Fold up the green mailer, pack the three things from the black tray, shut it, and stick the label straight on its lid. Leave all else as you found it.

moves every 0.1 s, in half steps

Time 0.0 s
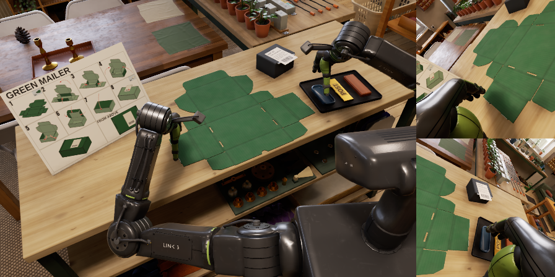C545 R575654453500600499499501600096t515488623i521606624m504606625r487607622l472604602e638637398 L462673418500600501500501400096t515512623i521394624m504394625r487393622l472396602e437679346

R503502499 L501500498
R503498499 L503496499
R503486497e498482499 L503486497e499484502
R501470496e498466499 L503472497e501468498
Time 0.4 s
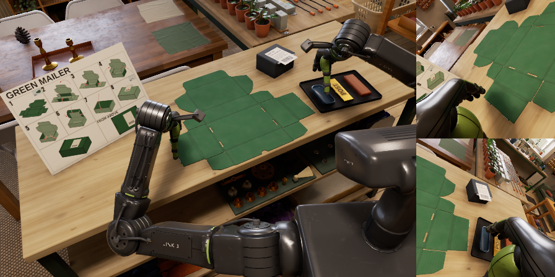C545 R575651453500600499499501600096t515488623i521606624m504606625r487607622l472604602e638636398 L462671418501600500500500400096t515512623i521394624m504394625r487393622l472396602e437678346

R503458497e498454499 L501458496e500456500
R503452499e494450498 L501450498e500452506
R503454499e494454498 L501454498e500454506
R501460496e496458500 L503460499e500460504
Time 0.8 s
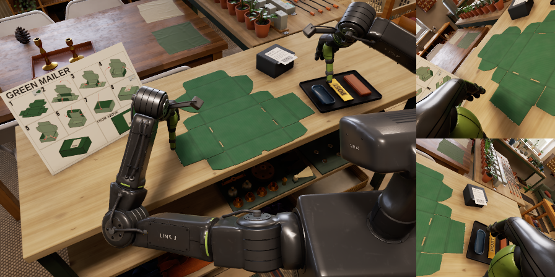C545 R575641453500600499499501600096t515488623i521606624m504606625r487607622l472604602e637626397 L462661418500600500500500400096t515512623i521394624m504394625r487393622l472396602e437668347

R501462496e497458501 L503462497e501460503
R503460499e497456501 L503458497e500456500
R503458499e498454499 L501458498e500454500
R503458497e498454499 L501458498e500456500
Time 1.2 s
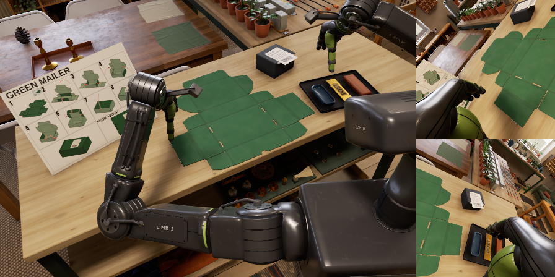C545 R575632453500600499499501600096t515488623i521606624m504606625r487607622l472604602e637617398 L462652418500600500500500400096t515512623i521394624m504394625r487393622l472396602e437659347

R501456496e496454499 L501458496e499456502
R501460496e496458499 L503460497e499458502
R501468498e497462501 L503466497e500462500
R503478499e501466503 L501476498e500468494
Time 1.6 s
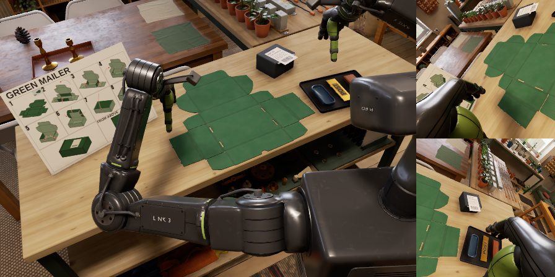C545 R575624453500600499499501600096t515488623i521606624m504606625r487607622l472604602e637609398 L462643418501600501500501400096t515512623i521394624m504394625r487393622l472396602e437650346

R503490497
R503500497
hold
hold
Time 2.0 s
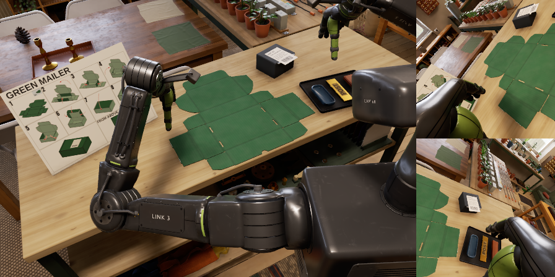C545 R575623453500600499499501600096t515488623i521606624m504606625r487607622l472604602e638607398 L462643418501600500500500400096t515512623i521394624m504394625r487393622l472396602e437648346

hold
B500500501
L503500497 B501499509
B502497523
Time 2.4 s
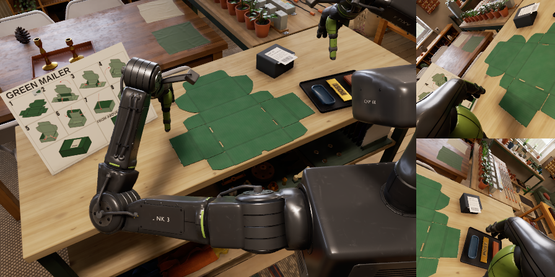C545 R573623454500600499498501600096t515488623i521606624m504606625r487607622l472604602e637606398 L460643416501600500501500400096t515512623i521394624m504394625r487393622l472396602e437648345

B503496539
B504495553
B506493563
B506492568
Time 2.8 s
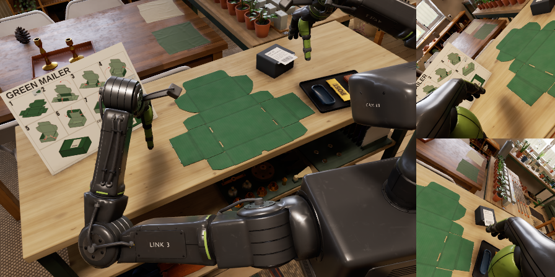C545 R552623455500600499481501598096t515488623i521606624m504606625r487607622l472604602e626606410 L447643400501600501518501402096t515512623i521394624m504394625r487393622l472396602e436648327

B506492569
B506493566
B505494559
B504495547
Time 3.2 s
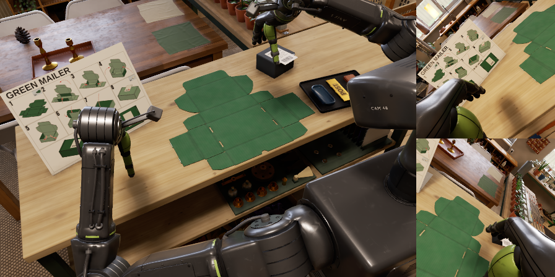C545 R529623452501600499463501593096t515488623i521606624m504606625r487607622l472604602e609606422 L437643378500600501536501407096t515512623i521394624m504394625r487393622l472396602e439648304

B503497532
B501499516
hold
hold
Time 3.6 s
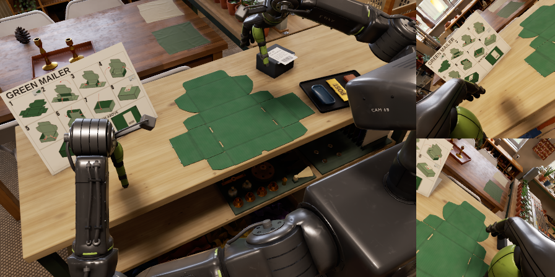C545 R523623451501600499459501591096t515488623i521606624m504606625r487607622l472604602e603606425 L434643373500600501540501408096t515512623i521394624m504394625r487393622l472396602e441648297

hold
hold
hold
hold
hold
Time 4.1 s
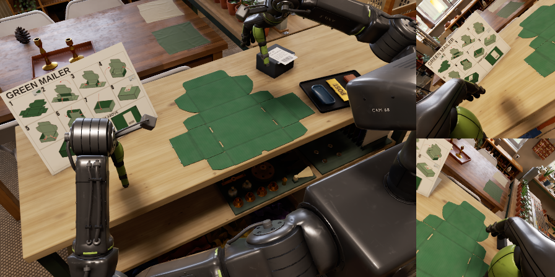C545 R524623451501600499459501591096t515488623i521606624m504606625r487607622l472604602e604606425 L434643373500600501540501408096t515512623i521394624m504394625r487393622l472396602e441648297

hold
R501502496499500502500
R500506494497498503500
R497512490491496505500
R493516484486494507500e504504501
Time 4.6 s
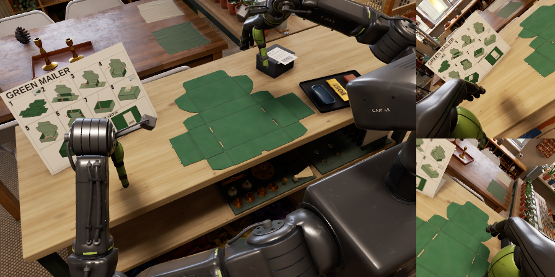C545 R523625449498600495458504590096t515488623i521606624m504606625r487607622l472604602e604608426 L434643373500600501540501408096t515512623i521394624m504394625r487393622l472396602e441648297

R490520477483494510500e506504502
R488520471480494513500e505508504
R485524466474492516500e509514506
R486524460469492518500e512516507
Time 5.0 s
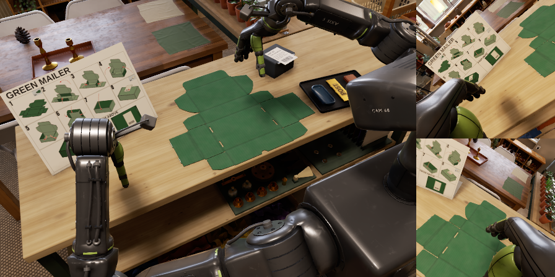C545 R519629442489597478452514586096t515488623i521606624m504606625r487607622l472604602e606610427 L434643373500600501540501408096t515512623i521394624m504394625r487393622l472396602e441648297

R484522453464492520500e514522508
R482518448461492521500e512522507
R484514444456494523500e514526508
R486508438451494526500e520528508
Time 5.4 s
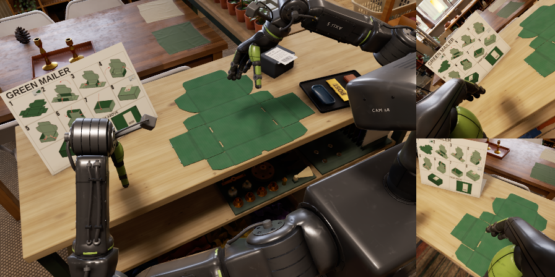C545 R514632429476582449444531577096t515488623i521606624m504606625r487607622l472604602e609615428 L434643373500600501540500408096t515512623i521394624m504394625r487393622l472396602e441648297

R489498435447496526500e523526507
R493488437440498526500e523532507
R496478440433500527500e523534507
R498466445429504528500e526536506
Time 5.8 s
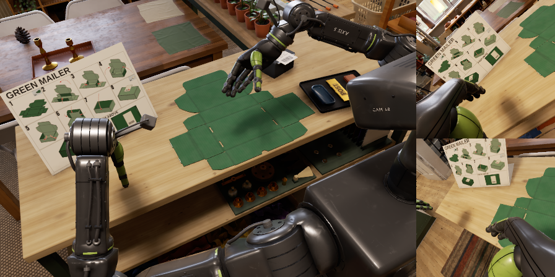C545 R511627415463545419435550558096t515488623i521606624m504606625r487607622l472604602e615622430 L434643373500600501540501408096t515512623i521394624m504394625r487393622l472396602e441648297

R501454455425506526500e526536504
R504440467421508526500e527534502
R509428484417512525500e528536500
R513418505411514525500e528536500
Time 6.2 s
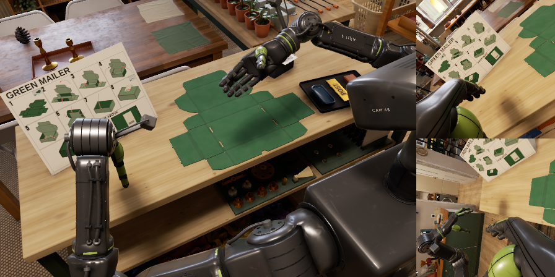C545 R511610409453485413428563528096t515488623i521606624m504606625r487607622l472604602e621630431 L434643373500600501540501408096t515512623i521394624m504394625r487393622l472396602e441648297

R517412528406516525500e524538499
R520414553402520523500e525540497
R525426577399522520500e526540495
R532442599396520517500e526540493
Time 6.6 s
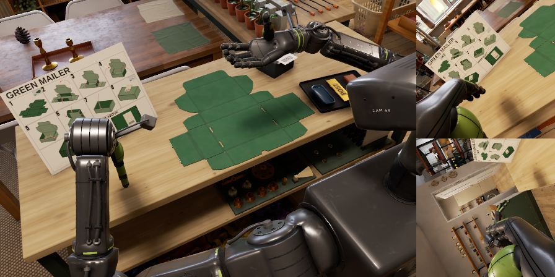C545 R515590424450426455419559494096t515488623i521606624m504606625r487607622l472604602e627639430 L434643373500600501540500408096t515512623i521394624m504394625r487393622l472396602e441648297

R537468614394520512500e529534492
R537498623392520506500e530536490
R539528623392518502500e530536488
R538560614393516498500e529534488
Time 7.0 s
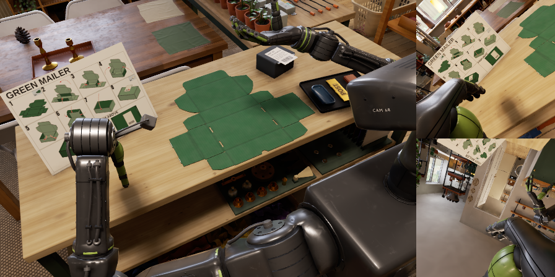C545 R523591453451418529414538465096t515488623i521606624m504606625r487607622l472604602e634647428 L434643373500600501540501408096t515512623i521394624m504394625r487393622l472396602e441648297

R537586601393514494500
R536606583394510490500e532528485
R535624559397508489500
R532636532401504484500e528526483
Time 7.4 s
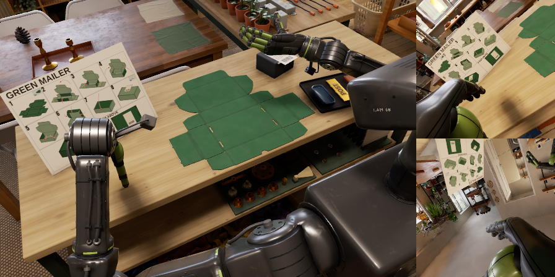C545 R530617471450467580413512451096t515488623i521606624m504606625r487607622l472604602e641654424 L434643373500600501540501408096t515512623i521394624m504394625r487393622l472396602e441648297

R533642509404502481500e530520484
R535640484408498478500e528518483
R535634460410496477500e528518483
R539624440413494476500e526514484
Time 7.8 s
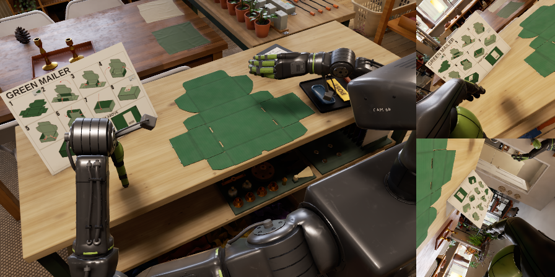C545 R537649466449532580414491449096t515488623i521606624m504606625r487607622l472604602e647658420 L434643373500600501540501408096t515512623i521394624m504394625r487393622l472396602e441648297

R548618429413496476500e526514483
R561610428408502476500e530514480
R570594448412516478500e530512480
R568572480425528483500e522510483
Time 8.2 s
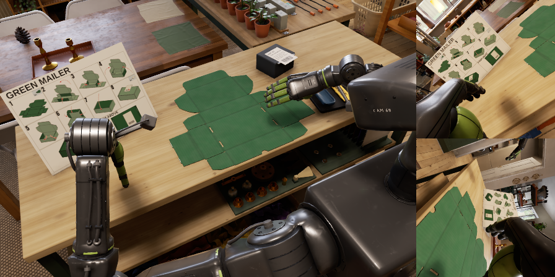C545 R550672452462581544409476465096t515488623i521606624m504606625r487607622l472604602e654662415 L435643373500600501540501408096t515512623i521394624m504394625r487393622l472396602e441648297

R562552507441536487500e519506486
R555540520452538490500e515504489
R550532526462538493500e512502492
R545528527468538494500e512502492
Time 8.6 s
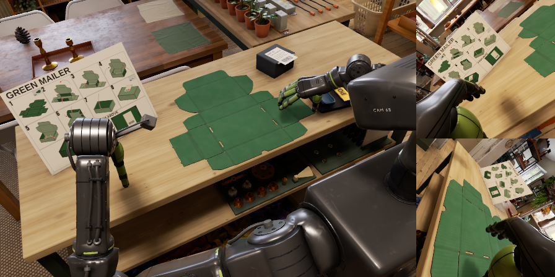C545 R562681455477595522403476501096t515488623i521606624m504606625r487607622l472604602e658663412 L434643373500600501540501408096t515512623i521394624m504394625r487393622l472396602e441648297

R539522526474534496500e509500493
R536520523477530497500e509500495
R531518519482526497500e509500495
R526516515486522499500e506500496
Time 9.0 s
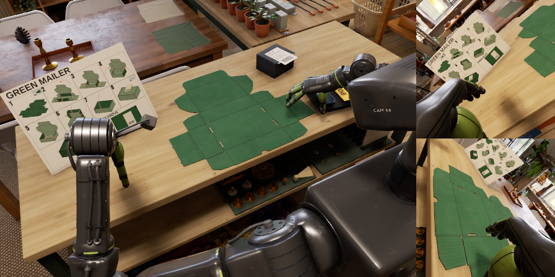C545 R569685460482598510405480525096t515488623i521606624m504606625r487607622l472604602e660664411 L435643373500600501540500408096t515512623i521394624m504394625r487393622l472396602e441649297

R521510513490518498500
R516508509492514499500
R509504504494508500500
R506504502
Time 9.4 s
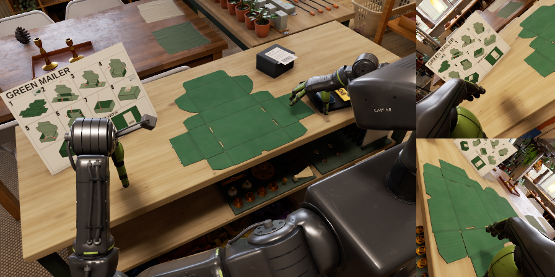C545 R572687461484598506408483534096t515488623i521606624m504606625r487607622l472604602e661664410 L435643373500600501540501408096t515512623i521394624m504394625r487393622l472396602e441648297

R503502499500502500500
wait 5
R503502499
hold
hold
R503502499
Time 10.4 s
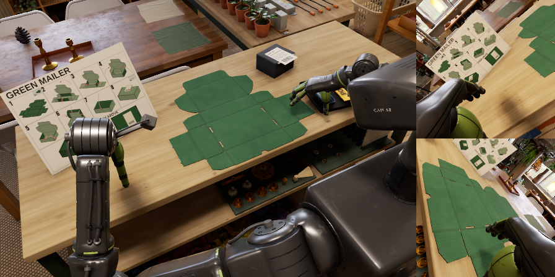C545 R572687461484598506408483535096t515488623i521606624m504606625r487607622l472604602e661664410 L435643373500600501540501408096t515512623i521394624m504394625r487393622l472396602e441648297

Lt514491502i501494498m500497500
Lt545465498i502482491m500486497r499494498l499499499
Lt559435481i504473484m500477494r498484493l497496498
Lt540415461i504470477m500466485r496470483l493489492
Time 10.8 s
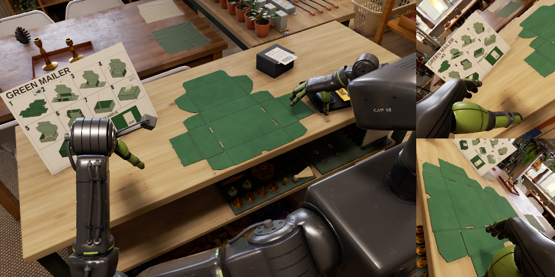C545 R572687461484598506408483535096t515488623i521606624m504606625r487607622l472604602e661664410 L435643373500600501540500408077t572464614i524372612m504374621r486381617l470395602e441648297

Lt499420454i503481484m500472484l490481483
Lt478449470i502492492m500480484r497481485l492487488
Li501497496m501490490r499491491
Lt492493496r499495494l498498497
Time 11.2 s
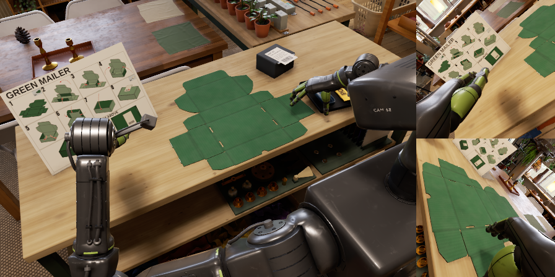C545 R572687461484598506408483535096t515488623i521606624m504606625r487607622l472604602e661664410 L435643373500600501540501408031t559399576i527359599m504348603r483357599l461379588e441648297

Lt495496498i500498497l499498497
Rt514509502i501506498m500502500 Lt497498499r500499499
Rt545536498i502518491m500514497r499507498l499501499 Lt497499500i500499499
Rt559565481i504527484m500523494r498516493l497504498 Lt499500500
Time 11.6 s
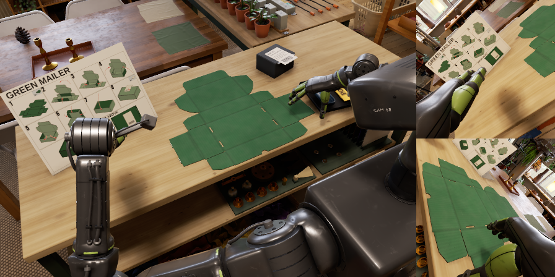C545 R572687461484598506408483535092t548509624i522617619m504616624r487611620l472604603e661664410 L435643373500600501540501408030t555396574i527357597m505347602r482355597l461380589e441648297

Rt539585461i504530477m500534485r496530483l493511492
Rt500580454i503518484m500528484l490519483
Rt479551470m501520484r497519484l492513488
Rt479523488i501504495m501510490r499508492
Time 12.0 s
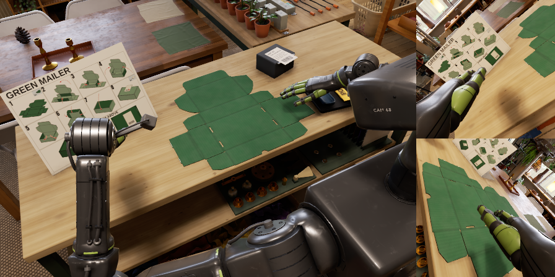C545 R572687461484598506408483535031t564599576i526640600m504650605r483641601l462620589e661664410 L435643373500600501540500408030t555396574i527357597m505347602r482355598l461380589e441648297

Rt489507497m500505495r499505494l498502497
Rt495503499l499502497 L503504499
R497508501 L512514509502504501500e500498494
R490516503 L524528520502510501500e501496487
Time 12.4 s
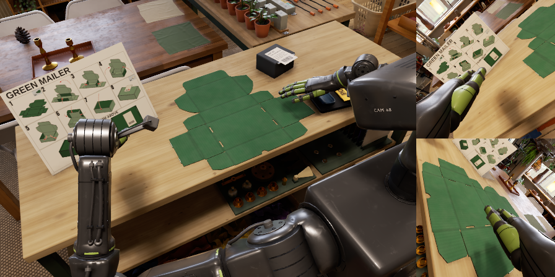C545 R571688462484598506408483535029t556604575i527643597m504653602r482644597l461620589e661664410 L436644375500600501538501407030t555396574i527357597m505347602r482355598l461380589e441648296

R485526505499500497500 L538544535502516501500e502510501
R482530508t501500500 L547556545504520500500
R478534511499500497500 L551562550504524500500
R477534510t499500500 L551562550504524500500
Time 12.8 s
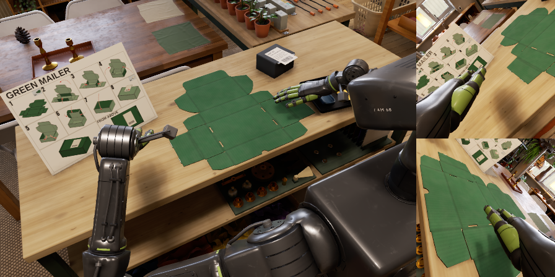C545 R567694464486599505408485535030t558603574i527643597m504653602r482644597l461620589e656667411 L446656385500600503523503403030t555396574i527357597m505347602r483355598l461380589e442653298

R480532507501500498500t497501500 L550562552504522500500
R485530505501498498500 L550560552504522500500
R488528504t499501500 L550560552504524500500
R490526504500500500500 L549562554506524500500
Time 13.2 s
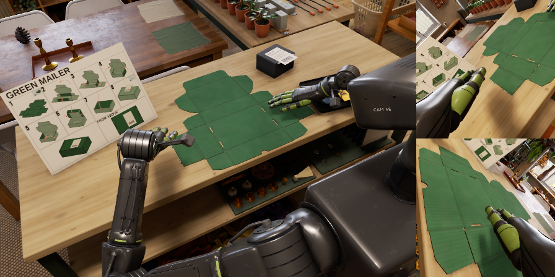C545 R563700465486599505407486535029t555604574i527643597m504653602r482644597l461620589e652669412 L456669397501600506506506400030t555396574i527357597m505347602r483355598l461380588e444663306

R492526503 L549562556506522500500
R493524501 L549560556504522501500
R496522500t501500500 L548560558504522501500
R496520499t499500500 L548562558506522500500
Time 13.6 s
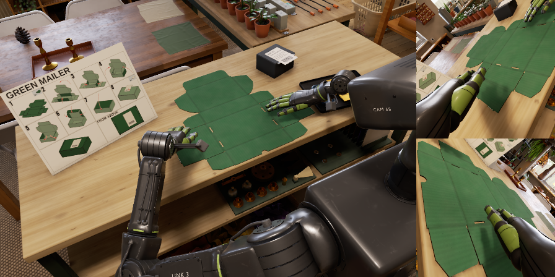C545 R562705466486599505407486535029t556604574i527643597m504653602r482644597l461620589e650672412 L467682410502600509489509401030t555396574i527357597m505347602r483355598l461379588e449671315

R499518497501500498500 L548562558506522500500
R499516497 L548562558504524500500
R498516499500500500500 L547560560504524500500
R498516499 L545560559504520500500
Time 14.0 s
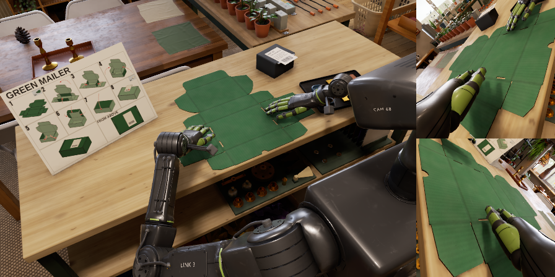C545 R561709466487599505407486535029t555604574i527643597m504653602r482644597l461620589e649673412 L477695423504599511472512405030t555396574i527357597m505347602r483355598l461379588e456678324

R501514498 L539560548504516500500
R501514498 L528558533504512501500
R499516497 L515552517
R499516497 L508542507502502501500
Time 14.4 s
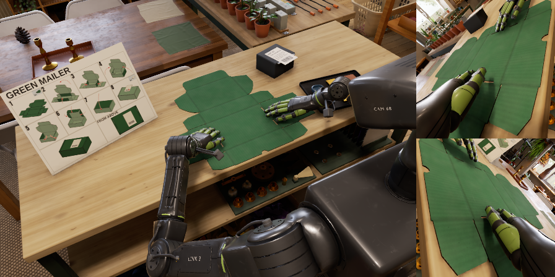C545 R561711466486599505407486535030t555604574i527643597m504655600r482644597l461620588e649674411 L482706430504599512465513407030t555396574i527357597m505347602r483355598l461379588e461683330

R499518497 L504540501
R499520497r500499501 L502538501
R499522497m501498503 L502532501m500501501l499498497
R499522497r500499502 L500530500498500499500m500501502
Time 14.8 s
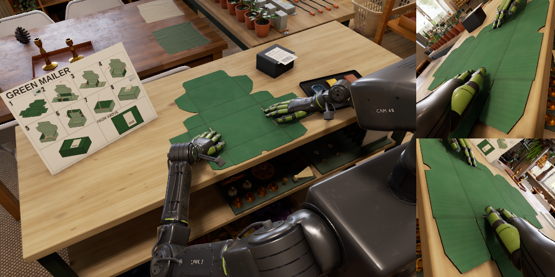C545 R561712466484599507408483535032t555604574i526644595m504657598r482645596l461621588e649675410 L483711430505599516465516408032t555396574i527356596m505344598r482354596l460379588e463685329

Rm501496505 L500528500
Rm501495506 Lm499502503
Li500503503m499504506r500502503
Ri501498503m501494507 Lm499505506r500503503
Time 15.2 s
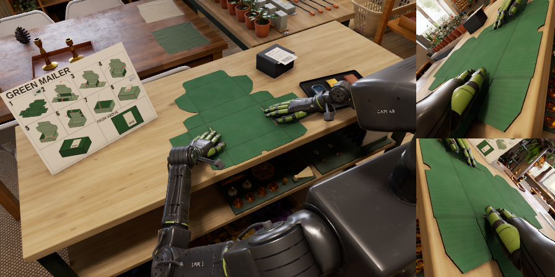C545 R561713466483598507408482535031t555604574i526644595m504656598r482646596l461621588e649675410 L483712430506598518465519408033t555396574i527355595m504343597r482353595l460379588e464686327

R498518499m501493508 Li500503504r500503504
R498520499m501493509 L500520500m500505506
R499524497i501499502m501492509r501498503 Li500503504m500507508r500503504
Ri501499501 L500522500m500508509
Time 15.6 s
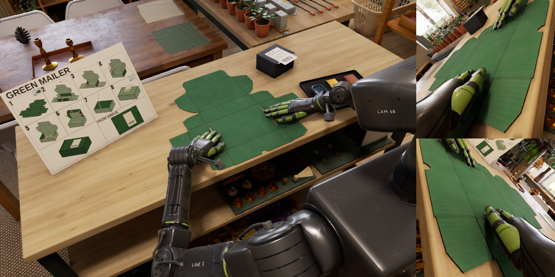C545 R561713466483598508408481535031t555604574i527645596m504656599r482646597l461621588e649676410 L483712431506598518465519408032t555396574i527355596m504344598r482354596l460379588e464686327

R499524497i501498502m501491509 L501522498m500508510
R501524487i500497503m501491510 L501522487i501503503m500508510r500503503
R504524474i500499501r501495505 L504522474m500509510
R509524456m502491510l499502497 L506522457i501504504m500508509
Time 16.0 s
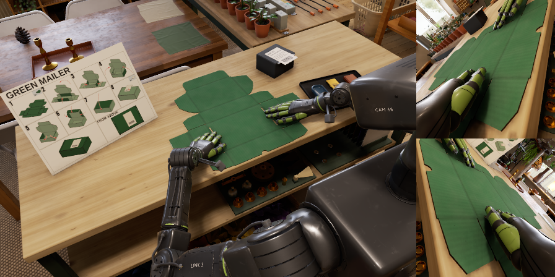C545 R561713464482598508409480536031t555604574i525644597m502655599r482645598l461621588e651676409 L484712429506598518466519408032t555396574i526355595m503343598r481354596l460379588e463686326

R512524442i503499501r502496504 L510520442i501505505r501504504
R513524434i503498502m504490511r501499501 L511520434m502509510
R513522434i503499501r501498501 L511520434m502510511
R514524437i503498500m504489511 L510522437i501505506m503511512r502504505
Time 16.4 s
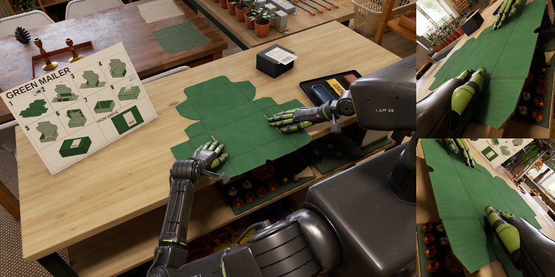C545 R563713452482598508409481536031t555604574i526644597m503655600r482645597l460621588e657676404 L486712417505598518466519408032t555396574i526356596m503344598r482355596l460379588e461687315

R514524439i503497501m505489511r501498502 L510522437i501504505m503512513r502504505
R514522439i503499499r501499501 L510522437i501505506m503513513
R514522439i502499499m505487513 L510522437i501505506m503514513
R511522446i502501498 L507522445m503514514r501505505
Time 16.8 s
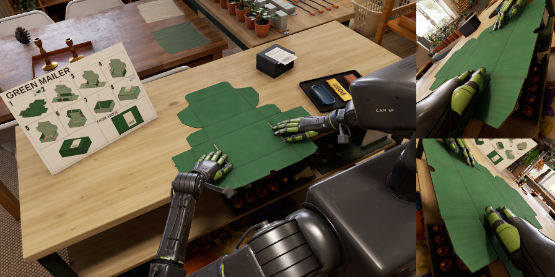C545 R565713441483598508408481535031t555604574i529644594m503656598r482646595l460621588e663675400 L488712406505598519466520408031t555396574i527356597m503345600r482355597l460379588e459685304

R509520456i500497503r501499502 L505522455m503513513
R507520473m506486514r501497504 L504522469m503513513r501504504
Ri498498503r501498503 Lm503514513
Ri498498503m506486515r501497504 Lm503514514
Rm506486515r501496505
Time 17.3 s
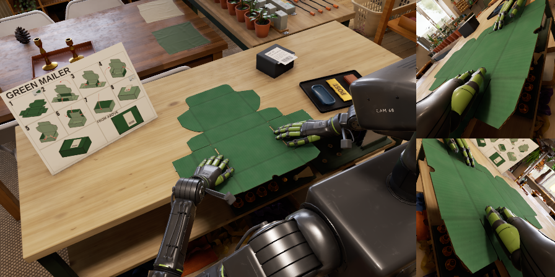C545 R565713437482598507408481535031t555604574i528644595m503656599r482646596l460621588e665675398 L488712402506598519466520408030t555396574i527357597m504346600r483356598l460379588e458683299

R505518493i498498503m507485515 L499520491i501504504m503514514r501504504
R503492493i498498504m507483516 L499496491m504515515
R503462497m507483516 L502468490r501504504
R513444522498498495500i499500501m505485514r500499501 L523468481494510500500i500502502r500501502e493492508
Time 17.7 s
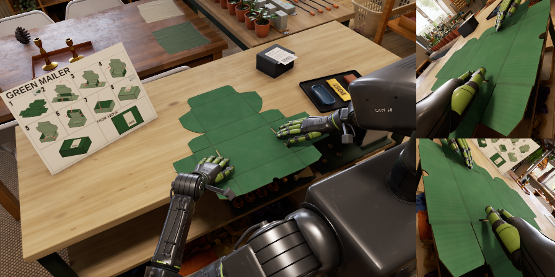C545 R566707437485599506408484535023t555604574i526642599m510642612r483642601l460621588e665673400 L489707401505599515465516408023t555396574i528360601m507356612r483359602l460379588e457682300

R525442551499500502500i500501499m502488509r499502498 L547486469501518498500i499497497m500507506r499497498
R522458574500500504500m496506495r499503497 L560500462506520496500i499496496r499496496
R510480588502498505500m494511491 L561504460508520497500m498491492
R503494594502498505500m495512490 L559508461508520497500m498488489
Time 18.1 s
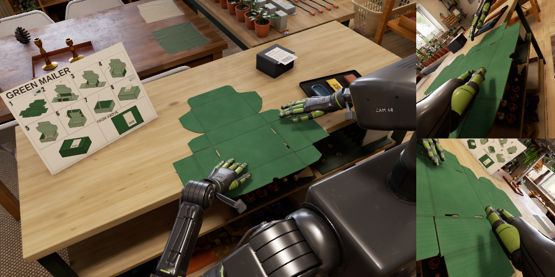C545 R569700454482598506408480534026t555604574i526643597m506647609r482645598l460621588e664669404 L501707393510598519452522415026t555396574i527357597m506354610r483355598l460379587e457682295

R501500595502500505500m498509491 L558510463507520494500m498490490
R500502597502500505500 L560512462507520494500m499495494
R496504595502500505500r500500499 L560512464507518494500
R493508594504502506500 L547520474506512496500
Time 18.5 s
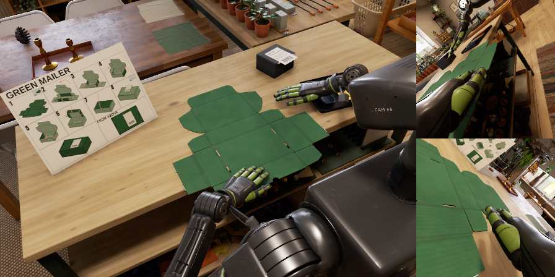C545 R569700475477597507409476534029t555604574i526643597m505654602r482645598l460621588e654670411 L514709385517596522442528423030t555396574i527357597m505347602r483355598l460379587e459683290

R487512592504502506500r500500499 L534532485503506497500l500498497
R481518591504502506500 L519536495l500497496
R475522589504502506500r500500501 L506536500
R475536574504502506500 L499534504
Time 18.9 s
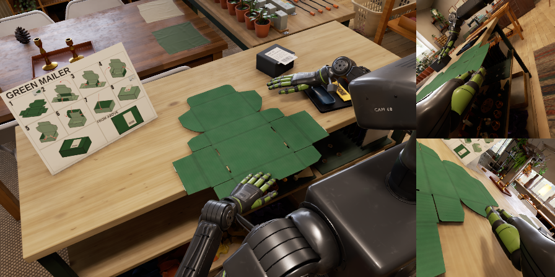C545 R564704495472596510411471534029t555604574i526643597m505654602r482646597l460621588e637670418 L517716385518596523441529425030t555396574i527357597m505346601r483355597l460378586e462685288

R478548556 L498534506l499498498
R487550533 L499528504m499501501
R490542515502502501500 L497520501r499501501l499498498
R472526495502500501500r500500499 L500512500l500500499
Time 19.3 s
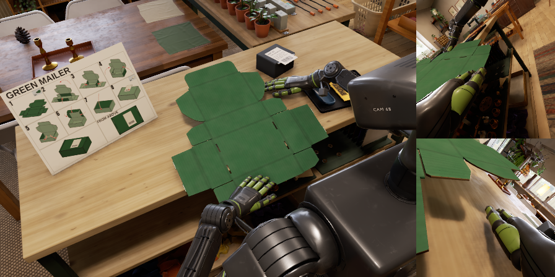C545 R561713502471595511412469535029t555604574i526643597m505654602r482645598l460621587e623668422 L517721386518596523441530425030t555396574i527357597m504347602r483354596l460376584e463687288

R446510479502498501500 Lr498502502
R432500471503496499500r500500499 Ll500499499
R430500470 Ll500499499
R442498477500498500500 Ll500498498
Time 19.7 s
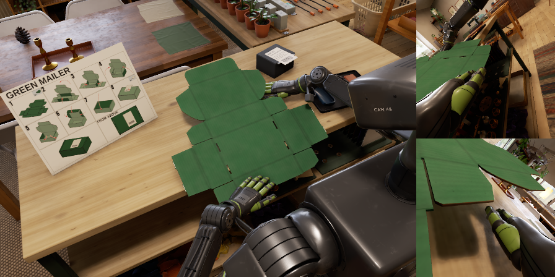C545 R546713496471595511411469533029t555604574i526643597m505654602r482645597l460621587e618670421 L517721386518596523441529425030t555396574i527357597m504347602r482355597l460376585e464687288

R456500480 L498500499l500499498
R477500489500498500500l500502497 L501480498r499502502
R491502494l500503496 L503458499497500501500
R500500500500498500500 L506440511497494503500r499501502l500499498
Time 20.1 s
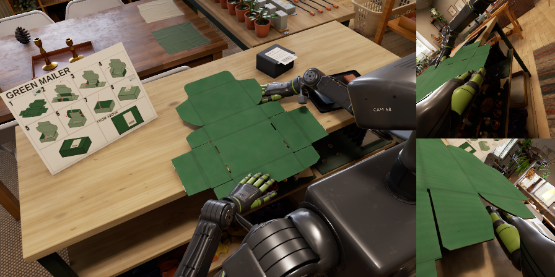C545 R542713494471595510410470531029t555604574i526643597m505654602r482645597l460622587e615671420 L517715386517596522441528424030t555396574i527357597m504347602r482356598l460378586e462686289

R500498500 L511434526497484503500r500500501l500499498
R500498500500498500500i500501499l499502498 L518450542497474503500r501499499
R501500498500496500500 L522472552497468501500
R499500497i501501499l499502498 L524484559497466501500
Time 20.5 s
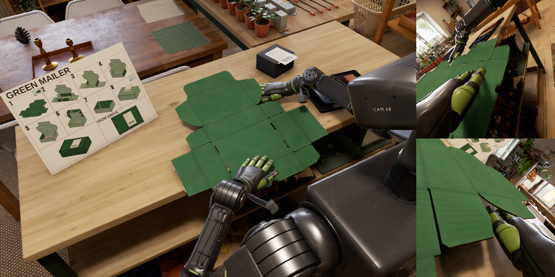C545 R542713494471595509409470530030t555604574i526644596m505654602r482645597l460624584e614670421 L520706396512597523457525413030t555396574i527357597m504347602r482355598l461379587e468694301

R499500497500498500500l500500499 L522486563497464503500
R498498499502496501500 L523488565497464503500
R498498499l500501499 L523492567497464503500
R499498497499498502500l500501499 L512512561497472503500
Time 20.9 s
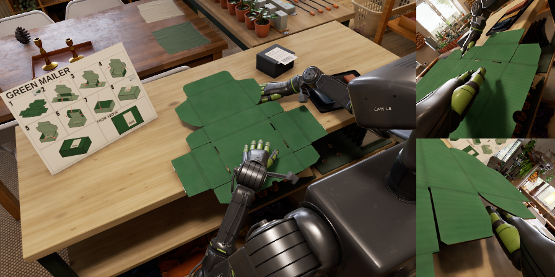C545 R541712494471595509409469528030t555604574i527644596m505654602r482645597l460623585e614669421 L525704410505598521481522404030t555396574i527357597m504347602r482355598l461378587e483702319

R499500497 L504536549497482501500
R497500497500498500500i500499500l500501498 L500554528499490502500
R495498496501496498500 L499558508
Ri499499500 L499550497
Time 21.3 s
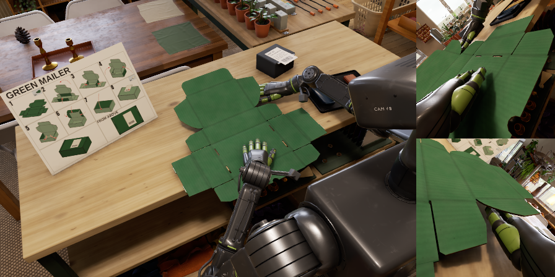C545 R541712494471595508408470526029t555604574i527643597m505654602r482645597l460622586e613669421 L525713416502597523488523403032t555396574i527355596m504344598r482353595l461378587e488704321

R498498499500498500500l500501499 L498546495i500500499m501501502
Ri500501499 L500538496i500502502m501502503
Rt499501500 L500528496m501503505r500504505l499499498
Rl500501498 Li500503504m501505507
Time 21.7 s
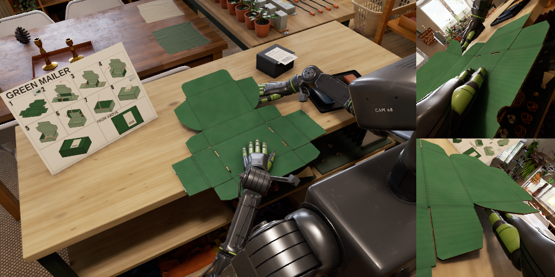C545 R541712494471595508408470525029t555604575i527643596m505654602r482645597l460623585e611668422 L525715416502597526488526404035t555396574i527353592m504341595r482351593l461378586e489705317

Rt500501499i500501500 Lm501506508r501505506l499499498
R498498499t501500499 Li500504505m501507509r501506507
R496492494500494500500t502500499i500499501l499501499 Li500505506m502508510r501506508l499499497
R494482489499486497500i500499501 Li500505507m502508510r501507508l499499497
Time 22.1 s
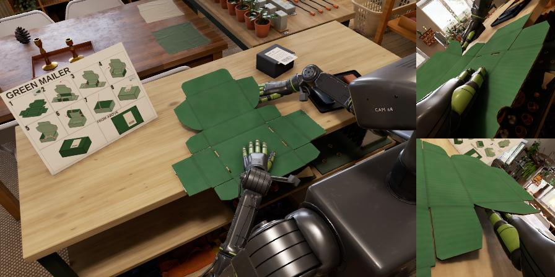C545 R541711494471595507407470523029t554604575i527643597m505654602r482645597l460622586e611668422 L525715416502596527488527404034t555396574i527354593m504342596r482352594l460378587e489705317

R490472481499478493500t502500498 Li500505507m502509511r501508509l499499497
R487468473499470491500l500502498 Li500507508m502509511l500499496
R489468468500468489500t505499498 Li500508508m502510511l500500499
R494472465498470488500t505499498 Lm502510511r501508508l500499499
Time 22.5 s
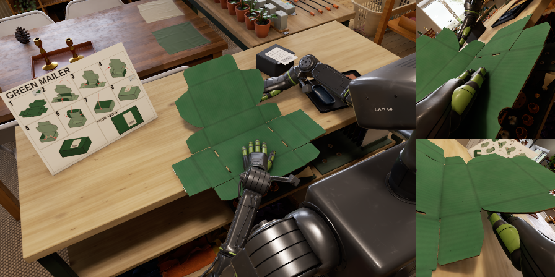C545 R539705489476597501403476504028t551605575i527643597m505654602r482645597l460624585e608661424 L525715417503596527488528405032t555396574i527355595m504344598r482354596l460378585e489705317

R499478465499472487500 Li500507508l500499500
R500484463500472489500 Lm502512512r501508508
R500488463502472490500t505499499 Li500507508
R501492464502472490500 Lm502513513
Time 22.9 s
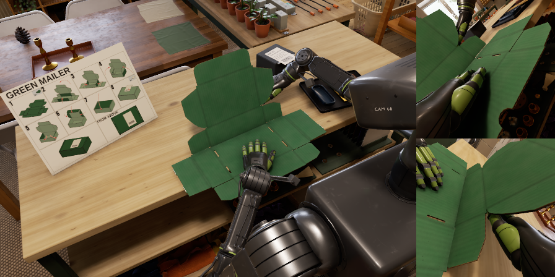C545 R540701482484599497402484485028t552605573i527643597m505654602r482645597l460624585e606658425 L525714417503596528488528405031t555396574i527356596m504345600r482355597l460377585e489705317

R501492466501472492500t505499500 Lr502508508
R501494466503472493500t505499500 Lm502513513
R503494467501474492500t507498500 Li500507507r502508509
R506496464499476493500t508497500 Lm502514513
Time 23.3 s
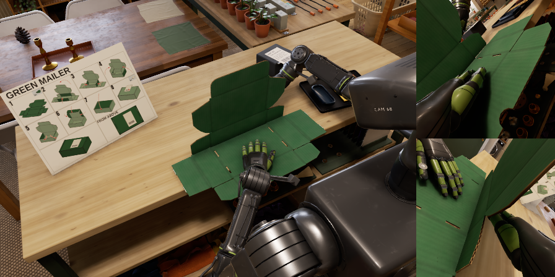C545 R540700476490599495406489467028t553605574i527643597m505654602r482645597l460624585e604656426 L525714417503596528488528405031t555396574i527356596m504345600r483355597l460377585e489705317

R509494461492480493500e506494500 Li500507507m502514514r501508508
R515494457488486491500t508497499e515498506 Li500507507
R518496455487492490500t508497499 Lm502514514r501507507
R520500456484496491500
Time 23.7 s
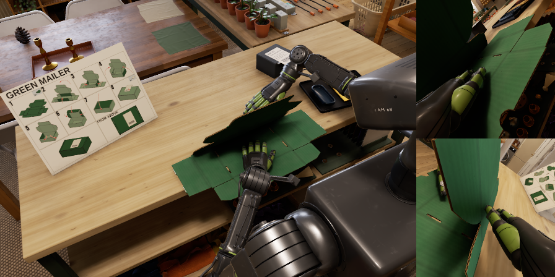C545 R543698466497599486409491460030t557604574i527643597m505654602r482645597l460624585e607657426 L525714417503596528488528405030t555396574i527357597m505346601r483356598l460377585e489705317

R521504457486498492500 Li499506507
R521508459490498494500
R517514462493498497500t504498500 Lr500506507
R515516467494500498500t504498501 Li499506506m501515514
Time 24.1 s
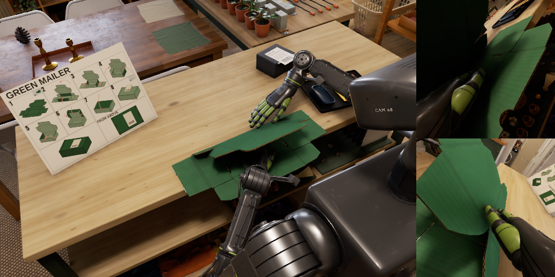C545 R547700457501598478409492460030t559603573i526643597m505654602r482645597l460624585e613662425 L525714417503596528488528405030t555396574i527357597m505346601r483356598l460377585e489705317

R516520472 Li499505505r500506506
R512524475i502500500 Lr501505506
R511526477t501499501 Li499505505
R508524480t501499502i507497504 Lm502515514r501507507
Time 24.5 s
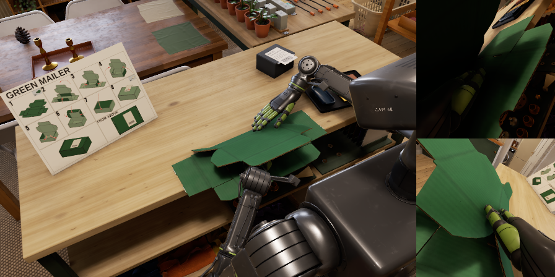C545 R550702454499597476408490463032t557604573i520647592m503655600r482645597l460624585e619666423 L525714417503596528488528405030t555396574i527357598m504346601r483356599l460377585e489705317

R505520483t501498502i509496505m501499502 Lr501506505
R503518488t501498503i510495506
R499510497t503497503i511495507m502497503
R493500506i512494507m502496504 Lm501515514r500505504
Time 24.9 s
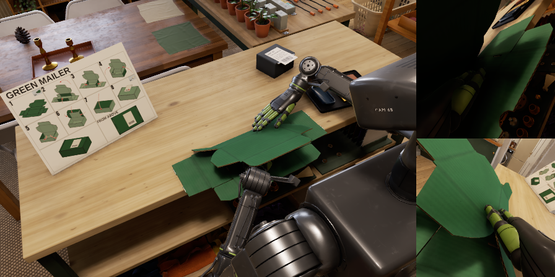C545 R550702454498597476408489464031t558604573i522646594m504654601r482645597l460624585e620667422 L525714417503596528488529405030t555396574i527357598m504346602r483356598l460377585e489705317

R485490522506490496500t502497503i512494507m502497503 Li499504504r500505505
R479482537508492497500t500498503i509494506m501499500 Lr500504504
R474482550513494501500t497500502i507495504m500501499
R472488560517498505500t498500501i504497502m499502498
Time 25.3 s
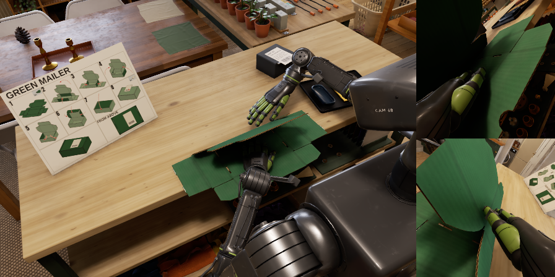C545 R545698463499598481409491460029t558602576i533639601m505653602r482645597l460624585e610660425 L525714417503596528487528405030t555396574i527357597m504346601r482356598l460377585e488705317

R479494565519506507500t498501500i497503498 Lr501504505
R490498567518516509500t498501500i494504497 Lm502515515
R503502568517524511500t499501499i494503497
R517504565515528510500t499501499i497502497 Lm501516515
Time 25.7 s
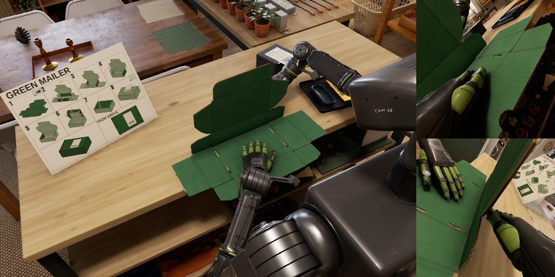C545 R544697477490599493405489472029t555603576i527641600m504654602r482645597l460624585e604654426 L525714416503596528487528405030t555396574i527357597m505346601r483356598l460377585e488705317

R542502562508528512500i499503497 Li499504505m501515515
R566500556503528514500 L499526491
R585500547499524513500t501500499 L499492491
R593496537499518513500i500501498 L497454492i499504504m501515514r500504504
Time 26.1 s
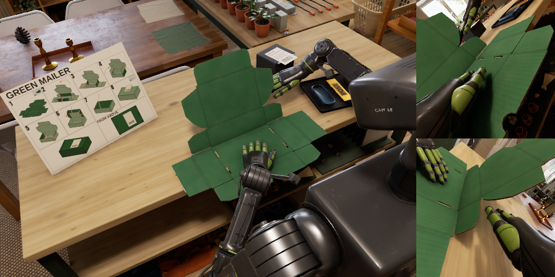C545 R558697489480598498402480490030t555604575i527644597m504654602r482645597l460624585e614656427 L525711416502597525487525404026t555396574i526360601m505351607r483359602l460377585e488705318

R596494523500518515500i500500499e589518492 L484450485485506500500i499502502m501514513r500501501
R597494506500518517500i500499500e601530480 L469466475491512501500i500497497m500510507r499497496
R578498477500518517500 L458480466494514500500i501496496m499494494r499496496
R556498451502518516500 L450482463496516500500m499488489
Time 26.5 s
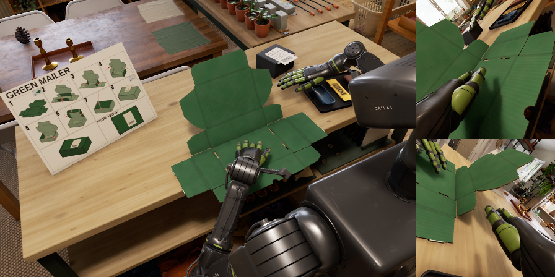C545 R576696488468595501405468503029t556604574i527643597m504654602r482645597l460624585e635663422 L518704411504598519479520404024t555396574i526357598m505358613r482356598l460377585e481701320

R543502435501516513500 L446482463496518500500
R544502421502518518500 L435480463496520500500m500492492
R546502411503520520500 L426480464493522501500i500500499e435456468
R542500418502516518500 L419478466493526501500e437450468
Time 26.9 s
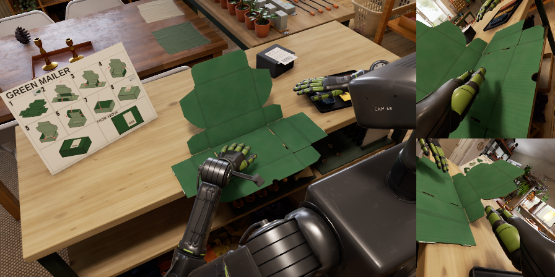C545 R586695471458590508411457515029t556604574i527643597m504654602r482645597l460624585e660673405 L504700403505599515464515408029t555396574i527357597m505347603r482355598l460377585e468693313

R529500438499512513500 L418478469493528501500e440448472
R513502467500506506500 L413480474493526501500e447446477
L415482475492526503500e455450484
R499502497 L431484479493522501500
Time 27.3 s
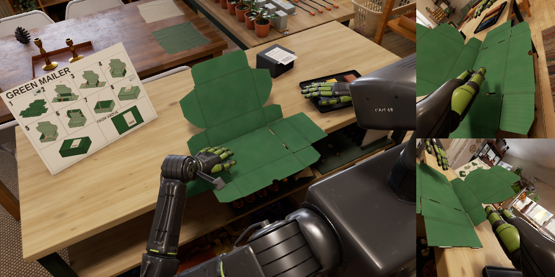C545 R588695466454588510414453518029t556604574i527643597m504654602r482645597l460624585e669673396 L486695397505599509446510416030t555396574i527357597m505347602r482355598l460377585e456682307

L448488484496518500500
L473494491497510501500
L493498497
hold
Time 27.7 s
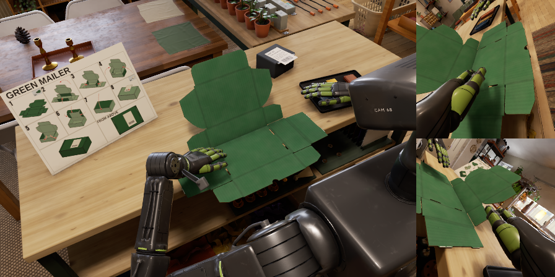C545 R588695465454588510414453518029t556604574i527643597m504654602r482645597l460624585e669673396 L481693396505600507441509420030t555396574i527357597m505347602r482355598l460377585e453679307

hold
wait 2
L501504496
R499502497 L500506496
hold
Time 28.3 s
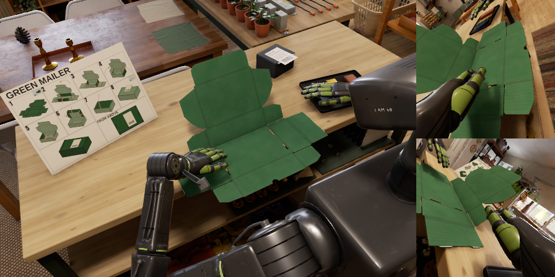C545 R588695465454588510414453518029t556604574i527643597m504654602r482645597l460624585e669673396 L481694396505600507441509420030t555396574i527357597m505347602r482355598l460377585e453679306

hold
L501502498
hold
Lt503502501i500501502
Lt519519512i498507509m500506506r501502502
Lt522547530i496522520m499521516r502511510l502503504
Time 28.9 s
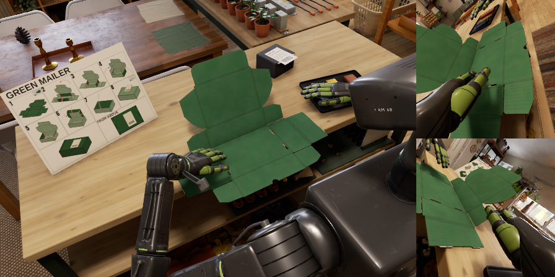C545 R588695465454588510414453518029t556604574i527643597m504654602r482645597l460624585e669673396 L481694396505600507441509420036t568406581i526361603m505351607r483357600l460377585e453679306

Lt499575544i495532523m499531518r504521517l506509510
Lt456588538i497524515m499530513r504525516l508511511
Lt446569520i498516508m500522508r503523512l508512510
Lt457540503i499507503m500515504r502515507l505507506
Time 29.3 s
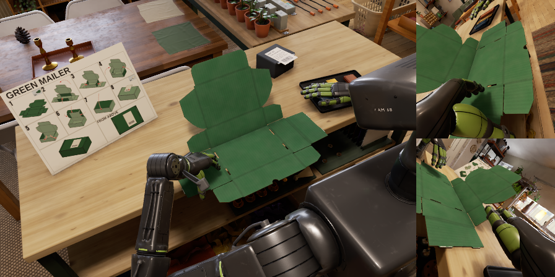C545 R588695465454588510414453518029t556604574i527643597m504654602r482645597l460624585e669673396 L481694396505600507441509420096t530501626i521391623m504387625r487387619l469390598e454679306

Lt480518497r501509504
Lt490507498l502503502
Ll502504502
Rt500500501i500499502m500498502 Lr500501500
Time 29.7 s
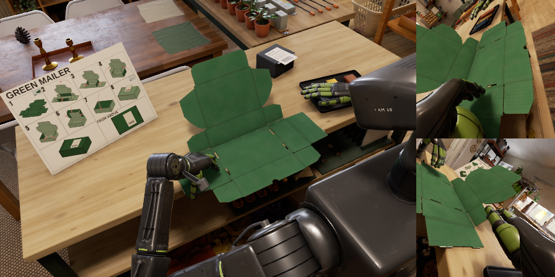C545 R588695465454588510414453518029t556604574i527643597m504653602r482645597l460624585e669673396 L481694396505600507441509420096t515512623i521394624m504393626r488393622l472395602e454679306

Rt500495507i501493508m500479516r500492508l500499501 Ll501502501
Rt496488513i502480518m500422521r503447525l502477517 Ll501502501
Rt488482516i502476519m501394483r506403502l511434514
Rt478481512i501476515m501418447r507409457l517418479 Ll500501501
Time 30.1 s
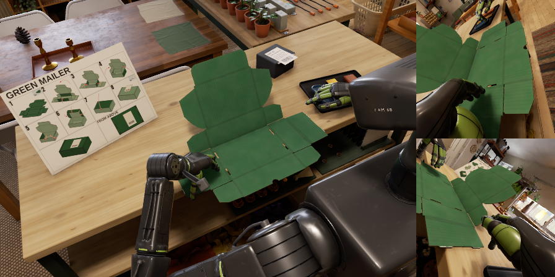C545 R588695465454588510414453518000t547589591i529621616m505553607r485563613l468573604e669673396 L481694396505600507441509420096t515512623i521394624m504393626r488393622l473398603e454679306

Rt482487507m501467448r506453441l512445454
Rt490495501i500492503r502490464l508483458
Rt498497501m500500493l503499485 Ll500498499
Rt500498501m500501494r500500494l501501495
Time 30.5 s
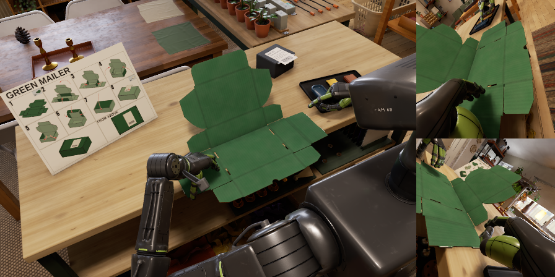C545 R588695465454588510414453518000t533580594i529610621m505539568r490537563l478537557e669673396 L481694396505600507441509420096t515512623i521394624m504393626r488393622l472396602e454679306

Rl500501497
Rt500498500
hold
hold
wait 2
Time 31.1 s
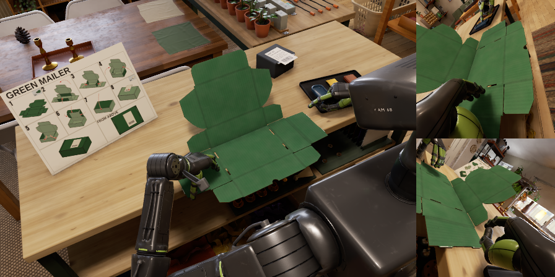C545 R588695465454588510414453518000t533578594i529609621m505540564r490538559l478538554e669673396 L481694396505600507441509420096t515512623i521394624m504393626r488393622l472395602e454679306

R497504475501500503500e517494485 L510500508499504502500t500488502i500510502m500508500r500507500l500505503
R495508448501500507500e530494467 L518498520499510502500t500484502i500516502m500512500r500512500l500509505
R492514424503500510500 L528496533497516503500t500486501i500514501m500511500r500511500l500509504
R490516408502500512500 L533496541497520503500t500490500i500510500m500511500r500511500l500510504
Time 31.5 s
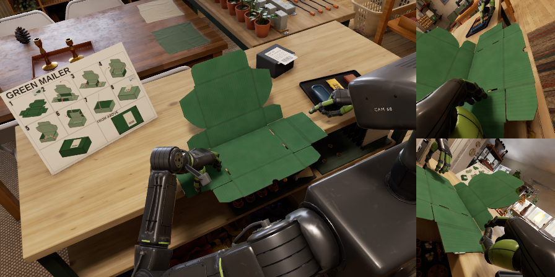C545 R586697456451586511415450518000t533578594i529610621m505540564r490538559l478538554e674673389 L484693400504600505436507424076t515497625i521409626m504404626r488404622l472404606e454679313

R487516398501500513500 L537494547499522504500t500491499i500509499m500512499r500511500l500508503
R488516396503500514500 L538494545499522504500t500492500i500509500m500512500r500511500l500510502
R486518395503498514500 L536496545497520503500t500496500i500504500m500505500r500504500
R484518395504498512500 L536496545497520503500t500501500m500499500r500504500
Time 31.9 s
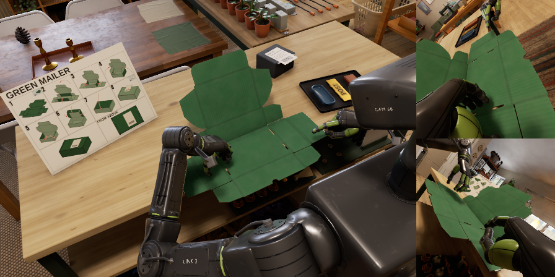C545 R583699434442581512421441516000t533578594i529610621m505540564r490538559l478538554e681675372 L493692410502600502424503435055t515488625i521419626m504417625r488416622l472416610e458679330

R481520396503498514500e509518418 L537494547499520504500t500494500i500503500m500501500
R477524400501498513500e498524418 L537494547499522504500t500498500i500501500m500503500
R464532406503500514500e482536415 L537496547499522504500t500493499i500505499
R451542412504500517500e465548415 L538498545499520504500t500501500i500499500
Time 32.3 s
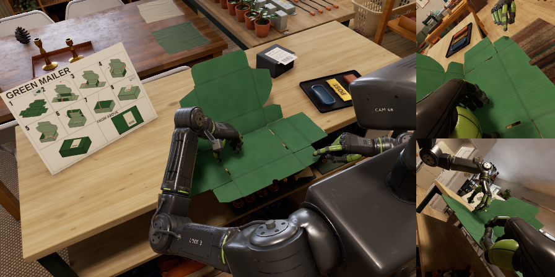C545 R577704413434574514427433514000t533578594i529610621m505540564r490538559l478538554e680681354 L501690420499600500414500448050t515485624i521421625m504419625r488419622l472417609e463676345

R441550422503500519500 L538506545499518502500t500502500
R433554430502502518500 L537516543497514501500
R428556437502502516500 L532530534499508502500
R425558444504502517500 L525540525
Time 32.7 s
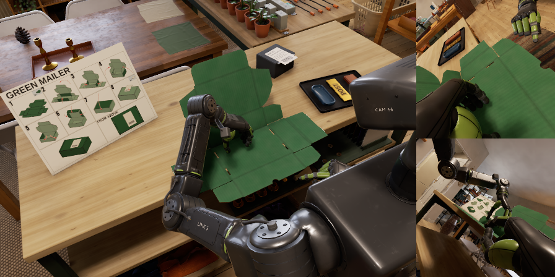C545 R563715398425564517437424514000t533578594i529610621m505540564r490538559l478538554e666694336 L509693429498600499409497458052t515486624i521420626m504419625r488419622l472417609e470673355

R420560457505502515500 L516538513
R416558473502502512500 L509530506
R420544500501502509500 L504526501
R430526524e451532541 L500522500
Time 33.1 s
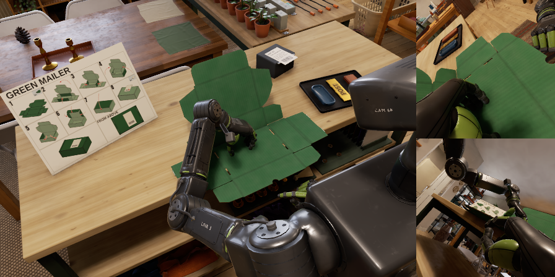C545 R546726393420556520445417514000t533578594i529609621m505540564r490538559l478538554e645703329 L511699431498600499409498458052t515486624i521420626m504420625r488419622l472417609e473676356

R450512534502500501500e483522560 L498522499
R468506532e493514551 L498526499
R484502519e496506526
hold
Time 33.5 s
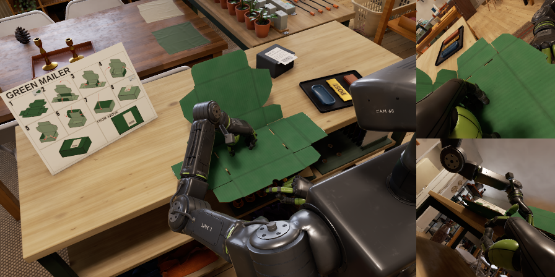C545 R538727399420556520446417513000t533578594i529610621m505540564r490538559l478538554e641707338 L512700432500600501409500458050t515486624i521422625m504421625r488419622l472417609e473676355

Lm500498501
L497524497496500505500i500497501m500497501
hold
Lt500501500i500496501
R500504504 Lm500497501
Lm500496501
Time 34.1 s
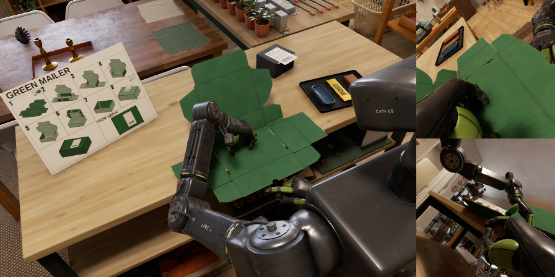C545 R538727399420556520446417513000t533578594i529609621m505540564r490538559l478538554e642707339 L512700432500600501409500458051t515487624i521421625m504421625r488419622l472417609e473676355

R500504504 Li500496500
Li500495500
hold
Lm500496501
R499496502 Li500495501
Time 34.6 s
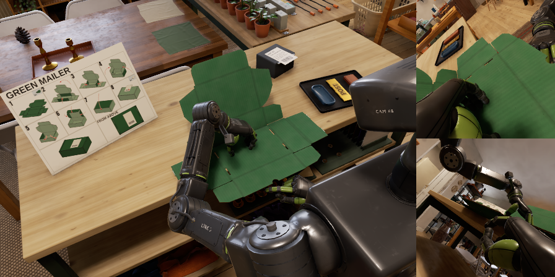C545 R538727400420556520446417513000t533578594i529609621m505540564r490538559l478538554e642707339 L511700432500600501409500458052t515487624i521421625m504420625r488419622l472417609e473676355

R499484504499500497500
R500472506499500493500
R503458510496500488500 Li500495501
R503456508497500486500e572472595 Lm500496502
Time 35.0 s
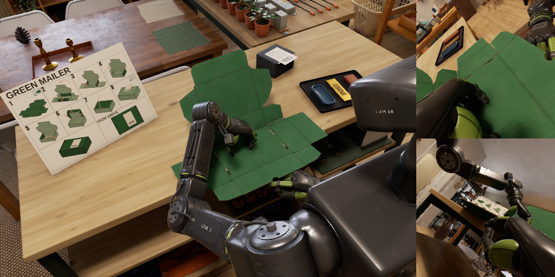C545 R538720400424562519440421514000t533578594i529610621m505540564r490538559l478538554e648705346 L511700431500600501409500458052t515487624i521420625m504419625r488419622l472417609e473676355

R503462508498500488500e563468596
R502468505497500490500e532480556
R501470503496500490500e500500504
R502466505497500486500e472516467 Li500494500
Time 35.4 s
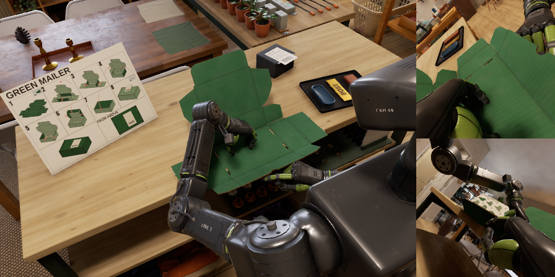C545 R538712400428567517435426516000t533578594i529609621m505540564r490538558l478538554e656701357 L512700432500600501409500458052t515487624i521421625m504420625r488419622l472417609e473676355

R502458516496500479500l501499500e445530459
R499452523492500471500e429532484
R495454535492500467500e421528525
R490458541490500466500
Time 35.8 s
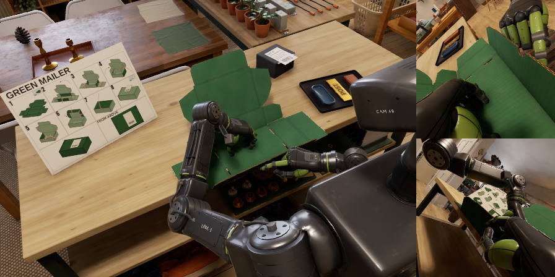C545 R538702405442580515422440519000t533578594i529610621m505540564r490538558l479537554e643707354 L511700432500600501409500458053t515487624i521419625m504419625r488419622l472417609e473676355

R487464544490500466500
R484472545492500467500
R481480546491500468500l500501501
R480490544492498471500l499501501
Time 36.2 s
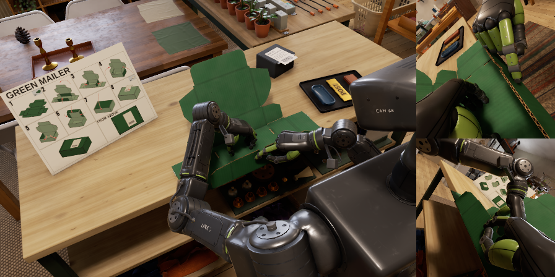C545 R536697414462592510411461522000t533578594i531607622m505540564r490538559l479537554e629708372 L511700432500600501409500458054t515487624i521419625m504419625r488419622l472417609e473676355

R481502542493500475500
R483510536495500481500i497504499 Li501496501
R488516530495500485500 Li501497501m501498502
R491518522496500488500i497504499
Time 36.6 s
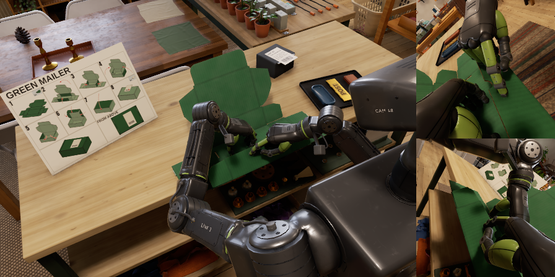C545 R534697420473596506407472523000t533578594i532608622m505540564r490538559l478538555e621704384 L511700432500600501409500458054t515487624i521419626m504419626r488419622l472417609e473676355

R493518517i496503500
R492520514499502493500 Lm501499501
Ri495505499 Li500497500
R498518506500504496500
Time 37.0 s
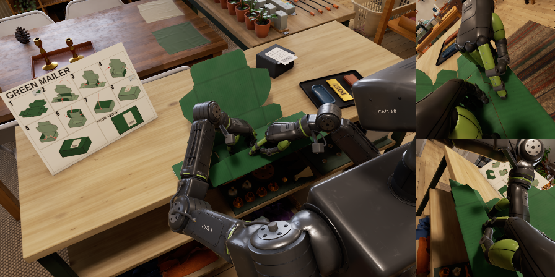C545 R533697421474596506406473522000t533578594i533606623m505540564r490538559l478538555e620703386 L512700432499600501410500457053t515487624i520419626m504419626r488419622l472417609e473676355

R501514496500504500500i493505498 Li501497500m500499501
R509506484500504504500i493505498
R516500470502502512500i492506498e522516461 Lm500499501
R530500458502502516500i494504499e537520444
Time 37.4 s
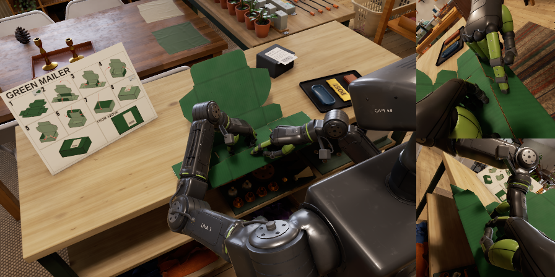C545 R536697416466594508409465522000t533578594i526613620m505540564r490538559l478538555e624705380 L512700432500600501409501458053t515487624i521419625m505419625r488419622l472417609e473676355

R542508454503502519500i496502499e558516430 Li501498500
R557514465504500517500i497499500e578506430
R574518488504498512500i499498500
R587520509501496509500i501499500 Lt500499500
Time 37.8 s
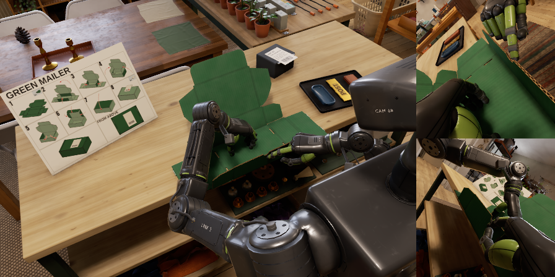C545 R549698411456589511413454520000t533578594i524613620m505540564r490538559l478538555e640707366 L512700432500600501409500458053t515487624i521419625m505419625r488419622l472417609e473676355

R592520517501496509500i503498501 Lm499500501
R590520523501498509500i504498501e591462467
R588524529501500507500i504498501e574464467 Li501498501
R584528533500502506500e559466470
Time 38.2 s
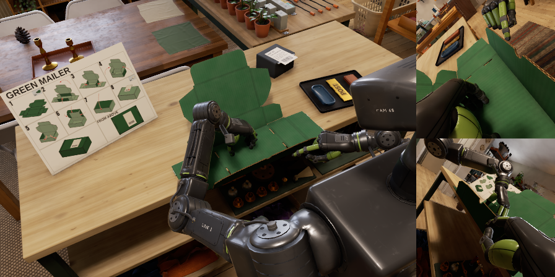C545 R568702416450586511416449519000t533578594i528611621m505540564r490538559l478538555e660699359 L512700432500600501409500458052t515487624i521420625m504420625r488419622l472417609e473676355

R580534538500504504500i501499500e545472473
R571534539502506505500e529480475 Li502498501m499499501
R556528533500504504500e516490483
R539520522501502503500
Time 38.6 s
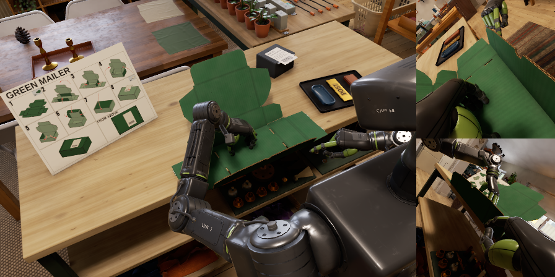C545 R582708423447584514419446521000t533578594i529610621m505540564r490538559l478538555e667695353 L512700432500600501409500458052t515486624i521420626m504420625r488419622l472417609e473676355

R517512511500502500500
hold
hold
R498502499500500500500 Li502498500
hold
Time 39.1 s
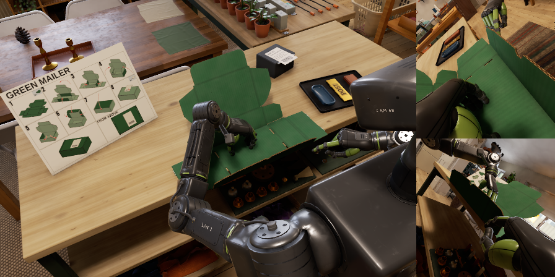C545 R583708424447584514419446522000t533578594i529610621m505540564r490538559l478538555e667694353 L512700432500600501409500458052t515486624i521420626m504420625r488419622l472417609e473676355

R499502504500496500500
R497500514500490500500 L496524494497500503500
R491500527500480500500 L496522494497500501500
R488500540500472500500
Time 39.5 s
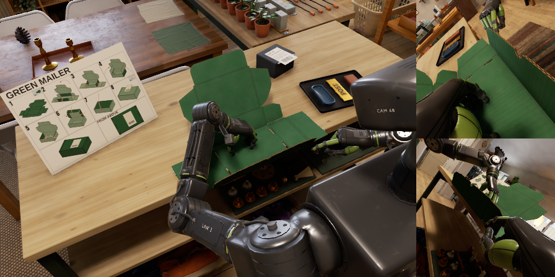C545 R583708427446584510418445515000t533578594i529610621m505540564r490538559l478538555e666694359 L512700432501600501410501457052t515486624i522419626m503420625r488419622l472417609e473677355

R483498549500468500500 Lt501501500
R478492556500468500500 Li500499500
R470486555500468500500 Lm501499501
R460484551500466500500
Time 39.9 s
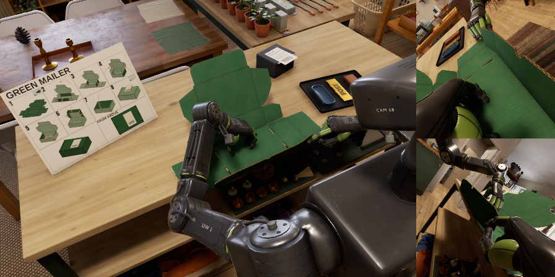C545 R579706438445584497416445495000t533578594i529609621m505540564r490538559l478538555e660693380 L512700432501600501409501458052t515487624i522419625m503420625r488419622l472417609e473677355

R452486545500466500500 Li499500500
R445488536501468498500
R440492526501470498500
R438498514500474500500 Li499500500
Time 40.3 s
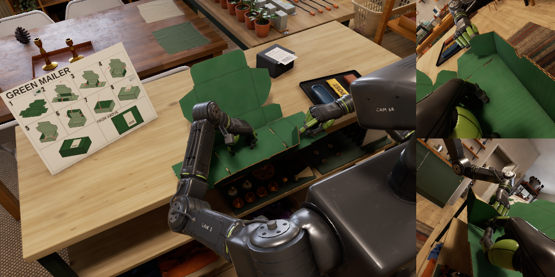C545 R568704445448584484420445475000t533578594i529609621m505540564r490538559l478538555e645690399 L512700432500600501409501458053t515487624i522419625m504420625r488419622l472417609e473677355

R439502502500478500500i499502500 Li499500500m501498501
R444506489501482498500 Li498500500
R451508478501486498500 Li498501500
R461514469500490500500
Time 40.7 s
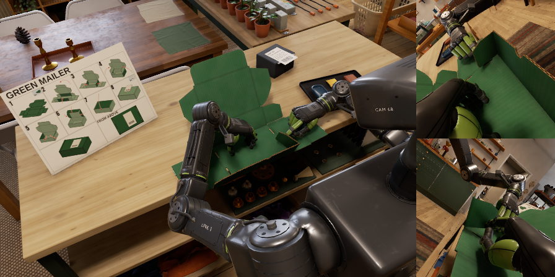C545 R557705444451584476424446464000t533578594i528610622m505540564r490538559l478538555e634688405 L512700432500600501409501458053t515487624i521419625m504420625r488419622l472417609e473677355

R469516464500494500500i500502499
R481516462502496501500
R488516465 Lt500501501i500502500m500498501
R494514472500500500500
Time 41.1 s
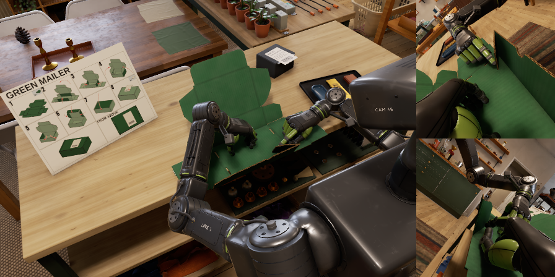C545 R552708436451584475426445461000t533578594i528612621m505540564r490538559l478538555e633692402 L512700432500600501409501458053t515486624i520419625m504420625r488419622l472417609e473677355

R497510480i501499500
Rt500500501
R500502500i501499500 Lt499501500
R499490508500504500500t500499502
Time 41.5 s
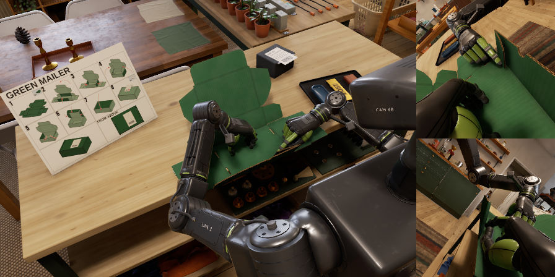C545 R552708434452584475426445461000t533579593i529611621m505540564r490538559l478538555e633693400 L512700432500600501409500457052t515486625i520419625m504420625r488419622l472417609e473676355

R500474517500508500500i501499501 Li501503500
R501456524500514500500 Lt499502500
R504442527500518500500i500499500
R507432526500520500500i500499500
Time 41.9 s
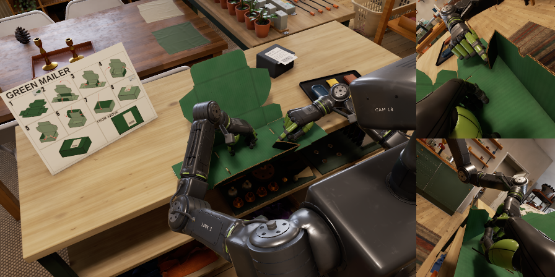C545 R552700439450584479422445469000t533578595i529610622m505540564r490538559l478538555e635691402 L512700432500600501410500457052t515487625i521419625m504420625r488419622l472417609e473676355

R514434529502522501500 Lm500497501
R533450535500526500500i500501500
R553468545500530500500
R565488552500532500500 Li501503501
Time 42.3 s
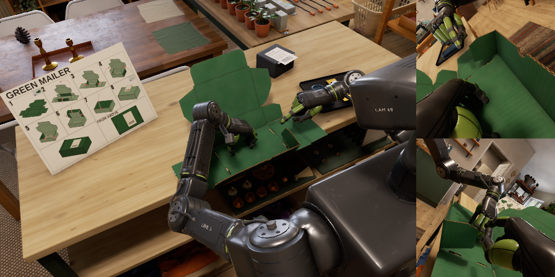C545 R559688447446584489418445484000t533578595i529610621m505540564r490538559l478538555e642688402 L512700432500600501410500457052t515487625i521419625m504420625r488419622l472417609e473676355

R564508556500530500500
R552532559500526500500
R539550563500522500500 Lt499501499
R531560564501520498500
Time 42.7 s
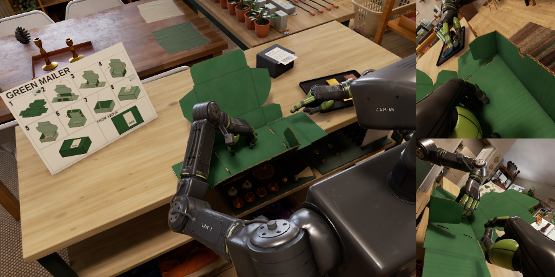C545 R571693460445584500416445500000t533578595i529610621m505540564r490538559l478538555e647688400 L512700432501600501410501457053t515487624i521420626m504419626r488419622l472417609e473677355

R521560566501518498500
R504554571501516498500 Li500502500
R487544577500514500500 Lt500499501
R467534577500510500500
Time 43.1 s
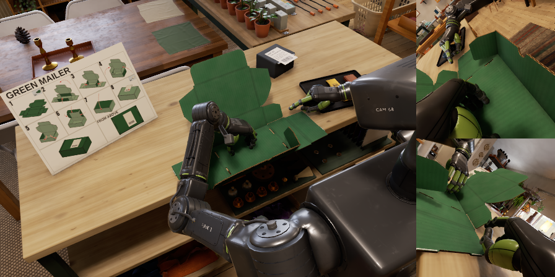C545 R573704477445584506417445511000t533578595i529610621m505540564r490538559l478538555e640687404 L512700432501600502410502457053t514488624i521420626m504419625r488419622l472417609e473677355

R453526563503506499500 Lt501499501
R442516531503504499500 Li500502499
R444508501 Lt501499500
R454504486501502498500
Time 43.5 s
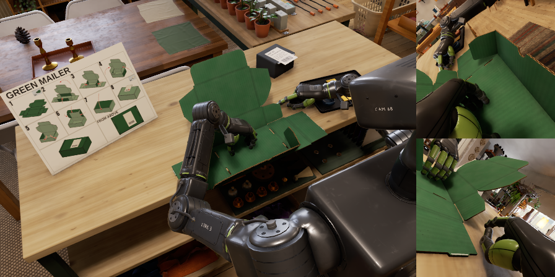C545 R562708485446584508418445513000t533578595i529610621m505540564r490538559l478538555e629684410 L512700432500600501409501458052t515487625i521421625m504419625r488419622l472417609e473676355

R467502485 Lm499499501
hold
R494502498 Li501500500
R498502499 Li501499500m500500501
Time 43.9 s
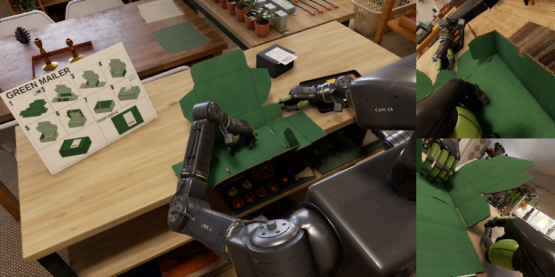C545 R558708483446584509417446514000t533578595i529610621m505540564r490538559l478538555e628685409 L512700432500600501409500458052t514487624i521422625m504418625r488419622l472417609e473676355

hold
R500500494
R506502485 Lt502500500i499498501
R510504474 Lm500501502
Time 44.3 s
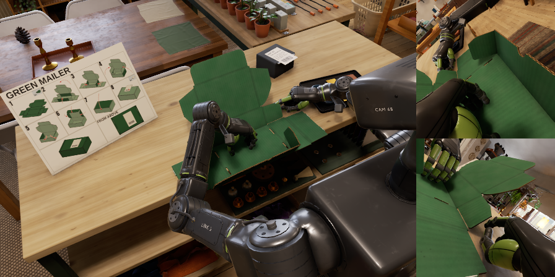C545 R559708482446584509417446514000t533578595i529610621m505540564r490538559l478538555e629686408 L512700432500600501409500458052t514487624i522421625m504418625r488419622l472417609e473676355

R514504460e540520471
R516500455
R517492453500498500500 Lt502499500i499497500
R514484454500496500500 Lm500501501
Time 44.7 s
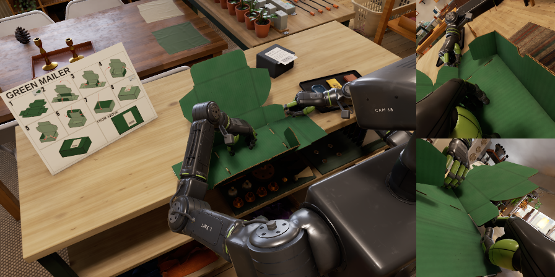C545 R562708473447584509417446514000t532578594i529610622m505540564r490538559l478538555e637690402 L512700432501600502409501458052t515487624i521421625m504419626r488419622l472417609e473677355

R504478457 Li500496500
R496476457500496500500
R487480458500494500500
R478486459
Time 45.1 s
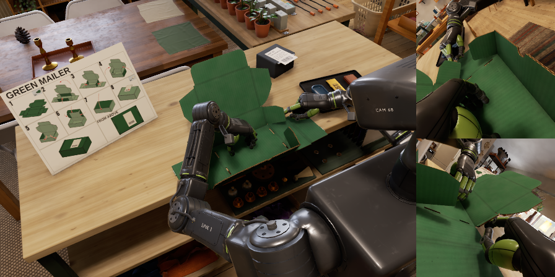C545 R561703464446584507417446511000t532578595i528610622m505540564r490538559l478538555e642692398 L512700432501600502409501458054t515487624i521419625m504419625r488419622l472417609e473677355

R468492461i501500499 Li500499500m500501501
R461498463
R455506467500502500500
R452510474500506500500i501500500 Lt502498501
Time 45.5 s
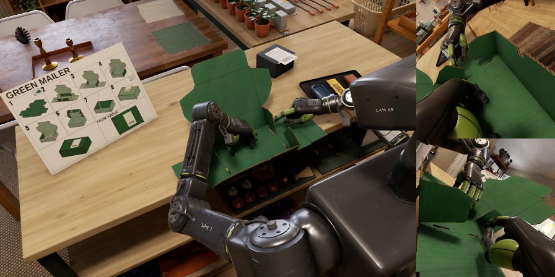C545 R554702456446584507417446511000t532578595i529609621m505540564r490538559l478538555e641694395 L512700432501600502409501458054t515487624i521419625m504419625r488419622l472417609e473677355

R451516483502510501500i501499500
R452522490502510501500
R458524496500510500500 Lt502498500i500501500m500502501
R466522504500510500500
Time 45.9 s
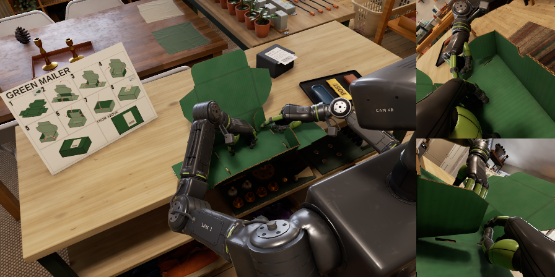C545 R544706454447584511418445517000t532578595i529608621m505540564r490538559l478538555e636697393 L512700432500600501409501458053t515487625i521418625m504419625r488419622l472417609e473676355

R476518506500510500500i499500501
R484514502 Li500502500
R493510501501504498500
R501500498i500502500
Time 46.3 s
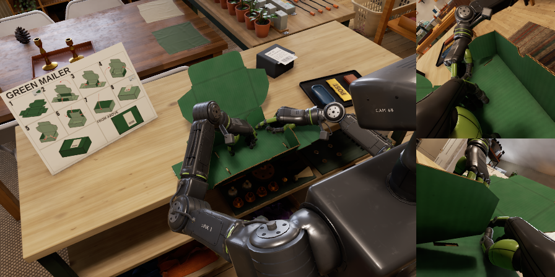C545 R541708455447584514419445521000t532578595i529609622m505540564r490538559l478538555e633699392 L512700432500600502409501458053t515487625i521419625m504419625r488419622l472417609e473677355

R509488488500502500500
R516472481500504500500 Li501502500m500502500
R524456473500506500500i500502499
R530442469501508498500i500503499
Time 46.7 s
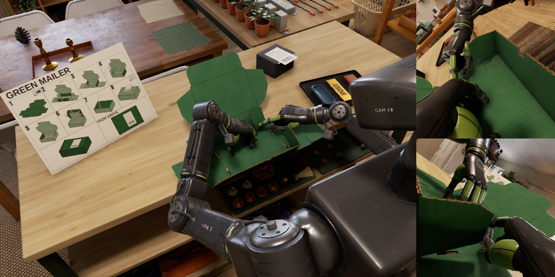C545 R544702452447584515420445523000t532578595i529611621m505540564r490538559l478538555e638699390 L512700432500600501409501458053t515487625i521420625m504419625r488419622l472417609e473677355

R531430471500508500500i500499500
R539434477
R565456489501502503500 Lt502497499
R588480494501502507500
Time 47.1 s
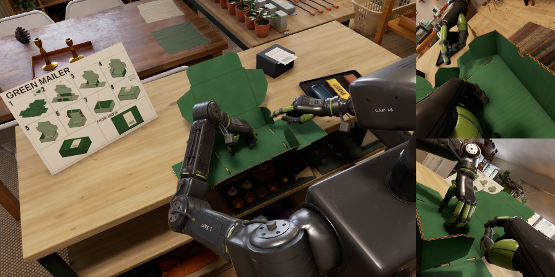C545 R554689447448583518421445526000t532578595i529610622m505540564r490538559l478538555e647696388 L512700432500600501409501458053t515487624i521419625m504419625r488419622l472417609e473676355

R599500494503502510500e573488447 Li500502500
R599518484504504510500e567496423 Lt501498500m500503501
R591536465504508512500e557504396
R583550449505512515500e540512374
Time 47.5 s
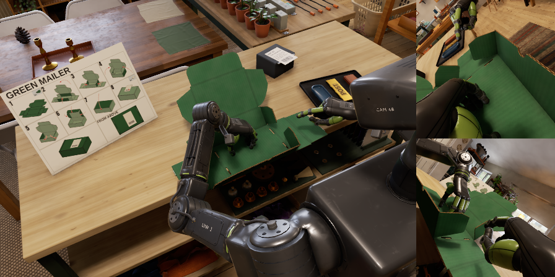C545 R574691443442578522427438527000t532578595i529610622m505540564r490538559l478538555e662695372 L512700432501600501409501458051t516486624i521420625m504420625r488419622l472417609e473677355

R577560442507514516500e515516360 Lt500499501
R562572443507516516500e484520356
R534590447508522518500
R507598455510524519500 Li500500501
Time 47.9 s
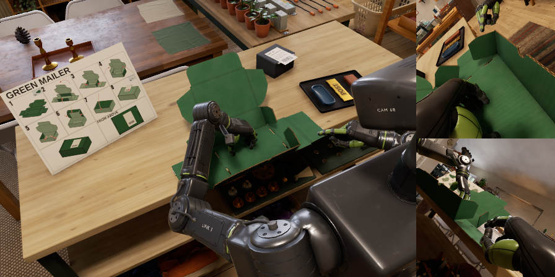C545 R587705432436569534439427532000t532578595i529610622m505540564r490538559l478538555e658700341 L512700432500600502409501458051t515486625i521421625m504420625r488419622l472417609e473676355

R492584467509522514500
R486566475508520512500e440508435 Lt500501500m501502500
R481556482508526512500e448502447 Li500499500
R474550496509530510500e442504457
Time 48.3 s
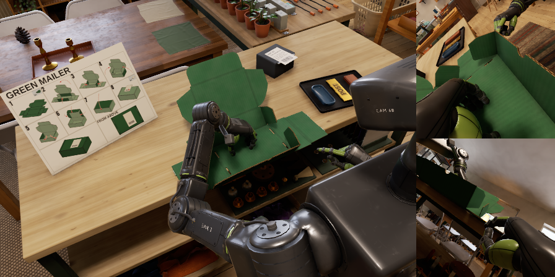C545 R586719427436559550454419536000t532578595i529610622m505540564r490538559l478538555e643702325 L512700432501600501409501458050t515485624i521420626m504421626r488419622l472417609e473677355

R464538516510530508500e441510481 Lt500502500
R459520533508526507500e451514504 Li500499500
R461498538503518503500e468512515 Lt500503500
R471474534497508497500e512506524
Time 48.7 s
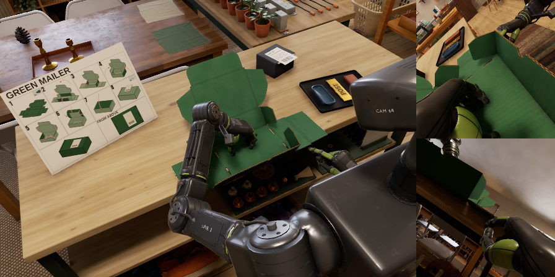C545 R578723433444553564466415540000t532578595i529610622m505540564r490538559l478538555e631705324 L512700432501600501409501458050t515485624i521420626m504421625r488419622l472417609e473676355

R492450520491496490500e588492539 Lt500504500m499500500
R510440508488486487500e650470566
R511444504488482487500e662450590
R507452505488478487500e629444597 Lt501505501i501499500
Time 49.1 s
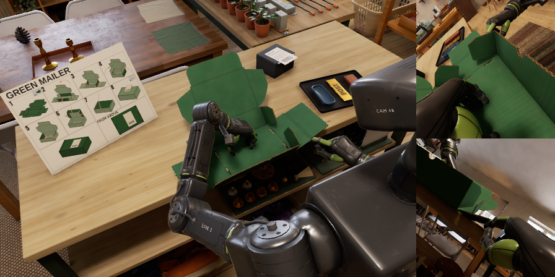C545 R578712435444562555455422543000t532578595i529608622m505540564r490538559l478538555e656700337 L512700432501600501409501458050t515486624i520420625m504421625r488419622l472417609e473677355

R501456507487474488500i499503499e575462577 Lm500499501
R501460509488472487500e542474566
R501462509489470485500i500504498e536474572 Lm500498501
R498464510489468485500e536466583 Li501498500
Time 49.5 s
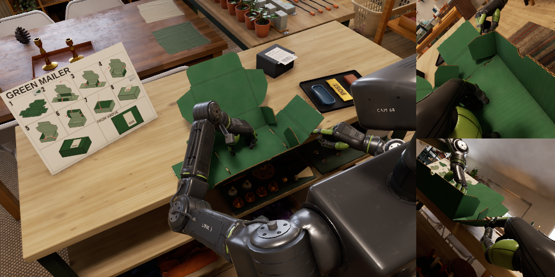C545 R578703435442572538439431538000t532578595i528609622m505540564r490538559l478538555e669693353 L512700432500600501409500458050t515486625i521420625m504421625r488419622l472417609e473676355

R492466510491466486500e527464588 Lt500505500m500497501
R487466510493464486500e516464590
R480466507493466484500e505466590
R471464503494466483500 Lt500505500m500496501
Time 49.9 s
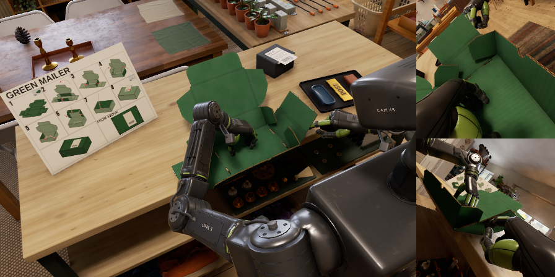C545 R576696437443580518423441524000t532578595i528609621m505540564r490538559l478538555e673685372 L512700432500600501409500458051t515486624i521420625m504421625r488419622l472417609e473676355

R468468500496470483500
R468474498497476486500i501503499
R481486499497484490500 Lt500506500m500496501
R504500506
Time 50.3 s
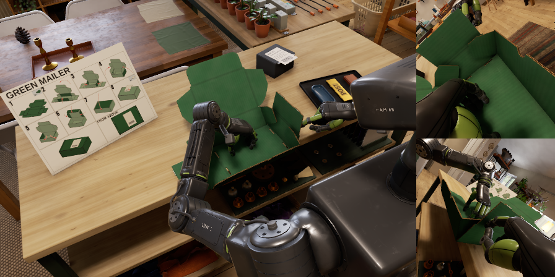C545 R571691436450587506414450511000t532578595i528610621m505540564r490538559l478538555e670681386 L512700432500600501409500458051t516486624i521420625m504421625r488419622l472417609e473676355

R529516514500498500500 Lt499506500m500495501
R547528517 Lt499506500i500499501
R556534511i501501500 Lt499505500
R557534497499498497500i501500500 Lm499495501
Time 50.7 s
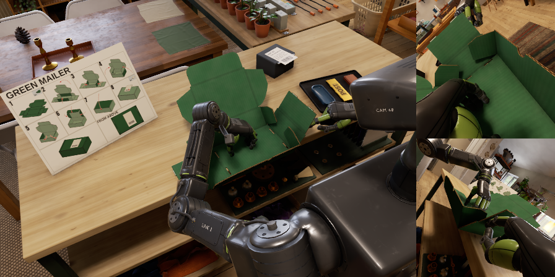C545 R580695439450586506414450510000t532578595i529612621m505540564r490538559l478538555e673681382 L512700432501600501409501458056t515490624i521419625m504419625r488419622l472417609e473677355

R557522475500496496500 Lt500501500m499497501
R555496455499496491500i500498501 Lt500494500i500503500m500501500
R538474453500494489500 L493506491t501488500i500505500m500503500
R507460473499492487500 L485472479497496503500t501484499i500507500m500504500
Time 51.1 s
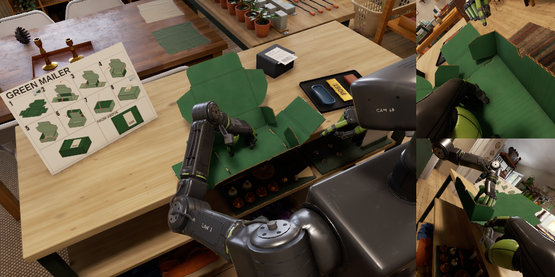C545 R591695431454589504411454507000t532578595i529610621m505540564r490538559l478538555e681675374 L512700431500600501409501458052t515486624i521420626m504419625r488419622l472417609e473677355

R486454492499490487500 L467450463500490500500
R478450500499490487500 L439460448507484494500t499507500i500496500m500498500
R477452497499490487500 L420486436509480488500
R473454498501490487500 L413494431510480487500m500498500
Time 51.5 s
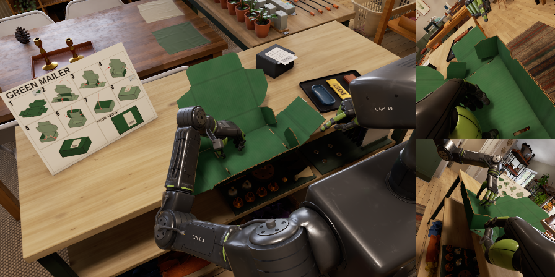C545 R588685431464593500407464501000t532578595i529610622m505540564r490538559l478538555e681666384 L500692422504600504415506448048t515484624i521421626m504420625r488419622l472417609e463678343

R469460503501490487500 L415496434510480487500
R465466507501490487500 L416496436510480487500
R459472512501490487500 L418498435510480487500
R454478514502490490500 L422498430510480487500
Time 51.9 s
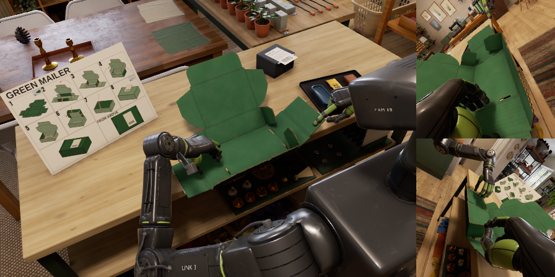C545 R581678432473596498404473494000t532578595i529610622m505540564r490538559l478538555e674665397 L482691408513598513425519437052t515487624i521420626m504420625r488419622l472417609e456679321

R452482513502490490500 L440502424510478485500
R454484512502490490500 L472506413515476484500e509510374
R462488509501492492500 L496506419513478488500
R479494504501496496500 L504504452507488494500
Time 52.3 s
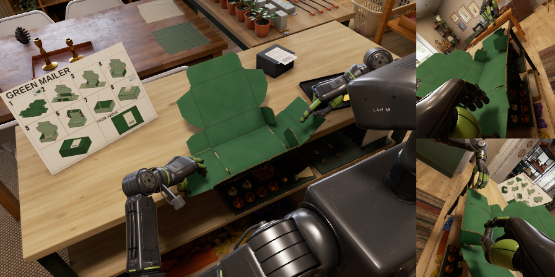C545 R572674435480598497403480487000t532578595i529610622m505540564r490538559l478538555e661666409 L474691392520595526439533428052t515487624i521420626m504420625r488419622l472417609e456681295

L504504484
hold
hold
hold
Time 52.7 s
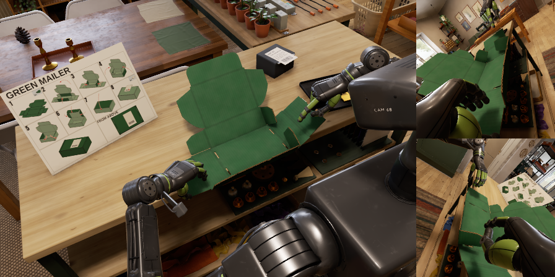C545 R571674436481598498403480486000t532578595i529610622m505540564r490538559l478538555e660666409 L474692390521594526440533427052t515487624i521420626m504420625r488419622l472417609e457681292

hold
R502500494
R502500494
hold
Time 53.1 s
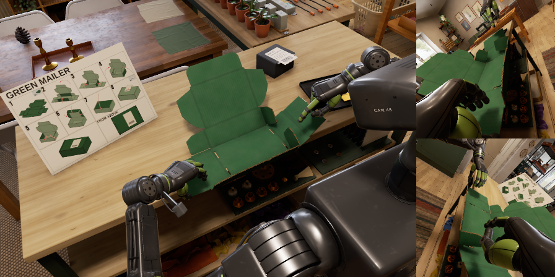C545 R571674435481598498403480486000t532578595i529610622m505540564r490538559l478538555e660666409 L474692390521594526440533427052t515487624i521420626m504420625r488419622l472417609e457681292

hold
R485494505500496496500 L515506463509490495500e542534459
R467488508501492492500 L530510426515480489500e590562415
R462488509501492492500 L530512415515478489500e601550404
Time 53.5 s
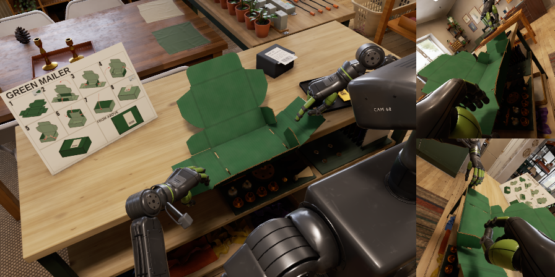C545 R568673436484599497403483483000t532578595i529610622m505540564r490538559l478538555e655666413 L477692383522592533447540425052t515487624i521420626m504420625r488419622l472417609e466688283

R469490507502494494500 L522510429513482490500
R483496506501496496500 L515506457509488495500
L507504481
hold
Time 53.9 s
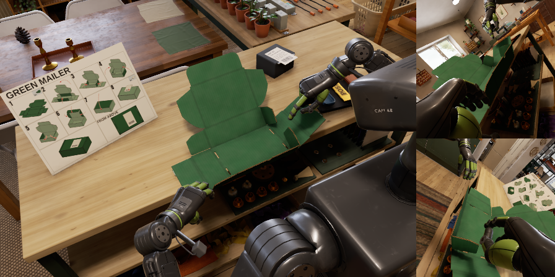C545 R564671438487599497403487480000t532578595i529610622m505540564r490538559l478538555e649665417 L480693373523588541457547423052t515487624i521420626m504420625r488419622l472417609e479692272

R500502500
hold
hold
L502502501
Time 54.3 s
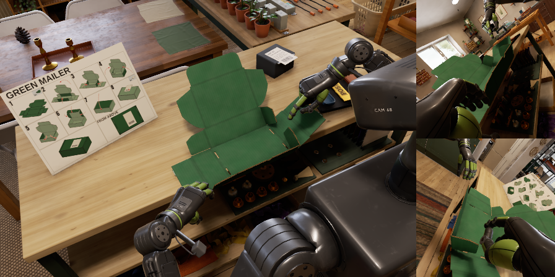C545 R563671438487599497403486480000t532578595i529610622m505540564r490538559l478538555e649665417 L480693373523588541456547423052t515487624i521420626m504420625r488419622l472417609e479692272

hold
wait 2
Rt500497504i499500500m500499502
Rt499481518i497499501m500496514r500498505l501499502
Rt492446531i494497502m499516546r499502536l502495516
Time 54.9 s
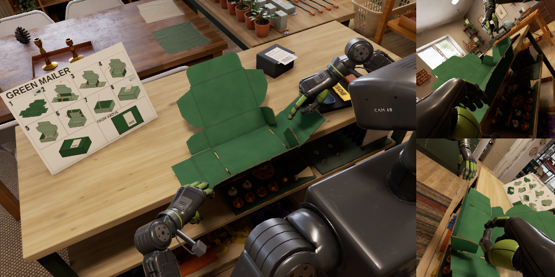C545 R563671438487599497403486480000t532573601i528610622m505538568r490537560l478537555e649665417 L480693373523588541456547423052t515487624i521420626m504420625r488419622l472417609e479692272

Rt487422524i493496503m499545557r496535560l499511544
Rt487438511m499565541r498561553l493547550
Rt489460497m499550515r498565524l493569527
Rt494482496m500526501r500532504l497550503
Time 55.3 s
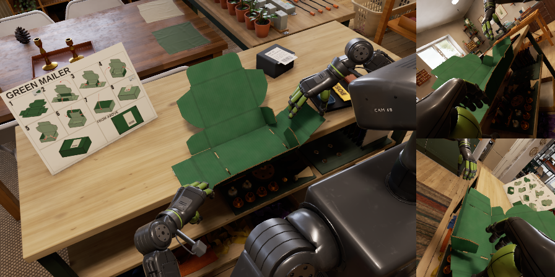C545 R563671438487599497403486480090t518496626i521605625m504597626r487591624l473579610e649665417 L480693373523588541456547423052t515487624i521420626m504420625r488419622l472417609e479692272

Rm500509499r500515498l500521494
Rr500506498l500508496
Lt509496501i500494500m500498501
Lt534479498i501480498m500485502r499493500l500499499
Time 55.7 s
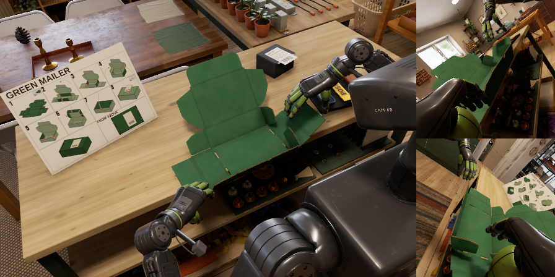C545 R563671438487599497403486480096t515488623i521604625m504606626r487606622l472603603e649665417 L480693373523588541456547423053t517486624i521418626m504419625r488419622l472417609e479692272

Rr500501500 Lt551457484i503456487m500461499r498474499l497493498
Lt544438466i504452478m500443486r496453489l492476490
Lt512434455i504462476m501448476r496451479l490469483
Lt489451465i502482485r497467479l492473481
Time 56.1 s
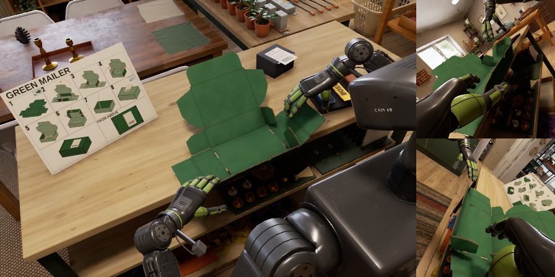C545 R563671438487599497403486480096t515488623i521604625m504606626r487607621l472604602e649665417 L480693373523588541456547423045t574423593i525365605m504360614r484372612l465394600e479692272

Lt489478483i501493493m500489490l496485487
Lt491493497i501500500m500500501
Lt493504508i502506506m500531519r500513510l500502501
Lt489511514i502519516m500587513r504565520l504532517
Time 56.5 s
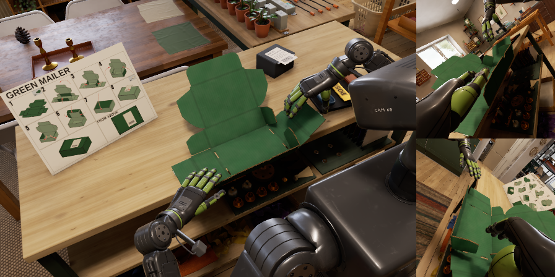C545 R563671438487599497403486480096t515488623i521604625m504606626r487607621l472604602e649665417 L480693373523588541456547423026t558400579i527361601m504358613r483361603l461380588e479692272

Lt482518515i502524517m501603469r507600488l513572505
Lt479517510m501569440r506582446l515576470
Lt483509504m501523454l508546454
Lt492503500i500506503
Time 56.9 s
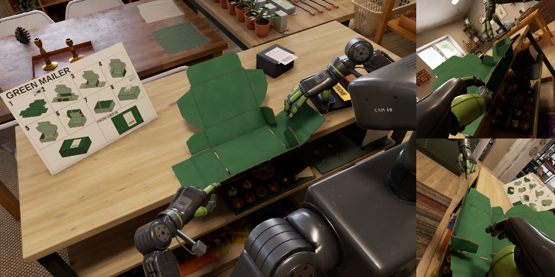C545 R563671438487599497403486480096t515488623i521604625m504606626r487607621l472604602e649665417 L480693373523588541456547423000t535419594i529384618m505460571r490464568l475464569e479692272

Lt498503501i500506503m500500493l503499486
Rt500505501i500497501m500498500r500497500l500498501 Lm500499495r500499496
R484504496501496498500t500517502i500488501m500488500r500488500l500491505 L502504501t500503501l501499497
R460508493501492496500t500516501r500488500l500492504 L504508501501500498500
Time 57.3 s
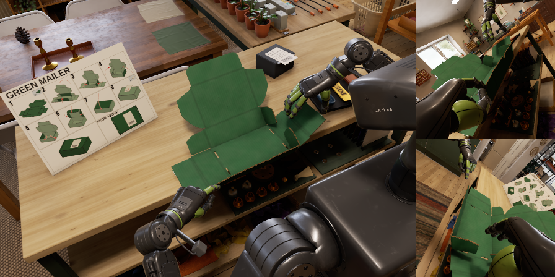C545 R562671437487599497403487479091t515495624i521599626m504602626r487602622l472600604e648665417 L481694373523588541456547423000t533422595i529390621m505460564r490463560l478463555e479692272

R429512489503486493500t500512500i500491499m500489500r500488500l500493503 L503512503
R406516486504482489500t500510499i500491499m500489499r500488500l500492503 L505516504503498499500
R395518484505480487500t500506500i500489500m500488500r500488500l500489502 L507518505
R395518484505482487500t500506500i500495500m500494500r500495500 L507520503503498499500
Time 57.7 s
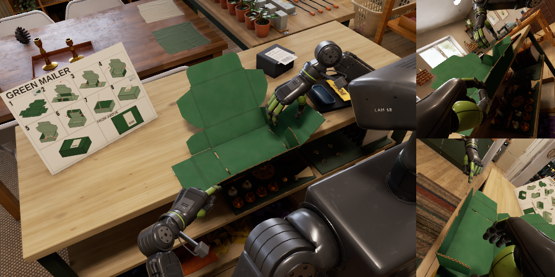C545 R544674435495600498406494468060t515510624i521585625m504586625r487585622l472588609e629664423 L482696374523588542457548423000t533422595i529390621m505460564r490463559l478462555e481693272

R406526486503482488500i500496500m500495500r500496500l500495500 L507520505503498499500
R425536489499486491500t500504500m500499500 L507518505503498499500
R452548496494492493500t500499500i500499500m500499500r500499500 L509516504503498499500
R480556503491496496500t500505500i500497500m500498500r500499500 L509518504503498499500
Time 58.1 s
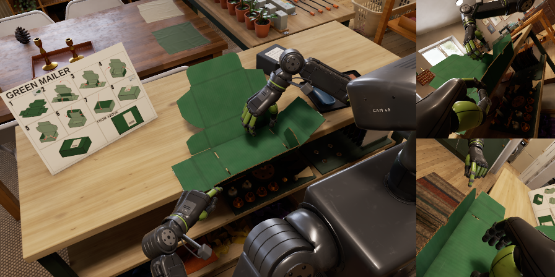C545 R527682433503600497409501458053t515514624i521581625m504582625r487582622l472583609e610663424 L483700376524587544459550424000t533422595i529390621m505460564r490463559l478462555e485695272

R496560505488498497500t499500500i500499500m500499500 L509518504503498499500
R500562504488500497500m500499500 L509518504503498499500
R500554504490502498500t500498500 L507518503503498499500
R500548504490500498500 L507518505503498499500
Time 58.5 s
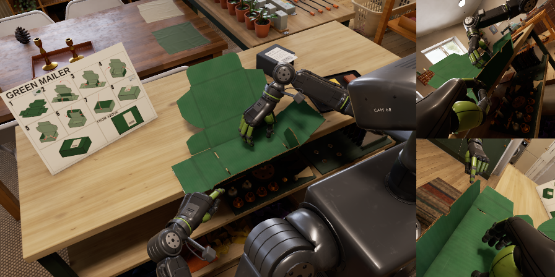C545 R527694434505599488409500458051t515514624i521580625m504581625r487581622l472583609e608667422 L484704377524585546461552424000t533422595i529390621m505460564r490463559l478462555e488696271

R500538504488500497500 L507518505503496499500
R501532503488500497500 L507516505504494500500
R502524501492500499500 L506514502
R502520501494502500500 L506512502503496499500
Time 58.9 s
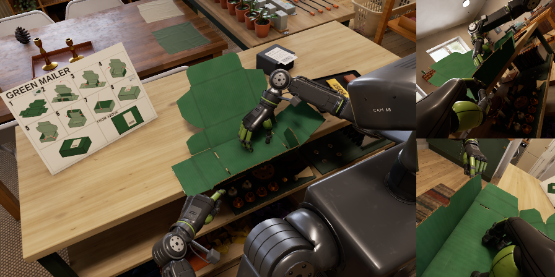C545 R526700435506598480410497457051t515514624i521580625m504580625r488581621l472583609e605669420 L485707378523584549464554424000t533422595i529390621m505460564r490463559l478462555e492698271

R504518501
R504516501499500497500 L502504501
Rm499501501
hold
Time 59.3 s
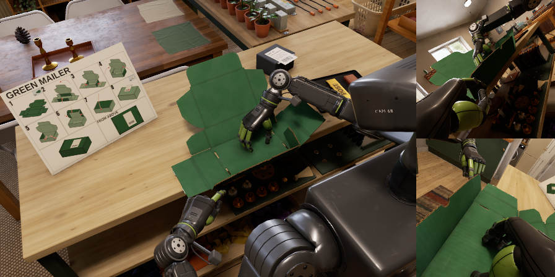C545 R526700435506598479410496458051t515513624i521580625m505580625r488580621l472583609e605669420 L485708378523584550465555424000t533422595i529390621m505460564r490463559l478462555e493698271

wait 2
Rr499501501 L501502503
L500502504
Rm499502502r499502501
Rt499500500
Rm498502502
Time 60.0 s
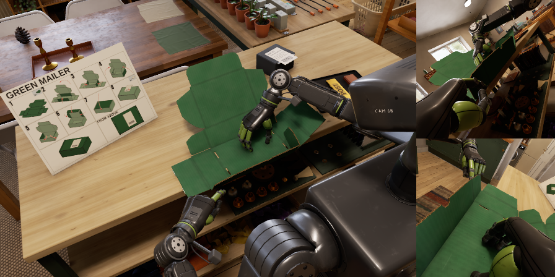C545 R526700435505598479410496458051t515513624i521580625m504580625r488580622l472583609e605669420 L485708378523584550465555424000t533422595i529390621m505460564r490463559l478462555e493698272

hold
R504518501 L499502504500502500500
R504520501m499503501 L491502512500510500500
Rr500503500 L483502521500520500500
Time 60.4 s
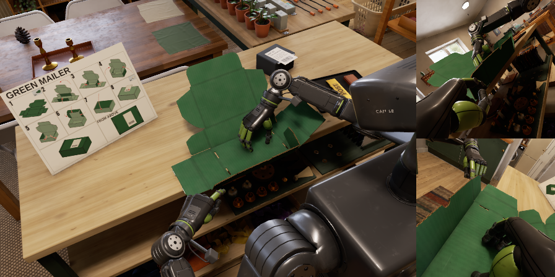C545 R526700435505598479410495458051t515513624i521580625m504580625r487580622l472583609e605669420 L484707380526584549461555426000t533422595i529390621m505460564r490463559l478462555e491698273

L475502535500530500500
L471498546498536499500
Rt500499500 L470488559497536501500
R504520501m499503502 L476482566499536502500
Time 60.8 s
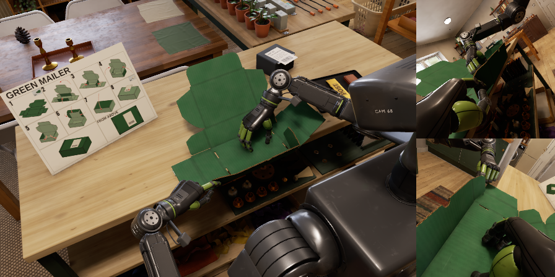C545 R526700435505598479410496458051t515513624i521580625m504580625r487581621l472583609e605669420 L479706390537584540443554438000t533422595i529391621m505460564r490463559l478462555e475696289

L487484570500536500500
Rm499504502r500503501 L502486572500536500500i499499500
L516488569500532500500
Rm498505502 L527494562500528500500i499498500
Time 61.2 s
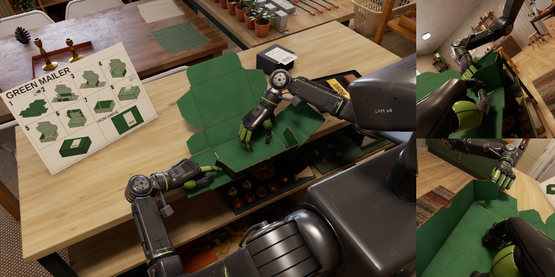C545 R526700435505598479410496458051t515513624i521580625m505579625r488581622l472583609e605669420 L481702404546584529429554455000t533422595i529392622m505460564r490463559l478462555e467692313

L538502552500524500500
L546508540500520500500i499498499
L551514524500514500500i499498499
L551518512500510500500
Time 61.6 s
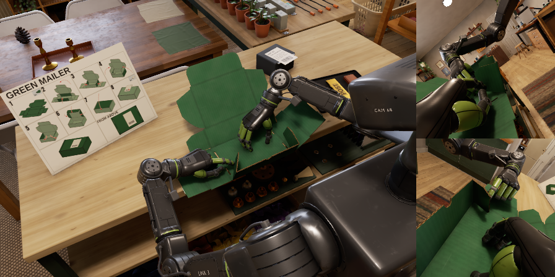C545 R526700435505598479410495458052t516513624i521580625m504581625r488581622l472583609e605669420 L490704411550584522424555466000t533422595i528390621m505460564r490463559l478462555e469691326

L548520498
Rr499502500 L541522488i501499500
Rt498500501 L531518487i501500500
L520512488
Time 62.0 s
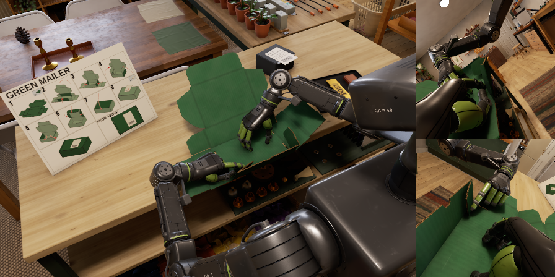C545 R526700435505598479409495458052t516514625i521580625m504581625r487582622l472583609e605669420 L498708409550584522423555467000t533422595i528389621m505460564r490463559l478462555e472695324

L509508495i501500500
Rt498499500 L502502501i501500500
Rm499503502r500499500 L495490507499498502500i501501500
L487474512499492502500i501501500
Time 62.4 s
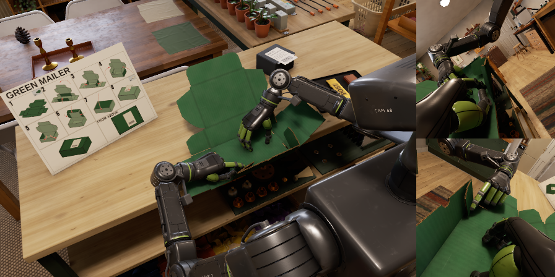C545 R526700435505598479409496458052t516513625i521580625m504581625r487582622l472583609e605669420 L498706409549584522423554465000t533422594i529390621m505460564r490463559l478462555e472695323

L479454515502486501500
Rt498499499m500503502r500499500 L476442516500484500500
L474430516500480500500
Rt497500499r500499500 L469432507500476500500
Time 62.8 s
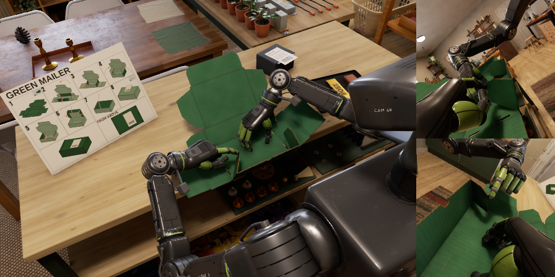C545 R526700435505598479409495458052t515513624i521580625m504580625r487582622l472583609e605669420 L492693413546584529429554455000t533422594i529390621m505460564r490463559l478462555e469692324

Rm499504502r500499500 L448448494502472501500
Rt498500500 L425470483500468500500i499500500
Rr500498500 L413492480500468500500
L413512487500470500500
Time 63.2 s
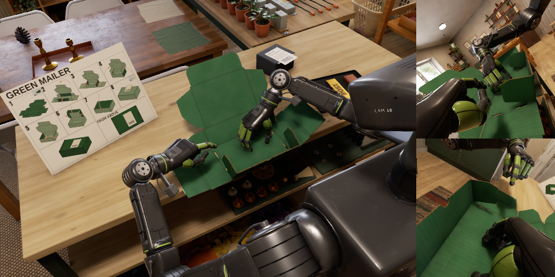C545 R526700435505598479409495458052t514513624i521580625m504580625r487581622l472583609e605669420 L476687410538584539441554440000t533422594i528390621m505460564r490463559l478462555e464690316

L416536499500474500500
L422556512500478500500
L427562520501480503500
Rt499501501 L432560529501482503500
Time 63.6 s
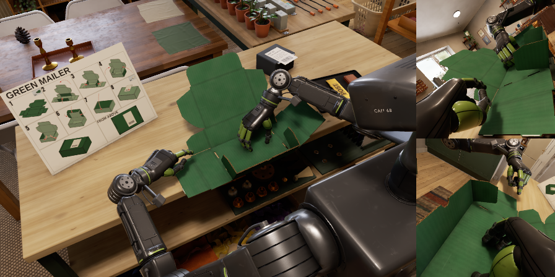C545 R526700435505598479409495458052t514513624i521580625m504580625r487581622l472583609e605669420 L458698413532584545452555432000t533422594i528390621m505460564r490463559l478462555e464690314

L441548550499486502500
L448540570499488502500
Rr500501500 L455530585499490502500
Rt500500499 L470524585499492502500
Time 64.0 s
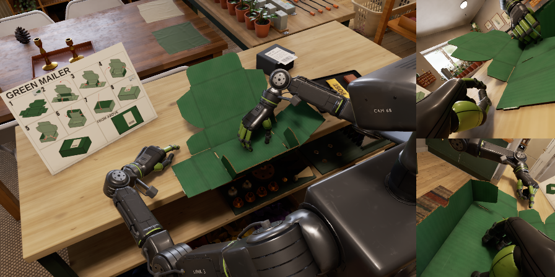C545 R526700435505598479409496458052t514513625i521580625m504581625r487580622l472583609e605669420 L447706429528584547457554428000t533422594i528390621m505460564r490463559l478462555e464687328

L503514572
L531508551
L539504533502498501500
L531502519
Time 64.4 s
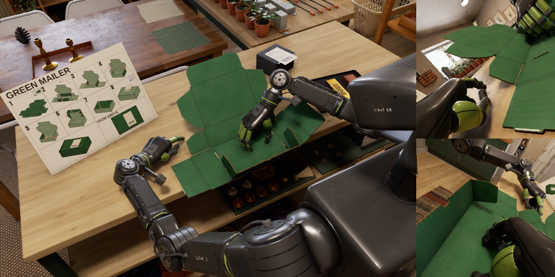C545 R526700435505598479409495458052t515513624i521580625m504581625r487581622l472583609e605669420 L453708439527584547458555427000t533422594i528390621m505460564r490463559l478462555e467685338

Rt500500501 L519502507
hold
hold
hold
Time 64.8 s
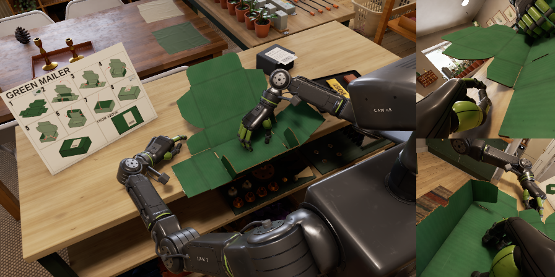C545 R526700435505598479409496458052t515514625i521580625m504581625r487581622l472583609e605669420 L454708439527584547458555427000t533422594i528390621m505460564r490463559l478462555e468686338

L508504490
L516506476
L523506464
L528506457
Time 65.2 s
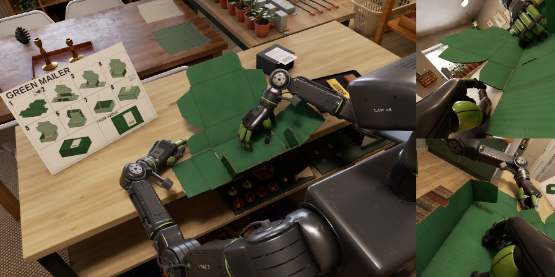C545 R526700435505598479410496458052t515514625i521580625m504581625r487581622l472583609e605669420 L458708434527584548458555427000t533422594i528390621m505460564r490463559l478462555e469689332

L531502454500502500500
L531498454i501500500
L532488459498504499500
Rm498504501 L530474467500506500500
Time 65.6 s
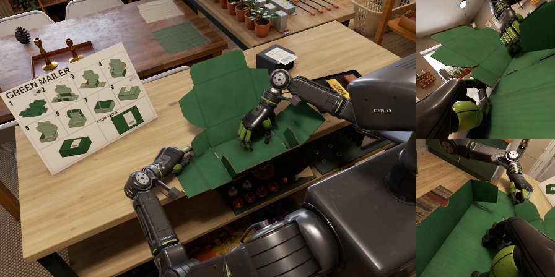C545 R526700435505598479409496458052t515514625i521580625m504581625r487581622l472583609e605669420 L463706424528584547457554428000t532422594i528390621m505460564r490463559l478462555e470694321

Rt501499499 L537466478500506500500i501500500
L545470485500506500500
Rm498503502 L550480494
Rt501500500 L553486502500504500500
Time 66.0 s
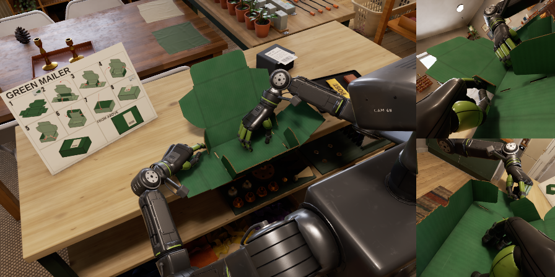C545 R526700435505598479410495458052t515513624i521580625m504580625r487581621l472583609e605669420 L473700421529584546455554429000t532422594i528391622m505460564r490463559l478462555e470695317

L556496510500500500500
L555504518500496500500
L553516523500492500500
Rt501500501 L547524527500490500500
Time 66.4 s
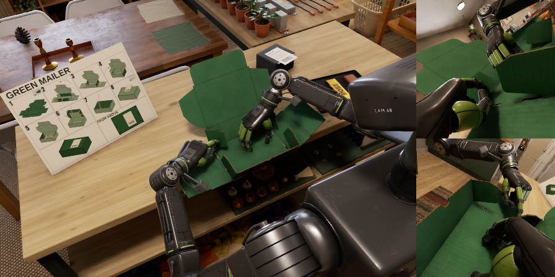C545 R526700435505598479410495458052t515513624i521580625m504580625r487581621l472583609e605669420 L484702425527584547458554427000t532422594i529391622m505460564r490463559l478462555e475698318

L536528527500488500500i501499500
Rt501500501 L526528527502488501500
L517524522502490501500i500499500
Rt501500500 L511520515500492500500
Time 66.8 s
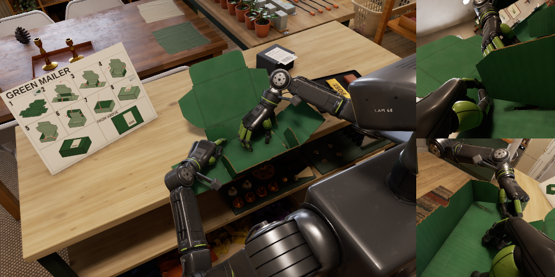C545 R526700435505598479410496457052t515513625i521580625m504581625r487581622l472583609e605669420 L489707430523584549464555425000t532422594i530389621m505460564r490463559l478462555e480701319

Rm499503502 L503514508i500499499
L502506501i500501500
L502492490500502500500i499500500
L502478479500504500500i499501500
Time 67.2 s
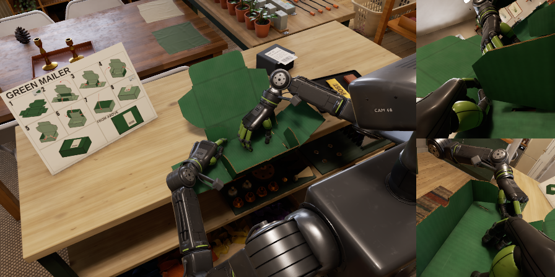C545 R526700435505598479410495457052t515513624i521580625m504581625r487581622l472583609e605669420 L489706430523584549464555424000t532422594i529389621m505460564r490463559l478462555e481701319

L503460467497508501500i499501500
L503444460495512502500
L500430463491518505500
Rm499503502 L497422469489522506500
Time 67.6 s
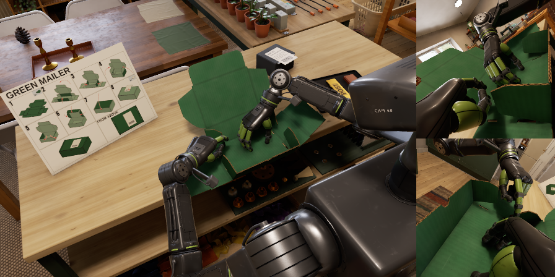C545 R526700435505598479410495458052t515513624i521580625m504580625r487581622l472583609e605669420 L489693421526587543455550426000t532422594i529390621m505460564r490463559l478462555e474697317

L497424480485526511500
Rt501500500 L498434488481528514500
L498442495478528517500
L498450499478526517500
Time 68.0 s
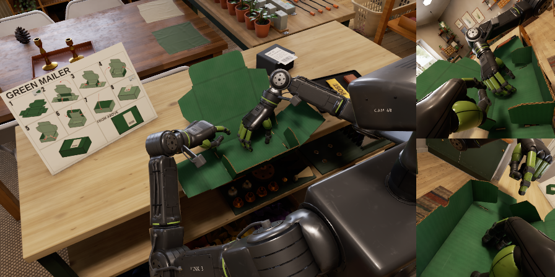C545 R526700435505598479410495458052t515513624i521580625m504580625r487581622l472583609e605669420 L489679418522594526435534432000t532422594i529390621m505460564r490463559l478462555e463686327

L500460500481522514500
L502470501487516510500
L502484501493508506500
hold
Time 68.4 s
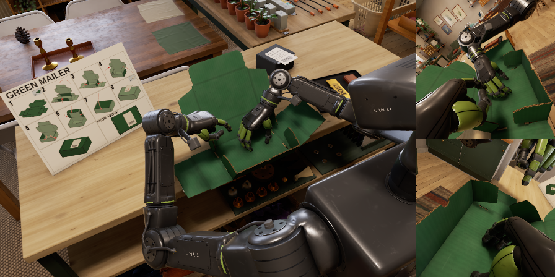C545 R526700435505598479410495458052t515513624i521580625m504580625r487581622l472583609e605669420 L488674418518597516427524436000t532422594i529390621m505460564r490463559l478462555e459677336

hold
L502502501
Rm499504502r500499500 Lt500506508i499501501m500501504
Lt497528524i496502502m500499523r500503512l500502503
Lt491556531i494504503m499474552r499491544l501503526
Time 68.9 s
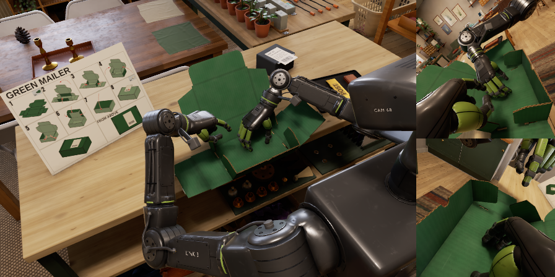C545 R526700435505598479410495458052t515513624i521580625m504580625r487581622l472583609e605669420 L489674418518597516427524436000t531439612i526391622m506462581r490466568l478464557e459677337

Lt485577519i494504502m499441553r496454561l498480549
Lt486560505m499444533r497430545l493440544
Lt491536496m500465508r499441516l492437521
Lm500482500l497456497
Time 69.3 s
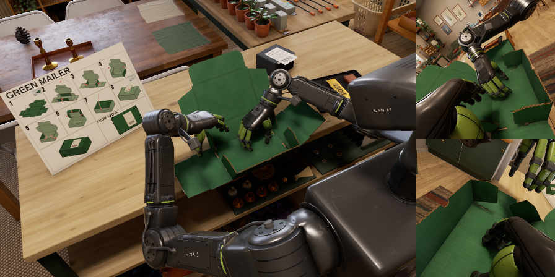C545 R526700435505598479410495458052t515513624i521580625m504580625r487581622l472583609e605669420 L489674418518597516427524436096t516509624i521395624m504402626r487398623l471407608e459677337

Lr501491498l500486495
Ll501493496
Lr500499499
hold
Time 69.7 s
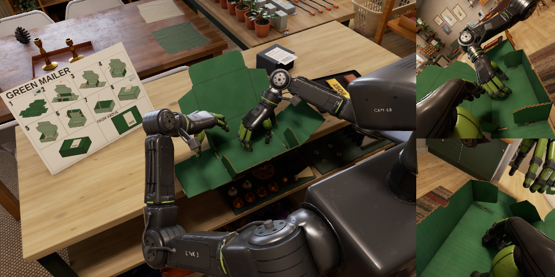C545 R526700435505598479410495458052t515513624i521580625m504580625r487581622l472583609e605669420 L489674418518597516427524436096t515512623i521395624m504394626r488393621l472396602e459677337

hold
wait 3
L503502510500506506500t500483502i500517502m500512500r500513500l500508505
Rt500500501 L502502522499512513500
L502502533499518519500t500485501i500513501m500511500r500512500
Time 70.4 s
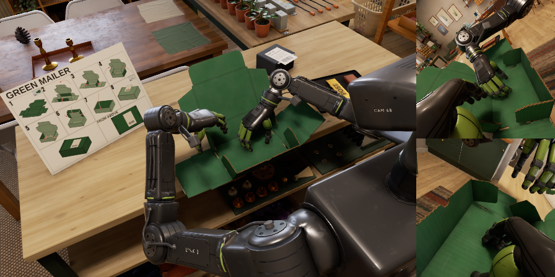C545 R526700435505598479410495458052t515513624i521580625m504580625r487581622l472583609e605669420 L489674420514598515423520439079t515499625i521409626m504403626r488404621l472402606e460675340

L501502541500520522500t500490500i500509500m500511500r500512500l501506503
L502502544501522524500t500489500i500509500m500511500r500512500l501507503
Rt500500499r500501500 L502504544500522526500t500488500i500509500m500512500r500512500l500511502
L503516536500518522500t500490500i500510500m500512500r500512500l500515501
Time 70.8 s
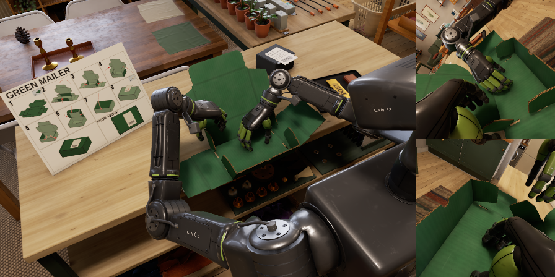C545 R526700435505598479410496458051t515514625i521580625m504581625r487580622l472583609e605669420 L488674429499599514412506452053t515486625i521420626m504417626r488418621l473412609e462668351

Rt500499499 L501530524499512514500t500492499i500506499m500512499r500510500l500512500
L500538511500506506500t500498499i500506499m500506499r500505500l500509500
L501538503501502503500t500498500m500504500r500503500
L501540498t500496500i500504500m500501500
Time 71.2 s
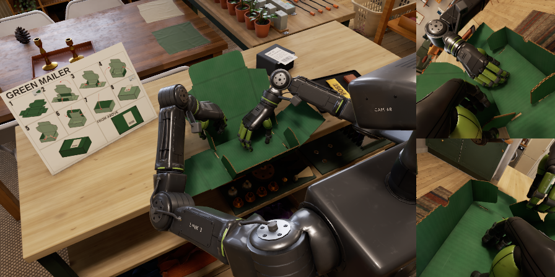C545 R526700435505598479410495458052t515513624i521580625m504581625r487581622l472583609e605669420 L488681433493599514409500458037t515479624i521428625m504427625r488428622l472426609e464668353

Rm499503502 L501538498t500498500i500501500m500502500
L500532500t500493499i500504500m500503500
Rt499500501 L500524500t500501500i500499500m500501500
Rm498503502 Li500499500
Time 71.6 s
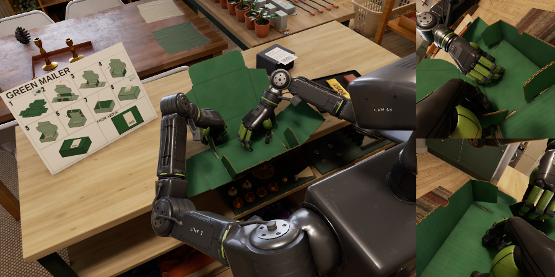C545 R526700435505598479409495458052t515513624i521580625m504581625r487581622l472583609e605669420 L488688433493599514409500457029t515474624i521431625m504430625r488429622l472426609e464671351

L501506498
hold
Lt500496500i500504500m500505500r500505500l500505500
Rt500499500
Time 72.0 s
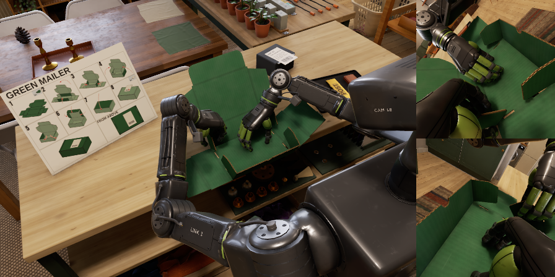C545 R526700435505598479410496458052t515514625i521580625m504581625r487581622l472583609e605669420 L488688433493599514410500457029t515475624i521431625m504432625r488432622l472429609e464671351

Lt500496500i500504500m500505500r500505500l500505500
Lt500496500i500504500m500505500r500505500l500505500
Li500504500m500505500r500505500l500506500
Rm499503501 Lt500497500i500504500m500505500r500505500l500506500
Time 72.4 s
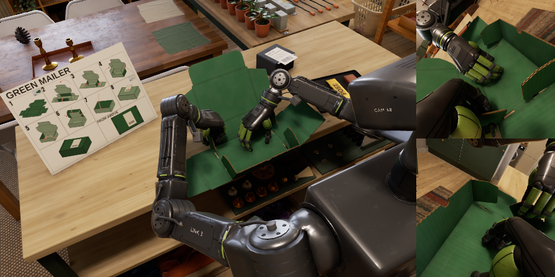C545 R526700435505598479410496458052t515513625i521580625m504581625r487581622l472583609e605669420 L488688433493599514410500457019t516471624i521436625m504438625r488438622l472436609e464671351

Lt499496500i500505500m500505500r500505500l500506500
Li500505500m499505500r500505500l500506500
Lt500496500i500505500m499505500r500505500l500506500
Lt500496500i500505500m500505500r500505500l501506500
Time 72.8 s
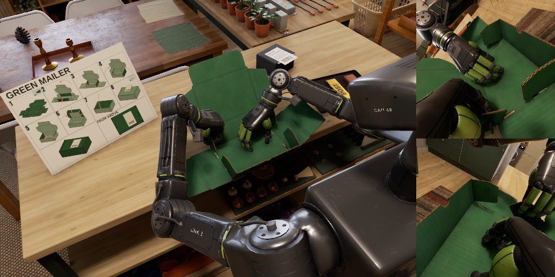C545 R526700435505598479410496458052t515514625i521580625m504581625r487581622l472583609e605669420 L488688433493599514410500457008t515466624i521442625m504445625r488444622l472444610e464671351

Lt500496500i500505500m500505500r500505500
Rt500499499r500499500 Lt500496500i500505500m500504500r500504500
Lt500499500i500503500m500501500r500505500l500503500
Lt501489496i500504498m501503498r500502499l500503500
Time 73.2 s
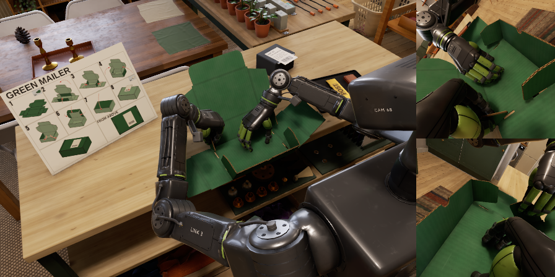C545 R526700435505598479410495458052t515513624i521580625m504581625r488581621l472583609e605669420 L488688433493599514409500457002t515465625i521448625m504448626r487448623l472448610e464671351

Rm499502502 Lt502479491i499509495m501505496r500504498
Lt503473488i499511494m501507496r501506497
Rt500499501 L501502496504500501500t503476489m500508496r501506497
L504504491511500504500i499512495m500509496l500501500
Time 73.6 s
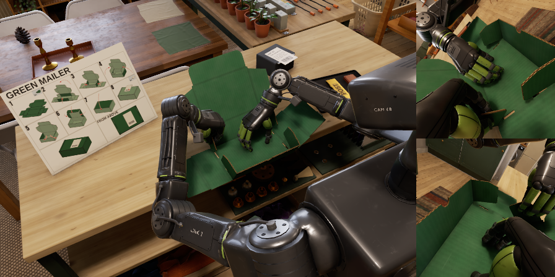C545 R526700435505598479410495458052t515513624i521580625m504581625r488581621l472583609e605669420 L488688433492598516409500458000t515461623i521449624m504448625r487447622l473449610e464671351

L508506486520500510500
L509510482527500513500
Rt499499500 L511512478531500514500m501508496
L511514478533500515500
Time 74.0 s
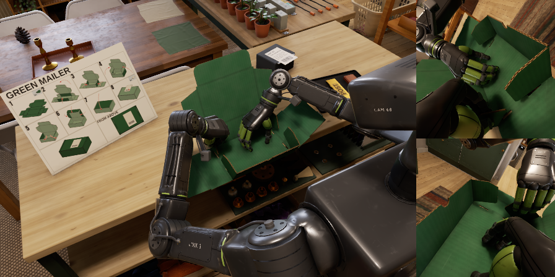C545 R526700435505598479410496458052t515513624i521580625m504580625r488580622l472583609e605669420 L490690430483592535409500458000t515461623i521449624m504448625r487448622l473450610e462677341

Rr500501500 L512516481533500515500
L512518481531500514500
L510518480531500514500e506534442
Rm499502502 L509520482533500515500
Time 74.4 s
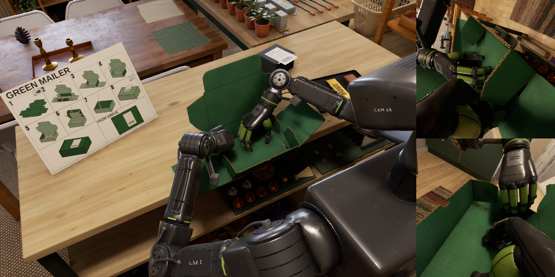C545 R526700435505598479410495458052t515513624i521580625m504580625r488581621l472583609e605669420 L491693427474579556409500458000t515461623i521449625m504448625r487448622l473450610e462685328

L510520485529500514500
L509522488522500511500
L506522491512500507500
L504520495
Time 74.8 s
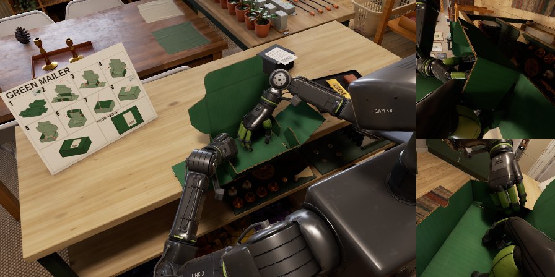C545 R526700435505598479410495458052t515513624i521580625m504580625r488581621l472583609e605669420 L492695425469567567409500458000t514461623i521449625m504448625r487448622l473450610e464689319

L503518497
hold
Rt500500501
L501518498
Rm500503502
R505508498503500497500 L501520496
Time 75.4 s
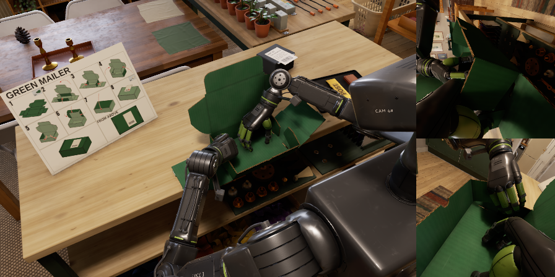C545 R526700435505598479409496458052t515514625i521580625m504581626r488581621l472583609e605669420 L492695425468567567409500458000t514461623i520449624m504448625r487448622l473450610e464689319

R509486493510500497500 L501524498
R510454487519500501500
R509418484527500507500t500500499m500499499e534472518 L501524496t505476489r501503499
R500404485532502513500t500504499i500495500m500493498r500495500l500494500
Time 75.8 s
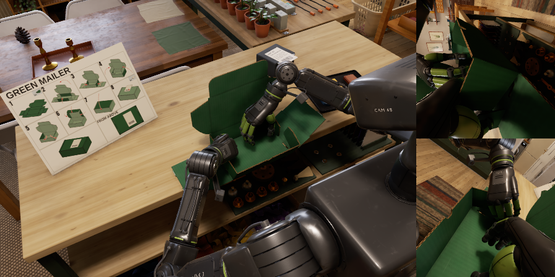C545 R527688433502600495409500458052t515513625i521580625m504582626r488581621l472583609e610667422 L492695425468567568409500458000t513461623i520449624m504448625r488448622l473450610e464689318

R486408492531504519500
R475416499530504523500t500505500i500495500m500494499r500495500l500494500
R469420503530504523500t500504500i500496500m500495500r500496500
R466428510528504522500t500504500
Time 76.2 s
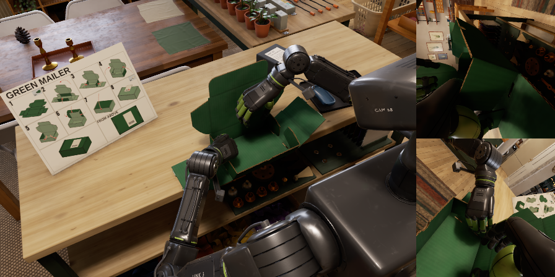C545 R521669434487597518408495460040t515519624i521573625m504574625r488575622l472576609e612661425 L492695425468567568409500458000t513461623i520449624m504448625r488448622l473450610e464689318

R460436525528504522500i500498500m500499500r500498500
R459456544525504519500t501510498i500494499m500498499
R460484564521502513500t500503500i500498500m500499500
R464508574516500509500t500498500i500502500
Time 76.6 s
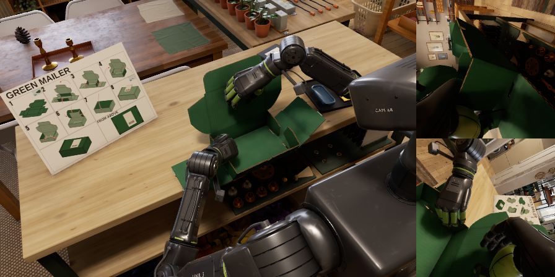C545 R512662445476591535408491461031t515525624i521570625m504572625r488573622l474575609e607657426 L492695425468567568409500458000t513461623i520449624m504448625r488448622l473450610e464689318

R467524571514500508500l499500500
R472530564512500507500
R478528549511500504500
R492514520504500501500
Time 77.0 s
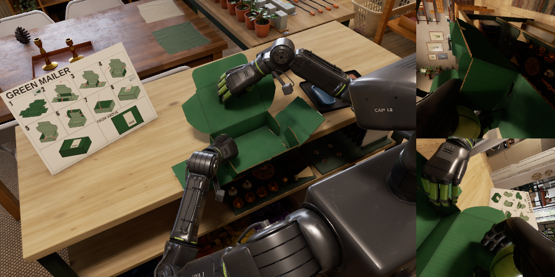C545 R507666458473587542409491460037t515521624i521573625m504572625r488573621l472575609e603657425 L492695425468567568409500458000t513461623i520449624m504448625r488448622l473450610e464689318

R509496482496500499500
R528480451489500496500
R543474429483502493500
R564482442484502491500
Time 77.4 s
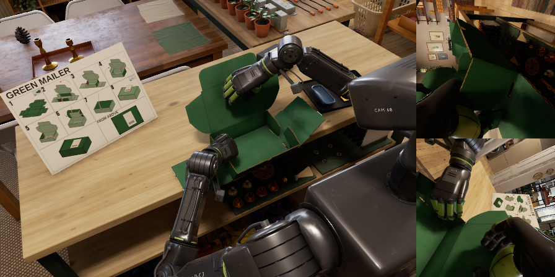C545 R513662447476591535408490461037t515521624i521573625m504572625r488573621l472575609e607657426 L492695425468567568409500458000t513461623i520449624m504448625r488448622l473450610e464689318

R585504476490500494500
R600520508
R604530526
R600534531
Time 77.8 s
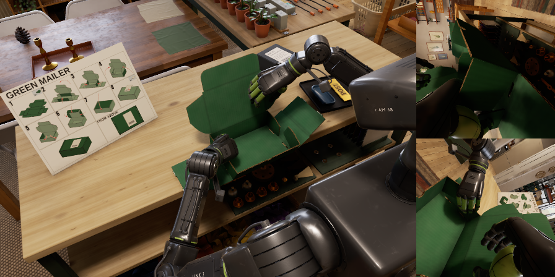C545 R534666448477592532408491461037t515521624i521573625m504572625r488573622l472575609e623661425 L492695425468567568409500458000t513461623i520449624m504448625r488448622l473450610e464689318

R600536531498500499500
R596534534
R589532536
R562530540
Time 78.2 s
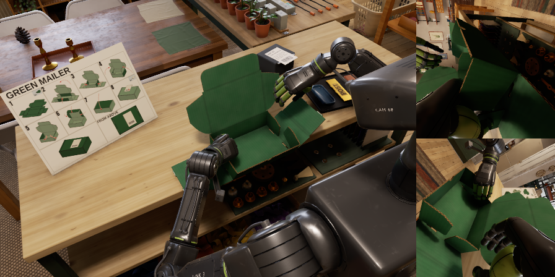C545 R554673456477592532408491461037t515521624i521573625m504572625r488573622l472575609e640664420 L492695425468567568409500458000t513461623i520449624m504448625r488448622l473450610e464689318

R521524545
R489518543
R477516536
R474516533
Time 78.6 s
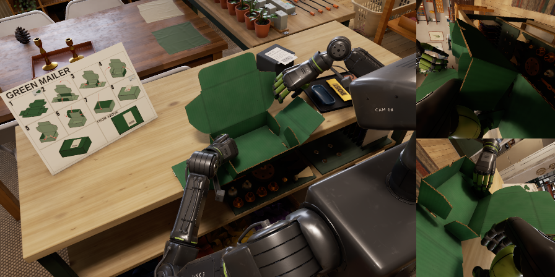C545 R552676465478592531408491461037t515521624i521573625m504572625r488573622l473575609e638664421 L492695425468567568409500458000t513461623i520449624m504448625r488448622l473450610e464689318

R475516531
R478514528
R483512521
R488510513
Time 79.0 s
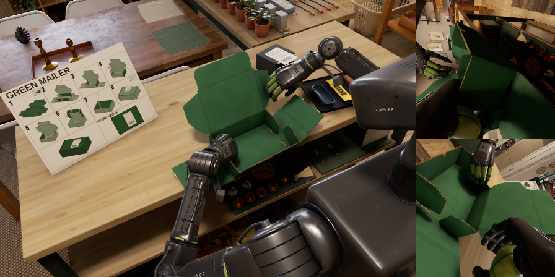C545 R548679470477592531408491461037t515521624i521573625m504572625r488573621l473575609e632664423 L492695425468567568409500458000t513461623i520448625m504448625r488448622l473450610e464689318

R493506506
R501502496 Lt507476489r500504498
R510496487
R517492474
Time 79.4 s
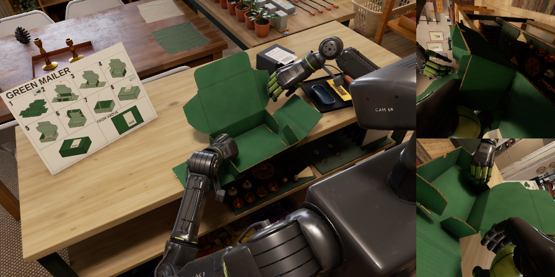C545 R549678469478592532408491461037t515521624i521573625m504572625r488573621l473575609e632664422 L492695425468567568409500458000t513461623i520448625m504448625r487449621l473450610e464689318

R523488464
R524484456494500500500
R523478449485500500500e532490496
R516476448478502500500
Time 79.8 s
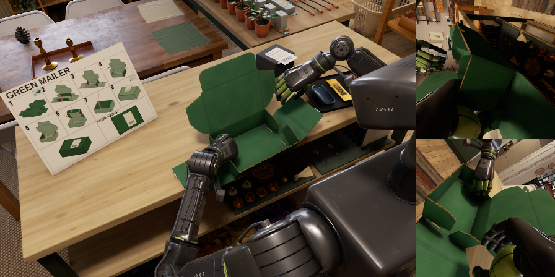C545 R554674459477594525408488462037t515521624i521573625m504572625r488573622l472575609e639664421 L492695425468567568409500458000t514461623i520448625m504448625r487449621l473450610e464689318

R510474452471502502500
R506476453465502501500
R503478454463504500500
R503480460468504500500
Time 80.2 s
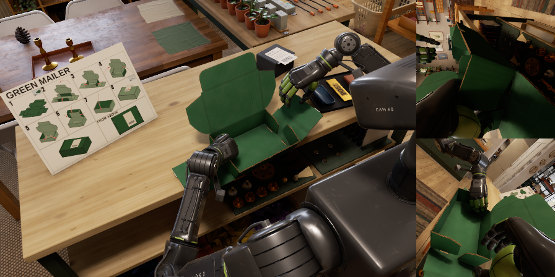C545 R556668448477597502407479468037t515521624i521573625m504572625r488573622l472575609e641663421 L492695425468567568409500458000t514461623i520448625m504448625r487449621l473450610e464689318

R502484468474502500500
R500490478485500500500
R499498491494500500500
hold
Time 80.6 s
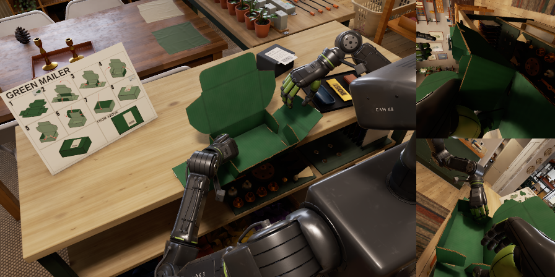C545 R556666444477597493407476471037t515521624i521573625m504572625r488573622l472575609e641663421 L492695425468567568409500458000t514461623i520448625m504448625r487449621l473450610e464689318

hold
hold
hold
R497502501
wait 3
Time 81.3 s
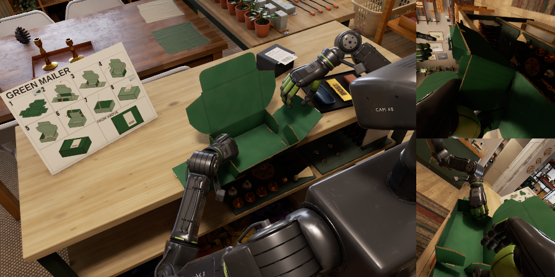C545 R556667444477597493407476471037t515521624i521573625m504572625r488573622l472575609e640663421 L492695425468567568409500458000t514461623i520448625m504448625r487449621l473450610e464689318

R495504474499500502500 L501522498496494499500
R492508449498500506500 L501520498496488499500
R491512425497498507500
R487514409496498509500
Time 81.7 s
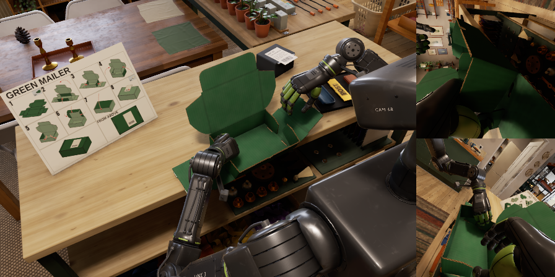C545 R555668435474596492408472471037t515521624i521573625m504572625r488573622l472575609e644666418 L493695425465567566412500453000t514461623i520448625m504448625r487448622l473450610e466691318

R480518399497500512500
R473522401497500512500
R464528408496500509500
R454534411496502509500
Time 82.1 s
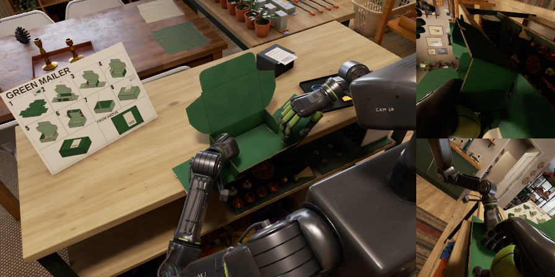C545 R549672414466594490411465471037t515521624i521573625m504572625r488573622l472575609e647674412 L493695425465566566412500453000t514461623i520448625m504448625r487448622l473450610e466691318

R450540415496504509500
R449548424496506511500
R459570441496510516500
R471590460496514522500
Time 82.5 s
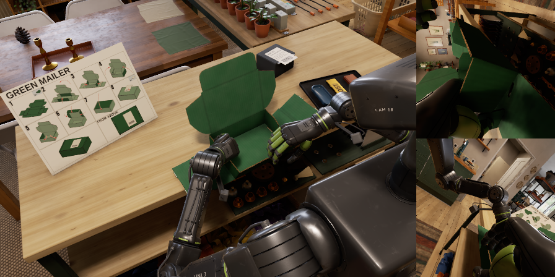C545 R538682398458590489413456477037t515521624i521573625m504572625r488573622l472575609e644684404 L492695425465567566412500453000t514461623i520448625m504448625r487448622l473450610e466691318

R478602474494516526500
R480598486495516524500
R480560507498512516500
R479516526
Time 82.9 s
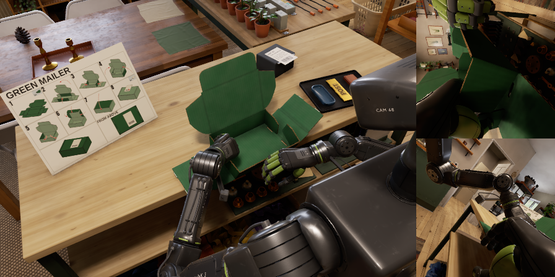C545 R533700395443581491420442488037t515521624i521573625m504572625r488573622l472575609e649694389 L493695425465566566412500453000t514461623i520448625m504448625r487448622l473450610e466691318

R480494533
R484490528500500500500
R487492521
R491494516
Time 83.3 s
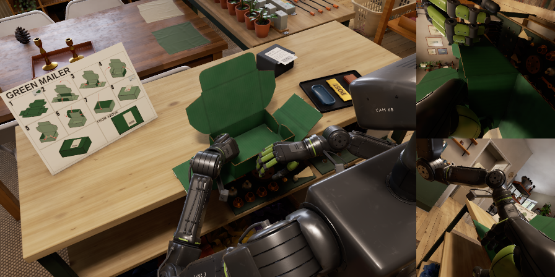C545 R529698401442581491420441488037t515521624i521573625m504572625r488573622l473575609e645694392 L493695425465566566412500453000t514461623i520448625m504448625r487448622l473450610e466691318

R494498509 L501522496503498503500
L501522496510498506500
L501524496514500508500
R500502500 L501522496514500508500
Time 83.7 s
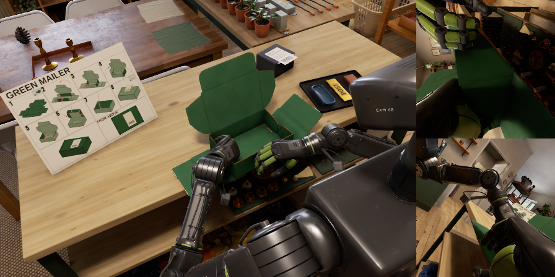C545 R529697402442581492420441488037t515521624i521573625m504572625r488573622l474574609e645694393 L492695425462559571412501453000t513461623i520448625m504448625r487448622l473450610e467692315

R506506490 L501522496507500505500
R517510483t500495500i500505500m500506500r500505500l498507500 L501520498499500502500t506477490
R545510496501496498500l499506500
R572504518501494496500m500504500l500504500
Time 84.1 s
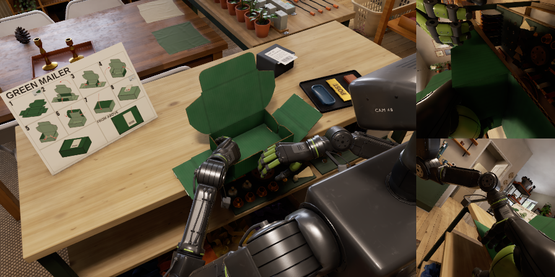C545 R533698400442581491420442487044t515517624i521577625m504577625r488577622l472580609e650692392 L492695425461555574412500453000t513461623i520448625m504448625r487448622l473450610e468693313

R591498536500492494500l501500500 L501520498
R594494546501490492500
R593490552501490492500
R593490552500490494500
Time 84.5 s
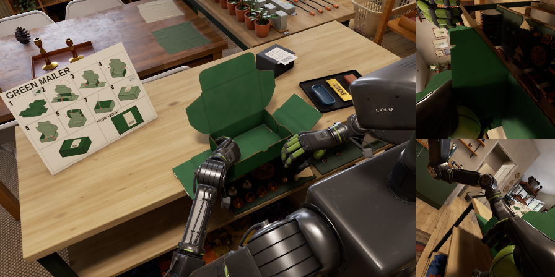C545 R553697409447584489418446482047t515516624i521578625m504578625r488578621l473580609e665681392 L493696425461555574412500453000t513461623i520448625m504448625r487448622l473450610e468693313

R595492553500490494500
R593494552500490494500
R592494556500490494500
R591494558500490496500
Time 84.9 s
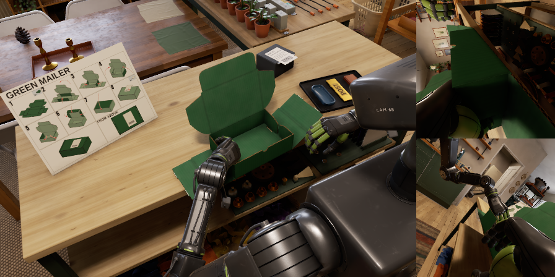C545 R574694420451586486418449475047t515516624i521578625m504578625r488578621l473580609e674672391 L493696425461555574412500453000t513461623i520448625m504448625r487448622l473450610e468693313

R588496559499490497500
R588498561498490499500
R584498566498490499500
R569500570501490498500
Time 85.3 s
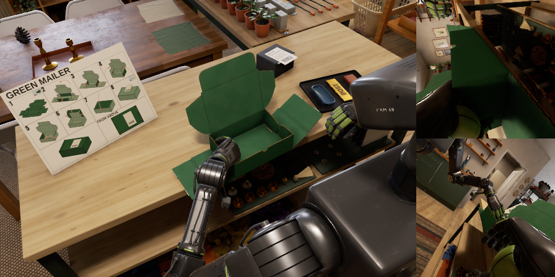C545 R593693433452586482420449470047t515516624i521578625m504578625r488578621l473580609e675668392 L493696425461555574412500453000t513461623i520448625m504448625r487448622l473450610e468693313

R525500583501488498500
R479502595499488497500
R448504598499488497500
R440504590500488496500 Lt508476490r501505498
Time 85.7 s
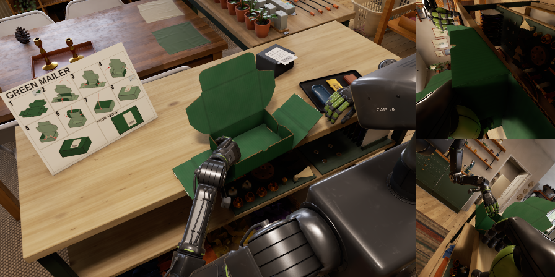C545 R593692452453586479422449463047t515516624i521578625m504578625r488578621l473580609e658671407 L493696425461555574412500453000t513461623i520449624m504448625r487448622l473450610e468693313

R447502574500490496500
R459500555501494498500
R476502529501496498500
hold
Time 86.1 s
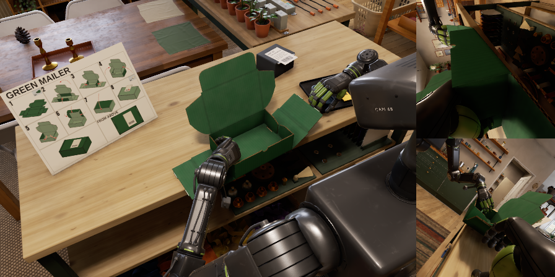C545 R585692465455586476424449459047t515516624i521578625m504578625r488578621l473580609e641666419 L493696425461555574412500453000t513461623i520449624m504448625r487448622l473450610e468693313

hold
hold
R488498493t500497500i500503500m500503500r500503500l500503500
R475496488
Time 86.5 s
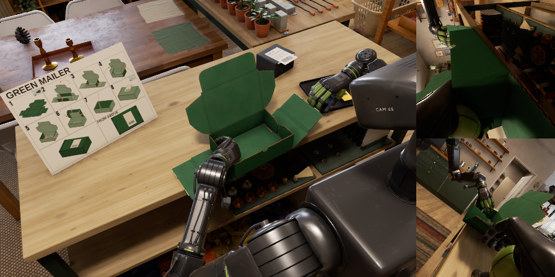C545 R584692464456586476424450459048t515515624i521578625m504578625r488579621l473581609e640666419 L493695425461555574412500453000t513461623i520449624m504448625r487449622l473450610e468693313

R462492481500498500500i500502500
R456488476500496500500t500495500i500505500m500506500r500505500l500505500e501504498
R454482475503498499500t500495500i500505500m500507500r500506500l500503500
R456476476503498497500m500507500r500504500
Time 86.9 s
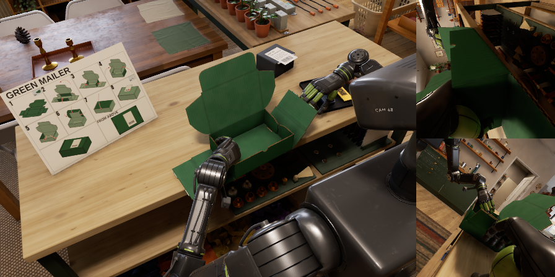C545 R575689460457587476424450457059t515510624i521584625m504585625r488584622l473586609e640668418 L493696425461555574412500453000t513461623i520449624m504448625r487448622l473450610e468693313

R456472476501500496500l500502500
R456472476501500496500l500502500
R456474476504500495500
R454476475505500493500
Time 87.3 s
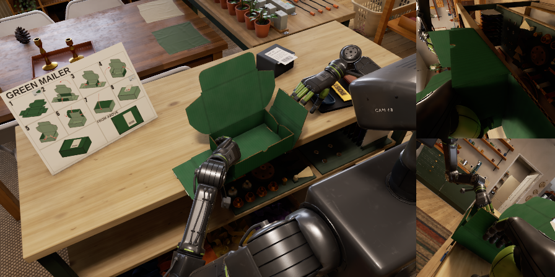C545 R566683455460589477423454456063t515508624i521585625m504588625r488586621l473588609e639668419 L493695425461555574412500453000t513461623i520449624m504448625r487449622l473450610e468693313

R452478474505500493500m500500499
R452482474502500494500m500499499
R461490478
R471496482m500500501
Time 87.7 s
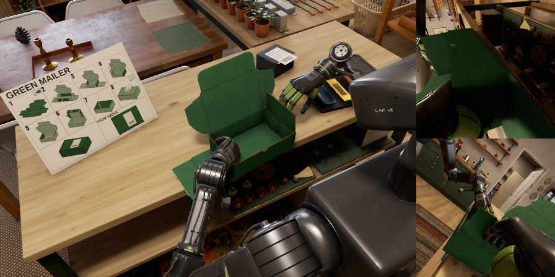C545 R557680450464591479421458455062t515508624i521585625m504586624r488586621l473588609e636668420 L492695425461555574412500453000t513461623i520449624m504448625r487449622l473450610e468693313

R474500485
R474504485
R472508484
R471514482i500502500m500503500
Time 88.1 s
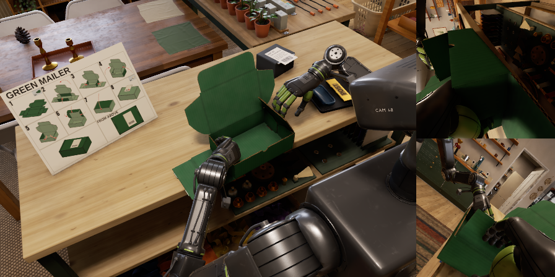C545 R552680447463591479421458456059t515508624i521582625m504584625r488586621l473588609e633669420 L493695425460555574412500453000t513461623i520449624m504449625r487449622l473450610e468693313

R469518481i500504500
R470520484l500499500
R474522485
R479524487t500501501m500502501r500499500l500499500
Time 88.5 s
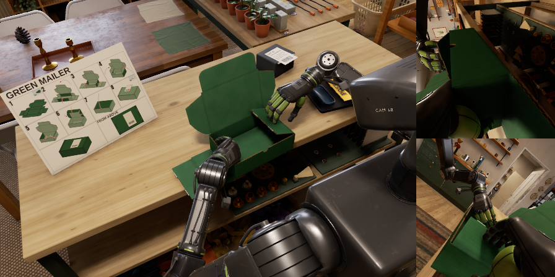C545 R546683444463590479421457456062t515508624i521586625m504585625r488586621l473587609e630672419 L493696425461555574412500453000t513461623i520449624m504448625r487449622l473450610e468693313

R483524489i500499500
R485524490503500499500t500501500r500496500l499497500
R488526491504500495500t501509499i500495500m500498500r500497500
R491526494503500493500t501518498i500491500m500495500r500496500l500496500e499496502
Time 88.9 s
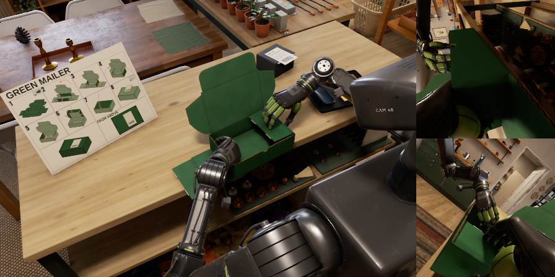C545 R543687443464591480421458455058t515511624i521584625m504585625r488583622l472584609e629674418 L493695425461555574412500453000t513461623i520449624m504448625r487449622l473450610e468693313

R495526496504500491500t502529495i499484499m500491499r500497500l500497500
R497526497506500490500t502529493i499484498m500490499r500495500l500496500
R497526497507500488500t501519496i500489499m500492499l500497500
R496524499508500486500t501511498i500488498m500492499r500492500l500493500
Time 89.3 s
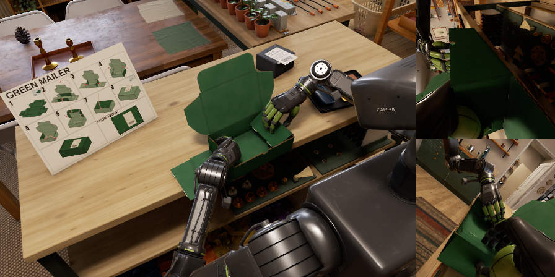C545 R543691443470594484418466454031t516529622i521575625m504576624r488578622l473580609e629672419 L493695425460555574412500453000t514461623i520448625m504449625r488450621l473450610e468693313

R496524499508500486500t500506499i500489498r500494500
R496526499509500484500t500508499i500488498m500493499r500495500l500495500
R497526497511500478500t500511498i500490498r500495500l500495500
R495526496515500474500t501513497m500497500l500495500
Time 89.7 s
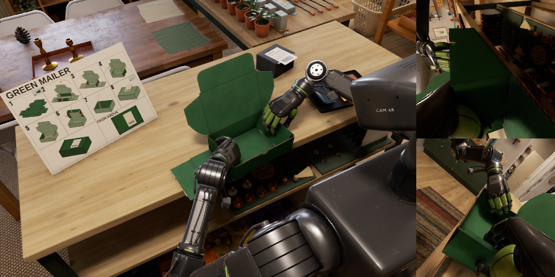C545 R543694443482598490415479452021t516531622i521566624m504568623r488570622l473573609e628670420 L493695425460554574412500453000t514461623i520448625m504449625r488450621l473450610e468693313

R493524495516498472500t501510498i500496499r500496500l500495500 L499520497
R491522494516498472500t500505500i500499501m500500501
R493518495515500474500t500501500i500501501m500501501
R495512496513500479500t500503500r500499500
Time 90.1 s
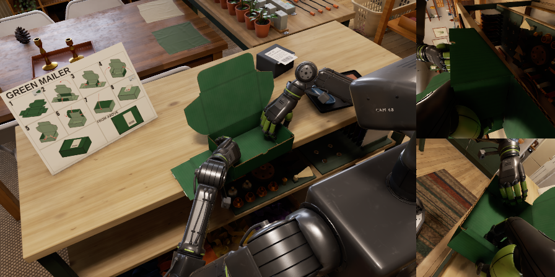C545 R543697443502600501413502451020t515531623i521566624m504568624r488566622l473568609e624667422 L493695425460555574412500453000t514461623i520448625m504449625r488449621l473450610e468693313

R498508499507500488500t501507498i500497499m500499500
R500506500501500496500t501512497i500495499
R502506501499500502500t502522491i499490497m500495498
R501506498499500504500t502522491i499490497
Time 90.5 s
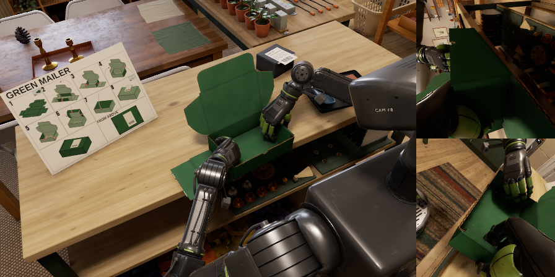C545 R544698443507600504413508451016t516534622i521564624m504566624r488566622l473568609e623666423 L493695425460555574412500453000t514461623i520448625m504449625r487449621l473450610e468693313

R499506497t502524491i499488497m500494499r500497500l500497500
R498502499499500504500t502517494i500488497m500495500
R498502499495500507500t502517493i500487496m500495499r500496500l500496500
R498502499494500510500t502520492i500485495m500494499r500496500l500496500
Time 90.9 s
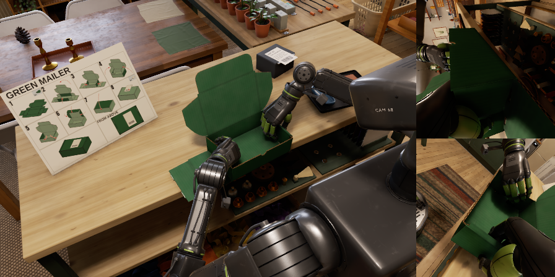C545 R544698443503600502413504451004t516541621i521560624m504561623r488563622l473565609e624667422 L492695425460554574412500453000t514460623i520447625m504449625r488450621l473450610e468693313

R498504499493500512500t502522490i499484494m500494498r500496500l500496500
R500504500492500514500t503523490i499484494m500493498
R502502501493500512500t503525488i499483493m501492497r500495498l500498500
R506502502493500512500t503526488i499482493r501494498l500498500
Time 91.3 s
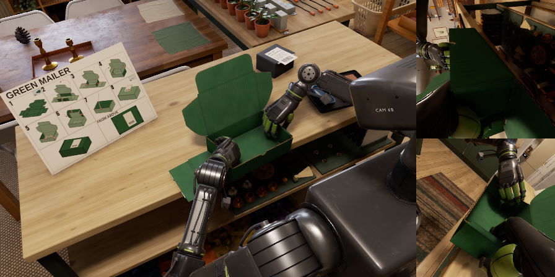C545 R544698443494600497413494451003t516541621i522559624m504560624r487560622l473561609e626669421 L492695425460554574412500453000t514460623i520447625m504449625r488450621l473450610e468693313

R507502503493500512500i498481492m501491496
R509500504493500512500l500497499
R510500506493500512500
R512498507493502512500
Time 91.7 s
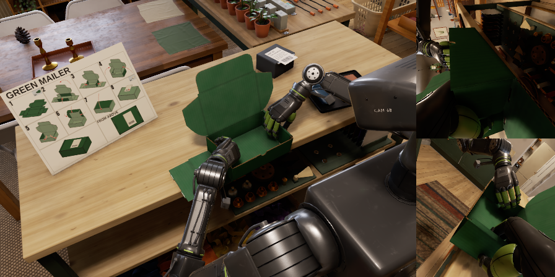C545 R544698443485599492415483451003t516542621i521560625m505561624r488561622l472562609e628671420 L492695425461555574412500453000t514460623i520447625m504449625r488450621l473450610e468693312

R510498506t502523488m500489495r500493497l501496499
R507498505499502504500
hold
hold
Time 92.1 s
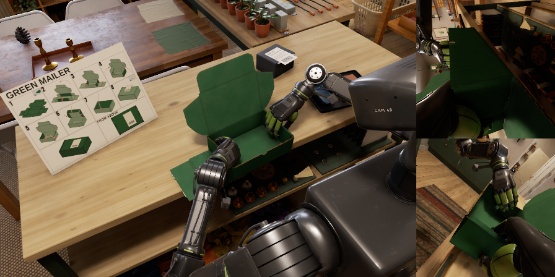C545 R545698443482598490415479451003t516543621i521560625m505560625r487560622l472562609e629672419 L492695425461555574412500453000t514460623i520448625m504449625r488450621l473450610e468693313

R503502503504502495500t501516493i499485494m500491495r501494498l501497499
R501506503506504490500t500508497i499489496m500493496r501495498
R498508499510504485500t499503500i500492498m500494497
R496514499513504479500t499501500i500494498m500495497r500496498l501498500
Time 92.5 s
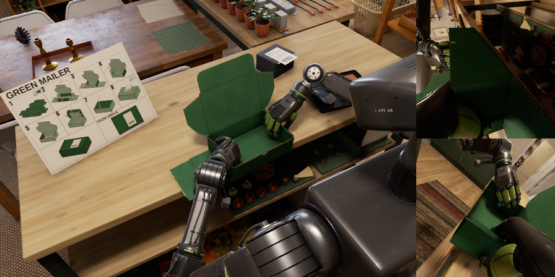C545 R545698443489599494414487451004t516541622i521560625m504560624r488560622l473561609e628670420 L492695425461554574412500453000t514460623i520448625m504449625r488450621l473450610e468693313

R498516499512502481500t500501500i500496498m500496498r500498499l501500500 Lt506477489i499514493m500508495r500503499
R500516500509502484500t500502500i500497499m500499500l499500500
R502516501t500501500i500498500m500500501r500501500
Rm500500501l499501500
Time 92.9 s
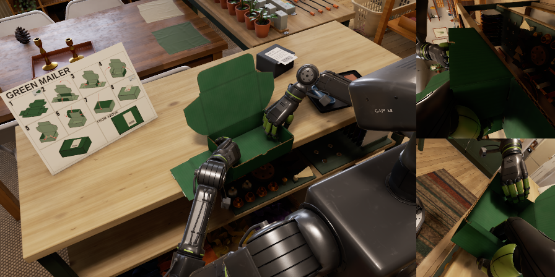C545 R544700443499600500413499451006t515538623i521559625m504559624r488559621l473560609e626668421 L493696425461555574412500453000t513460623i518448624m503449625r487449622l473450610e468693313

Rt500503499m500499500l500501500
Rt500502499r500501500
hold
Rm500499500
Rt500501500i500498500
R499500502i500499500
R497494503503500499500t500499500i500501500m500501500r500501500l500501500
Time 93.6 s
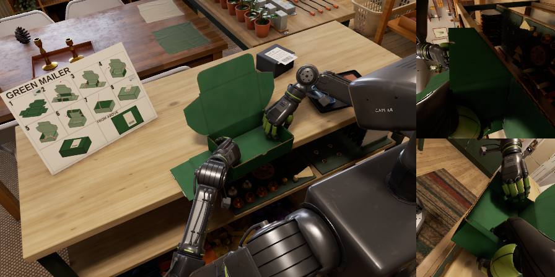C545 R544700443500600500413500451007t515537623i521560625m504560624r487561621l473561609e626669421 L493696425461555574412500453000t513460623i518448624m503449625r487450622l473450610e468693313

R494488504509500506500t500497500i500503500m500503500r500503500l500503500
R493486508516500513500t500498500r500502500e519494501
R494490509521502517500
R497494507524502520500
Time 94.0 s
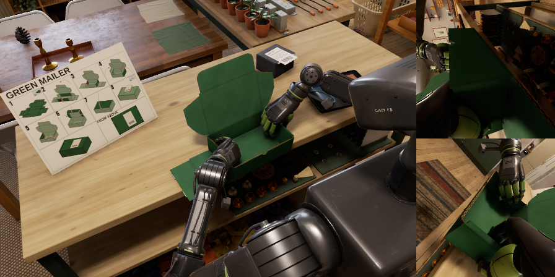C545 R542697445490599512412497452014t515534624i522563626m504563625r487563621l473564609e629668421 L493696425461555574412500453000t513460623i518448624m503449625r487450622l473450610e468693313

R499498508525504523500i500499499
R499498508527504524500m500499499
R497500507528502522500i500498499 Lt506478491
R497500507526502521500
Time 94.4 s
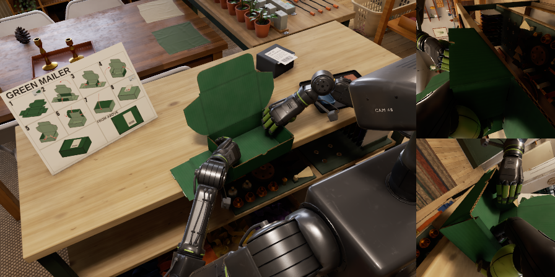C545 R541696447475591532412492453013t515534624i522563625m504563624r487563621l473564609e637672417 L493696425461555574412500453000t513460623i518448624m503449625r487450622l473450610e468693313

R497500507526502521500
R496500509526502521500
R496500509526502521500m500499500
R497502507526504521500i499498500
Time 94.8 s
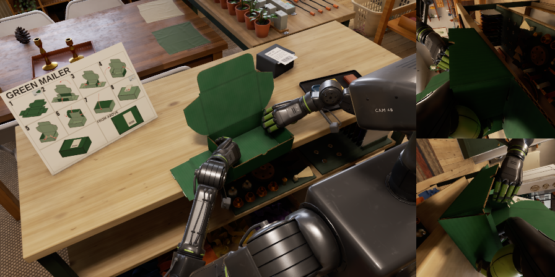C545 R540695450462579549413488452013t515534624i522563625m504563624r487563621l473564609e643676412 L493696425461555574412500453000t513460623i518448624m503449625r487450622l473450610e468693313

R498502506521504517500
R498502506516502513500t500502501i499501500m500502501r500496500l500496500
R500506504510500508500i500502500
R501510503t500503501r500501500l500495500
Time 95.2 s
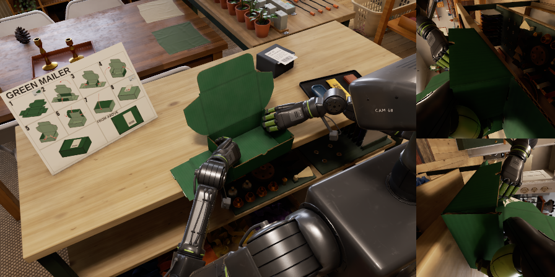C545 R540695451456569557414485452014t515535625i521564625m504565625r487562622l472561609e647679408 L493696425460555574412500453000t513460623i518448624m503449625r487450622l473450610e468693313

Rt501508497i500494499m500498500r500498499l500499500
R500508500t502518492i500489497m500495498
Rt503525488i499485495m500493497r501496499
Ri499490497r501496499l501497499
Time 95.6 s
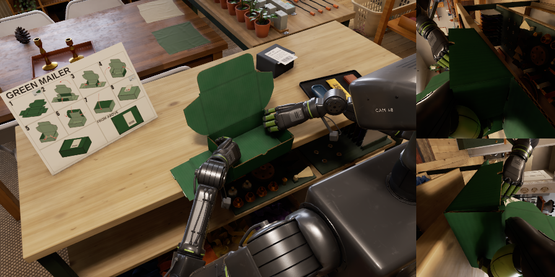C545 R540695451456569558414486452005t515540623i520558624m504561623r488562621l472563609e647679408 L493696425460555574412500453000t513460623i518448624m503449625r487450622l473450610e468693313

Rm500496499r501496499l501495499
hold
Ri500492497
hold
Rt504520491i500493497r500496499
R498508499t503518492i500494498m500497499l502496499
R498510499t503517493i500495498m500498499
R499516497t503516494i500496499
R498522499
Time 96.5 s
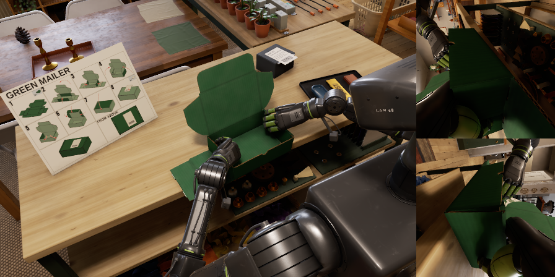C545 R540696451456569558414486451005t514539623i521558624m504560624r487561621l472562609e647679408 L493696425460555574412500453000t513460623i518448624m503449625r487450622l473450610e468693313

R498526499t504515494m500499500r500497499
R498530499
R498532499i500497499l503496499
R498534499t506514495l504496499
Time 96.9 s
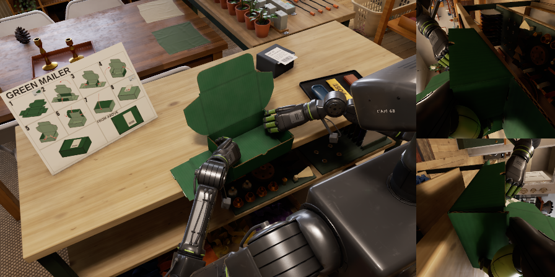C545 R540696451456568559414485452005t512540622i521558624m504561624r487562621l471563609e647680407 L493696425460555574412500453000t513460623i518448624m503449625r487450622l473450610e468693313

Rt505515494i500494498m500498499r501498499l502499500
Rt505515495
hold
Rr500498500
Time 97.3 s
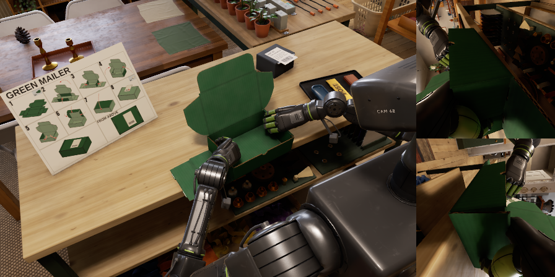C545 R540697451456569558413485452004t511540622i521558624m504561624r488562621l472564610e647680407 L493696425460555574412500453000t513461623i518448624m503449625r487450622l473450610e468693313

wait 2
R499532502t506511497i500496499m500499500
R501536503t506508497i500498499
R503538503t505507498i500499499m501500500
Rt505506499i500499500 Lt505477490i502514494m501507496
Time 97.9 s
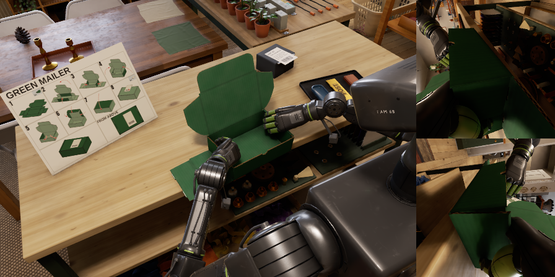C545 R540697451456569557413485453005t510539622i521558624m504561624r487562622l472564610e647680407 L492696425460555574412500453000t513461623i518448624m503449625r487449622l473450610e468693313

Rt505505499m500501500
Rt505505499i500499500
Rt505504499i500500499r500499500 Li498510495
hold
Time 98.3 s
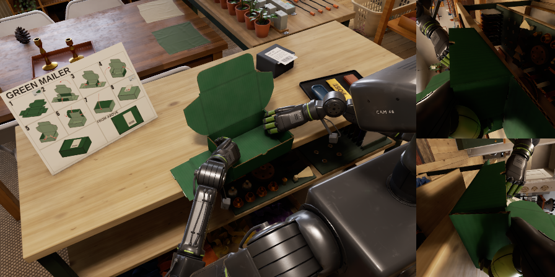C545 R540698451457570557413485453007t511538623i521559624m504562624r487562622l472564610e647680408 L492696425460554574412500453000t513461623i523448625m503449625r487449622l473450610e468693313

hold
Ri500500501r500498499
Rt503504499 Lt506477490i498512495
hold
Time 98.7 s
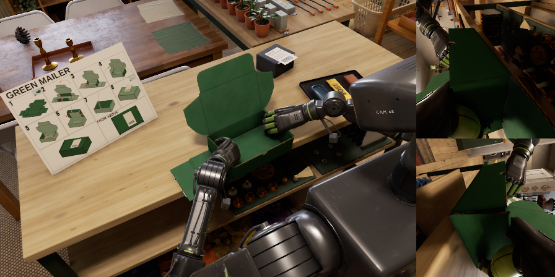C545 R540698451457571556413485453008t512538623i521560625m504562624r487562622l472564610e647680408 L492696425460555574412500453000t513460623i521447624m503448625r487449622l473450610e468693313

Rt504507498i500498499m500499500
Rt505519493i499492497m500496499r501497499 Li500513494r501504498
Rt507531485i499485494m500493498r501495499l501497499
Rt507533482i499485493m500493497
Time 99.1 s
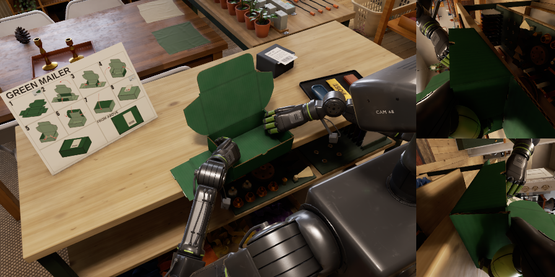C545 R540698451457571556413485453004t512540623i520557624m504560624r488562622l472564609e647680408 L492696425460555574412500453000t513461623i522448624m503448625r487450622l473450610e468693313

Rt507533482i500484493m501492497r500495498
Li498512495
Rl501498500
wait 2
R501528503t506527487i497488495m500494497r501496499
R501524503t505519492i498493497m499497498r501497499
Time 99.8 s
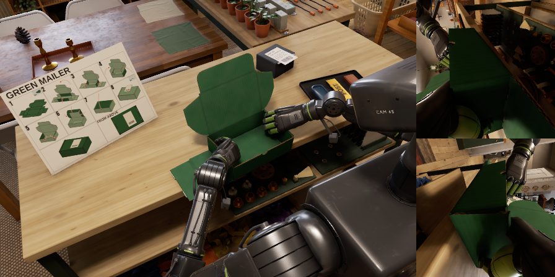C545 R540698451458571557413485453004t513540623i521557624m505560624r488562622l473564610e647680408 L492696425460555574412500453000t513460623i522448625m503448625r487449622l473450610e468693313

R499518502t504514494i498495498m499498499r500498499
R497512501504496501500t504511496i500496499m500499500
R497508501t503509497i500497499r500499500l500499500
R497506501t503508498i500498500m500499500
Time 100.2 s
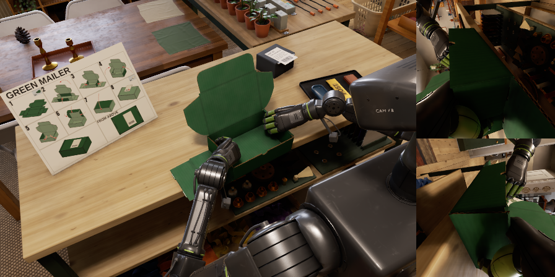C545 R540698451457571556413486452006t513538623i521558624m504560624r487562622l473564610e647680408 L493696425460555574412500453000t513460623i522447625m503448625r487450621l473450610e468693313

R497506501t502507498i500499500m499500500
Rt502506498
R497510501
R497514501t501505499i499500500m501500500
R497520501 Lt507477490i498513494
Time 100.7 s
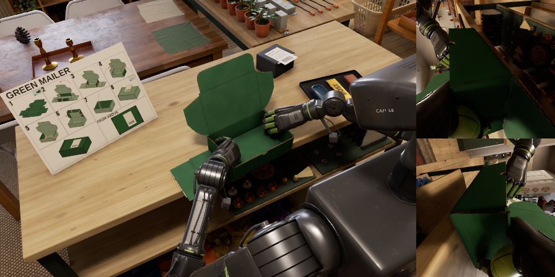C545 R540698451457570557414486452007t514537624i521558625m504561625r488562622l473564610e647680408 L493696425460555574412500453000t513460623i522447625m503448625r487450621l473450610e468693313

R497526501t501505499
R499532502
R499538502t502505499l500499500
R499542502
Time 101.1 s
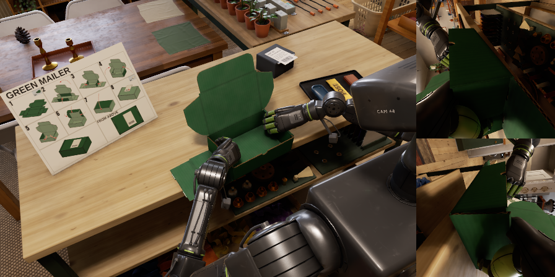C545 R540698451456570556414485452008t513537624i520559625m504561625r488562622l472564610e647680408 L492696425460555574412500453000t513460623i519447625m503448625r487450622l473450610e468693313

R499544502503498499500
Rl500498499
Li501514494
hold
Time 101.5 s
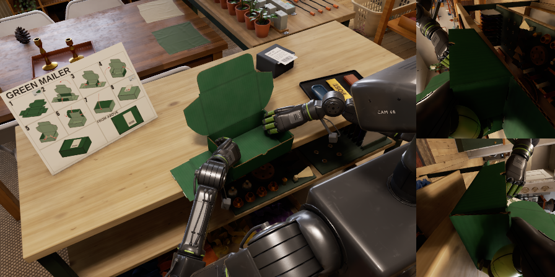C545 R540698451457571555414484452008t512536624i520559625m504561625r488562622l472563609e646680408 L492696425460555574412500453000t513460623i520447625m503448625r487450621l473450610e468693313

Rl501500500
hold
R499542504
Rt503507498
R500542504t504513496i500496499m500498500r500498499
Rt505518494i500493498m500497499
hold
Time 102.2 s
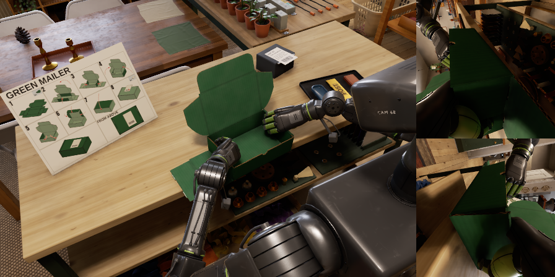C545 R540698451457572555414484452006t512537624i520557625m504560625r488561621l473564609e646680408 L492695425460554574412500453000t514461623i524448625m504449625r487450621l473450610e468693313

Rt505518493i500493497m500497498
hold
Rm500497499
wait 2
R500536504t506527488i500488496m500494498r500497499l500499500
R500532504t507535481i499484493m500492496r500496499l500498500
R500530504t507536481i499484493m500492496 Li496514493
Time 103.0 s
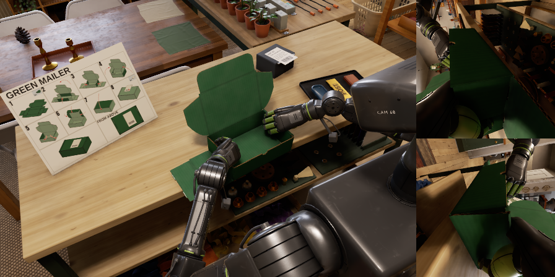C545 R540698451457572555413485452004t512538623i521556624m504559624r487561621l473563609e646680408 L492695425460554574412500453000t514461623i524448625m504449625r487450621l473450610e468693313

Ri499484493r501496499
Rl500497499
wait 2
R500534504
R500540504
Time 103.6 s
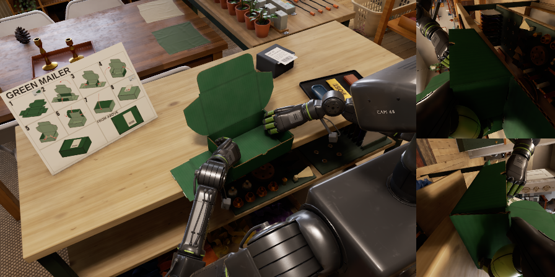C545 R540698451457572555413485452003t512539624i521556624m504559624r488561621l472563609e646680408 L492696425460555574412500453000t513460623i520448625m503449625r487450621l473450610e468693313

R501544503
R501548503
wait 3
Rt507531484i499487494m501494497l500498500
Rt506528487i499489495m500495498r500497499
Rt506525489i499490496
Rt506524490i500491496m500496498
Rt506522491i500492497
hold
Rt505521492m500496499r500498499
Ri499493497m500497499
Rt505518493i499494498
Rt504514495i500496499m500498499r500499500
Rt504511496i500498499m500499499
Rt504509498l500499500
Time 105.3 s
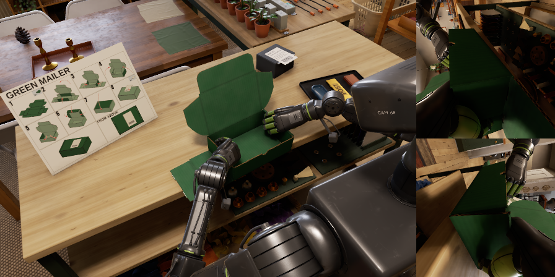C545 R540698451457572555413485452006t512537624i521557624m504559624r487561622l472563609e646680408 L492696424460555574412500453000t513460623i520448624m503449625r487450621l473450610e468693313

Rt504508498i500499500m501500500
Rt504507498
Rt504506498i500499500
Ri500500499r500499500
Rt503506499m499500500
hold
Rt503505499
R502546505i500500501
R502542505
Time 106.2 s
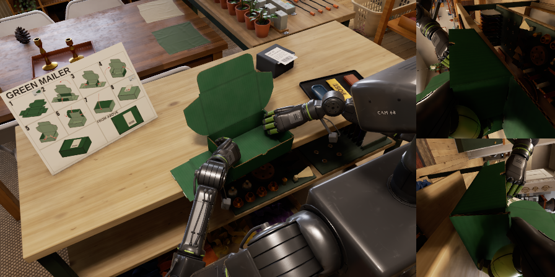C545 R540698450457572554414484452008t512536624i521558625m504560625r487561622l472563609e646680408 L492696424460555574412500453000t513460623i520448624m503449625r487450621l473450610e468693313

R502534505
R502522505
R502512505
R500506504 Lt508477490m501507497
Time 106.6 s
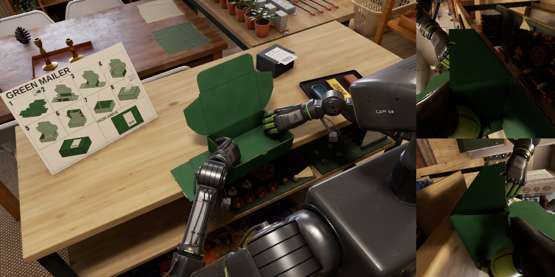C545 R540698451457572555414486452008t513537624i521559625m504560625r487561622l472563609e646679408 L493696425461555574412500453000t513460623i520448625m503449625r487450621l473450610e468693313

R500500504
hold
R501502503t501505499
Rt500505499
hold
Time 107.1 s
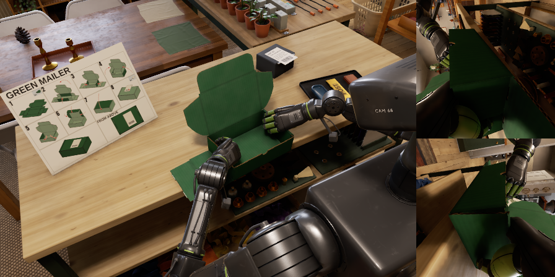C545 R540698451457571556414486451008t514537625i521559625m504560625r487562622l472563609e647679408 L493696425461555574412500453000t513460623i520448625m504449625r487450621l473450610e468693312

Rt500507498i500498499r500498499
Rt500515494i500493497m501496498r500497499l500498500 L499516502494500498500
Rt502525489i499489495m501494497r501496499 L499514502491500496500
Rt502527487i499488495m500493497r501495498l500497499 L497510503488500493500
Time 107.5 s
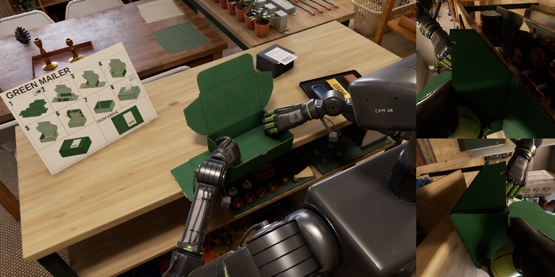C545 R540698451457571556414486452005t514539624i521557624m504559624r488561622l473563610e647679408 L493696425462557572412500453000t513460623i520448625m504449625r487450621l473450610e467693313

Rt502526488m500494498l500496499 L497506503488500493500
L497506501489498496500
Rl500497499 L499504502491498496500t506482493i500511495m501505497r500502499
Rr500496499 L499504502493500495500t502494498i500504499m500502499r500501500
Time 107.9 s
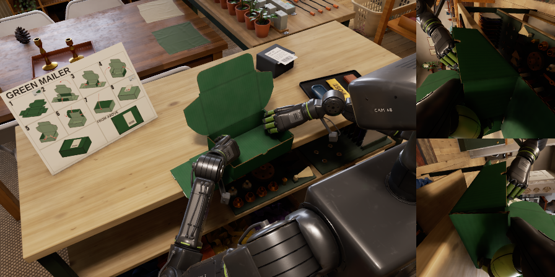C545 R540698451457571556414486451004t514539624i521557624m504559624r488561621l472563609e647679408 L493695425463563568412500453000t513461623i520447625m504449625r487450621l473450610e466692316

Rt502526488 Lt500501500i500499500m500499500r500499500l500499500
L498506499498500499500t500503500i500497500m500497500r500497500l500496500
Lt500505500i500495500m500495500r500495500l500495500
Lt501517500i500482500m500480500r500477501l500477500
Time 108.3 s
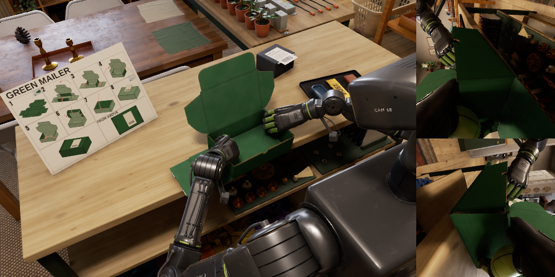C545 R540698451457571556414486451004t514539624i521557624m504559624r487560622l472562609e647679408 L492696425464564568412500453008t513466623i520442625m504444625r487445621l472445610e466691317

Lt501516501i501483500m500483500r500481500
Lt501511501i501488500m500487500r501487500
Lr501496500l500494499
Lt501501500
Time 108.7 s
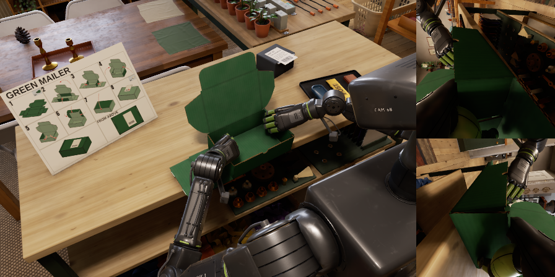C545 R540698451457571556414486451004t514539624i521557624m504559624r487560622l472562609e647679408 L492696425464564568412500453038t514480624i521427625m504427625r488427622l472426609e466691317

Rt501526488i500489496r501496498l501499500 Lr500499500
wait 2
L501500498
hold
L500498500
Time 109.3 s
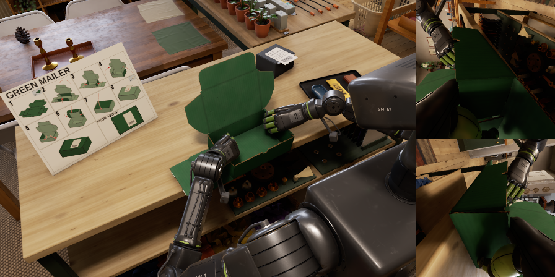C545 R540698451457570556414486451004t514539624i522557624m504559624r488560621l473563609e647679408 L492696425464564568412500453038t515479624i521427625m504427625r487427622l472425609e466691317

hold
L501500498
Rt500525488r500497499l499498500 L501500496
L502490494498500499500
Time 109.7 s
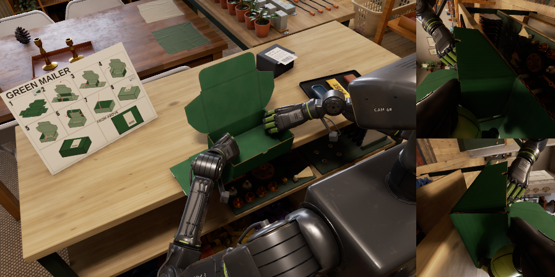C545 R540698451457570556414486451004t514539624i522557624m504559624r488561621l472562609e647679408 L492695425464564567412500453038t515479624i521427625m504427625r487427622l472425609e466691317

L506478491496500499500
Ri499490496r500496499l501497499 L507464488493500495500
L509458484491500494500t500499500m500501500
L511452483491500494500
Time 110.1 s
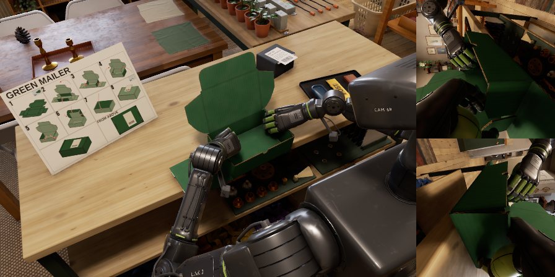C545 R540698451457570556414486451004t514539624i522557624m504559624r488560622l473562609e647679408 L494687422466569564412500453037t515479624i521427625m504427625r487427622l472425609e464688320

L517448479491500494500e494486532
L530446469
L539450462496500499500
L536460465
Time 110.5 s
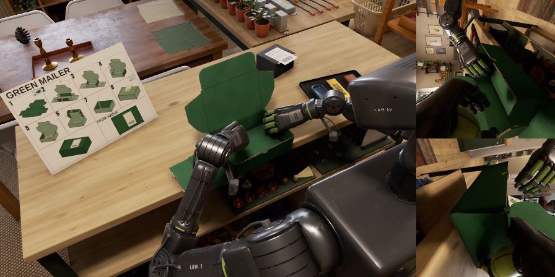C545 R540698451457571556414486451004t514539624i521557624m504559624r488560622l473562609e647679408 L500676415468572562412500453036t515479624i521427625m504428625r487427622l472425609e462686325

L533472472499500497500
L539488479493498486500
Rt499525488r501495498l500499500 L548502482487498473500
L553508485483498467500
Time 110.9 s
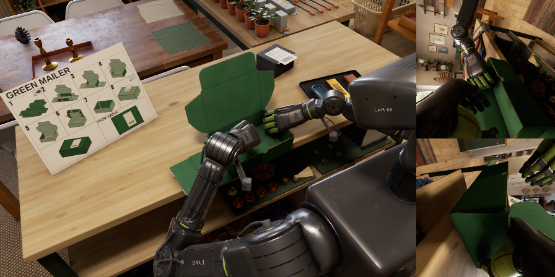C545 R540698451457571556414486451004t514539624i521557624m504559624r488560621l473562609e647679408 L510674411477579556413509452036t515479624i521427625m504428625r487427622l472425609e464686329

L553510485481496467500
L553508487483496467500
L551510486484498465500
L551508486484498465500
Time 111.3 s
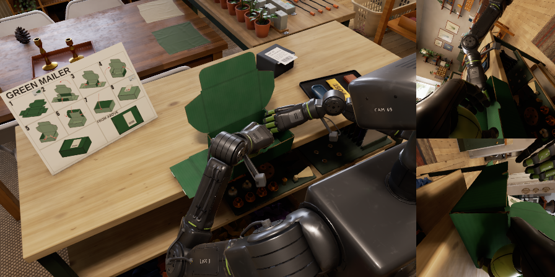C545 R540698451457571556414486451004t514539624i521557624m504559624r488560621l473562609e647679408 L522676407497590544418523448036t515479624i521427625m504428625r487427622l472425609e470691332

L551508486483498467500e538524509
L551508486483498467500
L551510486484496465500
L550520488486494464500
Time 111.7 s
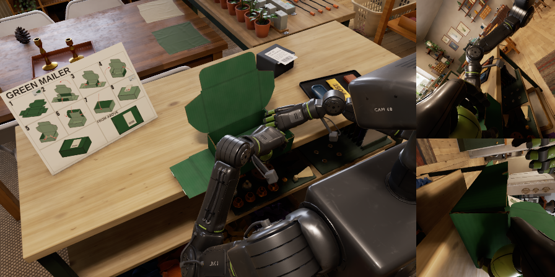C545 R540698451457570556414486451004t514539624i521557624m504559624r488560621l473562609e647679408 L534678404519592533427536442036t515479624i521427625m504428625r487427622l472425609e479696332

L551536490492494467500
L548562498504490469500
L542584504512484475500
L530584512516484481500e565536407
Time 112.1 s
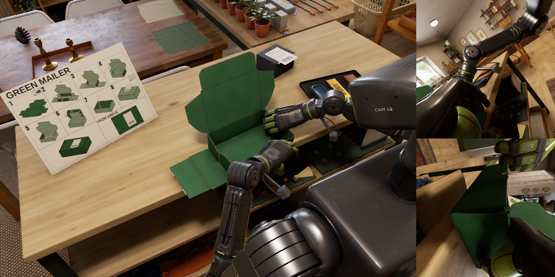C545 R540698451457570556414486451004t513539624i521557624m504559624r488560621l473562609e647679408 L544691405536585538441552438036t515478624i521427625m504428625r487427622l472425609e490706317

L519568518516486487500
L504536523510492491500
L491508522
L488496519
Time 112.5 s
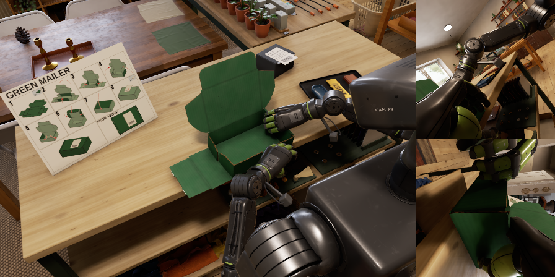C545 R540698451457570556414486451004t514539624i521557624m504559624r488560621l472562609e647679408 L544697410538581545447559439036t515478624i521427625m504428625r487427622l473425609e496708310

L491498512
L495500507
Rt498525488m500494497r500497499l501498499
hold
hold
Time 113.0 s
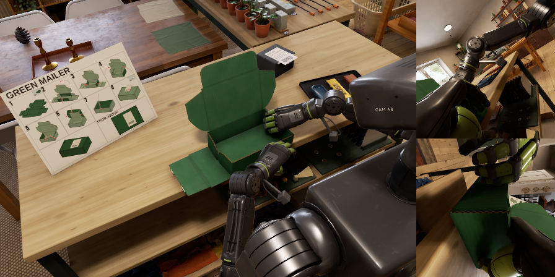C545 R540698452457571556414486452004t513539624i521557624m504559624r488560621l473562609e647679408 L544697411538581545447559439036t515478624i521427625m504428625r487427622l474425609e496708311

R497508497t497521491i499492497m501495498l501500500
R497512497t497519492i499493498m501496498 Ll498499500
R498518495t496517493i499494498
R500526496t496516494i500495499m500497499l499500500 Ll498499500
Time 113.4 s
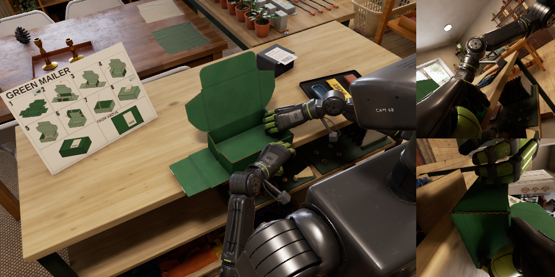C545 R540698452457571556414485452005t512538624i521557625m505559624r488560621l473562609e647679408 L544697411538581545447559439036t515478624i521427625m504428625r487427622l473426609e496708311

R499530497t497515494r500498499 Ll498499500
R499534497t504515495i500494498m500498500
L497502501l498499501
Ri499495498r500499500
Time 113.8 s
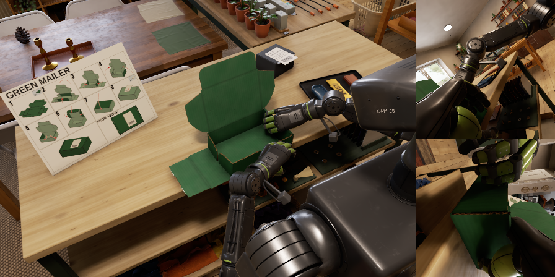C545 R540698451457571556413485452005t513538624i521557625m505559625r487560621l472563609e646679408 L544697411538581545447559439036t515478624i521427625m504428625r487427622l472425610e496708311

Rt504515495
Rt504514495 Ll499499500
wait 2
R499536497t503511496i500497498m500499499 Ll499499499
R499538497t503509497i500498499
R501540498t503508498i500499500m499500500 Ll499500499
R501542498t503507498
R501544498t503506498i500499500r500499500 Ll499500500
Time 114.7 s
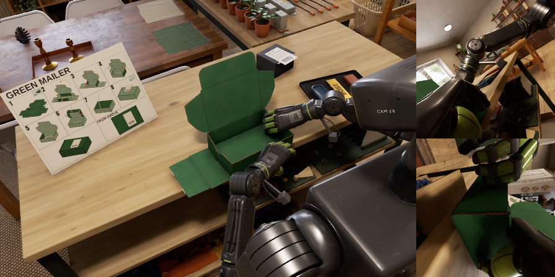C545 R540698451457571555413485453006t512537624i520558625m504559625r487561622l472563609e646679408 L544696411538581545447559439036t515478624i521427625m504428625r487427622l472425609e496708311

R500546500t503506499
R500546500t503505499i501500500m501500500
hold
hold
hold
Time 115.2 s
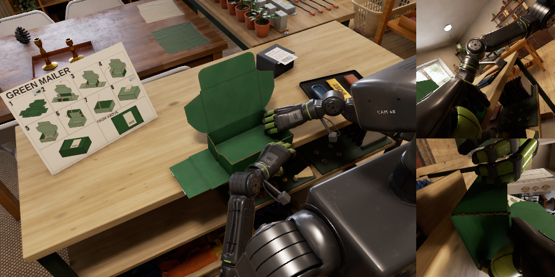C545 R540698451457572555413484453007t512536624i521558625m505560625r487561622l472563609e646679408 L544696411538581545447559439036t515478624i521427625m504428625r487427622l472425609e496708311

hold
Rt504514495i499495498m500498499r500498499 Ll500500501
Rt506526489i499488495m500494497r501496499
Rt508537480i499482492m500491496r501495498l501498500
L499502502
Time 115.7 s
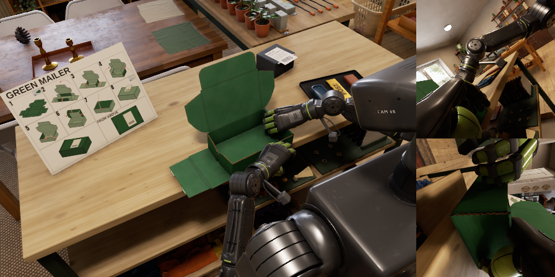C545 R540698451457572555413485453003t512539624i522556624m504558624r488560621l472562609e646679408 L544696411538581545447559439036t515478624i521427625m504428625r487427622l472425610e495708312

R501540498r500495498 L502492494
R501532498 L503478488497502503500l500500499
R501522498 L490446487489506511500
R499514497 L475418492484510517500e455472596
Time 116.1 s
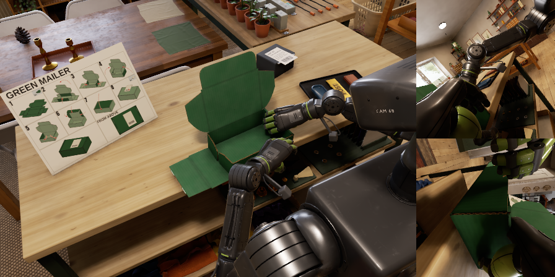C545 R540698451458572555413485452003t513539623i522556624m504558624r487560621l473562609e646679408 L543688408535585540443553438036t515479624i521427625m504428625r487427622l472425609e493707316

R499506497 L460418508486512525500m500499500e445454616
R501502498 L452434524492510531500
R500502500 L445458541501508535500
L446480549507508535500
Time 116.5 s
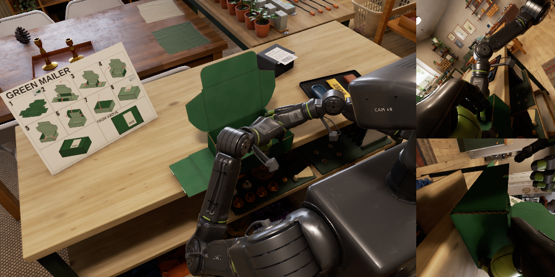C545 R540698451457571556414486451003t513539623i523556624m504558624r487560621l473562609e647679408 L532676414517592535428536441037t515478624i521427625m504427625r487427622l472425609e482696337

L446490554510508534500
L446492554512506535500
L444492555512506535500
L446494554512506535500
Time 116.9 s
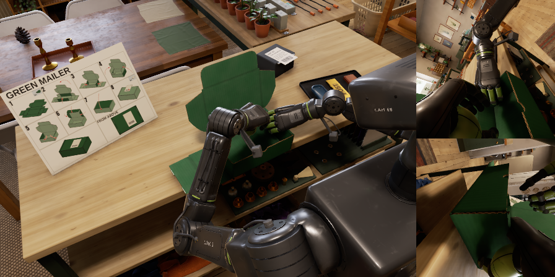C545 R540698451457571556414486451003t513539623i523556624m504558624r487560621l473562609e647679408 L519673427495591542418520447037t515478624i521427625m504427625r487427622l472425609e475686346

L453508554511506532500
L461526554509504525500
L478544545505502515500
L496554533e518516498
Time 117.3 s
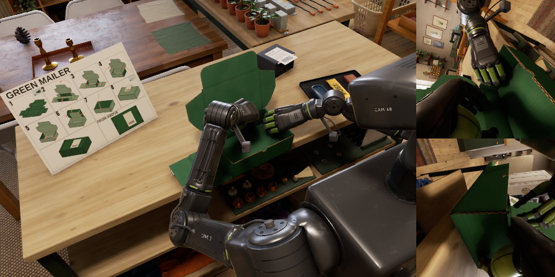C545 R540698451457571556414486451003t513539623i523556624m504558624r487560621l473562609e647679408 L512679438482587547414509450037t515478624i521427625m504427625r487427622l472425609e473682349

L500552526502500501500
L499540525502500501500
L496518522
L493500519
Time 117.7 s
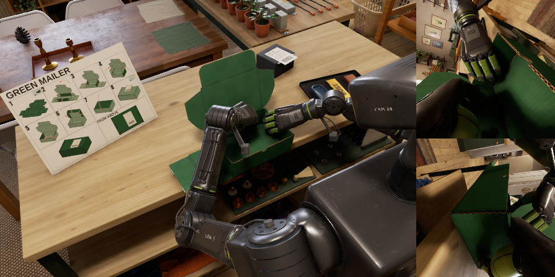C545 R540698451457571556414486452003t513539623i523556624m504558624r487560621l473562609e647679408 L512685443482586547414509450037t515478624i521427625m504427625r487427622l472425609e476684350

L491492516
L492490514
L492490510
L493494508
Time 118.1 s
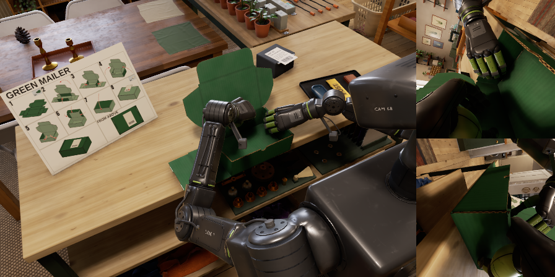C545 R540698452457571556413486452003t513539624i523556624m504558624r487559621l473561609e647679408 L510683446482586547414509450037t515478624i521427625m504427625r488427622l472425609e476682352

hold
Lr499500500
hold
Rt505536480l500499500
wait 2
R499508493 L500500496r499500500
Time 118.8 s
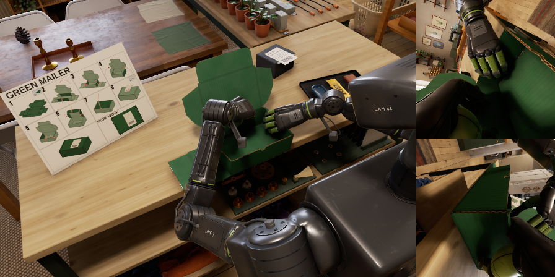C545 R540698452458571556413486452003t513539624i523556624m504558624r487559621l473561609e647679408 L510683446482586548414509450037t515478624i521427625m504427625r488427621l472425609e476682353

R499514493 L502498490
R499524493 L507496483r499500500
R500532496 L510496480
R500538496t507536481l500498500 L509498482
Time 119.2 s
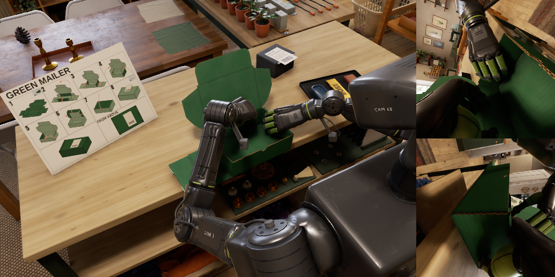C545 R540698452457571556414485452003t512539623i523556624m504558624r487560621l473561609e646679408 L511682444482586548414509450037t515478624i521427625m504427625r487427621l472425609e476682352

R501542496 L507500488r501500500
L503502493
L501502498
hold
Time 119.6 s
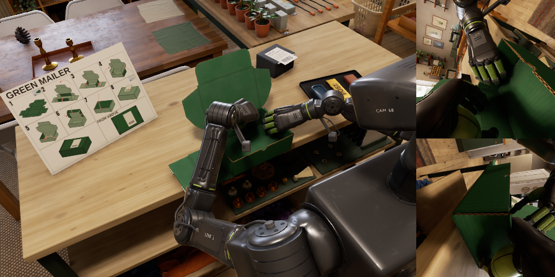C545 R540699452457572555414485452003t512539623i523556625m504558624r487560621l473561610e646679408 L512682442482586548414509450037t515478624i521427625m504427625r488427621l472425609e475683351

hold
R502536494t504519492i498492496m500496498r500498499 L498486484t500501500r500499500
R501532496t500499500i500499500m500499500r500499500l501500500 L494470465t500507500i500494500m500494500r500493500l500495500
R501526496t500498500i501502500m500502500r500502500l500502500 L485460445504496495500t500513500i500487500m500487500r500487500l500487500
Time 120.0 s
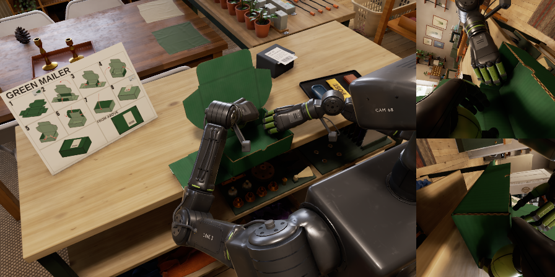C545 R540699452457572554414485452005t511538623i522557625m504559625r487560622l473562610e646679408 L512678438482586548414509450040t515480624i521426625m504426625r488425621l472423609e474682350

R501522496t500496500i501504500m500504500r500504500l500503500 L475460428507490492500
R503516497t502489500i500511500m500510500r500508500l500509500 L461474420512484487500t500507500
R503512497t503474500i499522501m500519501r500516500l499519500 L449488422516478483500l500499500e477534407
R503510497t503479501i499518501l500516500 L443498428517476479500e486538395
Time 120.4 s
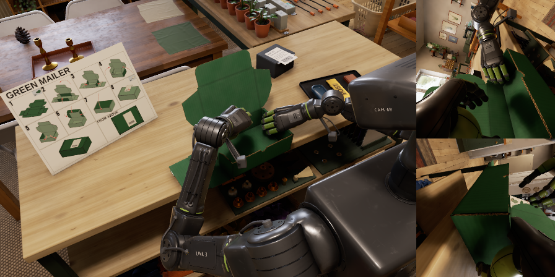C545 R539698451457572555414485452030t513525624i523570625m504570625r487570622l472573610e646679408 L504672422484583553422522442062t515492624i521415625m504414625r488414621l472412609e468687334

R503508497t502488500i499510500m500510500r500511500l500511499 L442502434516476481500e492532391
R503506497t501498500 L440504440518478481500e501526390
R503504499504498501500 L440508446518478481500e513524393
R503496497497498497500 L443518454518476481500e526526398
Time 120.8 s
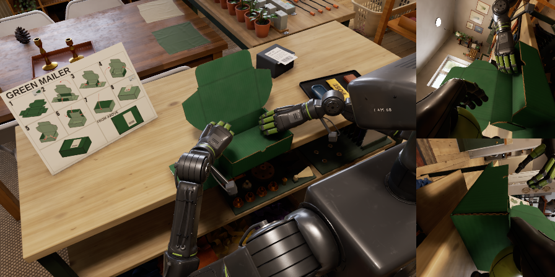C545 R540698451457571555414486452052t515513624i522580625m504580625r487580622l473583609e646679408 L490672410487578561437541434063t515492624i521414625m504414625r488414621l472412609e468694310

R504486495490498492500 L446526461518476481500e542526407
R501474496481498488500l500499500 L453538466516476481500e556528413
R501466496474496483500 L460546465516476481500e569526418
R502464494471496480500 L473554459518476481500e583524417
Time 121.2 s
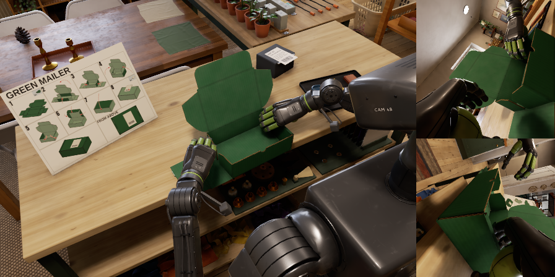C545 R540694450463582544413487452052t515513624i522580625m504580625r487581622l473583609e643675413 L480679402486571569457558431063t515492624i521414625m504414625r488414621l472412609e479699290

R502464494470496477500 L484558455518476481500e591518418
R502464494472496478500 L494556450518476481500e595506419
R503464497471498480500i499500500 L504556448518476481500e592494420
R503466497470498479500 L520556444518478481500e587478416
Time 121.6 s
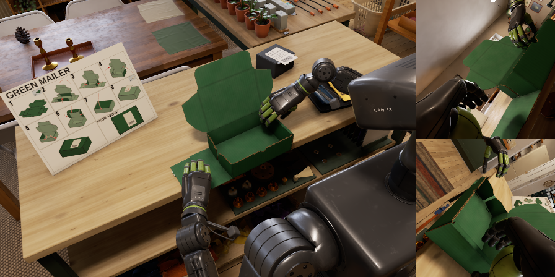C545 R541686449476594525413491452052t515513624i521580625m504580625r487581622l473583609e635667421 L477691392483564575479572434063t515492624i521414625m504414625r488414621l472412609e499701272

R500466496470496477500 L533552444518478481500e566462416
R494464493472496478500 L541544452516480483500
R486468486475498477500 L543538463512482486500
R460478471482498480500 L535542471509484488500
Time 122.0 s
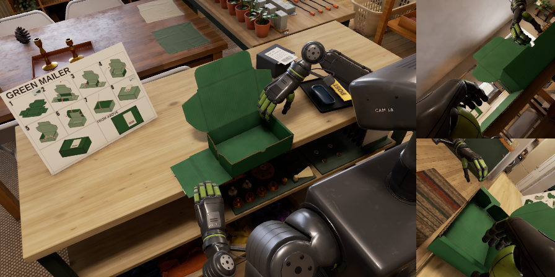C545 R541679446492600503413494451052t515513624i521580625m504580625r487581622l473583609e624659426 L485700382479557579498581441063t515492624i521414625m504414625r488414621l472412609e503690255

R433488456491500484500 L527550474509486488500e426458481
R427508451496500488500 L523550479511486489500e462482498
R435528459497500490500 L522548483511486489500e496502505
R459552477494500493500 L518544488510490491500e508510507
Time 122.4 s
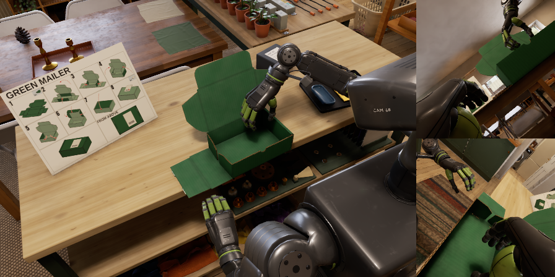C545 R527680437502600498413501451052t515513624i521580625m504580625r487581622l473583609e609656426 L491710378475553581511585448063t515492624i521414625m504414625r488414621l472412609e494685253

R484568496489500496500 L513538494507494494500e508512507
R498574506484500496500 L507522499503496497500e507508505
R499568508484500496500
R498556506486500497500
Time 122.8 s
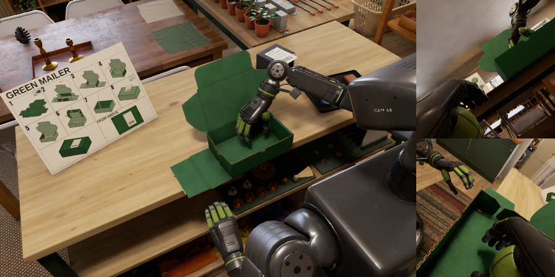C545 R524694437506599488413499451052t515513624i521580625m504580625r487581622l473583609e604662424 L492715377474551582515586451063t515492624i521414625m504414625r488414621l472412609e495687255

R500544504488502497500
R501532503488502497500 L503502499
R501522503493500497500
R501514503496500499500
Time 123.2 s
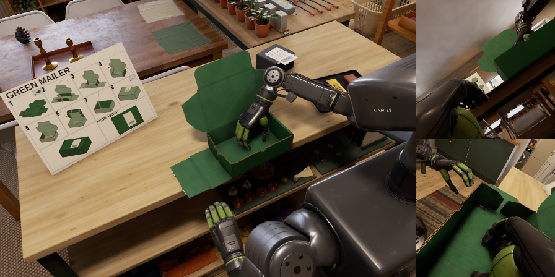C545 R524700438508598479413497451051t515513624i521580625m504579625r487580621l473583609e601663422 L492714377474551582515586451063t515492624i521414625m504414625r488414621l472412609e495687255

hold
hold
Rm499502501r500502501
hold
L498514510500498500500
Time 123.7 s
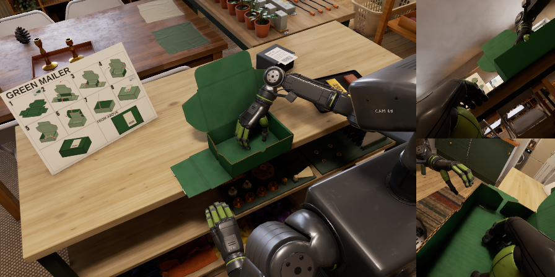C545 R524700438507597479413496452051t515513624i521580625m504580625r488580621l473583609e600663422 L492715377474551582515586451063t515492624i521414625m504414625r488414621l472412609e495687255

R502518501r500503501 L495532524504496501500
L487544542506494502500
Rm499502501 L477544562506494502500
Rm499503501 L472530571504496501500
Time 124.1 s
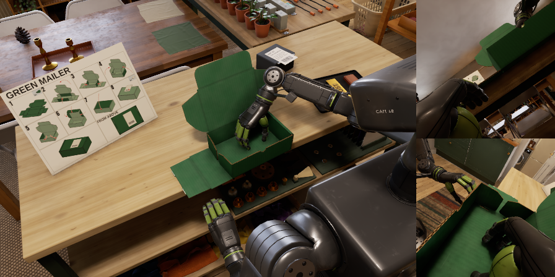C545 R524700438507598479413496452052t515513624i521580625m504580625r488579621l473583609e600663422 L489722387470548583516588455063t515492624i521414625m504414625r488414621l472412609e497695264

Rr499504501 L471510568
L478482549496500499500
Rm500502502 L489450523491504496500e523504496
R504518500m500502502r499505501 L494438504486508497500e536498480
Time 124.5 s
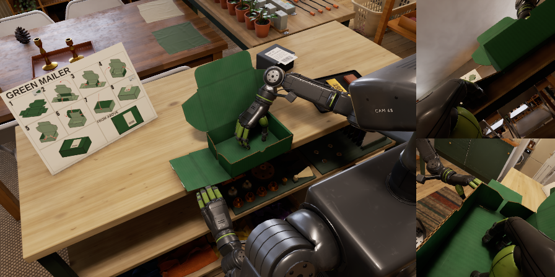C545 R523700438506598479412495452052t516514624i521580625m504581625r488580622l473583609e600663422 L485716396473551581517586451063t515492624i521414625m504415625r488414621l472412609e499700270

Rr499505501 L497448503486512497500e561508488
L496458505490516498500e620524513
Rr499504500 L495462502492516499500e667532551
Rt499499500 L494468498488520497500e622526562
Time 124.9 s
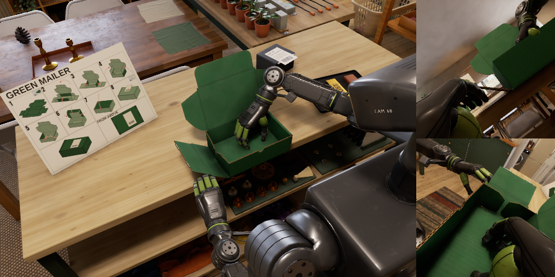C545 R523700438506598479412495452052t515514624i521580625m504581625r487582622l473583609e601663422 L484707396482558580512582444062t515492624i521416625m504415625r488414621l472412609e521704273

L494476498478526496500e512516539
R505520498500498494500t499499501r500501500 L491472501478532496500i501498500e425508511
Rt499498501 L490472504479532498500e383498501
Rm500500501r500499500 L493474508483534500500e379492508
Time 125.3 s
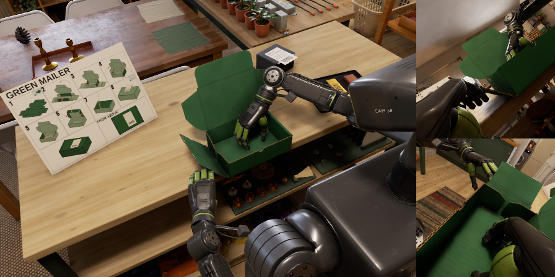C545 R523700438507598479413496452052t515514625i521580625m504581625r487584622l473583609e600663422 L483701396500569572498572431062t515492624i521416625m504414625r488414621l472412609e512705278

Rr500498500 L494476509485534500500
L494476509484536502500
Rr501497500 L494476510484536502500i500498500
L495478513486536503500
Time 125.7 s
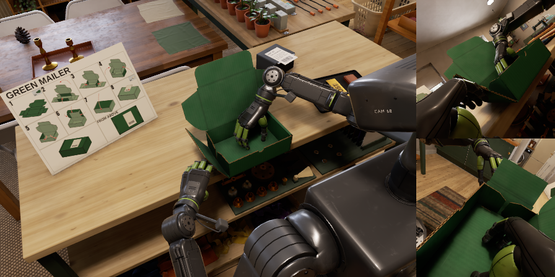C545 R523700438507598479413496451052t515513625i521580625m504580625r487583622l473583609e600663422 L482695397517577561478564426063t515492624i521415625m504414625r488414621l472412609e488701282

Rr501497500 L494478515488534504500i500498500
Rt499499499 L493478517487534506500
Rr500498500 L495478517487534506500
L496478520489536506500
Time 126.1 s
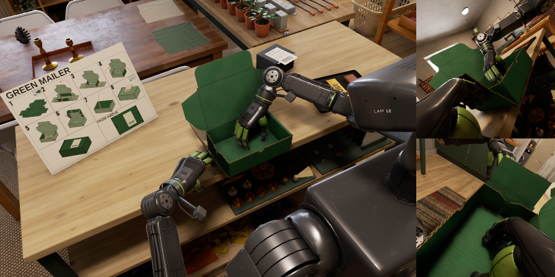C545 R523700438507598479413496451052t515513624i521580625m504580625r488581622l473583609e600663422 L482691400528583548456556429063t515492624i521415625m504414625r488414621l472412609e471695293

Rm500501502 L496476520489536506500i500498500
L496476522489536506500
Rm500502502 L499476523491536507500
Rt499500500 L500476526493534508500
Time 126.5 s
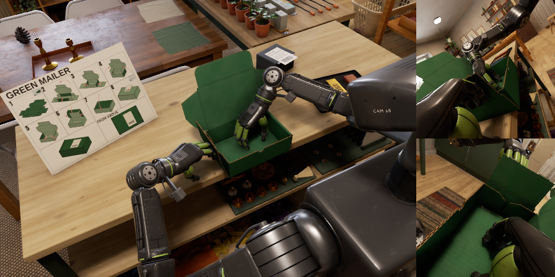C545 R523700438506598479413495451052t515513624i521580625m504580625r488581622l473583609e600663422 L481685404535588533436548440063t515492624i521413625m504415625r488414621l472412609e461687308

L503476529493534508500
L507478535495536507500i500501500
L511478543496536505500
Rt499501501r499498499 L517482539497526503500
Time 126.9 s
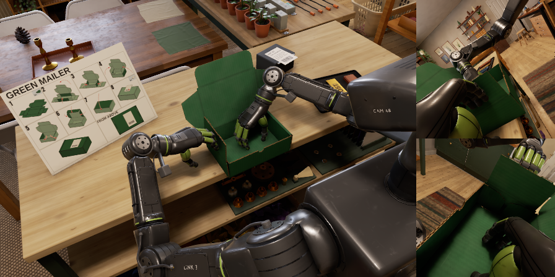C545 R523700438506598479413495451052t515513624i521580625m504580625r488581622l473583609e600663422 L483680412538590520420543458063t515492624i521414625m504415625r488414621l472412609e458680327

L524490527i500501500
L526500515
Rr500501501 L527502513
R507520499 L529506514m500498500
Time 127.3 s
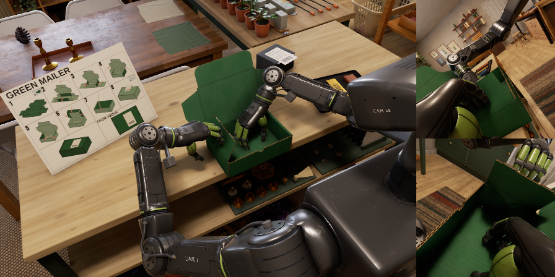C545 R523700438507598479413496451052t515513625i521580625m504580625r487580621l473583609e600663422 L487680415538590519419543460060t515492624i521418625m504416625r488414621l472412609e459679333

Rr501501501 L533512515i500497500m500497500
L535516516i500495500
Rt499500499r500501500 L534518518499500502500t500499500l500501500
Rt498500499m499502501 L529520514i500495500
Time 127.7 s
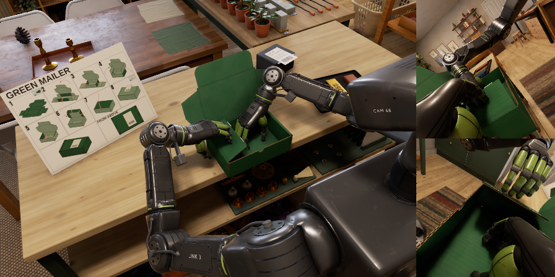C545 R523700438507598479413496451052t515513625i521580625m504581625r488580622l473583609e600663422 L494682418538591519419542460062t515492624i521415625m504415625r488414621l472413609e462681335

Rr500501500 L523522511i500498500m500499500r500501500l500501500
Rr500501500 L520524508t500496500i500503500m500500501
L519526507t500492500i500506500m500502500r500504500l500502500
L515524506499500502500t501484499i500510500m500504500l500503500
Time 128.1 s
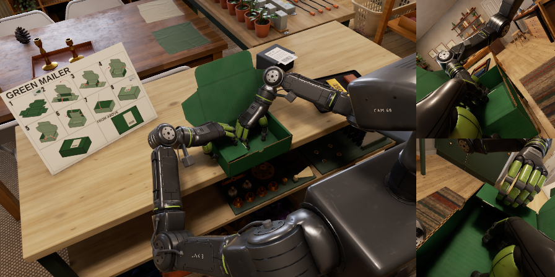C545 R523700438506598479413495451052t515513624i521580625m504581625r488581621l473583609e600663422 L498686420538591519419542460054t515486624i521418625m504416625r488417621l473415609e464683336

Rr500501500 L509524506498500506500t502476496i500514499m500508499r500505500l500505500
L507524503496500509500t501485498i500508499m500506500r500506500l500506500
L509526504494500509500t500494499i500503499m500501500
L511528504494500509500t499501501i500498500m500498501
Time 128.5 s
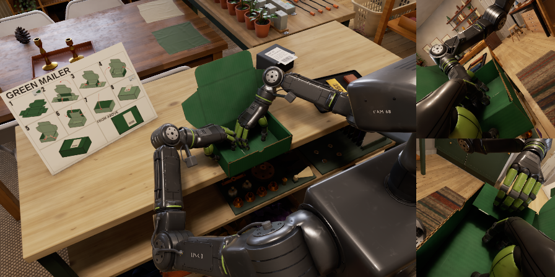C545 R523700438507598479413496451052t515512624i521580625m504580625r488580621l473583609e600663422 L497690420532593516417536458043t515481623i521425624m504421625r488423621l473421609e464683337

Rr500502500 L509526504494500510500
L506524500492500514500t500498500i500498501
L503522499492500514500t501493499i500503500m500503500r500504500l500504500
Rt499500501m499501502 L501522498491500518500r500501500
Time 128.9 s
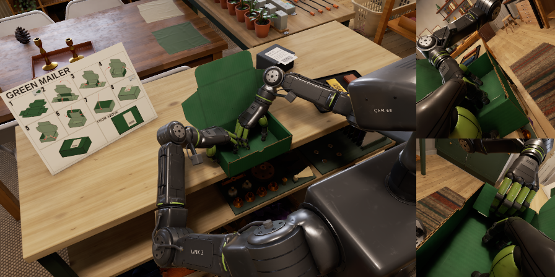C545 R523700438507598479413495451052t515513624i521580625m504581625r488582621l473583609e600663422 L498694420523597511414525456045t515482624i521423625m504421625r488425621l473423609e464682338

Rr500500501 L503522499488502525500i500504500
L506520502486502529500t501495500i500503500m500502500r500501500l500502500
Rr500499500 L507518503486500531500t500495500i500504500m500503500r500501500
L506514502484498528500t500494500i500504500l500502500
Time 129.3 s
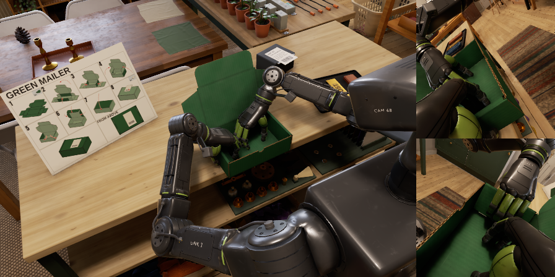C545 R523700438507598479413496451052t515514625i521580625m504581625r488582622l473583609e600663422 L498697420502600501410502455039t515479624i521426625m504424625r488425621l473426609e464678342

L504510501486500525500t500492499i500505500m500503500r500501500l500502500
L502508501491500516500t501490498i500505499m500503499l500503500
L503506499498500506500t501489498i499505499m500504499
L503506499t501488498i499505499r500501500l500502500
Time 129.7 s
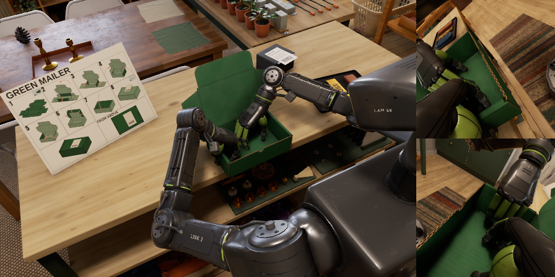C545 R523700438507598479413496451052t515513625i521580625m504580625r488581622l473583609e600663422 L497698420492600496411492455032t515476623i521430625m504428624r488426621l473429609e464676346

Rt499500499 L503504499501500496500t501487498m500503500
L502504501t501486498i500505500r500502500l500502500
L502506501501500496500t501485497i500506499m500503500
L504506500505500493500t502484496i500507499m500504499r500502500l500502500
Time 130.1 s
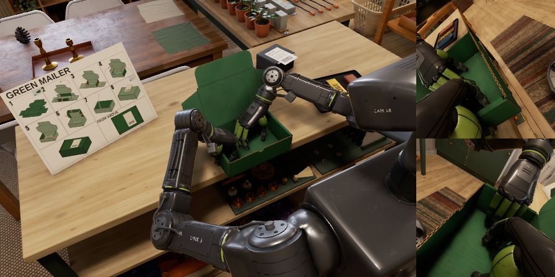C545 R523700438507598479413495451052t515513624i521580625m504580625r488581621l473583609e600663422 L497698420495600497411494455027t515473624i521432625m504431625r488428621l473431609e464676345

Rm500502502 L504506500506500490500t502483495i500508498m500504499r500502500l500502500
Rt500501500 L504504500505500487500t502482495l500502500
L506504502506500485500t502481494i500508498r500502500
L504504500508500486500t502480494m500503499r500502500
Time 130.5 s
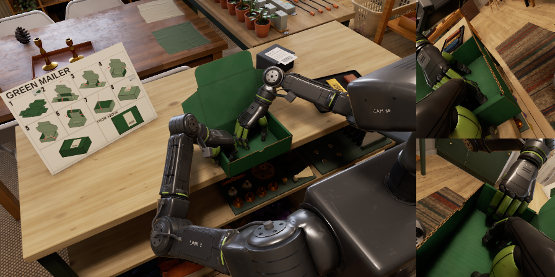C545 R523700438506598479413495451052t515513624i521580625m504579625r488581621l473583609e600663422 L497698420503600502411504455025t515472623i521434625m504432624r488431621l473433609e464678342

L501504498508500486500t502479494i500508498r500502500
Rt500501501m499503502 L499502497508500486500t502479494i500509498m500504499r500502500
L497502497506500485500i500510497r500503500
Rm499503502 L497502497506500485500t502479493i499511497m500505499
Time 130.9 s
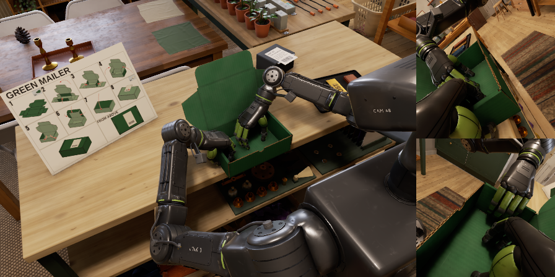C545 R523700438507598479413496451051t515514625i521580625m504580625r488581621l473583609e600663422 L496698419513599506412514456022t515469623i521433625m504432625r488432622l473433609e463680339

Rm499503502 L495500496507500488500i499512496m500506498r500503499
L497500497506500490500t503478492i499515495m501508497r500504499l500502500
Lt503477492i499516495m501509497r500505499
Rt500499500 Lt503477492i500516495m501509497r500505499l500503500
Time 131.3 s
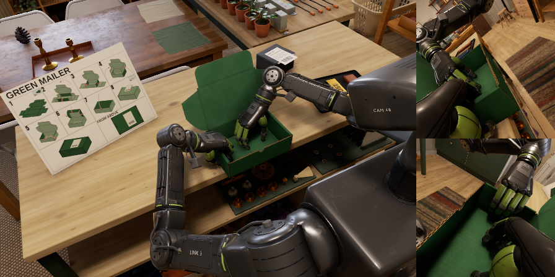C545 R523700438507598479413496451051t515514625i521580625m504580625r488581621l473583609e600663422 L495698419518598509412520456016t515466622i520436624m504435624r488434621l473434609e463681336

Lt503476491i500516495m500508497r500505499l500501500
Lt503475490i500515495m500508497l500502500
Lt503475489i499515495m500507498r500504499
Rt500500499m499504501 L506498500t503474488i499514495m500507498r500504499
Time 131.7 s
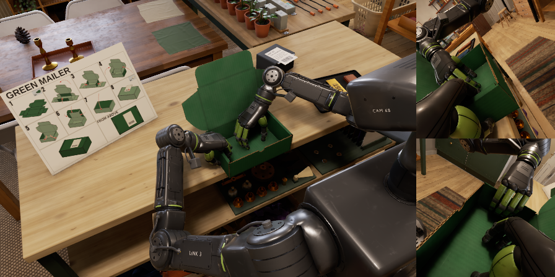C545 R523700438507598479413496451052t515513625i521580625m504579625r488581621l473583609e600663422 L494698418518598509413520456006t515462622i521442623m504440623r488439620l473436609e463681336

Lt503474488i499514495m500506498l500501500
Lt504474488i499514495m500505499l500501500
Rm498505502 Lm500505499
Rm498506502 L507500503499502502500t503479491i499510496m500504499r500501500
L507502503497502507500t502484494i500507497m500502499
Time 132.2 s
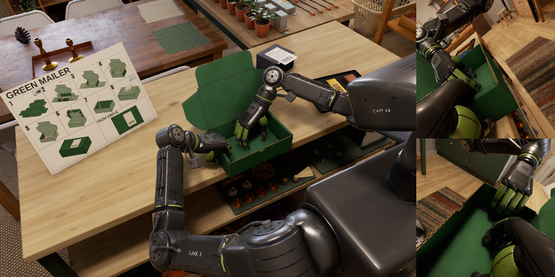C545 R523700438507598479413495451052t515512624i521580625m504579625r487581621l473583609e600663422 L494698418518598509412520456004t515461622i521443624m504442624r488440620l473437609e463681336

L507506505496502511500t502488496i500506498
Rt501502501 L507512505492502514500t501490497i500504499m500501500
Rm499506502r500499501 L505516504491504516500t501491497r500500501
L505518504491504516500t500492498i500503499
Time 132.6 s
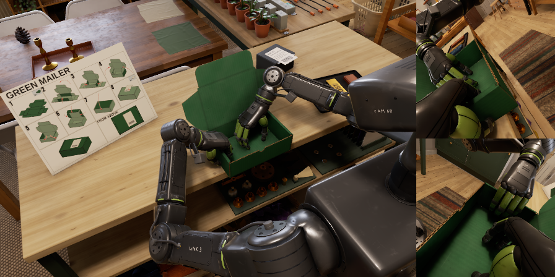C545 R523700438507598479413496451051t514513624i521580625m504580625r487582622l473583609e600663422 L494699419508600504410509457005t516462622i521442624m504441624r488440621l473437609e463679340

Rm499506502 L503520503492502514500t500494498
Rr500498500 L503516503494502510500i500502499r500501500
Rt502501500m499506502 L501514503497502507500t500493498i499503499
L502512501499500504500
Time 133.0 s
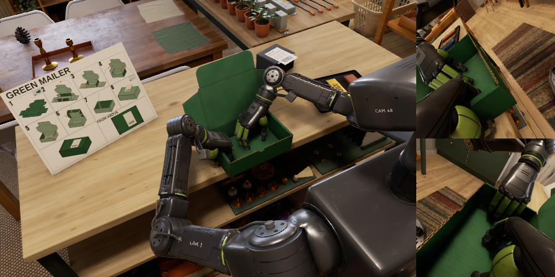C545 R523700438507598479413496451051t514514625i521580625m504580625r488582622l473583609e600663422 L495700419500600500409500459006t516463623i521442624m504442624r488441621l473437609e463678342

Rt502500500m499506502 Lm500501499r500501500
Li500502500
Rm499507502r500498500
hold
R504516500r500497500 Lt500492498m500502499r500501500
R506488502507506499500 L501508503t500486496i500505499m501503499r500502499
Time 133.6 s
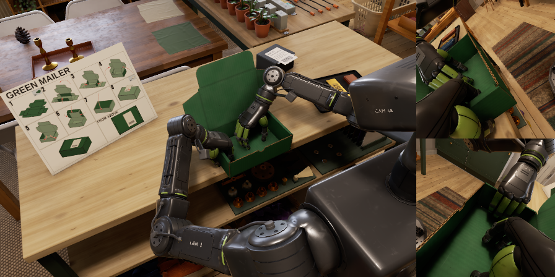C545 R524700438507598480413496452051t516514625i521580625m504581626r488580622l473583609e600663422 L495700419500600500409500458006t515463623i521443624m504442623r488442621l473437609e463678342

R506448507517514500500 L503502503t500485495
R505412509520520508500t499499500m501500500r500501500 L501500507m500504499
R512398507521524517500m501495499 L497502512t500485495i499507498m500505498
R530414506517530517500m501495498r500502500e572482514 L492502520500502500500
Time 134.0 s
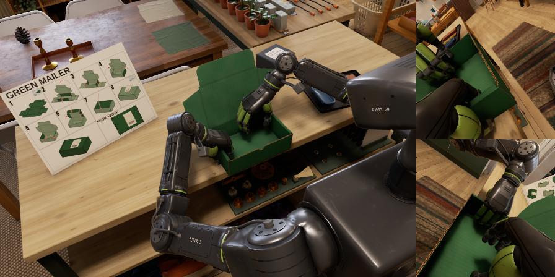C545 R525682440497600494406495465053t515513625i521580625m504583626r488580622l473583609e610660425 L494700421500600500409500459005t515462623i521442625m504442624r487442621l473437609e463677344

R548434508511534515500m500496499 L487500527500504500500i499508498
R566458513506536511500 L487500527i500509497m500506497
R578478516501536509500 L492502520501502503500t500487496i500508498m500506498
R584486516499538508500 L496500511t500494498i500503499m500502499r500501500
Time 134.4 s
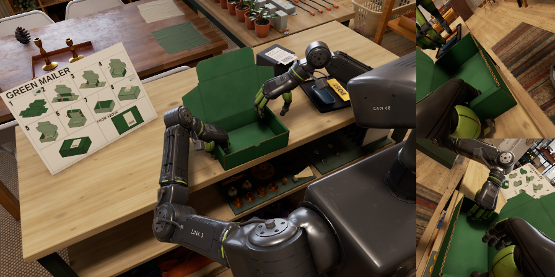C545 R539674444488599500401488492052t515513625i521580625m504580626r488581622l473583609e629660425 L492700427500600500408500461005t515462624i521443625m504442624r487442621l473437609e465674349

R583488514498538506500t500497500i500504500m500504500r500504500l500504500 Lt500501500i499499500m500499500r500499500l500499500
R562494516500538500500t500496500 Lt500502500i499496500m500497500r500497500l500497500
R536502523505536493500 L499502497t500504500i500495500m500495500r500495500l500495500
R521506528506536490500 Lt500508500i500493500m500493501r500493500l500495500
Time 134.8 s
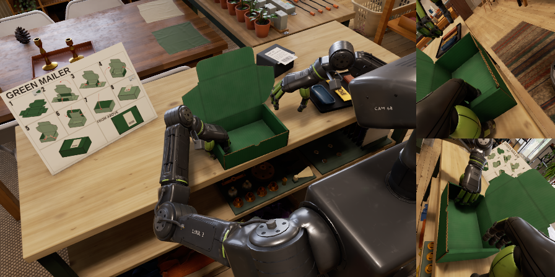C545 R551673448490599505402489519059t515510625i521584625m504584625r488585622l473587609e643660421 L492700427499600500408499461013t515466624i521438625m504438624r487437621l473433609e465674349

R520506530506536490500 Lt500508500
R534508539508532490500 L501490498i500496500
R551512555511522489500 L501476498i501497500l499499500
R567512565511502489500 L501454498r500499500
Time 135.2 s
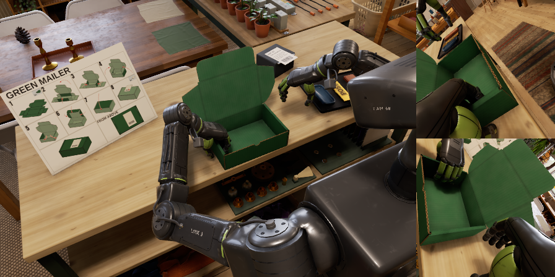C545 R560675459499599512407495537059t515509625i521584625m504584625r488585622l473587609e647658421 L491696427499600500408499461025t515473624i521433625m504434625r487433621l473431609e465673349

R572512568509480493500 L501432498501500498500t500504500i500496500m500496500r500496500l500496500
R572512568509468495500 L492418493502494494500t500507500i500494500m500493500r500493500l500494500
R571512565508462497500 L481416484506488491500
R568510562508462497500 L465434473511482489500l500497500
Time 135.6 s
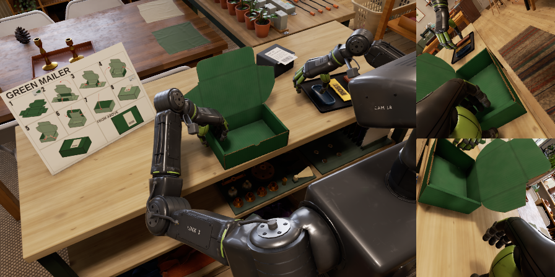C545 R576677474499598517401496515059t515509625i521584625m504584625r488585622l473587609e653655419 L489679425504600503411505455037t515479624i521427625m504427625r487427621l473425609e462668350

R567510559508462497500 L456458465512476486500
R566512561508460497500 L452474459514472482500
R566514561506460496500 L452480459514472482500
R561532557506464496500 L451482461514472482500
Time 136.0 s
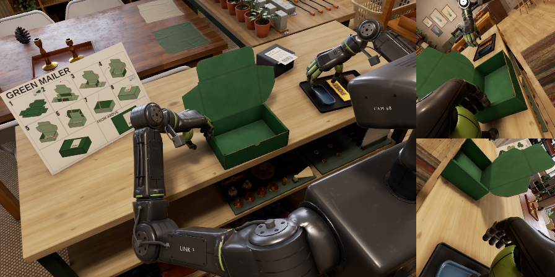C545 R590679488495598521401498486059t515509625i521584625m504584625r488585622l473587609e650653421 L479672417514598515423521440038t515479624i521427625m504427625r487426621l473425609e455671337

R554552549508470497500 L453482462514472482500
R535564531505480498500 L454482460516472483500
R513562510 L454482460516474483500
R503542499 L459486467512478486500
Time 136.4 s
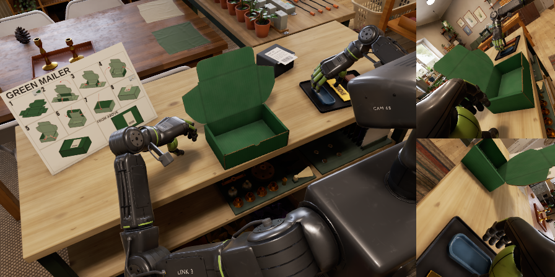C545 R596692493494597523403500475059t515509625i521584625m504584625r488585622l473587609e644654423 L469668410523593530440537429038t515479624i521427625m504427625r487426621l473425609e453675321

R501518498 L469490475509482488500
L484494485505490493500
R501502498
L501502498
L501502498500500500500
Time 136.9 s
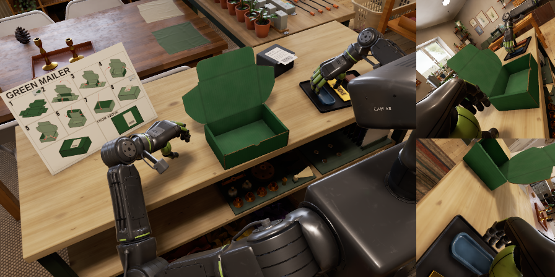C545 R596693494494597523403500475059t515509625i521584625m504584625r488585622l473587609e644655422 L466667408525591534447542427038t515479624i521427625m504427625r487426621l473425609e452676315

hold
hold
R501500496
R503500497 L500500496
hold
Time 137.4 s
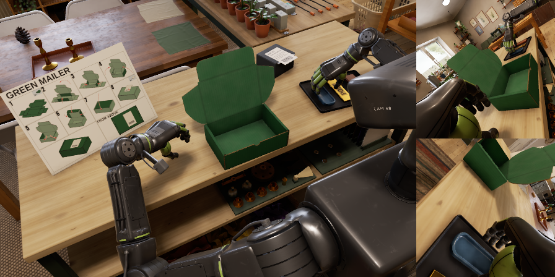C545 R596693493494597523403500475059t515509625i521584625m504584625r488585622l473587609e645655422 L466667407525591534447542427038t515479624i521427625m504427625r487426621l473425609e452676315

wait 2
R499502497
R499506497
R501510498
R501512498
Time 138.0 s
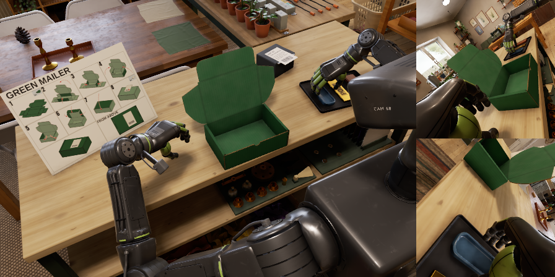C545 R596694493494597523403500475059t515509625i521584625m504584625r488585622l473587609e645655422 L466667407525591534447542427038t515479624i521427625m504427625r487426621l473425609e452676315

R501514498
R501514498
R501512498
R499512497
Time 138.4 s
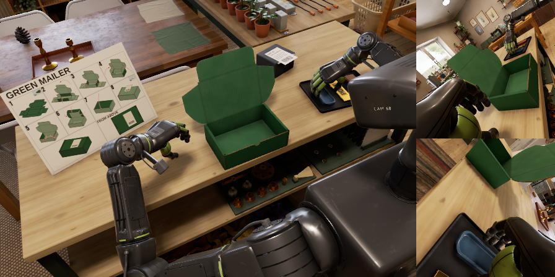C545 R596696493494597523403500475059t515509625i521584625m504584625r488585622l473587609e644656422 L466667407525591534447542427038t515479624i521427625m504427625r487426621l473425609e452676315

R499512497
R501512496
R501512498
R501512498
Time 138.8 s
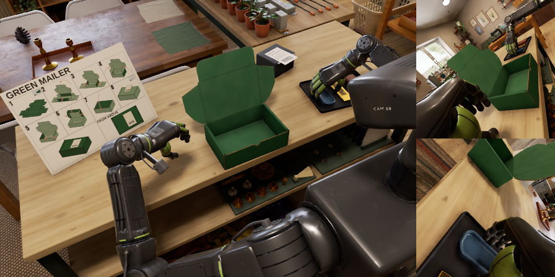C545 R596699493494597523403500475059t515509625i521584625m504584625r488585622l473587609e644657422 L466667407525591534447542427038t515479624i521427625m504427625r487426621l473425609e452676315

R501512498
R501512498
R499512497
R499514497
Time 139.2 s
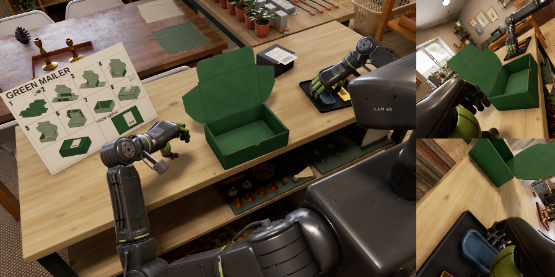C545 R596700493493597524403499475059t515509625i520583625m504584625r488585622l473587609e644658421 L466667407525591534447542427038t515479624i521427625m504427625r487426621l473425609e452676315

R500514500
R500502500i501502501
hold
hold
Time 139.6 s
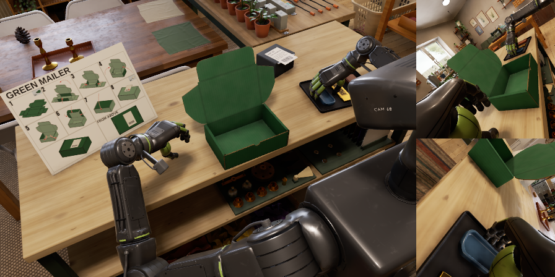C545 R596700493493597523403499475059t515509625i521583626m504584625r488585622l473587609e643658422 L466667407525591534447542427038t515479624i521427625m504427625r487426621l473425609e452676315

hold
hold
R501504498500500500500
Rt500505500i500497500m500495500r500495500l500495500
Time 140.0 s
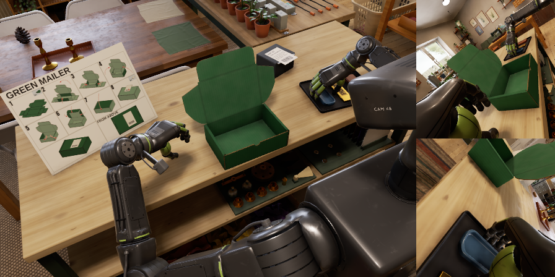C545 R596700493493597523403499475060t515509625i521584626m504584625r488585622l473587609e644658422 L466667407525591534447542427038t515479624i521427625m504427625r487426621l473425609e452676315

hold
R501504496501500498500t500505500i500496500m500495500r500495500l500495500
Rt500504500i500496500m500495500r500495500l500495500
R503502499t500504500i500496500m500495500r500495500l500495500
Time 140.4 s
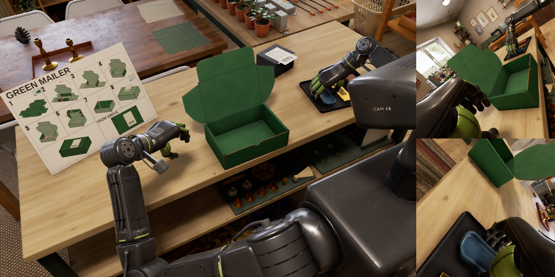C545 R596700493493597523403499475050t515515625i521582626m504578626r488578622l473580609e644658422 L466667407525591534447542427038t515479624i521427625m504427625r487426621l473425609e452676315

Rt500504500i500495500m500494500r500495500l500495500
R503504499t500499500i500495500m500499500r500495500l500495500
Ri500494500r500495500l500495500
Ri500494499r500499500l500495500
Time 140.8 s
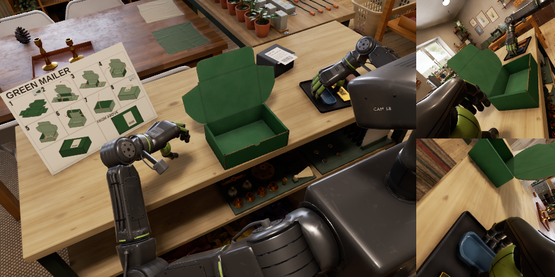C545 R596700493493597523403500475047t516514625i521577626m504576626r487573622l473573609e644658422 L466667407525591534447542427038t515479624i521427625m504427625r487426621l473425609e452676315

R503502499i500493500l500495500
Ri500497500l500495500
Rt500509499i500497499m500497499r500498499l500501500
R501504498t501518497i500493498m500495498
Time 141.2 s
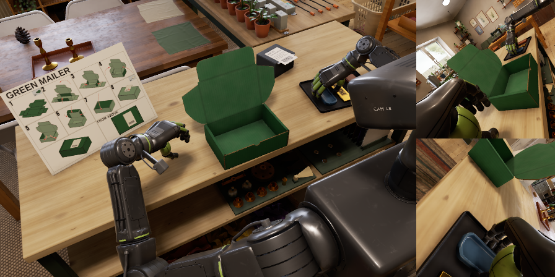C545 R596700493494597523403500475045t515514625i521574626m504575626r487572622l473568609e644658422 L466667407525591534447542427038t515479624i521427625m504427625r487426621l473425609e452676315

Rt501524495i500489497m500494498r500497499
R501502498t501522496i500488498
Rt501522496i500487498m501493499
Rl500499500
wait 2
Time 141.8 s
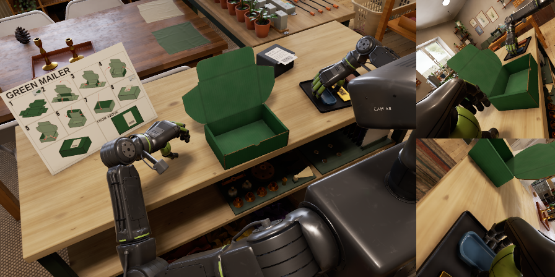C545 R596700493494597523403500475043t516517624i521574625m504574625r487572621l473570609e644658422 L466667407525591534447542427038t515479624i521427625m504427625r487426621l473425609e452676315

R501492498
R501480498
R501454498
R499432497
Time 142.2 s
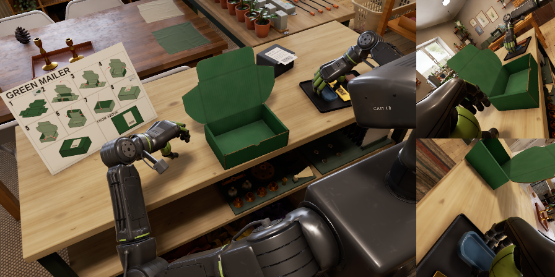C545 R596693493494597523403500475043t516517624i521574625m504575626r487570621l473570609e644656422 L466667408525591534447542427038t515479624i521427625m504427625r487426621l473425609e452676315

R493416491500504500500
R484412481497510501500
R467432463497520501500
R452458447495530502500
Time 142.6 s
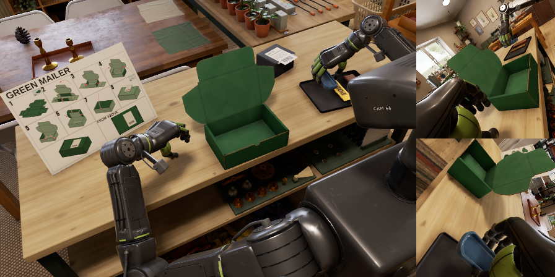C545 R591677488496597522401499485043t516517624i521574625m504575626r487570621l473570609e648652422 L466667407525591534447542427038t515479624i521427625m504427625r487426621l473425609e452676315

R445482437495536502500
R443492437494536504500e528510483
R440498435494536504500e520506488
R440498435494536504500
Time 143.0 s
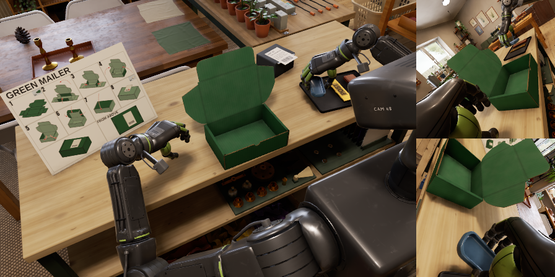C545 R578675474500598519401497512043t516517624i521574625m504575626r487570621l473570609e654655418 L466667407525591534447542427038t515479624i521427625m504427625r487426621l473425609e452676315

R442498436494536504500
R443496438494536504500
R440498440494536504500
R438500441495536502500
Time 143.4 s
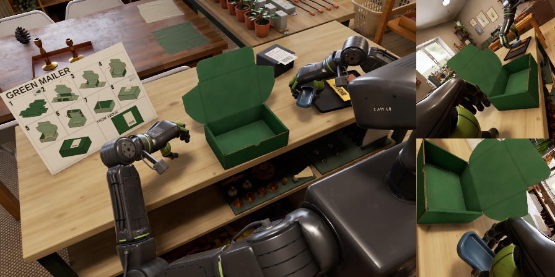C545 R566675461502599515407496537043t516517624i521574625m504575626r487570621l473570609e652657418 L466667407525591534447542427038t515479624i521427625m504427625r487426621l473425609e452676315

R433500445497536501500m500492497
R429500452498536499500
R424502459499536497500
R420504464501536496500
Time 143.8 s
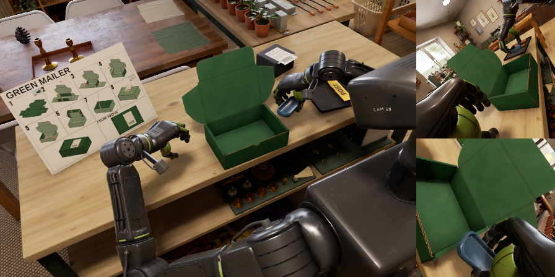C545 R550675451507599513421498561043t516517624i521574625m504574625r487570621l473570609e637659423 L466667407525591534447542427038t515479624i521427625m504427625r487426621l473425609e452676315

R419504470502536494500
R418506474502536494500
R417506476505534493500
R417506476505534493500
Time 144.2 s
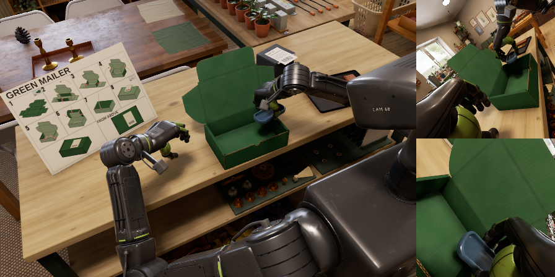C545 R532677446515598512439500579043t516517624i521574625m504574625r487570621l473570609e613659426 L466667407525591534447542427038t515479624i521427625m504427625r487426621l473425609e452676315

R416506477505534493500e383472490
R421508477503534493500e393454487
R435504480504528495500e413450487
R452502485503520497500e434458487
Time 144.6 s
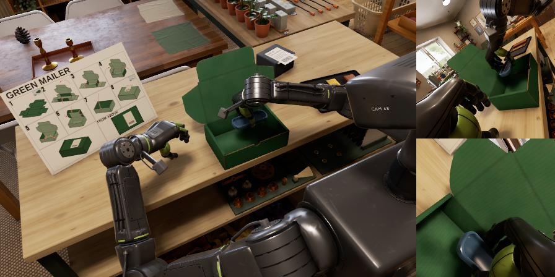C545 R516678442522597510459500591043t516517624i521574625m504574625r487570621l473570609e591652423 L465667407525591534447542427038t515479624i521427625m504427625r487426621l473425609e452676315

R477502493503512499500e464474492
hold
hold
hold
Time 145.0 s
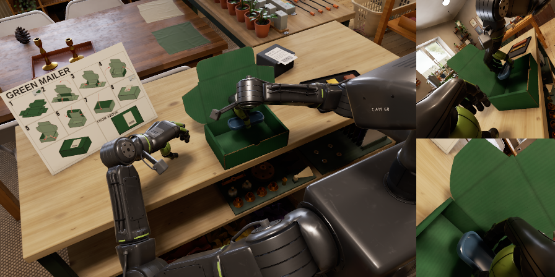C545 R514678442523597509462500593043t516517624i521574625m504574625r487570621l473570609e587649422 L466667407525591534447542427038t515479624i521427625m504427625r487426621l473425609e452676315

hold
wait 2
R502502501
hold
hold
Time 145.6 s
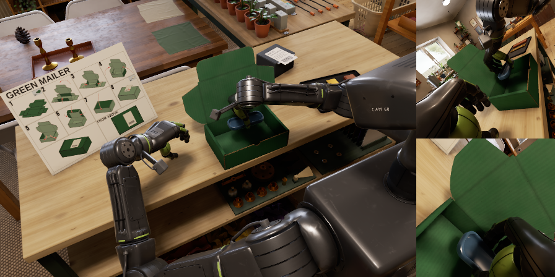C545 R514678442523597509462500592043t516517624i521574625m504574625r487570621l473570609e587649422 L466667407525591534447542427038t515479624i521427625m504427625r487426621l473425609e452676315

hold
R503524499e504500501
R503550497e507502503
R505576498e509518499
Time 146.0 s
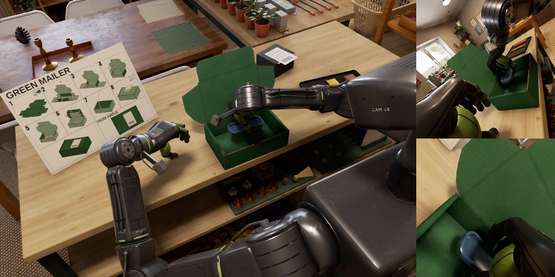C545 R514685442523597509462500592043t516517624i521574625m504574625r487570621l473570609e588649422 L466667407525591534447542427038t515479624i521427625m504427625r487426621l473425609e452676315

R504586500
R504574500
R503548499
R503526499
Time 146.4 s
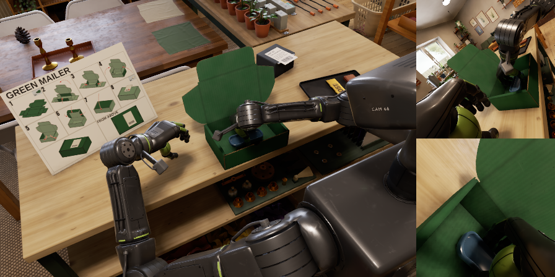C545 R514699442523597509462500592043t516517624i521574625m504574625r487570621l473570609e589656421 L466667407525591534447542427038t515479624i521427625m504427625r487426621l473425609e452676315

R503518497
hold
hold
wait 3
R503502499
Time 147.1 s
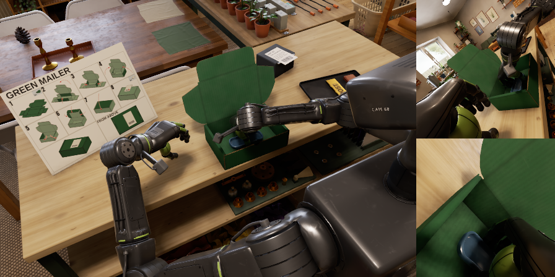C545 R514700442523597509462500592043t516517624i521574625m504574625r487570621l473570609e589657421 L465667407525591534447542427038t515479624i521427625m504427625r487426621l473425609e452676315

R502506501t499522495m499492498r501498500
R503510499
R503512499
R503500499
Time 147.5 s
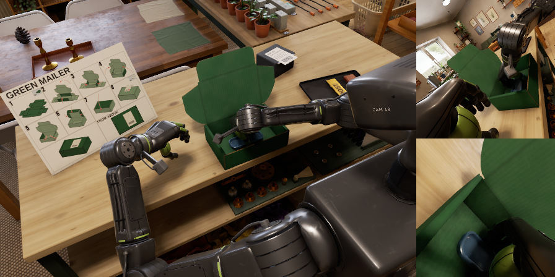C545 R514701442523597510462499592042t516517624i521574625m503574625r487570621l473570609e589658420 L466667407525591534447542427038t515479624i521427625m504427625r487426621l473425609e452676315

hold
hold
hold
hold
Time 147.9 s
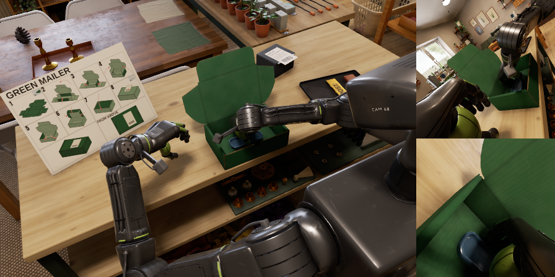C545 R514701442523597509462500592043t515517624i521574626m503574625r488570621l473570609e589658421 L466667407525591534447542427038t515479624i521427625m504427625r487426621l473425609e452676315

hold
R503502499t500512498i500493499m500496499r500499500
Rt500501500i500499500m500499500r500499500
Rt500498500i500502500m500502500r500502500l500502500
Rt500497500i500504500m500504500r500505500l500505500
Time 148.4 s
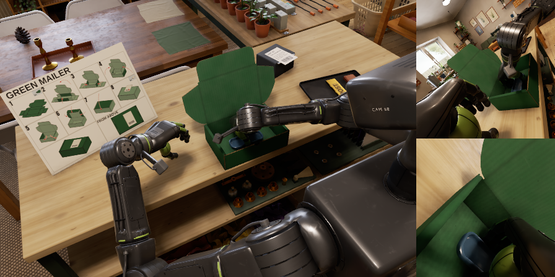C545 R514701442523597509462500592046t516514624i521575626m503575626r488570621l473570609e589658421 L466667407525591534447542427038t515479624i521427625m504427625r487426621l473425609e452676315

Rt500494500i500508500m500508500r500512501l500510500
Rt500495500r500511501l500513500
Rt500498500i500503500m501503500
Rt500501500
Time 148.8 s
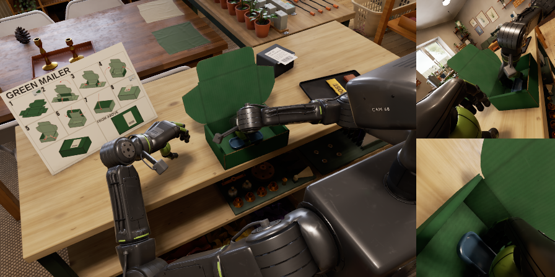C545 R514701442523597509462500592058t515510624i521583626m503583626r488582622l473584609e589658421 L466667407525591534447542427038t515479624i521427625m504427625r487426621l473425609e452676315

hold
hold
R503490499
R503476499
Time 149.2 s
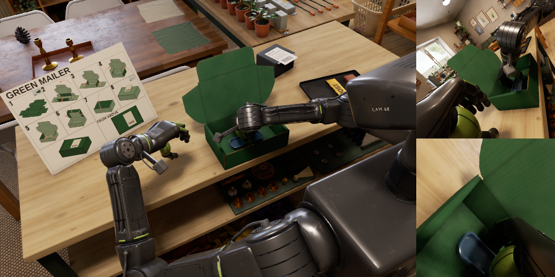C545 R514699442523597509462500592056t515511624i521582626m504582626r488583622l473585609e589657421 L466667407525591534447542427038t515479624i521427625m504427625r487426621l473425609e452676315

R503452499499500502500
R503432499
R503416499
R509414499500502500500t500502500m500499500r500499500l500499500e497440514
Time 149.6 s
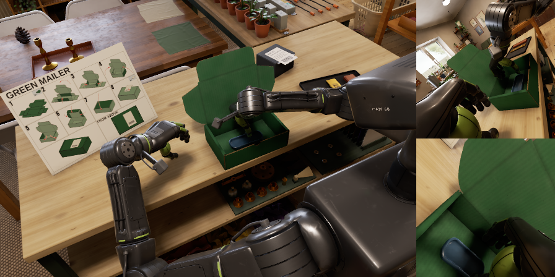C545 R514684442522597509462500592056t515511624i521582626m504582626r488583622l473585609e589652422 L466667407525591534447542427038t515479624i521427625m504427625r487426621l473425609e452676315

R540440507500514506500t500506500i500498500m500498500e533436526
R576472520500528515500t500501500i500500499m500499500e567446533
R595490525500534517500i500499500e583472529
R597492526500534517500e584486521
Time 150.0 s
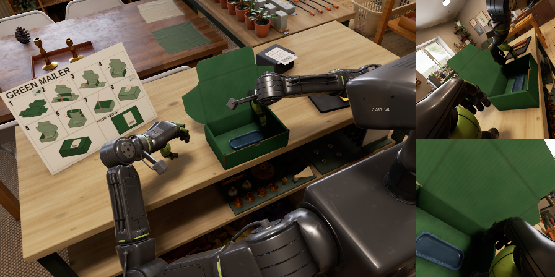C545 R530677445514599506481497598053t515513624i521581625m504581626r488582622l473584609e601641428 L466667407525591534447542427038t515479624i521427625m504427625r487426621l473425609e452676315

R594490523500532517500e584470516
R594492523498532516500e588466511
R595492525499534514500e588476505
R594494529499534514500e584476499
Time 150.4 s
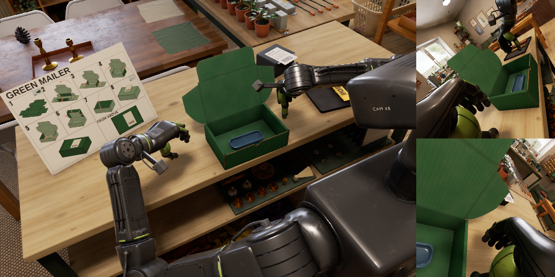C545 R549676450503600503506497600053t515513624i521581626m504581626r488582622l473584609e620637430 L466667407525591534447542427038t515479624i521427625m504427625r487426621l473425609e452676315

R594496535501534513500e582482494
R593498543502536512500e573492490
R588502548501536507500
R586504554500536504500
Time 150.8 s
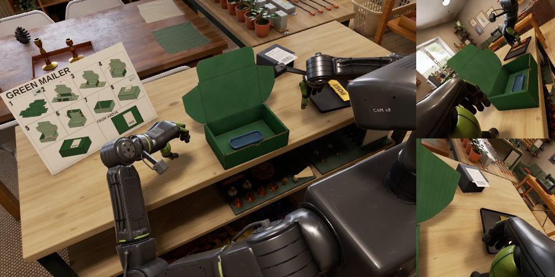C545 R568675460496600504532497595053t515513624i521581626m504581626r488582622l473584609e636635428 L466667407525591534447542427038t515479624i521427625m504427625r487426621l473425609e452676315

R584504559501538503500
R583508561501538503500
R581508562501538503500
R581506560501536503500e523494492
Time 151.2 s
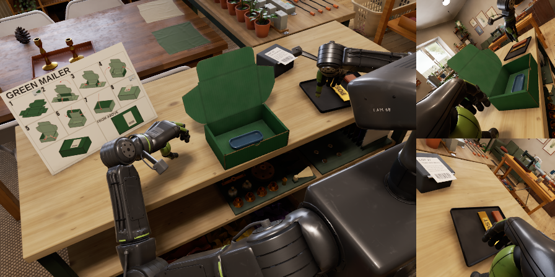C545 R586676474495600506558498582053t515513624i521581626m504581626r488582622l473584609e645636426 L466667407525591534447542427038t515479624i521427625m504427625r487426621l473425609e452676315

R583506561502536501500e523492492
R583506561504536501500e515494495
R581510560503538503500
R581504560503538503500
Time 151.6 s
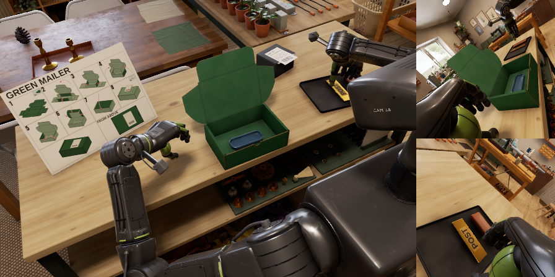C545 R603677487495600508578499563053t515513624i521581626m504581626r488582622l473584609e649636424 L466667407525591534447542427038t515479624i521427625m504427625r487426621l473425609e452677315

R581506560501538503500
R580508558502536501500
R580508558502536501500
R578512557504536501500e475496509
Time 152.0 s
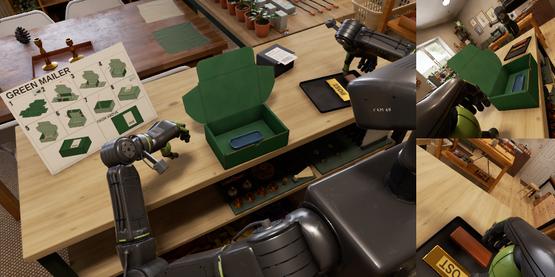C545 R621679500496599510592500539053t515513624i521581626m504581626r488582622l473584609e647636425 L466667407525591534447542427038t515479624i521427625m504427625r487426621l473425609e452676315

R570532552503532503500e470500510
R557554540502526501500
R530564521502514501500
R509556506
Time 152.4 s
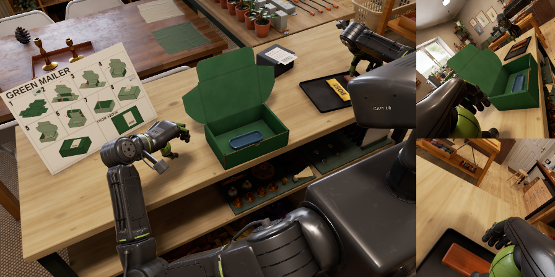C545 R631690508496599511597501524053t515513624i521581626m504581626r488582622l473584609e641639427 L466667408525591534447542427038t515479624i521427625m504427625r487426621l473425609e452676315

R501536498
R499512497501500498500
hold
hold
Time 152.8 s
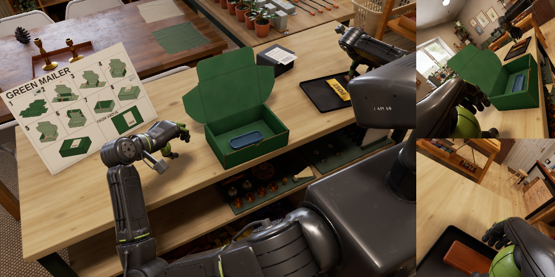C545 R631692508497599512597500524053t515513624i521581626m504581626r488582622l473584609e640641427 L466667407525591534447542427038t515479624i521427625m504427625r487426621l473425609e452676315

hold
R501502498
R501504498t500499500i500502500m500502500r500501500l499501500
R499508497
R500510496
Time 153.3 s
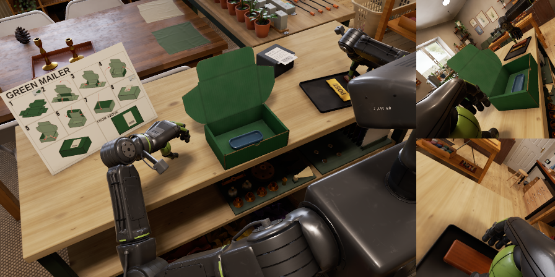C545 R631694508497599512597500524055t515512624i521582626m504583626r488583622l472585609e640641427 L466667407525591534447542427038t515479624i521427625m504427625r487426621l473425609e452676315

R500512496
R500512496
R499514497
R499514497
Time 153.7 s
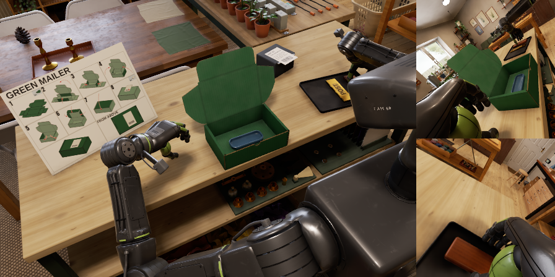C545 R630696508497599512597500524056t515512624i521583626m504583626r488583622l472585609e640642427 L466667407525591534447542427038t515479624i521427625m504427625r487426621l473425609e452676315

R500512496
R500510496
R500512496
R499512497
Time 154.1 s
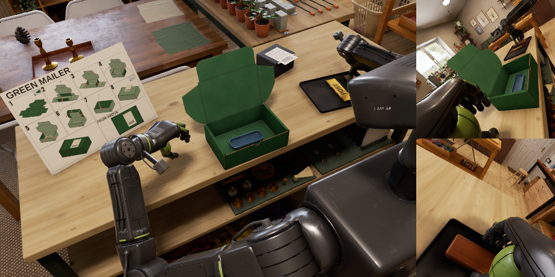C545 R630699507497599512597500524056t515512624i521583626m504583626r488583622l472585609e640644426 L466667407525591534447542427038t515479624i521427625m504427625r487426621l473425609e452676315

R499512497
R500512496
R500512496
R499510497
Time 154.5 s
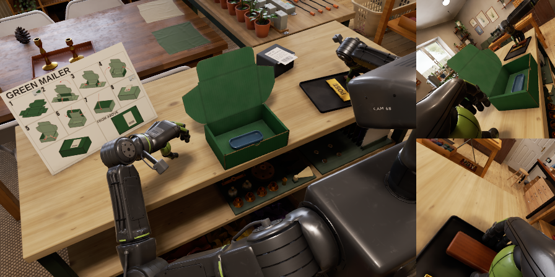C545 R630701507497599512597500524055t515512624i521583626m504582626r488583622l472585609e640645426 L466667407525591534447542427038t515479624i521427625m504427625r487426621l473425609e452676315

R501508498
R501508498
Rm500501500
hold
hold
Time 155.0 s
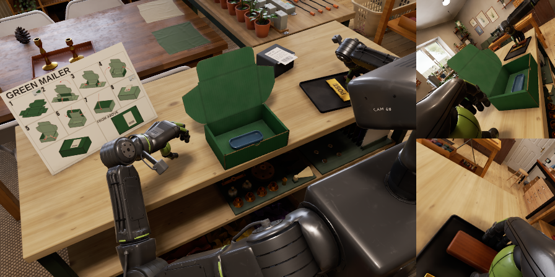C545 R630701507498599512597499524056t515512624i521583626m504582625r488583622l472585609e640645426 L466667407525591534447542427038t515479624i521427625m504427625r487426621l473425609e452676315

Rt500505500i500495500m500495500r500495500l500495500
R503504499
Rt500505500i500495500r500495500l500496500
Rt500504500i500495500m500495501r500495500l500495500
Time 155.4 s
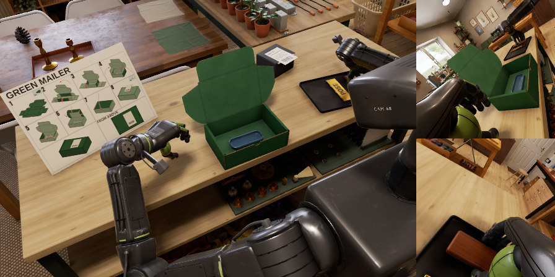C545 R630701507498599512597499524046t515517624i521577626m504579625r488577622l472580609e640645426 L466667407525591534447542427038t515479624i521427625m504427625r487426621l473425609e452676315

Rt500504500i500494500r500495500l500495500
R499502497t500504500i500494500m500495500r500495500l500495500
Rt500499500i500499500m500495500r500495500l500495500
Rm500495500r500500499l500495500
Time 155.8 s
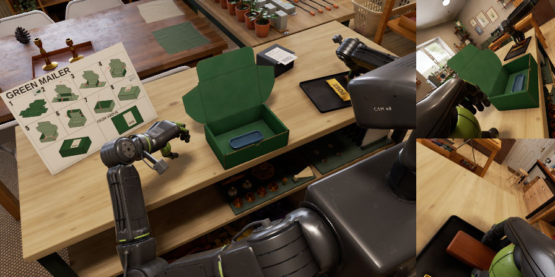C545 R630701507497599512597500524042t516516625i521574626m504574625r488572622l472573609e640645426 L466667407525591534447542427038t515479624i521427625m504427625r487426621l473425609e452676315

Rm500495500r500501500l500495500
Rm500495500r500501500l500495500
Rt500507499i500495499m500499499l500499500
R499502497t500516497i500491498m500498499r500498500
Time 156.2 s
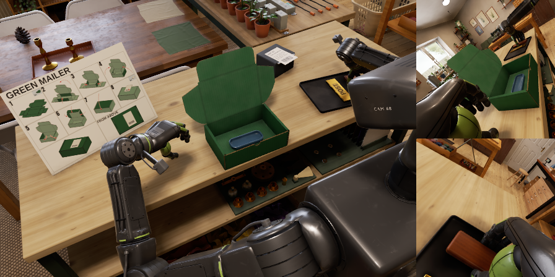C545 R630701507497599512597500524041t516517624i521572625m504572625r488573622l472569609e640645426 L466667407525591534447542427038t515479624i521427625m504427625r487426621l473425609e452676315

Rt501524495i500488497m500496498r500497499
Rm500495499r500497499l500499500
R501502498i499487497m500494498l500498500
hold
Rl500498500
R501502498m500494499
hold
R501504498
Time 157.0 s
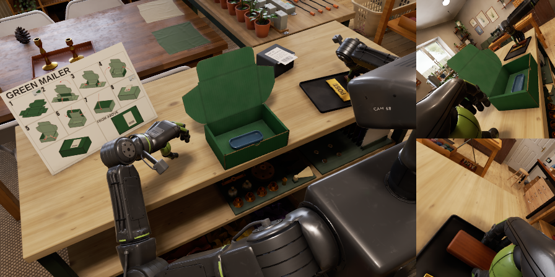C545 R630701507497599512597500524039t516518624i521572625m504572625r488572621l472568609e640645426 L466667407525591534447542427038t515479624i521427625m504427625r487426621l473425609e452676315

hold
hold
R501492498
R501478498
R501450498
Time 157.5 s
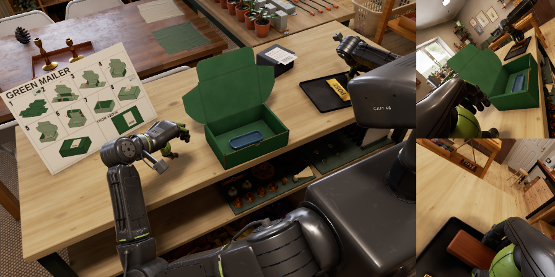C545 R630698507497599511597500524039t516518624i521572625m504572625r488572621l472568609e641644426 L466667408525591534447542426038t515479624i521427625m504427625r487426621l473425609e452676315

R500426496
R489410489500496500500
R473412476500488500500
R447436460500476500500
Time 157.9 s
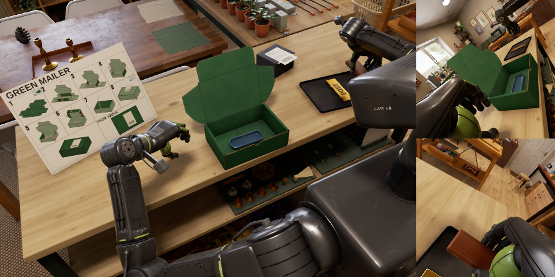C545 R626679504496599512595500530039t516518624i521572625m504572625r488572621l472568609e644638426 L466667407525591534447542427038t515479624i521427625m504427625r487426621l473425609e452676315

R429466446499466497500e525484493
R417488437497462497500e517492494
R416496436497462497500e510496496
R416500434499462497500e505500498
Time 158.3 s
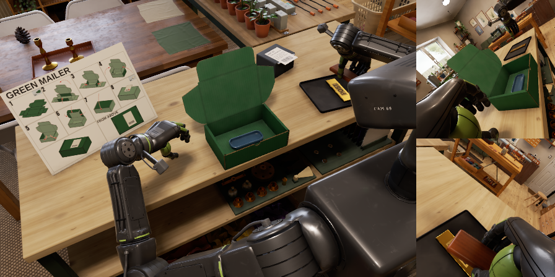C545 R608676490496599509583498555039t516518624i521572625m504572625r488572621l472568609e648636424 L466667407525591534447542427038t515479624i521427625m504427625r487426621l473425609e452676315

R417498437499462497500e497498501
R416498436497460497500
R416496436496460499500
R418496435498462499500
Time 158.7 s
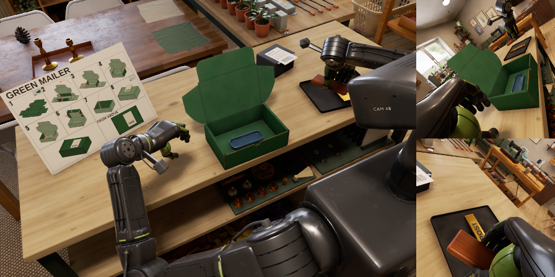C545 R590675477496600507564497577039t516518624i521572625m504572625r488572621l472568609e647636425 L466667407525591534447542427038t515479624i521427625m504427625r487426621l473425609e452676315

R416498434499462497500t500522495
R418498435499462497500e465492512
R417498437498462499500
R416498436498462499500
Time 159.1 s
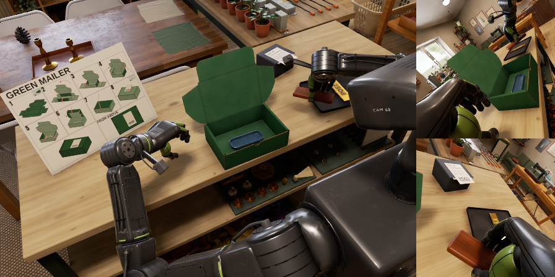C545 R572675463496600505539497592039t516518624i521572625m504572625r488572621l472568609e640636427 L466667407525591534447542427038t515479624i521427625m504427625r487426621l473425609e452676315

R414498440498462499500
R414500446498462499500
R411502454497462501500e442494509
R406504460497462503500e443496507
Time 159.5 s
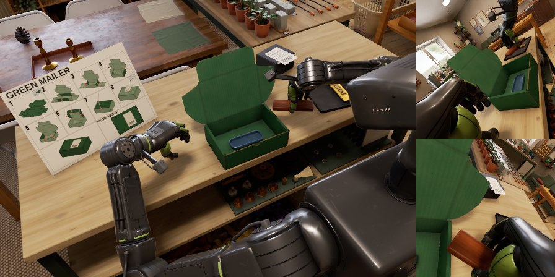C545 R552675452495600502512498599039t516518624i521572625m504572625r488572621l472568609e629636430 L466667407525591534447542427038t515479624i521427625m504427625r487426621l473425609e452676315

R406506467499462504500e442500505
R402510470498462506500e443500503
R403510474498462506500
R403508474500462506500
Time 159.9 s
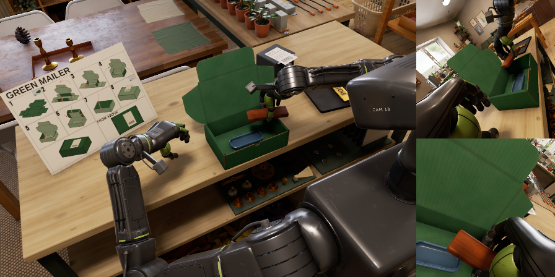C545 R530676446492600499483500599039t516518624i521572625m504572625r488572621l472568609e616637430 L466667407525591534447542427038t515479624i521427625m504427625r487426621l473425609e452676315

R405506475500462506500
R420506479498468506500
R441506485498478506500
R471504493499488504500
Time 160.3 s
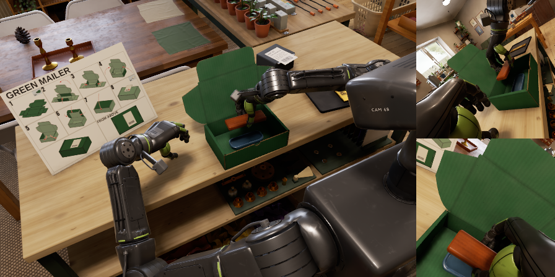C545 R514678442489599495463500593039t516518624i521572625m504572625r488572621l472568609e606639429 L465667407525591534447542427038t515479624i521427625m504427625r487426621l473425609e452676315

hold
hold
hold
hold
hold
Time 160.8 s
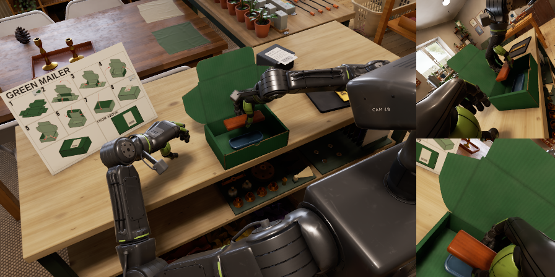C545 R514678442489599495462500593039t516518624i521572625m504572625r488572621l472568609e605639429 L466667407525591534447542427038t515479624i521427625m504427625r487426621l473425609e452676315

R503522499
R503544497e503514499
R503566497
R503574499502500501500
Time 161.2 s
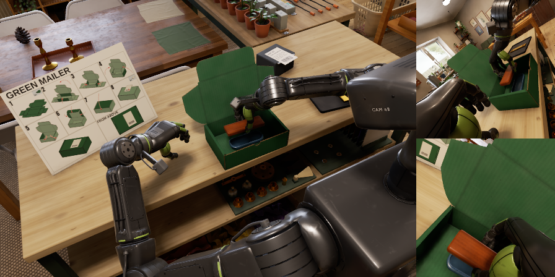C545 R514686442489599495462500593039t516518624i521572625m504572625r488572621l472568609e605643429 L466667407525591534447542427038t515479624i521427625m504427625r487426621l473425609e452676315

R503560497
R503536497
R503520499
R502512501
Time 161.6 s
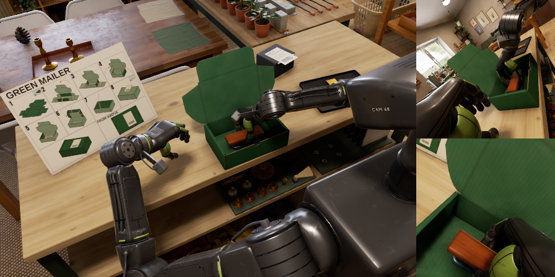C545 R514695442488599496462500593039t516518624i521572625m504572625r488572621l472568609e606648428 L466667407525591534447542427038t515479624i521427625m504427625r487426621l473425609e452676315

R503506499
hold
hold
hold
R503502499
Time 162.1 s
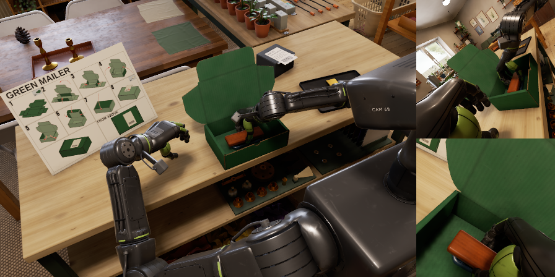C545 R514696442488599496462500593039t516518624i521572625m504572625r488572621l472568609e606648428 L466667407525591534447542427038t515479624i521427625m504427625r487426621l473425609e452676315

R503504499
R503508499
R502510501
R502510501
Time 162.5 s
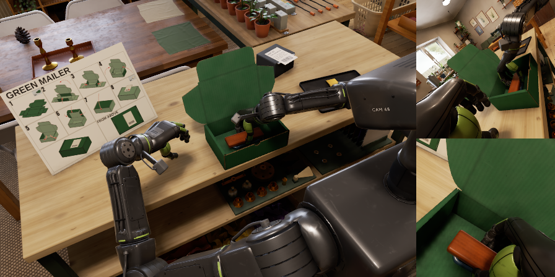C545 R514697442488599496462500593039t516518624i521572625m504572625r488572621l472567609e606649428 L466667407525591534447542427038t515479624i521427625m504427625r487426621l473425609e452676315

R503512499
R503500499
Rt499522495r500499501l499500500
hold
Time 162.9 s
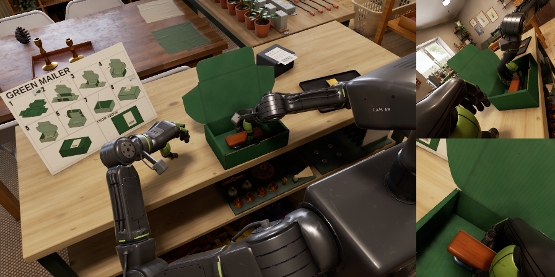C545 R514697442489599496463500593039t515518624i521572625m504572625r488572622l472568609e606649428 L465667407525591534447542427038t515479624i521427625m504427625r487426621l473425609e452676315

hold
Rr500497499
hold
R503502499t500511498i500494499m500497499r500498500
Rt501500500i500500501m500499500r500500501
Rt500498500i500502500m500502500r500503500l500502500
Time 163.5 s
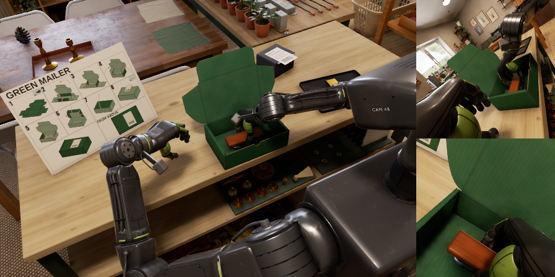C545 R514697442488599496463499593041t515517624i521573626m504572625r487572622l472568609e606649428 L466667407525591534447542427038t515479624i521427625m504427625r487426621l473425609e452676315

Rt500496500i500504500m500504500r500505500l500505500
Rt500495500i500507499m500508500r500509499l499508501
Rt500497500m500506500l501512500
Rt500499500i500503500r500503500l501510499
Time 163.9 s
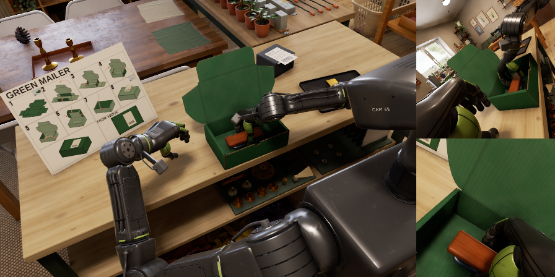C545 R514697442488599496462500593052t515512624i521580625m504580625r487581622l472579610e606649428 L466667407525591534447542427038t515479624i521427625m504427625r487426621l473425609e452676315

Rt500501500
Rl500502500
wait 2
R503492499
R505480498500498500500
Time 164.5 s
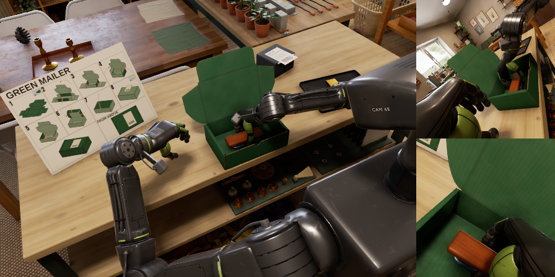C545 R514697442488599496462500593052t515513624i521580625m504580625r487580622l473583609e606649428 L466667407525591534447542427038t515479624i521427625m504427625r487426621l473425609e452676315

R506460496
R505442498
R505428498
R509424499498502499500e500456506
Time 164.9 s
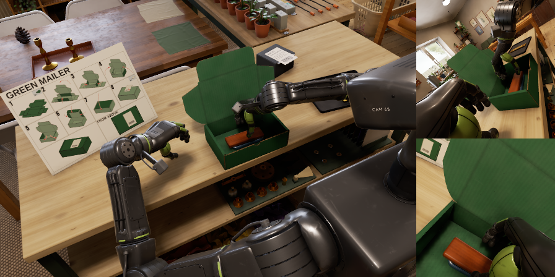C545 R515685441488599496462499592052t515513624i521580625m504580625r487580622l473583609e606644429 L466667407525591534447542427038t515479624i521427625m504427625r487426621l473425609e452676315

R534450507499514497500e510462506
R561478516500526496500
R575494517500532496500
R577494518500532494500
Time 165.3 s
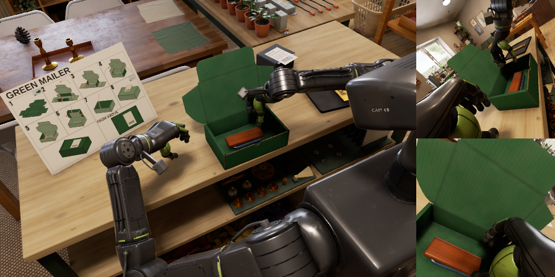C545 R525677444490599497477501597052t515513624i521580625m504580625r487580622l473583609e612639430 L466667407525591534447542427038t515479624i521427625m504427625r487426621l473425609e452676315

R575494517500532494500
R575494517500532494500
R575494517500532494500e536486501
R574494519500532494500
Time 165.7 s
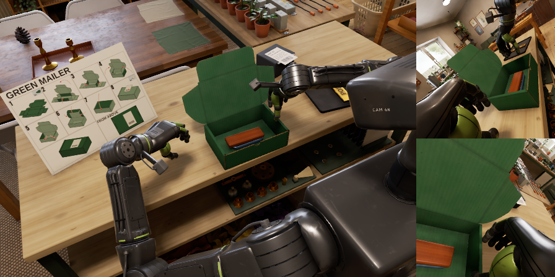C545 R541676448494600499501501600052t515513624i521580625m504580625r487580622l473583609e620638430 L466667407525591534447542427038t515479624i521427625m504427625r487426621l473425609e452676315

R576494520500532494500e537484500
R575496517500532494500e537468500
R561496516500526494500e528460500
R545496511500520496500e520466497
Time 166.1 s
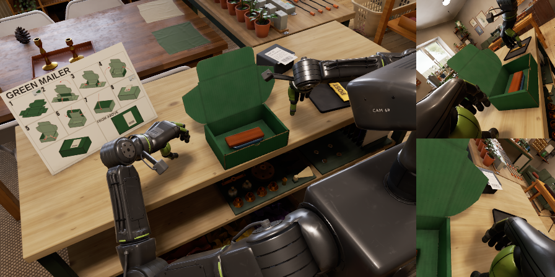C545 R556675452499600500523500597052t515513624i521580625m504580625r487580622l473583609e627632430 L466667407525591534447542427038t515479624i521427625m504427625r487426621l473425609e452676315

R526498506e512476498
hold
hold
hold
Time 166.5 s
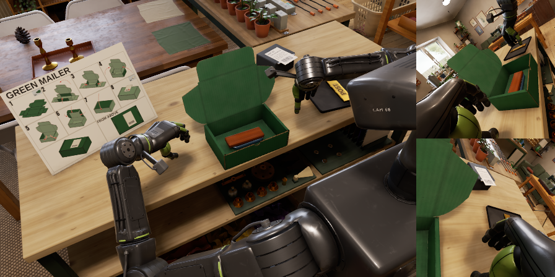C545 R559674452500600500527500596052t515513624i521580625m504580625r487580622l473583609e629630430 L466667407525591534447542427038t515479624i521427625m504427625r487426621l473425609e452676315

R503500499
Rt500498501i500504501m500495498r500499499
Rt500490501i498512501m500482489r500486495l500495500
Rt500481500i496518500m501469471r501466477l503474493
Rt500479498i495518498m502471459r502464458l506459474
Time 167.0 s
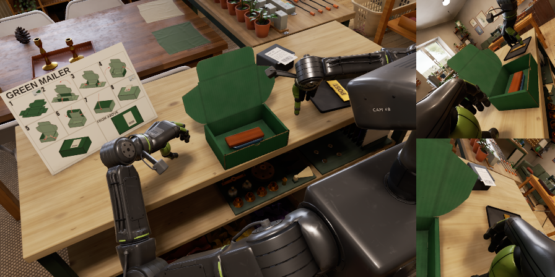C545 R559674452500600500527500596058t515503625i519593627m505559611r486561614l473572609e629629430 L466667407525591534447542427038t515479624i521427625m504427625r487426621l473425609e452676315

Rt500485498i497513497m501486466r504478456l505466457
Rm501495481r502494474l504485461
Rm501499492r500500488l501499478
Rt500499500r500500494
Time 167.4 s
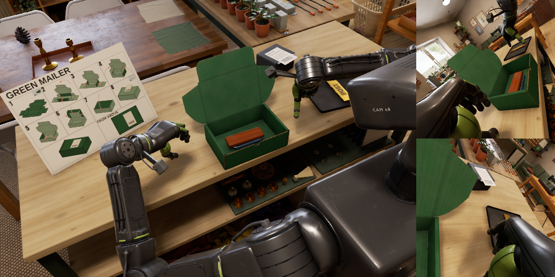C545 R559674452500600500527500596070t515488623i516603625m506544576r490540570l478539562e629630430 L466667407525591534447542427038t515479624i521427625m504427625r487426621l473425609e452676315

Rm500500498l500500497
R501502498r500500498e497520503
Re493542501 Le499496504
Re494548500
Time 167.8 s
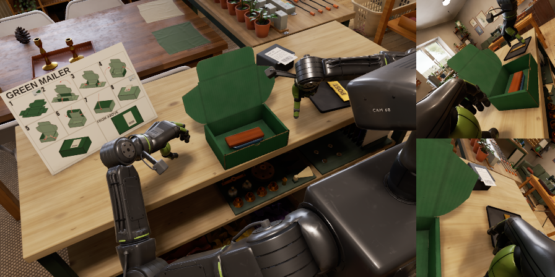C545 R559674452500600500527500596071t515488623i516603625m506544574r490540566l478539559e628634430 L466667407525591534447542427038t515479624i521427625m504427625r487426621l473425609e452676315

Re488550497
R503504497500502500500e491550496
Re493530497
hold
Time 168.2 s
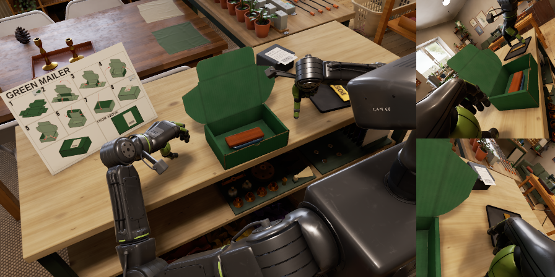C545 R559674452500600500528500596071t515488623i516603625m506544574r490540566l478539559e627643429 L466667407525591534447542427038t515479624i521427625m504427625r487426621l473425609e452676315

hold
hold
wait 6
R518504514500508500500t500513502i499492501e513488501
R536506529500518500500t500516501i499488501e523474501
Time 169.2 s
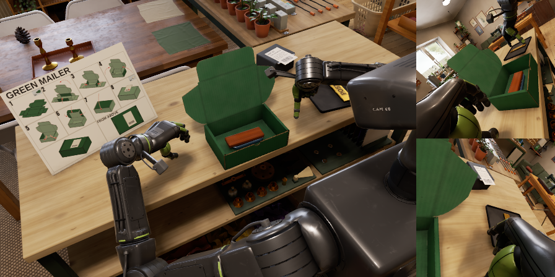C545 R560674453500600500530500595066t515491624i515600625m506544574r490540566l478539559e628643429 L466667407525591534447542427038t515479624i521427625m504427625r487426621l473425609e452676315

R552510547500528500500t500514498i500490500e532460500
R563512558500534500500t500509493i500495498e533456498
R570514562500538500500t500511486i500493489e531452497
R570514562502538501500t501510485i501489482e526452495 Le499500504
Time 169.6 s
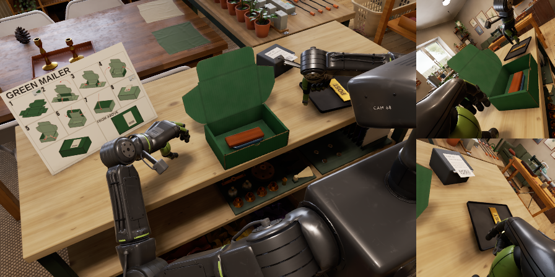C545 R573677465500600500552500586040t515510617i515587623m506544574r490540566l478539559e634634429 L466667407525591534447542427038t515479624i521427625m504427625r487426621l473425609e452676315

R571514560502538501500t500506497i500496496e521472496
R569510560500538500500t500506499i501493496m500500498r500500498l501501498
R571514560500538500500t499500499i500499499m500500499r500500499l501500500
R568516562500538500500t500504496i501494495m500500498r500500498l500500499
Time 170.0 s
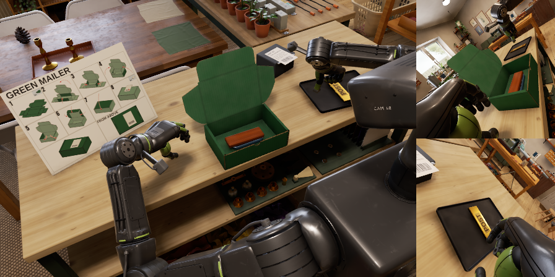C545 R588680478500600499574501567027t516518611i516577613m506544573r490540565l479539558e638631428 L466667407525591534447542427038t515479624i521427625m504427625r487426621l473425609e452676315

R568514562502538501500t501508497i501492497m500500497r500500497l500500498
R567512559502538501500t501510498i501490497m500500497l501500497
R569514560501538498500t500495499i499505497m500500503r500500502l500500502
R567520559501538498500t500491499i499509498m500500504r500500502l500500502e467502506
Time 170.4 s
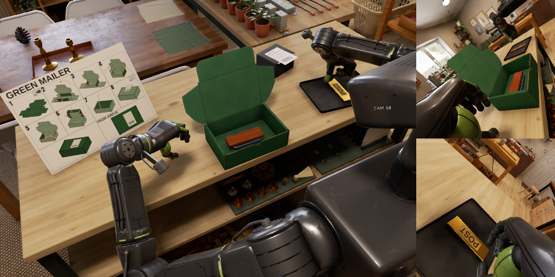C545 R602682492499600499590501544018t516524608i517570609m506544571r490540563l479539557e635633429 L466667407525591534447542427038t515479624i521427625m504427625r487426621l473425609e452676315

R561540552500534500500r500500502l500500502e460510508
R548558543502528501500r500500501l500500501e457522506
R527566524503516499500
R510558506
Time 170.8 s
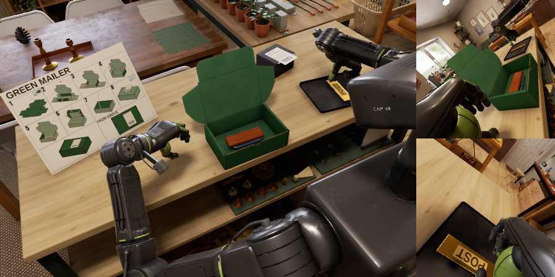C545 R612693501499600499597501524030t516515607i516578608m506544574r490540565l478539559e627638430 L466667407525591534447542426038t515479624i521427625m504427625r487426621l473425609e452676315

R501536498
hold
hold
hold
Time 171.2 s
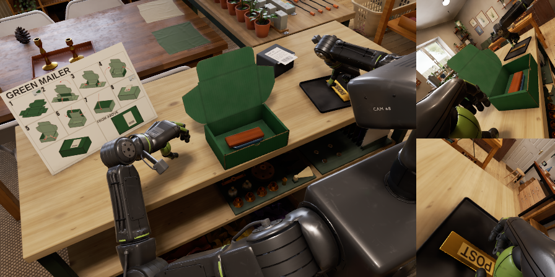C545 R612698501500600500597500524031t516515607i516578608m506544574r490540566l478539559e627640430 L466667407525591534447542427038t515479624i521427625m504427625r487426621l473425609e452676315

R501504498
R501508498
R499512497
R499512497
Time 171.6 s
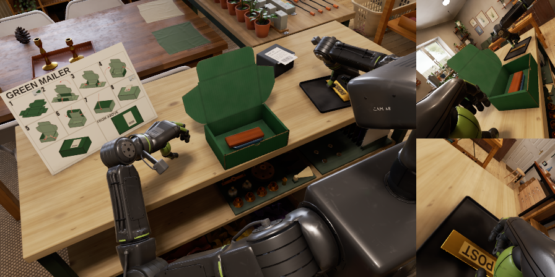C545 R612699501500600500597500524031t516515607i516578608m506544574r490540566l478539559e627640430 L466667407525591534447542427038t515479624i521427625m504427625r487426621l473425609e452676315

R501512498
R501512498
R499512497
R499512497
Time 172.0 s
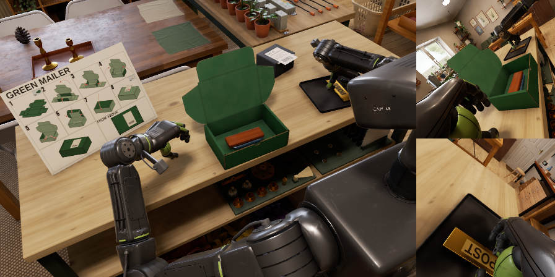C545 R612702501500600500597500524031t516515607i516578608m506544574r490540566l478539559e626642430 L466667407525591534447542427038t515479624i521427625m504427625r487426621l473425609e452676315

R499512497
R499514497
R499514497
R501512498
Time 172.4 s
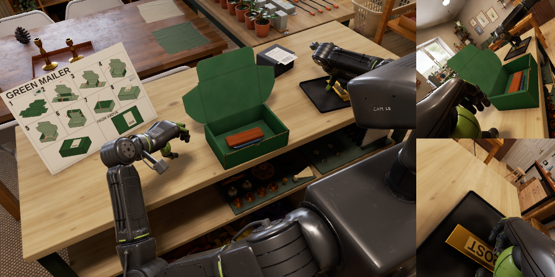C545 R611704501500600500597500524031t516515607i516578608m506544574r490540566l478539559e625643430 L466667407525591534447542427038t515479624i521427625m504427625r487426621l473425609e452676315

R501512498
R499512497
R499512497
R501510498
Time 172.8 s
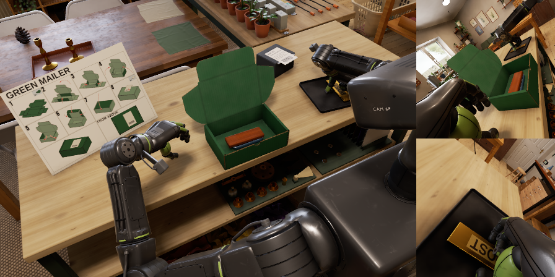C545 R611706501500600500597500524030t516516607i516579608m506544574r490540566l478539559e625644429 L466667407525591534447542427038t515479624i521427625m504427625r487426621l473425609e452676315

R501502498
hold
hold
hold
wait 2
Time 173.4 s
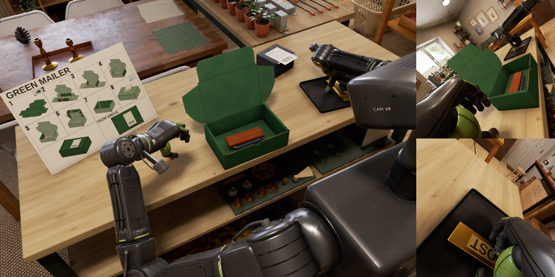C545 R611706501500600500597500524030t516516607i516579608m506544574r490540566l478539559e624644429 L466667407525591534447542427038t515479624i521427625m504427625r487426621l473425609e452676315

Rt501503500i501495500
Rt501505500
Ri501495500
Rt501504500i500500499
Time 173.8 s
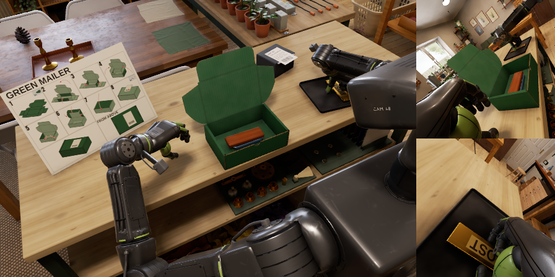C545 R611706501500600500597500524023t517520607i517574608m506544574r490540566l478539559e624644429 L466667407525591534447542427038t515479624i521427625m504427625r487426621l473425609e452676315

hold
R501504498t499500499i500498499
R501506498t500505498i501491498m500500498r500501498l501500499
R503508499t500511497i502485496m500500497r500500497l501500497
Rt501514496i502485495m500500497r500500497
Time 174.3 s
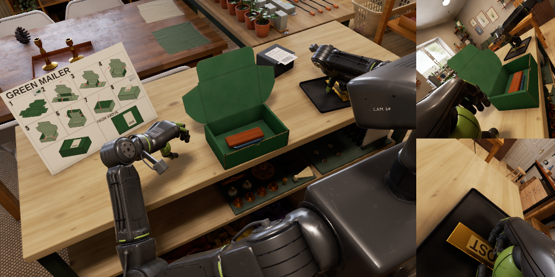C545 R611706501500600500597500524022t516521606i517572607m506544573r490540564l479539558e624644429 L466667407525591534447542427038t515479624i521427625m504427625r487426621l473425609e452676315

Rm500500497r500500497l501500497
R501508498t502516496i503485495m500500497r500500497
Rm500500497r500500497l501501498
Rm500500497r500500497l500500498
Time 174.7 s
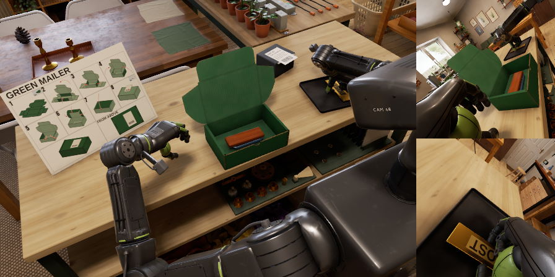C545 R611706501500600500597500524021t517521606i517572607m506544569r491540560l480539555e624644429 L466667407525591534447542427038t515479624i521427625m504427625r487426621l473425609e452676315

hold
Rt501516495i502485494m500500497r499501498l500500498
R502502501
R503500499m500500497r500501498l500501499
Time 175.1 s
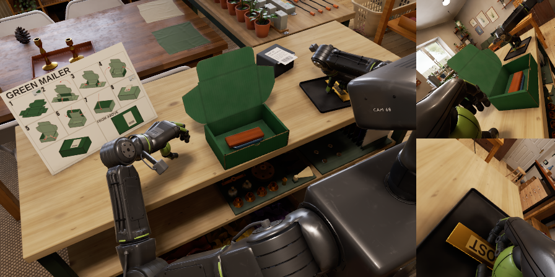C545 R611706501500600500597500524021t517522606i518572607m506544565r490541558l479540552e624644429 L466667407525591534447542427038t515479624i521427625m504427625r487426621l473425609e452676315

R503498499
R503492499
R501480498m500501499r499501499l500501499
R501454498
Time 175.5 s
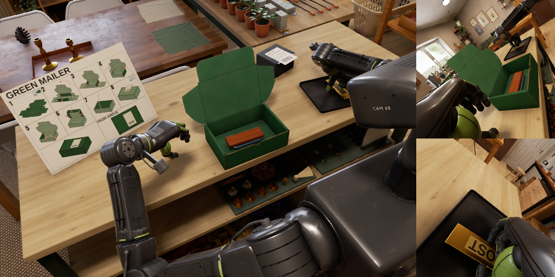C545 R611704501500600500597500524021t517521607i518571608m506545563r490542556l478541551e625644429 L466667408525591534447542427038t515479624i521427625m504427625r487426621l473425609e452676315

R500430496
R492410488500494500500r500502499l500501500
R480404479500488500500
R460426460500478500500e531460497
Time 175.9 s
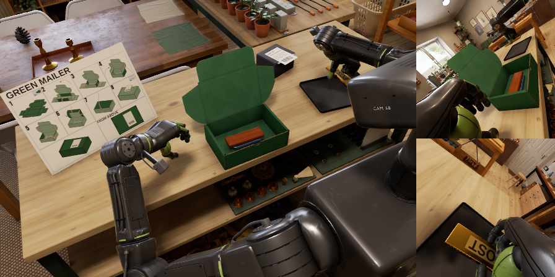C545 R608685498500600500595500530022t517522607i518572608m506545563r490543555l478542551e630636430 L466667407525591534447542427038t515479624i521427625m504427625r487426621l473425609e452676315

R443456443500468500500
R435476435498462499500
R435484437500462500500
R433488437499462502500
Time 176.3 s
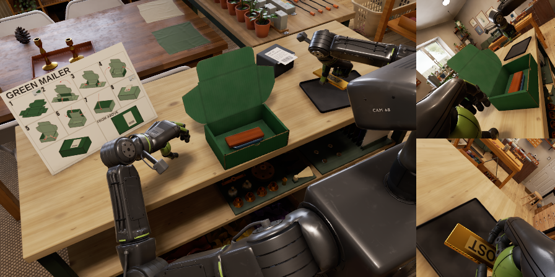C545 R594680485500600501583500555022t517522607i518572608m506545563r490543555l478542551e636633429 L466667407525591534447542427038t515479624i521427625m504427625r487426621l473425609e452676315

R435490435497462501500
R433488435498460499500e497490501
R433488435500462500500e491484501
R433486437499462502500e488470502
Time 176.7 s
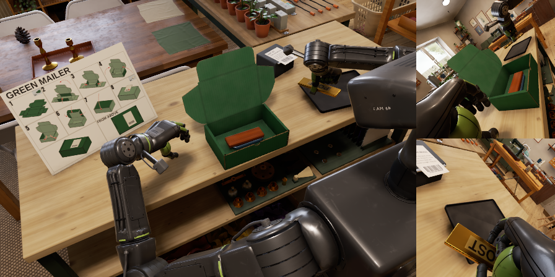C545 R580678471500600500564500577022t517522607i518572608m506545563r490543555l478542551e636631429 L466667407525591534447542427038t515479624i521427625m504427625r487426621l473425609e452676315

R435490435499462502500e481474503
R435488437500462500500e481482503
R432492438500462500500e474492505
R432494445498462499500e470494505
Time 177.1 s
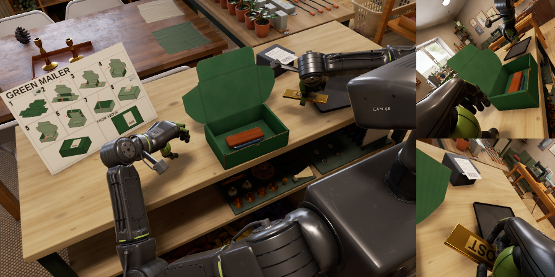C545 R565676458500600500539500592022t517522607i518572608m506545563r490543555l478542551e632628429 L466667407525591534447542427038t515479624i521427625m504427625r487426621l473425609e452676315

R429496450498462499500e464490505
R426502458500462500500
R424506463499462502500
R422510469499462502500
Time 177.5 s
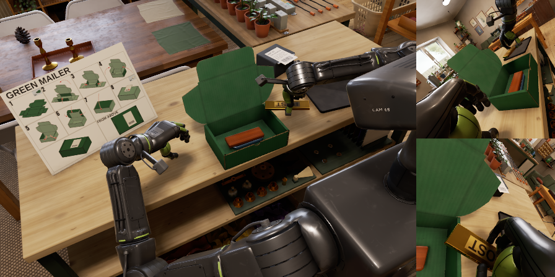C545 R548677450500600499512501599022t517522607i518572608m506545563r490543555l478542551e623628430 L466667407525591534447542427038t515479624i521427625m504427625r487426621l473425609e452676315

R422512475500462500500
R421512477500462500500e451502500
R421514477499462502500e451508498
R418514478499460502500e454514497
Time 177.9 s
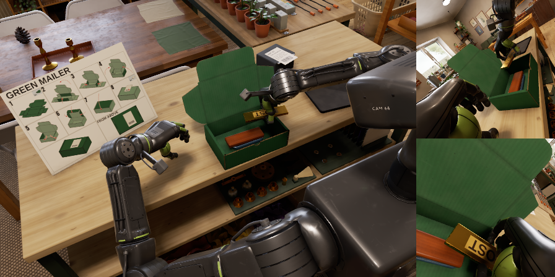C545 R531680445501600499483501599022t517522607i518572608m506545563r490543555l478542551e612629430 L465667407525591534447542427038t515479624i521427625m504427625r487426621l473425609e452676315

R422516480500462500500
R434508482502470501500
R452508485501476503500t503516494
R475504492501486503500
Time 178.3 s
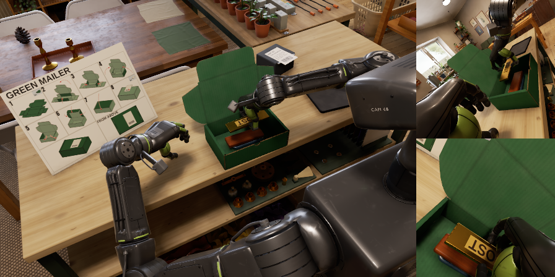C545 R517683442501600499462501592022t518521607i518571608m506545563r490543555l478542551e603632429 L465667407525591534447542427038t515479624i521427625m504427625r487426621l473425609e452676315

R494500498
hold
hold
hold
hold
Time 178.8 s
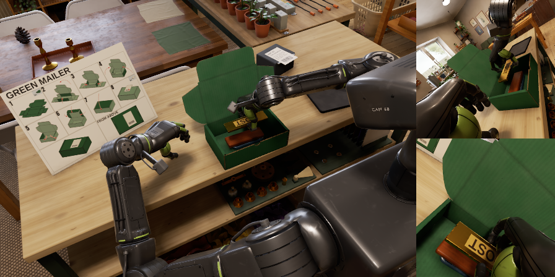C545 R517683442500600500462500592022t519521607i518571608m506545563r490543555l478542551e603633429 L466667407525591534447542427038t515479624i521427625m504427625r487426621l473425609e452676315

R503516499
R503536499
R503550499
R503554499t500516494e494522498
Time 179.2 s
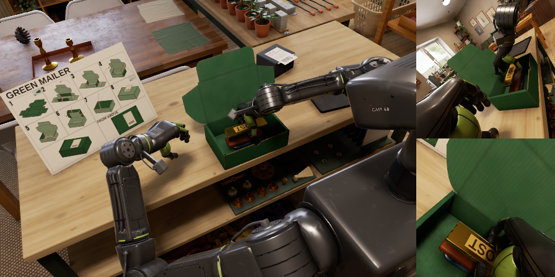C545 R517691442500600500462500592022t519521607i518571608m506545563r490543555l478542551e603636429 L466667407525591534447542427038t515479624i521427625m504427625r487426621l473425609e452676315

R501542498e494514498
R503524499
R503512499
R503510499
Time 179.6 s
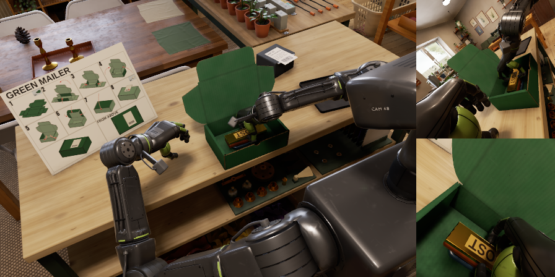C545 R517697442500600500462500592022t519521607i518571608m506545563r490543555l478542551e602639429 L465667407525591534447542427038t515479624i521427625m504427625r487426621l473425609e452676315

R503504499
hold
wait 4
R504498500
hold
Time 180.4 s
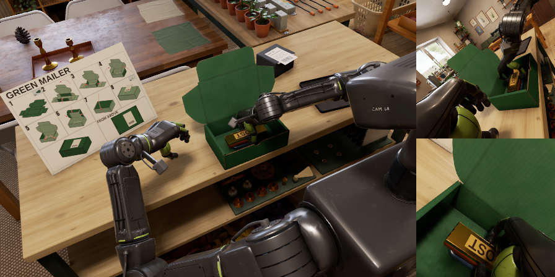C545 R517697442500600500462500592022t519521607i518571608m506545563r490543555l478542551e602640429 L465667407525591534447542427038t515479624i521427625m504427625r487426621l473425609e452676315

hold
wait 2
R501502498
R501504498
R503508499
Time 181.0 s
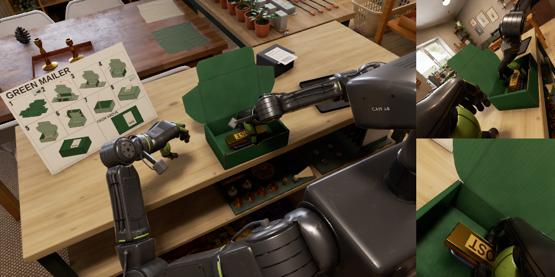C545 R517698442500600500462500592022t519521607i518571608m506545563r490543555l478542551e602640429 L466667407525591534447542427038t515479624i521427625m504427625r487426621l473425609e452676315

R504508500
R503498499
R503498499
hold
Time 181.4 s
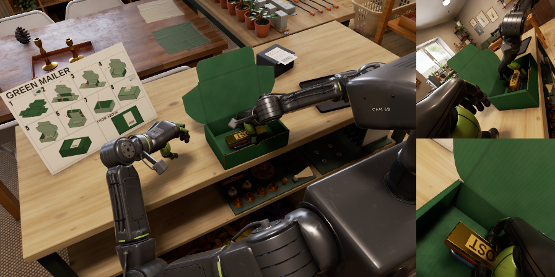C545 R517698442500600500462500592022t519522607i518571608m506545563r490543555l478542551e602641429 L465667407525591534447542427038t515479624i521427625m504427625r487426621l473425609e452676315

hold
hold
Rt500516495i502485493
R503500499t499513496i501487495
Rt500505499i501495499
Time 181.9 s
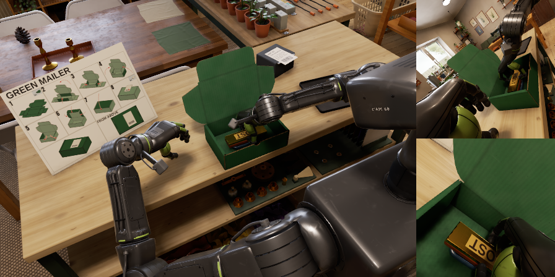C545 R517698442500600500462500592022t518521607i517572608m506545563r490543555l478542551e602641429 L466667407525591534447542427038t515479624i521427625m504427625r487426621l473425609e452676315

Rt500499500i500501500
Rt500497500i500503500
R503502499t499495500i500505500
Rt498494500i499506499m500499505r500499502l500500502
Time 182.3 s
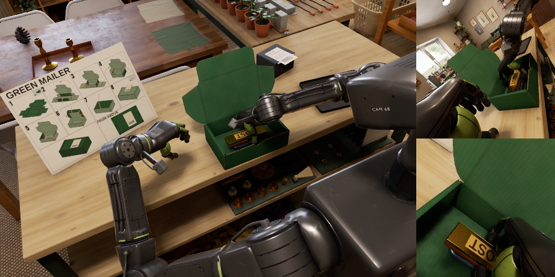C545 R517698442500600500462500592028t518517607i517576608m506545563r490543556l478542551e602640429 L466667407525591534447542427038t515479624i521427625m504427625r487426621l473425609e452676315

Rt498497500i499504499m500498507r500498506l501498505
Rm500498507r500498504l501497504
Rm500500506r500498506l501498504
Rm500501504r500499505l500500503
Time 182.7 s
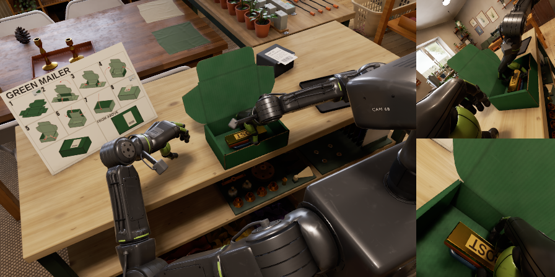C545 R517698442500600500462500592031t516515607i516579607m506543572r490540562l479539557e602641429 L466667407525591534447542427038t515479624i521427625m504427625r487426621l473425609e452676315

Rm500501503
Rr500500502l500500502
Rr500500501
R503500499r500500501
R502492501l501500501
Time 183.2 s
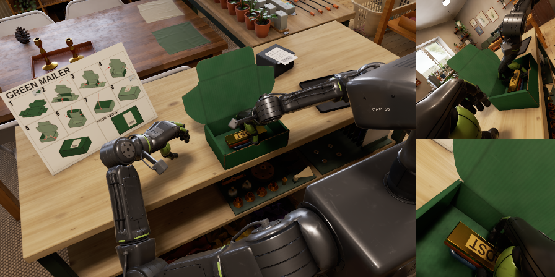C545 R517698442500600500462500592031t516515607i516579607m506544574r490540566l478539559e602641429 L466667407525591534447542427038t515479624i521427625m504427625r487426621l473425609e452676315

R502480501
R501462503
R502444501
R503428499
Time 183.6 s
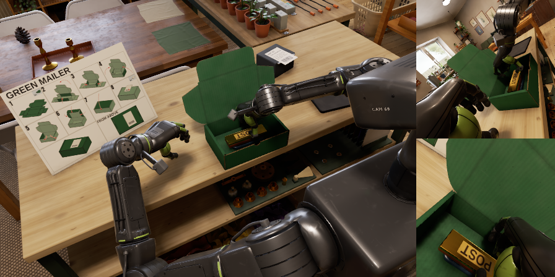C545 R517688442500600500462500592031t516515607i516579607m506544574r490540566l479539560e603637429 L466667407525591534447542427038t515479624i521427625m504427625r487426621l473425609e452676315

R503416499502500501500e499450502 Le499498502
R505426493511500504500e502456501
R510444487520500508500e508470501
R515456484526500510500e516476502
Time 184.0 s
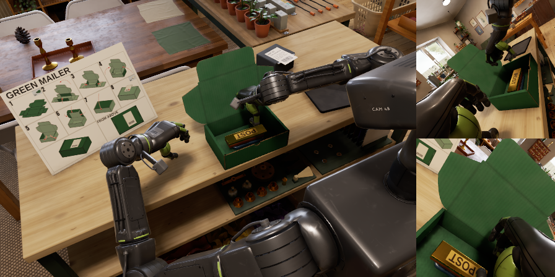C545 R517673441496599510462489592031t516515607i516579607m506544574r490540566l479539560e604629429 L465667407525591534447542427038t515479624i521427625m504427625r487426621l473425609e452676315

R517458485525500512500e513476501
R515458484525500512500e511476500
R512458486526500510500
R512466487522500509500
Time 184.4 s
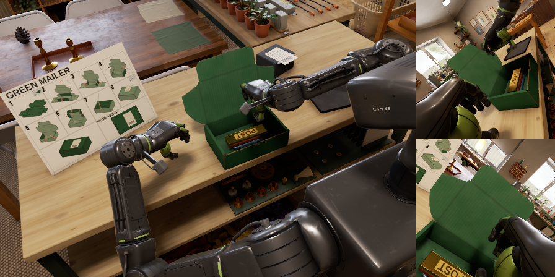C545 R520664439488595529464469588031t516515607i516579607m506544574r490540566l479539560e607624429 L466667407525591534447542427038t515479624i521427625m504427625r487426621l473425609e452676315

R511472489517500507500
R507486494509500504500
R503496497
hold
hold
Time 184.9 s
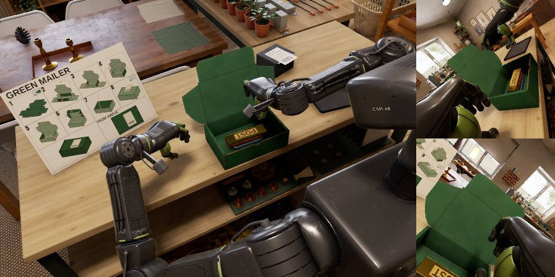C545 R520661438486593534464463586031t516515607i516579607m506544574r490540566l479539560e607623429 L466667407525591534447542427038t515479624i521427625m504427625r487426621l473425609e452676315

hold
hold
R502502501
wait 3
Rt500500501i500500502
Rt501497507i500505510m500500510r500500503
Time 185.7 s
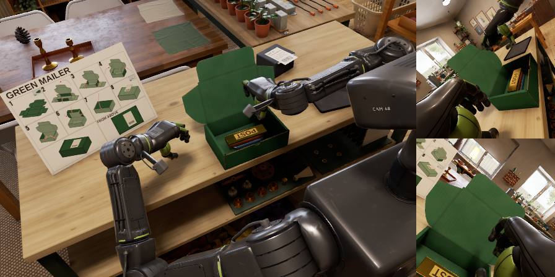C545 R520661438486593534464463586031t516515608i516579609m506544575r490540566l479539560e607623429 L466667407525591534447542427038t515479624i521427625m504427625r487426621l473425609e452676315

Rt503488514i501515516m499508530r499500521l502496510
Rt498479514i503519514m498536546r497523548l499506535
Rt497479508i505518506m498558538r497551551l495538547
Rt498485502i503510501m499551518r499559530l490564530
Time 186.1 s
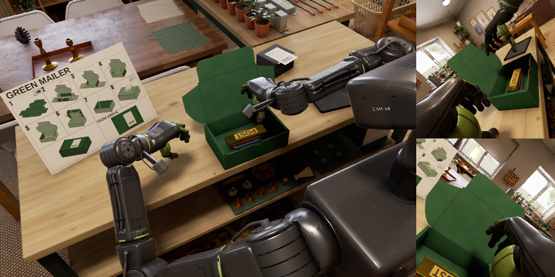C545 R520661438486593534464463586089t515492624i520603625m504589626r487575622l475560607e607623429 L466667407525591534447542427038t515479624i521427625m504427625r487426621l473425609e452676315

Ri502505499l493556505
Rm500510499r500520498l498529493
Rr500510498l501509495
Re497514501
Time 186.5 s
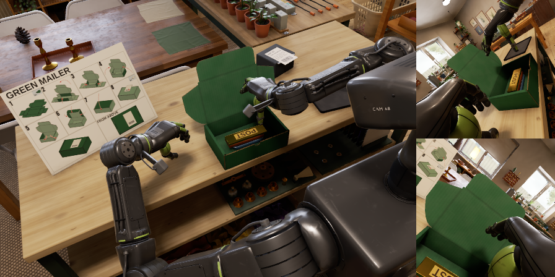C545 R520661438486593534464463586096t516488623i521603625m504606625r488606622l472603603e607623429 L466667407525591534447542427038t515479624i521427625m504427625r487426621l473425609e452676315

R503502497e495550502
Re495574502 Le498500506
Rl500499501e491586496
R503502499e486580492
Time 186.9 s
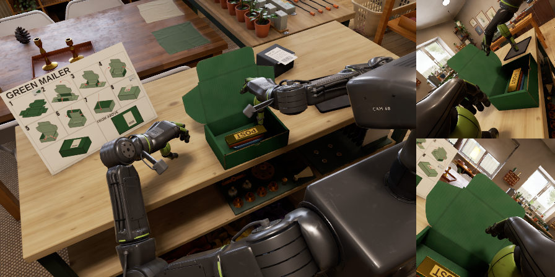C545 R520661438486593534464463586096t516488623i521603625m504606625r488607622l472604602e606637430 L466667407525591534447542427038t515479624i521427625m504427625r487426621l473425609e452676315

Rl500501500e484580487
Re480580481
R503500499e476580473
R503504499500500500500e474580468
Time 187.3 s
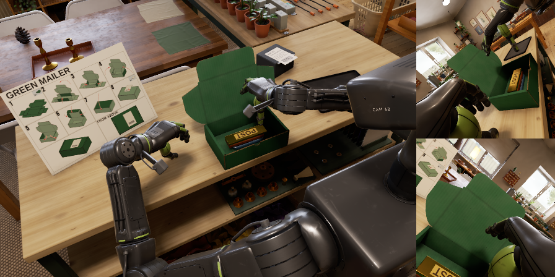C545 R520661438485593535464462586096t516488623i521603625m504606625r488607622l472604603e603655426 L466667407525591534447542427038t515479624i521427625m504427625r487426621l473425609e452676315

Re471572465
R503504497e468566461
Re472550467
hold
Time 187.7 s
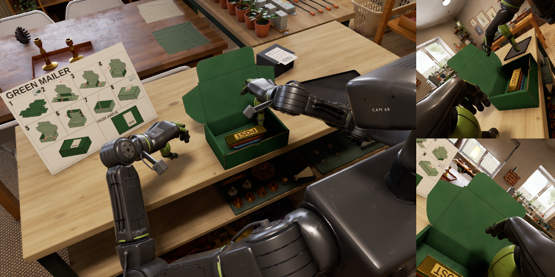C545 R520661438485593535464462586096t516488623i521603625m504606625r488607622l472603603e597669418 L465667407525591534447542427038t515479624i521427625m504427625r487426621l473425609e452676315

R503500499500500500500
hold
hold
hold
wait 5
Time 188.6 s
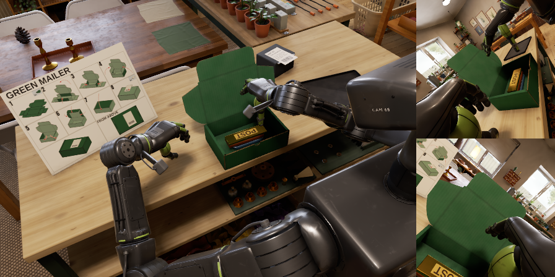C545 R520661438486593535464463586096t516488623i521603625m504606625r488607622l472603603e597669418 L466667407525591534447542427038t515479624i521427625m504427625r487426621l473425609e452676315

R497484512504500501500t499510501i500496500m500494500r500494500l500495503
R494466526509500504500t499516501i500489500m500488500r500488500l500490505
R489448539513500505500t500515501m500488500r500488500l500490505
R485434548514500508500t500512500i500494499m500488500r500488500l500490504
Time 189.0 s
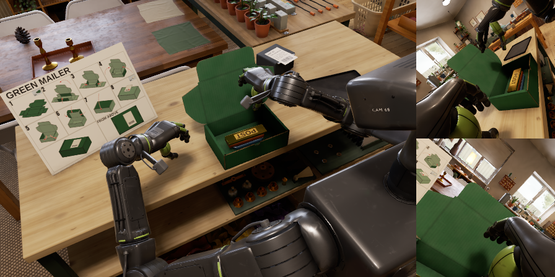C545 R518653445483590541465456583074t515504624i521592626m504594625r488594622l472593608e596666420 L466667407525591534447542427038t515479624i521427625m504427625r487426621l473425609e452676315

R484428552516500509500t500513500i500491499m500488500r500488500l500489502
R484428552517500507500t500513500i500489500m500488500r500488500l500489501
R484428552517500507500t500511500i500489500m500488500r500488500l500489500
R483430553517500507500t500503500i500489500m500489500r500489500l500497500
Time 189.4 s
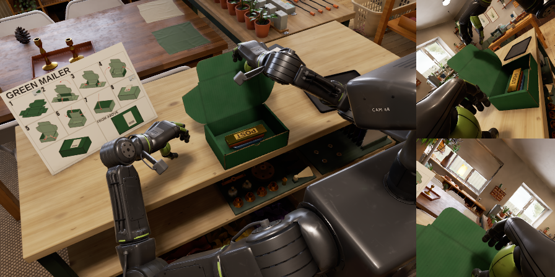C545 R514637457479583551468445577045t515518625i521579626m504578625r488579622l472579610e593657422 L466667407525591534447542427038t515479624i521427625m504427625r487426621l473425609e452676315

R480444561515500506500t500502500i500495500m500495500r500495500l500496500e492458510
R476460570509500506500t500498500m500499500r500497500e488456508
R474488571499500502500t500507499i500497499m500499499
R477514564494500498500t500502500i500497500m500498500
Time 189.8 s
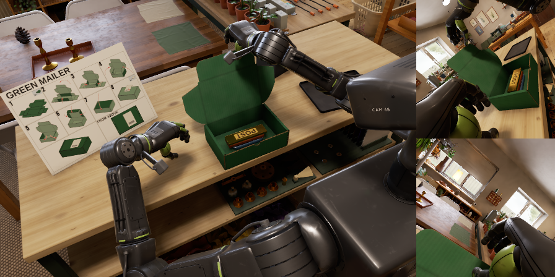C545 R508630472478581554469442575038t515521624i520574625m504574625r488574622l472576610e591648424 L466667407525591534447542427038t515479624i521427625m504427625r487426621l473425609e452676315

R489534534491500496500t500507499i500496500m500497500
R500546504489500496500t500499500i501501500m500501500
R506544490489500496500i501501500m500501500
R506532490493500497500i500501500m500501500
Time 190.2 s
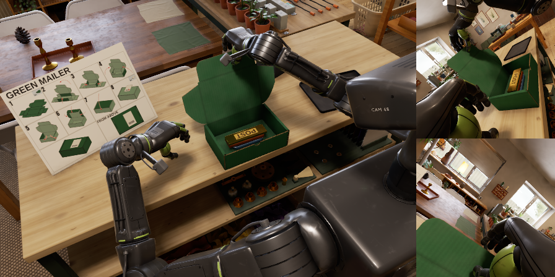C545 R507638474481586547467449579037t515522624i521573625m504574625r488574622l472576610e589650423 L466667407525591534447542427038t515479624i521427625m504427625r487426621l473425609e452676315

R507518494m500499500
R505508498498500499500
R503502499
hold
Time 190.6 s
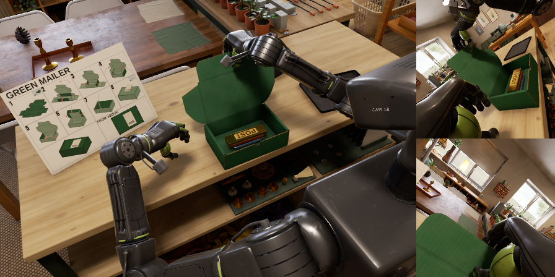C545 R507640473481587546467450580037t515521624i521573625m504573625r488574622l472576610e589651423 L466667407525591534447542427038t515479624i521427625m504427625r487426621l473425609e452676315

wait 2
R504502500t500504500i500496500m500496500r500495500l500496500
R506504496 L504500501
R506502490t500504500i500496500m500496500r500495500l500496500
R509498484t500503500i500496500m500496500r500495500l500495500
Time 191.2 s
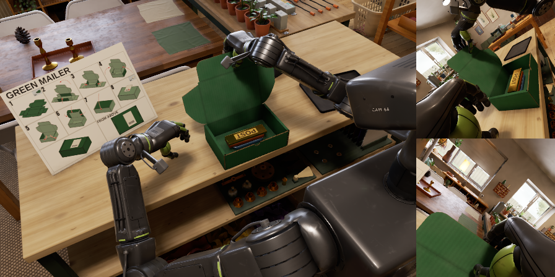C545 R508640472481587546467450580029t515525624i521569625m504569625r488569622l472572610e590652423 L466667408525591534447542427038t515479624i521427625m504427625r487426621l473425609e452676315

R510496480501500503500t500503500i500496500m500496500r500495500l501500500
R513498479503500503500t500503500i500495500m500496500r500495500
R511500478t500503500i500495500m500496500r500497500
R511498478t500504500i500495500m500496500r500501500
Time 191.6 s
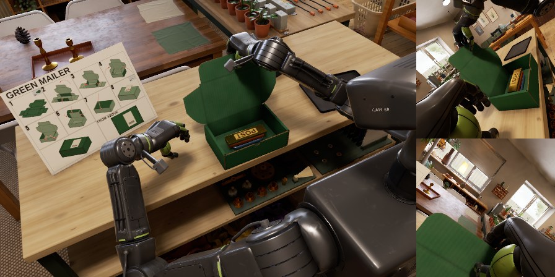C545 R509639468480586548467448579021t515528624i521564625m504564625r488564622l473572610e591653423 L466667408525591534447542427038t515479624i521427625m504427625r487426621l473425609e452676315

R512498475502500501500t500504500i500495500m500495500
R515500474504500501500t500498500i500501500m500495500
R516502472506500502500i500502500m500495500
R516502472507500503500m500495500e512504503
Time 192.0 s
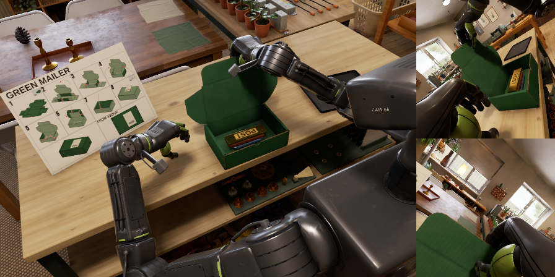C545 R512639463479584550468446578017t515529624i521562625m504558625r488566622l473572610e593656423 L466667408525591534447542427038t515479624i521427625m504427625r487426621l473425609e452676315

R515506467511500504500t500503500i500498500m500500499r500499500l500501500
R517510464517500507500t501511498i500494499m500499499r500498499
R519516464522502509500t501517495i500490497m500498498r500497499
R519520464528502511500t502519493i500490496m500495498r500497499
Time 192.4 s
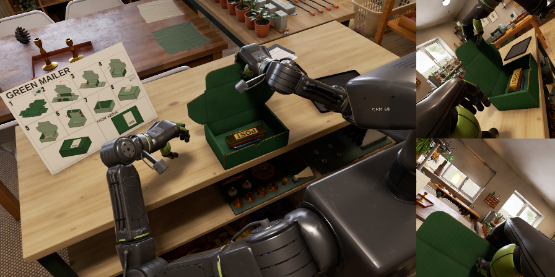C545 R514640456476576560471435570004t516538622i521557624m504557624r488564621l473573610e597660422 L466667408525591534447542427038t515479624i521427625m504427625r487426621l473425609e452676315

R514524471530500512500t501512495
R510526480531498514500i499493498m500495499
R508532486532500513500t501508498m501495498
R506536491533500513500i499491497
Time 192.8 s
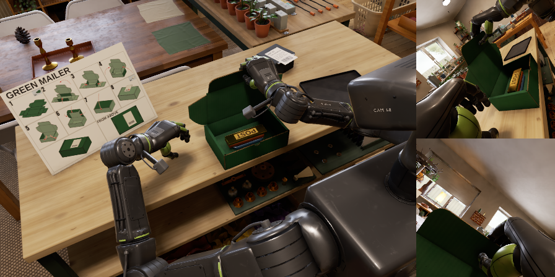C545 R517643451469558575478418553000t516543620i520557624m504556625r488562621l473573610e604669420 L466666407525591534447542427038t515479624i521427625m504427625r487426621l473425609e452676315

R504542495532500513500t501506499m501494497
R502548501530500512500t501504499i500489497m500493497e529528488
R500550506532500511500i500488496m500491496r500499500e524524488
R498552510532500511500t501504498i500490497m500493497r500499500e519524486
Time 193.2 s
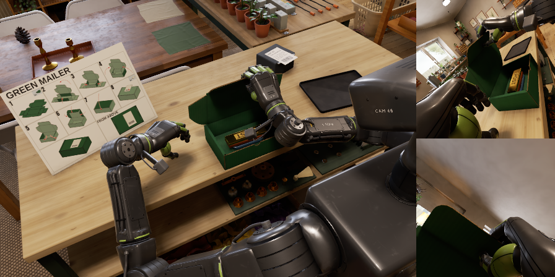C545 R517647450464534587488406531000t516546620i521558625m504559625r488562621l473573610e610675417 L466666407525591534447542427038t515479624i521427625m504427625r487426621l473425609e452676315

R497552512526500510500e512520487
R497546512519500507500t501503499i500492497m500494498
R498530510504502500500t500500501i500496499m500497499r500499500
R500514506490502494500t500498501i500499500m500499500r500501500l500501500
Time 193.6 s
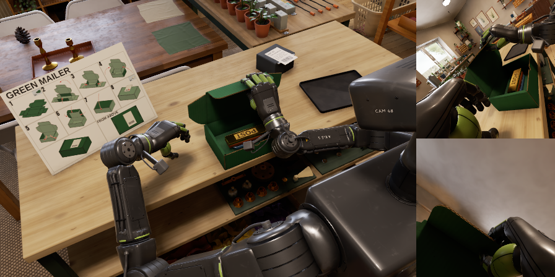C545 R517651450462518591494402516000t516547619i522561626m504561626r488563621l473573610e612678416 L466666407525591534447542427038t515479624i521427625m504427625r487426621l473425609e452676315

R503492499478500491500t500496500i499501499m500501499r500503500l500504500 L500500506500494494500
R505476493472500489500t500494501i499502499m500502499r500505500l500506500 L498498510499488487500
R507466488472500489500t499483504i500511499m500510499r500509500l500509500 L497498514497484481500
R510458480475500488500t499481504i500512499m501512499r500510500l500506500e477474515 L496496516496478477500
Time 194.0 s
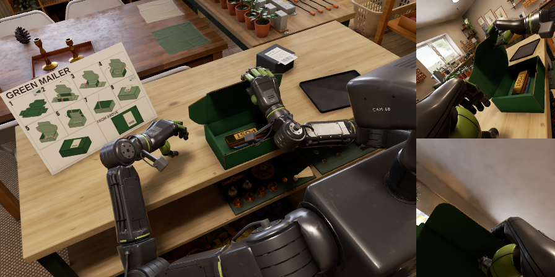C545 R517647449464536586487407533012t516539621i521566625m504566626r488569621l473580610e610676417 L465666410530589535456545422038t515479624i521427625m504427625r487426621l473425609e453677316

R517456468477500489500t499484503i500508500m500508500r500505500l500500499e473472513 L496496516495476474500
R522464461477500493500t500490501i500501500m500502500l499496500e475478509 L499496514495476474500
R532480478478498506500m500499500l499495500 L498496516495476474500
R545494501477494521500t500497500l500496500 L497496518496476473500
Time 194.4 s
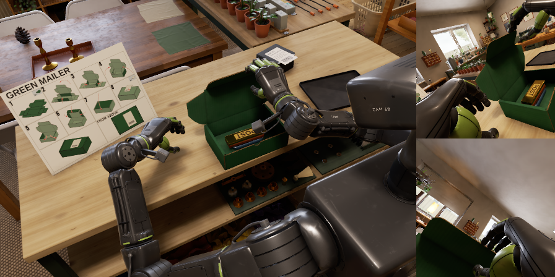C545 R521640442464551578483414548036t515522624i521573625m504574626r488574621l472579609e606672418 L464665413541583538480548415038t515479624i521427625m504427625r487426621l473425609e455679315

R553504513474492526500 L497496518496476473500
R552506514476492527500 L498496516495476474500
R551506514476494527500 L498496516495476474500
R546506514474494526500e549514491 L498496516495476474500
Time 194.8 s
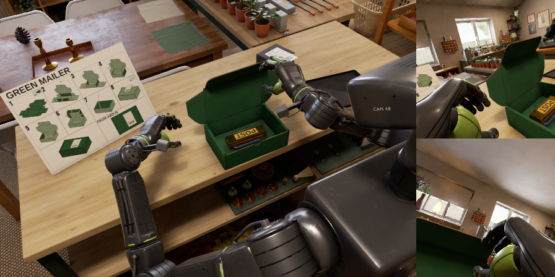C545 R532641445450556566496422563037t515521624i521573625m504573625r488574621l473576609e617678416 L463663418550575543506546412038t515479624i521427625m504427625r487426621l473425609e457682316

R545508518474494526500e551510492 L498496516495476474500
R545510522474494526500 L498496516497476475500
R545514527474494526500 L498498516498476473500
R544516530474494526500 L498498516496476473500
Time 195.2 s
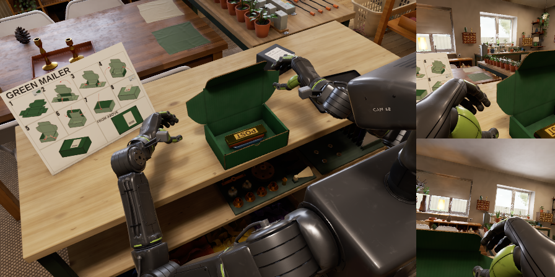C545 R540643449436556552507436577037t515521624i521573625m504573625r488574621l473576609e629681413 L463662422556566550530540413038t515479624i521427625m504427625r487426621l473425609e459684316

R542520534473494526500 L498496516495476474500
R543524539471496523500 L498496516495476474500
R541528542470496520500e552498484 L498498516495476474500
R537532547470496520500e548494487 L498498516495476474500
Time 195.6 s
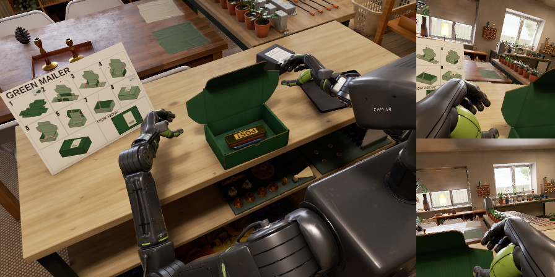C545 R548647456424553538513456589037t515521624i521573625m504573625r488574621l473576609e640682408 L462661426559557558552528419038t515479624i521427625m504427625r487426621l473425609e461687318

R532534554470496520500 L500496517495476474500
R529538557468496520500 L500496517496478473500
R529538557468496520500 L498498521496476473500
R529538557470496520500 L498500527495476474500
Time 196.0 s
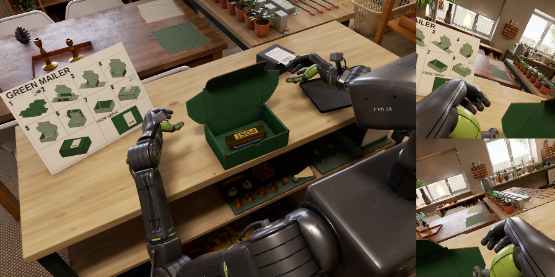C545 R554654468415548523515480597037t515521624i521573625m504573625r488574621l473576609e648682405 L461660430558547566570513429038t515479624i521427625m504427625r487426621l473425609e465689322

R520540562471496519500 L500506543496478477500
R508540566474496517500 L501510556497482480500
R488530558483498510500 L500514560498488488500
R473522541 L501514552
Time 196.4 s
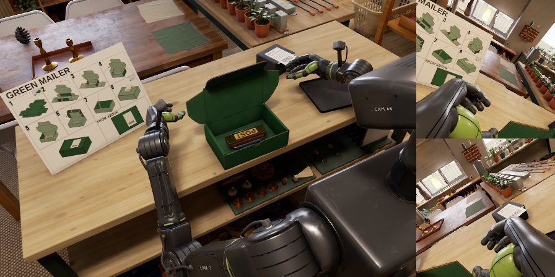C545 R556662481409541512513500599037t515521624i521573625m504573625r488574621l473576609e647681407 L461661442556541572579501439038t515479624i521427625m504427625r487426621l473425609e470690332

R477510519500500500500 L500510528
R490502503 L500504506500500500500
hold
R501500496
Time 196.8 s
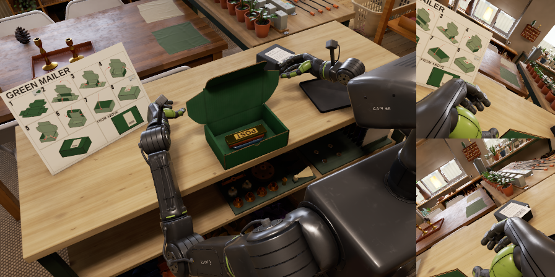C545 R553663484409541512513500599037t515521624i521573625m504573625r488574621l473576609e643681408 L461662446556541572579500439038t515479624i521427625m504427625r487426621l473425609e471689335

R501502496 L503500497
R498500484 L515500489
R492496467 L529498481
R479496461e493506497 L542496487
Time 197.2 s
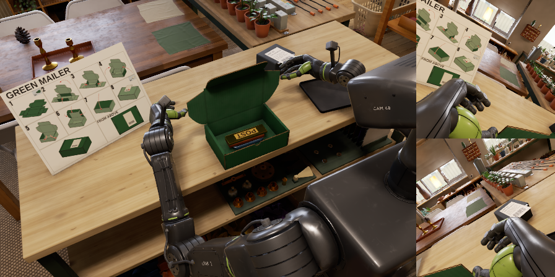C545 R552663481410541512513500599037t515521624i521573625m504573625r488574621l473576609e643682407 L464662444555541572579500439036t514477623i521427625m504427625r487426621l473425609e472691334

R468498468 L549498500500498500500t501503501
R460500476500502500500 L551500512
R462502481500504500500t500499500i500496500m500495500r500495500l500495500 L547502517500498500500t502499501i500504500m500504500r500505500l500505500
R475500488500508500500 L532502511500494500500t502499501
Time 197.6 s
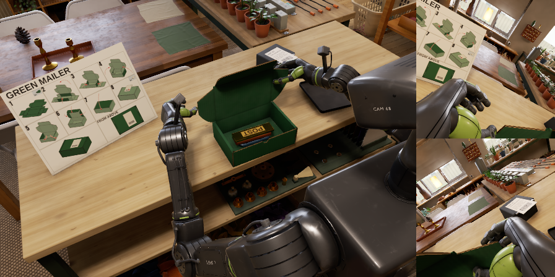C545 R544662475410541514515500599036t515520624i521572625m504572625r488573621l473575609e637684407 L472661445554541573580500441031t514473623i521428625m504428625r487427621l473426609e476693336

R490502492500512500500i500496500m500495500r500495500l500495500 L520500504500488500500t501500501i500504500m500504500r500505500l500505500
R500502494500514500500i500496500m500495500r500495500l500495500 L512500498500484500500t501500501i500504500m500504500r500505500l500505500
R503502493500516500500i500496500m500495500r500495500l500495500 L509500495502482501500t501500501i500504500m500504500r500505500l500505500
R501500492500518500500i500496500m500495500r500495500l500501500 L507502494500482500500t501499501i500504500m500504500r500505500l500505500
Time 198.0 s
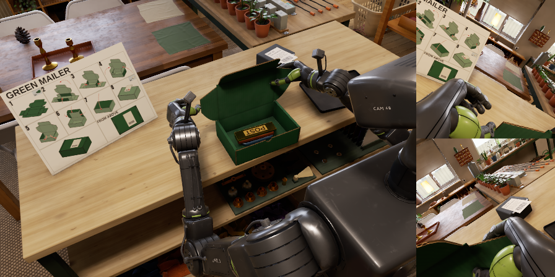C545 R543662474412541523525500597031t514519624i521566625m504565625r488566622l472568609e633687406 L475661446546541579586501450020t514468623i521433625m504433625r487434621l473433609e482695338

R499500491500520500500i500496500m500495500r500495500 L507502494501482498500t501499501i500504500m500504500r500505500l500505500
R499502491500520500500i500496500m500495500r500495500 L507502494500482500500t501499501i500504500m500504500r500505500l500505500e519506507
R502500490500518500500i500496500m500495499r500495500 L507500492500482500500t501498500i500504500m500504500r500505500l500505500e509504506
R501500487500518500500i500496500m500495499r500495500 L507500492500480500500t500498500i500504500m500504500r500505500l500505500e507502505
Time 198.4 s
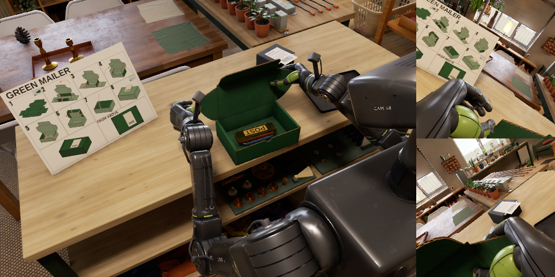C545 R543662474416541535538500592025t514520624i521561625m504559625r488559622l472571609e627690404 L475661445535541584592500462012t515465624i521438625m504438625r487441621l473439609e486697339

R501500487502520501500i500496500m500495500r500495500 L507502492500480500500t500498500i500504500m500504500r500505500l500505500e509502506
R501500487502520501500i500496500r500495500 L508502490500482500500t500498501i500504500m500504500r500505500l500505500e509502506
R500502485500520500500i500496500m500496500r500501500 L507502488500482500500t500498501i500504500m500504500r500505500l500505500e509502506
R498502482498518499500i500496500m500496500 L507502488500482500500t500497500i500505500m500505500e509500506
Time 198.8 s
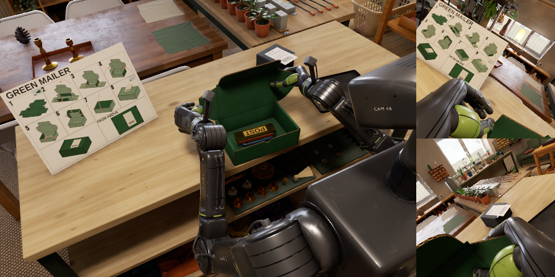C545 R544662472421540547551500586021t514519624i521556625m504553625r488555622l472571609e622693402 L476661443523541588597500475004t515462625i521443625m504443625r487447622l473446609e488698339

R498502478500518500500i500495500 L512502486500482500500t500495500i500505500m500505500e510500506
R497502475500520500500i500495500 L517502483500482500500i500505500m500505500e510502506
R497502471500520500500t501507499i500499499r500499500 L520502482500482500500t501495498i500503499m500501499e512502509
R491502468500520500500t502516498i500497498m500498499r500498499e468500500 L524502484500482500500t501487495i499507497m500503498e513500512
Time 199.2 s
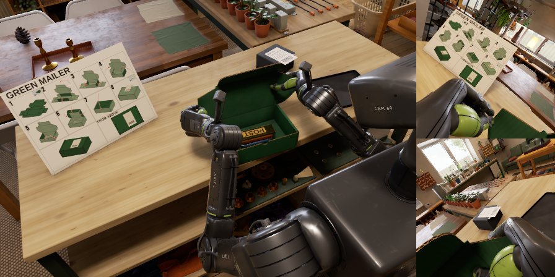C545 R544662468428540557562500578015t514521624i521552625m504551625r488557622l472571609e616695399 L479662440510541591599500489000t515458625i521448626m504449625r487449622l473447609e490698340

R488502470501520498500t503522495i499494496m500496497r500497499l500498500e470494505 L525502486502482501500t501486495i499507497e514498514
R483502472501518498500i499493497m500493496r500496498e465490507 L527502491502482501500t501496499i499503499m500501500e516496519
R481502473500518500500t503517496i499492498m501488494r501495498l501497500e461490506 L528502494500482500500e516494524
R477502476500518500500i500492497m501487493r501494498e456490502 L527502498500482500500e515490527
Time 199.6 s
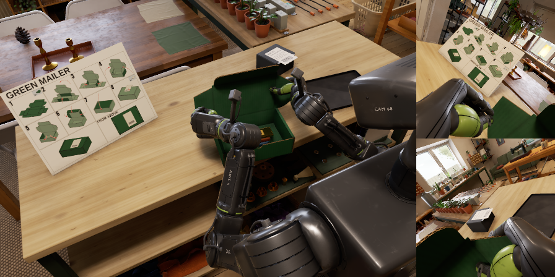C545 R542662462437540566572500569007t513529623i520550624m504553626r487557622l472569609e610694400 L485662438498540591600500503000t514457624i521447626m504449625r487449622l473447609e494698343

R474502479500516500500i500491497m501487494r501495498l500499500 L528502500500484500500t501497499i500503499e513488527
R474502483500514500500l500499500 L525502503500488500500
R475502486498510499500t504512497i499494498m503490495r500498499 L520502504500492500500t501498499i500502499
Rt501504499i499499499m501498499r500500501 Lt500505500i500496500m500494501r500493501l498493501
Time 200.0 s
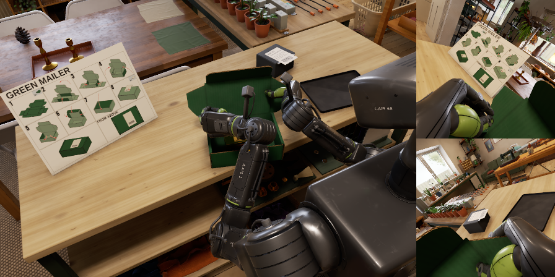C545 R538662459443540571578500563006t512529623i521549624m502551626r488555621l473568609e602693399 L490662439489540591599500512000t515457624i521447626m504449625r487449622l473447609e497697347

R496502499500500500500t500499500i500502500m500502500r500502501l500502500 L501500498500504500500t500518501i500487501m500484502r500485501l498485502
R505502504500492500500t500497500i500504500m499504500r500504500l500504500 L491500496500510500500t500527501i501478501m500481501r500476500l500476500e475498492
R513504505500486500500t500495500i500505500m499506500r500505500l500506500 L486502492500516500500i500482499m500480499l500483500e457496483
R520504504501482498500t502484500i500523500m499521499r500514501l500515500 L482502486500520500500i500487499m500487499r500488499l501491499e444492473
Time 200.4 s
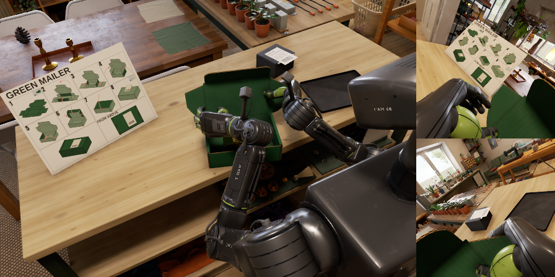C545 R538662460439541568574501567014t512525623i521553624m502554626r487559621l472572609e605694399 L488662439494540591600500506038t514481625i522428626m504429626r487426622l472425610e493697345

R525504503501480498500t503479500i500531500m500520500r499518500l501511500 L483502484498522499500l501494499e449496467
R531502504500476500500t503485501i500524500m501514500r500514500l500507500 L480502479498526499500i500497500l501496499e462502461
R535502503498470499500t501499501i500508501m500509500r500508499l500499500 L477502476497530501500
R537500504497468497500t500508501i500498501m502505500r501504500 L473500476496532500500
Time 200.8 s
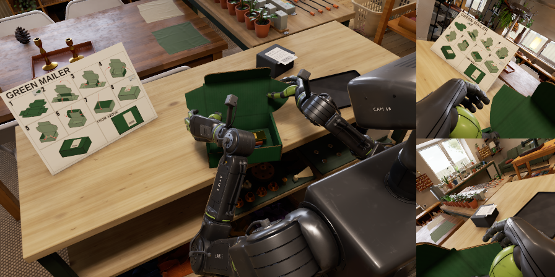C545 R544663460428541555561500579056t515507624i521581625m502575626r487577622l472583610e618695400 L484662435512542590599500487049t514485625i521422625m504422625r487422621l473419609e483697336

R537500504496466494500t500508500e584482512 L470500477495534502500t501500500
R538502507496464494500e590476512 L470500477493534501500
R538502509498464495500e587472509 L470502479493534501500
R530500521496466494500e573464516 L466500493493536501500
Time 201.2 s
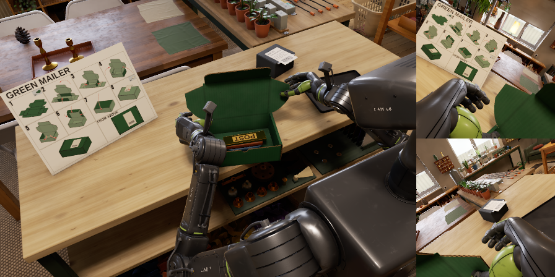C545 R551663461418546534538500592048t515515625i521578626m504578626r488579622l473581610e637690401 L479662430533546582593500462049t515485625i521422625m504422625r487422621l473419609e470692325

R524496537496466494500e561452524 L456496508492536499500
R520494553493466495500 L449494520492534499500
R517494561493464495500t500501500 L445494530492534499500
R509496568495464496500t500502500 L445496541494534500500
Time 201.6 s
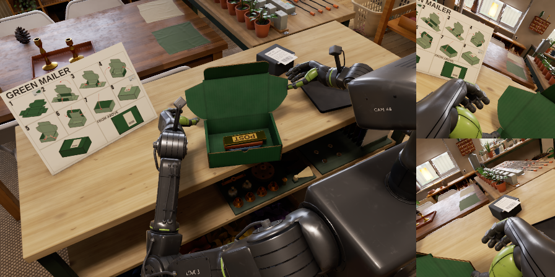C545 R555662470414551510513503599049t515514625i521578626m504578626r488579622l473581610e648680407 L469661434553551568580498440049t515485625i521422625m504422625r487422621l473419609e458682323

R500498575496464499500 L447496552496534499500
R483502569499466502500 L461502560501534496500
R467504556500466506500 L479504563504534495500
R457504528499472508500 L508506551505528493500
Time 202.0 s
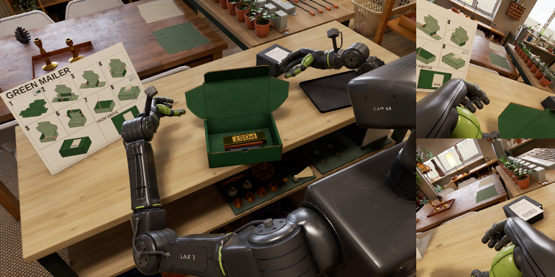C545 R553661484414550487488504599047t515516625i521578626m504578626r488579622l473581610e643672415 L461661446570549552561496421049t515485625i521422625m504422625r487422621l473419609e456673334

R457502504499480508500 L526502532505520493500
R475502492500490504500 L525502512503510497500
R492500493
R500502496500500500500
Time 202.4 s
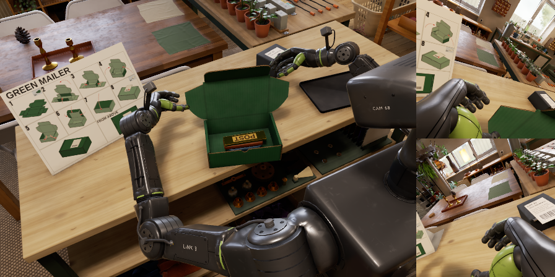C545 R547661485414546479478503598047t515516625i521578626m504578626r488579622l473581610e638672417 L465660450576546546553497416049t515485625i521422625m504422625r487422621l473419609e458673339

hold
L500504500
hold
R499500497
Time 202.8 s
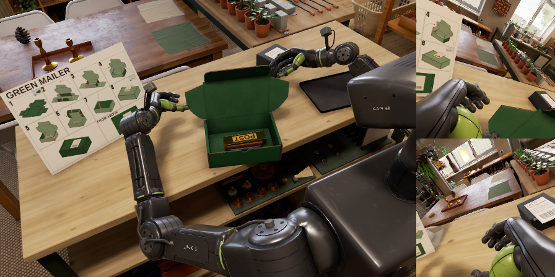C545 R547662485414546479478504598047t515516625i521578626m504578626r488579622l473581610e637672417 L465661450576546546554496416049t515485625i521422625m504422625r487422621l473419609e458673340

hold
hold
hold
R523504485500502500500t500492500i500507500m500508500r500507500l500505500 L499504491499506502500t500507500i500493500m500493500r500492500l500494500
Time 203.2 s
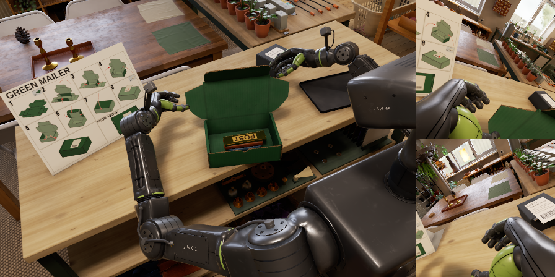C545 R547661484414546479478504598048t515515625i521578626m504578626r488579622l472581610e637672417 L465661450576546546553497415049t515485625i521421625m504421625r487421621l473419609e458673340

R545508473501504498500 L496510483499514504500
R570512459501508496500t500494500 L493512474500522506500
R582514446502510494500i500502500l500503500 L494514467499528508500l500498500
R578520430503512493500 L493518465501530509500
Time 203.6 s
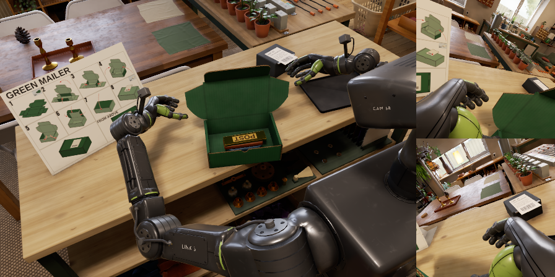C545 R562664475414550485485503599062t515508625i521585626m504586626r488585622l472588610e652674409 L464664444580550532538498407062t515492625i521415625m504415625r487414621l473412609e457671339

R559528416503512493500 L492520467501530509500
R533534406503512493500l500501500 L496524466499530508500
R511538401503512493500l500499500 L503530467499528508500
R494544403503512493500 L514550471499524508500
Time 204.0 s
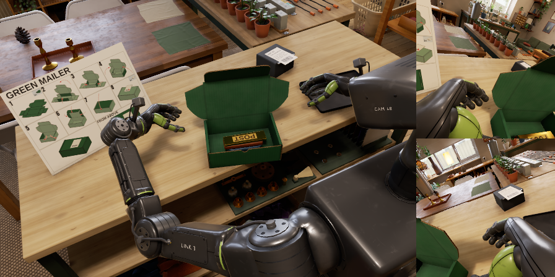C545 R567672455417555495494501600062t515508625i521585626m504586626r488585622l473586610e668675395 L464670437582556515518500402062t515492625i521415625m504415625r487414621l473412609e456670340

R479550412503512493500 L527564476500518506500
R457560429502508494500l500503499 L540574486499510504500
R437566447l500501500 L545574494499504502500
R427568462 L546568499
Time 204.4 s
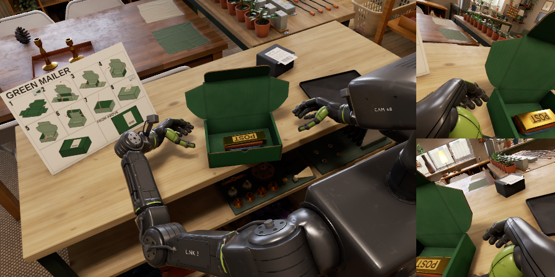C545 R557684441418557499499500600062t515508625i521585626m504586626r488585622l473585611e662687387 L472685434581558509511500401062t515492625i521415625m504415625r487414621l473412609e459676337

R425564472l500501499 L544558498
R439542480l500502499 L538534498
R457522489l500501499 L530516499
R472510495l500501500 L523506501
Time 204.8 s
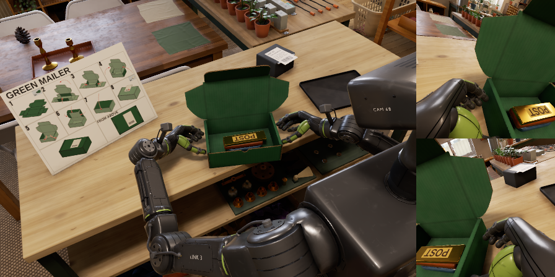C545 R545692438418557499499500600062t515508625i521585626m504586626r488585622l474582611e649697384 L479691434581558509511500401062t515492625i521415625m504415625r487414621l473412609e463682335

R482506497l499505498 L517504500
R489504496 L513504499
R492506499500500500500 L513504499t502500500
R493506506500494500500t505501500i501500500l500501500 L516506498501496498500
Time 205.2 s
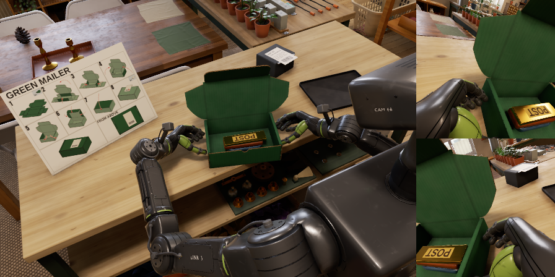C545 R544692439418557499499500600063t511507624i520585625m504586626r488585622l474584611e647698385 L479691434581558510512500401062t513492624i520414625m504415625r487414621l473412609e463682334

R495506517500488500500t506501500 L521506496501490498500t503500500
R497506529500482500500 L527506491500484500500t504500500
R499504536499478502500t506502501l499502499 L532504489500480500500t505500500
R499502540499476502500t506502501i502500500 L537504489501478498500t506500500
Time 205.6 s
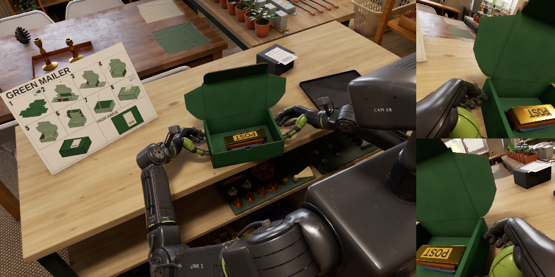C545 R545693445419558488485500599063t513507624i520585625m504586626r488585622l473584610e651692392 L481691432579558521525500403063t511492624i520414625m504415625r487414621l473412609e463685328

R497502540499476502500t506502501 L539504490501478498500t507500500
R497500540499476502500t507502500l500501500 L539504490501478498500t508500501i502500501
R498500538499476502500l500501500e502452548 L536504491501478498500t509500501
R496498531499480502500t507502500 L533504492501482498500t510500501i503501500
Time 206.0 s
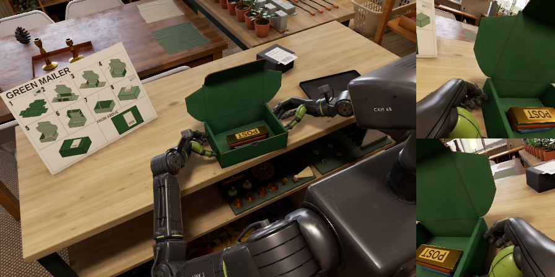C545 R546693454423558475469500595062t514508624i520586625m504586626r488585622l473584611e654682401 L485691431574558534541500409063t512492624i521414626m504415625r487414621l473412609e464689320

R498498521499484502500i503500501l500502499 L528502494501486498500t510500501i503501500e504508484
R502496512 L513500494t510500501i502501500
R510494506t507501501l500501499 L499498493t510499501
R524490510l500501500 L479492487
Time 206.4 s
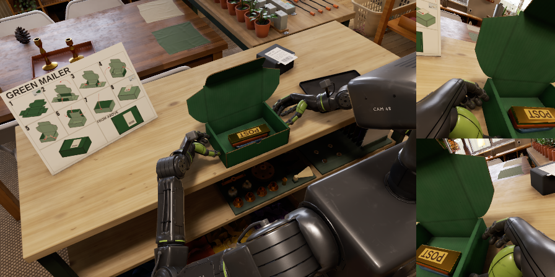C545 R548692457424557470464500593061t519509625i523586626m504586626r488585622l474582611e654678405 L486691429573557537545500411062t519492625i523415626m504415625r487414621l473412609e464690317

R538486517t504500500i499499500l498506498 L462486483t506499500i499500500
R551468529t497499500 L447468483t498500500
R556448537t495499500i498500500 L435448485500498500500t494500500
R552436542499506504500t495499500l500501500 L432438492501494498500t493500500i499500500
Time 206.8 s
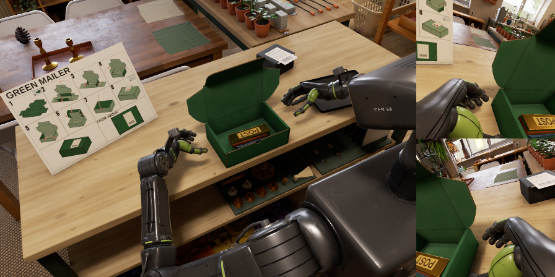C545 R559684464423557471465500594062t517508625i521585626m504586626r488585622l473584610e659673405 L474683426573557538546500411062t518491625i522415626m504415625r487414621l473412609e459685315

R541434544500514506500t497505500i499496500m500494500r500494500l499501499 L436436503503488497500t496496499i499506500m500506500r500506500l500506500
R524440542499522508500t499510500i500490500m500488500r500488500l499495499 L451442515507478494500t498490499i500512500m500512500r500512500l500512500
R507448537500528511500t500510500i500490500 L464450525508472490500t499489500i500511500
R494458530499530513500t500503499i500495499r500495500l500496498 L477460532508468490500t500496500i500501500m500501500
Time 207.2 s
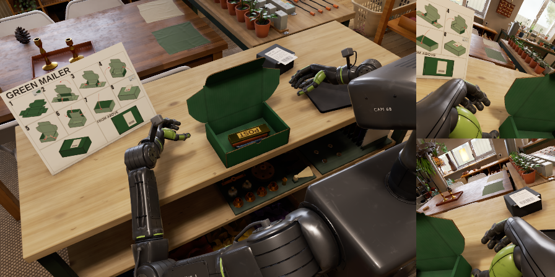C545 R562671474416552485481499598043t515518625i521576626m504575626r488574622l473579610e661669407 L464671431568551552560501420041t515482624i521426626m504426625r487425622l473423609e456681317

R488466525499532514500t500503500i500496500r500498500l500500499 L483466536508468490500t501490499i500504499m500502500
R484470524499532514500t500502499i500497499m500499499l500497500 L490468537510468491500t500500499i500502500m500501500l500501500
R483472521497530512500t500509498i500494499m500497499l500497500e473514509 L490470535510470491500t500493499i500507499m500504499
R484474517498526510500t500503500i500498500m500499500 L491476529507474492500t500502500i500499500m501500500
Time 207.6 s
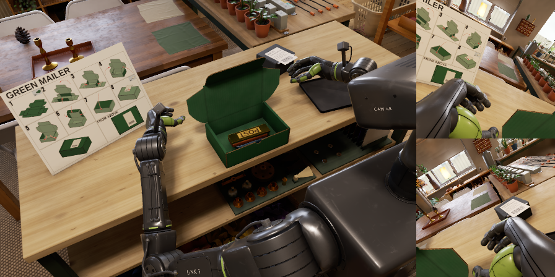C545 R559664480410543503504500600033t515523623i521571625m504572625r488573622l473576609e657672408 L461663440558543569577501436034t515477623i521430625m504427625r487426621l473424609e460684323

R490480513499520508500t500507499i500496500m500498500 L494482521504480495500t500501501i500498500m500500501
R496490505500510504500t500497501i500502501m500501501 L498492510503490497500m500500501
Rm500501500 L501498503
Ri500503500
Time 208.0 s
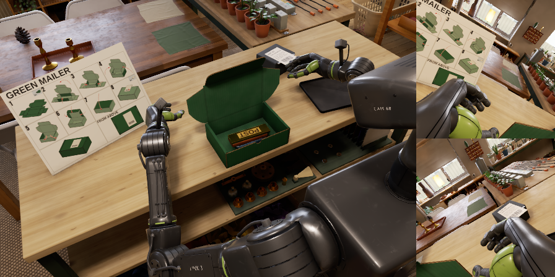C545 R558662481409541509510500599036t515522624i521572626m504573625r488573622l473576609e654674408 L460661442554540574581500441037t515479624i521427625m504427626r487426621l473424609e462685327

R501502498
R497502497 L503502499
R486502488500502500500 L519502501
R471500480500504500500 L538500507
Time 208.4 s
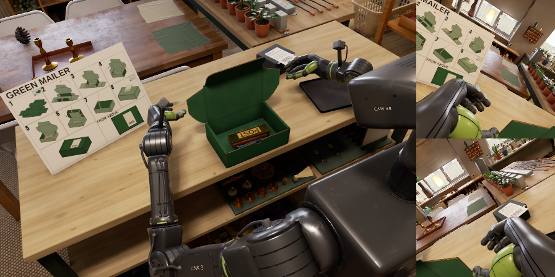C545 R555662480409541510511500599037t515521624i521573625m504573625r488573622l473576609e653675408 L463661443554540574581500441037t515479624i521427625m504427626r487426621l473424609e463685327

R459500477 L551500514
R454502481500502500500 L551500518
R452502485500502500500 L548502519
R458502487500504500500t500505500i500495500m500495500r500495500l500495500 L542502519500498500500t500495500i500504500m500506500r500505500l500505500
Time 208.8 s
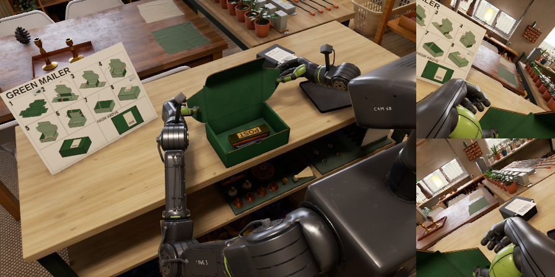C545 R546662477409541512513500599037t515521624i521573625m504573625r488573622l473575609e644679410 L473662447554541574581500441037t515479624i521427625m504427626r487426621l473425609e467688332

R474502490500508500500 L528502511500492500500
R490500492500512500500t500505500i500495500m500495500r500494500l500495500 L514500501500488500500t500495500i500504500m500506500r500505500l500505500
R499500493500514500500t500504500i500495500m500495500r500494500l500495500 L508500497500486500500t500495500i500504500m500506500r500505500l500505500
R500502494500518500500t500504500i500495500m500495500r500494500l500495500 L504500495500482500500t500496500i500504500m500506500r500505500l500505500
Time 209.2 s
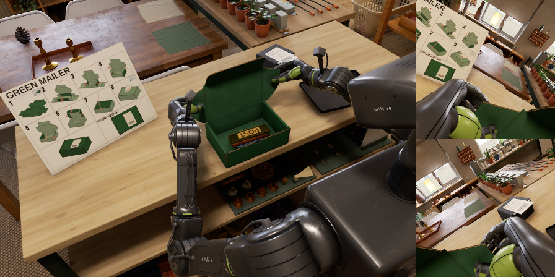C545 R543662476411541520522500598023t516527624i521565625m504565625r488565622l472568609e638682409 L476661448547541579586500449023t515472625i521433625m504436626r487433622l473432609e472690336

R500502494500518500500t500504500i500495500m500495500r500494500l500495500 L504502495500482500500t500496500i500504500m500506499r500505500l500505500
R500500494502518501500t499504500i500495500m500495500r500494500l500495500 L504502495500482500500t500496500i500504500m500506499r500505500l500505500
R501500492502520501500t499504500i500495500m500495500r500494500l500495500 L505502493499482502500t500496500i500504500m500505500r500505500l500505500
R499502491500520500500t500505500i500495500m500495500r500494500l500495500e475508499 L505502493499482502500t500495500i500504500m500504500r501500500l500505500
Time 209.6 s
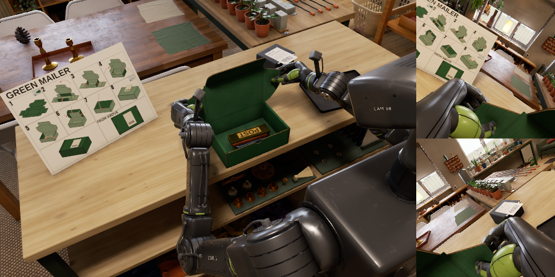C545 R544662475415540533536500593013t515531625i521559625m504559625r488558622l472562609e633686407 L476661447535541584592500461013t516468625i521438625m504443625r487438622l473438609e478693338

R501502492500518500500t501500500i500495500m500495500r500499499l500495500 L505502493502482501500t499500500i500504500m500505500l500505500
R500502494500516500500i500495500m500495500r500500499l500494500 L507500492502482501500i500505500m500505500l500505500
R500502496500510500500t500500499i500494500m500495500l500494500 L505500493500488500500i500505500m500500499l500505500
Rt500503500i500497500m501500500l500494500 Li500505500l500505500
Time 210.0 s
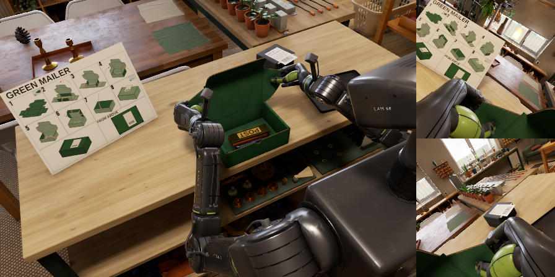C545 R544662475418540541545500590008t515530624i521553626m504553625r488559622l472554609e629687407 L476661446526541588596500471010t515468625i521443626m504444626r488436622l473445609e483695339

Rt501511497i500497498m501499499r500498499 Lt501495499i500501500m500503499l500504500
Rt502519494i499493496m500498498r500497499 Lt501486496i499504498m500506499r500502499
Rt503523492i499491496m500496498r500496499 Lt502479493i499509496m500508498r500503499
R503502499500502500500i500494497m500496498r500496498 Lt502479492i499510496m501508496
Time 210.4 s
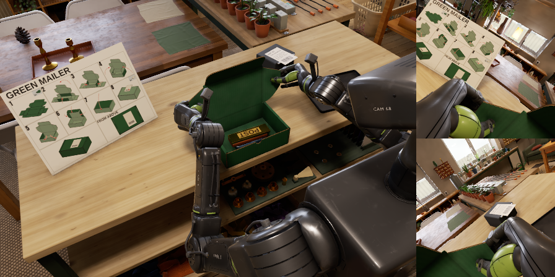C545 R543662474418540540544500590002t515535624i520550624m504553624r487558622l472551609e629687407 L476661446527541587596500471003t515463624i520447624m504446626r488438621l473448609e483695340

Ri500494498m500495498r500496499 Lt502484494i500506498
R504502501t502520493m500495498l501499500 Lt502482493i500505498m501508496
Ri499493498 Lr500501500
R504502500500508500500t502521492 L502502494500492500500i500506498m500509496l500501500
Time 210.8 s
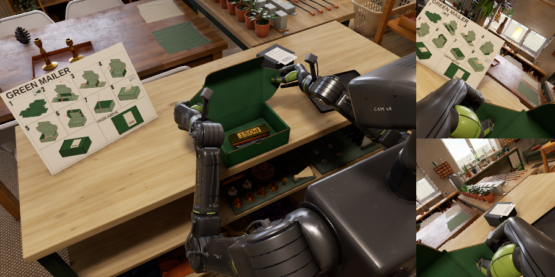C545 R543662474418540541545500589001t515535624i521550624m504552624r487556621l473551609e629688407 L477661446527541587596500471001t515463623i521447624m505446625r488439621l473448609e483695340

R503502497500516500500m501495498r501497499l500499500 L506502491500484500500t502482493r500501500e513504510
R504502491501520498500r501497499 L510502487500482500500e513504510
R506502485501520498500 L512502486500480500500e512502507
R504504480500520500500 L516504483500480500500e512500507
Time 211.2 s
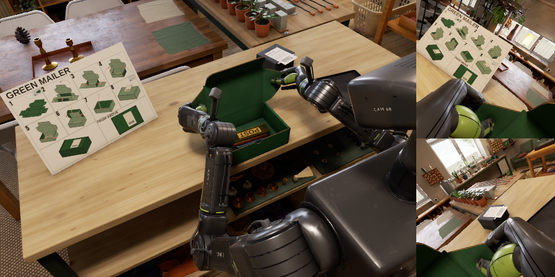C545 R544662472424541551556500583001t515535624i521549624m505552625r488557622l472550609e624689406 L478661444514541590599500484000t515463623i521448624m504446626r488439621l473449609e485696341

R501504475500522500500 L521504480500480500500t502482493m500510495r500502499l500501500e512502509
R498502471500522500500 L524504482500482500500e514500512
R492502471500520500500 L527502485500482500500e517498517
R488502471500520500500m500494497r500495498 L530502490500482500500m502511494r500501500e517494522
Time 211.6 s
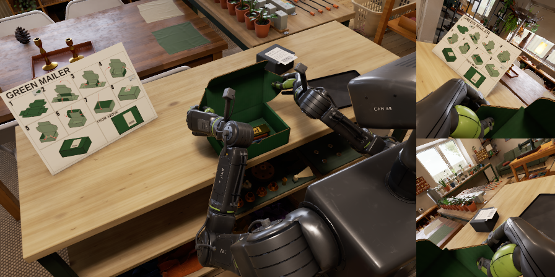C545 R544663467433541562568500574000t515537623i521550624m505553625r488557622l472550609e617692403 L482662441501541591600500498000t515461623i521448624m503446626r488440621l473450609e488696342

R483500472500520500500i500493497m500492496l500499500 L533502494500482500500e517494526
R478500474499516502500 L535502499501484498500e523492529
R475500477499514502500t502518493i499491496 L535500503501486498500t501486495i499508497m501513493
R475498481500512500500 L534500507500490500500
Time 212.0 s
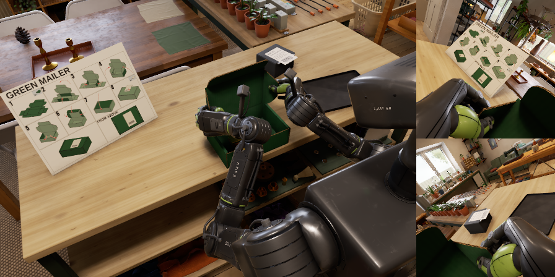C545 R540663463441541570576500565000t516538623i521551625m504551624r488553620l472549609e608692402 L488662440490541591599500511000t516460623i521446624m506447625r488441621l473450609e493695347

R476498484500510500500t501515495i499492497m500495498r500500501 L529500509500492500500t500489496i499507497m500511495r500501500
R483498489500504500500t500506498i500496498m500498499r500501500 L519500506t500494498i500503499m499503499
R491500494500496500500t500499500i501500500m500502501l500501500 L508500501500504500500t499499499i500499500m500498501r500499500
R502500501500488500500t500498500i501502500m500504501r500503500l500503500 L501500498500512500500t499501499i500497500m499496500r500496500l500498500e479498494
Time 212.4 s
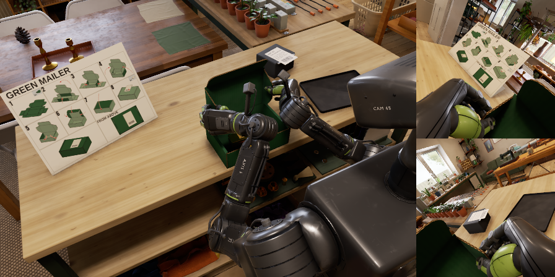C545 R538663462442541571578500563001t516536624i521553625m504552624r488554620l472549609e603692401 L490662441488541591599500513002t517461623i521444625m506446626r488441621l473450609e496695350

R511500504500484500500t499496499i500504499m500506500r500505500l499505500 L491502496500516500500t499503499i500496500m500494500r500494500l499496500
R517502505500480500500t499486500i500515500m500513500r500512501l499519501 L485502490500520500500t499515501i500486500m499488500r500489500l500478500e458498475
R523502503500478500500t499479501i501527499m500523501r500517501l500528500 L484502485500522500500t499521502i500477500m499475499r500485501l500473500e457500468
R527502502500476500500t500484501i499524499m500522501r500514501 L481502482500526500500t499518501i499479499m498476498r500488501l501478500e453500462
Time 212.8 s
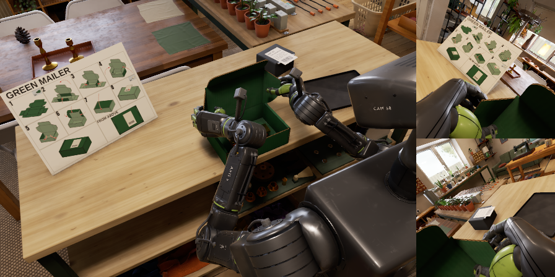C545 R541663463433541561567500574038t515520624i522575625m504571625r488569622l471573610e612693402 L487662439502541591600500498038t515478624i521424625m505425625r488426621l472426610e488695344

R533502503498472499500i499511499m500513500r500512500 L477502478498528499500i499491500m499486498r500493500l501489499
R537502504497468497500i499500501m500503500l501504499e584488510 L472500474496532500500t500504500i500501500m500499500r500497500
R538502507498466495500i500497501e590480512 L471500476495534502500m500504501
R538500507498464495500r500502500l500501500 L471500476493536501500m500504501
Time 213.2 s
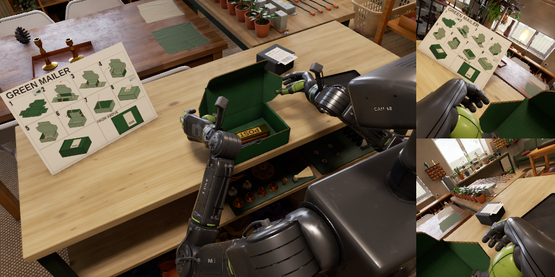C545 R548663463421544543548500588048t515515624i521579625m504578625r488578621l473580609e629691403 L482662434523544587597501474049t515484624i521422625m504420625r488421622l473419609e476694333

R536502508496464494500 L472500478493536501500
R530498521496466494500 L465498490491536501500m500501500
R526496536494466493500 L457498506492534499500
R520494551491464494500 L449494520492534499500
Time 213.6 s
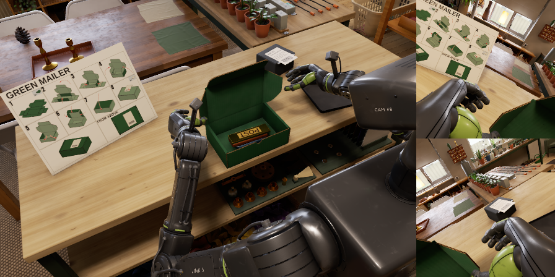C545 R554662468415549520523501597048t515515624i521578625m504578625r488579622l472581609e645684405 L475662433544549575586499450048t515484624i521422625m504421625r488421622l473419609e464687325

R515494560491464494500 L445494530490534498500
R508496566493466495500 L444494538493534497500
R500498571494464498500 L444498549494534498500
R485502569497464501500 L455502558499534497500
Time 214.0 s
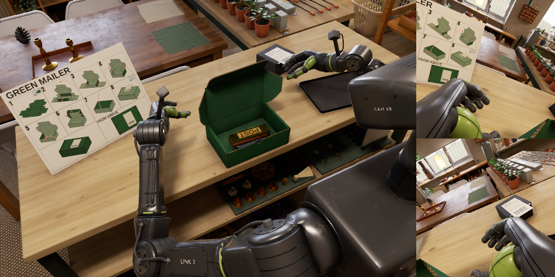C545 R555661482415552495497506600048t515515624i521578625m504578625r488579622l472581609e647673412 L463660442562552559571495429048t515484624i521422625m504421625r488421622l473419609e455676329

R469506561498466506500 L473504562502534494500
R459506533499472508500 L500506554505528493500
R455504506499478508500 L524504537505520493500
R471502493500488506500 L526504517504512495500
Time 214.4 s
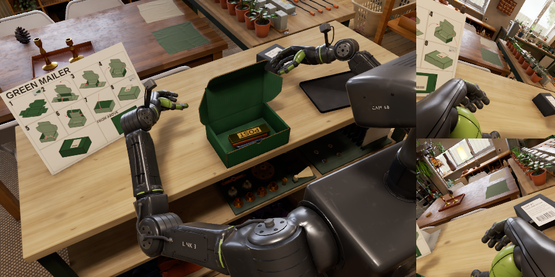C545 R547662488414547477478506597048t515515624i521578625m504578625r488579622l472581609e637669419 L465661453575547547555494417048t515484624i521422625m504421625r488421622l473419609e458671340

L514500503
R500500496
hold
hold
hold
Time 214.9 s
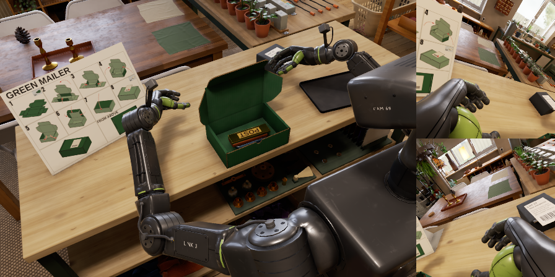C545 R547662488414546477477506597048t515515624i521578625m504578625r488579622l472581609e636670419 L466661453576546546555495416048t515484624i521422625m504421625r488421622l473419609e458672342

L501502498
L501502498
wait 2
R498502488502494505500 L509502493505506498500
R496502479506488511500 L518500488512512496500
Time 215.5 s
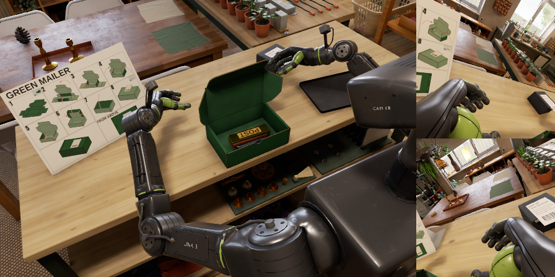C545 R546662487414544475475504597048t515515624i521578625m504578625r488579622l472581609e636670418 L467661452577544545552496415048t515484624i521422625m504421625r488421622l473419609e459672341

R491502468509480516500 L529500481517518494500
R489502463507476520500 L534500479520522493500
R488504465502472518500 L535502484514526491500
R487504467499468513500 L533504487508530490500
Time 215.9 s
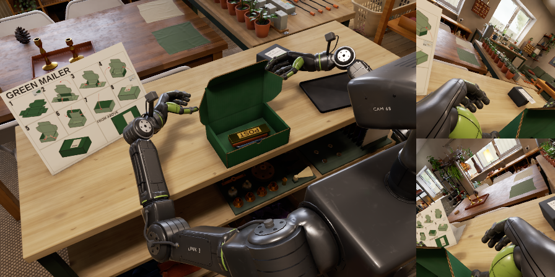C545 R544662479415534461457496590048t515515624i521578625m504578625r488579622l472581609e634675416 L474661448587535536537504407048t515484624i521422625m504421625r488421622l473419609e461677340

R483502467496466511500 L533504492506534490500
R478502468494468510500 L537504493504534489500
R475502466494468510500 L540502497503530488500
R471502465494470510500 L544502498501528487500t501501500i500499500r500499500l500499500
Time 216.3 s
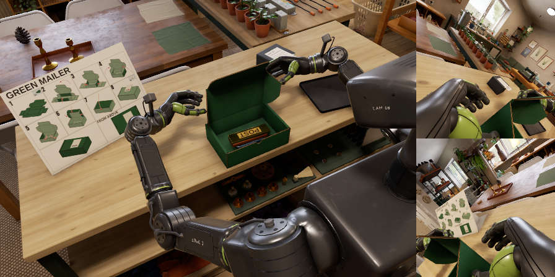C545 R539662472424526440437496578047t514516624i521578625m504578625r488579622l472581609e626674418 L482661447595526515514505401048t514484624i521422625m504421625r488421622l473419609e465676347

R468502466494476510500 L545504501504524489500t501502500
R470504467498480510500t501499500m500501500l500501500 L543504500507520492500
R483506467511486511500 L534506490515514500500
R498508467523490513500t502499500i500501500r500501500 L525508480524510510500t502501500
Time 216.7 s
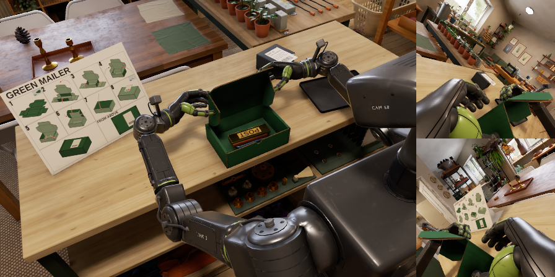C545 R535662466431523431428487568049t514515624i521579625m504579625r488579622l472581609e619675418 L490662445597523504501513401050t514486624i521421625m504421625r488421622l473419609e469676352

R507510466529494514500 L521510474531506514500
R508512469532494513500t502499500 L519512473531506514500m500499500
R509514471533496513500e512518487 L517514473531504514500t502500500
R509516473532496513500 L516516476530504516500
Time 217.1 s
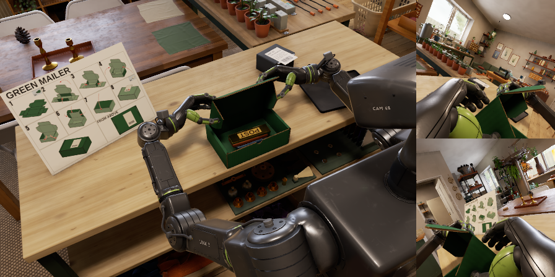C545 R537665459431532435427465559050t516514624i521579625m504579625r488580621l472581609e621680414 L493665440594532506494535407051t516486624i521421625m504421625r488421622l473419609e471681348

R507516477526496510500 L513514479525504514500
R505512483519498507500 L509512484518502509500
R502508490511500504500 L506508491509502504500
R502504494504500501500 L503504497504500501500t500499501
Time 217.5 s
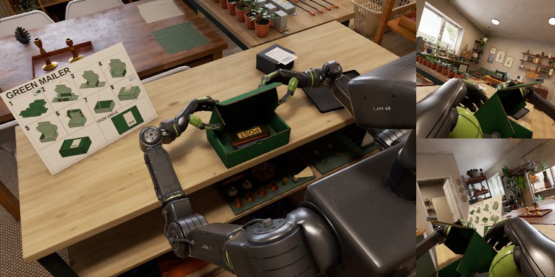C545 R537667457431537438428455553051t516513624i521580625m504579625r488580621l472581609e622683412 L494666438593537508490545411051t516487624i521421625m504420625r488421622l473419609e472684346

Rt500501501 Li500500501
L503502499500500500500t499499501
Rt499501501i500499500 Lt499499500
Rt499501500
R499502497502500501500t499500500m500501500l500501500 L501502496502500501500i500500499r500499500l500499500
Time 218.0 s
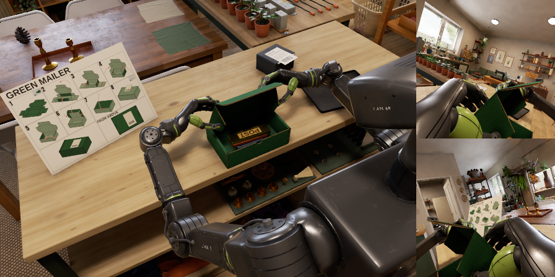C545 R538667457431537438428455553050t516514625i521580625m504579625r488580621l472581609e622683412 L494666438593537508490545411051t516486625i521420626m504420625r488421622l473419609e473684346

R501506492507500503500 L505506493507500505500
R503510486515498506500t499499499r500501500 L507512488514502508500t498500499
R506516481524496510500 L509516482522502511500
R506520479530496510500i499500500 L512520481526504515500t498501500
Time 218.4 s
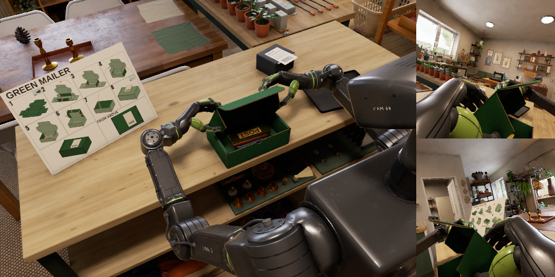C545 R538669455430541441429447547052t515513624i521580625m504580625r487580621l472582609e622685410 L495668436591541511487553416052t515486624i521419625m504420625r488420622l473418609e474686344

R506522479530496510500t499500500 L512522481528504516500
R506524481529496509500l500501500 L511522483528504516500m500499500r500499500l500499500
R505522483529498509500 L510522485526504515500
R504520484526498510500t499501500i501500500 L510522487525504514500t500499500i499500501e502508490
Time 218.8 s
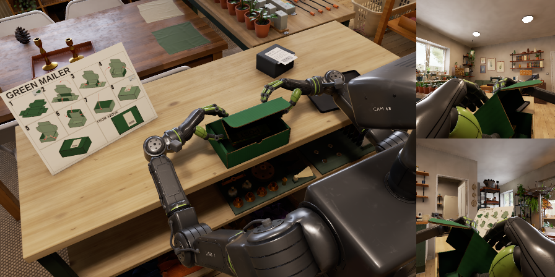C545 R540674451428548449433433532053t515512624i520580625m504580625r487580621l472583609e623688407 L497673433586548518478567429053t514487625i521420625m504420625r488419622l473417609e476689342

R503518488520498508500 L509520488520502510500e502506490
R502516490516498504500t499502500 L506514491512502507500t500504500i500495500m500495500r500495500l500498500
L499500493500504504500t500506500i500495500
L492490493486504503500t501507500i500494500m500495500r500495500l500495500
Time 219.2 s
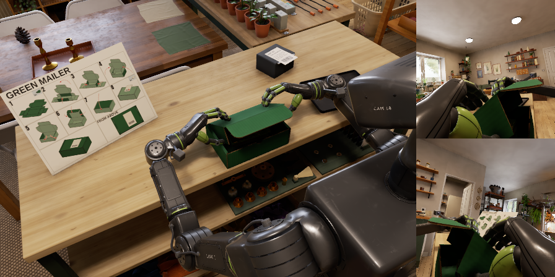C545 R540677450427551454435428523053t515513624i521581625m504580625r487580621l472583609e623690405 L497676431583551521472571435060t514491624i521415626m504416625r488415622l473415609e476690340

L489476489475506499500t501514499i500490500m500489500r500489500l500489497
L491468486468506494500t502514499
L498466484467504491500t501507500l500494498
Ri500498500 L504464484467502487500i500497500m500497500r500497500l500497499
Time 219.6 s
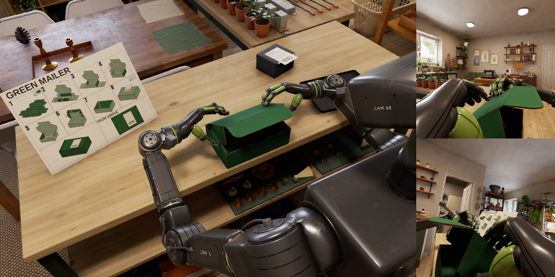C545 R540676450427551454435428523053t515513624i521581625m504580625r487580621l472583609e623690405 L496669428585552506471557423085t515505624i521406626m504405625r488405622l472404606e470685341

L509462484467500487500t500497501
Rt500502500 L509460484467500487500i500499500
L510456485467498487500
Ri500498500 L514454486467498487500
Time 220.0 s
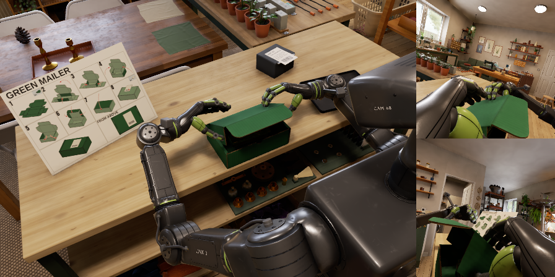C545 R540676450427551454435428523052t515513624i521581625m504580625r487580621l472583609e623690405 L498660424590543494476538411083t515502625i521404626m504404625r488403622l472403606e467683341

L526458493469496492500
Ri500497500 L540468501475494497500
L556484516486492503500
L561504524492492510500
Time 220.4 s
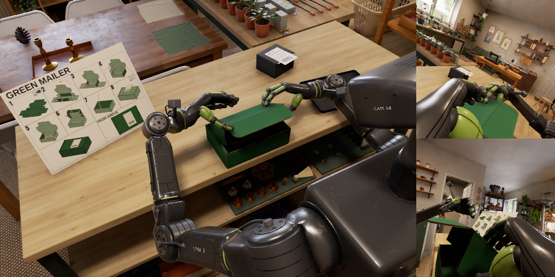C545 R540676450427551454435428523052t515513624i521581625m504580625r487580621l472583609e623690405 L506653425592539491481522404083t515502625i521404626m504404625r488403622l472403606e466681342

L548528519490494509500
L527546509486496507500
L510554502488496508500
L503548497493496512500
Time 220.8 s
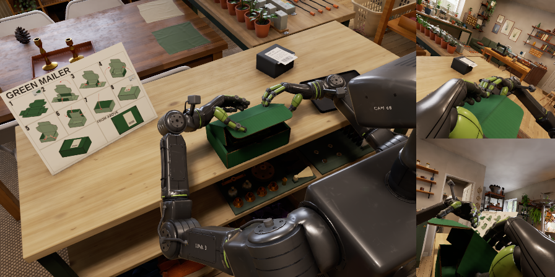C545 R540677450427551454435428523052t515513624i521581625m504580625r487580621l472583609e623690405 L513661428589544490483512402084t516502625i521404626m504404625r488403622l472403606e468682343

Rt501502501 L502536494502498516500
R501500498502500501500 L502520494509500514500
R507492505504496500500t502503500i500501500 L501510496507500509500t497500499
R512482513510494497500 Lt496500499
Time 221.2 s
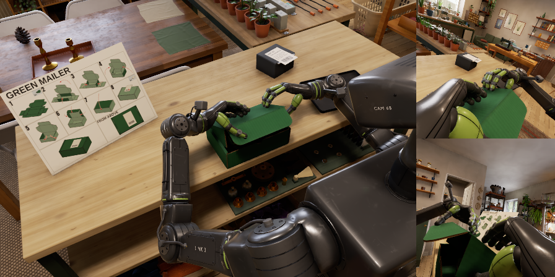C545 R541676450428552454434428521052t515512625i521579625m504580625r487580621l472583609e623689406 L513666428585553492483513402084t518503625i521404626m504404625r488403622l472403606e467682341

R514474525516490493500t501503499 Lt495500499
R511472532521490491500i500501500 Lt494499500
R495474535528492490500t499500500 Lt494499500
R476478533533496487500t499498500 Lt494499500
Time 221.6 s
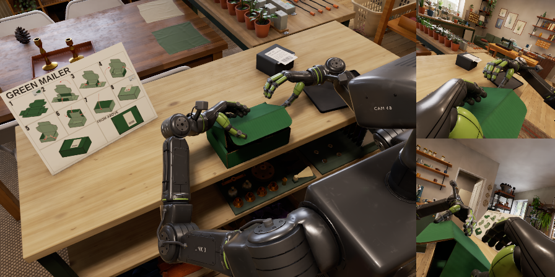C545 R542671457434563458429430506050t516515624i521580625m504580625r487580621l472583609e621680414 L513666428585553492483513402084t517503624i521404626m504404625r488403622l472403606e467682341

R465480533535498488500 Lt494499500
R463482533537500489500
R460486531536502486500 Lt494499500
R452492528535502484500
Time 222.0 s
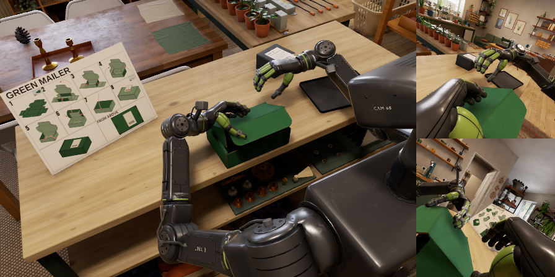C545 R535668466441577476423438488052t515513624i521580625m504580625r487580621l472583609e614669421 L513666428585553492483513402084t516503624i521404626m504404625r488403622l472403606e467682341

R434506519526504478500
R417522508520508471500
R406534499513512468500 Lt494499499
R401538495509514467500
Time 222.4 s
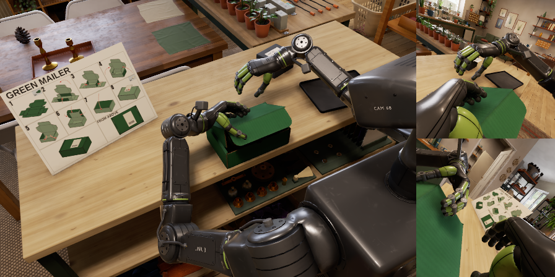C545 R518672469457590491411456484052t515513624i521580625m504580625r487580621l472583609e602661423 L513666428585553492483513402084t515503624i521404626m504404625r488403622l472403606e467682341

R405544490507512466500 L501502498
R416548484507510471500 L501502498504500501500t495498500
R442554477505508476500 L501506496508500512500
R469554475504504484500 L503512497513498522500
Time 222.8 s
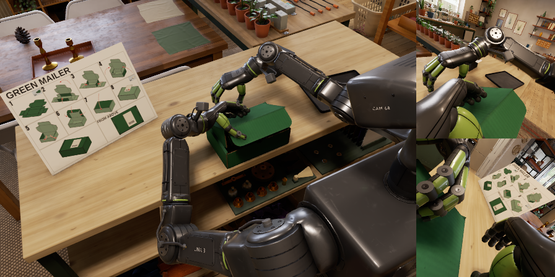C545 R501682467478597497403478490052t515513624i521580625m504580625r487581621l472583609e586653421 L513667427583556494483515403083t515502624i521404626m504404625r488403622l472403606e467682340

R487546478502502490500 L505514498516498530500t495499500
R494534483 L506514500517498533500t497498500r500502500l500502501
R498518488501500498500 L504510501514498529500t500493501i500502500m500502500
L504510500510498523500t501486501i500505501m500503500
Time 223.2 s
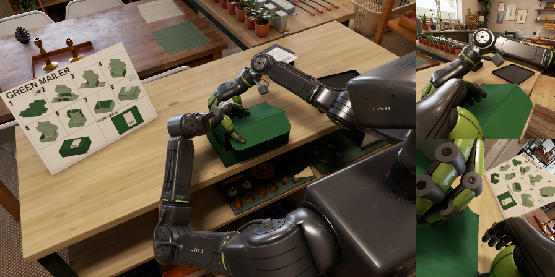C545 R499689464483598498402483490052t514513624i521580625m504580625r487581621l472583609e584656419 L513670428569573503481521404084t515503624i521405626m504404625r488405622l472404607e464681339

L504508500510498519500t500479501i500508501m500505500
Rt502500500 L504506500510498519500t499483501r500503500l500502501
L504504501512498520500t498482499i500507500m500505500
Rt503500500 L504504501513498520500t498486499m500504500
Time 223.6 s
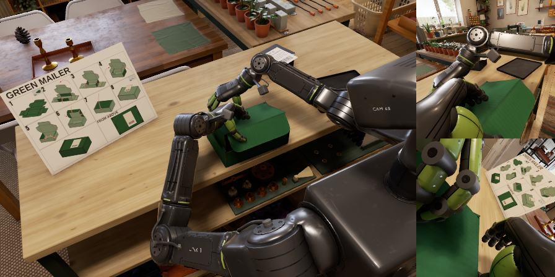C545 R499689463483599498402483490051t513514624i521580625m504580625r487581621l472583609e584656419 L513671428557581509480525405064t519491625i521413627m504410625r488407622l472406608e463680338

L504506501513498520500t495508499i500496499m500499500
L504506501513496520500t494509499i500496499m500499500r500503500l500502501
Rt504499501 L504506501515496521500t493509498
L503504499518498520500t492503499m500501500
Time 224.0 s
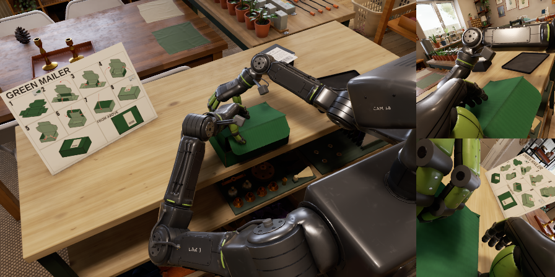C545 R499689464483599498402483490051t514514624i521580625m504580625r487581621l472583609e584656419 L513672428544588518478530407073t519499624i521411626m504410625r488410622l472408608e462680337

L501504496518498520500t492500499
L501504496518498520500t494494500i500503500m500503500r500503500l500503501
L501504498520498521500t496491501i500502500m500501500
L501504498520498521500t497483501i500506500m500503500
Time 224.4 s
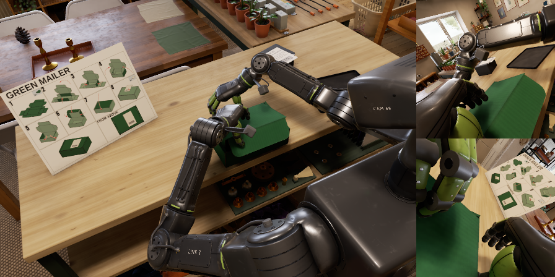C545 R499689464483599498402483490052t514513625i521580625m504580625r487581621l472583609e584656419 L513673428531590531475539411073t519500624i521413626m504412625r488413622l472411609e462681335

Rt504499500 L503504499520498519500t497474500i500510500m500505500
L502504501520498519500t497477500i500508500r500502500l500502500
L504504501521498517500t496477498i500507499m500505499
Rt505500500 L504504501519498516500t494500499i500495500m500499500
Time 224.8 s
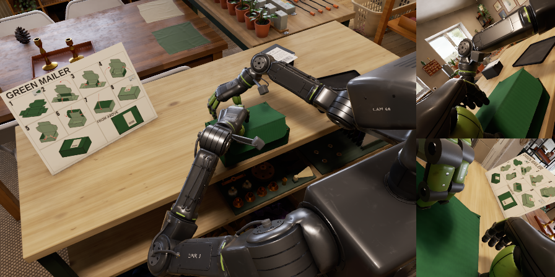C545 R499689464483599498402483490053t514512625i521580625m504580625r487581621l472583609e584655419 L512673428517588544471547417053t520488625i521423625m504418625r488415622l472413610e462683332

L504504501518498514500t494503499m500498500
L504504501518496514500t493504499i500495500m500499500r500502500l500501500
Rt506500500 L503508499524496516500t492501499
L503508497526498517500t493497500m500501500
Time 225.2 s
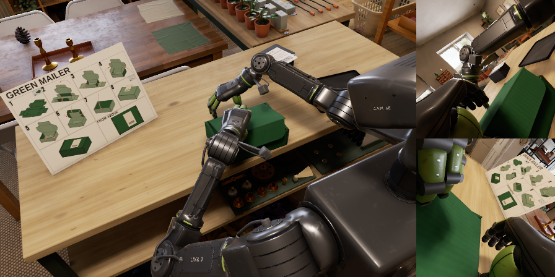C545 R499689464483599498402483490052t514513624i521580625m504580625r487581621l472583609e584655419 L512673428507583556468555423062t518494624i521417625m504417625r488416622l472414609e464686328

L501506496517500511500t493495500
Rt506500500 Lt494493500
Lt495493500
L499504502502500501500t495492500
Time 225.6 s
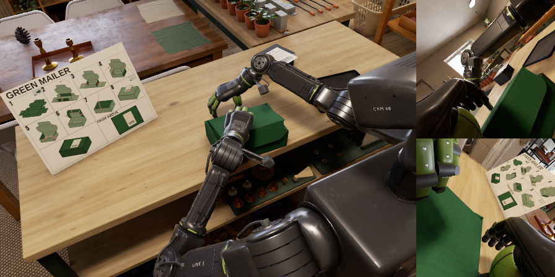C545 R499689464483599498402483489052t514513624i521580625m504580625r487581621l472583609e584655419 L512673428503579562465559427062t515494624i521417625m504417625r488417622l472414609e465688326

Rt506500500 Lt495491500
Rt507501500 Lt495490500
L500502504
L500498506t496489499
R500502494500498500500 L500494506
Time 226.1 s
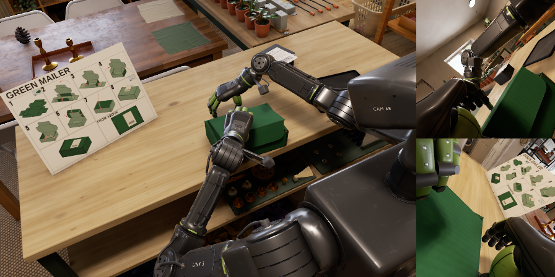C545 R499689464483599498402483489052t514513624i521580625m504580625r487581621l472583609e584655419 L512673428502579562465558427061t514493624i521417625m504417625r488417622l472414609e465688326

Rt507500500 L499488508t496488499
R500502494499496502500 L499484508
R500502494499496502500 L498482510t497488499
R500502494500496500500 L500482511t497488499
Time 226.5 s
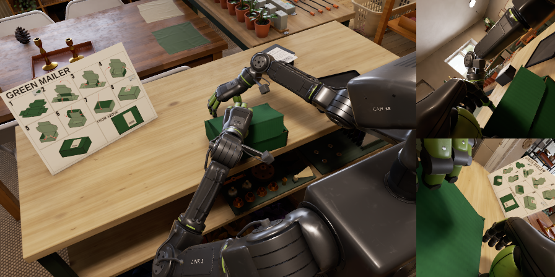C545 R499689463483598498403483486052t514513624i521580625m504580625r487581621l472583609e583654419 L512669428502579562465558427059t514491624i521417625m504417625r488417622l472414609e464686328

R502502494500496500500 L499484513
R502502494500496500500 L499486513t499490500
Rt507500501 L499490513t500491500
R502502494500498500500 L500494511t501492500
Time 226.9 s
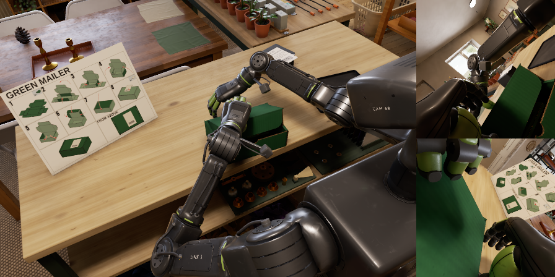C545 R499689463483599497403483482052t515513624i521580625m504580625r487581621l472583609e582653419 L511666430502579562465559427054t512486624i521417625m504417625r488417622l472414609e464684331

L501500509t502494500
L502504505t502496500
Rt508501500 Lt502497500
hold
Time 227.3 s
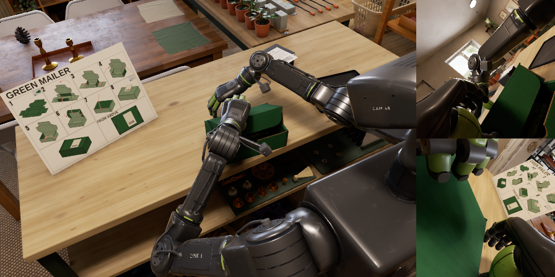C545 R499689463483599497403483481052t515513625i521580625m504580625r487581621l472583609e582652419 L511665431502578562465559427053t514485624i521417625m504417625r488417622l472414609e464684332

L504504501t501498500
Rt507501500 L505508498504506500500t501499500
L507514494508514501500
L505522493503516499500t500499500
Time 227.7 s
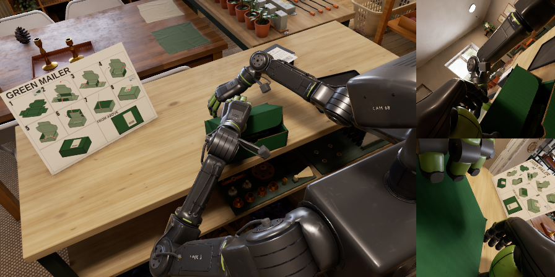C545 R500689463483599497403483481051t515514624i521580625m504580625r487581621l472583609e582652419 L511666431504577564461560430054t516486624i521417625m504417625r488417622l472414609e462684330

L501524496491512496500t499500500
L499524502478508491500t498501500
L500522506468504487500t498502500
Rt505500500 L499522508464500488500
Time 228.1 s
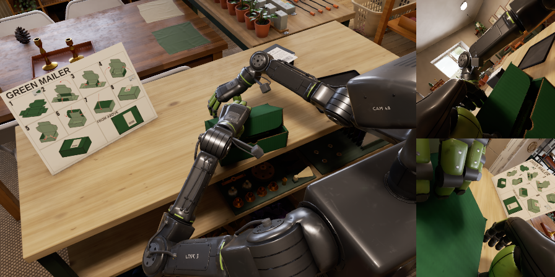C545 R500689463483599497403483481052t517513624i521580625m504580625r487581621l472583609e582652419 L512671431512584552460552425055t517487624i521417625m504417625r488417622l472414609e460680331

L500522506466500489500t497502500
L499524502471500491500
Rt504501500 L501526498477500493500t496500500
L501526498484500496500i501502501
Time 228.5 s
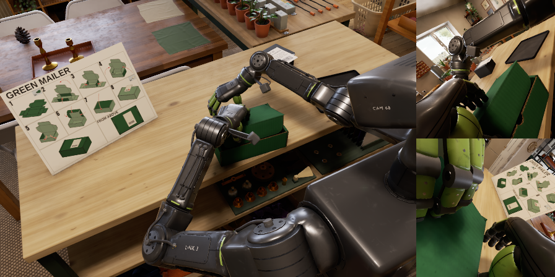C545 R500689463483599497403483481052t516513624i521580625m504580625r487581621l472583609e582653419 L512675430518592534463538415060t517491625i521415625m504417625r488417622l472414609e460677336

Rt503501500 L501520498488500497500i501501501r500503500l500504500
L501514498t498492500i500504500m500501500r500505500l500505500
Lt499490500m500502500
hold
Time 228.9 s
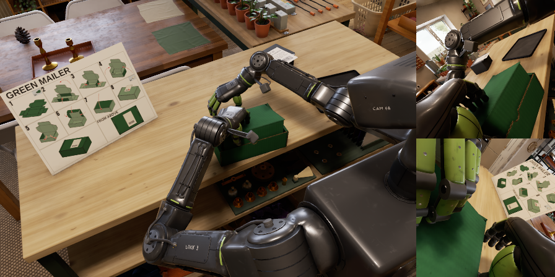C545 R500689463483599497403483481052t516513624i521580625m504580625r487581621l472583609e582653419 L512677430519593530463535414060t517491625i521416625m504417625r488421622l472420609e460677336

Li499504500
Rt503500500 Lt499494500i499503500
L503506493t500498500i500501500m500501500
L506508485t500501500i500499500m500499500r500499500l500499500
L510508476
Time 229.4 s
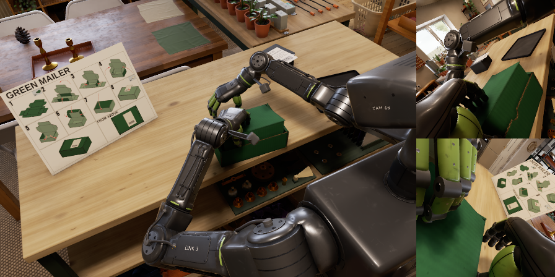C545 R499690463483599497403483481052t517513624i521580625m504580625r487581621l472583609e582653419 L512678428519594530463535414062t517491625i521413625m503415625r488421622l472419610e459677335

Rt501501500 L512510470502500501500
Rt499501500 L514520471509500504500t500499500
R503500499t497500500 L511532477519502506500t500499500m500502500
L509536482519502506500i501503500
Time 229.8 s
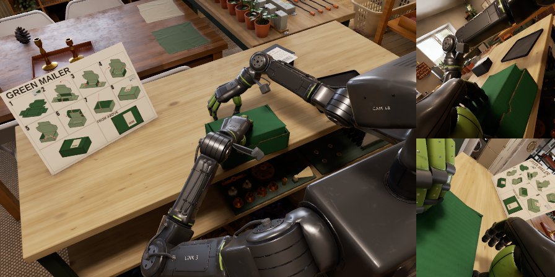C545 R499690463483599497403483482051t516514624i521580625m504580625r487581621l472583609e582653419 L513682424516590539462543418063t517491625i521413625m503414625r488421622l472419610e459681328

L507534488517500507500m501503500
L506532491511500504500
L505530493507502503500i500503500m501504500
L505526498504502501500
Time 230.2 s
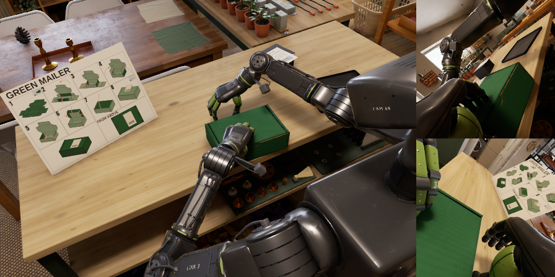C545 R499690463483599497403483482052t515513624i521580625m504580625r487581621l472583609e582653419 L514687423514587547461548422062t517491625i522415625m504415625r488421622l472419610e461685321

L505520498502500501500
L503512497m500504499
Li500500501
hold
Lm500505500
R503498499 L503506499
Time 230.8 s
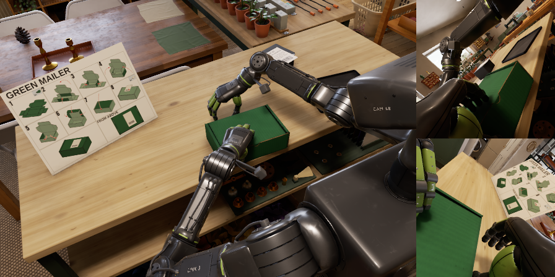C545 R499690463483599497403483482052t515513624i521580625m504580625r487581621l472583609e582653419 L514688423514586548461550423061t517491625i521415626m504415625r488421622l472419610e461686320

R501482503e500478506 L503486499i500500499m500505500
R501462507e500462511 L501460498t498496499i500503499m500507500r500498500l500498500
R504440510499502502500 L489432500495506502500i500504499m500502500
R513430512499504502500 L476424501491512507500t498499499i500502500r500499500
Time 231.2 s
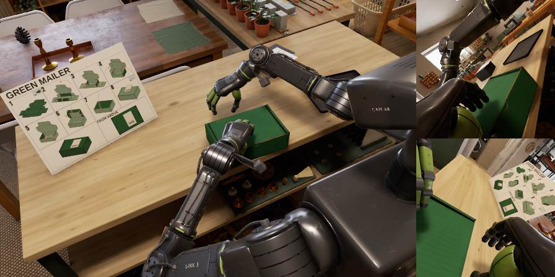C545 R499682464483599497403483482052t515513624i521580625m504580625r487581621l472583609e582647420 L513680423514588546459547422054t516488624i521418625m504421625r488419622l472417610e458682324

R533440509500510504500 L461442506485516511500t500495500i500504500m501500500
R556462505500516506500 L455470510482520512500t500499500i500501500m500499500
R573478501501520509500 L451486515480522512500
R582480500500524511500 L444486516480524513500
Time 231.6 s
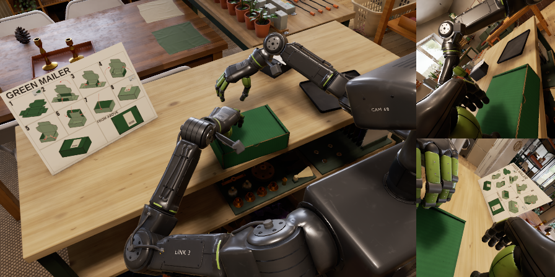C545 R509672466479598500403479492052t515513624i521580625m504580625r487581621l472583609e597653425 L503672424511594533444534424052t515486624i521420625m504420625r488419622l472417610e452669331

R585484497500524511500 L442486516480526513500
R585482497500524511500 L442486516480526513500
R585482497500524511500e594524497 L444488516479526515500
R583482497500522511500 L443488518479526515500
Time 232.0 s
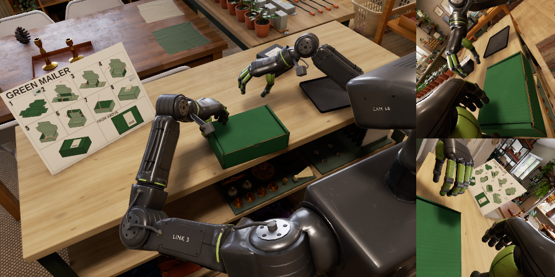C545 R527668465471596505405471510052t515513624i521580625m504580625r487581621l472583609e619662425 L490669428506598516428515433052t515487624i521420625m504420625r488419622l472417610e451659340

R585482497500522511500 L443488518479526515500
R585484497500524511500 L443488518479526515500
R574486497499522508500 L451490515481522514500
R559488498500516506500 L463492513485518511500
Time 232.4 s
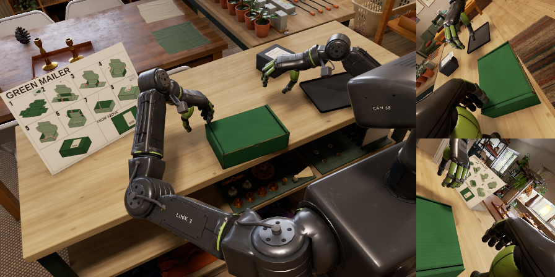C545 R544664465466593510410464526052t515513624i521580625m504580625r487581621l472583609e637666420 L478667431497600501415498447052t515487624i521420625m504420625r488419622l472417610e455649352

R536492497500510504500 L475496507491510507500
R514498497 L488498502497504503500
hold
R499502497
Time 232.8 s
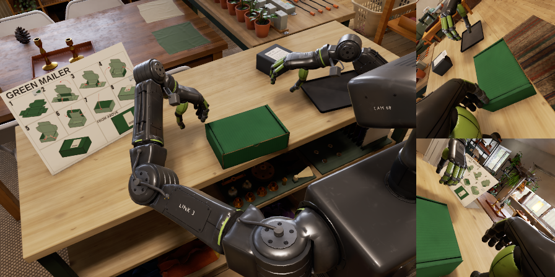C545 R549663465464593512412462530052t515513624i521580625m504580625r487581621l472583609e641666419 L475666432494600497413493451052t515487624i521420625m504420625r488419622l472417610e457645356

hold
Rt500499500i500502500m500499499
Rt499493501i498509501m500486493r500493498l501498500
Rt499484501i496517501m501471478r501476487l503480497 L501502496
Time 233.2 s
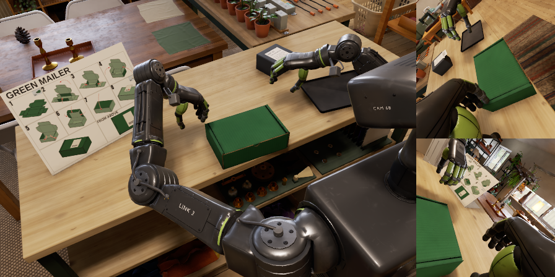C545 R549663465464593512412462529055t515509625i520587626m504570620r488575620l473581609e641666419 L475666432494600497413493451052t515487624i521420625m504420625r488419622l472417610e457645356

Rt500479499i495521498m502468460r502462464l506460481
Rt501482498i496515497m502480463r502470451l506461460
Rm501493478r502487462l506482458
Rm500498492l501496474
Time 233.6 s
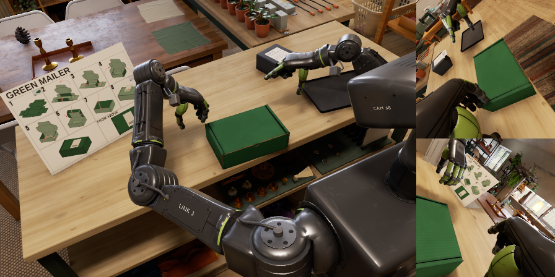C545 R549663465464593512412462529071t516488623i515606624m506543579r490540569l479539567e641666419 L475666432494600497413493451052t515487624i521420625m504420625r488419622l472417610e457645356

Rm500500494l500500491
Rr500500498l500500498
Rl500500498 B504500500
B515500501
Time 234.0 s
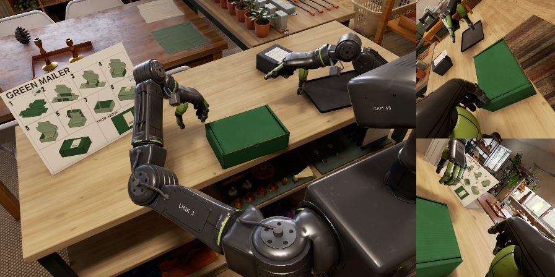C545 R548662465464593512412462529072t516488623i515606624m506544574r490540566l479539562e641666419 L475665433494600497413493451052t515487624i521420625m504420625r488419622l472417610e456645356

Rl500500498 B525500503
B527500503
B520500502
L501500496
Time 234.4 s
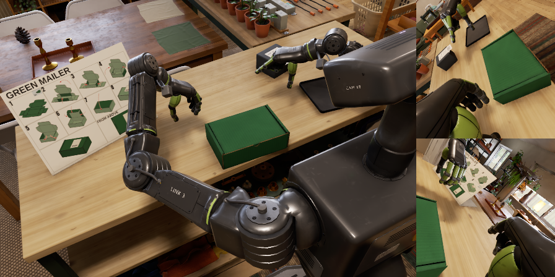C545 R542664476464593511412463529072t516488623i515606624m506544574r490540566l479539560e636666429 L469667443494600496413493451052t515487624i521420625m504420625r488419622l472417610e452645365

hold
hold
hold
hold
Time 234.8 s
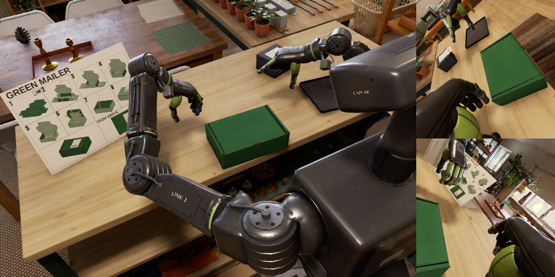C545 R544662473464593512412462529072t516488623i515606624m506544574r490540566l479539560e637666429 L470665440494600497413493450052t515487624i521420625m504420625r488419622l472417610e452645364

hold
hold
hold
hold
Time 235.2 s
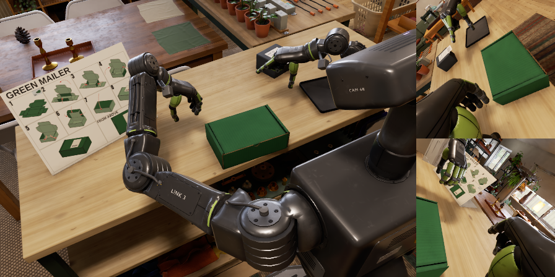C545 R543663474464593512412462529072t516488623i515606624m506544574r490540566l479539560e636666429 L470666441494600497413493451052t515487624i521420625m504420625r488419622l472417610e452645365

hold
R511504515504506506500t500516502i500490502
R525506534508512512500t500517502i500488502
R541508549512518518500t500514501i500486501
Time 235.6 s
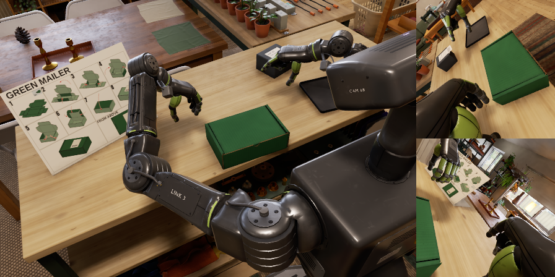C545 R546663479460590518416456532052t516502625i515595626m506544574r490540566l479539560e639668427 L470666441494600497413493451052t515487624i521420625m504420625r488419622l472417610e452645365

R547508560515522521500t499510500i499489500
R551510566516526524500t499511500i499490500
R551512568518526524500t500512500i500490500
R551518568518524524500t500510500i500490500
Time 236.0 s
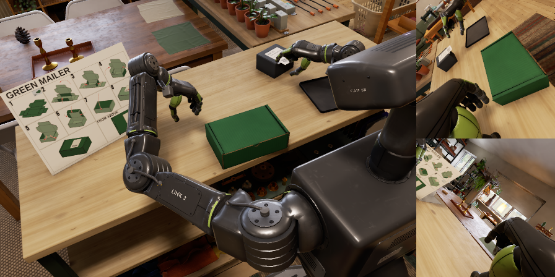C545 R557665494450578537432438539032t515515625i515581626m506544574r490540566l479539560e645673421 L470666441494600497413493451052t515487624i521420625m504420625r488419622l472417610e452645365

R552524570516524524500t500509500i500489500
R553528573516526524500t500504500
R554534575518526524500t500504499i501493499m500500499l500500499
R551540576518524524500t500504500i500495500m501500500
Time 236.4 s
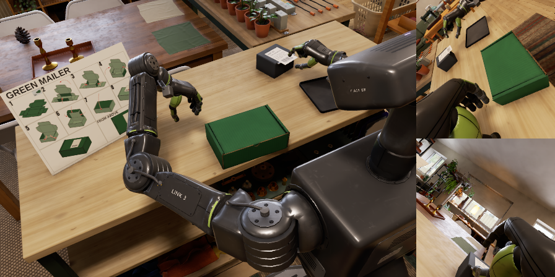C545 R569670512445563555453422541020t515522624i515571625m506543574r490540566l478539560e646680416 L470666441494600497413493451052t515487624i521420625m504420625r488419622l472417610e452645365

R551542576517524522500t501506499i501492499m500500499
R544536563514520519500t500502500i500499500m500500501
R532528545510514513500
R515516523506508507500
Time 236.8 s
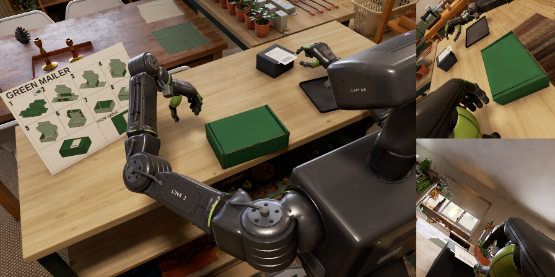C545 R578677525446551567469414540015t515525624i516569625m506543574r490540566l478539559e634687414 L470666441494600497413493451052t515487624i521420625m504420625r488419622l472417610e452645365

hold
hold
hold
hold
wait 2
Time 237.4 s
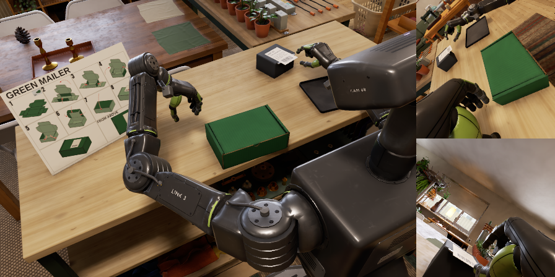C545 R578677525446550568469413539016t515525624i515569625m506543575r490540566l478539559e632688414 L470666441494600497413493451052t515487624i521420625m504420625r488419622l472417610e452645365

R499498497
hold
hold
hold
R497514503
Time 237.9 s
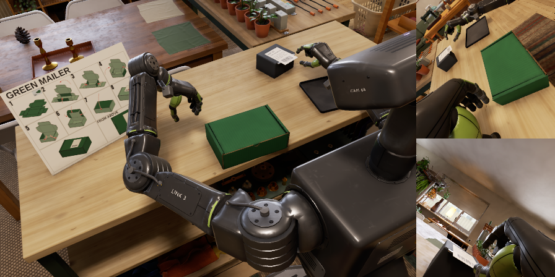C545 R577676525446550568469413539016t515525624i515569625m506543575r490540566l478539559e633688414 L470666441494600497413493451052t515487624i521420625m504420625r488419622l472417610e452645365

R490526509
R483536517500502500500
R480536524
R474528526
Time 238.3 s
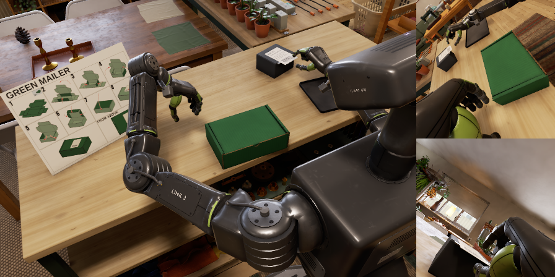C545 R575683529447550568469413540016t515525624i515569625m506543575r490540566l478539559e624688416 L470666441494600497413493451052t515487624i521420625m504420625r488419622l472417610e452645365

R476512527
R480504522
R486502514
R493500506
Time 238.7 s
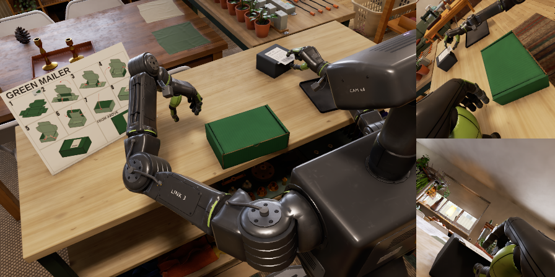C545 R571685535447550568469413540016t515525624i515569625m506543575r490540566l478539559e617685420 L470666441494600497413493451052t515487624i521420625m504420625r488419622l472417610e452645365

hold
hold
Rt500505500i500496500
hold
Rt500505500i500495500
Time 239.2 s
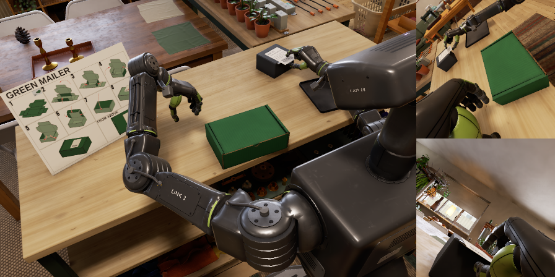C545 R570685535447550569469413540011t515529624i516566625m506543575r490540566l478539559e616685420 L470666441494600497413493451052t515487624i521420625m504420625r488419622l472417610e452645365

Rt500504500i500495500
Rt500504500i500495500
Rt500504500i500495500
Rt499504500i500495500
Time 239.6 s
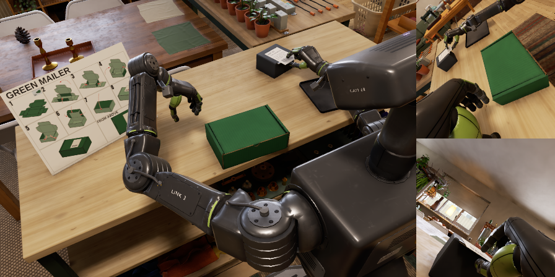C545 R570685535447550569469413540003t515534624i516560626m506543575r490540566l478539559e616685420 L470666441494600497413493451052t515487624i521420625m504420625r488419622l472417610e452645365

Rt499504500i500495500
Rt500505500i501495500
Rt500505500i501494500
Rt500505500
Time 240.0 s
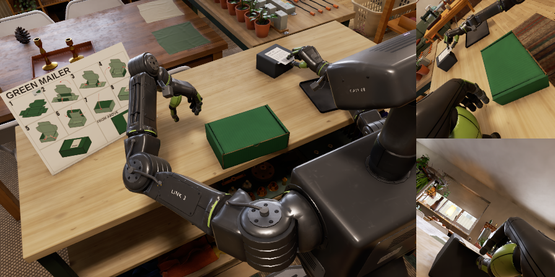C545 R570685535447550569470413540000t515538625i516555626m506543575r490540566l478539559e617685420 L470666441494600497413493451052t515487624i521420625m504420625r488419622l472417610e452645365

Rt500502499i500496498
Rt501507497i501492496m500500497r500501498l501501499
Rr500500497l501500497
Rt501507498i502491497m500500497r500500497l501500497
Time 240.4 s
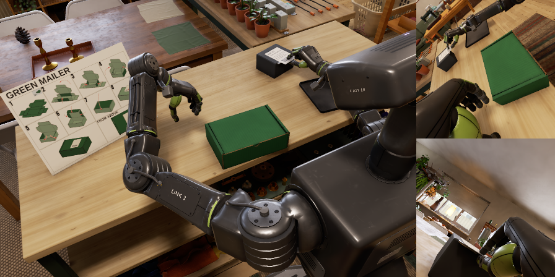C545 R570684535447550569470413540000t515541624i516555625m506543572r490540564l479539558e616685420 L470666441494600497413493451052t515487624i521420625m504420625r488419622l472417610e452645365

Rm500500497r500500497
Rm500500497r500500497l500500498
Rt500505498m500500497r500500497l500500498
Rm500500497l500501498
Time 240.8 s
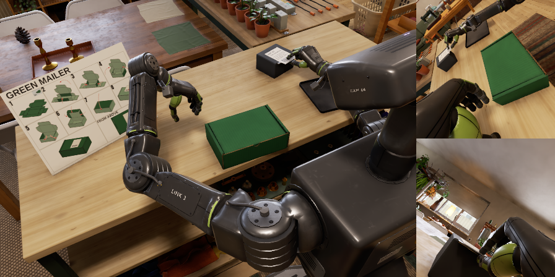C545 R570684535447550569470413540000t515541624i517555626m506544569r491540560l479539555e616685420 L470666441494600497413493451052t515487624i521420625m504420625r488419622l472417610e452645365

hold
Rm500500497r499501498l500501498e510494506
R501500498e522490509
Re527488509
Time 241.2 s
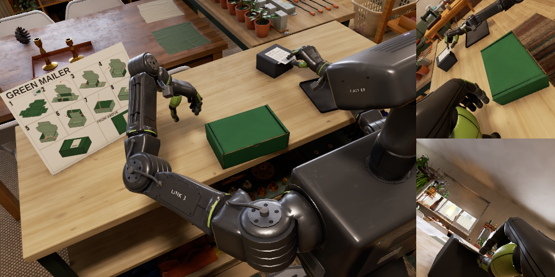C545 R570684535447550569470413540000t515541624i517555626m506544565r490541558l479540553e619684421 L470666441494600497413493451052t515487624i521420625m504420625r488419622l472417610e452645365

Rt501505499i501491497m500501499r500502499l500501499e524486510
R503502499e522486509
R503500499e520488508
R503494497
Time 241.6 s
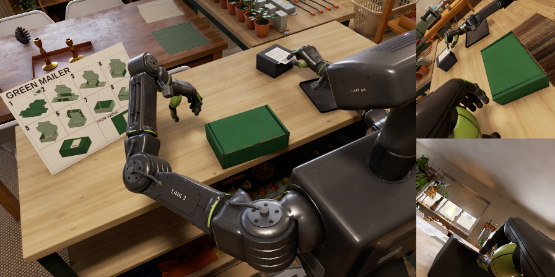C545 R570684535447550568470413540000t516540624i517555626m506545564r490542557l478541552e624682422 L470666441494600497413493450052t515487624i521420625m504420625r488419622l472417610e452645365

R507478492
R517454483
R528430468502502501500
R525414454
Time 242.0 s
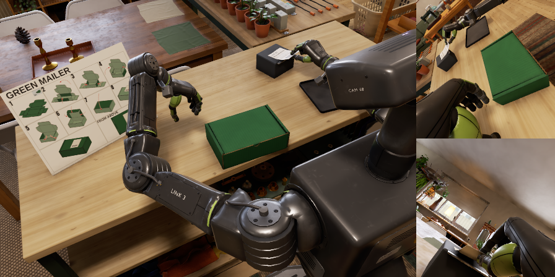C545 R573675532447550569470413540000t516541624i517552625m506545564r490542557l478541552e634680421 L470666441494600497413493451052t515487624i521420625m504420625r488419622l472417610e452645365

R509420439502502501500
R482440422502504501500e601416500
R459470408502508501500e573424501
R445490405502510501500e540450501
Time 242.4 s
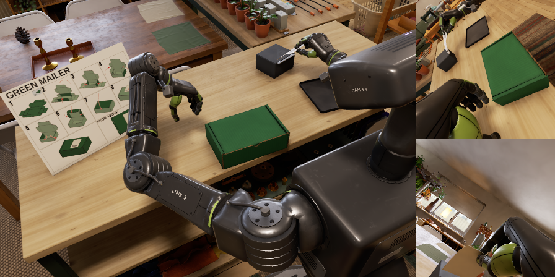C545 R570663516450549571472413540000t516541624i517552625m506545564r490542557l478541552e656665420 L470666441494600497413493451052t515487624i521420625m504420625r488419622l472417610e452645365

R441500405502508501500e514478503
R439498405502508501500e496496505
R441498405500510500500e483510506
R438496406502510501500
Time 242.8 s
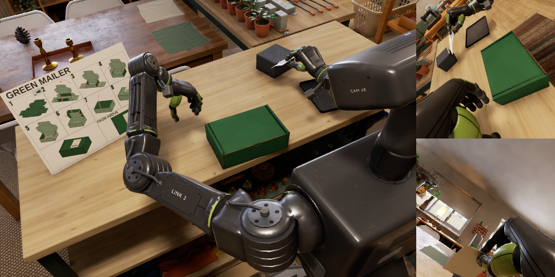C545 R558662495455549575475413542000t516541624i517552625m506545564r490542557l478541552e656663420 L470666441494600497413493451052t515487624i521420625m504420625r488419622l472417610e452645365

R438500406502510501500
R440500407502510501500e446546506
R441498405502510501500
R441498405502510501500
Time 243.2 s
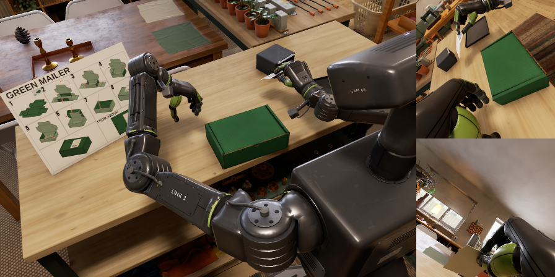C545 R545662476460548578478412543000t516541624i517552625m506545564r490542557l478541552e645672421 L470666441494600497413493451052t515487624i521420625m504420625r488419622l472417610e452645365

R441498405500510500500
R440498407500510500500
R440498407502510501500t500506498
R441498405502510501500
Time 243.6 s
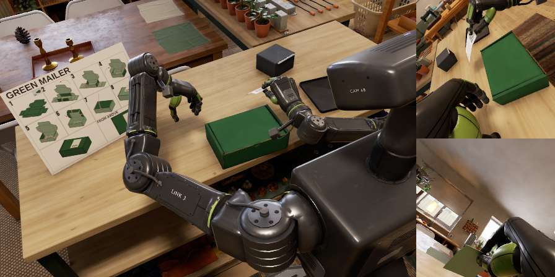C545 R532662456466547581482412544000t516541624i517552625m506545564r490542557l478541552e625683420 L470666441494600497413493451052t515487624i521420625m504420625r488419622l472417610e452645365

R445498411502510501500
R455500428502508501500
R472502452
R488502476500502500500
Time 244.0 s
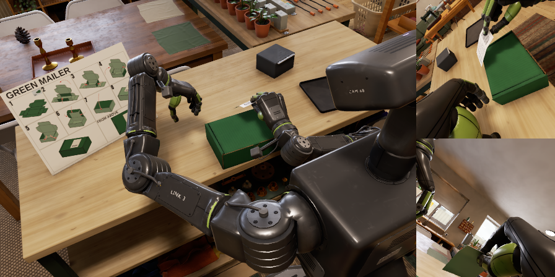C545 R522661441471547583484412544000t515541624i517552625m506545564r490542557l478541552e607690415 L469666441494600497413493451052t515487624i521420625m504420625r488419622l472417610e452645365

hold
hold
hold
hold
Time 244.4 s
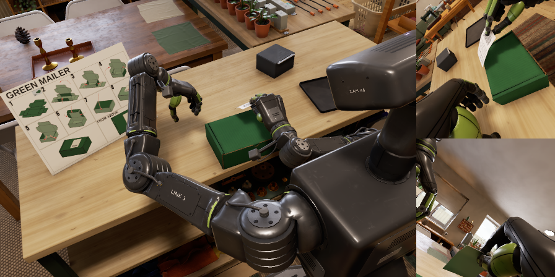C545 R522661440471547584484412544000t515541624i517552625m506545564r490542557l478541552e606690415 L469666441494600497413493451052t515487624i521420625m504420625r488419622l472417610e452645365

hold
R504500500
hold
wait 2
R503516499
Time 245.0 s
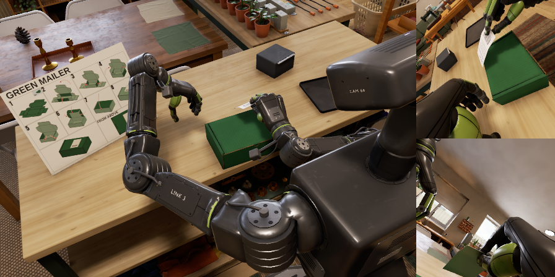C545 R522661440471547583484412544000t515541624i517552625m506545564r490542557l478541552e606690415 L469666441494600497413493451052t515487624i521420625m504420625r488419622l472417610e452645365

R506530496500502500500
R508540490e512508492
R510544487e512508492
R508544486500502500500
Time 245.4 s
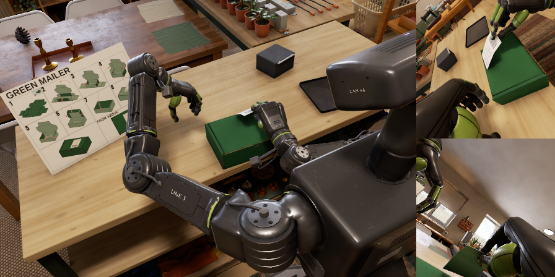C545 R523669439472547584485412544000t515541624i517552625m506545564r490542557l478541552e609692413 L469666441494600497413493451052t515487624i521420625m504420625r488419622l472417610e452645365

R507542483
R507536483
R507532488
R504524489
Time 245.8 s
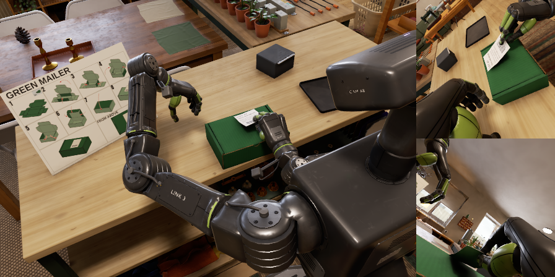C545 R524676436473547584485412544000t515541624i517552625m506545564r490542557l478541552e611695409 L469666441494600497413493450052t515487624i521420625m504420625r488419622l472417610e452645365

R503518493
R503512497
R503506499
hold
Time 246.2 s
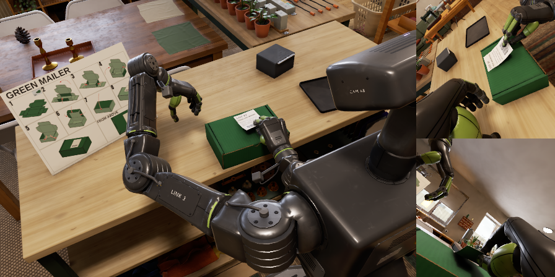C545 R525679435473547584485412545000t515541624i517552625m506545564r490542557l478541552e612696408 L469666441494600497413493451052t515487624i521420625m504420625r488419622l472417610e452645365

hold
R503500497 L525506503
R504500495 L548512508
R505502493 L572518514
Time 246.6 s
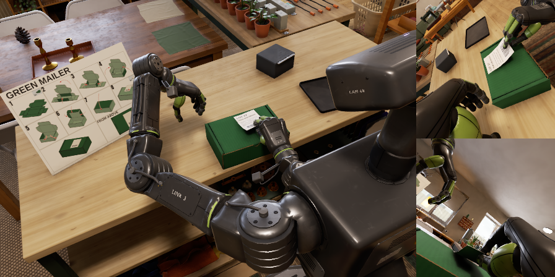C545 R525679435473547584485412545000t515541624i517552625m506545564r490542557l478541552e612696408 L474667442494600497413493450052t515487624i521420625m504420625r488419622l472417610e453647366

R506502491 L587520515
R506500491 L595522516500502500500
R505500493 L595522516
L595522516
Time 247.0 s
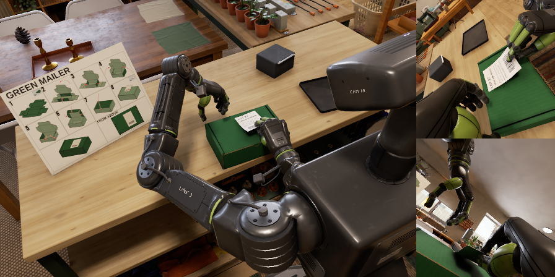C545 R525679433473547584485412545000t515541624i517552625m506545564r490542557l478541552e612696408 L493671446494600497413493451052t515487624i521420625m504420625r488419622l472417610e459651371

L590524517
R501502498 L576534515
L558542512
L533542504500502500500
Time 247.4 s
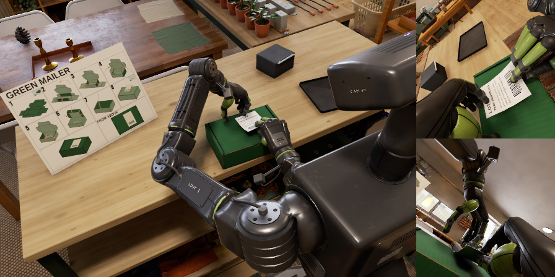C545 R525679433473547584485412545000t515541624i517552625m506545564r490542557l478541552e612696408 L509678449494600496413493451052t515487624i521420625m504420625r488419622l472417610e466655375

L511534500e501508496
L501524498
L499520497
L497520497
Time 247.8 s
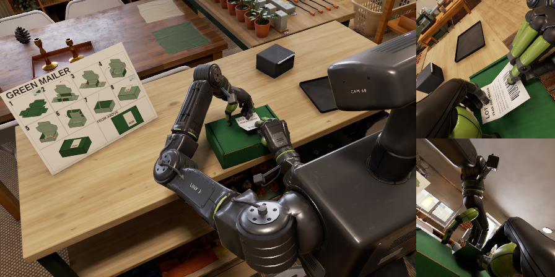C545 R525679433473547584485412545000t515541624i517552625m506545564r490542557l478541552e612696408 L511682449495600498412494452051t515487624i521421625m504421624r488419622l472417610e466657375

Li499498501m500498502
hold
Lm500497502
hold
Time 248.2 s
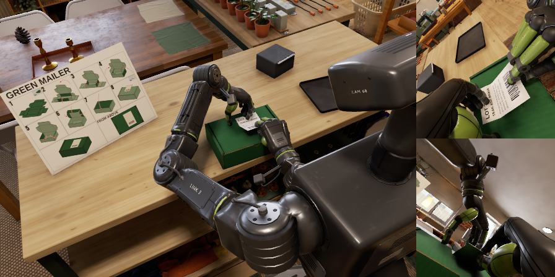C545 R525679433473547584485412545000t515541624i517552625m506545564r490542557l478541552e612696408 L511682449496600498412495452051t515487624i521421625m504421624r488419622l472417610e466657375

L497524497i500497501
L497528497i500496501m501496502
hold
Li499495501m501495502
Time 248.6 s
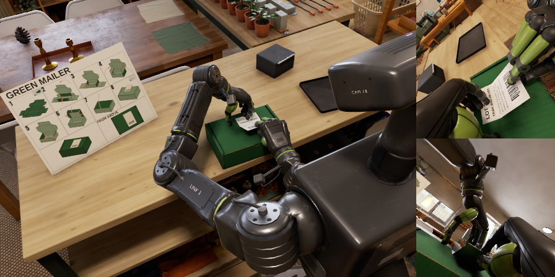C545 R525679433473547584485412545000t515541624i517552625m506545564r490542557l478541552e612696408 L511682449496600499412496452050t515487624i521422625m504422625r488419622l472417610e466657375

Lm500494502
Li499494501
Rt501505498i500496499
Rt500502500i500499500 Lm501493502
Rt500499500i500501500 Li499493500
Rt500497500i500503500 Lm501493502
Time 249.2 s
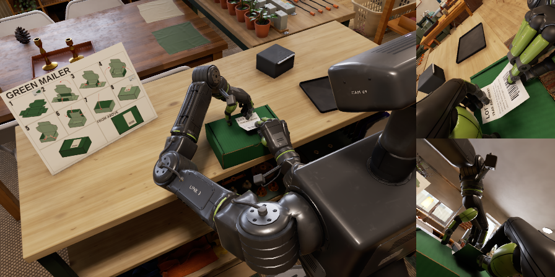C545 R525679433473547584485412544000t515539625i517553625m506545564r490542557l478541552e612696408 L511682449496600499412496452051t515487624i521421626m504421625r488419622l472417610e466657374

Rt500495500i500505500
Rt500492500i499508500m500500502r500500503l500500502 Li499493500m501493502
Rt500492499m500497505r500500504l500500503
Rt500494499i499504500r500500504l500499504 Lm501492503
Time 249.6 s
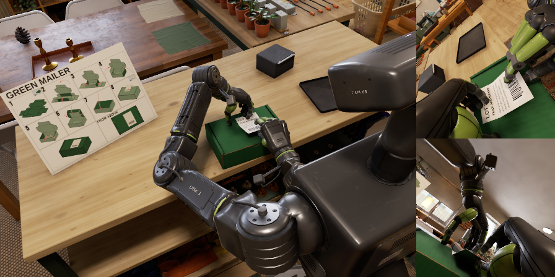C545 R525679433473547584485412545006t515530624i516561625m506543568r490542560l478541554e612696408 L511682449496600499412496452052t515487624i521420625m504421625r488419622l472417610e466657374

Rt500497499m500499504r500500503
Rm500500502r500498504l501498504
Rm500500502r500498504
R503502497t501502500m500500502l501499503 Li499495501m500491503
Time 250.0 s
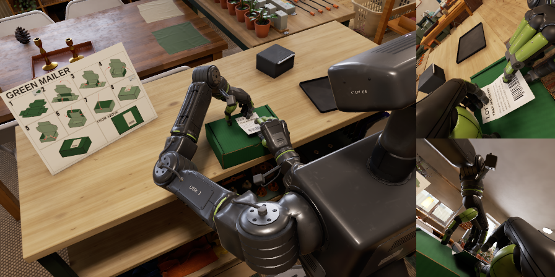C545 R525679433473547584485412544009t515528624i516562625m506542571r490540565l479539559e612696408 L511682449496600499412496452052t515487624i521419625m504421625r488419622l472417610e466657374

R505504493m500500502
R504504489t500503500m500501502
R507504483t500503500
R511504472t500504500m500501501 Lm500490502
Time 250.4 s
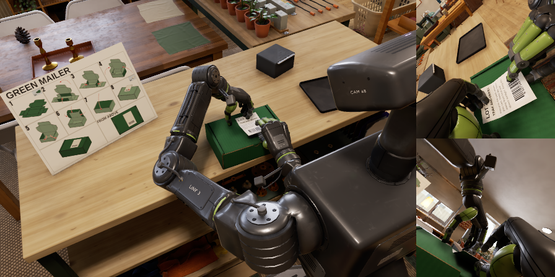C545 R526680432473547584485412544008t516529625i516562625m507543573r490540566l479539560e613697407 L511682449497600499412497452052t515487624i521419626m504421625r488419622l472417610e466657374

R515504463m500501501
R514502458t499504499e497508490
R511500461499498502500
Rt499500500 Li499497500m499492503
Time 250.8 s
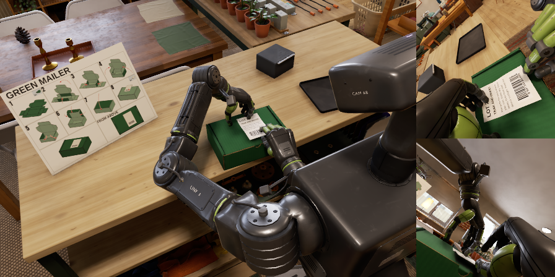C545 R528679424472546584486411544005t515533624i516562625m507543574r490540566l479539560e613698405 L511682449497600499412497452055t515487624i520417626m504418625r488419622l472417610e466657374

Rt500499500 L496530500i500499500
R500504504
Li500500499m499493502
hold
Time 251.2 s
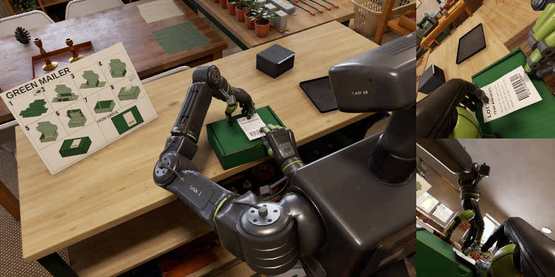C545 R528680424472547584486412544006t515532624i516562625m507544574r490540566l479539560e613698404 L512682449497600499412497452054t515487624i521417625m505419625r488419622l472417610e466657374

Lm498493503
R499506504 Li500501500
R498506506 Lm498493503
hold
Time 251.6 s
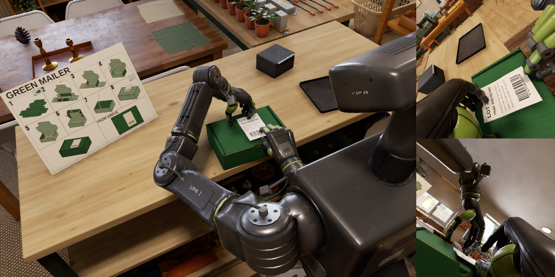C545 R528680425472547584486412544006t515532624i516562625m507544574r490540566l479539560e613698404 L512682449496600499412497452053t515487624i521418625m504419625r488419622l472417610e466657374

R499504504 Li501502500
Li501502501m498493504
hold
R507500505 L494518500
R522492509 L492496499i500502500
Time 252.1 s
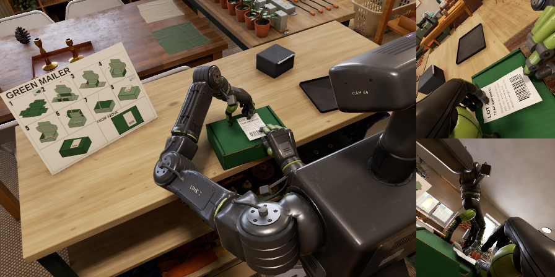C545 R529680425472547584486412544006t515532624i516562625m507544574r490540566l479539560e613698405 L512682449496600499412496452053t515487624i521419626m504419626r488419622l472417610e466657375

R542486519 L497476497i500501500
R557480529 L507472488
R564480540t500492500i499508500e568468529 L515476474m501504498
R559484558e572458535 L517490457i500499500m502506498
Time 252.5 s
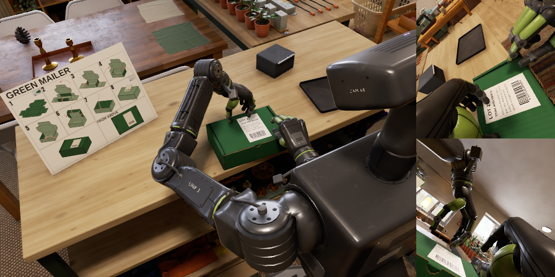C545 R539676431472547584485412545008t515530624i515563625m507544574r490540566l479539560e625694409 L512677447494600497413493452055t515487624i521420626m503414628r488419622l472417610e465655375

R552488575e573452533 L513502456m501506497
R550490585e574448530 L507516473
R556484576i500501500e577442522 L503528488
R570464541e577444511 L501540496500502500500
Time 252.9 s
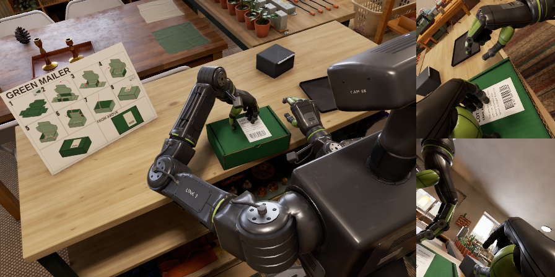C545 R551673448472547584485412544017t515524624i515570625m507544574r490540566l479539560e642683414 L514679441494600497413493452052t515487624i521420626m504420625r488419622l472417610e463658371

R568456508e568452503 L501538498
R538474496 L501522496
L498512495
L497490497m501498501
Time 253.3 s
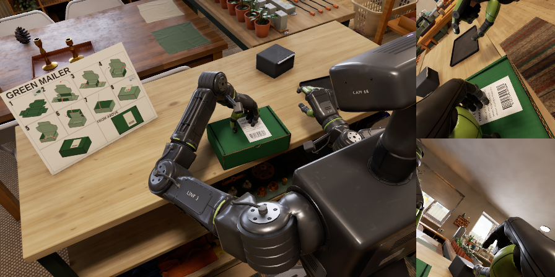C545 R560666449472547584486411544018t515524624i515570625m507544574r490540566l479539560e651677415 L515682441495600498412495452051t515487624i521421625m504421625r488419622l472417610e463660370

L497472497
L501468496
L507478483
L511490466
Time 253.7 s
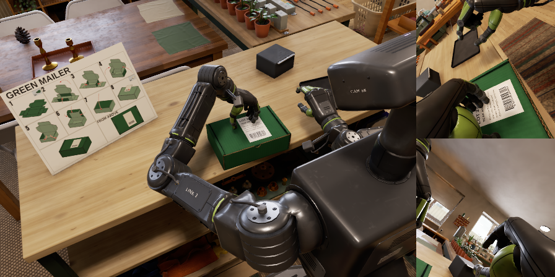C545 R560666449472547584486411544018t515524624i515570625m507544574r490540566l479539560e651677415 L515677439494600497412493453053t515487624i521420626m504419626r488419622l472417610e462657371

R500502496 L512502460
L507516473
L503528488
L500538496
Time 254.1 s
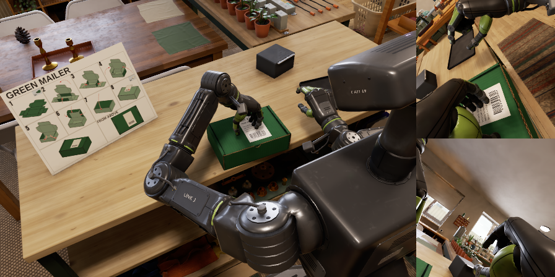C545 R560666449472547584486411544018t515524624i515570625m507544574r490540566l479539560e651677415 L516679434494600497412493452053t515487624i521420626m505419626r488419622l472417610e460660368

L499538497
L499524497
L497510497
L499488497m499499501
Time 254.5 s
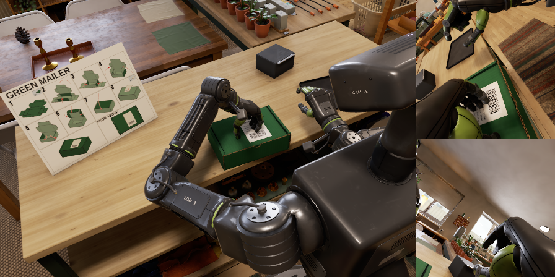C545 R560666449472546584486411544018t515524624i515570625m507544574r490540566l479539560e651677415 L517682434495600498412494452052t515487624i521420626m504420625r488419622l472417610e460662367

L499472497
L501468496
L504478484
L511490466
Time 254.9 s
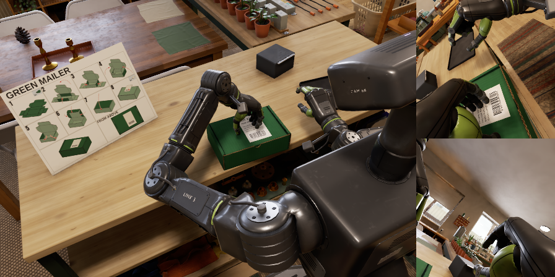C545 R560667449472547584486411544018t515524624i515570625m507544574r490540566l479539560e651677415 L517677433494600497412493453053t515487624i521419626m504419626r488419622l472417610e460659368

L512502460
L507516473
L503526488
L501538496
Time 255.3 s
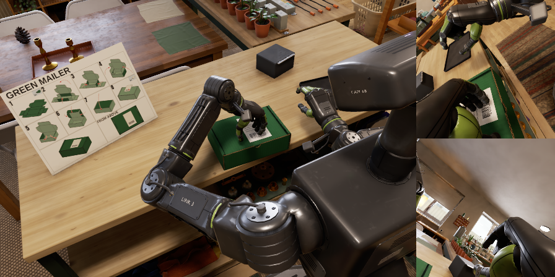C545 R560667449472547584486411544018t515524624i515570625m507544574r490540566l479539560e651677415 L518679427494600497412493452053t515487624i521419626m504419626r488419622l472417610e458662365

L501540498
L499524497
Lm500499500
hold
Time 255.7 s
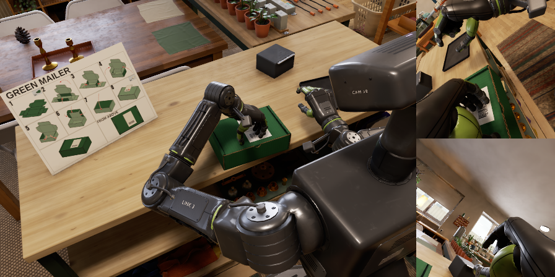C545 R560666449472546584486411544018t515524624i515570625m507544574r490540566l479539560e651677415 L519682427495600498412495452052t515487624i521420626m504421625r488419622l472417610e458664363

Lm501498501
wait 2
Li499499500
Lm500497501
R499500497
hold
Li499499500
R501502498
Lm501497502
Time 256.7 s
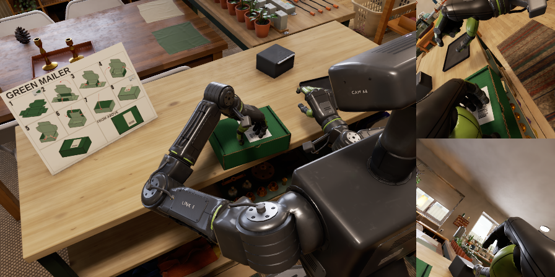C545 R560666448472546584486411544018t515524624i515570625m507544574r490540566l479539560e651677415 L519683427495600498412495452052t515487624i521420625m504421625r488419622l472417610e458664363

Lm501496502
L497496497
L497474497
L491446496498498499500
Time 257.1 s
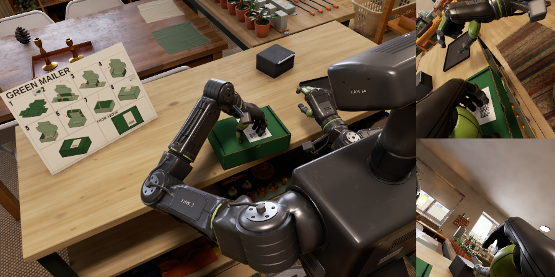C545 R560667449472547584485412544018t515524624i515570625m507544574r490540566l479539560e651677415 L518679427494600497412494452054t515487624i520419625m505417627r488419622l472417610e458663364

L476426490501494498500i501500500m500502499
L450438480504490495500
L423464471507486492500e450484441
L408478466508484490500
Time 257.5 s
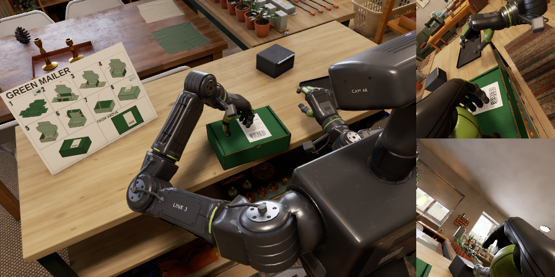C545 R560666449472547584486411544018t515524624i515570625m507544574r490540566l479539560e651677415 L506667423499600501417499445053t515487624i521419625m505419626r488419622l472417610e452658359

L406482465509484488500m499501500
L407484467507484488500
L409484468506482490500
L409482468508482490500
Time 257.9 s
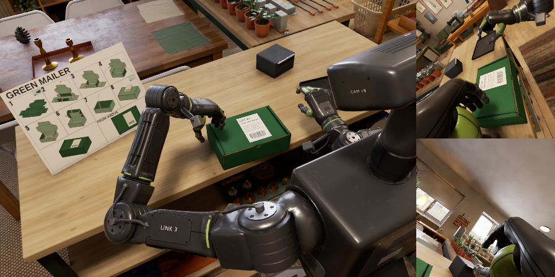C545 R560666449472547584485412544018t515524624i515570625m507544574r490540566l479539560e651677414 L486663417507599507425510435053t515487624i521419625m504420626r488419622l472417610e443657341

L412482467508484490500
L425486472507486492500
L442490479504488495500
L468494487501494496500
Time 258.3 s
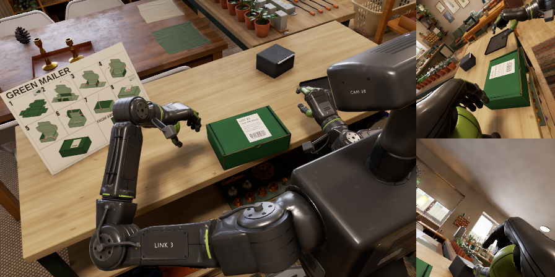C545 R559666448472547584485411544018t515524624i515570625m507544574r490540566l479539560e651677414 L471660412512599512432517429053t515487624i521419625m504420626r488419622l472417610e439656327

L490498494501498498500
hold
hold
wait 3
L504500500
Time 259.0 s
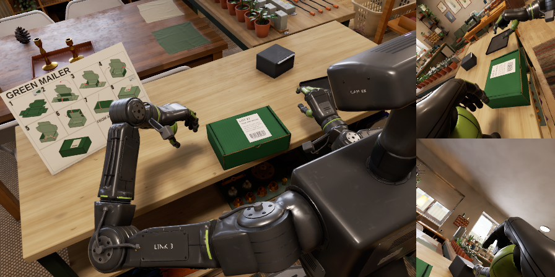C545 R560666449472547584485411544018t515524624i515570625m507544574r490540566l479539560e651677415 L470660412512598513432518429053t515487624i521419625m504420626r488419622l472417610e438656326

hold
hold
hold
hold
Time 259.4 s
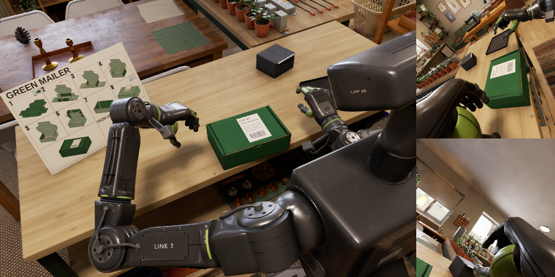C545 R560666449472547584485411544018t515524624i515570625m507544574r490540566l479539560e651677415 L471660412512598513432518429053t515487624i521419625m504420626r488419622l472417610e439656326

hold
hold
hold
hold
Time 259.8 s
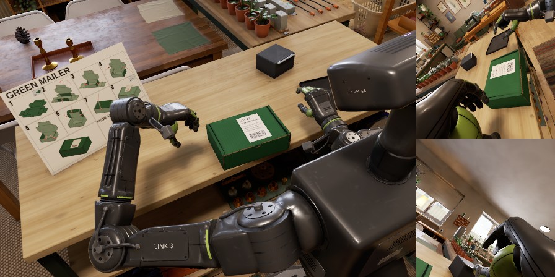C545 R560666449472547584485411544018t515524624i515570625m507544574r490540566l479539560e651677415 L471660412512598513432518429053t515487624i521419625m504420626r488419622l472417610e439656326

done
